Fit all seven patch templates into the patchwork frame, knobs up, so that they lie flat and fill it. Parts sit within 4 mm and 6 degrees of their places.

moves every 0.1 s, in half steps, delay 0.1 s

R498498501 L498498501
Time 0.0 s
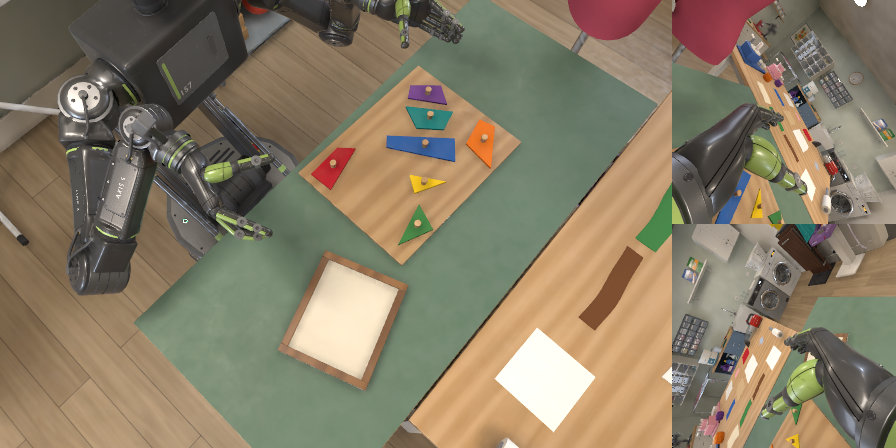C568 R467684337600510498495532406096t515488623i521606624m504606625r487607622l472604602e387722320 L543699429534500406407490466096t515512623i521394624m504394625r487393622l472396602e496766498

Lm500502500
Li498500500m500519499r500511501l500502501
Li496500500m500544485r500542494l502524507
Li495500500m502556462r502564467l506554496
Lm502542456r503552448l507562468
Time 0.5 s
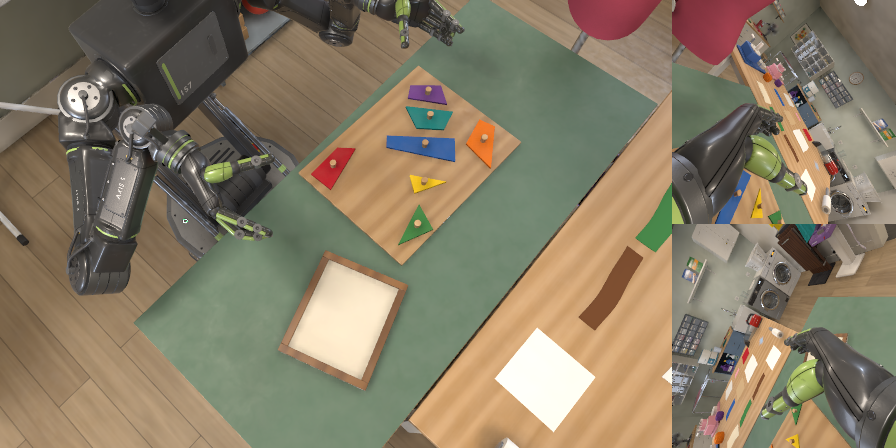C568 R467684337600510498495532406096t515488623i521606624m504606625r487607622l472604602e387722320 L543699429534500406407490466081t515512623i517394624m504438610r488436614l474422609e496766498

Li498500500m502519468r502525456l504539454
Ll502512462
Lm500501494
Lt500499500i501499500m500500495r500500495l501500495
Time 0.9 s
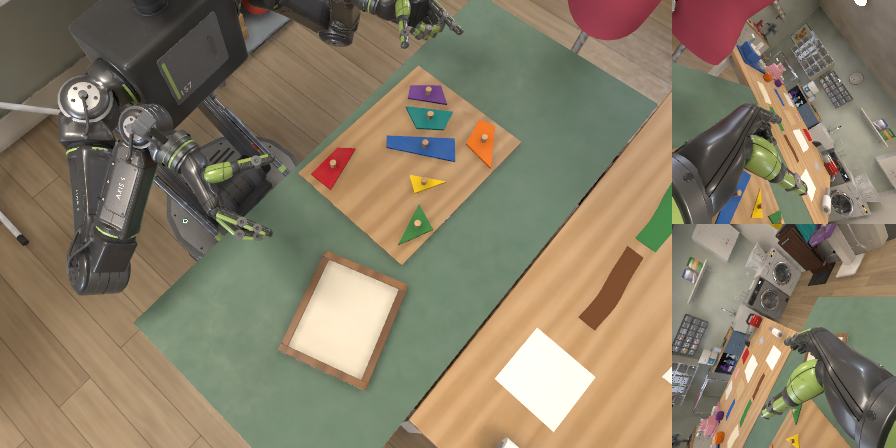C568 R467684337600510498495532406096t515488623i521606624m504606625r487607622l472604602e387722320 L543699429534500406407490466072t515512623i516395624m506457578r490461571l479461562e496766498

Lt503485502i506501501
Lt504476503i506513504
Lt504475501
Lt502481500i501511503
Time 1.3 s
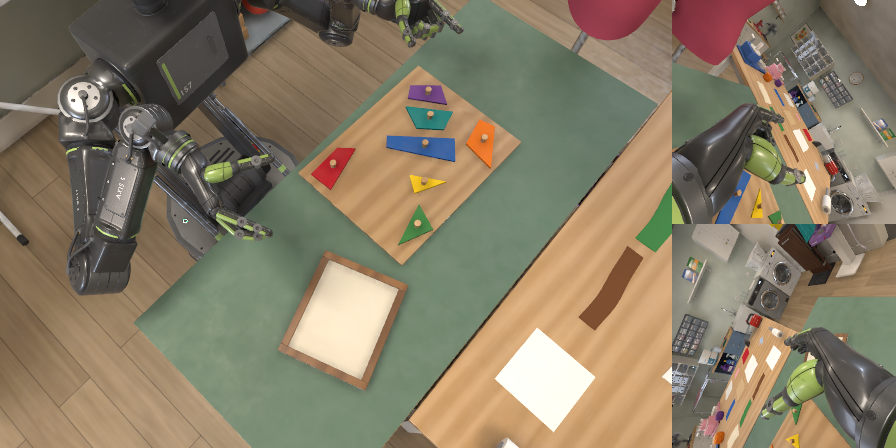C568 R467684337600510498495532406096t515488623i521606624m504606625r487607622l472604602e387722320 L543699429534500406407490466046t519491626i521404627m506456574r490461567l479461560e496766498

Lt501490499i500506501
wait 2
Li500502500
Li500503500
Li500503500
Li500503500
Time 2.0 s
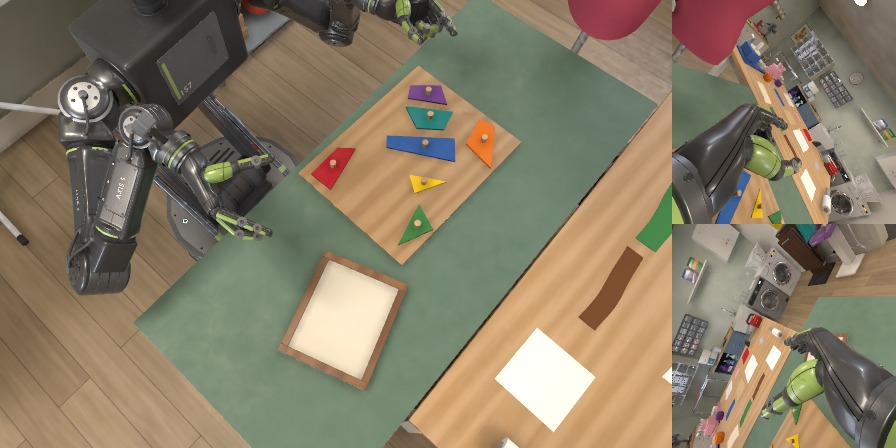C568 R467684337600510498495532406096t515488623i521606624m504606625r487607622l472604602e387722320 L543699429534500406407490466030t520481625i521415628m506456574r490461567l479461560e496766498

Li500504500
hold
Li500503499
Li500503499
L497496502i500503499
Li500505499
Li500505499
Li500505499
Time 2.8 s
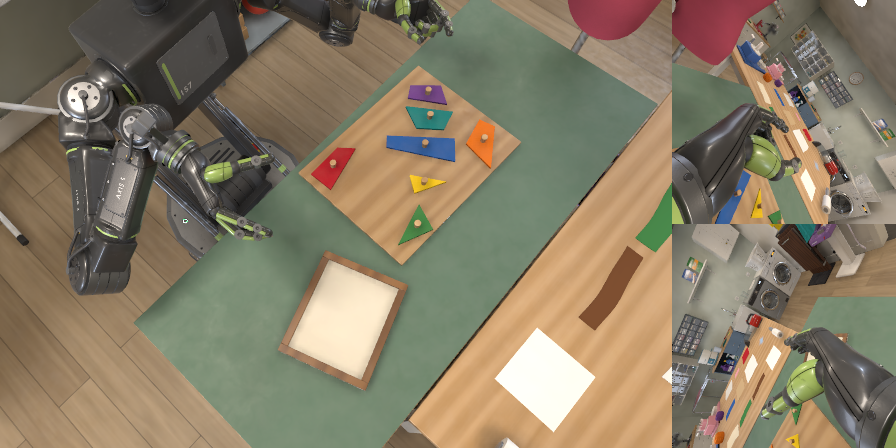C568 R467684337600510498495532406096t515488623i521606624m504606625r487607622l472604602e387722320 L542698429534500406407490466027t520481625i521422627m506456574r490461567l479461560e496766498

Li500503499
B500499499
B500492496
B501480489
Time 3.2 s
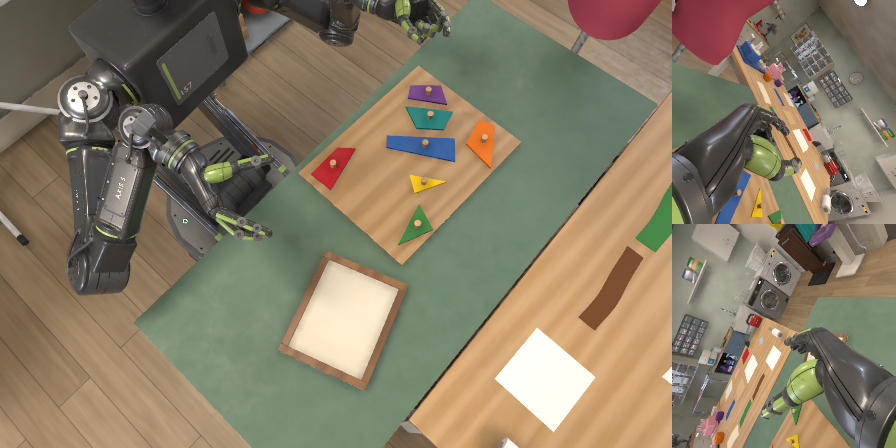C568 R467684337599510497494532405096t515488623i521606624m504606625r487607622l472604602e386722319 L542699428534500406406490466025t520481625i521426626m506456574r490461567l479461560e496766497

B502467482
B502456476
B502447472
B501442469
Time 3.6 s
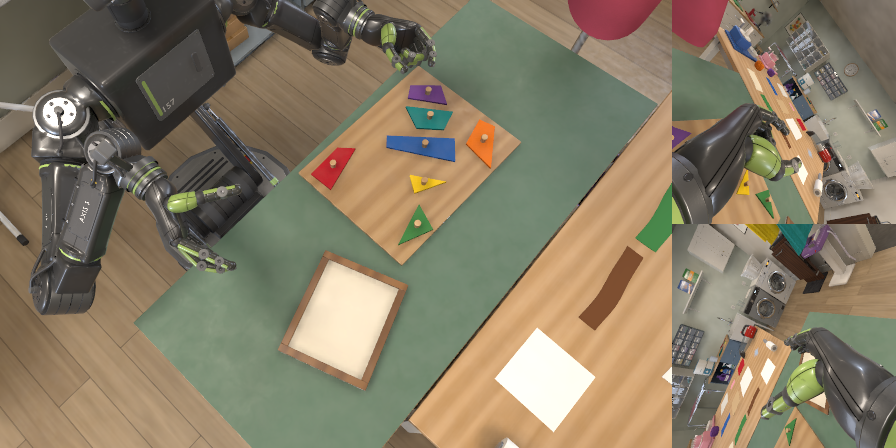C568 R448684317599510490488532406096t515488623i521606624m504606625r487607622l472604602e365722306 L529699403527500404404490473025t520481625i521426626m506456574r490461567l479461560e488765475

B501440467
B501441467
B502446470
B502453474
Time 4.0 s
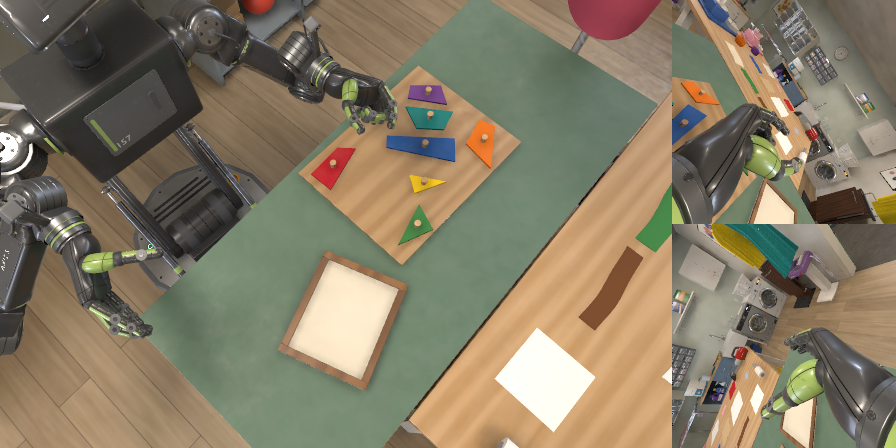C568 R418684293598510481479533408096t515488623i521606624m504606625r487607622l472604602e337722290 L508698371518500402402490482025t520481625i521426626m506456574r490461567l479461560e475766447

B501463480
B501474486
B501487493
hold
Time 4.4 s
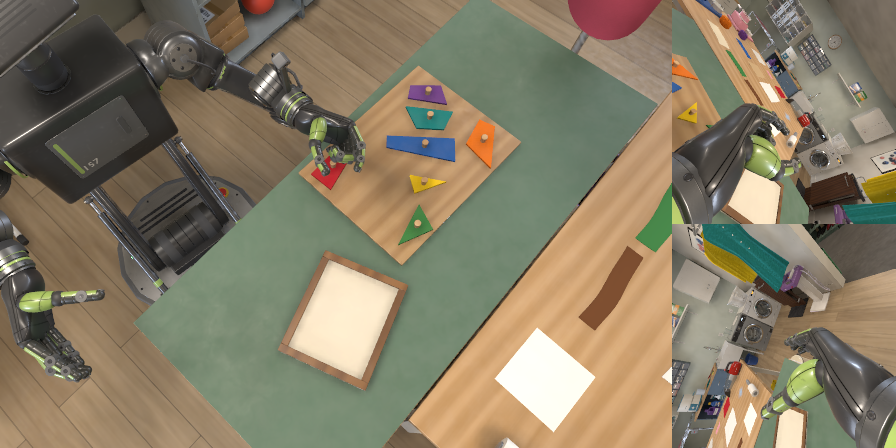C568 R404684283597509477475533409096t515488623i521606624m504606625r487607622l472604602e323722283 L497698356513500401401490487025t520481625i521426626m506456574r490461567l479461560e467766434

hold
hold
hold
hold
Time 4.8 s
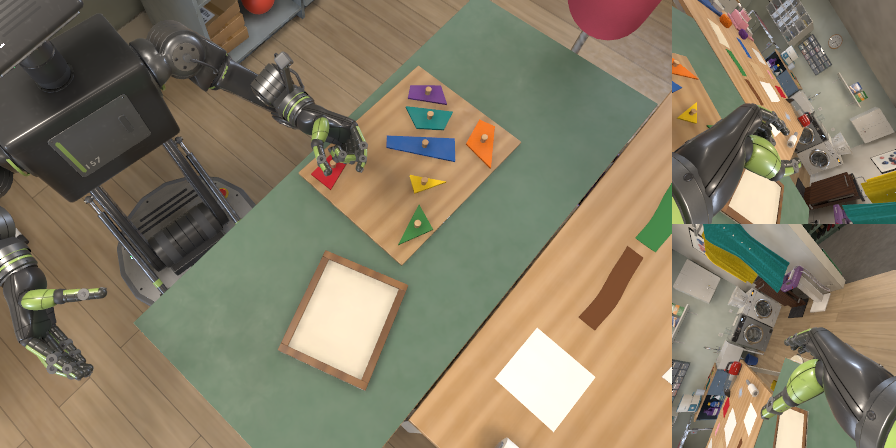C568 R405684284597510477475532409096t515488623i521606624m504606625r487607622l472604602e323722284 L498699357513500401401490487025t520481625i521426626m506456574r490461567l479461560e468766434

hold
hold
hold
hold
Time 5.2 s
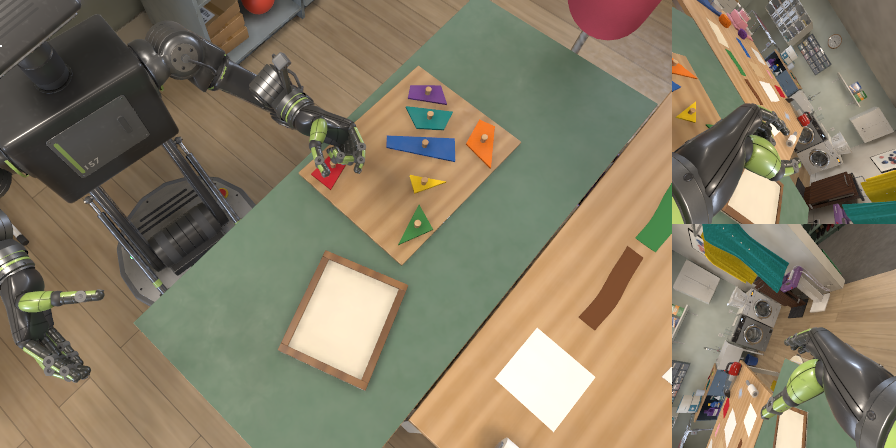C568 R405684283597510477475532409096t515488623i521606624m504606625r487607622l472604602e323722284 L498698357513500401401490487025t520481625i521426626m506456574r490461567l479461560e468766434

L496498498502502499500
L493498488503504498500e511490503
L493500479508506498500e519480505
L492504470512508498500e527470507
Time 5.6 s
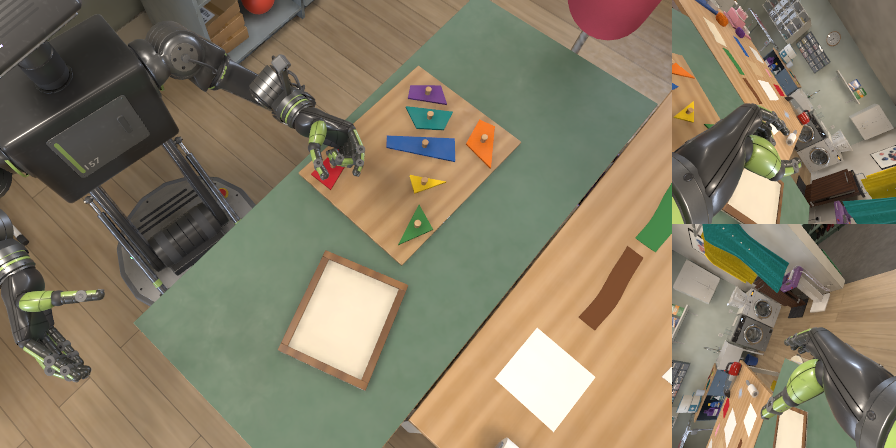C568 R405684283597510477475532409096t515488623i521606624m504606625r487607622l472604602e323722284 L497699355511502401401491488025t520481625i521426626m506456574r490461567l479461560e469765434

L490508462516510496500e535462512
L491514459520510495500e539452517
L496522461526508497500e543442519
L505534468530504497500e543436526
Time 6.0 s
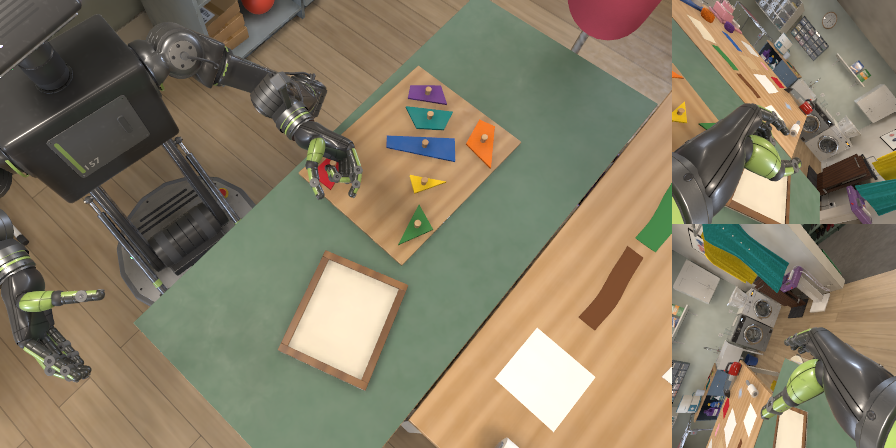C568 R405684283597510477475532409096t515488623i521606624m504606625r487607622l472604602e323722284 L496703345504518402400495495025t520481625i521426626m506456574r490461567l479461560e478753438

L516544475535502496500e539430533
L528552489536496498500e536424539
L545558507537490500500e531420547
L561564527538484502500e522420552
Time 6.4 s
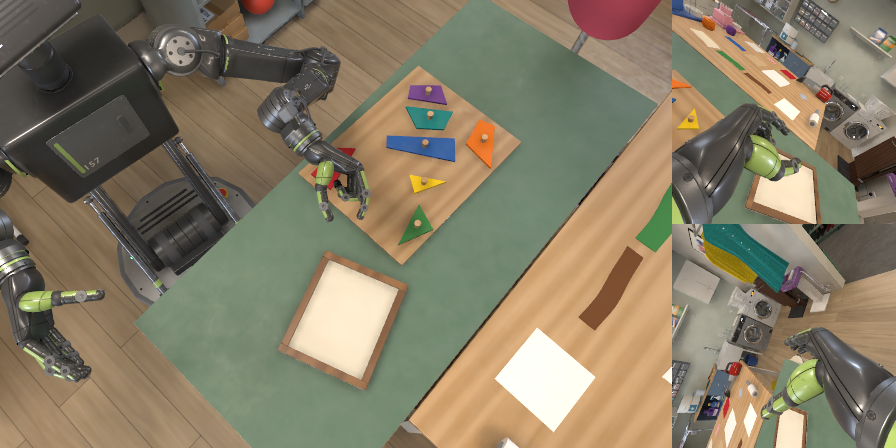C568 R405684283597510477475532409096t515488623i521606624m504606625r487607622l472604602e323722284 L502716342507543410400499491025t520481625i521426626m506456574r490461567l479461560e486737446

L574564550537478504500e513420555
L584562572535472505500e504426560
L589558592532468505500e496430558
L589554608529464507500e489436561
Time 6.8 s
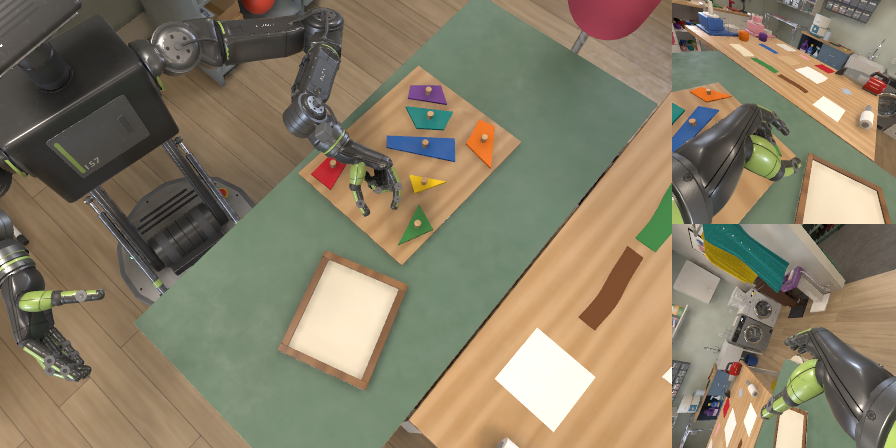C568 R405684284597510477475532409096t515488623i521606624m504606625r487607622l472604602e323722284 L521731357522565428404500471025t520481625i521426626m506456574r490461567l479461560e487721459

L584548620524462509500e483446558
L576540625521462509500e480458553
L560534622517464509500e479466549
L547530616513468506500e476472543
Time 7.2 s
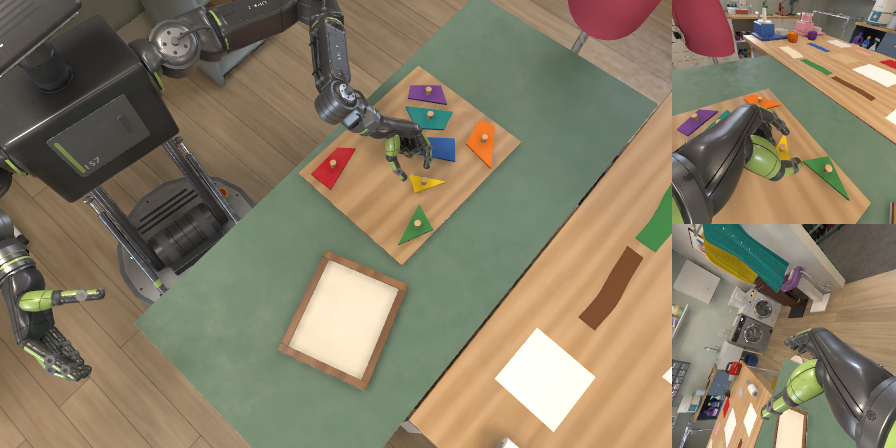C568 R405684284597510477475532409096t515488623i521606624m504606625r487607622l472604602e323722284 L537740381533576445414500448025t520481625i521426626m506456574r490461567l479461560e484712468

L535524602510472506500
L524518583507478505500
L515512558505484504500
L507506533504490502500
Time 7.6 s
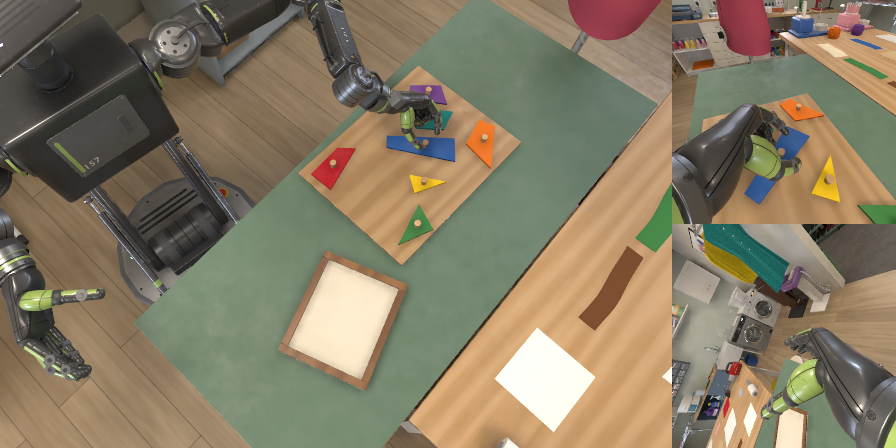C568 R405684284597510477475532409096t515488623i521606624m504606625r487607622l472604602e323722284 L545746404539581457427500432025t520481625i521426626m506456574r490461567l479461560e478706478

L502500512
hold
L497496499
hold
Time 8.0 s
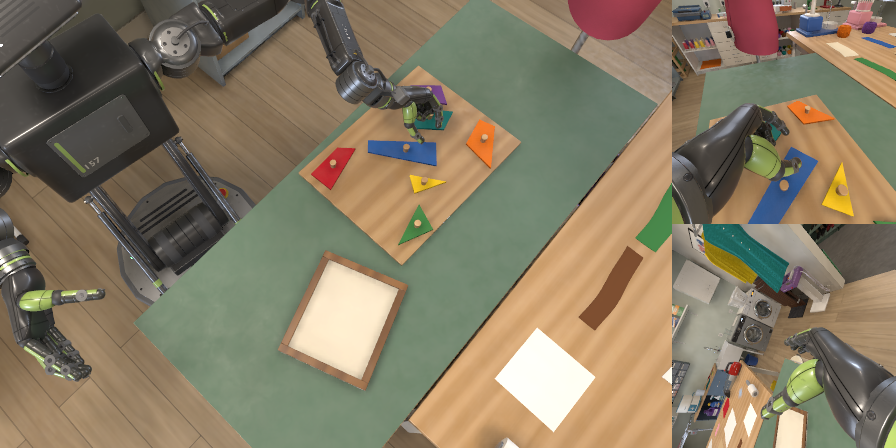C568 R405684284597510477475532409096t515488623i521606624m504606625r487607622l472604602e323722284 L546747406540582458428500431025t520481625i521426626m506456574r490461567l479461560e478706478

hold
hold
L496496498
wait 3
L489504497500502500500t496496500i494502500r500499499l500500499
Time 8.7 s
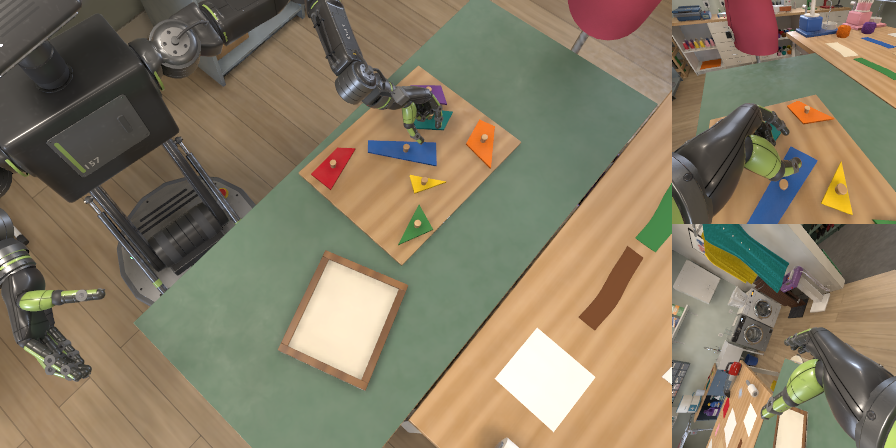C568 R405684284597510477475532409096t515488623i521606624m504606625r487607622l472604602e323722284 L546747405540582458428500431025t520481625i521426626m506456574r490461567l479461560e478706478

L478510494500506500500
L461514488501514502500t496497500i495503500
L449514483501520502500t499495499i499504499
L456510488500518500500t499500500i499501500
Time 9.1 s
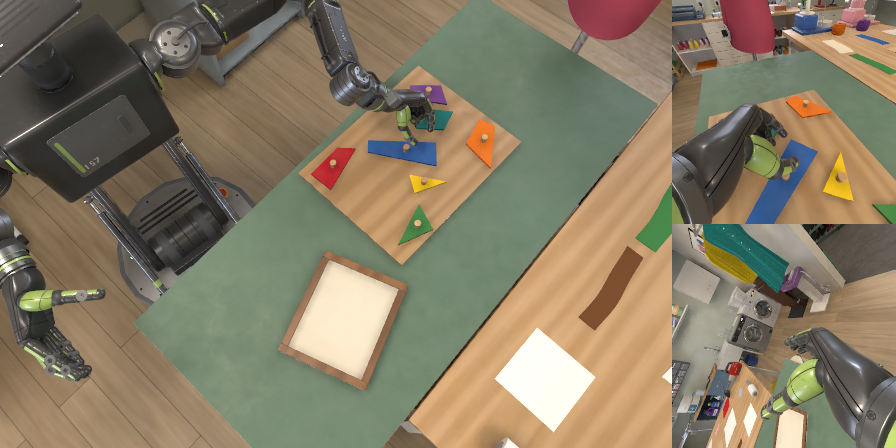C568 R405684284597510477475532409096t515488623i521606624m504606625r487607622l472604602e323722284 L540749403536582456423500436020t516478625i515428626m506457574r490460566l479461559e476705480

L473504493500512500500
L486500496
hold
Li500501500
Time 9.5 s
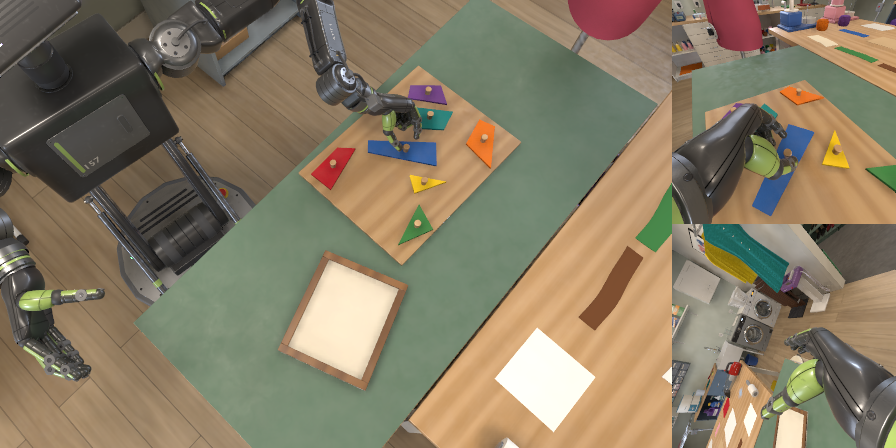C568 R405684284597510477475532409096t515488623i521606624m504606625r487607622l472604602e323722284 L535751402533582454418500442020t515477625i515428626m506457574r490460566l479461559e475704482

hold
L498500501t500494500i500506500
L498510501i500506500
L498520501t500494500i500507500
L500526500t500494500i501507500
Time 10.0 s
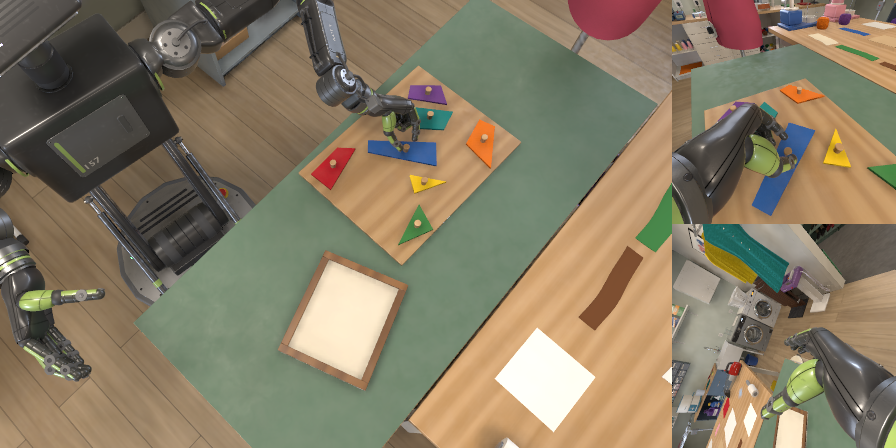C568 R405684284597510477475532409096t515488623i521606624m504606625r487607622l472604602e323722284 L535753402533582454418500442012t515472625i515434626m506457574r490460566l479461559e475704481

L500524500i501507500
L497514499t500495500i501507500
Lt500494500i500507500
Lt500494500
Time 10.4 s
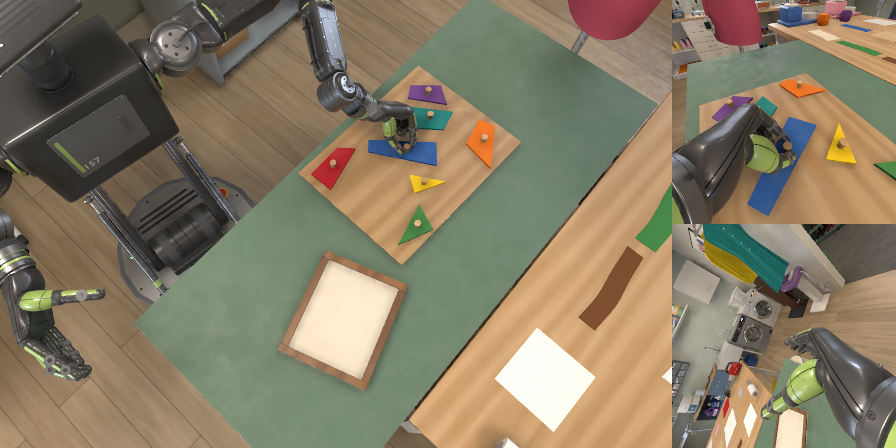C568 R405684284597510477475532409096t515488623i521606624m504606625r487607622l472604602e323722284 L535757402533582454418500442003t515467625i516441626m506457574r490460566l479461559e475704481

Lt500497499i500504499
Li501504498m500500499r500500499l500499499
Lm500500498r500500498l500499498
L498496501
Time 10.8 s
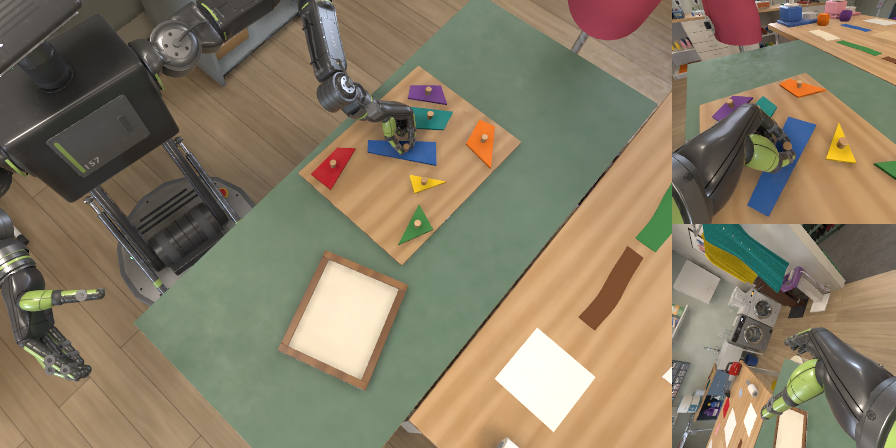C568 R405684284597510477475532409096t515488623i521606624m504606625r487607622l472604602e323722284 L535757402533582454418500442003t515467625i516442626m506456574r490460565l478461559e475704481

L498488501
L497478499
L497466499
L499460498
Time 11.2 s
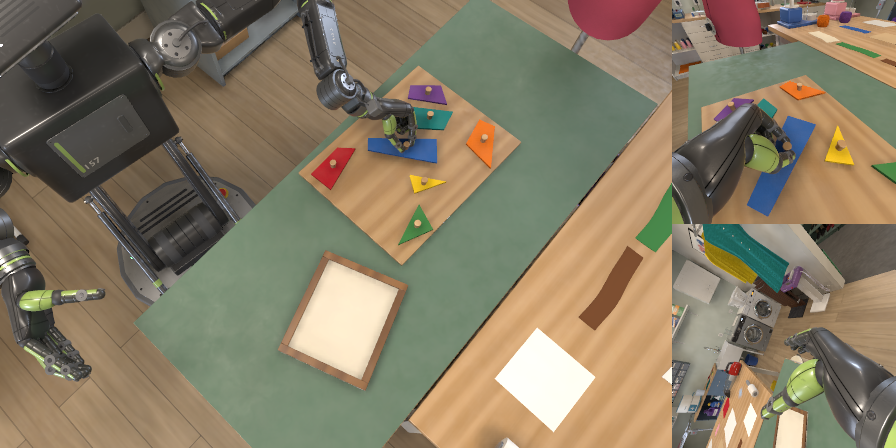C568 R405684284597510477475532409096t515488623i521606624m504606625r487607622l472604602e323722284 L535753402533582454419500442003t515467625i516442626m506456572r490460564l478460558e475704481

L496460489500502500500
L491466475500504500500
L482480453500506500500
L475492431500508500500
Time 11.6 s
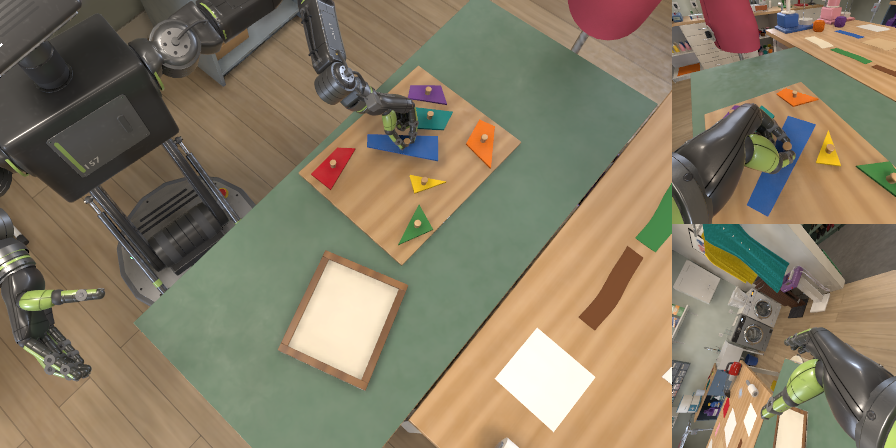C568 R405684284597510477475532409096t515488623i521606624m504606625r487607622l472604602e323722284 L533747397531582453417500444003t515467625i516442626m506456572r490460564l478460558e477705479

L471496413500512500500
L469498405500512500500
L466498404500512500500
L465496402499514498500e532536419
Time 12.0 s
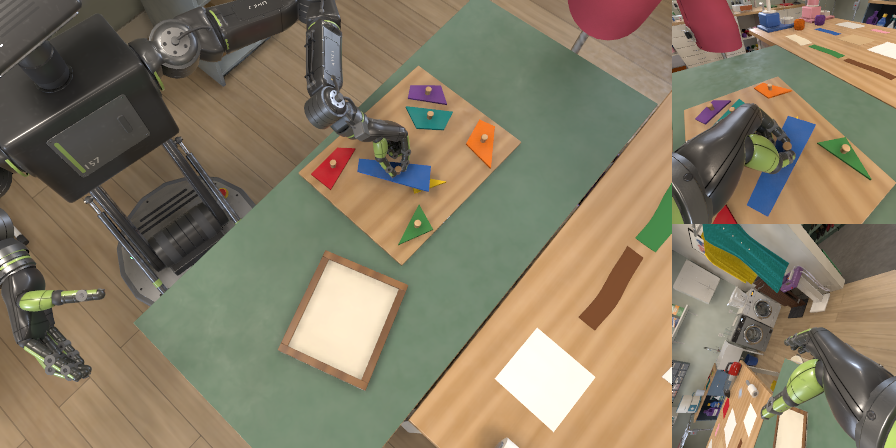C568 R405684284597510477475532409096t515488623i521606624m504606625r487607622l472604602e323722284 L526747377527583450412499452003t515467625i516442626m506456572r490460564l478460558e486715464

L465496402499514498500e529526417
L466498404500512500500
L466498404500512500500
L466498404499514498500
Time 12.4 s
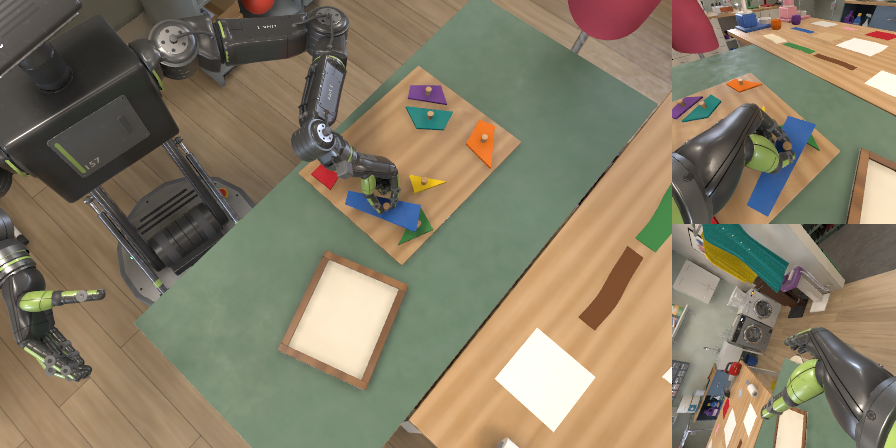C568 R405684283597510477475532409096t515488623i521606624m504606625r487607622l472604602e323722284 L519747355522583448408500461003t515467625i516442626m506456572r490460564l478460558e491720445

L466498404499514498500
L466496404500512500500
L467498406500512500500e497508414
L468502412499512498500e493504423
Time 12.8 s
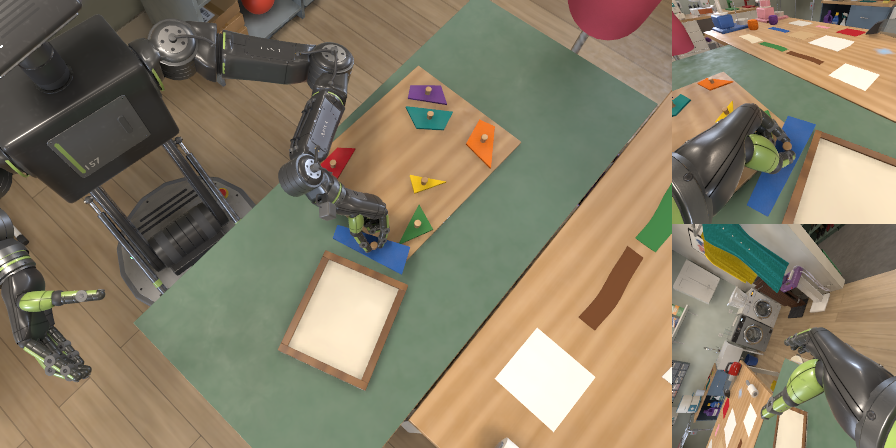C568 R405684283597510477475532409096t515488623i521606624m504606625r487607622l472604602e323722284 L512747333517583446405500470003t515467625i516442626m506456572r490460564l478460558e491724425

L474510430499510498500
L480518449498508501500
L490518474
L495514491
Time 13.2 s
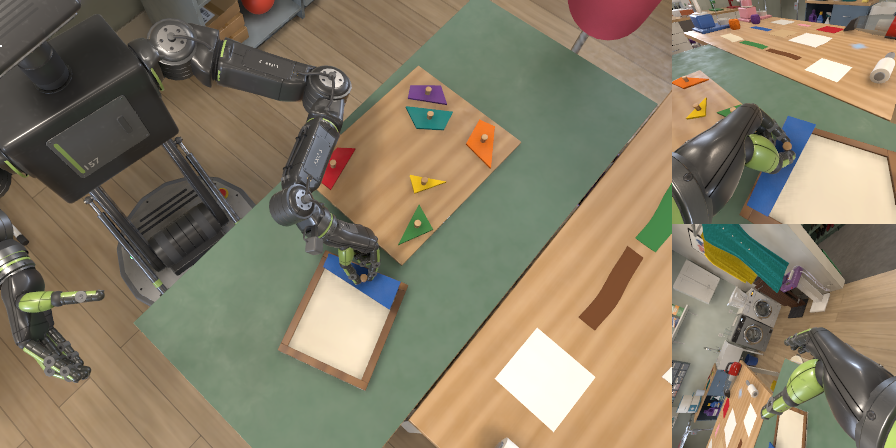C568 R405684283597510477475532409096t515488623i521606624m504606625r487607622l472604602e323722284 L508750321513583445403500476003t515467625i516442626m506456572r490460564l478460558e490726416

L497506499
hold
hold
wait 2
L500498504
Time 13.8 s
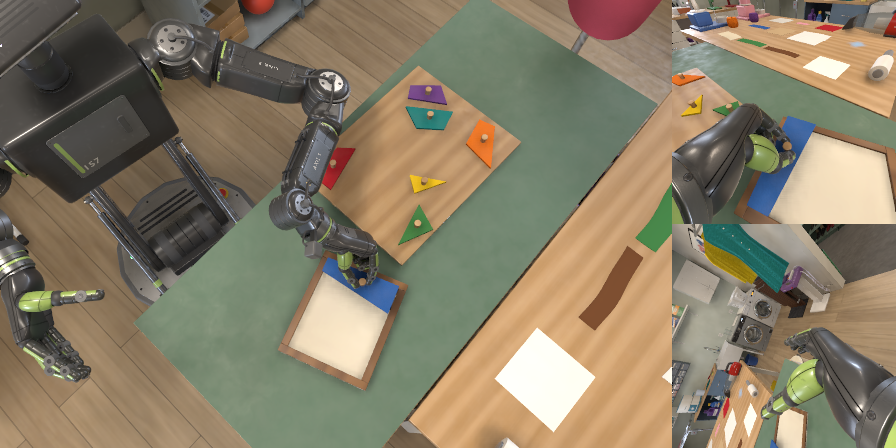C568 R405684283597510477475532409096t515488623i521606624m504606625r487607622l472604602e323722284 L508751321513582445403499476003t515467625i516442626m506456572r490460564l478460558e489727415

hold
hold
hold
L501500502500502504500
L501504502500502512500
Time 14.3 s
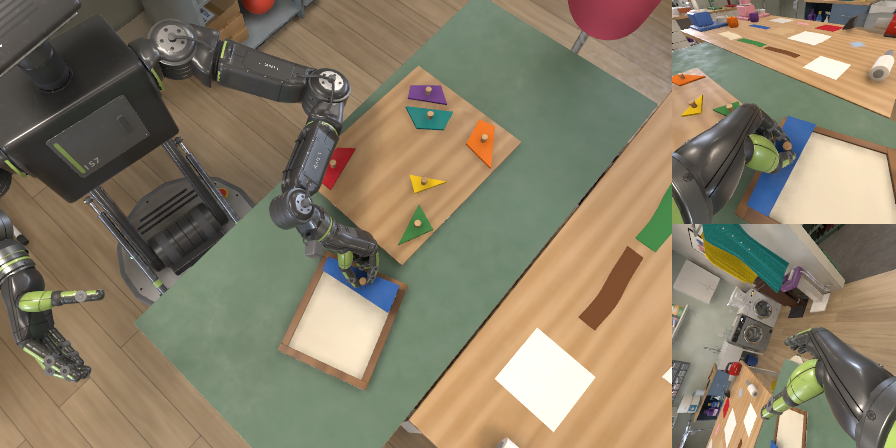C568 R405684283597510477475532409096t515488623i521606624m504606625r487607622l472604602e323722284 L508752321513582445403499476003t515467625i516442626m506456572r490460564l478460558e490727416

L501510502498500513500
L501514502498500508500
L499514503
L499514503
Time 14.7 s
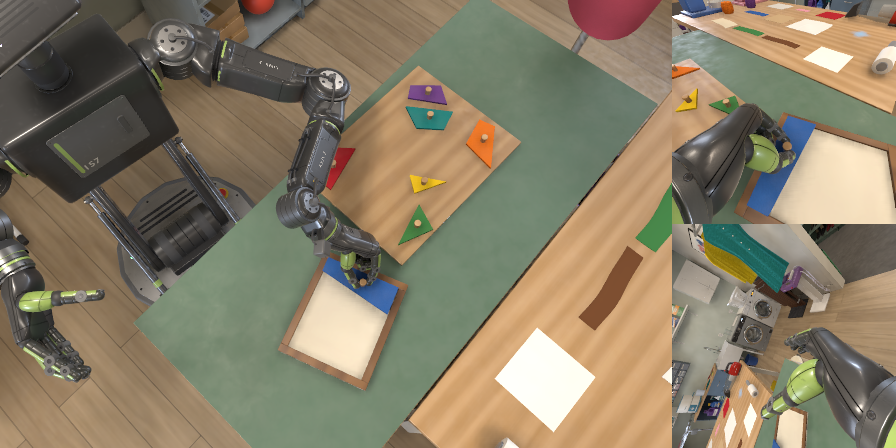C568 R405684283597510477475532409096t515488623i521606624m504606625r487607622l472604602e323722284 L508754321506583444403492476003t515467625i516442626m506456572r490460564l478460558e489728417

L498510501501500502500
L498506501
L500502500500500500500
L504502500499500498500
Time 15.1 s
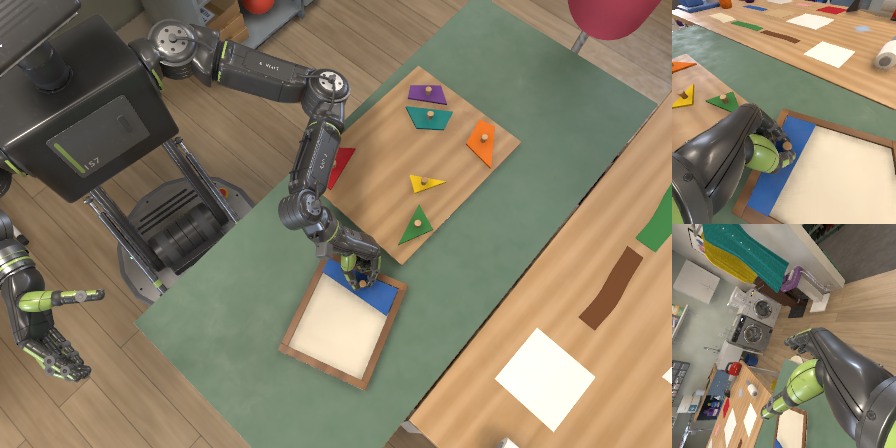C568 R405684283597510477475532409096t515488623i521606624m504606625r487607622l472604602e323722284 L508757321506583444403491476003t515467625i516442626m506456572r490460564l478460558e489729417

L501502502496500493500
L498504504494500490500
L499502505
L501498506
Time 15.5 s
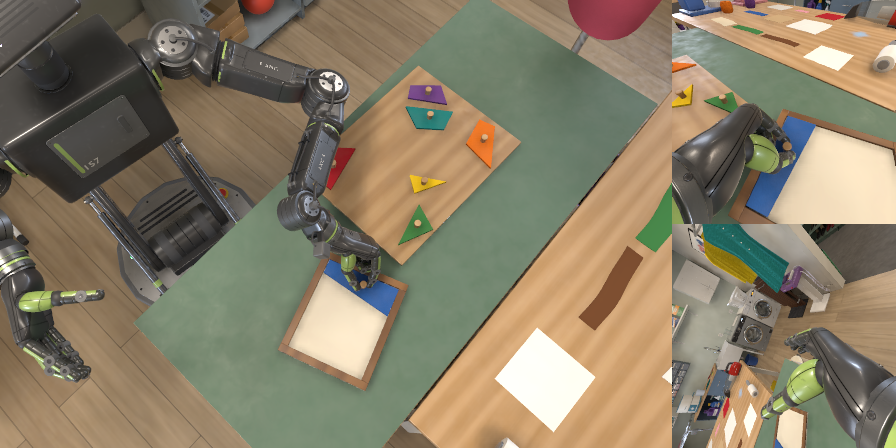C568 R405684283597510477475532409096t515488623i521606624m504606625r487607622l472604602e323722284 L508758321510581442403495477003t515467625i516443626m506456572r490460564l478460558e489730418

L501500506
hold
L499500503
L499500503
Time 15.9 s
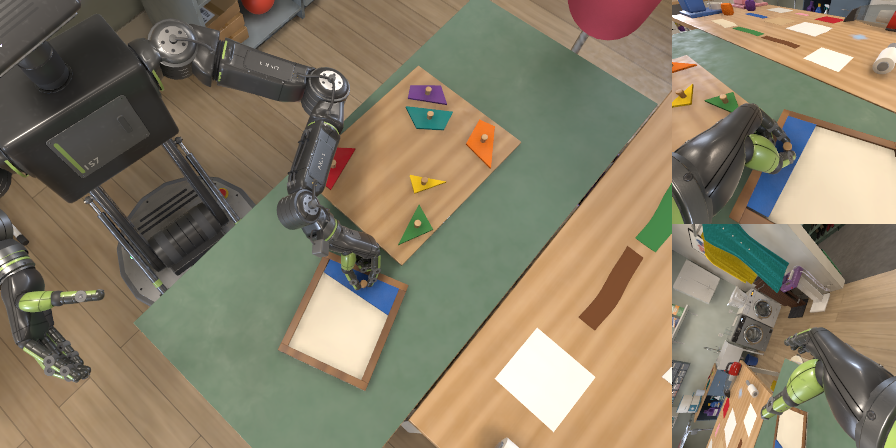C568 R405684283597510477475532409096t515488623i521606624m504606625r487607622l472604602e323722284 L509758322510581442403495477003t515467625i516443626m506456572r490460564l478460558e489730419

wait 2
Lt500498500i500501500m500500499
Lt499500500i499500500m500500501
Lt500502500i500498500m500500501
Lt500504500i500495500m500500501
Lt500510500i499487500r500500501l500500501
Lt500513499i499484500
Lt499511499i498484500m500500501r500500502
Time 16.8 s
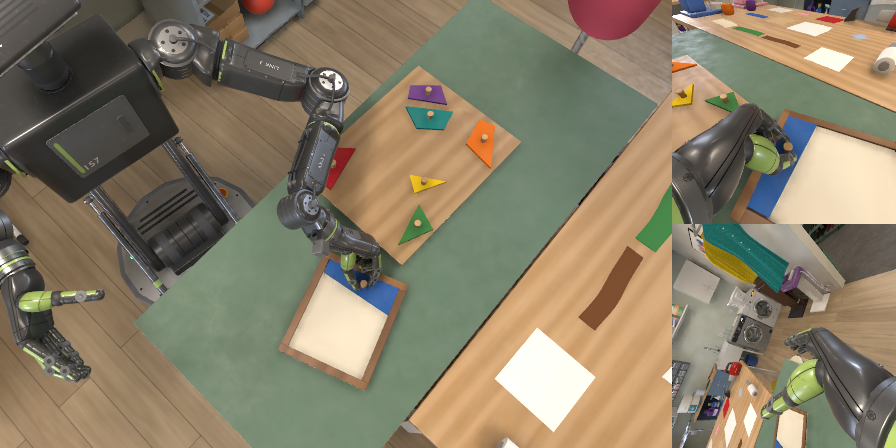C568 R405684283597510477475532409096t515488623i521606624m504606625r487607622l472604602e323722284 L509758322510581442403495477012t515474625i516437625m506456573r490460564l478460558e489730419

L500498500t500502499i499487499l501500501
Lt500498500
Li499495500
Lt500498500
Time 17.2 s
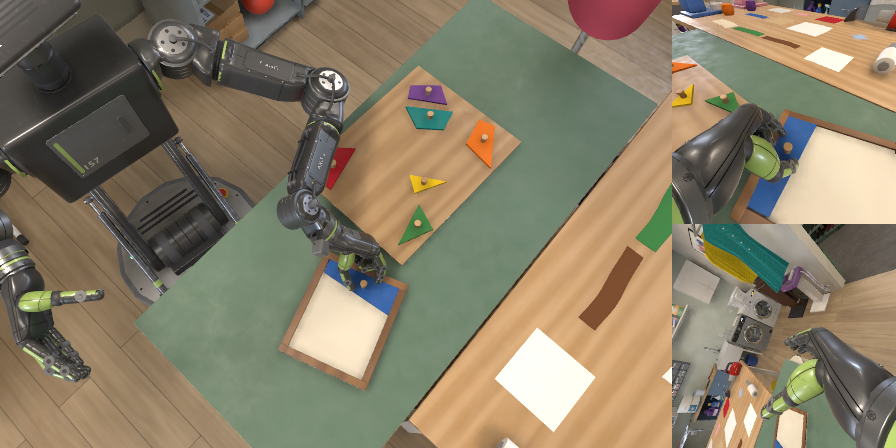C568 R405684283597510477475532409096t515488623i521606624m504606625r487607622l472604602e323722284 L509758322510581442403495477024t515479624i515424624m506456574r490460566l479460559e489730419

Li499499501
Li499501501
Li499502501
Li500503501
Li500503500
Li500504500
hold
Li500504500
Li500504500
L497494502
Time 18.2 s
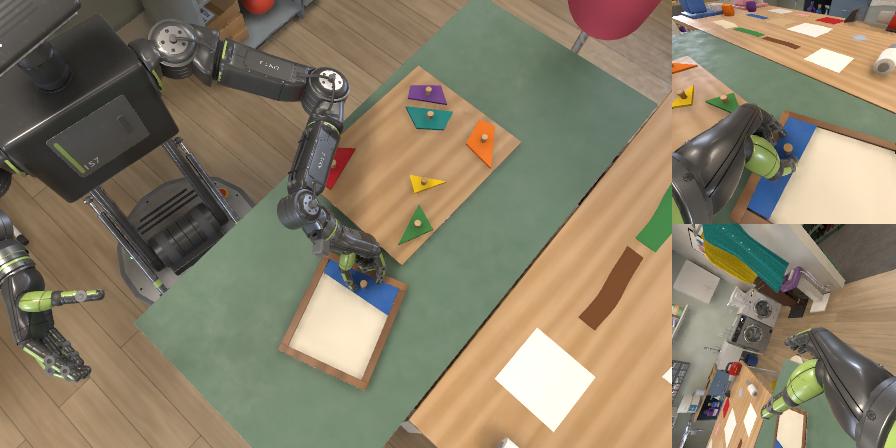C568 R405684283597510477475532409096t515488623i521606624m504606625r487607622l472604602e323722284 L509758322510581442403495476021t515478624i515428626m506456574r490460566l479460559e489730419

L497484502i500504499
L500468500i500502499e505482497
L500454500i500499500e506476494
L504452507499496498500e505478497
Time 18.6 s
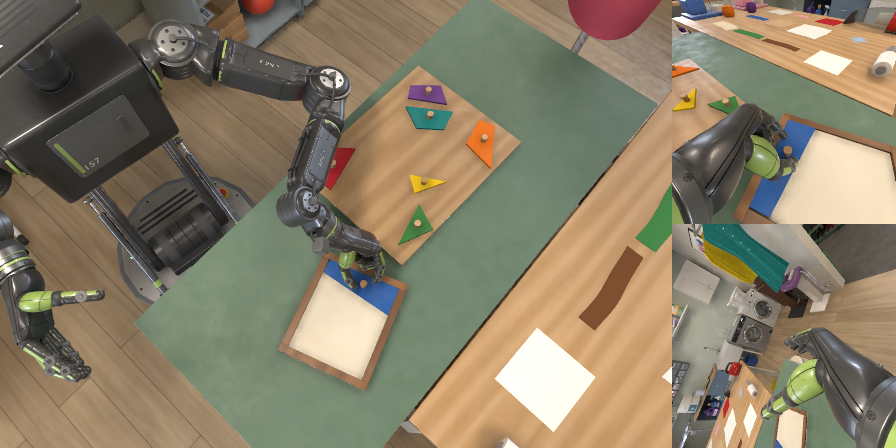C568 R405684283597510477475532409096t515488623i521606624m504606625r487607622l472604602e323722284 L509752322510581442403495477019t515478624i515431625m506456574r490460566l479460559e490727418

L512460516501492497500
L521474529502484499500
L533486541500474500500
L543494551499468498500
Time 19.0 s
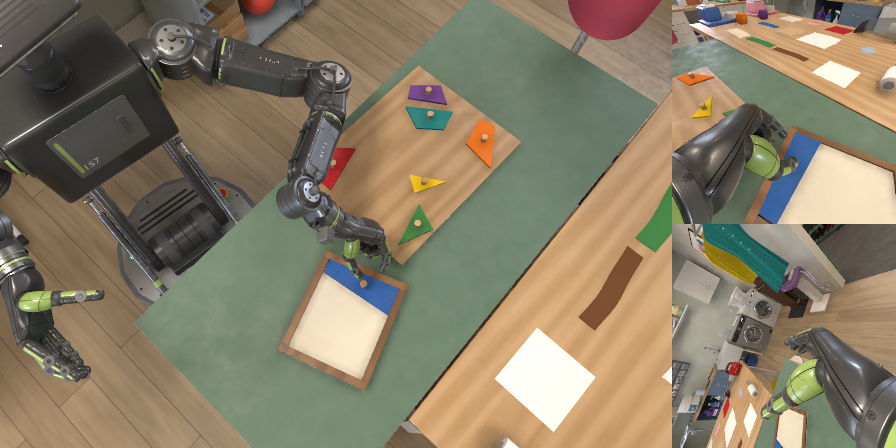C568 R405684283597510477475532409096t515488623i521606624m504606625r487607622l472604602e323722284 L514746328518581444406496465020t515477624i515429626m506456574r490460566l479460559e491724420

L547498558501466497500
L548498560502464496500
L550498559502462496500e503492510
L549498557501462497500
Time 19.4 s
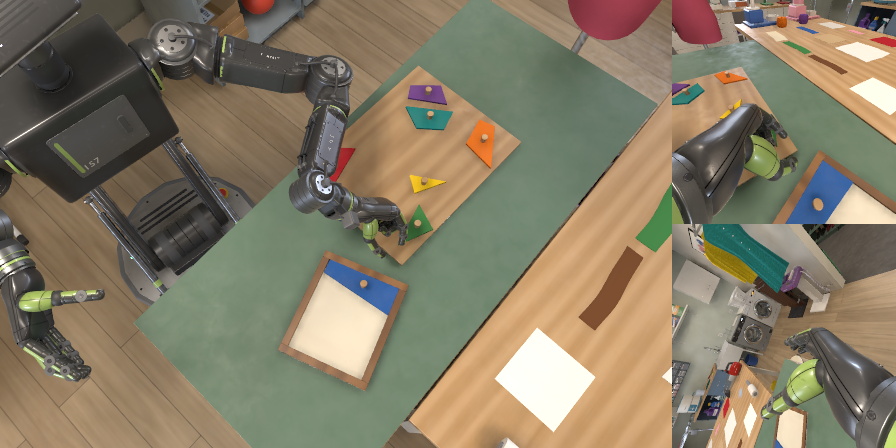C568 R405684283597510477475532409096t515488623i521606624m504606625r487607622l472604602e323722284 L525747341533581452419498441020t515477624i515429626m506456574r490460566l479460559e491724423

L549496557501464497500
L544504553502468499500
L536512544502472499500
L525518532502480499500
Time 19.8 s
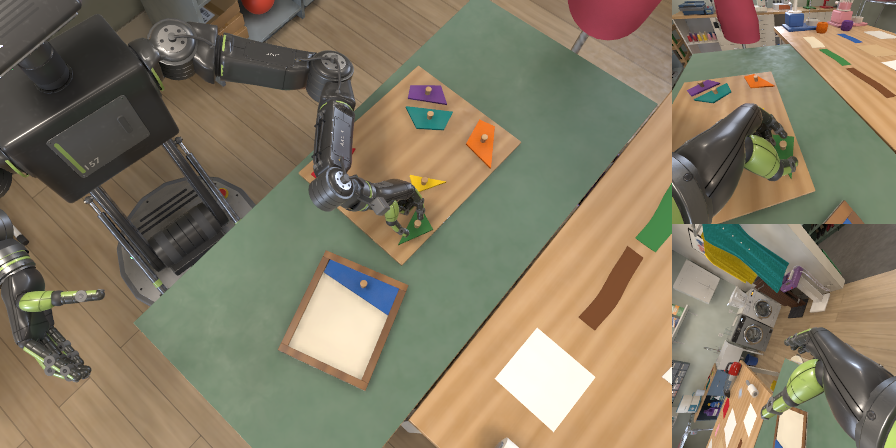C568 R405684283597510477475532409096t515488623i521606624m504606625r487607622l472604602e323722284 L536748352545581462436499423020t515477624i515429626m506456574r490460566l479460559e491724425

L513516518502488499500
L505510509
L499504503
hold
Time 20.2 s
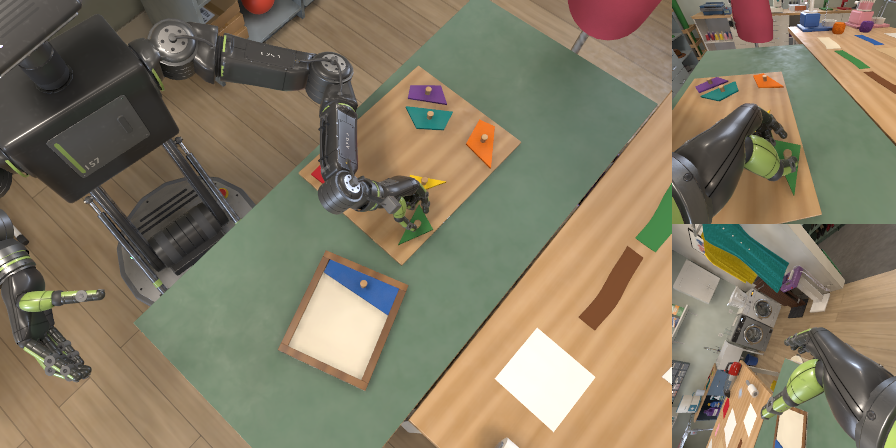C568 R405684283597510477475532409096t515488623i521606624m504606625r487607622l472604602e323722284 L538751355547581465440500420020t515477624i515429626m506456574r490460566l479460559e491725425

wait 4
L497496499
hold
L497498499
hold
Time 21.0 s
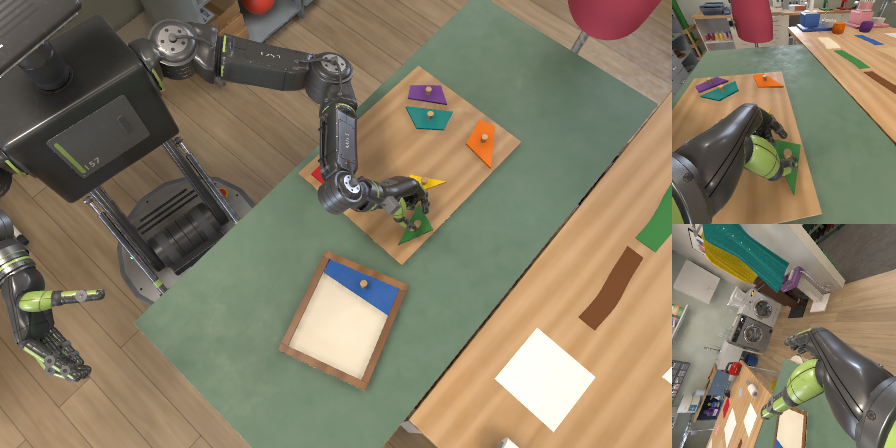C568 R405684283597510477475532409096t515488623i521606624m504606625r487607622l472604602e323722284 L538751355547581465440500420020t515477624i515429626m506456574r490460566l479460559e491725425

hold
L499510503t500496500i500506500
L499522503
L498528501i500506500
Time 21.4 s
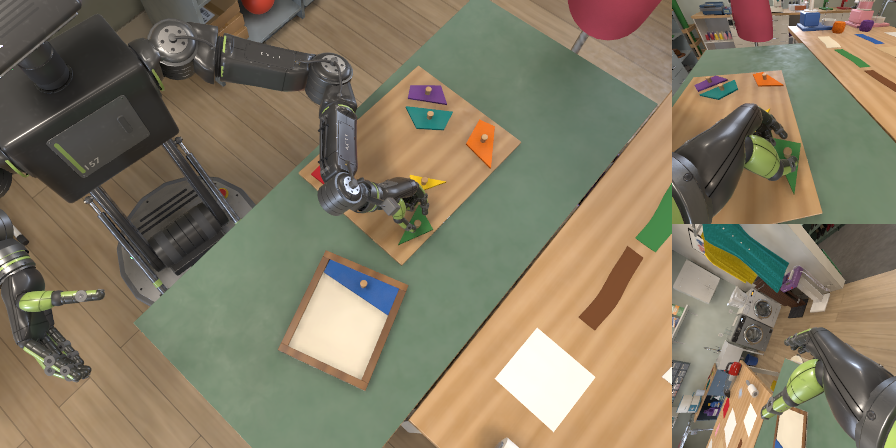C568 R405684283597510477475532409096t515488623i521606624m504606625r487607622l472604602e323722284 L538754355547581465440500420015t516475624i515433626m506456574r490460566l479460559e491727425

L498526501t499496500i500506500e498506501
L498514501i500506500e500500500
Lt499497500i500506500
Lt500496500i501506500
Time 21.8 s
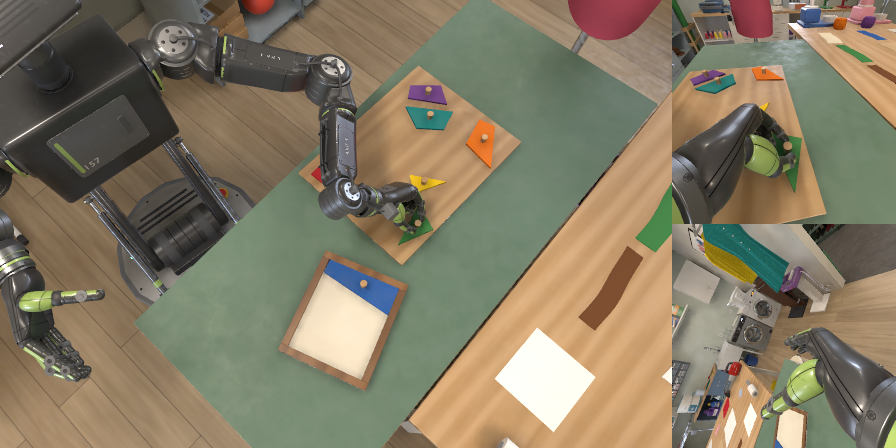C568 R405684283597510477475532409096t515488623i521606624m504606625r487607622l472604602e323722284 L538757355547581465440500420008t515471624i515440626m506456574r490460566l479460559e491727426

Lt500496500i501506500
Lt500496500i501507499
Lt500499500i500504499
Lt500498499m500500499r500500499
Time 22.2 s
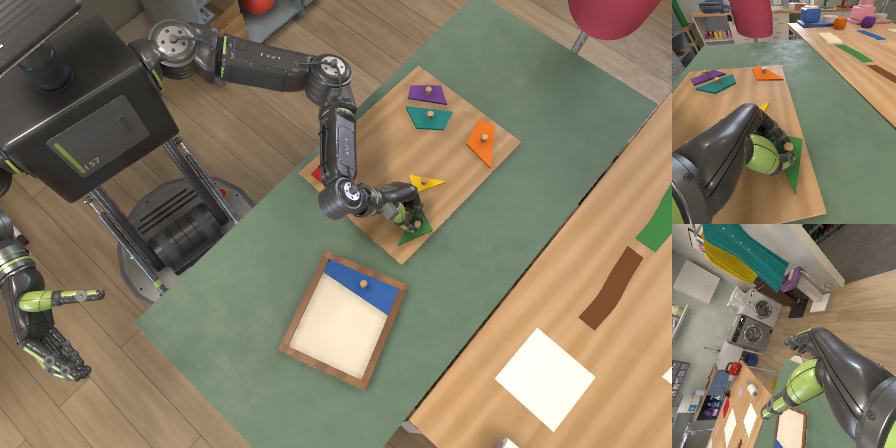C568 R405684283597510477475532409096t515488623i521606624m504606625r487607622l472604602e323722284 L538757355547581465440500420004t515469625i516444626m506456574r490460566l479460559e491727426

L498490501m500500498r500500498l500500499
L498478501
L498466501m500500498l500500498
L498460501
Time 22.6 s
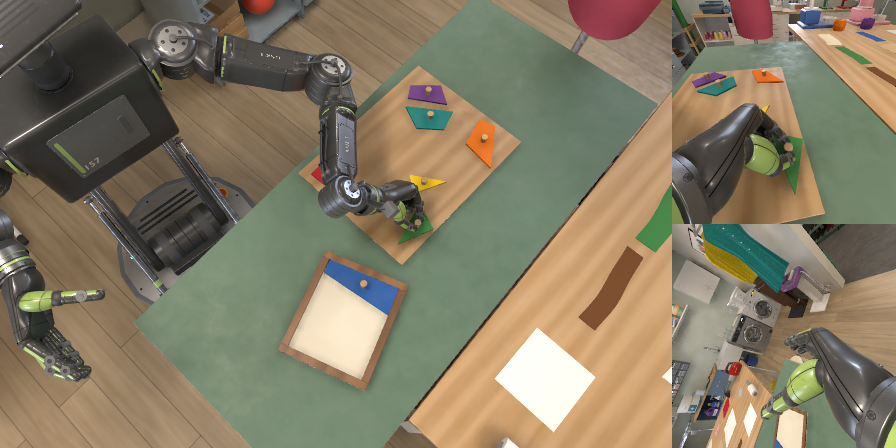C568 R405684283597510477475532409096t515488623i521606624m504606625r487607622l472604602e323722284 L538754355547581465440500420004t515469624i516444626m506456572r490460564l479460558e491726425

L495462499500504500500
L492468493500510500500
L483480487500518500500
L476490479499526498500
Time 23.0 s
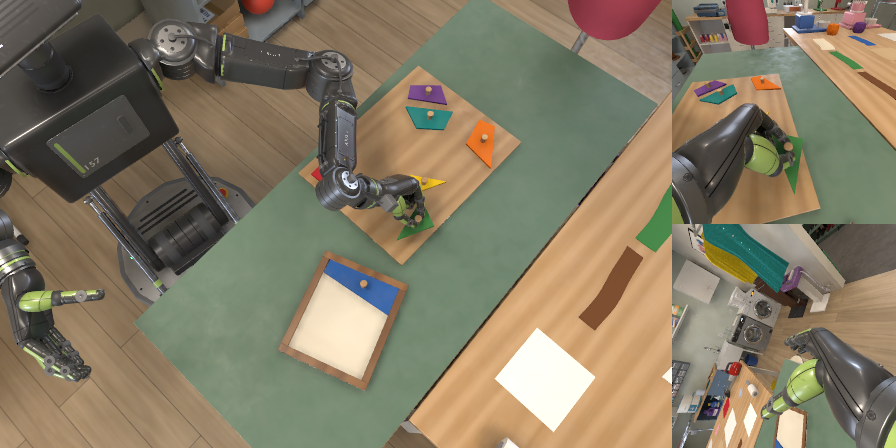C568 R405684283597510477475532409096t515488623i521606624m504606625r487607622l472604602e323722284 L536747353544581462434500425004t515469624i516444626m506456571r490460564l479460557e491724426

L472496475500532500500
L471498473500536500500e502494520
L470498471498540501500e502492524
L470498471498540501500
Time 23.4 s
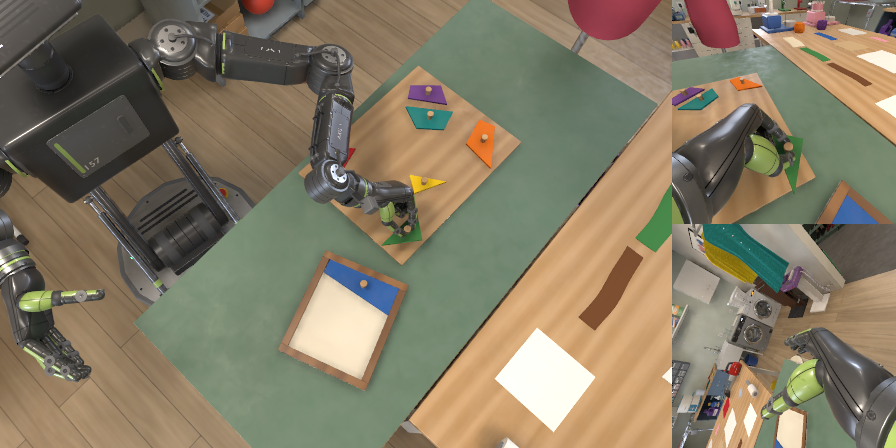C568 R405684283597510477475532409096t515488623i521606624m504606625r487607622l472604602e323722284 L529747346533581451417500445004t515469624i516444626m506456571r490460564l479460557e492723430

L469498469500538500500
L469498469500538500500
L469498469500538500500
L469498469500538500500
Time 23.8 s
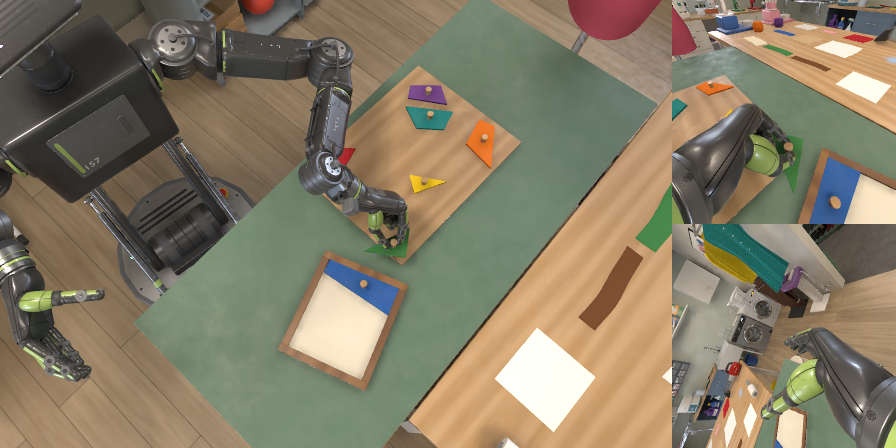C568 R405684283597510477475532409096t515488623i521606624m504606625r487607622l472604602e323722284 L522747339517581444404500471004t515469624i516444626m506456571r490460564l479460557e492723434

L471496468498540501500
L471498468498540501500
L471498468500538500500
L471498468500538500500e501492502
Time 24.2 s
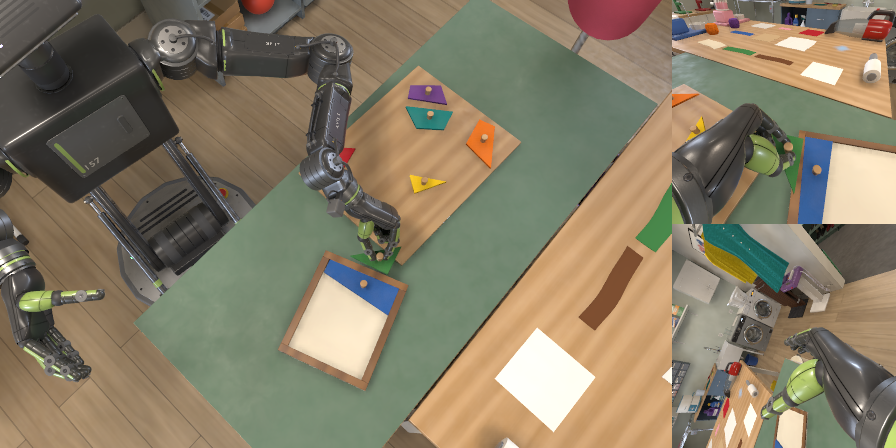C568 R405684284597510477475532409096t515488623i521606624m504606625r487607622l472604602e323722284 L515747331500581442400500500004t515469624i516444626m506456571r490460564l479460557e492723435

L471496468500538500500
L469496469500538500500
L468498468498538501500
L470498467498538501500
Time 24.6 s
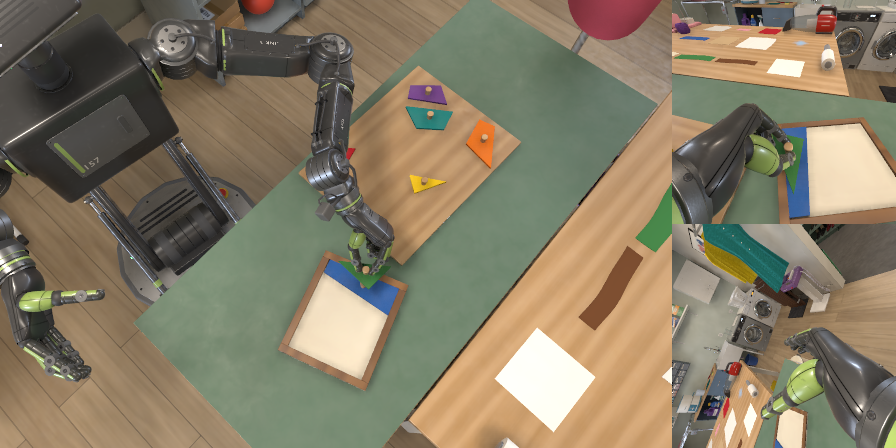C568 R405684283597510477475532409096t515488623i521606624m504606625r487607622l472604602e323722284 L508747324483581444404500529004t515469624i516445626m506456571r490460564l479460557e492722435

L470498467500538500500
L470498467500538500500
L470498467500538500500
L470496467500538500500
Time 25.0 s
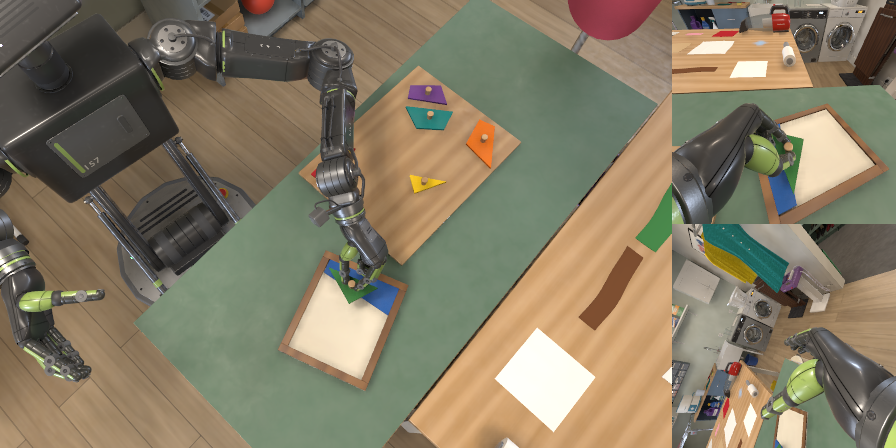C568 R405684283597510477475532409096t515488623i521606624m504606625r487607622l472604602e323722284 L501747317468581451417500555004t515469624i516445626m506456571r490460564l479460557e492723430

L470496467500538500500
L470498467500540500500
L470498467500540500500
L468496468500538500500
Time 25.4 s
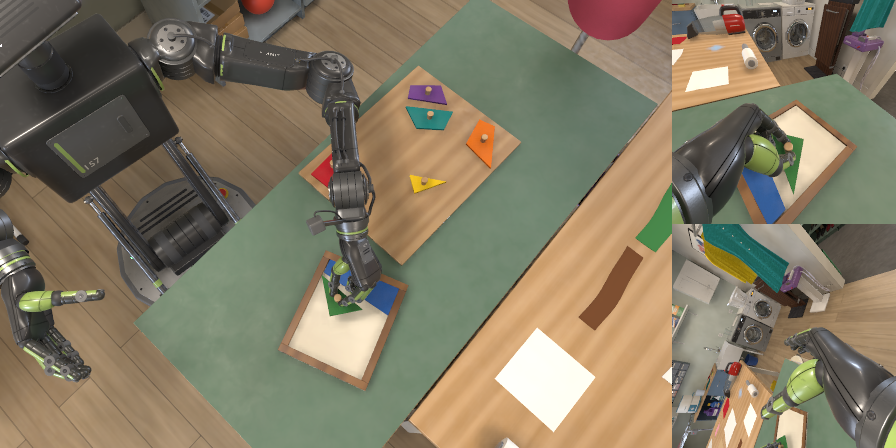C568 R405684283597510477475532409096t515488623i521606624m504606625r487607622l472604602e323722284 L494747309455581463437500577004t515469624i516445626m506456571r490460564l479460557e491723421

L467496466500538500500
L469498465500538500500
L469498465498538501500
L467498466500538500500
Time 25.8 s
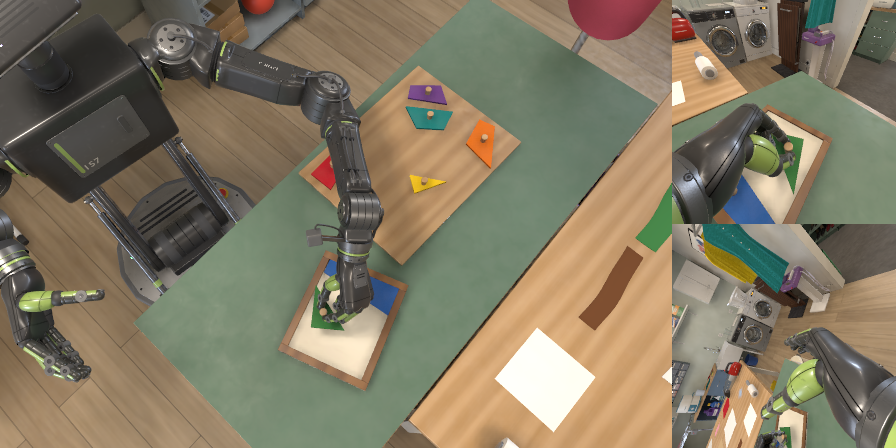C568 R405684283597510477475532409096t515488623i521606624m504606625r487607622l472604602e323722284 L487747302445581477461500592004t515469624i516445626m506456571r490460564l479460557e488724409

L469500465499536498500
L471502468499534498500
L475510477500528500500
L481516483500520500500
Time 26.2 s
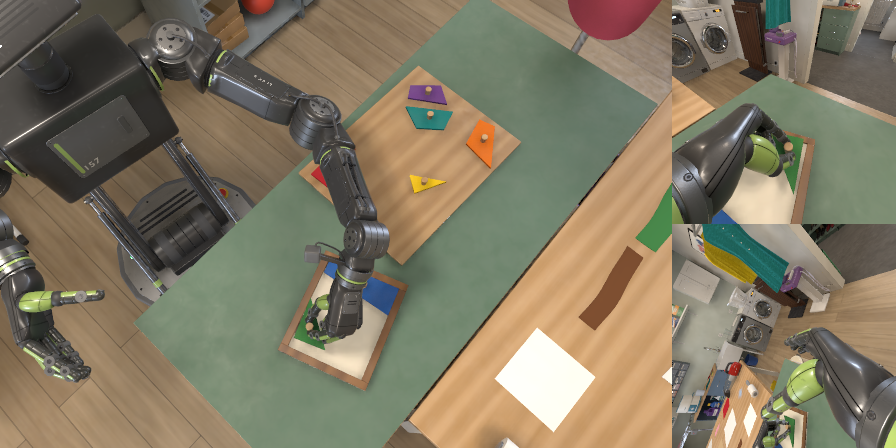C568 R405684283597510477475532409096t515488623i521606624m504606625r487607622l472604602e323722284 L481748296442581492486500599004t515469624i516445626m506456571r490460564l479460557e483723394

L491516492500512500500
L496512498
hold
hold
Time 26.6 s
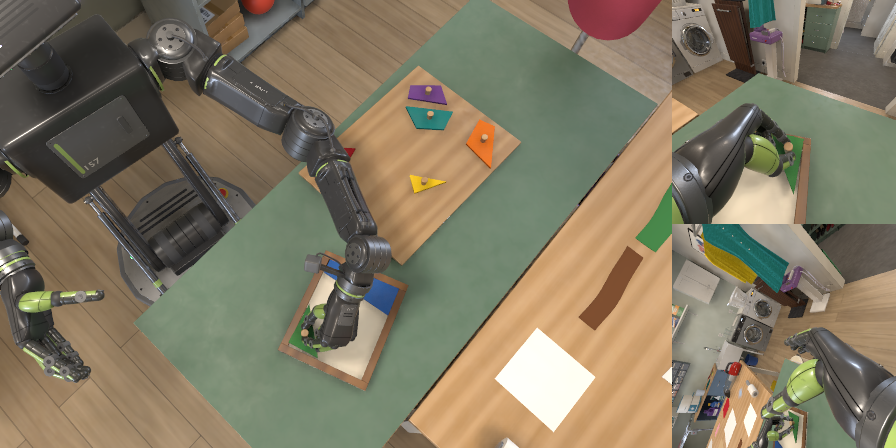C568 R405684283597510477475532409096t515488623i521606624m504606625r487607622l472604602e323722284 L480751294441581495491500600004t515469624i516445626m506456571r490460564l479460557e481724391

hold
hold
hold
L500500504
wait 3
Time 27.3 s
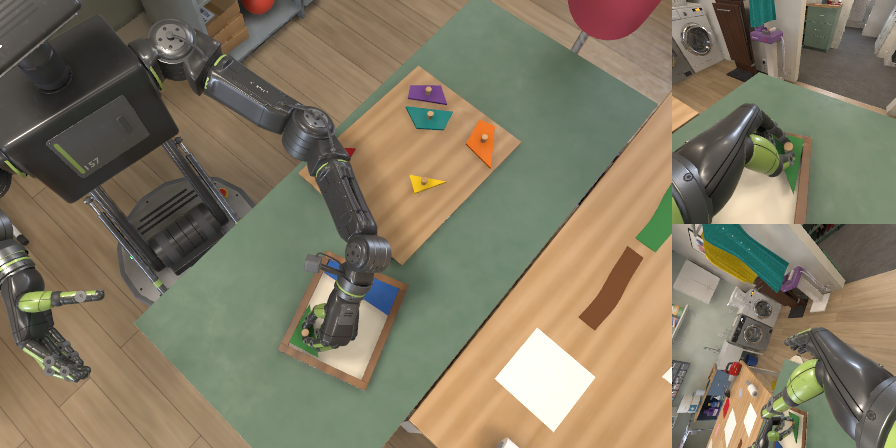C568 R405684283597510477475532409096t515488623i521606624m504606625r487607622l472604602e323722284 L480752294441581495491500600004t515469624i516445626m506456571r490460564l479460557e481724391

L497500502499498498500
L497504502501494497500
L498510501502494499500
L498514501500494500500
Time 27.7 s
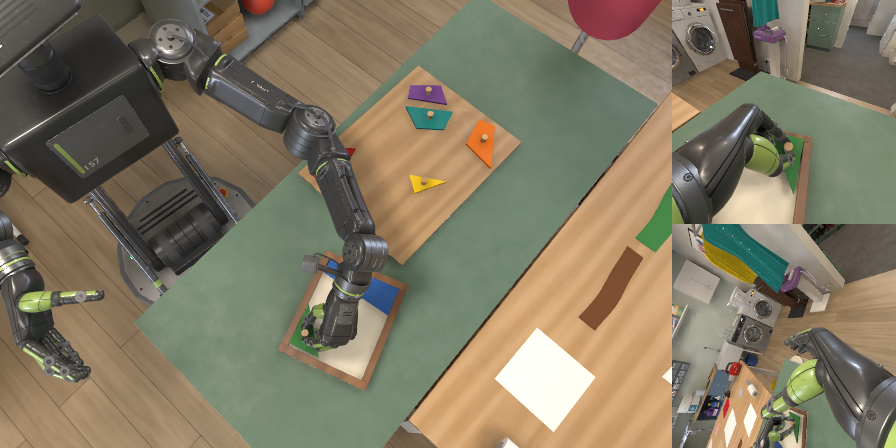C568 R405684283597510477475532409096t515488623i521606624m504606625r487607622l472604602e323722284 L480753294442581494488499599004t515469624i516445626m506456571r490460564l479460557e481725392

L499516503
L499514503e502502503
L499510503
L499506503
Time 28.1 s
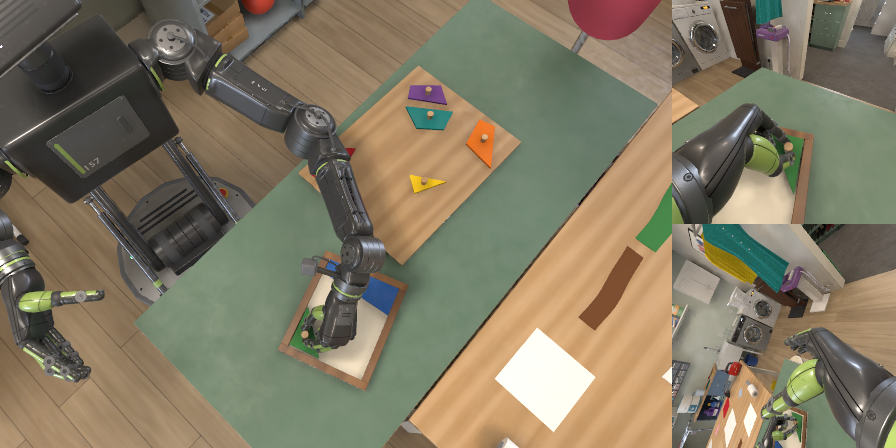C568 R405684283597510477475532409096t515488623i521606624m504606625r487607622l472604602e323722284 L480757294443581492486500599004t515469624i516445626m506456571r490460564l479460557e482726393

L497502502
L493500499
hold
L494498501
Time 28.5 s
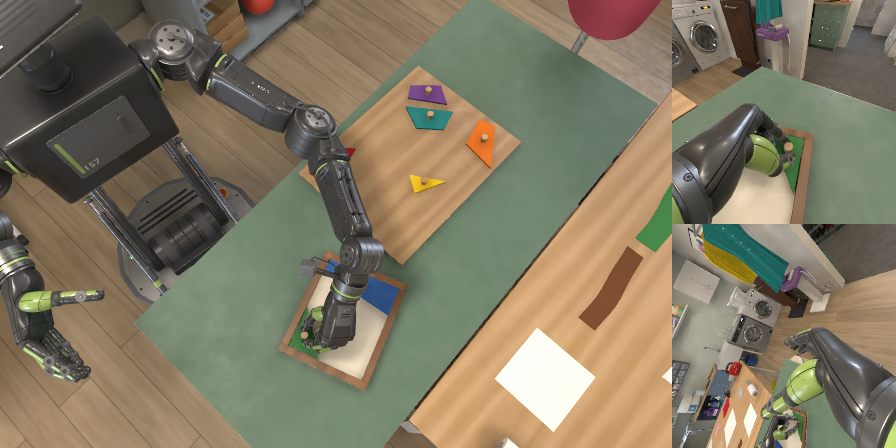C568 R405684283597510477475532409096t515488623i521606624m504606625r487607622l472604602e323722284 L479757294443582492486500599004t515469624i516445626m506456571r490460564l479460557e482727393

L496500500
L498502501
hold
hold
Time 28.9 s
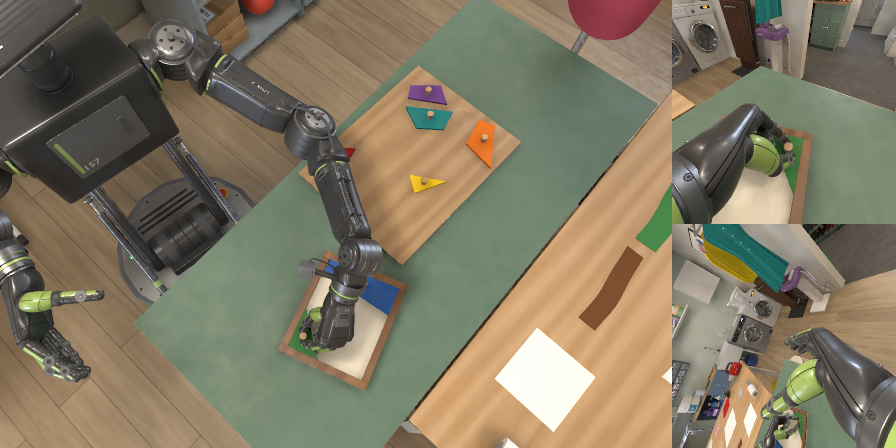C568 R405684283597510477475532409096t515488623i521606624m504606625r487607622l472604602e323722284 L478758294443582492486500599004t515469624i516445626m506456571r490460564l479460557e481727393

Lt500499500i500501499r500499499
Li500501500r500500499
Lt500501500i500499500r500500501
Lt500504500i500497500r500500501
Lt500506500i499495500
Lt500513500i499483499m500500501r500500501l500500501
Lt500513500m500500502l500500502
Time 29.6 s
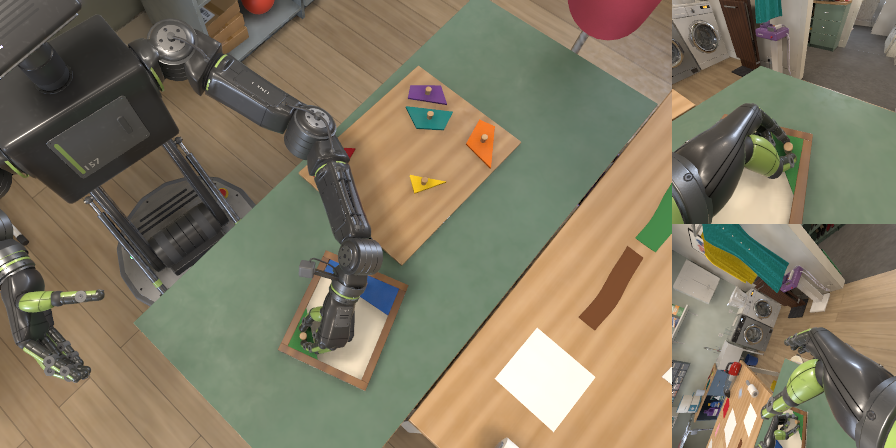C568 R405684283597510477475532409096t515488623i521606624m504606625r487607622l472604602e323722284 L478758294443581492486500599009t515473624i516441626m506456571r490460564l479460557e481727393

Lt500506500i499485499r500500501
Lt500497500i499494500m500500502r500500501
Li500498500
Li500501500
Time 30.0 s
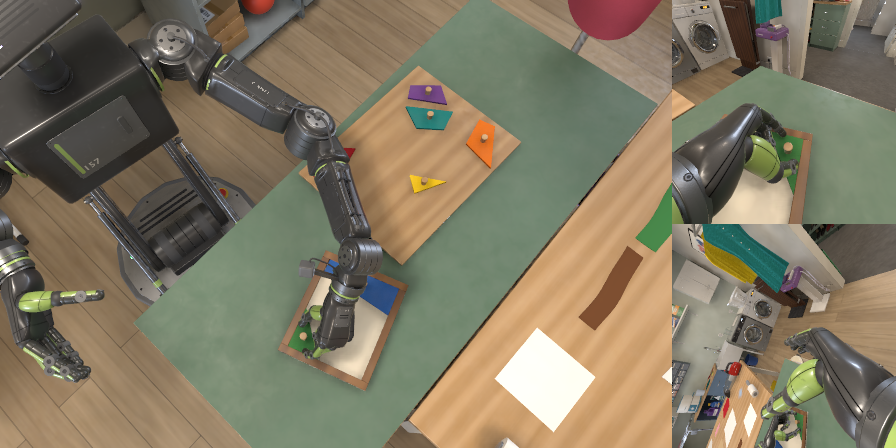C568 R405684283597510477475532409096t515488623i521606624m504606625r487607622l472604602e323722284 L478758294443581492486500599023t515479624i515426625m506456574r490460566l478460559e481727393

Li500501500
Li500502501
Lt500499500i500500501
L499496503t500498500m500500499r500500499l501500499
L499488503t500497500i500501500m500500498r500500498
L499476503t500498500
L499460503i500502500m500500498l500500499
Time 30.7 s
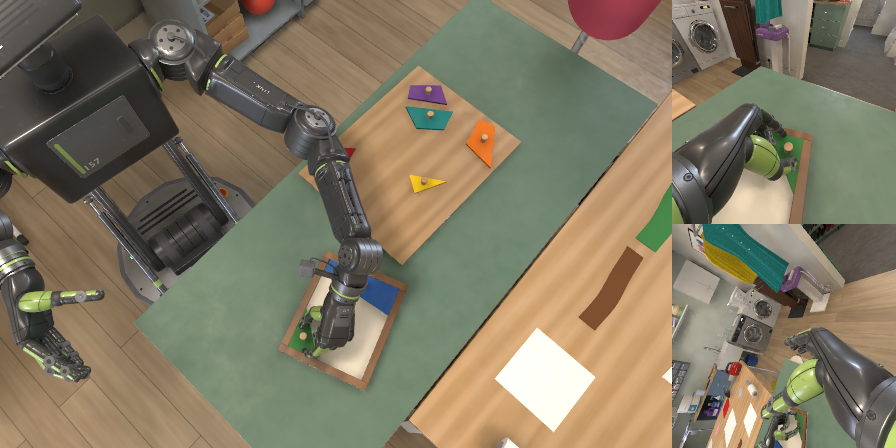C568 R405684283597510477475532409096t515488623i521606624m504606625r487607622l472604602e323722284 L478756294443581492486500599019t515476624i515427626m506456573r490460565l479460558e482726393

L500452504t500502500i500502500m500500502r500500502l500500501
L507456512500494500500
L514466524500486500500
L527480540500478500500
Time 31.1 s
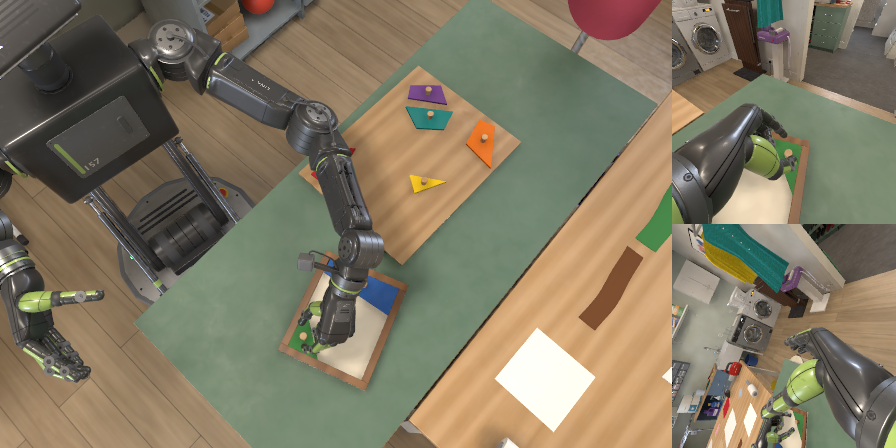C568 R405684283597510477475532409096t515488623i521606624m504606625r487607622l472604602e323722284 L479748295443582491483499599019t515477624i515429626m506457574r490460566l479460559e484723397

L535492554500472500500
L542498561500466500500
L542500566500464500500e524498590
L542498566500464500500e518492589
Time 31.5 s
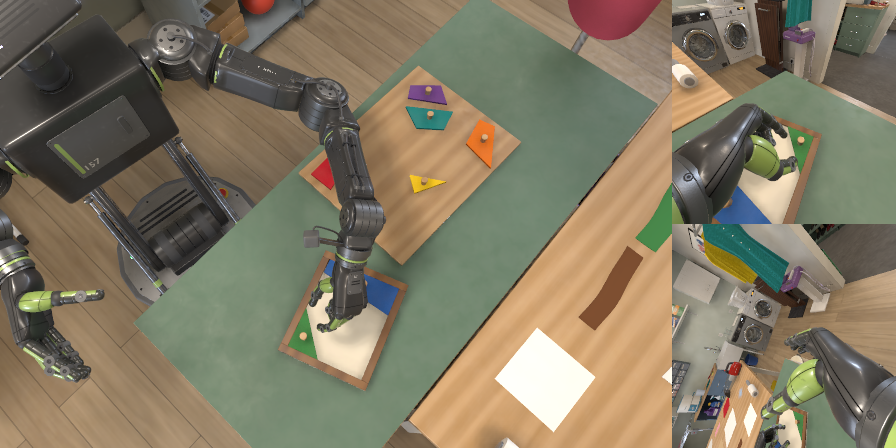C568 R405684283597510477475532409096t515488623i521606624m504606625r487607622l472604602e323722284 L488746306447582478461499592020t515477624i515429626m506456574r490460566l479460559e490723415

L542498566500464500500e512490583
L543498563500464500500e507492577
L543498563500464500500e503488574
L543498563500464500500
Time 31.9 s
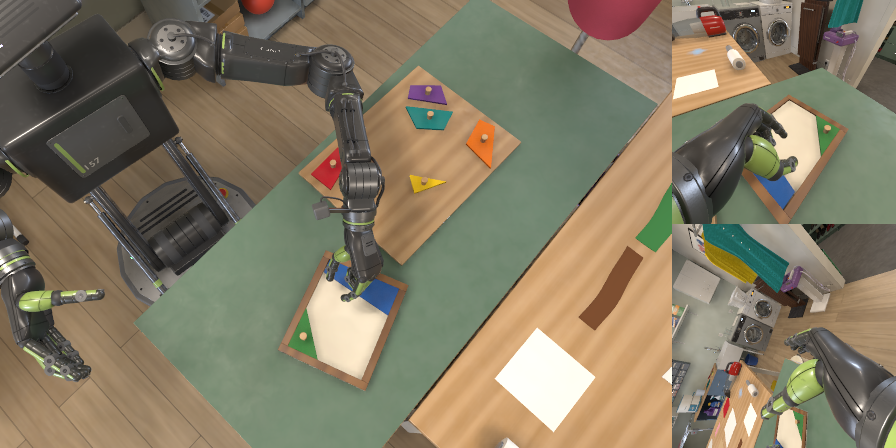C568 R405684284597510477475532409096t515488623i521606624m504606625r487607622l472604602e323722284 L498746320455582464437500578020t515477624i515429626m506456574r490460566l479460559e492721433

L541498564500464500500
L541498564500464500500
L543496563500464500500
L542498561500464500500
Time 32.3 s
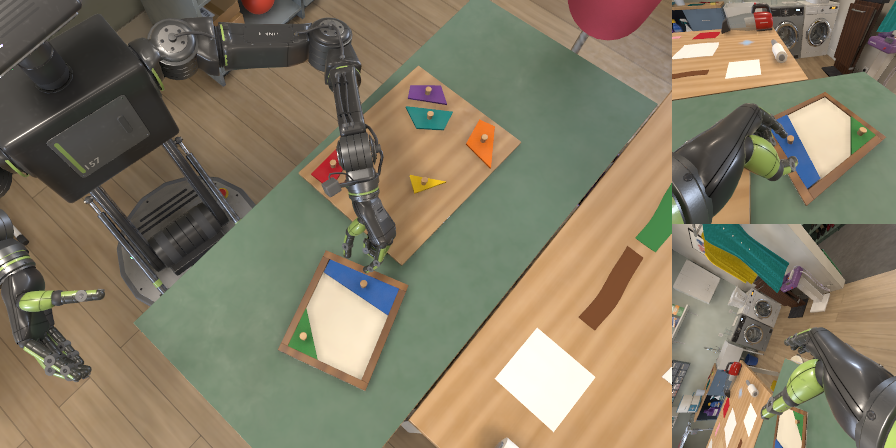C568 R405684284597510477475532409096t515488623i521606624m504606625r487607622l472604602e323722284 L508746334467582453418500558020t515477624i515429626m506456574r490460566l479460559e491719447

L540498562500464500500
L540498562500464500500
L540498562500464500500
L540496562500464500500
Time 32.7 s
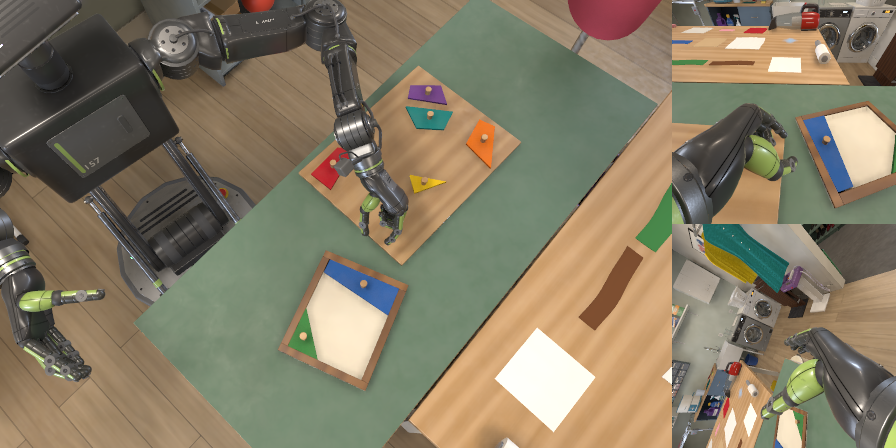C568 R405684284597510477475532409096t515488623i521606624m504606625r487607622l472604602e323722284 L517746345479581446407500536020t515477624i515429626m506456574r490460566l479460559e489717456

L540496562502464499500
L539498561502464499500
L541498560500464500500
L541498560500464500500
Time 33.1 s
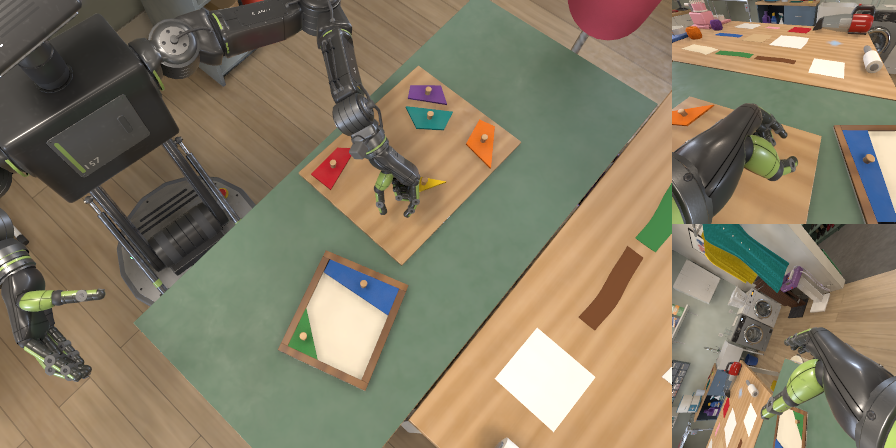C568 R405684284597510477475532409096t515488623i521606624m504606625r487607622l472604602e323722284 L527746359494581442400500509020t515477624i515429626m506456574r490460566l479460559e486714463

L540496562501462497500
L539498561501462497500
L537500557500466500500
L533508550500470500500
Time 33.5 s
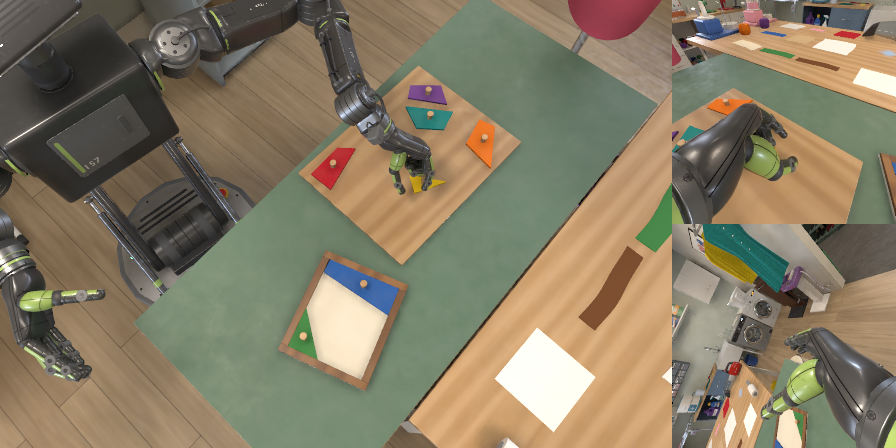C568 R405684284597510477475532409096t515488623i521606624m504606625r487607622l472604602e323722284 L538747374513581443402500478020t515477624i515429626m506456574r490460566l479460559e483712469

L526516538502476499500
L516520523502486499500
L507516512500492500500
L500508504
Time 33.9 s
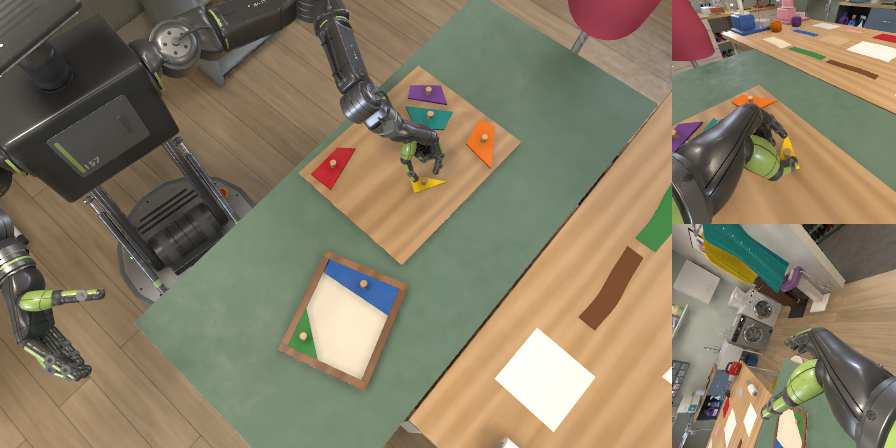C568 R405684284597510477475532409096t515488623i521606624m504606625r487607622l472604602e323722284 L544751381521582446407500464020t515477624i515429626m506456574r490460566l479460559e483712470

hold
hold
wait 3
L496496498
hold
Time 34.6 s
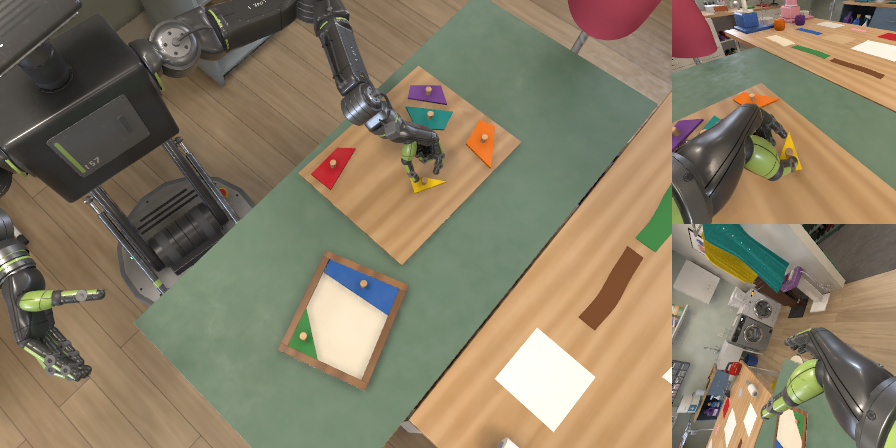C568 R405684284597510477475532409096t515488623i521606624m504606625r487607622l472604602e323722284 L544751381521582446407500463020t515477624i515429626m506456574r490460566l479460559e483712470

hold
hold
L497508499t500496500i500505500
L497520499
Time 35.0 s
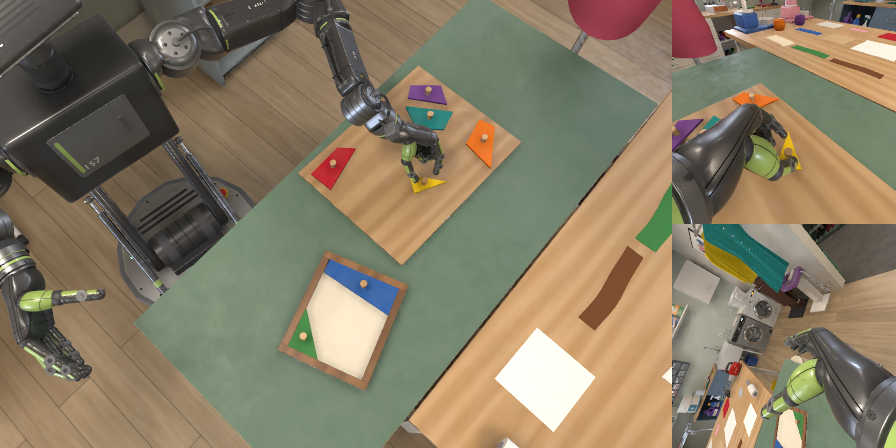C568 R405684284597510477475532409096t515488623i521606624m504606625r487607622l472604602e323722284 L544752381522581446407500463019t515477624i515429626m506456574r490460566l479460559e483712469

L497524499t500496500i500506500
L497520499t500496500i500506500
L498512501i500506500
Lt500497500i500506500
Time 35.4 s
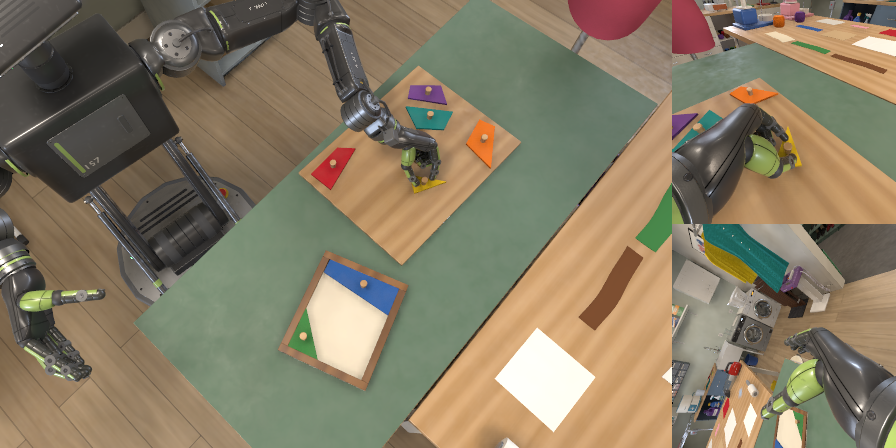C568 R405684284597510477475532409096t515488623i521606624m504606625r487607622l472604602e323722284 L544757381521582446407500463011t515472624i516436626m506456574r490460566l479460559e483713469

Lt500496500i501506500
Li501506500
L497496499t500496500i501506500
Lt499500500i500503499
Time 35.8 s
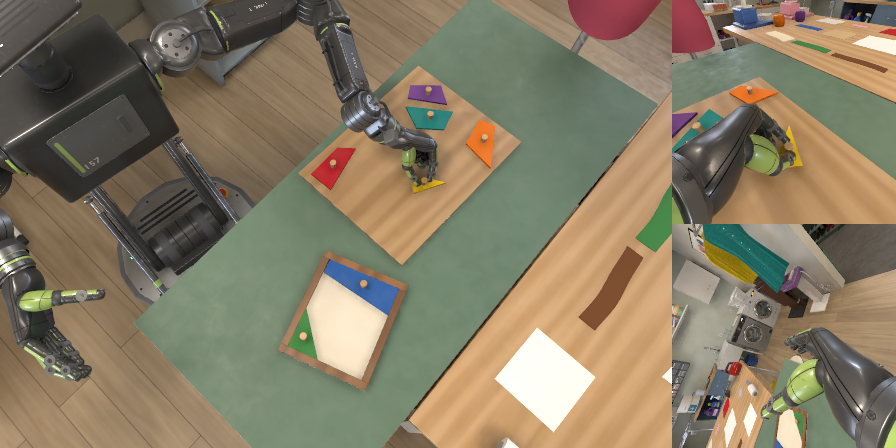C568 R405684284597510477475532409096t515488623i521606624m504606625r487607622l472604602e323722284 L544757381521582446407500463004t515469624i516443626m506456574r490460566l479460559e483713469

L497494499t500498499i500503498m500500499r500500499
L497486499m500500498r500500498l500500499
L498478501
L498468501t500498500m500500498r500499498l500500498
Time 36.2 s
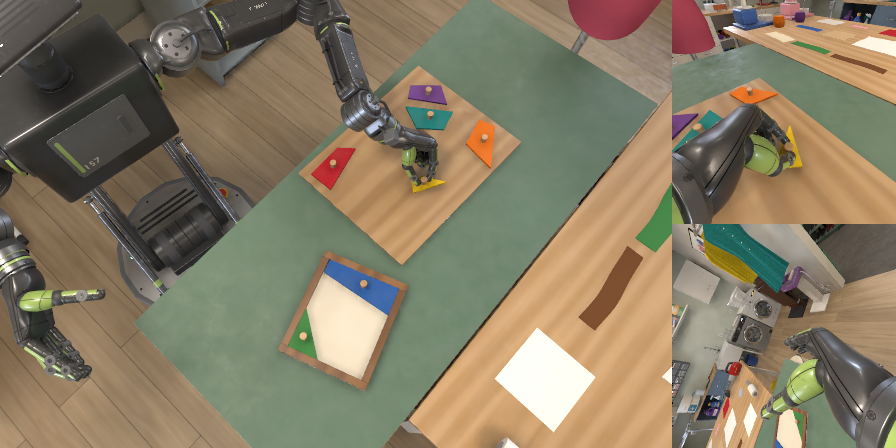C568 R405684284597510477475532409096t515488623i521606624m504606625r487607622l472604602e323722284 L544755381521581446407500462004t515469624i516443625m506456573r490460565l479460558e483713469

L497460499
L495460496500504500500
L491466492500510500500
L484478484500518500500
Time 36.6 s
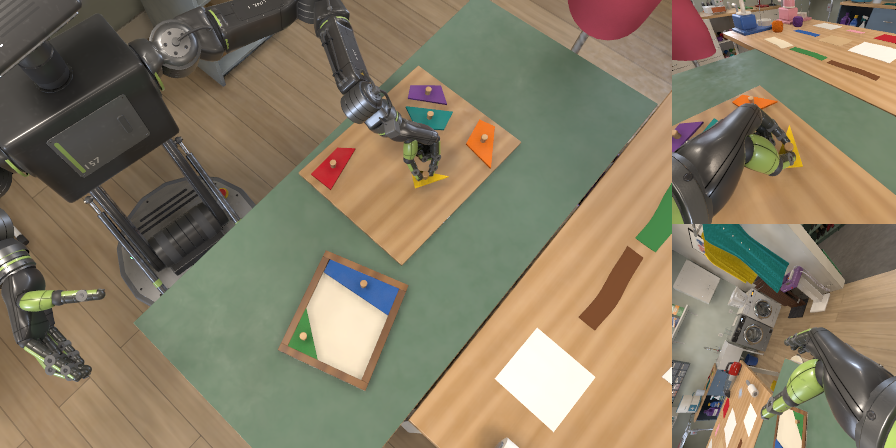C568 R405684284597510477475532409096t515488623i521606624m504606625r487607622l472604602e323722284 L543748380519582446406500466004t515469624i516444625m506456572r490459563l479460557e483712470

L478490478500526500500
L475496473500532500500
L472498467500536500500
L471496466500538500500
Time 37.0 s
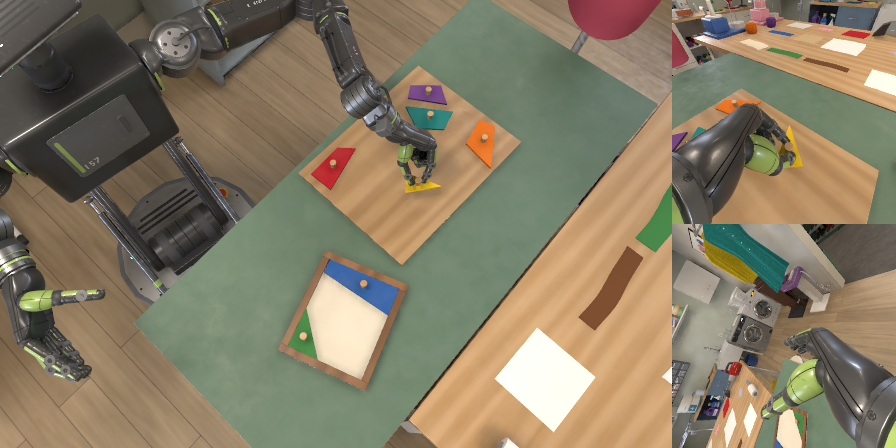C568 R405684284597510477475532409096t515488623i521606624m504606625r487607622l472604602e323722284 L538747375509582443401500485004t515469624i516444625m506456572r490459563l479460557e483711470

L470496467498538501500
L470498467498536501500
L471498466500536500500
L471498466500538500500e509498488
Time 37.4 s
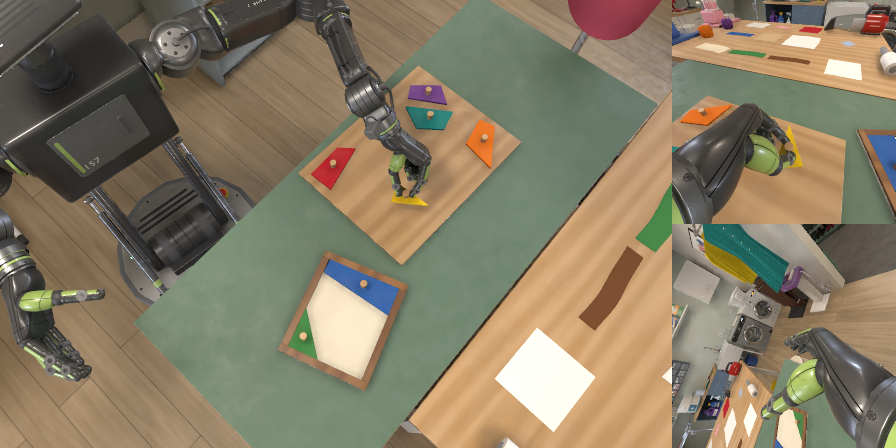C568 R405684284597510477475532409096t515488623i521606624m504606625r487607622l472604602e323722284 L531747366490582443401499516004t515469624i516444625m506456572r490459563l479460557e483712469

L471496466500538500500
L471496466500538500500
L470498467500538500500
L470496464498536501500
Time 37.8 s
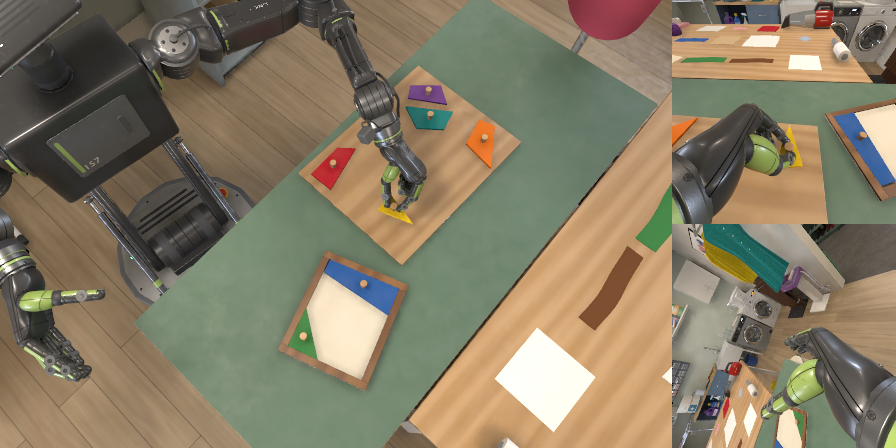C568 R405684284597510477475532409096t515488623i521606624m504606625r487607622l472604602e323722284 L525747359476582448409499541004t515469624i516444625m506456572r490459563l479460557e485712467

L470496464500536500500
L469498465500538500500
L469498465500538500500
L470498464499538498500
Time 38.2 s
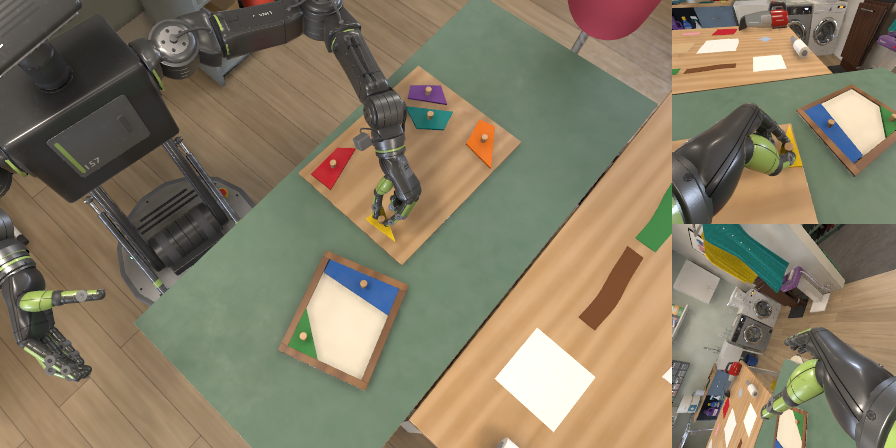C568 R405684284597510477475532409096t515488623i521606624m504606625r487607622l472604602e323722284 L519747352462581456424499565004t515469624i516444625m506456572r490459563l479460557e487715460

L470496464499538498500
L469498465500536500500
L469496465500536500500
L470496464500538500500
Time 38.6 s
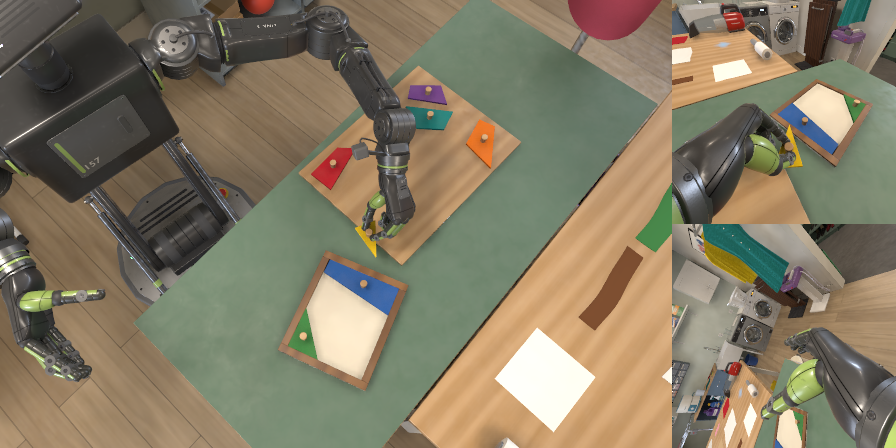C568 R405684284597510477475532409096t515488623i521606624m504606625r487607622l472604602e323722284 L511746343451581470448500585004t515469624i516444625m506456572r490459563l479460557e491719447

L470498464500538500500
L468498463500536500500
L468496463500536500500
L468498463500536500500
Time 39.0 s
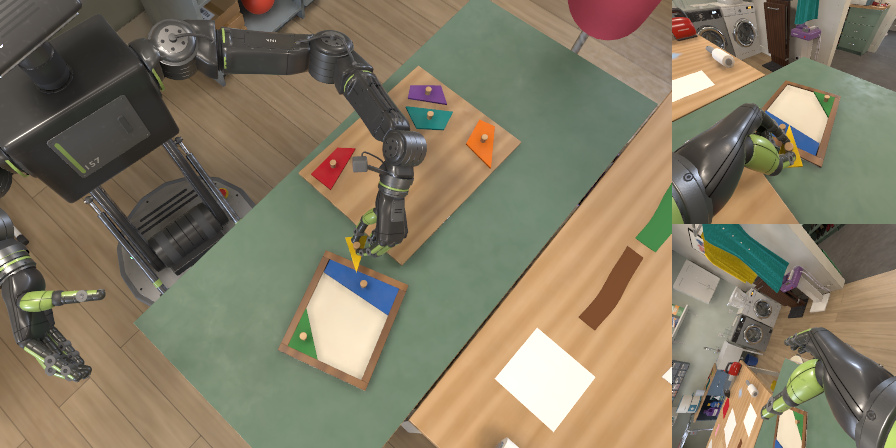C568 R405684284597510477475532409096t515488623i521606624m504606625r487607622l472604602e323722284 L504746336444581485474500596004t515469624i516444625m506456572r490459563l479460557e492722432

L468498463500536500500
L468496463500538500500
L469496465500538500500
L469498465502536499500
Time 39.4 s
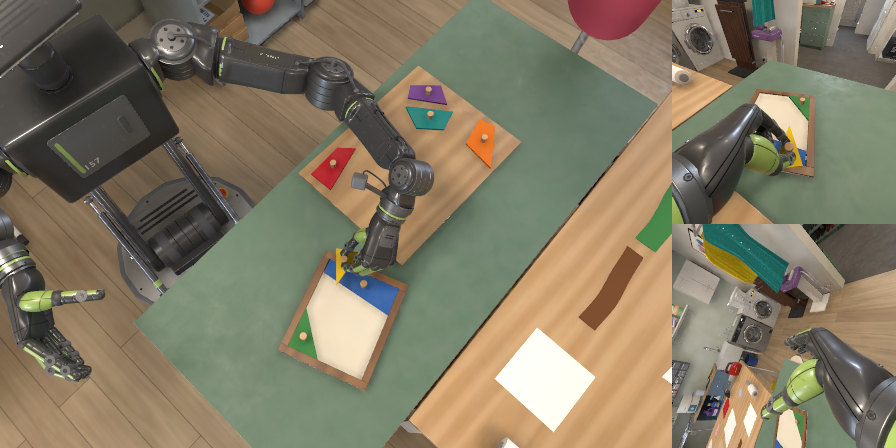C568 R405684283597510476475532409096t515488623i521606624m504606625r487607622l472604602e323722284 L498746328442581501502500600004t515469624i516444625m506456572r490459563l479460557e491721415

L468498463502536499500
L470498464500536500500
L471502466500534500500
L474510474500528500500
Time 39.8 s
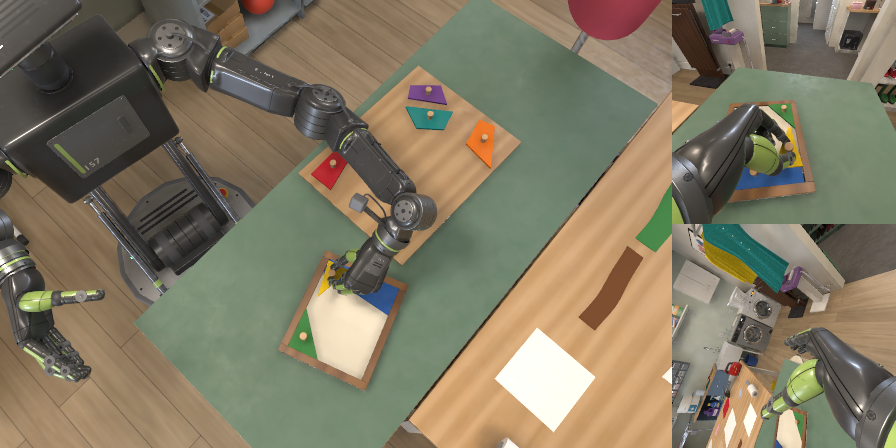C568 R405684283597510476475532409096t515488623i521606624m504606625r487607622l472604602e323722284 L492747321444581517529500596004t515469624i516444625m506456572r490459563l479460557e484717395

L481516483499520498500
L490516494499510498500
L495512499500504500500
L499508503
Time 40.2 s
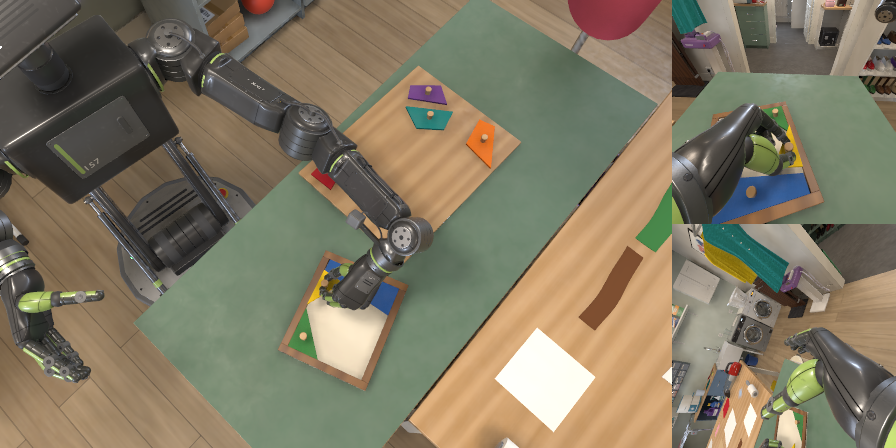C568 R405684283597510477475532409096t515488623i521606624m504606625r487607622l472604602e323722284 L489751318446581522538500592004t515469624i516444625m506456572r490459563l479460557e479715386

hold
hold
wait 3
L499498505
hold
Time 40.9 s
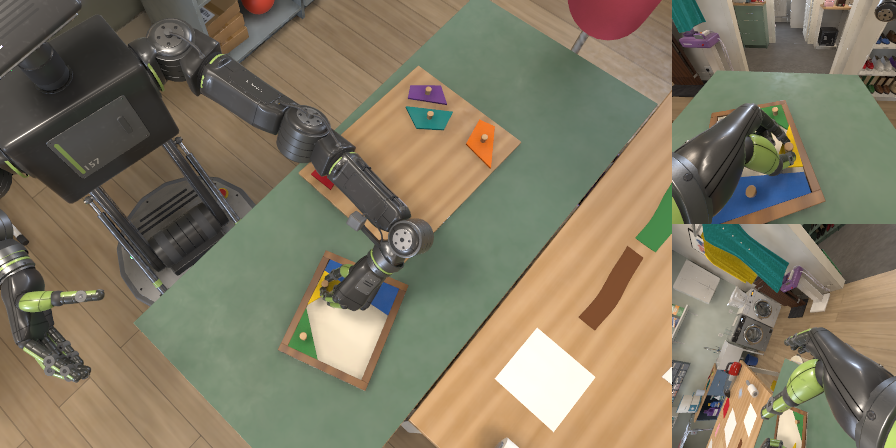C568 R405684283597510477475532409096t515488623i521606624m504606625r487607622l472604602e323722284 L489751318446581522538500592004t515469624i516444625m506456572r490459563l479460557e479715386

hold
hold
L494504501501500497500
L493512499502498496500
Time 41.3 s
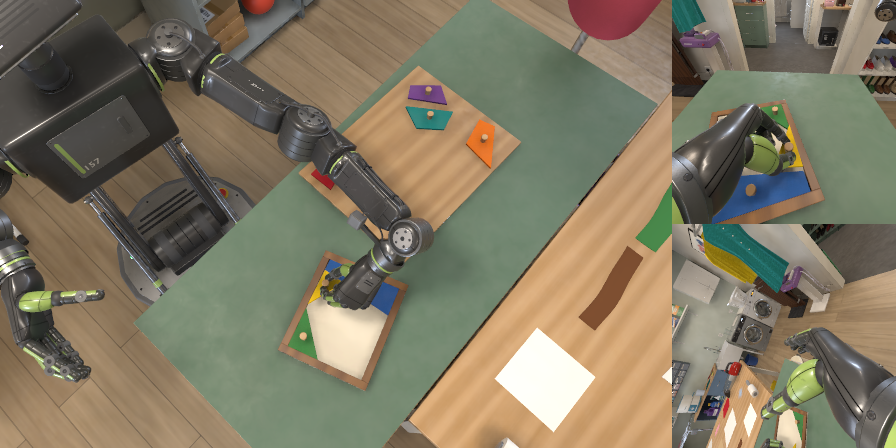C568 R405684283597510477475532409096t515488623i521606624m504606625r487607622l472604602e323722284 L489751318446581522538500592004t515469624i516444625m506456572r490459563l479460557e480716387

L497520502
L499522503
L498520504
L497514502
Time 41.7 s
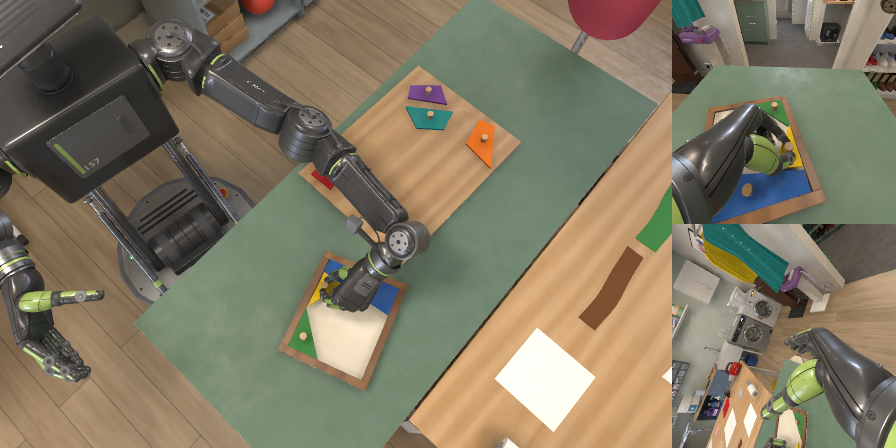C568 R405684283597510477475532409096t515488623i521606624m504606625r487607622l472604602e323722284 L489756318447582523537498593004t515469624i516444625m506456572r490459563l479460557e480719387

L496506505
L495500507
L498498508
L498498508
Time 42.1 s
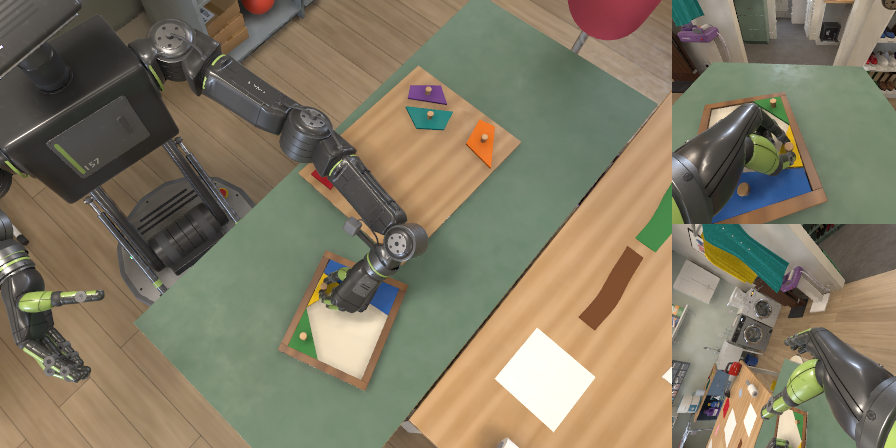C568 R405684283597510477475532409096t515488623i521606624m504606625r487607622l472604602e323722284 L488758319447582523537498593004t515469624i516444625m506456572r490459563l479460557e480720389

L497500506
L498502504
hold
hold
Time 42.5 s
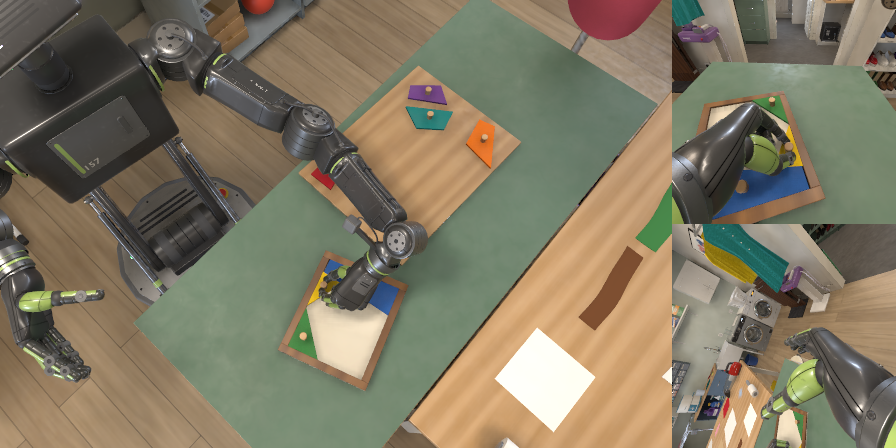C568 R405684283597510477475532409096t515488623i521606624m504606625r487607622l472604602e323722284 L488758319447582523537498593004t515469625i516443625m506456572r490459563l479460557e481721390

Li500501500
Lt500499500
Lt500501500i500499500
Lt500504500i500497500
Lt500506500i499494500
Lt500512500i499485500m500500501r500500501l500500501
Lt500512500i499483500m500500502r500500502l500500502
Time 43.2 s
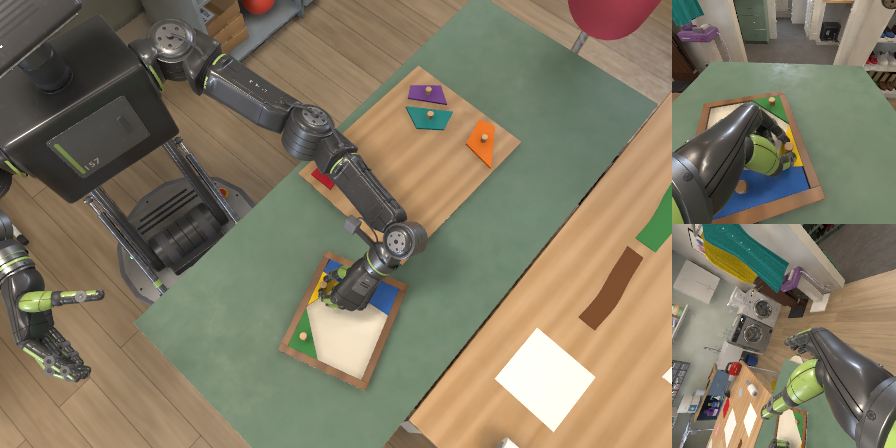C568 R405684283597510477475532409096t515488623i521606624m504606625r487607622l472604602e323722284 L488758319447582523537498593008t516471624i516442625m506456572r490459563l479460557e481721390

Lt500507500i499484500
Lt500499500i499488500r500501501
Lt500496500i500499500m500500501r500501501
Lt499495500i500505501
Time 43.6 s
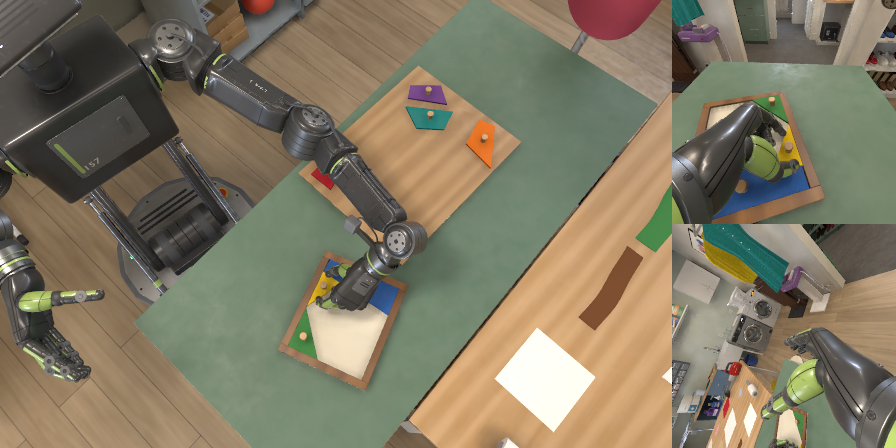C568 R405684283597510477475532409096t515488623i521606624m504606625r487607622l472604602e323722284 L488758319447582523537498593027t516481625i515423625m506456573r490460565l478460559e481721390

Lt499496500
Li500504500
hold
L498496501t499497499i500502499
L498488501i500502500
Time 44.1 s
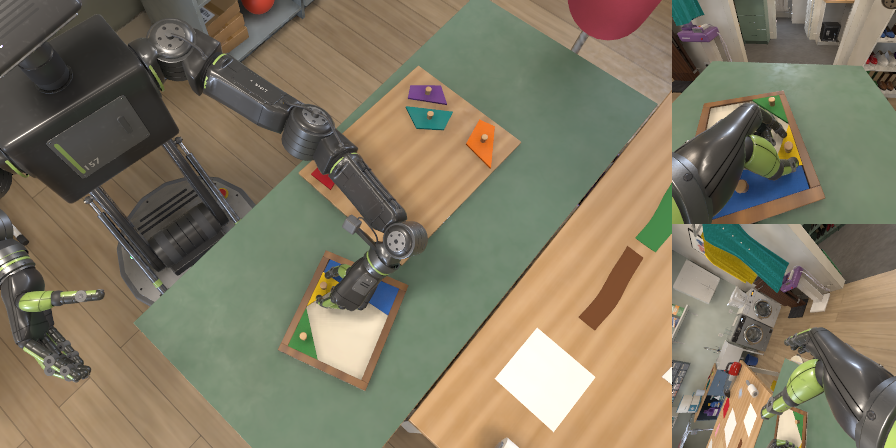C568 R405684283597510477475532409096t515488623i521606624m504606625r487607622l472604602e323722284 L488758319447582523537498593021t516478625i515428625m506456574r490460566l478460559e481721390

L498476501i500501500
L498460504t500501500l501501501e506480503
L498450508e510476510
L501454522e518484524
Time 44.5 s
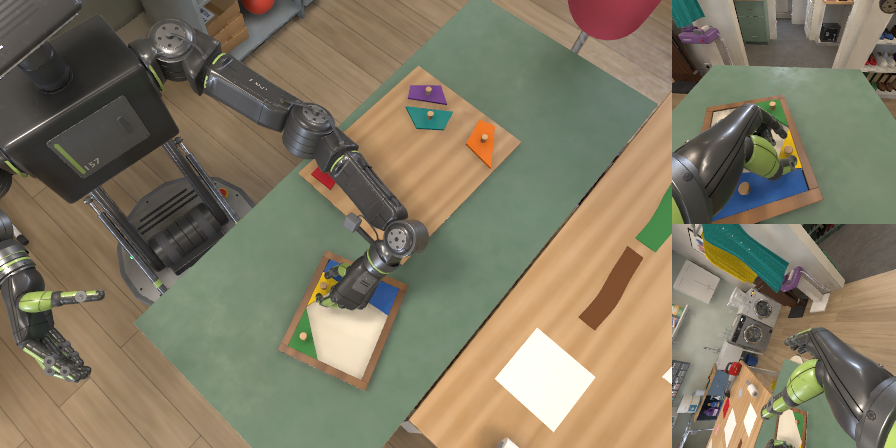C568 R405684283597510477475532409096t515488623i521606624m504606625r487607622l472604602e323722284 L488752319447582523537498593018t515476624i515429625m506456574r490460566l479461559e482717391

L501464538
L503478565499498498500
L505492589
L507498606498498501500
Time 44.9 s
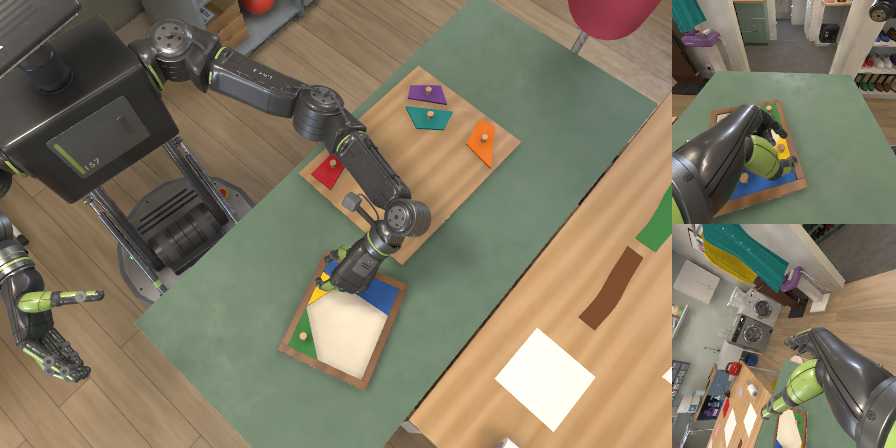C568 R405684283597510477475532409096t515488623i521606624m504606625r487607622l472604602e323722284 L489746327448583522537498593019t515477624i515429625m506456574r490460566l479461560e487718402

L508498611498498501500
L508498611497498499500
L507496609
L505498610500498500500e497490608
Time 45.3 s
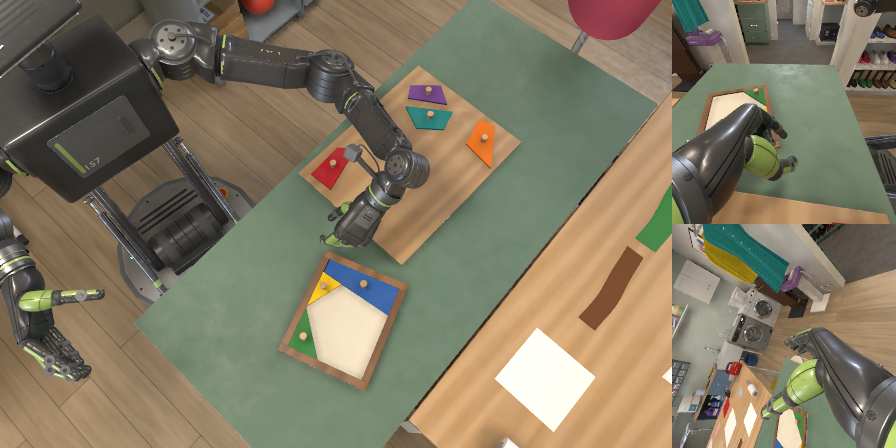C568 R405684284597510477475532409096t515488623i521606624m504606625r487607622l472604602e323722284 L491746354449584520535499594019t515477624i515429625m506456574r490460566l479461560e492722433

L506498612500498500500
L508498611499498498500
L507500606
L506508591
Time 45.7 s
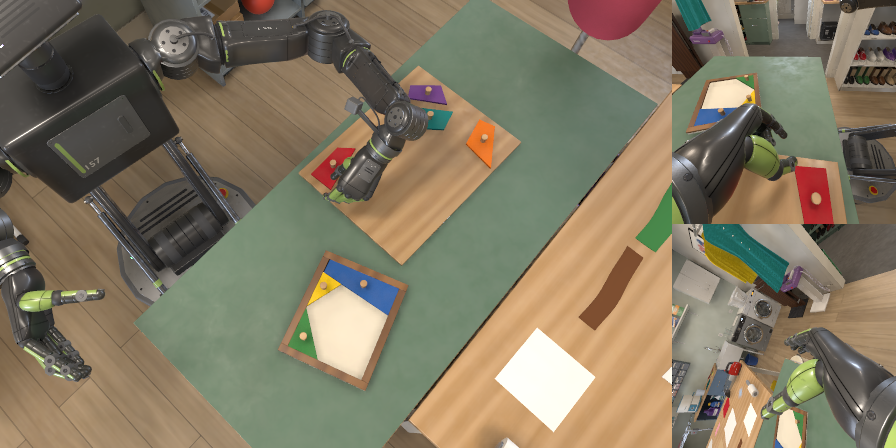C568 R405684284597510477475532409096t515488623i521606624m504606625r487607622l472604602e323722284 L493746378450585518533500594019t515477624i515429625m506456574r490460566l479461560e488718456

L504518571500498500500
L500520544
L498516522500500500500
L498508508
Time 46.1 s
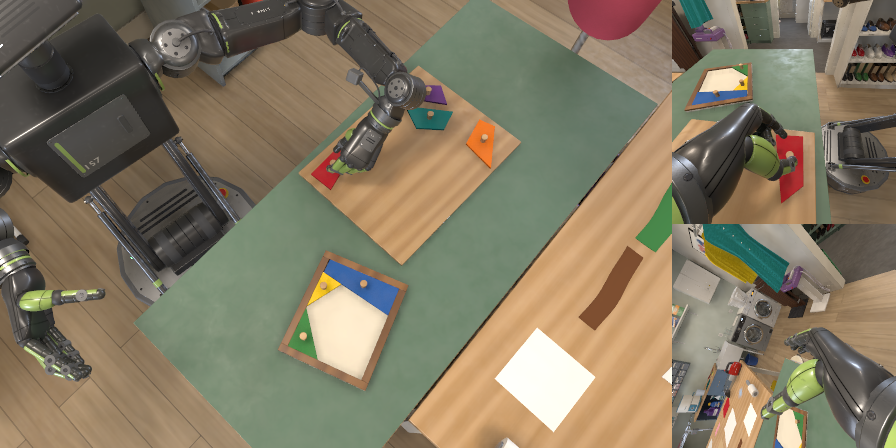C568 R405684284597510477475532409096t515488623i521606624m504606625r487607622l472604602e323722284 L494750390450585517532500595019t515477624i515429625m506456574r490460566l479461560e485715465

L499502503
hold
hold
hold
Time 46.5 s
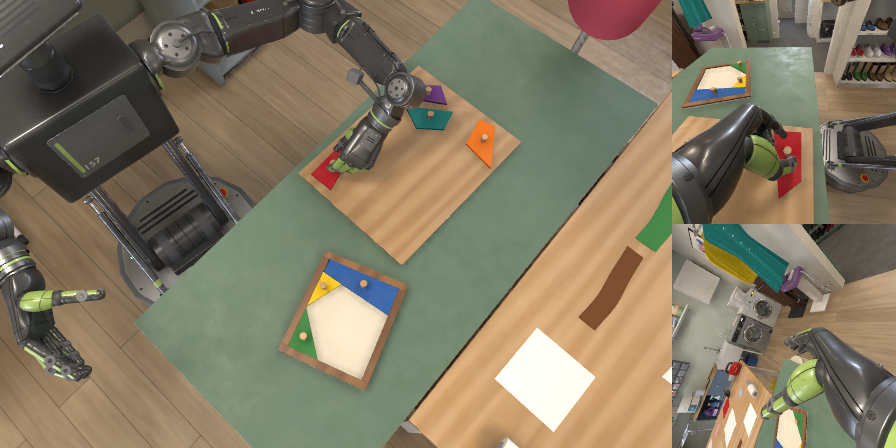C568 R405684284597510477475532409096t515488623i521606624m504606625r487607622l472604602e323722284 L494751392450585517532500595019t515477624i515429625m506456574r490460566l479461560e485715465

hold
L496496498
hold
hold
L497498499
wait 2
L497508499t500496500i500504500
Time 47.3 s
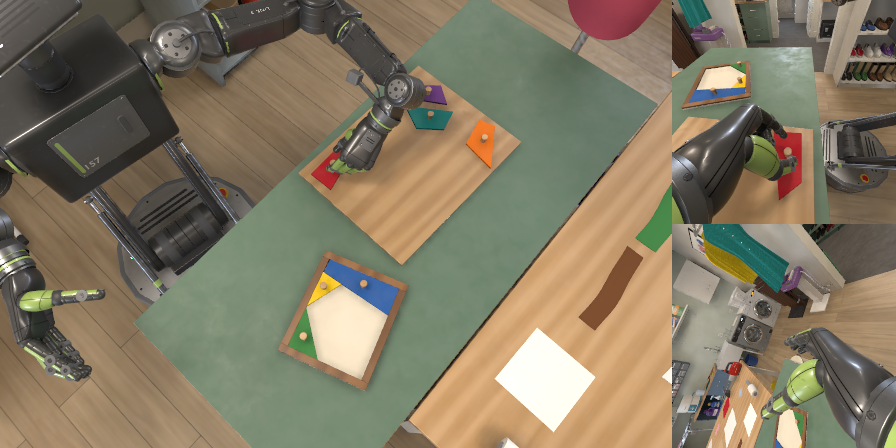C568 R405684284597510477475532409096t515488623i521606624m504606625r487607622l472604602e323722284 L494751391450585517533500595019t515477624i515429625m506456574r490460566l479461560e485715465

L497520499
L497526499t500496500i500504500
L497524499t500496500i500505500
L497514499
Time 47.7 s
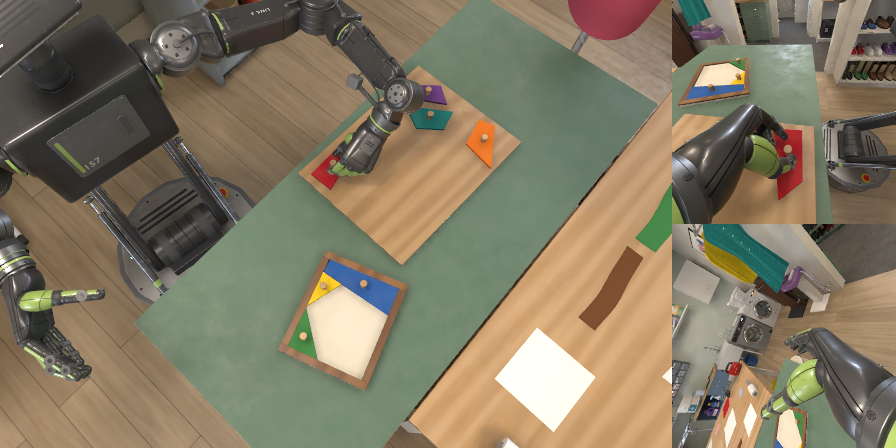C568 R405684284597510477475532409096t515488623i521606624m504606625r487607622l472604602e323722284 L494755391450585517532500595013t515473624i515433625m506456574r490460566l479461560e485716465

Lt500497500i500505500
L498496501t500497500i500505500
L498496501t500497500i500505500
Lt500497500i501505500
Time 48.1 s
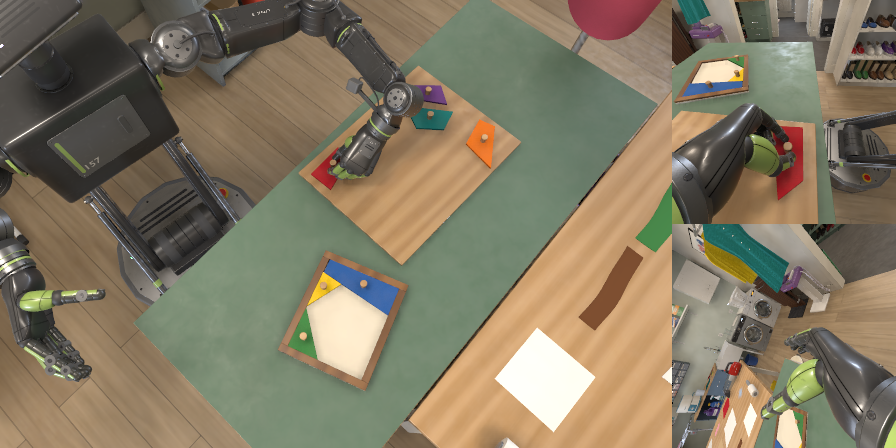C568 R405684284597510477475532409096t515488623i521606624m504606625r487607622l472604602e323722284 L494757391450585518533500595007t515470624i515438625m506456574r490460566l479461560e485717465

Lt500496500i501505500
L497496499t500499500i500502500
L497488499i500502499m500500499r500499499l500499499
L497478499t500499499m500500498r500499498l500499498
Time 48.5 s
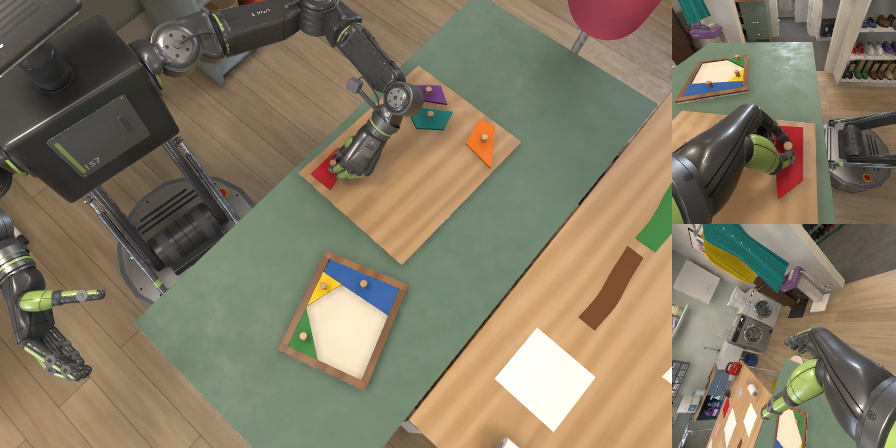C568 R405684284597510477475532409096t515488623i521606624m504606625r487607622l472604602e323722284 L494757391450585517532500595004t515468625i516442626m506456574r490460566l479461560e485717465

L498468501t500496499i500504499
L497460499m500500498r500500498
L498460492500496500500
L497468483500492500500
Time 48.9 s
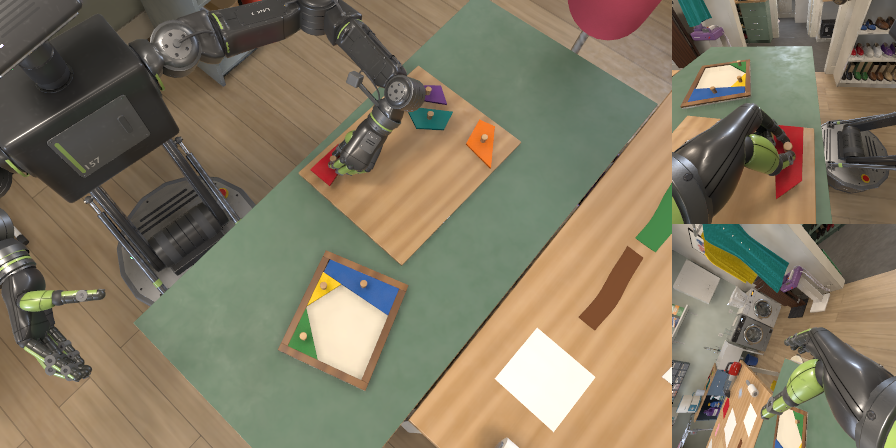C568 R405684284597510477475532409096t515488623i521606624m504606625r487607622l472604602e323722284 L494750390450585517532500595003t515468624i516442626m506456572r490459564l479460558e485715464

L498480469500484500500
L501490453500474500500
L501496442499468498500
L500498436499464498500
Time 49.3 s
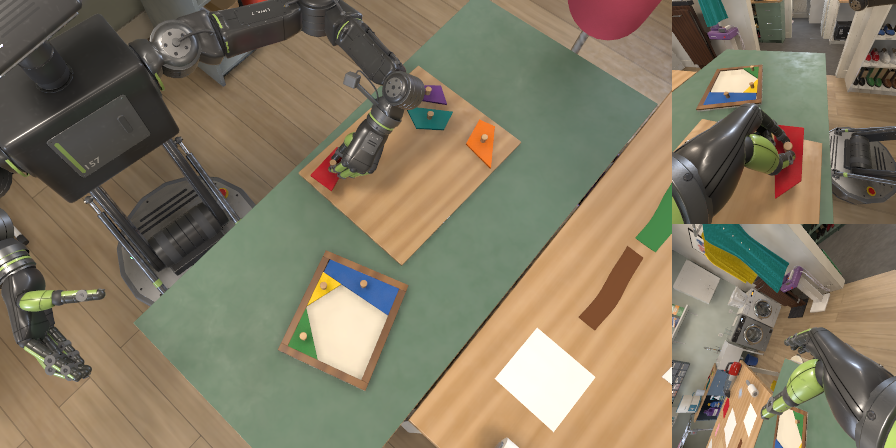C568 R405684284597510477475532409096t515488623i521606624m504606625r487607622l472604602e323722284 L494747384448584511520500598003t515468624i516442626m507456571r490459564l479460558e486716463

L498498432500464500500
L500498431499464498500e505500488
L501498433499464498500e505498488
L499498434499462498500
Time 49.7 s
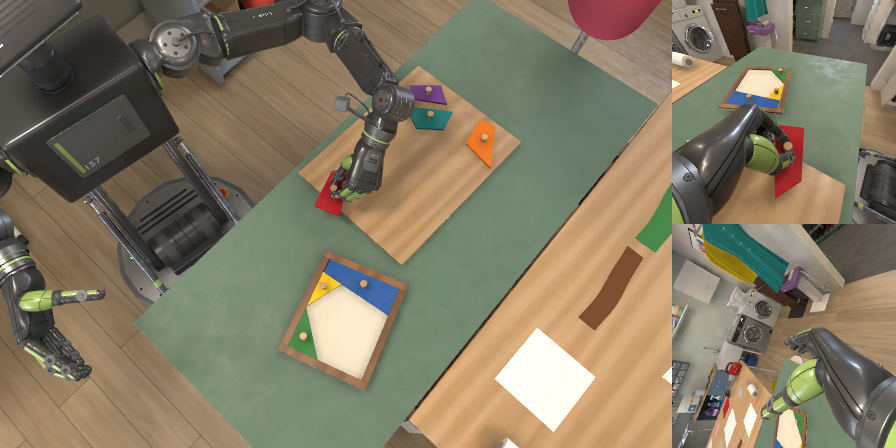C568 R405684284597510477475532409096t515488623i521606624m504606625r487607622l472604602e323722284 L495747366447585495490500600003t515468624i516442626m507456571r490459564l479460558e487717459

L498498432499462498500
L499498434499464498500
L499498434499464498500
L498496432499462498500
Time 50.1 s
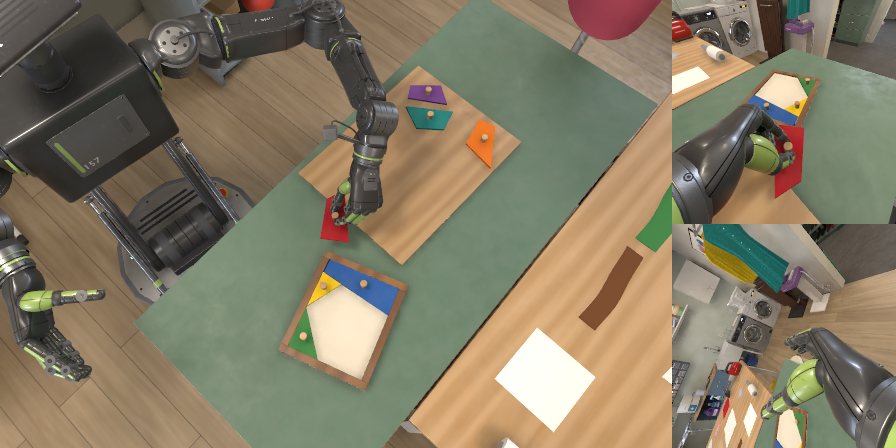C568 R405684284597510477475532409096t515488623i521606624m504606625r487607622l472604602e323722284 L495747351450585481464500593003t515468624i516442626m507456571r490459564l479460558e489718454

L498498432500462500500
L499498434500464500500
L499498434499464498500
L500496431499462498500
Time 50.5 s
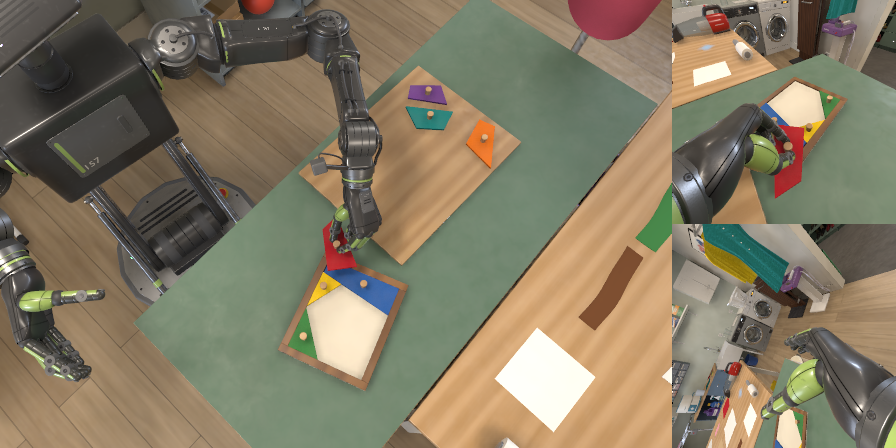C568 R405684283597510477475532409096t515488623i521606624m504606625r487607622l472604602e323722284 L496747335457585468440499580003t515468624i516442626m507456571r490459564l479460558e491720444

L498498432499462498500
L498496432499462498500t502497500l500500499e504504431
L498498432499462498500e501502426
L500496431499462498500
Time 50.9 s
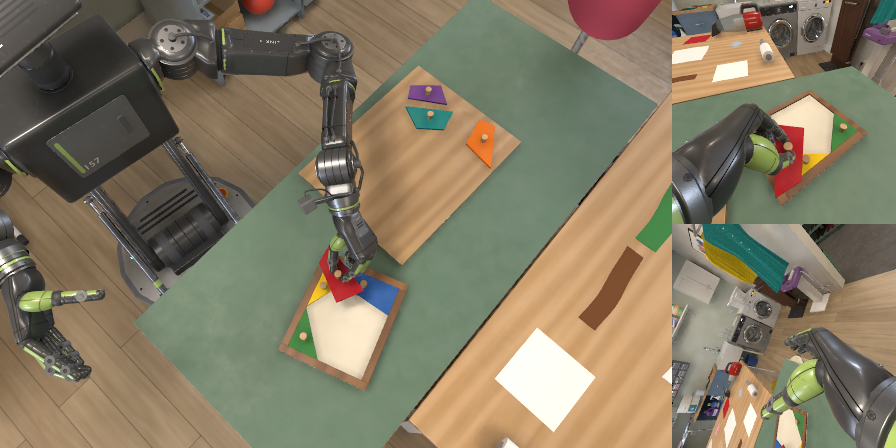C568 R405684283597510477475532409096t515488623i521606624m504606625r487607622l472604602e323722284 L496747320468585457420500560004t515468625i516442626m507456571r490460563l479460557e492721429

L498496432500462500500
L498498432500462500500
L498498432499464498500
L499498434499464498500
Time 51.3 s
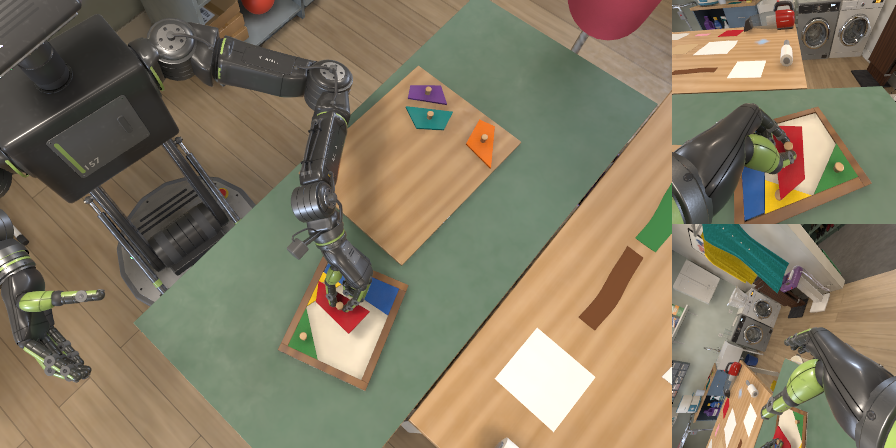C568 R405684283597510476475532409096t515488623i521606624m504606625r487607622l472604602e323722284 L497747304481584450406499535003t516468625i516442626m507456571r491460563l479460557e489722410

L497500435499464498500
L497502437499466498500t499497499
L499510450500472500500e467492429
L499516466500480500500
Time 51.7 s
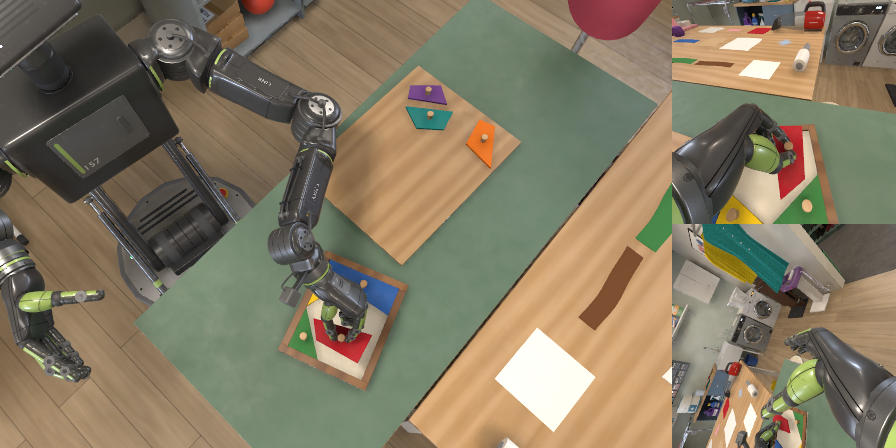C568 R405684283597510476475532409096t515488623i521606624m504606625r487607622l472604602e323722284 L497748289494584447401500511004t516468625i516442626m507456571r491460563l479460557e482722392

L500516484499488498500
L499514494
L500508500
L501500502500500500500
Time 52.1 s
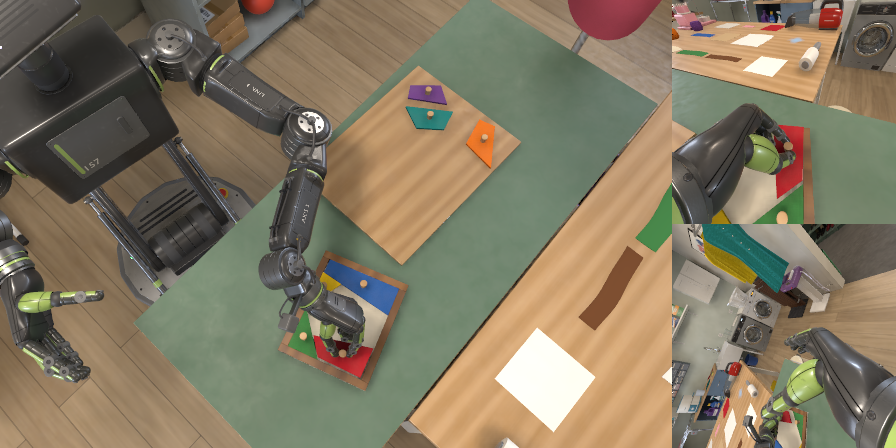C568 R405684283597510477475532409096t515488623i521606624m504606625r487607622l472604602e323722284 L497751286498584446400500503004t515468625i516442626m507456571r491460563l479460557e480723388

hold
hold
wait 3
L500498504
hold
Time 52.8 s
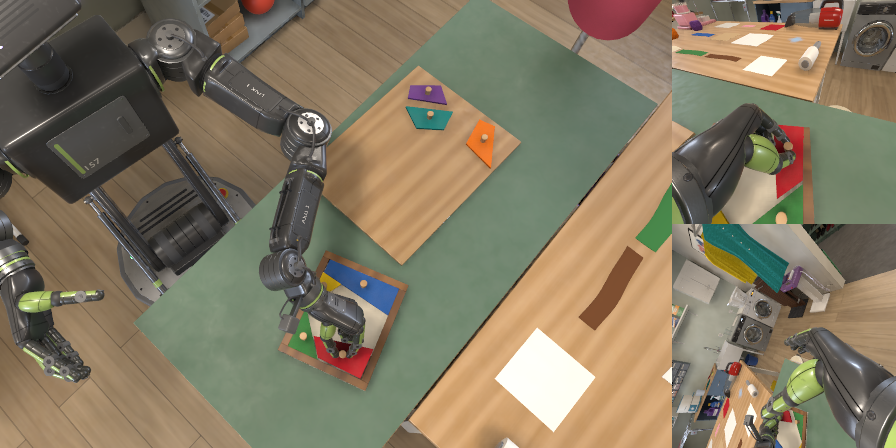C568 R405684283597510477475532409096t515488623i521606624m504606625r487607622l472604602e323722284 L497751286498585447400500503004t515468625i516442626m507456571r491460563l479460557e480723389

hold
hold
L500500504499498505500
L502506508498496508500
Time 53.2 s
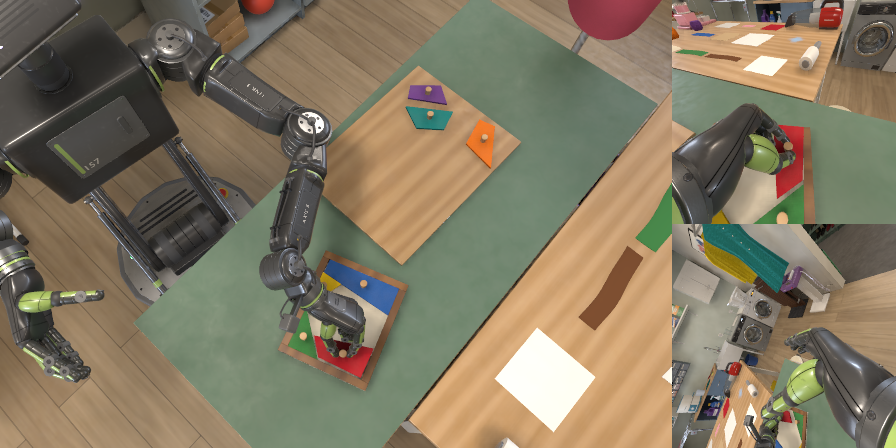C568 R405684283597510477475532409096t515488623i521606624m504606625r487607622l472604602e323722284 L497752286497584446400498502004t515468625i516442626m507456571r491460563l479460557e480723389

L504512507498496508500
L501516506497498506500
L500516504
L499516503
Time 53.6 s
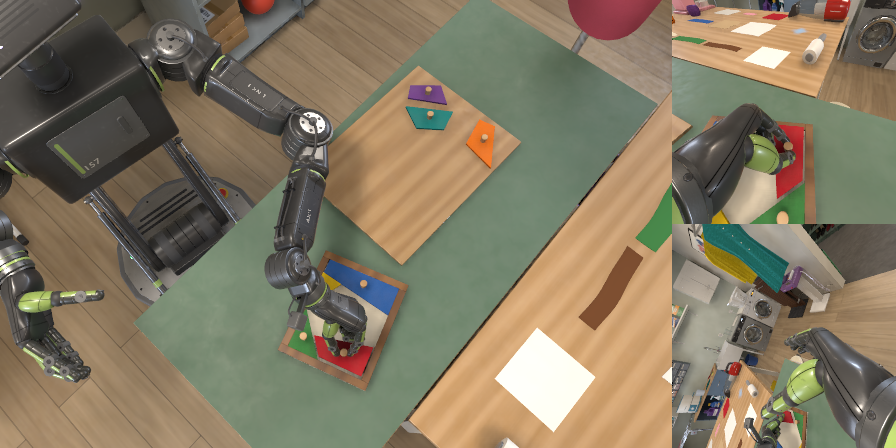C568 R405684283597510477475532409096t515488623i521606624m504606625r487607622l472604602e323722284 L498755287495583445400494501004t515468625i516442626m507456571r491460563l479460557e480725390

L499512503
L498508501
L499502498
L500500496
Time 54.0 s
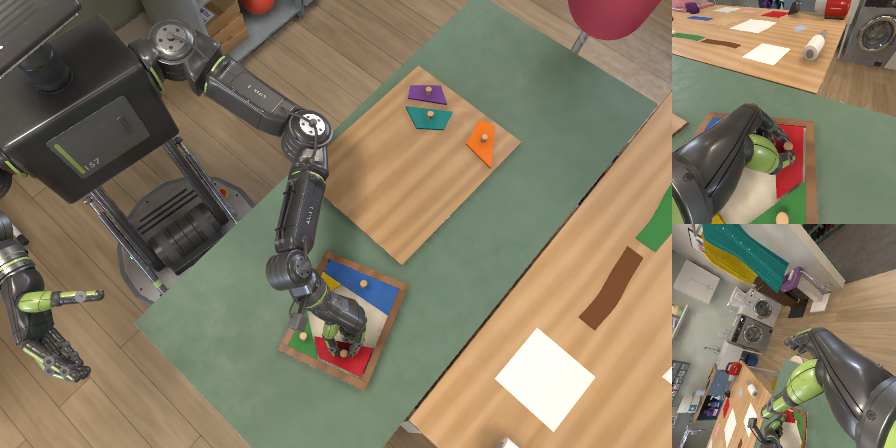C568 R405684283597510477475532409096t515488623i521606624m504606625r487607622l472604602e323722284 L498757286495583445400494501004t515468625i516442626m507456571r491460563l479460557e480726390

L500498496
L500498496
hold
L499500503
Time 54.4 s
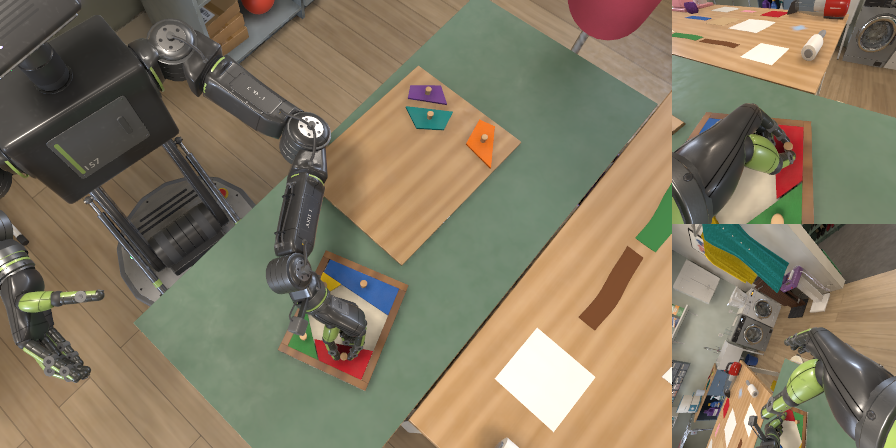C568 R405684283597510477475532409096t515488623i521606624m504606625r487607622l472604602e323722284 L498758285495583445400494501003t515468625i516442626m507456571r491460563l479460557e479726389

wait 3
Lt500498500i500501500
Lt500499500i500501500
Lt500502500i500498500
Lt500504500i499496500
Lt500511499i499487499m500500501r500500501l500500501
Li499484499m500500502r500500502
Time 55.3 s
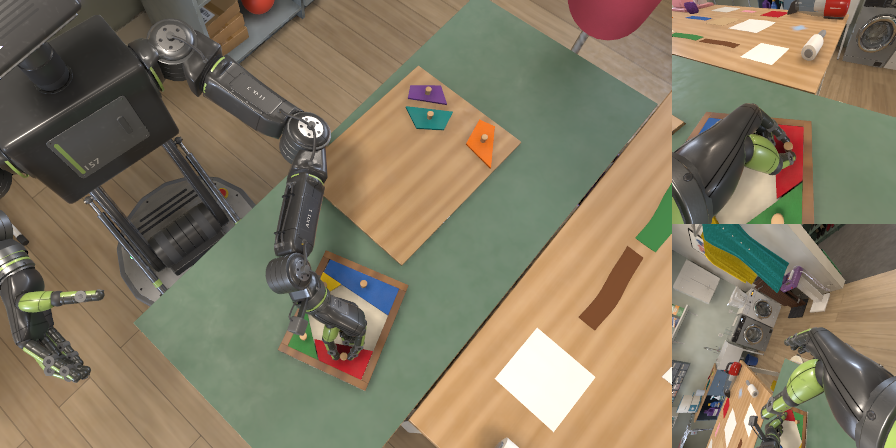C568 R405684283597510477475532409096t515488623i521606624m504606625r487607622l472604602e323722284 L498758285495583445400494501007t515470625i516441626m507456571r491460563l479460557e479726389

Lt500506500i499484499l500500502
Lt500501500i500489499m500500502
Lr500500501
hold
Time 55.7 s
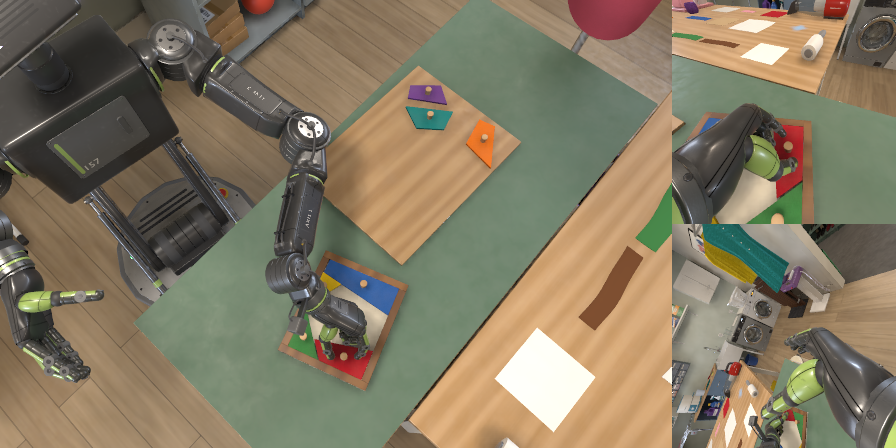C568 R405684283597510477475532409096t515488623i521606624m504606625r487607622l472604602e323722284 L498758285495583445400494501023t515478624i515424624m507456574r491460565l479460559e479726389

Li500500501l500501501
Li499501501
Li499502501
Li499503500
Li500504500
Li500505500
Li500505500
Li500504500
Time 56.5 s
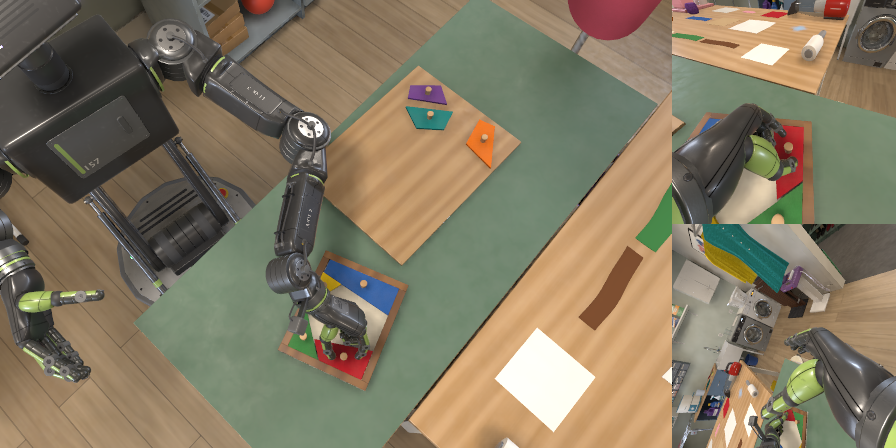C568 R405684283597510477475532409096t515488623i521606624m504606625r487607622l472604602e323722284 L498758285495583445400494501020t515477624i515428625m507456574r491460566l478461560e479726389

Li500504500
hold
L498494501
L498484501
L501466502i500500501
L502452503500498500500i500499500
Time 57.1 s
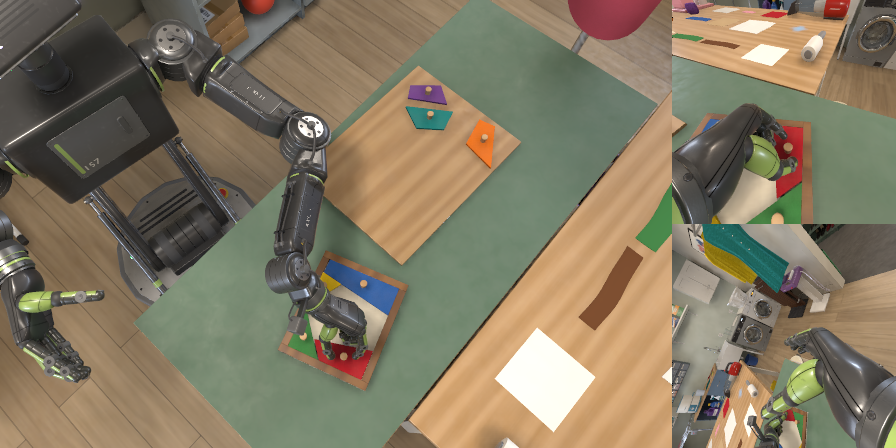C568 R405684283597510477475532409096t515488623i521606624m504606625r487607622l472604602e323722284 L498756285495583445400494501019t515477624i515431625m507456574r491460566l478461560e479726389

L502450512500496500500i500499500
L506458527500494500500e513478515
L515472551500488500500i500499500
L524484574499480498500
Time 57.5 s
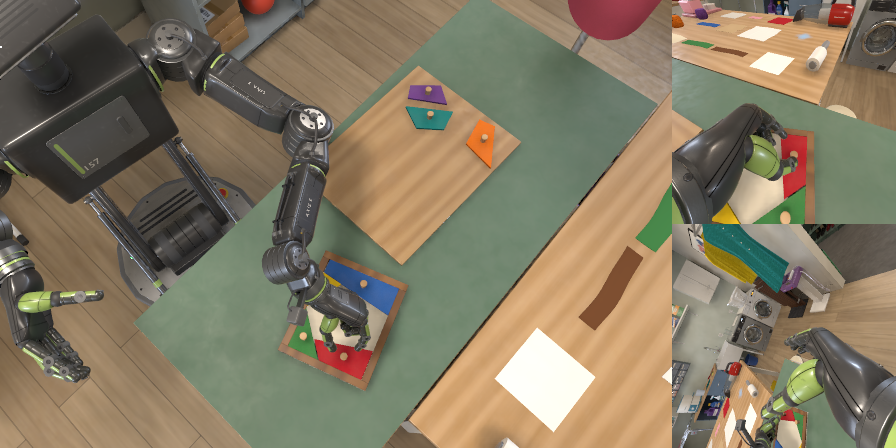C568 R405684283597510477475532409096t515488623i521606624m504606625r487607622l472604602e323722284 L499747289497583445400494497019t515477624i515430625m507456574r491460566l478461560e481722390

L528496590499476498500
L530498598500474500500
L531500602500474500500e525506569
L531500602499472498500e522500568
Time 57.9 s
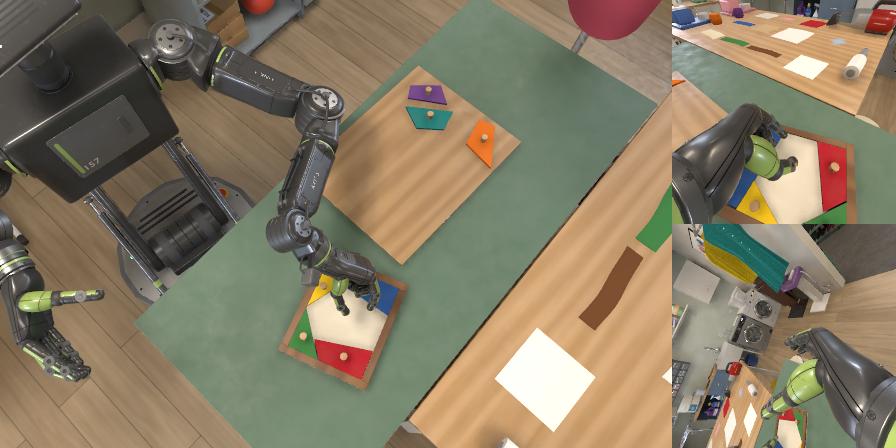C568 R405684283597510477475532409096t515488623i521606624m504606625r487607622l472604602e323722284 L506746309508583445402495478020t515477624i515429626m507456574r491460566l478461560e487723402

L531500602500472500500e518500568
L531498602500472500500e514500566
L531498602502472499500e512500569
L531500602502474499500e508498567
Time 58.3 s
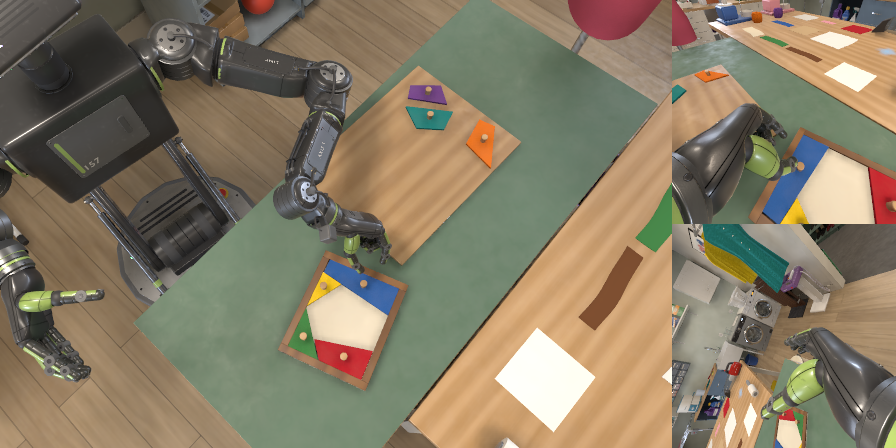C568 R405684283597510477475532409096t515488623i521606624m504606625r487607622l472604602e323722284 L514746334522583448410496456020t515477624i515429626m507456574r491460566l478461560e491723421

L532498601502474499500e505498569
L532498601502472499500e502494568
L530498601500472500500e499490567
L530498601499472498500e496488566
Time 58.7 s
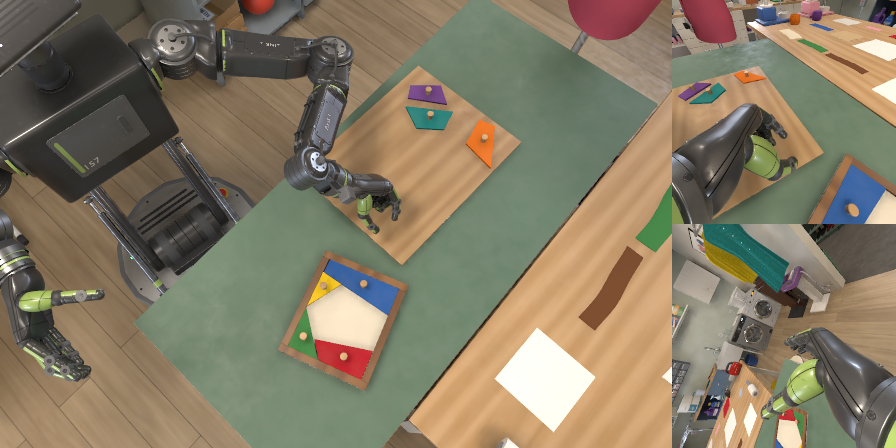C568 R405684284597510477475532409096t515488623i521606624m504606625r487607622l472604602e323722284 L521746356532583453421496439020t515477624i515429626m507456574r491460566l478461560e492721437

L531498600501472497500
L531498600502472499500
L530498601502472499500
L529498599502474499500
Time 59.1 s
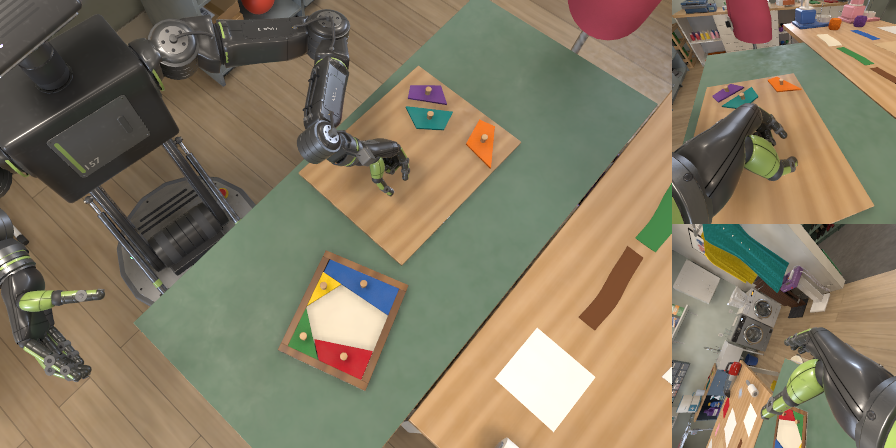C568 R405684284597510477475532409096t515488623i521606624m504606625r487607622l472604602e323722284 L529746378542582462436497424020t515477624i515429626m507456574r491460566l478461560e490719452

L530498598502474499500
L530496598502472499500
L531496600502472499500
L531498600501472497500
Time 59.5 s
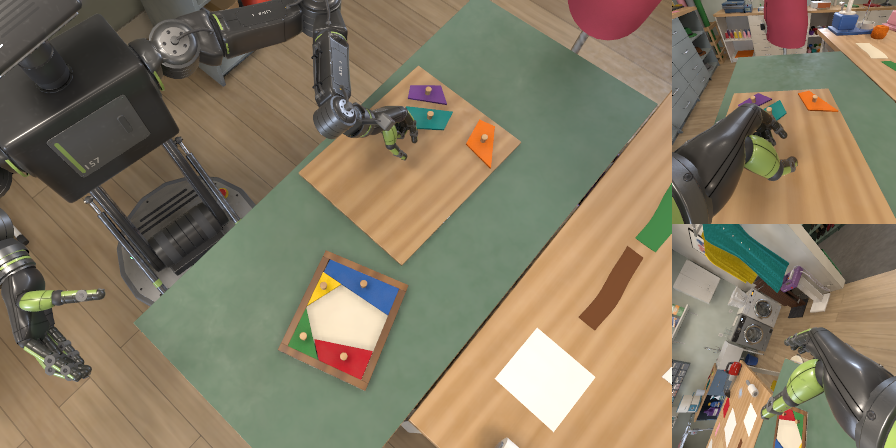C568 R405684284597510477475532409096t515488623i521606624m504606625r487607622l472604602e323722284 L535746398549582470450498413020t515477624i515429626m507456574r491460566l478461560e486715462

L529498599501472497500
L529496599502472499500
L530496598500474500500
L530498598502474499500
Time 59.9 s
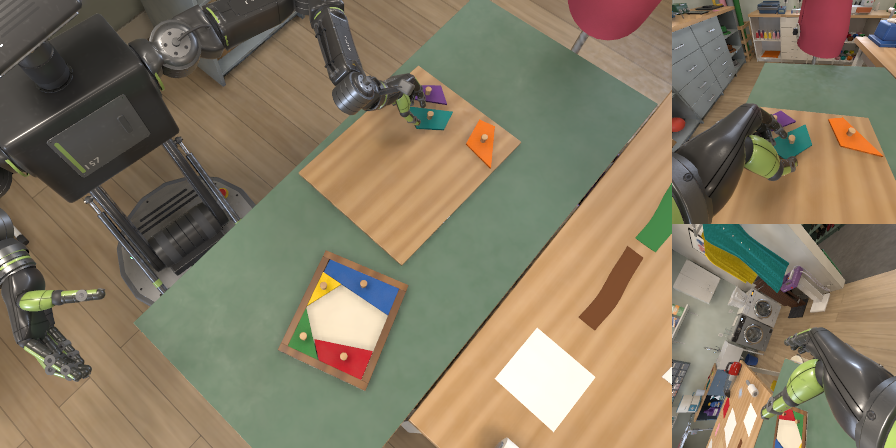C568 R405684284597510477475532409096t515488623i521606624m504606625r487607622l472604602e323722284 L543746420554582482469499405020t515477624i515429626m507456574r491460566l478461560e481710473

L527504588502476499500
L523512572502480499500
L515518551502484499500
L507518528
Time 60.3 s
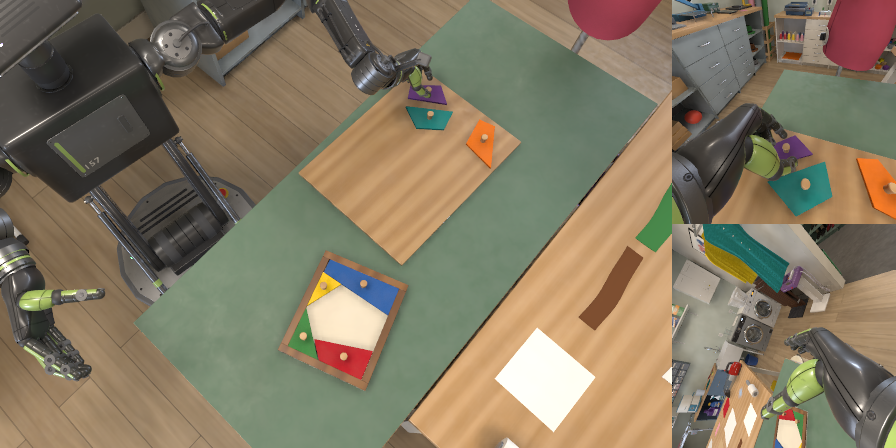C568 R405684284597510477475532409096t515488623i521606624m504606625r487607622l472604602e323722284 L549749439557582492487500401020t515477624i515429626m507456574r491460566l478461560e476705480

L500512512500496500500
hold
hold
L499498498
hold
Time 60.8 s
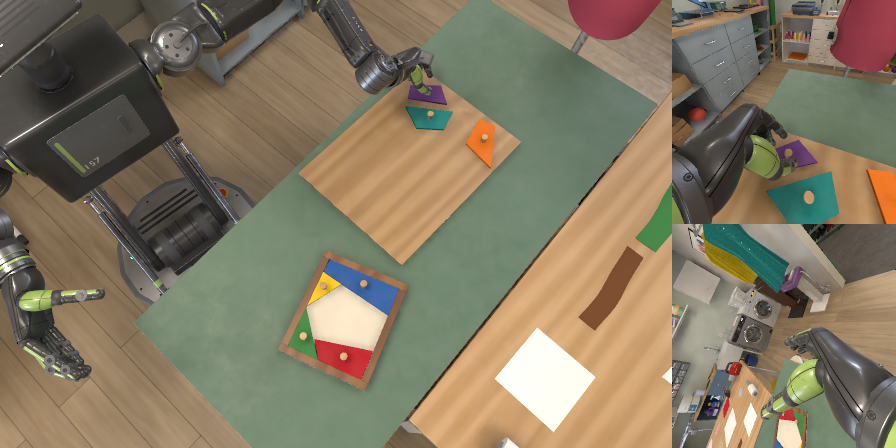C568 R405684284597510477475532409096t515488623i521606624m504606625r487607622l472604602e323722284 L550751441557582493488500401020t515477624i515429626m507456574r491460566l478461560e476704480

L499504498t500495500i500505500
L497516499
L497524499i500506500
L500526500t500496500i500506500
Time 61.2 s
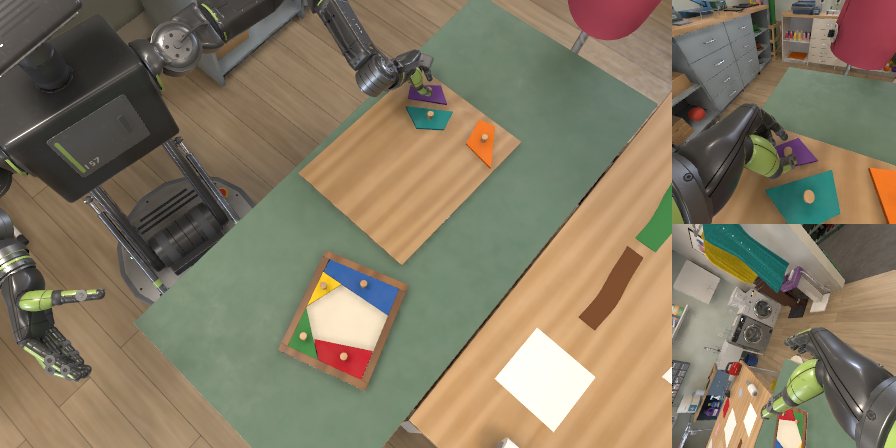C568 R405684284597510477475532409096t515488623i521606624m504606625r487607622l472604602e323722284 L550755441557582493488500401013t515473624i515434626m507456574r491460566l478461560e476705480

L500520500t500496500i500506500
Lt500496500i500506500
Lt500496500i501506500
Lt500496500i501506500
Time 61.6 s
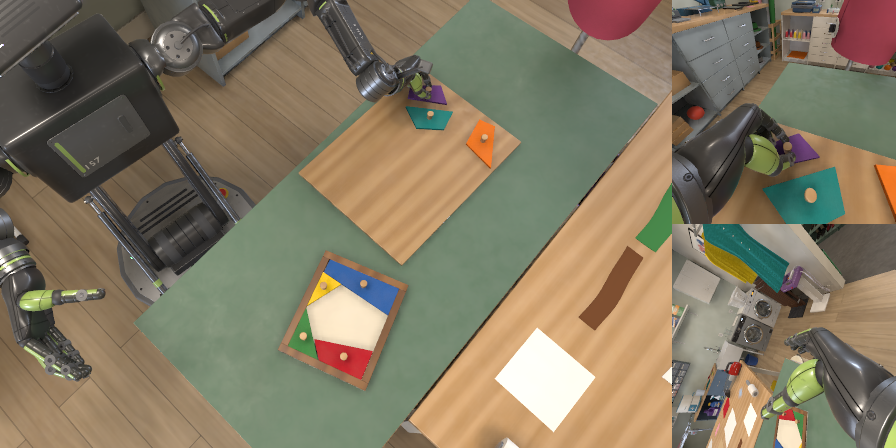C568 R405684284597510477475532409096t515488623i521606624m504606625r487607622l472604602e323722284 L550758441557582493488500401005t515469624i516441626m507456574r491460566l478461560e477705479

L497496499t500496500i501506500
Lt500498500i500503499m500500499l501500499
Lt500498499m500500498r499500499l501499498
Lr499500498
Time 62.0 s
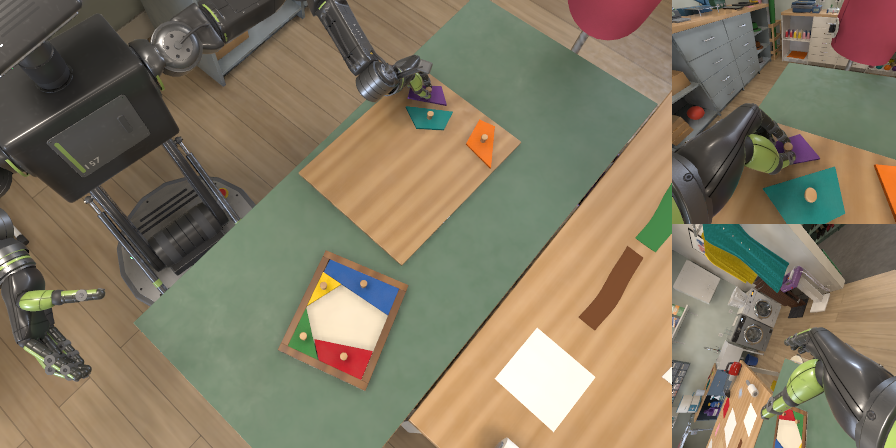C568 R405684284597510477475532409096t515488623i521606624m504606625r487607622l472604602e323722284 L550757441557582493488500401004t515468625i516443626m507456573r490460566l479461559e477705479

Lm500500498
L496498498
hold
hold
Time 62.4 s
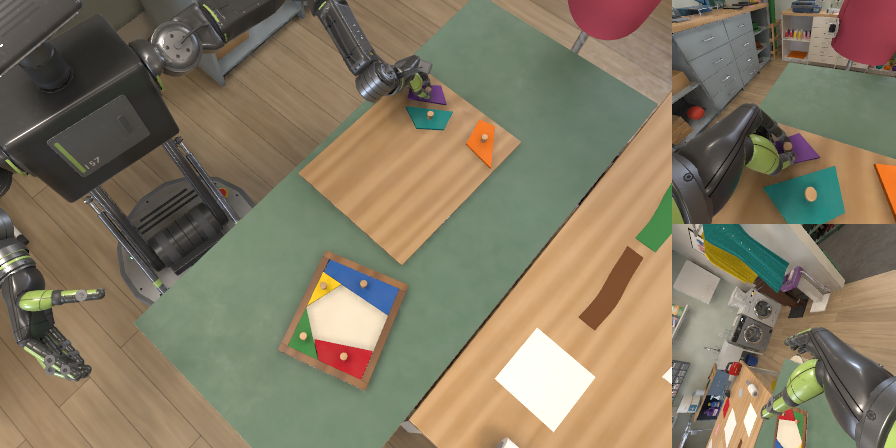C568 R405684284597510477475532409096t515488623i521606624m504606625r487607622l472604602e323722284 L550758440557582493488500401004t515468624i516443626m507456572r490460564l479460558e477706479

L497496499
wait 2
L497488499
L498478501
L498466501
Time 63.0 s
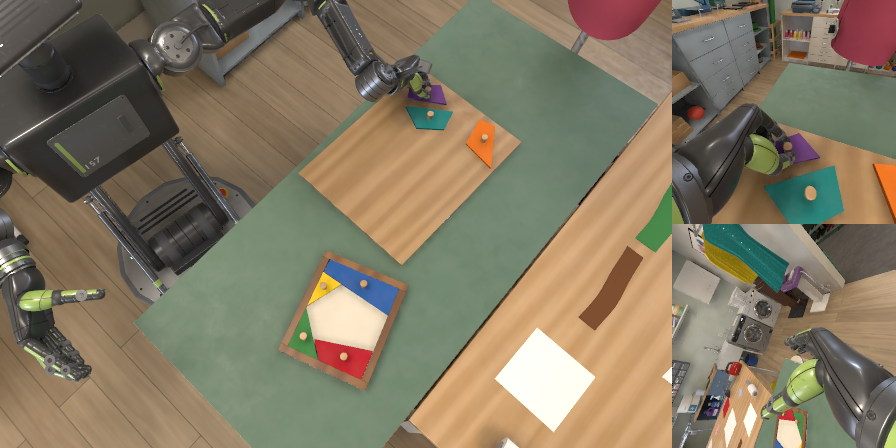C568 R405684284597510477475532409096t515488623i521606624m504606625r487607622l472604602e323722284 L550756440557582493488500401004t515468624i516443626m507456572r490460564l479460558e477705479

L498460497
L496462489500504500500
L492468477500510500500
L486480455500518500500
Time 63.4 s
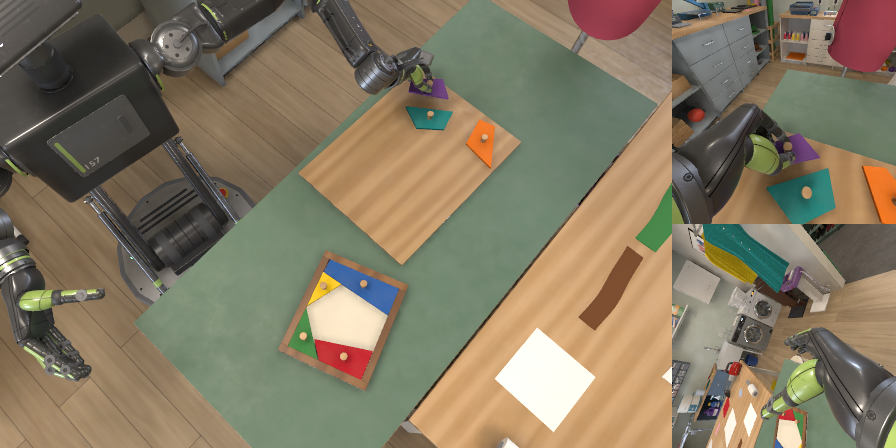C568 R405684284597510477475532409096t515488623i521606624m504606625r487607622l472604602e323722284 L549749439557582492486500401004t515468624i516443626m507456572r490460564l479460558e476705480

L480490436500526500500
L475496420500534500500
L475498411500536500500
L473498407500538500500
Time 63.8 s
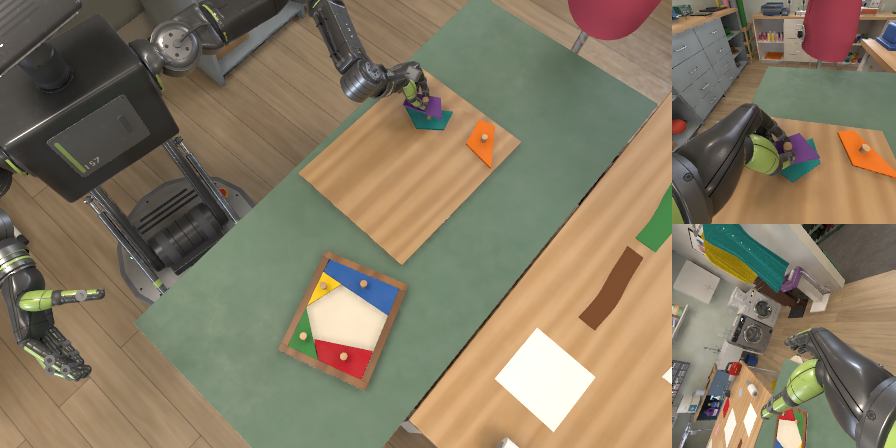C568 R405684284597510477475532409096t515488623i521606624m504606625r487607622l472604602e323722284 L544747421553582478462500407004t515468624i516443626m507456572r490460564l479460558e479707477

L473498407500538500500
L473498407500538500500
L473498407500538500500e519514473
L473496407497538499500
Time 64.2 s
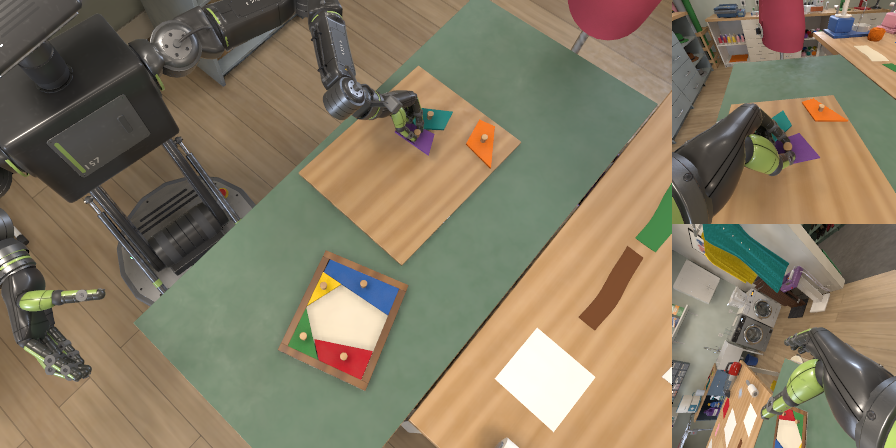C568 R405684284597510477475532409096t515488623i521606624m504606625r487607622l472604602e323722284 L538747400545582465438500422004t515468624i516443626m507456572r490460564l479460558e482711471

L474496406497538499500
L473498407500538500500
L474498406500538500500
L474498406500538500500
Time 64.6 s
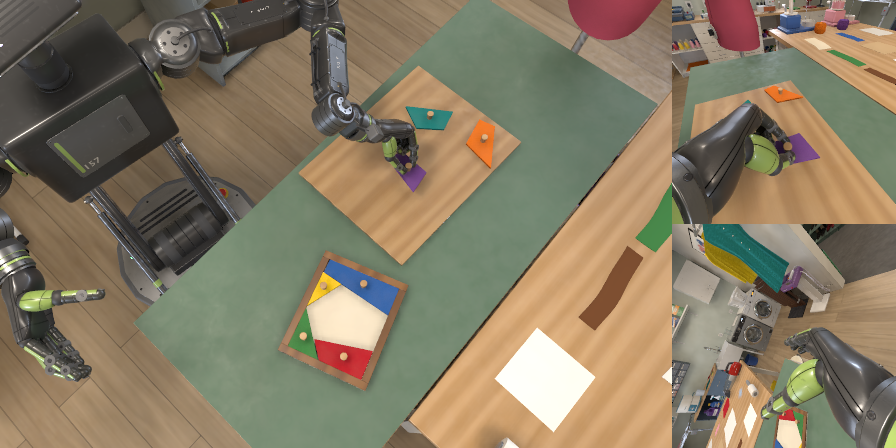C568 R405684284597510477475532409096t515488623i521606624m504606625r487607622l472604602e323722284 L532747379533582453418500443004t515468624i516443626m507456572r490460564l479460558e486715462

L473498407500538500500
L473496407498538501500
L475496408498538501500e513512454
L475498408499538498500e512508452
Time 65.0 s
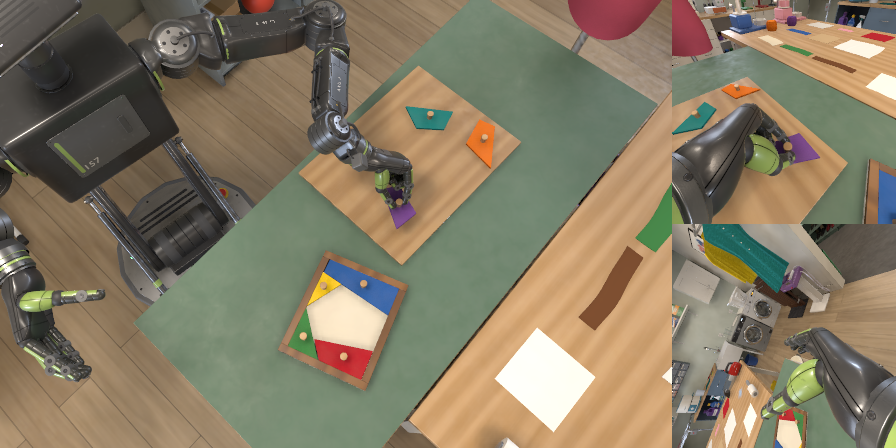C568 R405684283597510477475532409096t515488623i521606624m504606625r487607622l472604602e323722284 L527747358517582445405499469004t515468624i516443626m507456572r490460564l479460558e489719452

L474498406499538498500
L474498406500538500500
L474498406500538500500
L474496406498538501500
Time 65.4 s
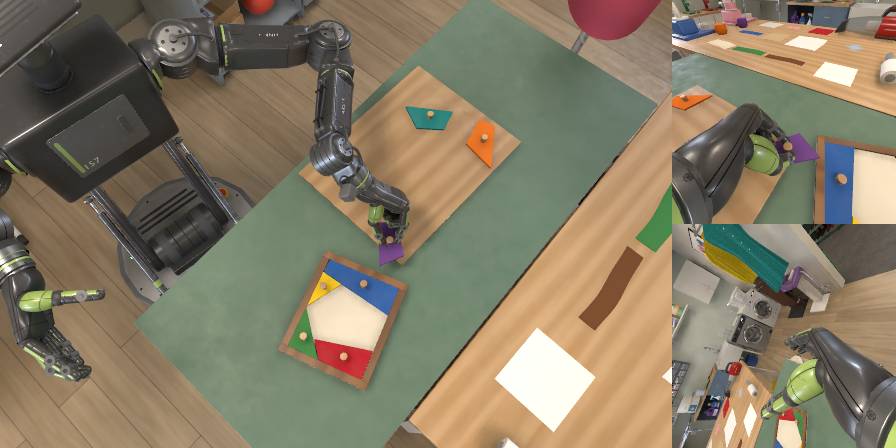C568 R405684283597510477475532409096t515488623i521606624m504606625r487607622l472604602e323722284 L522747339503582443400500494004t515468624i516443626m507456572r490460564l479460558e491721443

L474496406498538501500
L475498408500538500500e502500435
L475498408499538498500
L475498408499536498500
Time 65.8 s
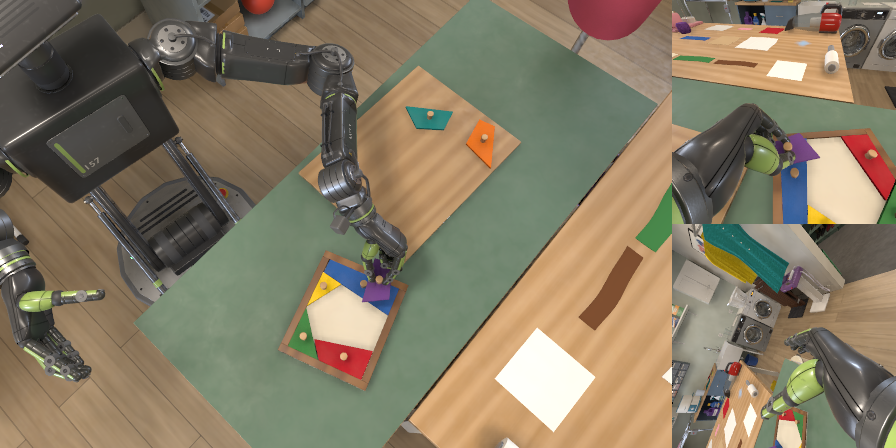C568 R405684283597510477475532409096t515488623i521606624m504606625r487607622l472604602e323722284 L515747316485582445404500527004t515468624i516443626m507456572r490460564l479460558e492723425

L477502414498534501500
L481510430498526501500
L487516452500518500500
L492516474500512500500
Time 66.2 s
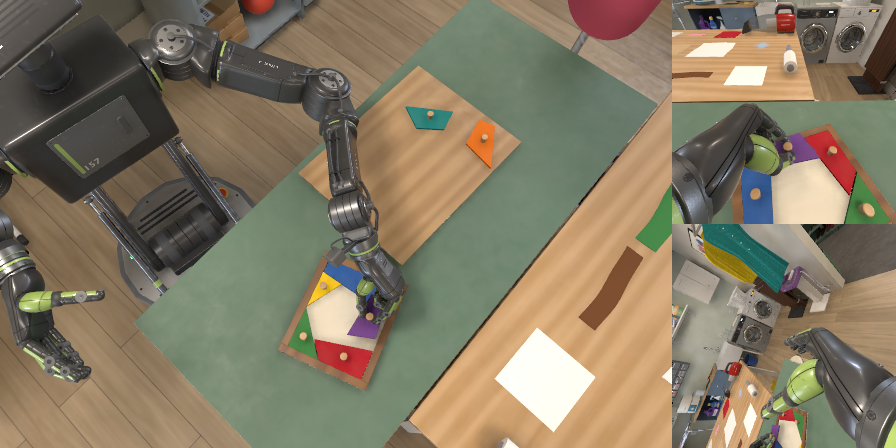C568 R405684283597510477475532409096t515488623i521606624m504606625r487607622l472604602e323722284 L510749300473582449411500546004t515468624i516443626m507456572r490460564l479460558e489724412

L497512490
hold
L499502503
hold
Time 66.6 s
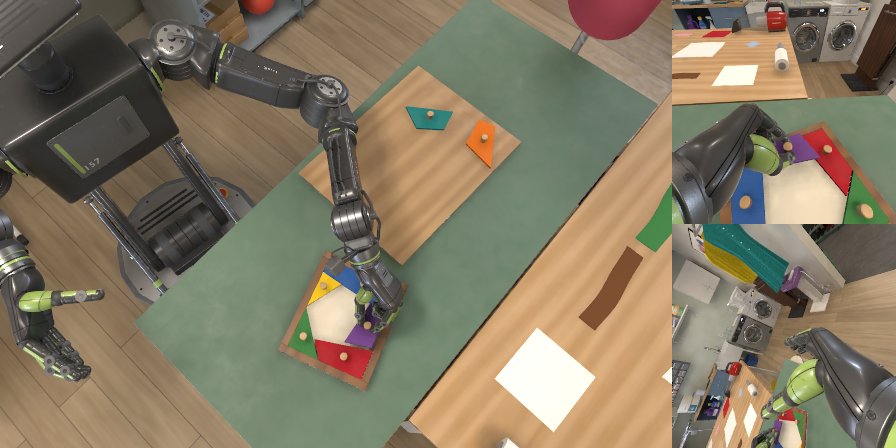C568 R405684283597510477475532409096t515488623i521606624m504606625r487607622l472604602e323722284 L510751299472582450412500548004t515468624i516443626m507456572r490460564l479460558e489725410

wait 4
L499498503
hold
hold
hold
L499502503501500502500
L499510503502500503500
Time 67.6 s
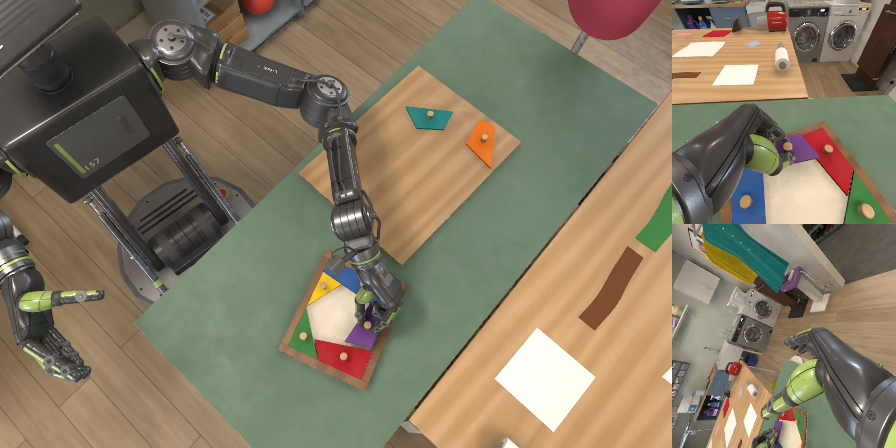C568 R405684283597510477475532409096t515488623i521606624m504606625r487607622l472604602e323722284 L510752299472582450412500548004t515468624i516443626m507456572r490460564l479460558e489725410

L500516500
L500518500
L498516501
L498512501
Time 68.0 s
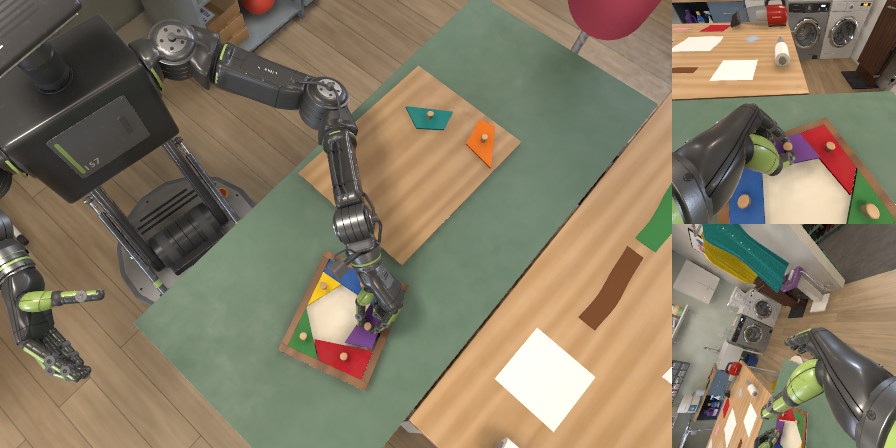C568 R405684283597510477475532409096t515488623i521606624m504606625r487607622l472604602e323722284 L510756299471582450412498548004t515468624i516443626m507456572r490460564l479460558e488727410

L500506500
L503502498
L503500498
L503498498
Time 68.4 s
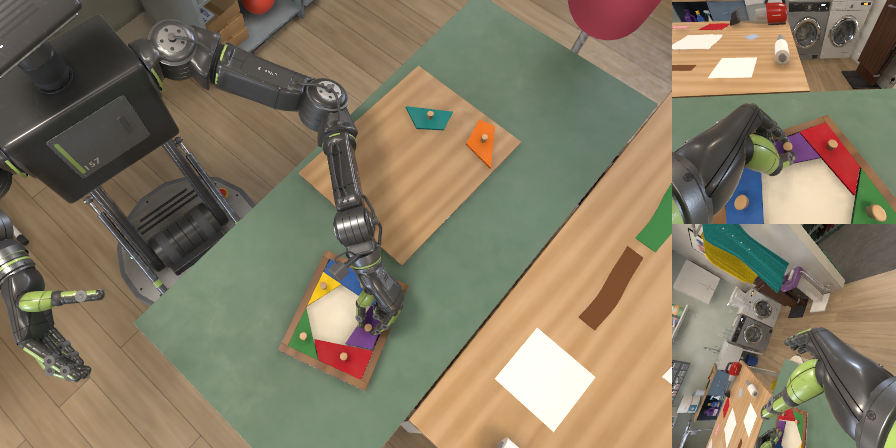C568 R405684283597510477475532409096t515488623i521606624m504606625r487607622l472604602e323722284 L511757298471582450412498548004t515468624i516443626m507456572r490460564l479460558e488727409

L502498499
hold
L499500503
hold
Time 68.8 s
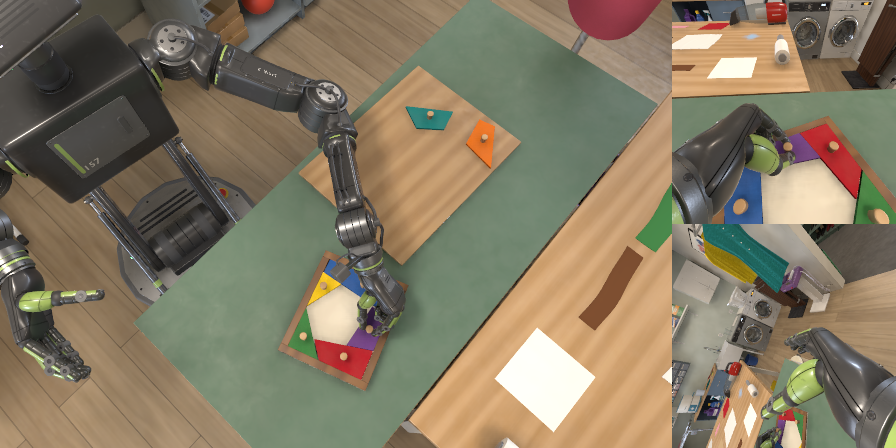C568 R405684283597510477475532409096t515488623i521606624m504606625r487607622l472604602e323722284 L511758298471582450412498548004t515468624i516443626m507456572r490460564l479460558e488727409

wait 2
Lt501499500i500501500
Lt499500500i500501500
Lt500502500i500498500
Lt500504500i500495500
Lt500511500i499486500m500500501r500500501
L498496501t500513500i499484499m500500502l500500501
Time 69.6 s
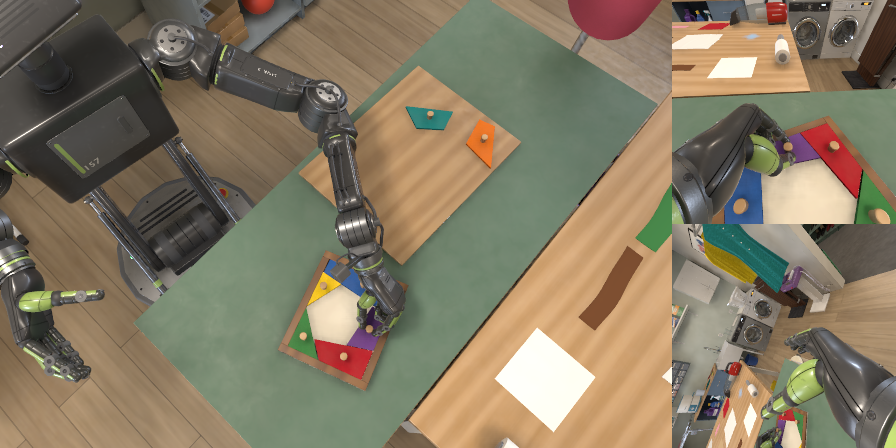C568 R405684283597510477475532409096t515488623i521606624m504606625r487607622l472604602e323722284 L511758298471582450412498548008t515471624i516441626m507456572r490460564l479460558e488727409

Lt500509500i499485499
Lt500500499r500500501
Lt500496500i500500501m500500501
Li500504501
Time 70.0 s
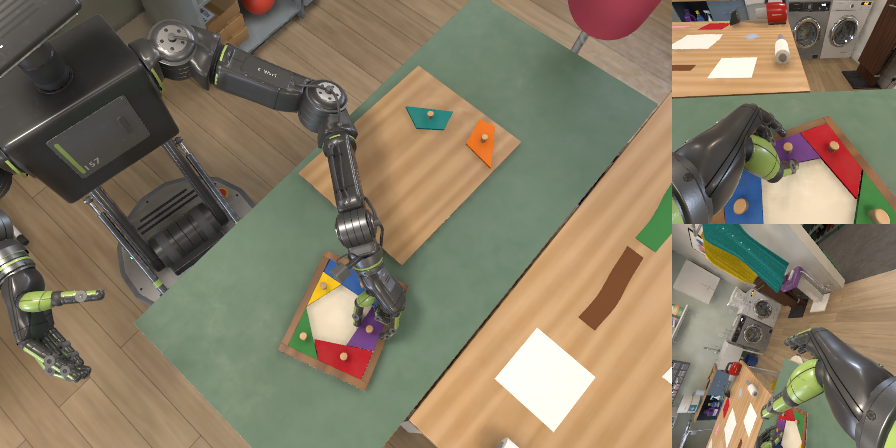C568 R405684283597510477475532409096t515488623i521606624m504606625r487607622l472604602e323722284 L511758298471582450412498548026t515481624i515425625m507456573r490460565l479460559e488727409

Ll500501501
Li500504500
L498492501i500501500
L498482501
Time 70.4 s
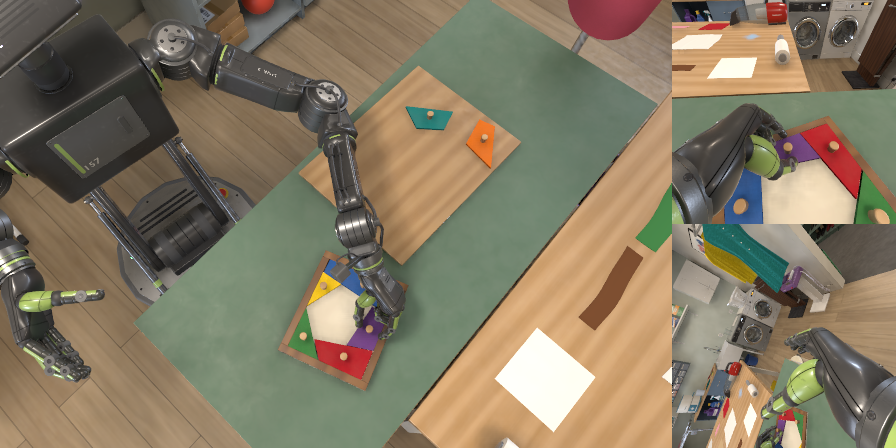C568 R405684283597510477475532409096t515488623i521606624m504606625r487607622l472604602e323722284 L511758298471582450412498548020t515477624i515429626m507456574r490460566l478461560e488727409

L499468503e505480497
L500456504
L502452512
L506460527500502500500
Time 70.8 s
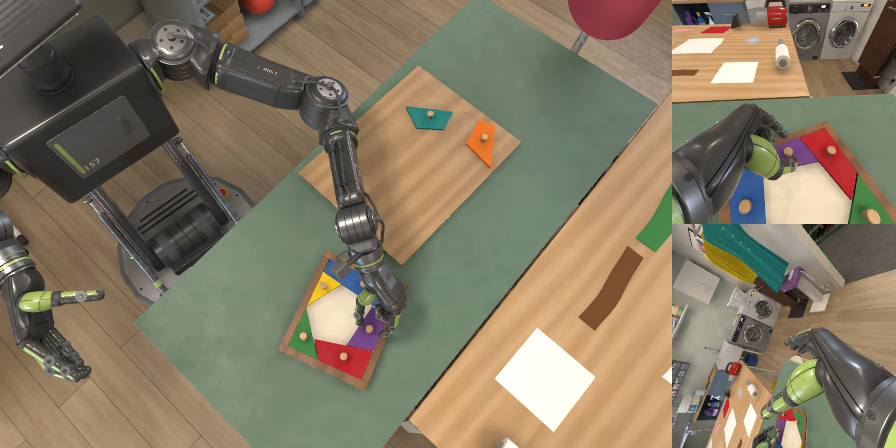C568 R405684283597510477475532409096t515488623i521606624m504606625r487607622l472604602e323722284 L511750298471582450412498548020t515477625i515429626m507456574r490460566l478461560e489723410

L514474549
L524488574500502500500
L528496594500504500500
L531498602500506500500
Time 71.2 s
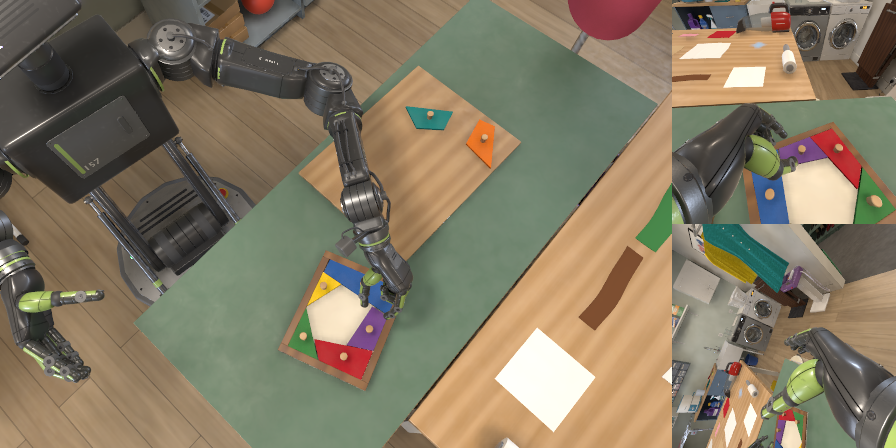C568 R405684283597510477475532409096t515488623i521606624m504606625r487607622l472604602e323722284 L516746311471582451413498549020t515477625i515429626m507456574r490460566l478461560e492722424

L532500604
L532498604498504501500
L532496604498504501500e493482589
L530498605500504500500
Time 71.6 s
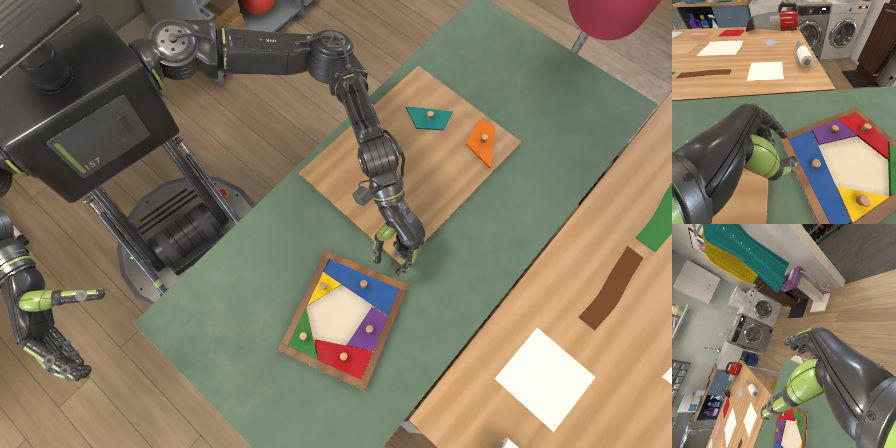C568 R405684284597510477475532409096t515488623i521606624m504606625r487607622l472604602e323722284 L523746334469581451414499552020t515477625i515429626m507456574r490460566l478461560e491720444

L530498605500504500500
L531498602501506502500
L532498604
L532498604500504500500
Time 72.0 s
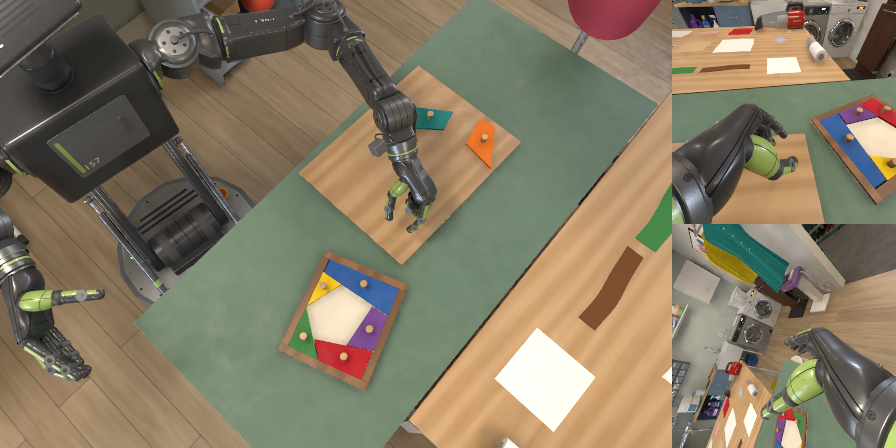C568 R405684284597510477475532409096t515488623i521606624m504606625r487607622l472604602e323722284 L530746357468581452416499554020t515477625i515429626m507456574r490460566l478461560e487716461

L532496604500504500500
L530496605500504500500
L529498603500506500500
L531498602
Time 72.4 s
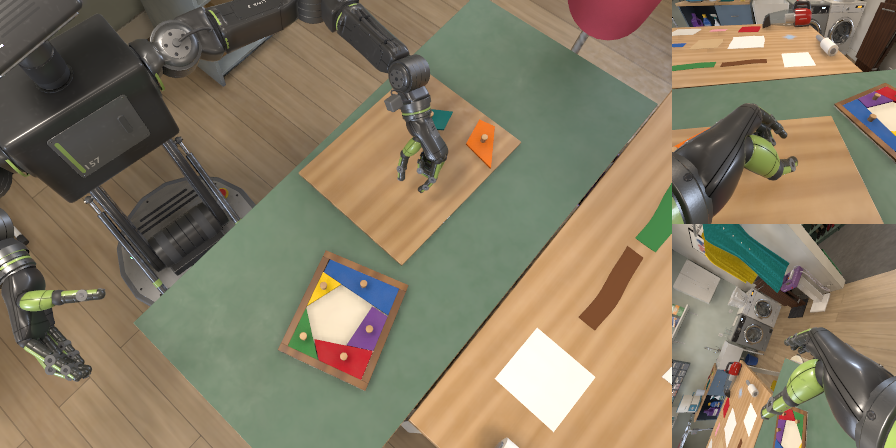C568 R405684284597510477475532409096t515488623i521606624m504606625r487607622l472604602e323722284 L536746377467581452417499556020t515477625i515429626m507456574r490460566l478461560e482711471

L531496602500504500500
L529496603500504500500
L530498605500504500500
L531498602500504500500
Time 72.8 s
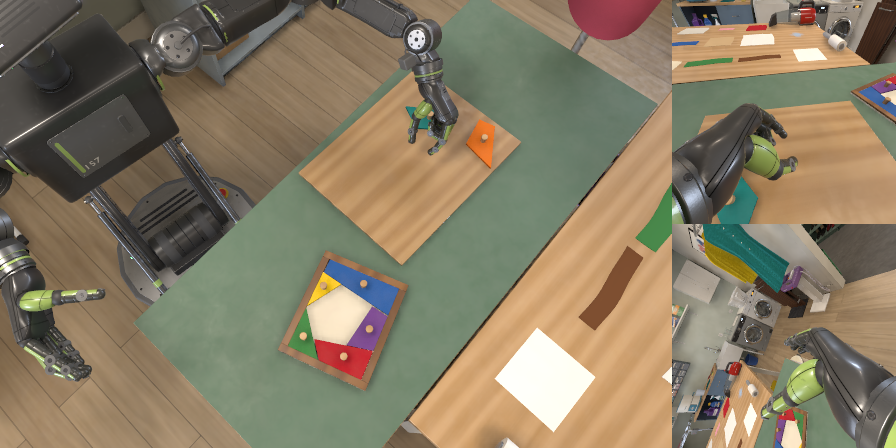C568 R405684284597510477475532409096t515488623i521606624m504606625r487607622l472604602e323722284 L544746402465581453419499559020t515477625i515429626m507456574r490460566l478461560e477705479

L527504593502504499500
L521514578502504499500
L515520554
L507520528500502500500
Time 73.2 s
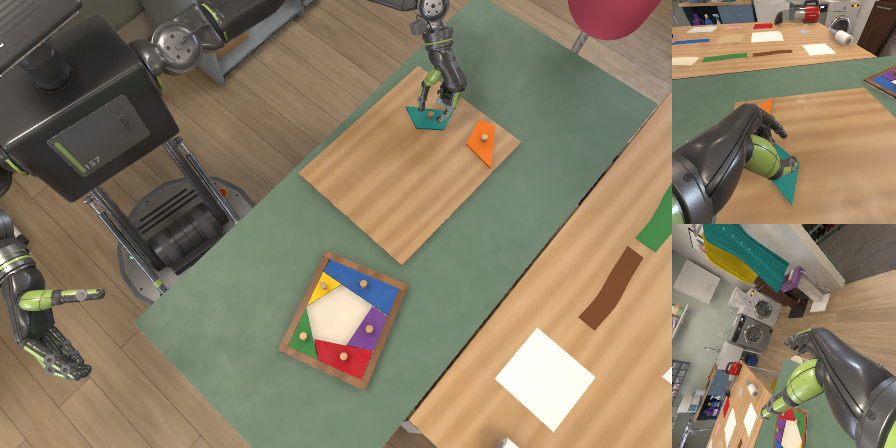C568 R405684284597510477475532409096t515488623i521606624m504606625r487607622l472604602e323722284 L550749422465582454421500561020t515477625i515429626m507456574r490460566l478461560e477706479

L501512511
L499504503
hold
hold
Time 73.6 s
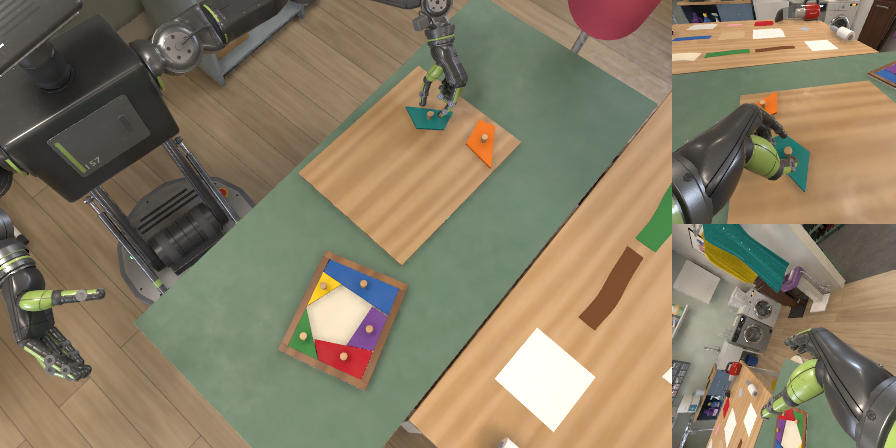C568 R405684284597510477475532409096t515488623i521606624m504606625r487607622l472604602e323722284 L551751424464582454421500561020t515477625i515429626m507456574r490460566l478461560e478706478

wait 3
L496496498
hold
L497498499
L497498499
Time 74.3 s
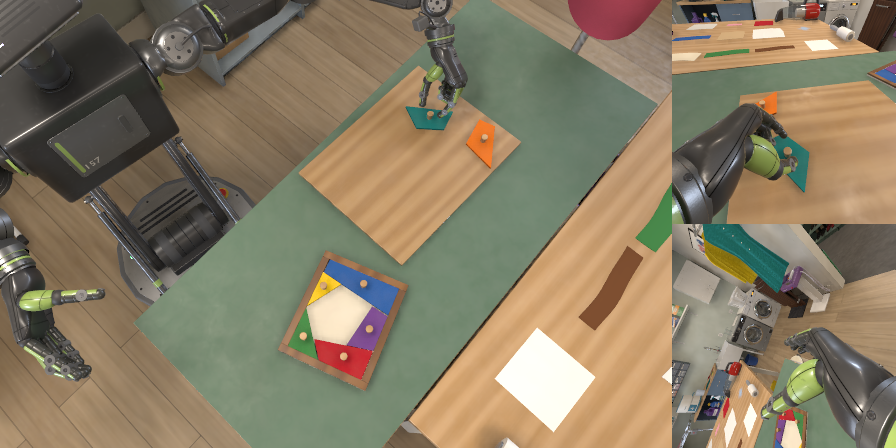C568 R405684284597510477475532409096t515488623i521606624m504606625r487607622l472604602e323722284 L551751424464582454421500561020t515477625i515429626m507456574r490460566l478461560e478706478

hold
L497498499t500495500i500506500
L499508498
L499518498t500495500i500507500
L499524498t500495500i500507500
L499522498t500496500i501507500
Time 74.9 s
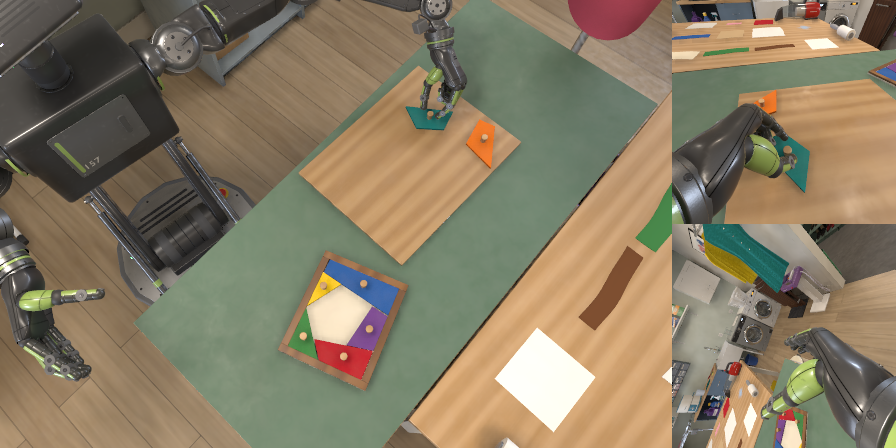C568 R405684284597510477475532409096t515488623i521606624m504606625r487607622l472604602e323722284 L551754423464581454421500561012t515472625i515435626m507456574r490460566l478461560e478707477

Lt500496500i501507500
L497502499t500495500i501507500
Lt500495500i501507500
Lt500498499i500504498
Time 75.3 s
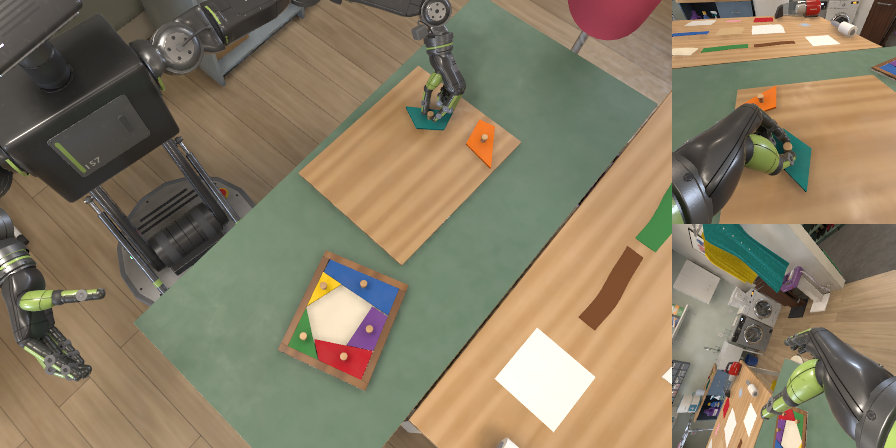C568 R405684284597510477475532409096t515488623i521606624m504606625r487607622l472604602e323722284 L551757423464582454421500561004t515468625i516442627m507456574r490460566l478461560e478708477

Lt500498499m500500499r500500499l501499499
Lm500500498r500500498l501499498
L498494501i500502499
L498488501m500500498
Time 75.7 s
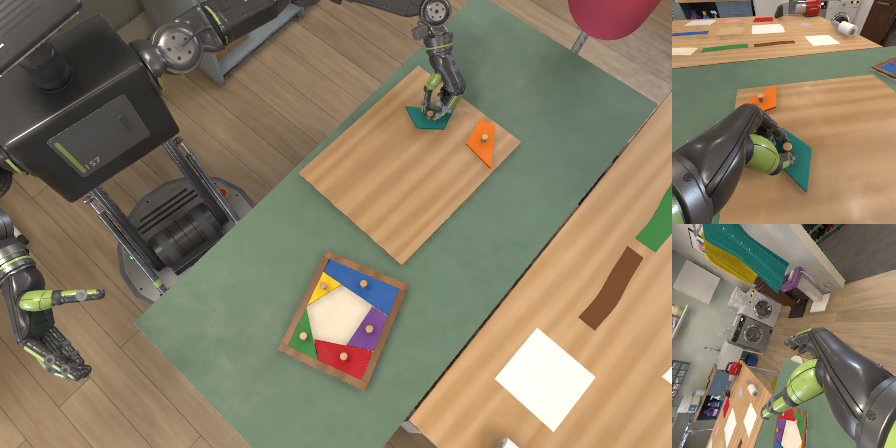C568 R405684284597510477475532409096t515488623i521606624m504606625r487607622l472604602e323722284 L551757423464582454421500561004t515468624i516443625m507456573r490460564l479461558e478708477

L497478499
L497466499
L496458498
L494460490
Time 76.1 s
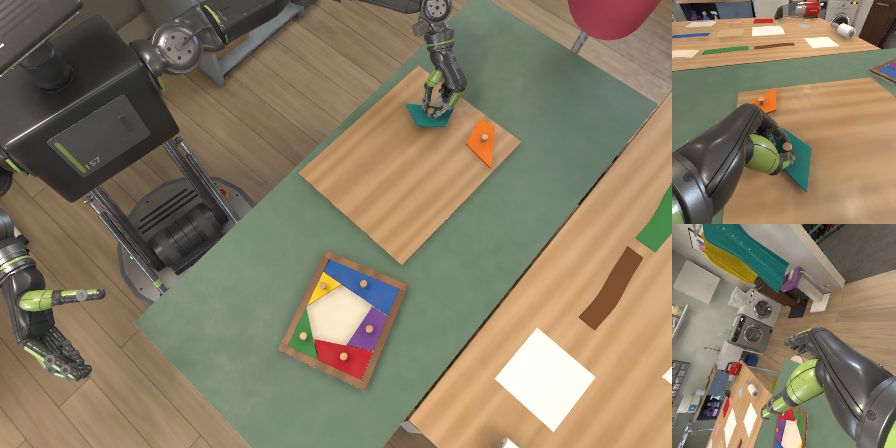C568 R405684284597510477475532409096t515488623i521606624m504606625r487607622l472604602e323722284 L551752423464582454421500561004t515468624i516443625m507456571r490460564l479460558e478706478

L486466476
L475480452
L466490432500502500500
L459496415
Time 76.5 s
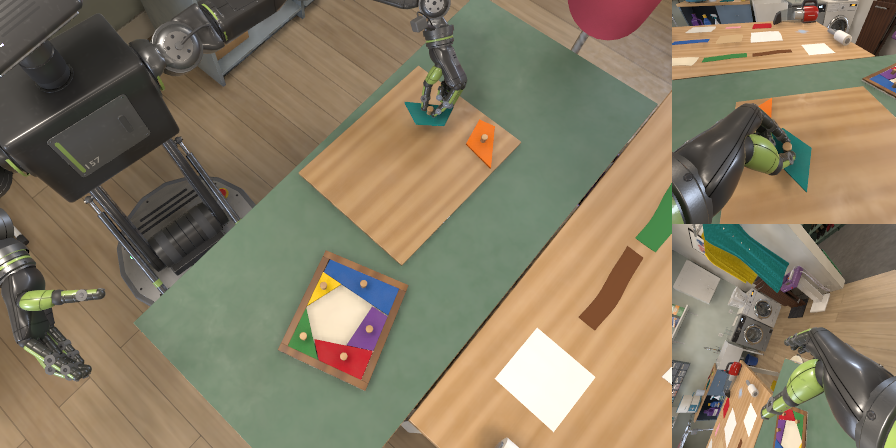C568 R405684284597510477475532409096t515488623i521606624m504606625r487607622l472604602e323722284 L548747416464582455421500562004t515468624i516443625m507456571r490460564l479460558e476704479

L454496407499502498500
L452498403499504498500
L451498401
L453498400498502501500
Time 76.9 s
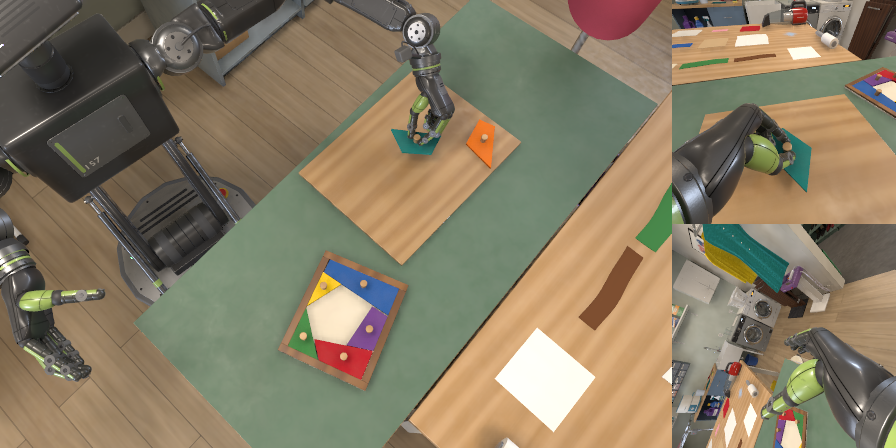C568 R405684284597510477475532409096t515488623i521606624m504606625r487607622l472604602e323722284 L538747395463582456423500564004t515468624i516443625m507456571r490460564l479460558e478706478

L454496402498502501500
L452496403500502500500
L452496403e524526461
L451496401500502500500e526520453
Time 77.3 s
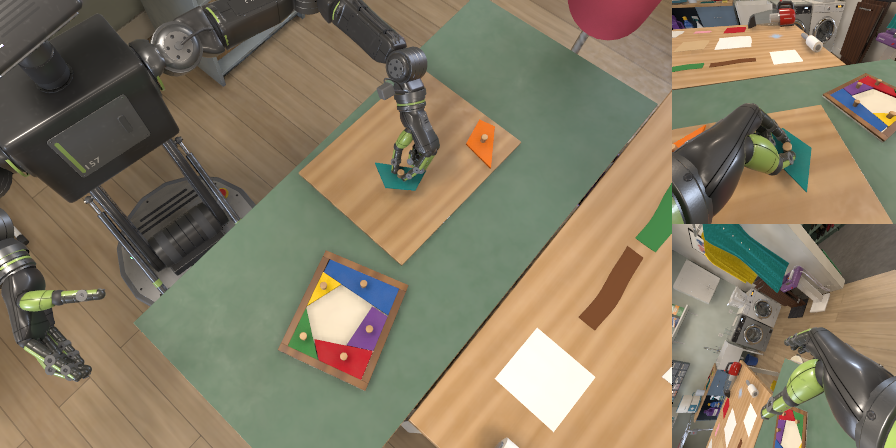C568 R405684284597510477475532409096t515488623i521606624m504606625r487607622l472604602e323722284 L529747377462581456424499565004t515468624i516443625m507456571r490460564l479460558e481711473

L451496401e525526447
L452498403499502498500e525528440
L452500403499502498500
L452496403500504500500
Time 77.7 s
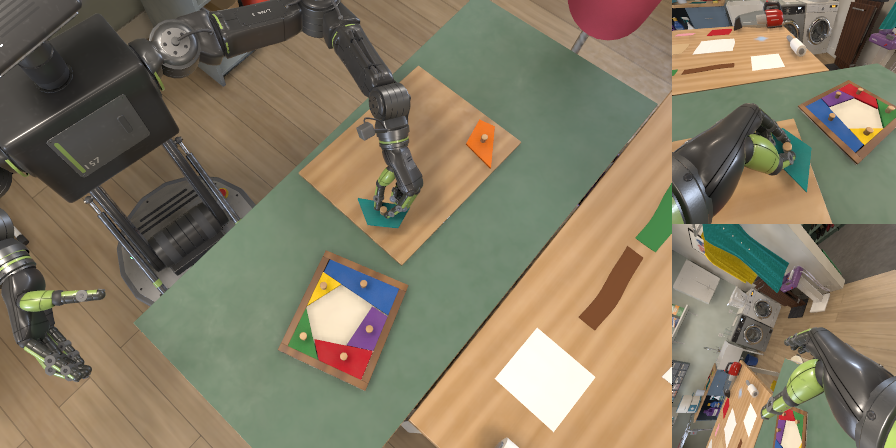C568 R405684284597510477475532409096t515488623i521606624m504606625r487607622l472604602e323722284 L518747352462582457425500566004t515468624i516443625m507456571r490460564l479460558e488718457

L452496403
L452498403500502500500
L450498404
L450496404499502498500
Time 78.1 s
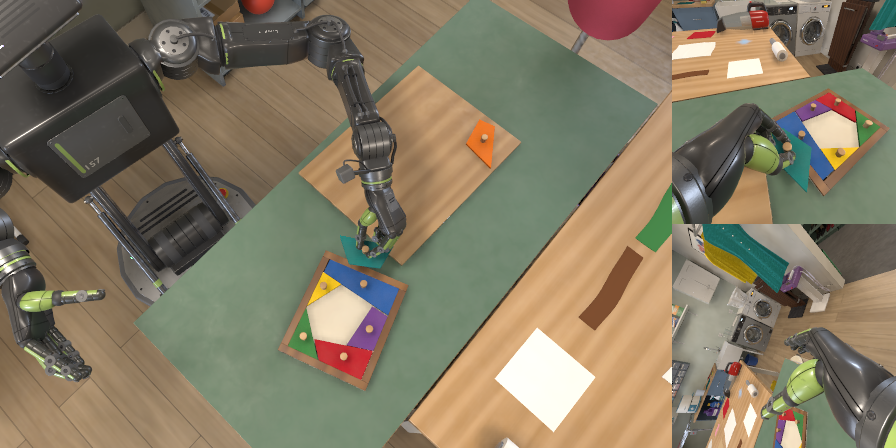C568 R405684283597510477475532409096t515488623i521606624m504606625r487607622l472604602e323722284 L507747331460581458427499568004t515468624i516443625m507456571r490460564l479460558e492722439

L453496405e501508409
L454500407500502500500e496504412
L455502413e492502417
L462510429499502498500
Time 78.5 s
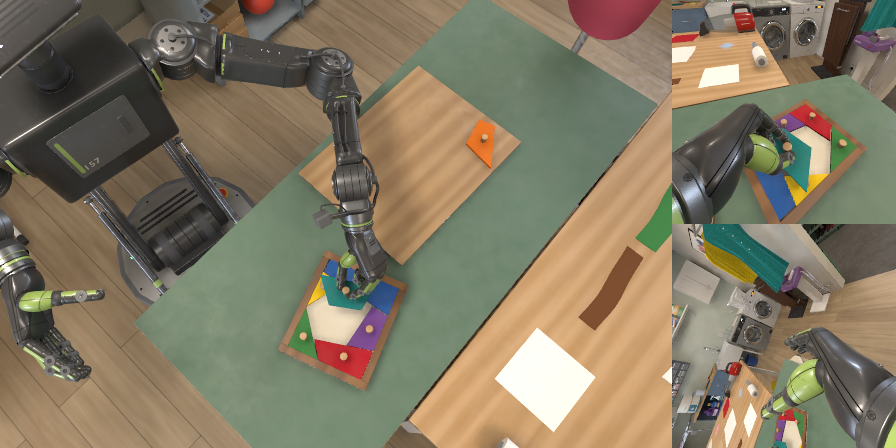C568 R405684283597510477475532409096t515488623i521606624m504606625r487607622l472604602e323722284 L497747310459581459428499569004t515468624i516443625m507456571r490460564l479460558e491724420

L474516450
L485518474
L492514491
L497506499
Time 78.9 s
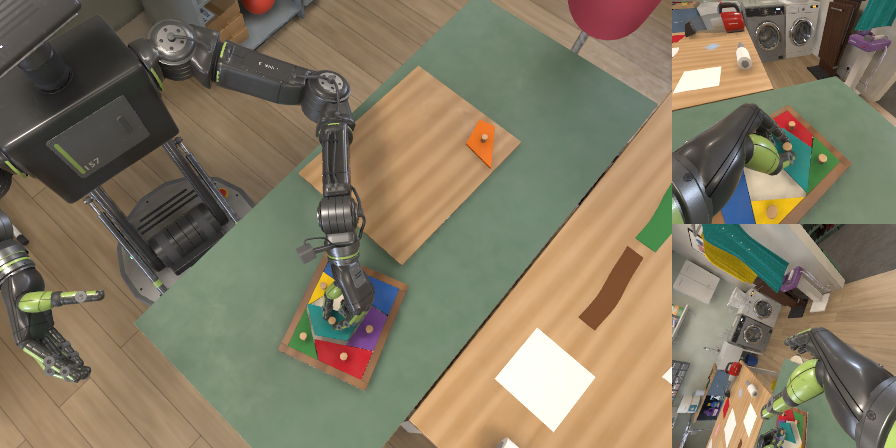C568 R405684283597510477475532409096t515488623i521606624m504606625r487607622l472604602e323722284 L493751300459582459428499570004t515468624i516443625m507456571r490460564l479460558e489726413

hold
hold
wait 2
L500498504
hold
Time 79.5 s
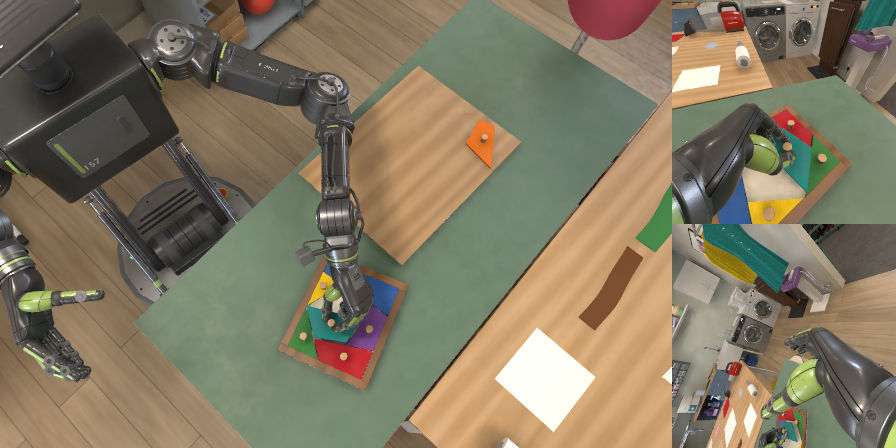C568 R405684283597510477475532409096t515488623i521606624m504606625r487607622l472604602e323722284 L492751300459582459428499570004t515468624i516443625m507456571r490460564l479460558e489726413

hold
hold
L498502501501502502500
L498506501504504502500
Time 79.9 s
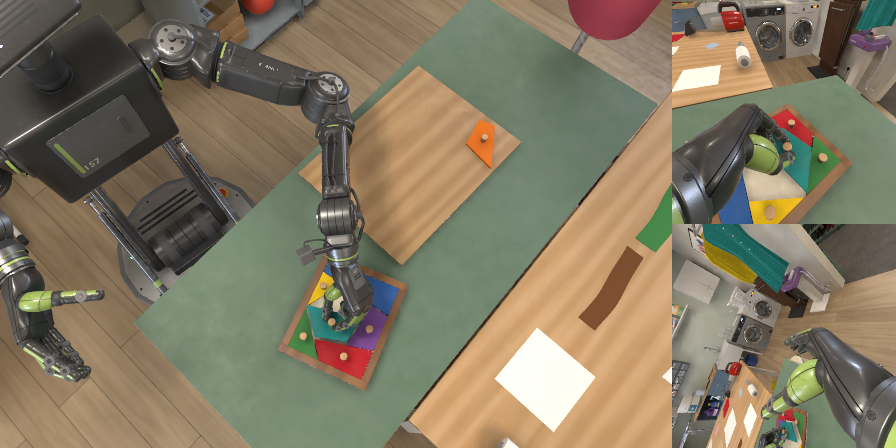C568 R405684283597510477475532409096t515488623i521606624m504606625r487607622l472604602e323722284 L493751300459582459428499570004t515468624i516443625m507456571r490460564l479460558e489726413

L499510503505504501500
L499514503
L498516501503502501500
L498516501
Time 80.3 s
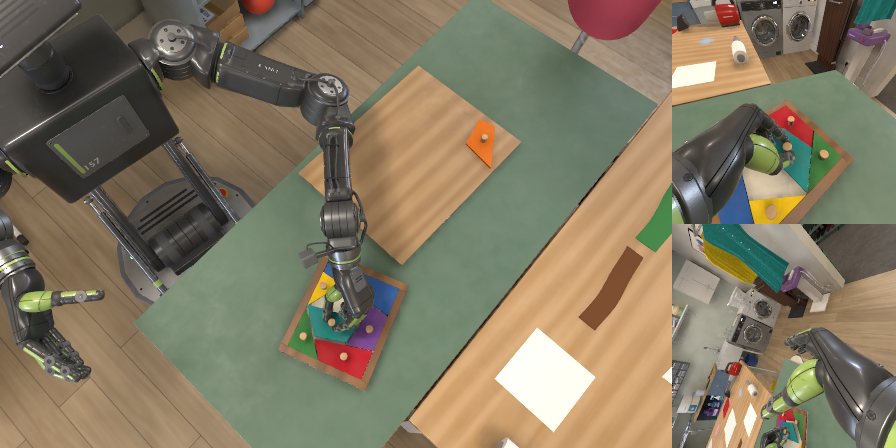C568 R405684283597510477475532409096t515488623i521606624m504606625r487607622l472604602e323722284 L492755300457582462430496571004t515468624i516443625m507456571r490460564l479460558e489727412

L499512503
L499508503
L499502498
L497500495
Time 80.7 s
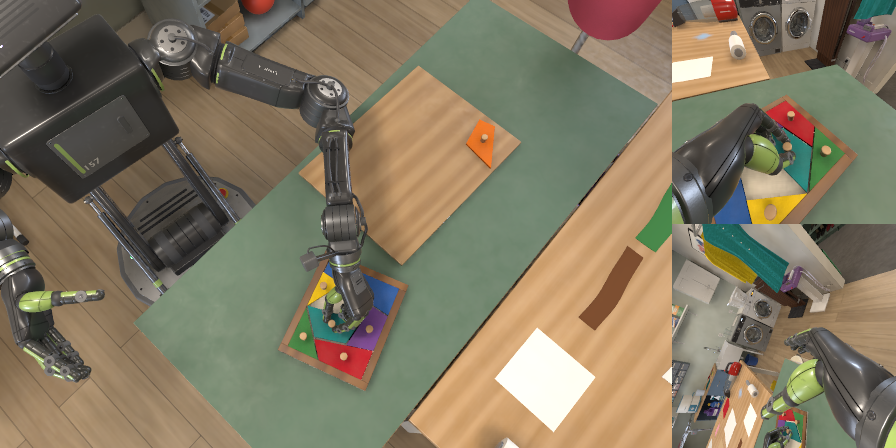C568 R405684283597510477475532409096t515488623i521606624m504606625r487607622l472604602e323722284 L492757300457582463430496572004t515468624i516443625m507456571r490460564l479460558e488728412

L498500497
L499500498
L498500501
hold
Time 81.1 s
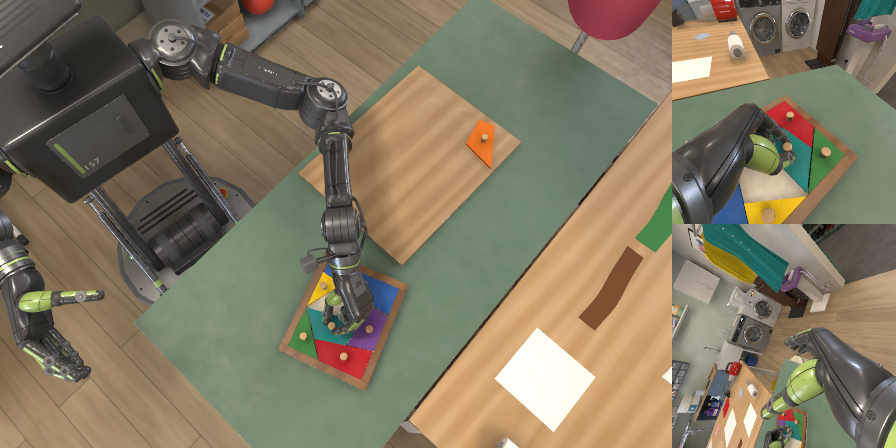C568 R405684283597510477475532409096t515488623i521606624m504606625r487607622l472604602e323722284 L492758299457582463430496572004t515468625i516443625m507456571r490460564l479460558e488728411

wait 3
Lt500499500i500501500
Lt501500500i500501500
Lt500502500i500498500
Lt500504500i499495500
Lt500510500i499486500m500500501r500500501
Li499483500m500500502l500500501
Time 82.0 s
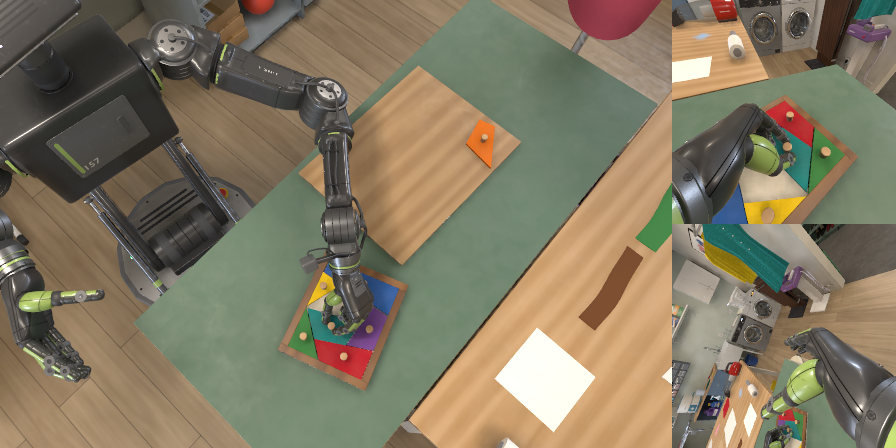C568 R405684283597510477475532409096t515488623i521606624m504606625r487607622l472604602e323722284 L492758299457582463430496572010t515473625i516440625m507456571r490460564l479460558e488728411

Lt500505500i499483500r500500502
Li499487499
Li499491500m499500501l500500501
hold
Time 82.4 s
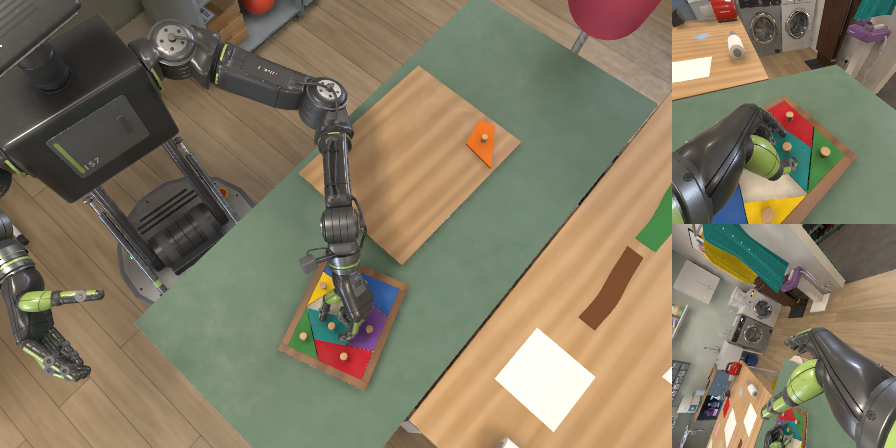C568 R405684283597510477475532409096t515488623i521606624m504606625r487607622l472604602e323722284 L492758299457582463430496572022t515478625i515425624m507456573r490460566l479460559e488728411

L498492501i499497501
L499482503i499499501
L501468502i500503501
L501454502i500506500
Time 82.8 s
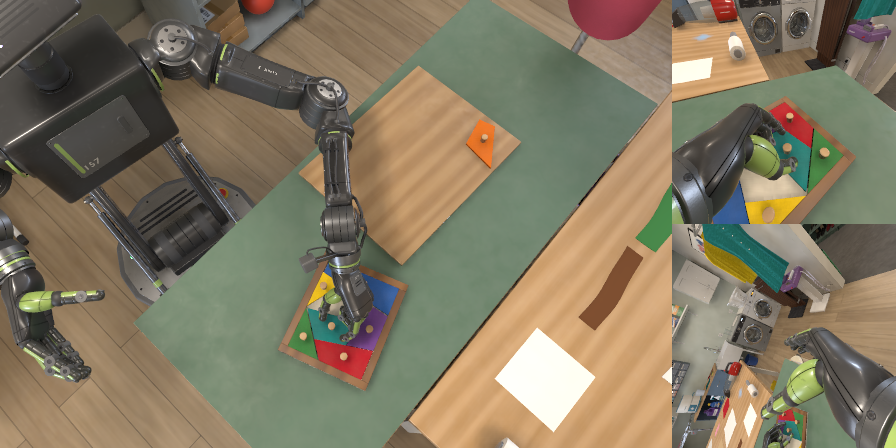C568 R405684283597510477475532409096t515488623i521606624m504606625r487607622l472604602e323722284 L492755299457582463430496571024t515478625i514422625m506456574r490460566l478461559e488727411

L505450509498498501500i501506500
L515456522497494499500i500505500
L530470540499490498500i500503500
L546486561500484500500e513488555
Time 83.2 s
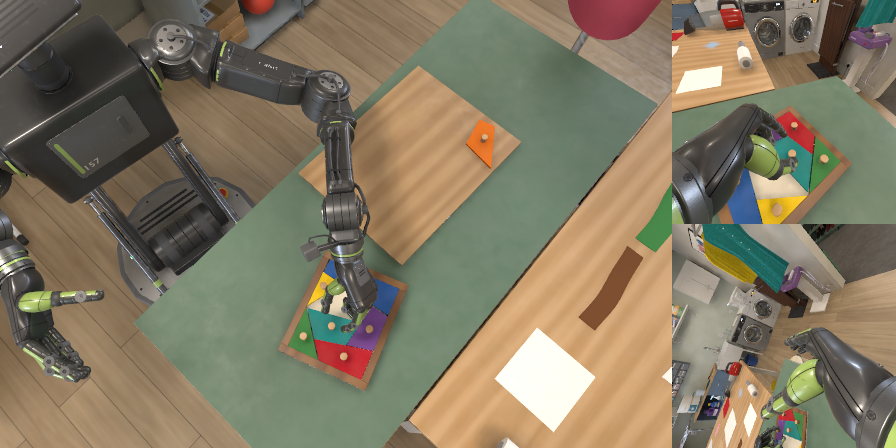C568 R405684283597510477475532409096t515488623i521606624m504606625r487607622l472604602e323722284 L496746304459582460427497569021t515478625i515428626m506456574r490460566l478461559e490723415

L557496576498480501500e513490571
L561500583498480501500
L564500583500480500500
L564496583500480500500
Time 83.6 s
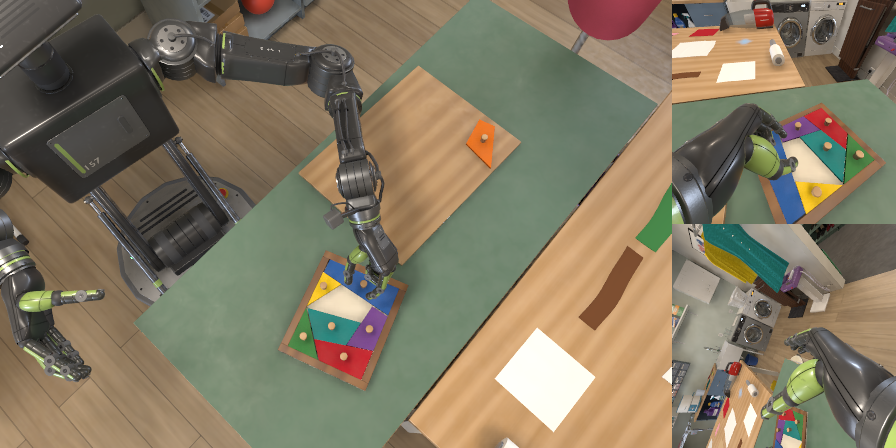C568 R405684284597510477475532409096t515488623i521606624m504606625r487607622l472604602e323722284 L508746319464582455419497558021t515478625i515428626m506456574r490460566l478461559e492722428

L564498583500478500500
L564498583499478498500
L564498583497480499500
L564498583498480501500
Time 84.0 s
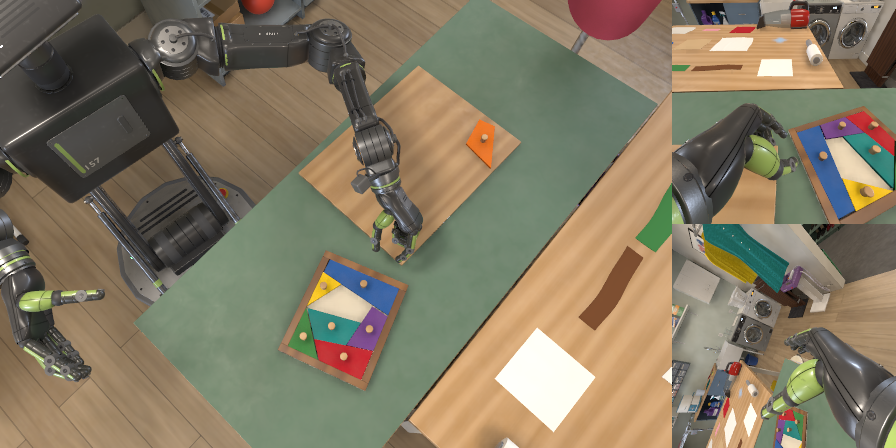C568 R405684284597510477475532409096t515488623i521606624m504606625r487607622l472604602e323722284 L523746337473581449410498544021t515478625i515428626m506456574r490460566l478461559e491720443

L564498583500478500500
L563498582499478498500e487478554
L563496582499478498500
L564496583500478500500
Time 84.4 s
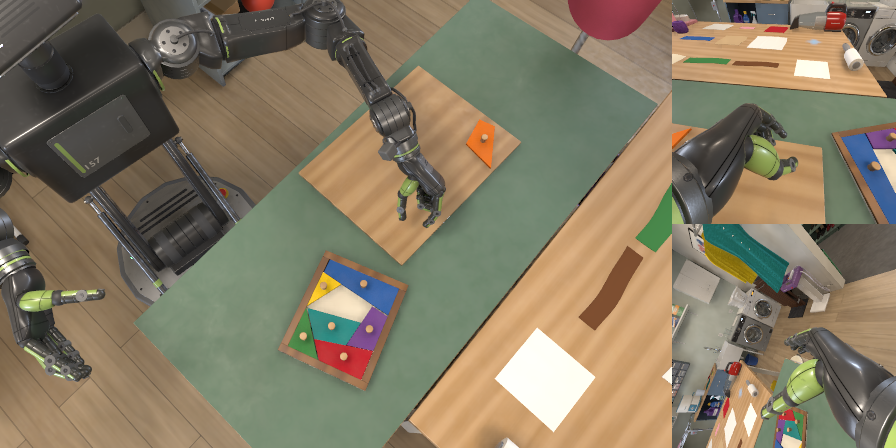C568 R405684284597510477475532409096t515488623i521606624m504606625r487607622l472604602e323722284 L539746357483581444404498527021t515478625i515428626m506456574r490460566l478461559e488716459

L561498583500480500500
L561498583499478498500
L563496582499478498500
L563496582499478498500
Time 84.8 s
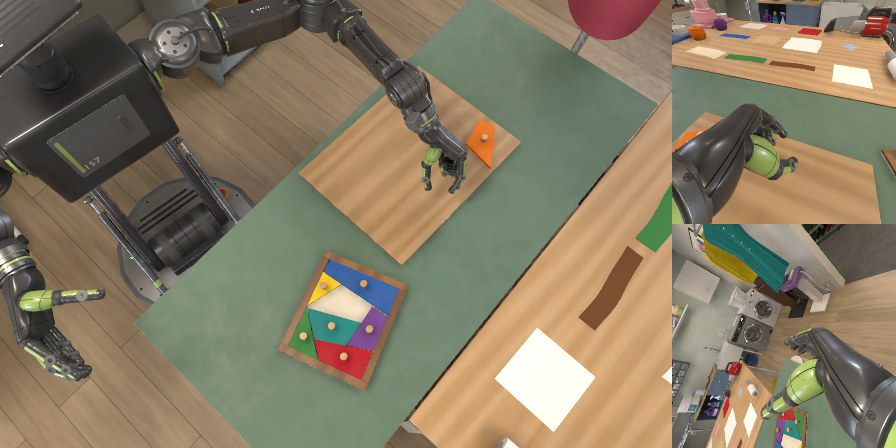C568 R405684284597510477475532409096t515488623i521606624m504606625r487607622l472604602e323722284 L554746375493580441401499511021t515478625i515428626m506456574r490460566l478461559e485713466

L561498583499478498500
L561496583499478498500
L562496580500480500500
L562498580501480497500
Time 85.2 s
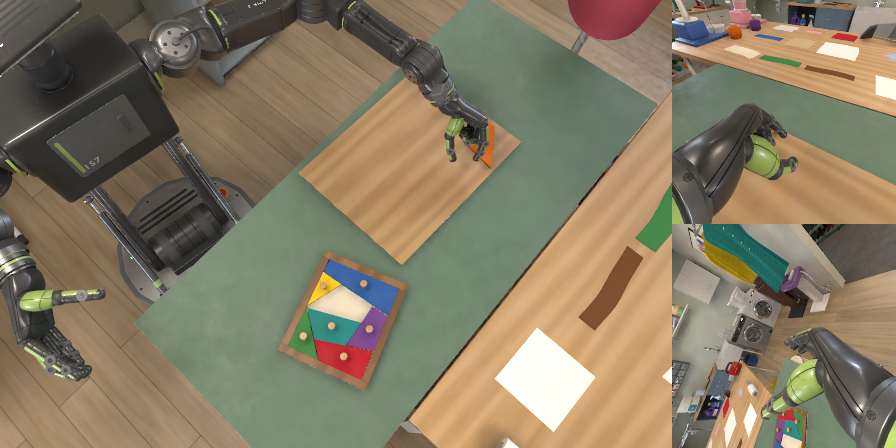C568 R405684284597510477475532409096t515488623i521606624m504606625r487607622l472604602e323722284 L569746393502580440400499495021t515478625i515428626m506456574r490460566l478461559e483712469

L555504572501480497500
L546512561499482498500
L531518542500488500500
L516518523502494499500
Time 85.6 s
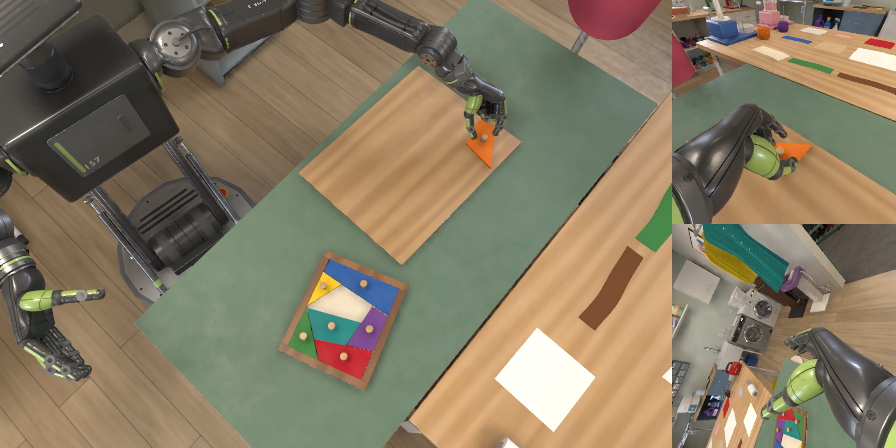C568 R405684284597510477475532409096t515488623i521606624m504606625r487607622l472604602e323722284 L580749406510580440402499483021t515478625i515428626m506456574r490460566l478461559e483712469

L506512510
L500504504
hold
hold
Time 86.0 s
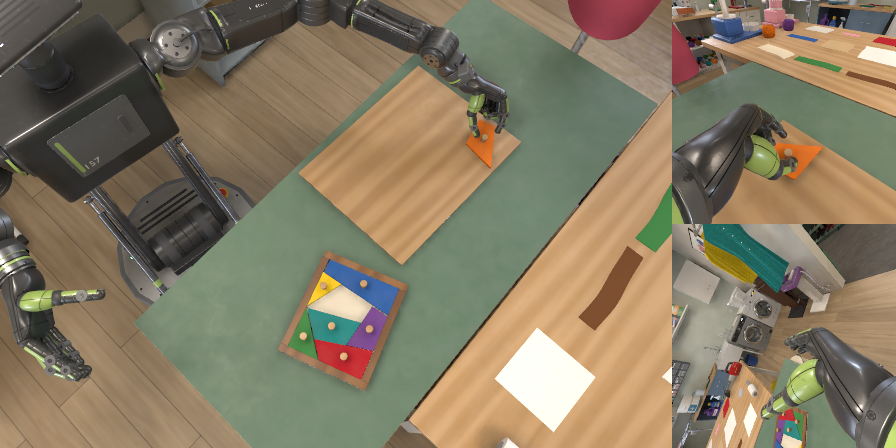C568 R405684284597510477475532409096t515488623i521606624m504606625r487607622l472604602e323722284 L581751408511580441402500482021t515478625i515428626m506456574r490460566l478461559e483713468

hold
hold
L497496499
L496496498
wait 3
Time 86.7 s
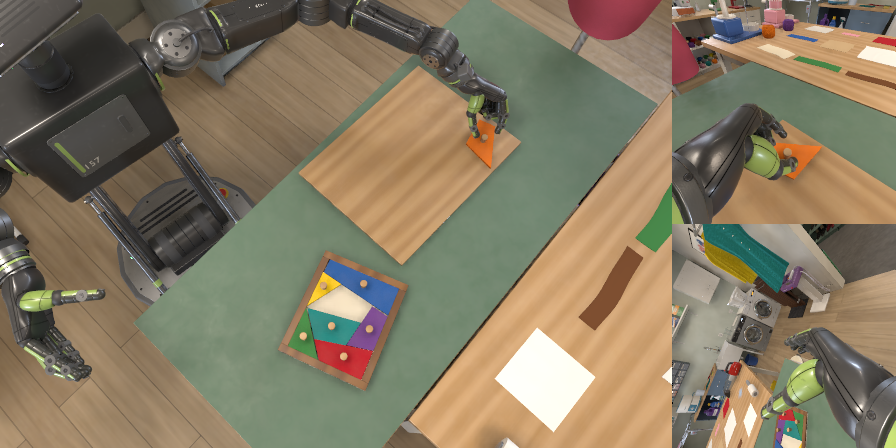C568 R405684284597510477475532409096t515488623i521606624m504606625r487607622l472604602e323722284 L581751407511580441402500482021t515478625i515428626m506456574r490460566l478461559e483713468

L497506499t500494500i500506500
L496518500
L496526500t500494500i500506500
L498522501t500494500i500506500
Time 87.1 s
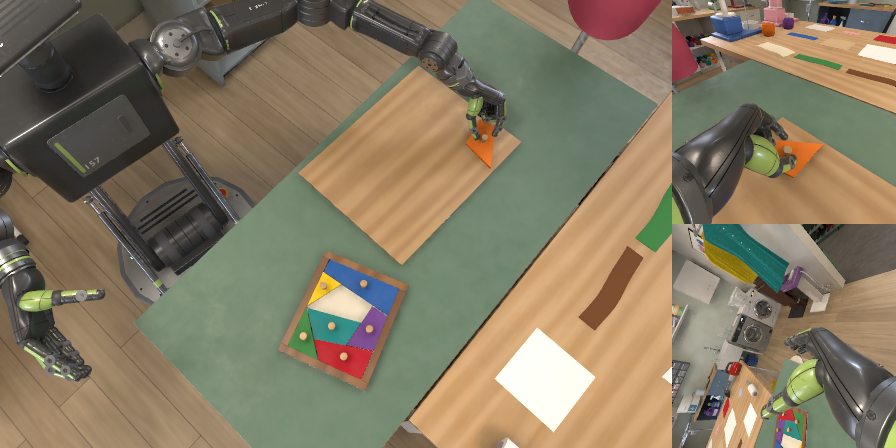C568 R405684284597510477475532409096t515488623i521606624m504606625r487607622l472604602e323722284 L580755407511580441402500482013t515472625i515434626m506456574r490460566l478461559e483714468

L498512501t500495500i500506500
Lt500495500i501506500
Lt500495500i501506500
Lt500495500i501506500
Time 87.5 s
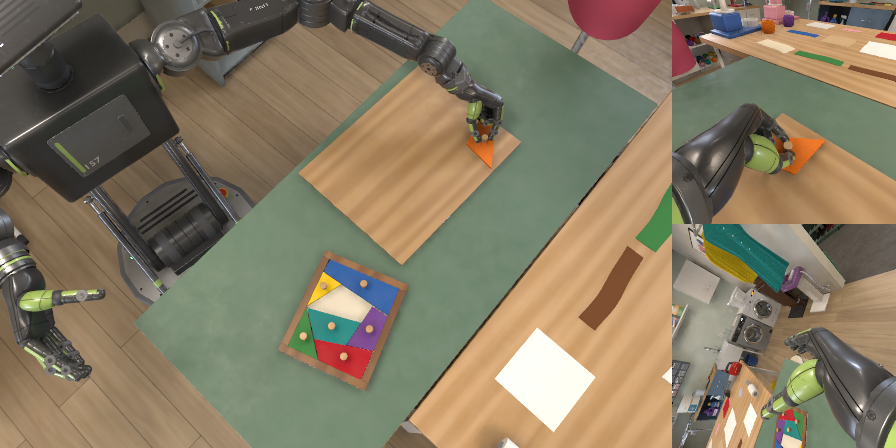C568 R405684284597510477475532409096t515488623i521606624m504606625r487607622l472604602e323722284 L580757407511580441402500481004t515467625i516440626m506456574r490460566l478461559e483714468

Lt500498499i500502499
Lt500497499i500503499m500500499r500500499l501500499
L497494499m500500498r500500498
L497486499i500503499l500500498
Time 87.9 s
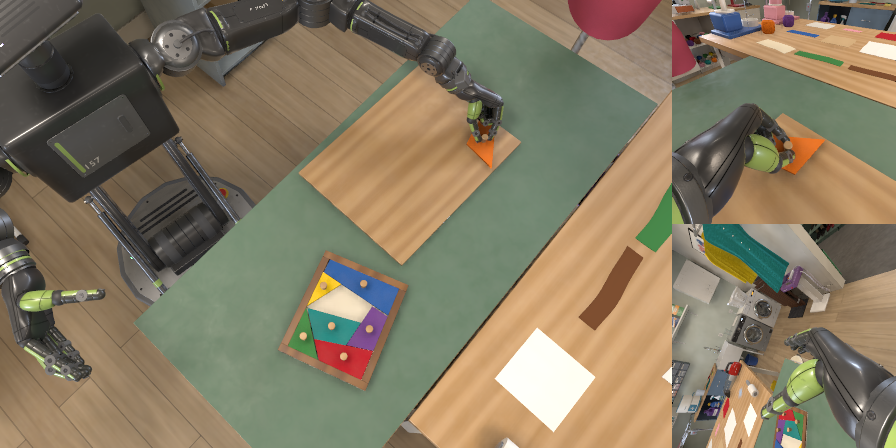C568 R405684284597510477475532409096t515488623i521606624m504606625r487607622l472604602e323722284 L580757407511580441402500481003t515466625i516441626m506456573r490460565l479461559e483714468

L497478499
L497466499
L496458500
L492460493500502500500
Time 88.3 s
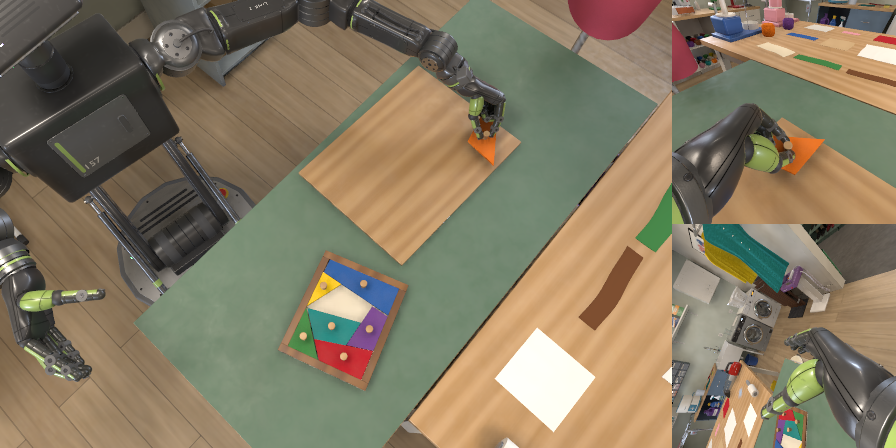C568 R405684284597510477475532409096t515488623i521606624m504606625r487607622l472604602e323722284 L580752407511580441402500482003t515466625i516441626m506456572r490460564l478460558e483713468

L483466482500508500500
L468478463500518500500
L454490448500526500500
L445498435498534501500
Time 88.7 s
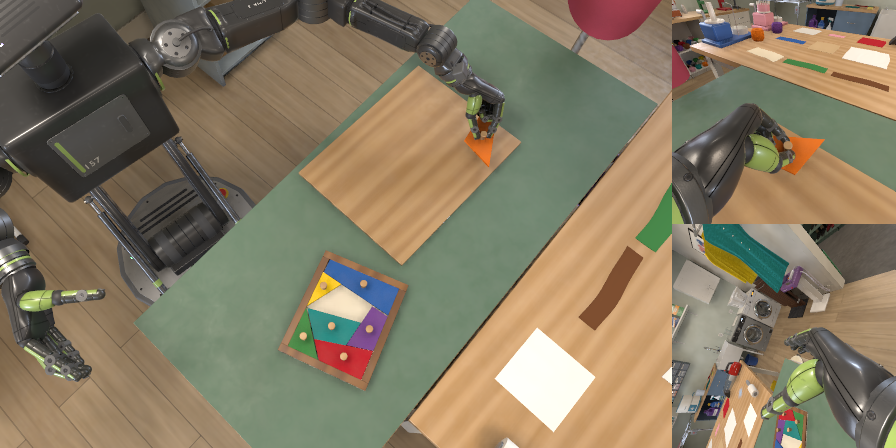C568 R405684284597510477475532409096t515488623i521606624m504606625r487607622l472604602e323722284 L574746400504580440400500494003t515466625i516441626m506456572r490460564l478461557e483712469

L440498426498538501500
L436496424500538500500e507502489
L436496424500538500500e509502483
L436496424498538501500
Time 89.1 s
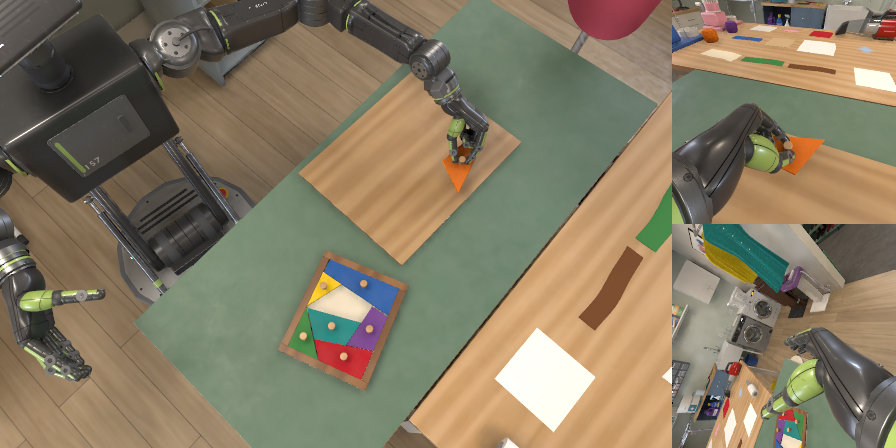C568 R405684284597510477475532409096t515488623i521606624m504606625r487607622l472604602e323722284 L560746383487580441402500522003t515466625i516441626m506456572r490460564l478461557e484713467

L436498424498538501500
L437496425500538500500
L436496424500538500500
L435496422500538500500
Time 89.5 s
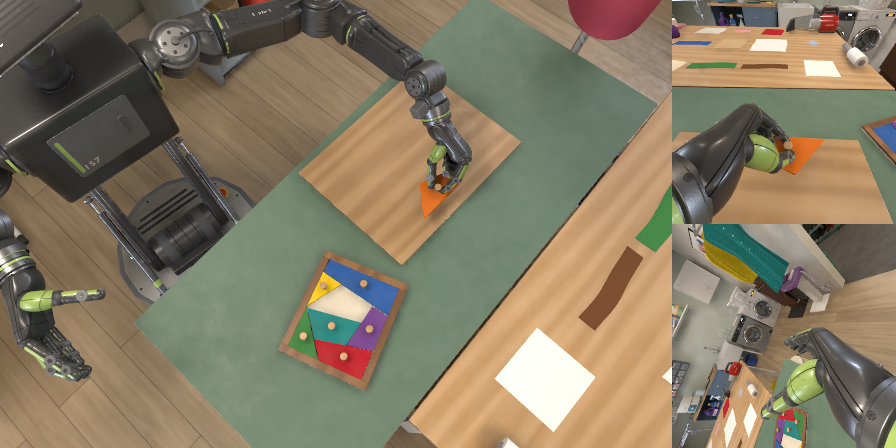C568 R405684284597510477475532409096t515488623i521606624m504606625r487607622l472604602e323722284 L548746369472580447411500546003t515466625i516441626m506456572r490460564l478461557e486715462

L437496421500538500500
L438496423500538500500
L436496424498536501500e515510441
L435496422498538501500
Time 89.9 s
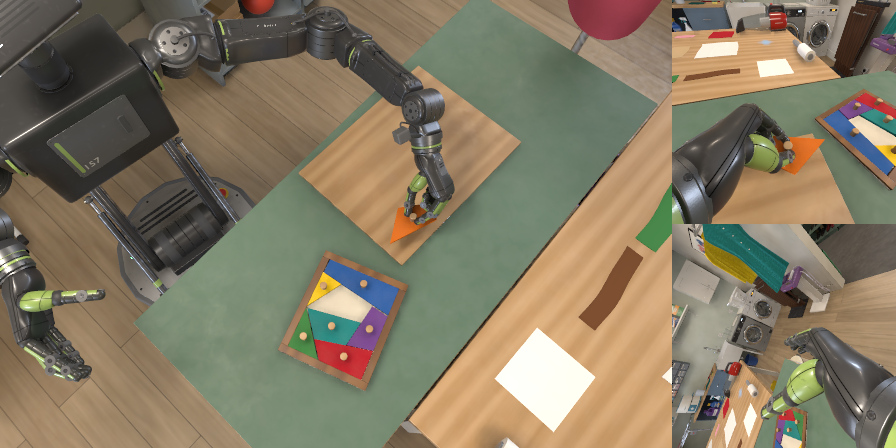C568 R405684284597510477475532409096t515488623i521606624m504606625r487607622l472604602e323722284 L534746352458580457428500569003t515466625i516441626m506456572r490460564l478461557e490720451

L436496424500538500500
L435498422500538500500
L435498422500536500500
L435496422500536500500
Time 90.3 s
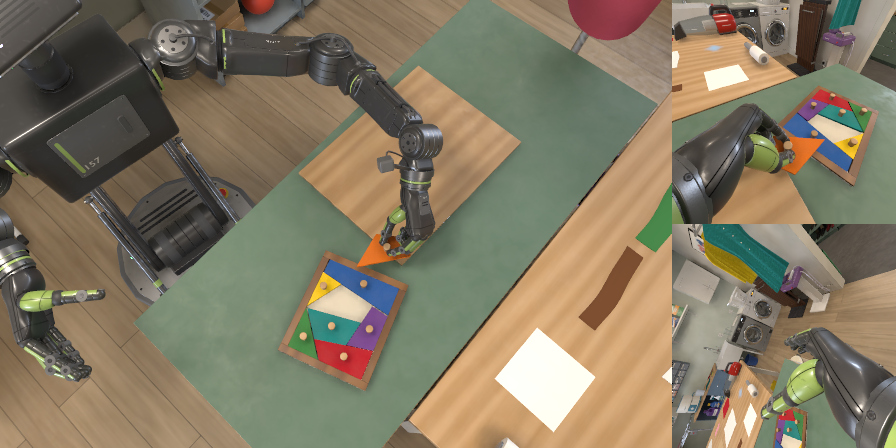C568 R405684284597510477475532409096t515488623i521606624m504606625r487607622l472604602e323722284 L518746333446580472454500589003t515466625i516441626m506456572r490460564l478461557e492723431

L435496422500536500500
L436498424500536500500
L439502429500534500500
L450510444499528498500
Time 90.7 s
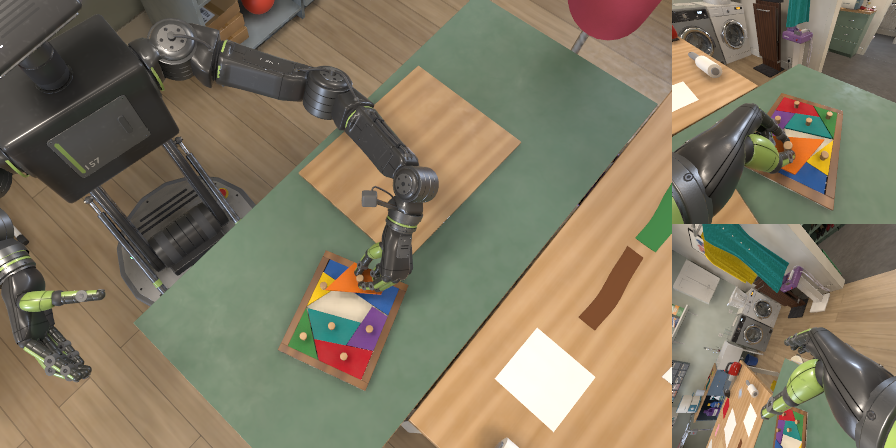C568 R405684283597510476475532409096t515488623i521606624m504606625r487607622l472604602e323722284 L504747317441580488480500598003t515466625i516441626m506456572r490460564l478461557e489722409

L463516459499520498500
L481518479500512500500
L492514493
hold
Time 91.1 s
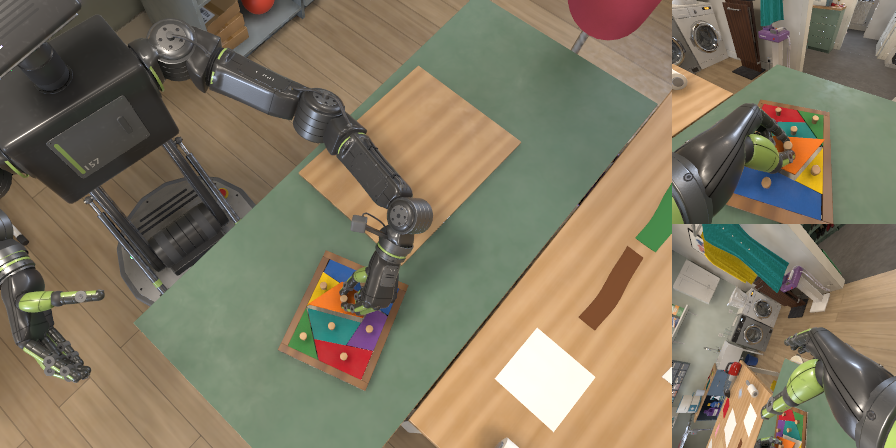C568 R405684283597510477475532409096t515488623i521606624m504606625r487607622l472604602e323722284 L499751311440580494490500599003t515466625i516441626m506456572r490460564l478461557e486723400

L498500501
hold
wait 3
L499498503
L500498504
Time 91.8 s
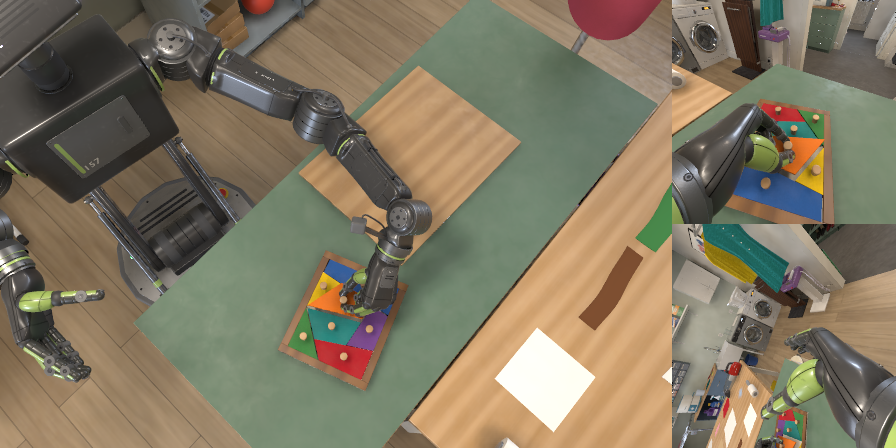C568 R405684283597510477475532409096t515488623i521606624m504606625r487607622l472604602e323722284 L499751311440580494490500599003t515466625i516441626m506456572r490460564l478461557e486723400

hold
hold
hold
L497504502500504500500
L496512500500506500500
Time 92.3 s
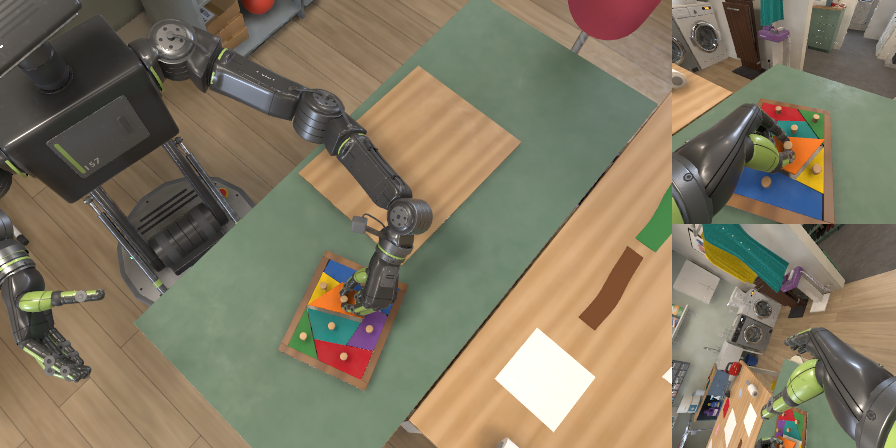C568 R405684283597510477475532409096t515488623i521606624m504606625r487607622l472604602e323722284 L499751311440580494490500599003t515466625i516441626m506456572r490460564l478461557e486723400

L496518500
L498522501e498502497
L498520501
L499512503
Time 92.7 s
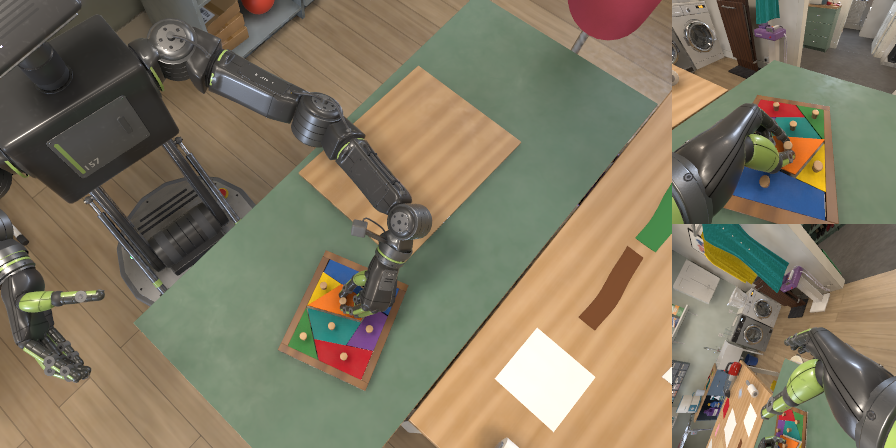C568 R405684283597510477475532409096t515488623i521606624m504606625r487607622l472604602e323722284 L498756311440580496492500600003t515466625i516441626m506456572r490460564l478461557e485724399

L499510503
L499504503
L498500501
hold
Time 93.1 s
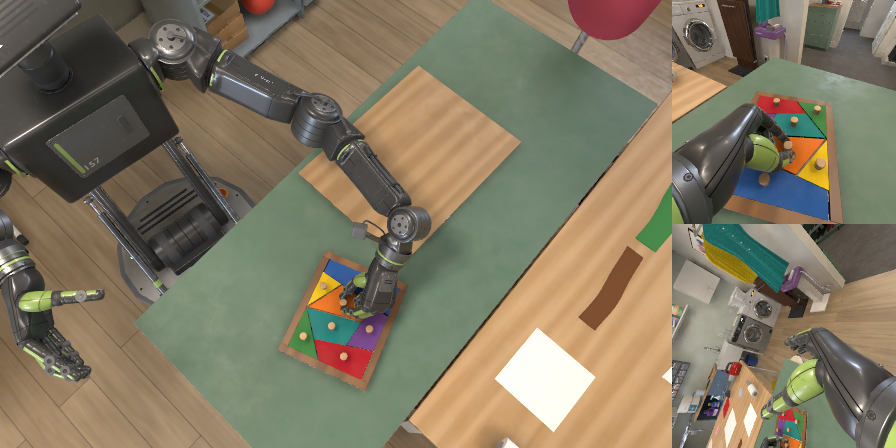C568 R405684283597510477475532409096t515488623i521606624m504606625r487607622l472604602e323722284 L499758311440580495492500600003t515466625i516441626m506456572r490460564l478461557e485724399

hold
Lt499498499i500502499m500500499r500500499
Lt500499500i500501500r500500499
Lt500501500i500499500m500500501r500500501
Lt500503500i500497500m500500501r500500501
Lt500506500i499494500
Lt499513500i499486500r500500501l500500501
Lt499514499i499485499m500501501
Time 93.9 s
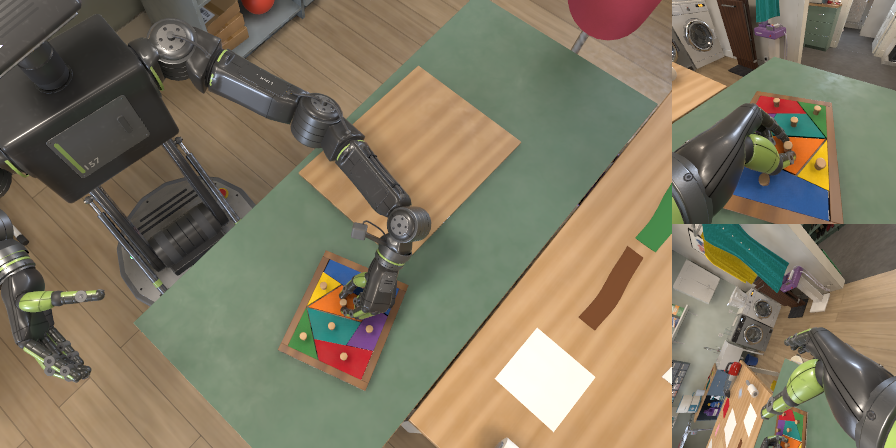C568 R405684283597510477475532409096t515488623i521606624m504606625r487607622l472604602e323722284 L499758311440580495492500600008t516470625i516438625m506456573r490460564l478461557e485724399

Lt499512499i499486499r500500501
Lr500500501l501500501
Lt500501500i500499500
Lt500498500i500502501
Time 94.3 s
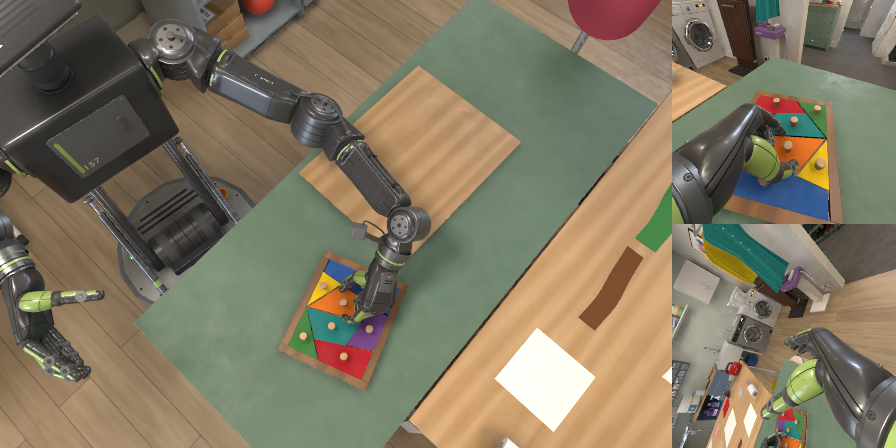C568 R405684283597510477475532409096t515488623i521606624m504606625r487607622l472604602e323722284 L499758311440580495492500600027t515482624i515425624m506457574r490460566l479461559e485725399

Lt500497500i500503501
Lt500496501i500503501
Li500503500m500500501
Lt499497501
Lt499497500
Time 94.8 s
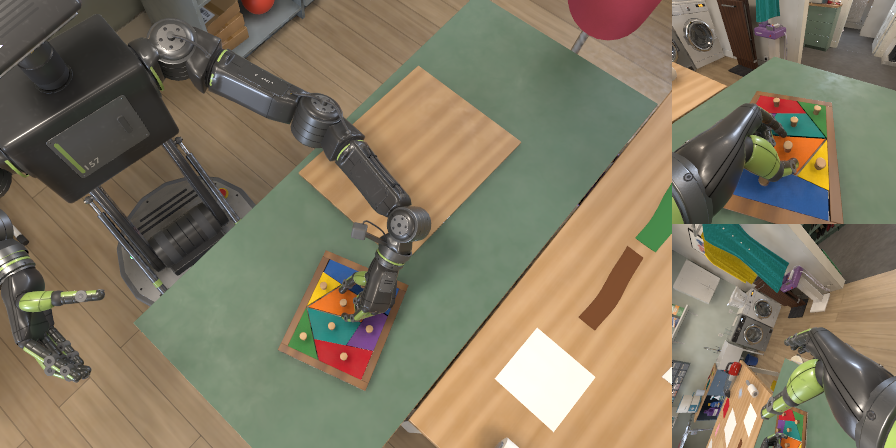C568 R405684283597510477475532409096t515488623i521606624m504606625r487607622l472604602e323722284 L499758311440580495492500600022t516480625i515427626m506457574r490460566l479461559e485724399

L497496502
L498488501t499497499i500502500
L499476503t500499499i500501500
L499458503
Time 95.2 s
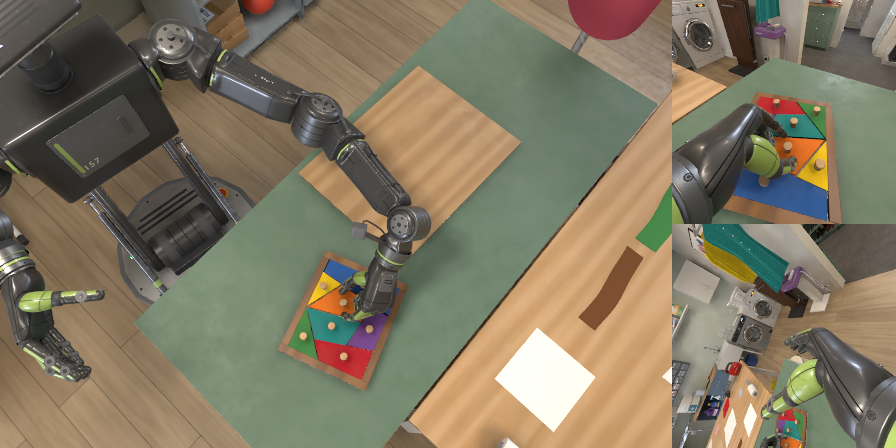C568 R405684283597510477475532409096t515488623i521606624m504606625r487607622l472604602e323722284 L499756311440580495492500600018t515476624i515429625m506457574r490460566l479461559e485724399

L498444504t500501500
L495434512500496500500
L494430526500492500500
L492434551500484500500
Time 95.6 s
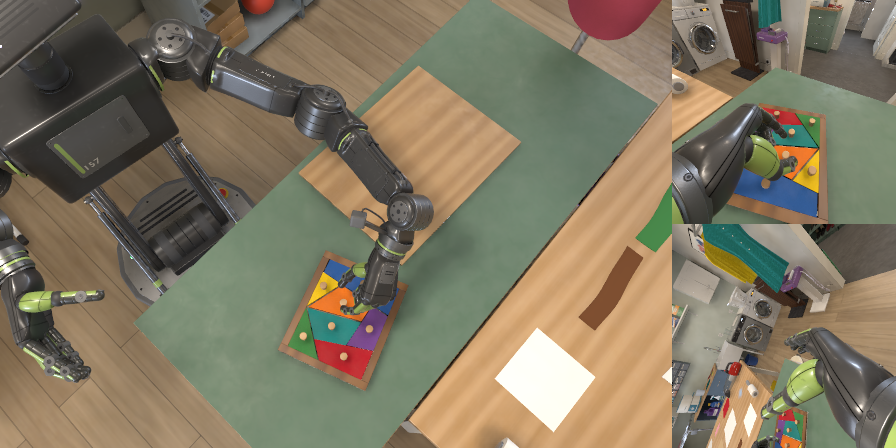C568 R405684283597510477475532409096t515488623i521606624m504606625r487607622l472604602e323722284 L498743314440580494489500599019t515477624i515429625m506457574r490460566l479461559e488720404

L488440571500476500500e530492609
L485452591500470500500
L480466603500466500500
L478482607499464503500
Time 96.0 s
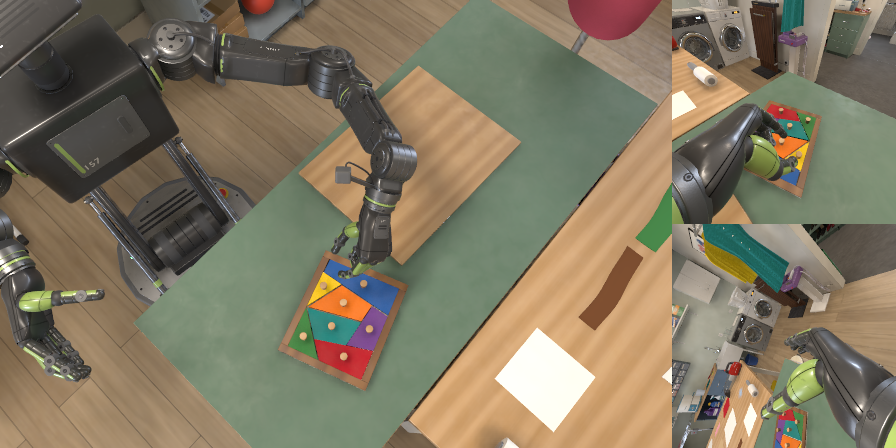C568 R405684284597510477475532409096t515488623i521606624m504606625r487607622l472604602e323722284 L495732332444580481467500595019t515477624i515429625m506457574r490460566l479461559e493718433

L476492603499466503500
L477496589501472502500
L482498573501476502500
L489498545500484500500
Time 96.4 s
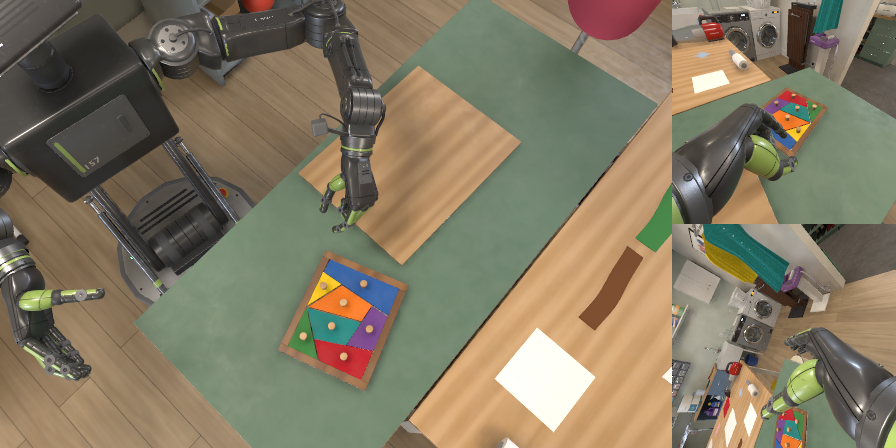C568 R405684284597510477475532409096t515488623i521606624m504606625r487607622l472604602e323722284 L491732351449580468446500584019t515477624i515429625m506457574r490460566l479461559e488714459

L494498522500494500500
L496498509
L498498504500500500500
hold
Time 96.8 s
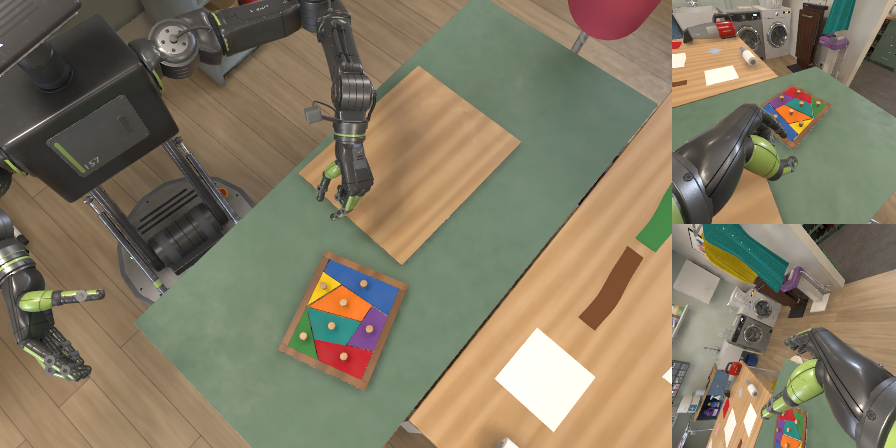C568 R405684283597510477475532409096t515488623i521606624m504606625r487607622l472604602e323722284 L491732354450580466444500583019t515477624i515429625m506457574r490460566l479461559e486713463

L497498499
hold
hold
L498498501
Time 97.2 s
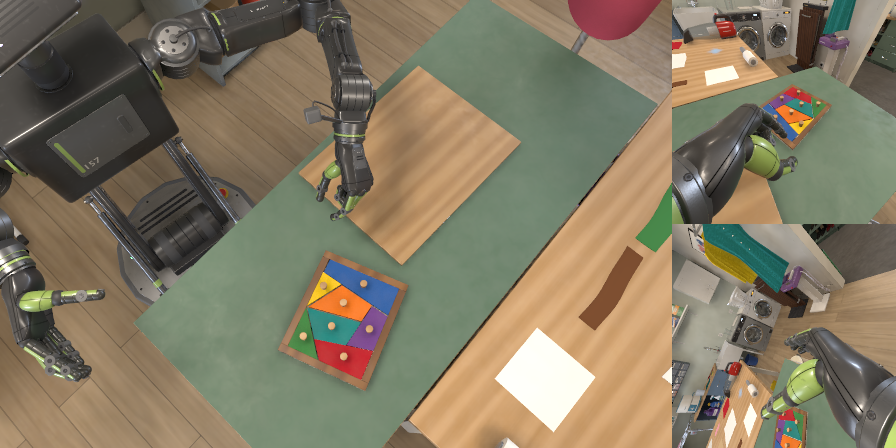C568 R405684284597510477475532409096t515488623i521606624m504606625r487607622l472604602e323722284 L491732354450580466444500583019t515477624i515429625m506457574r490460566l479461559e486713463

hold
hold
hold
hold
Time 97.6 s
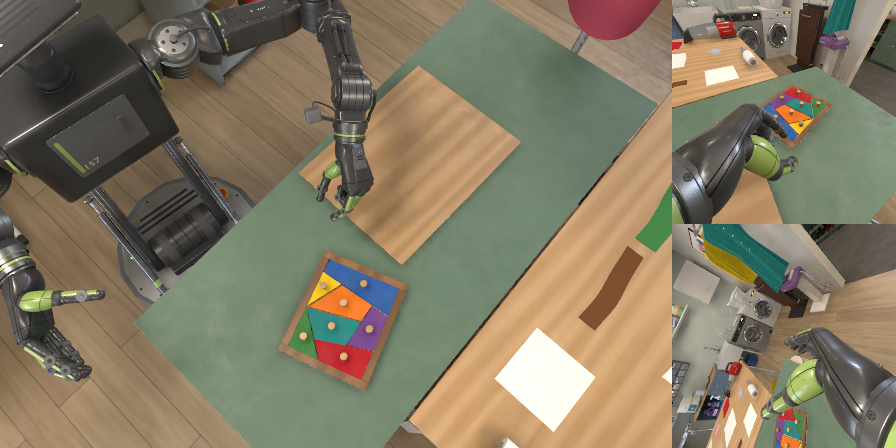C568 R405684284597510477475532409096t515488623i521606624m504606625r487607622l472604602e323722284 L491732354450580466444500583019t515477624i515429625m506457574r490460566l479461559e486713463

done
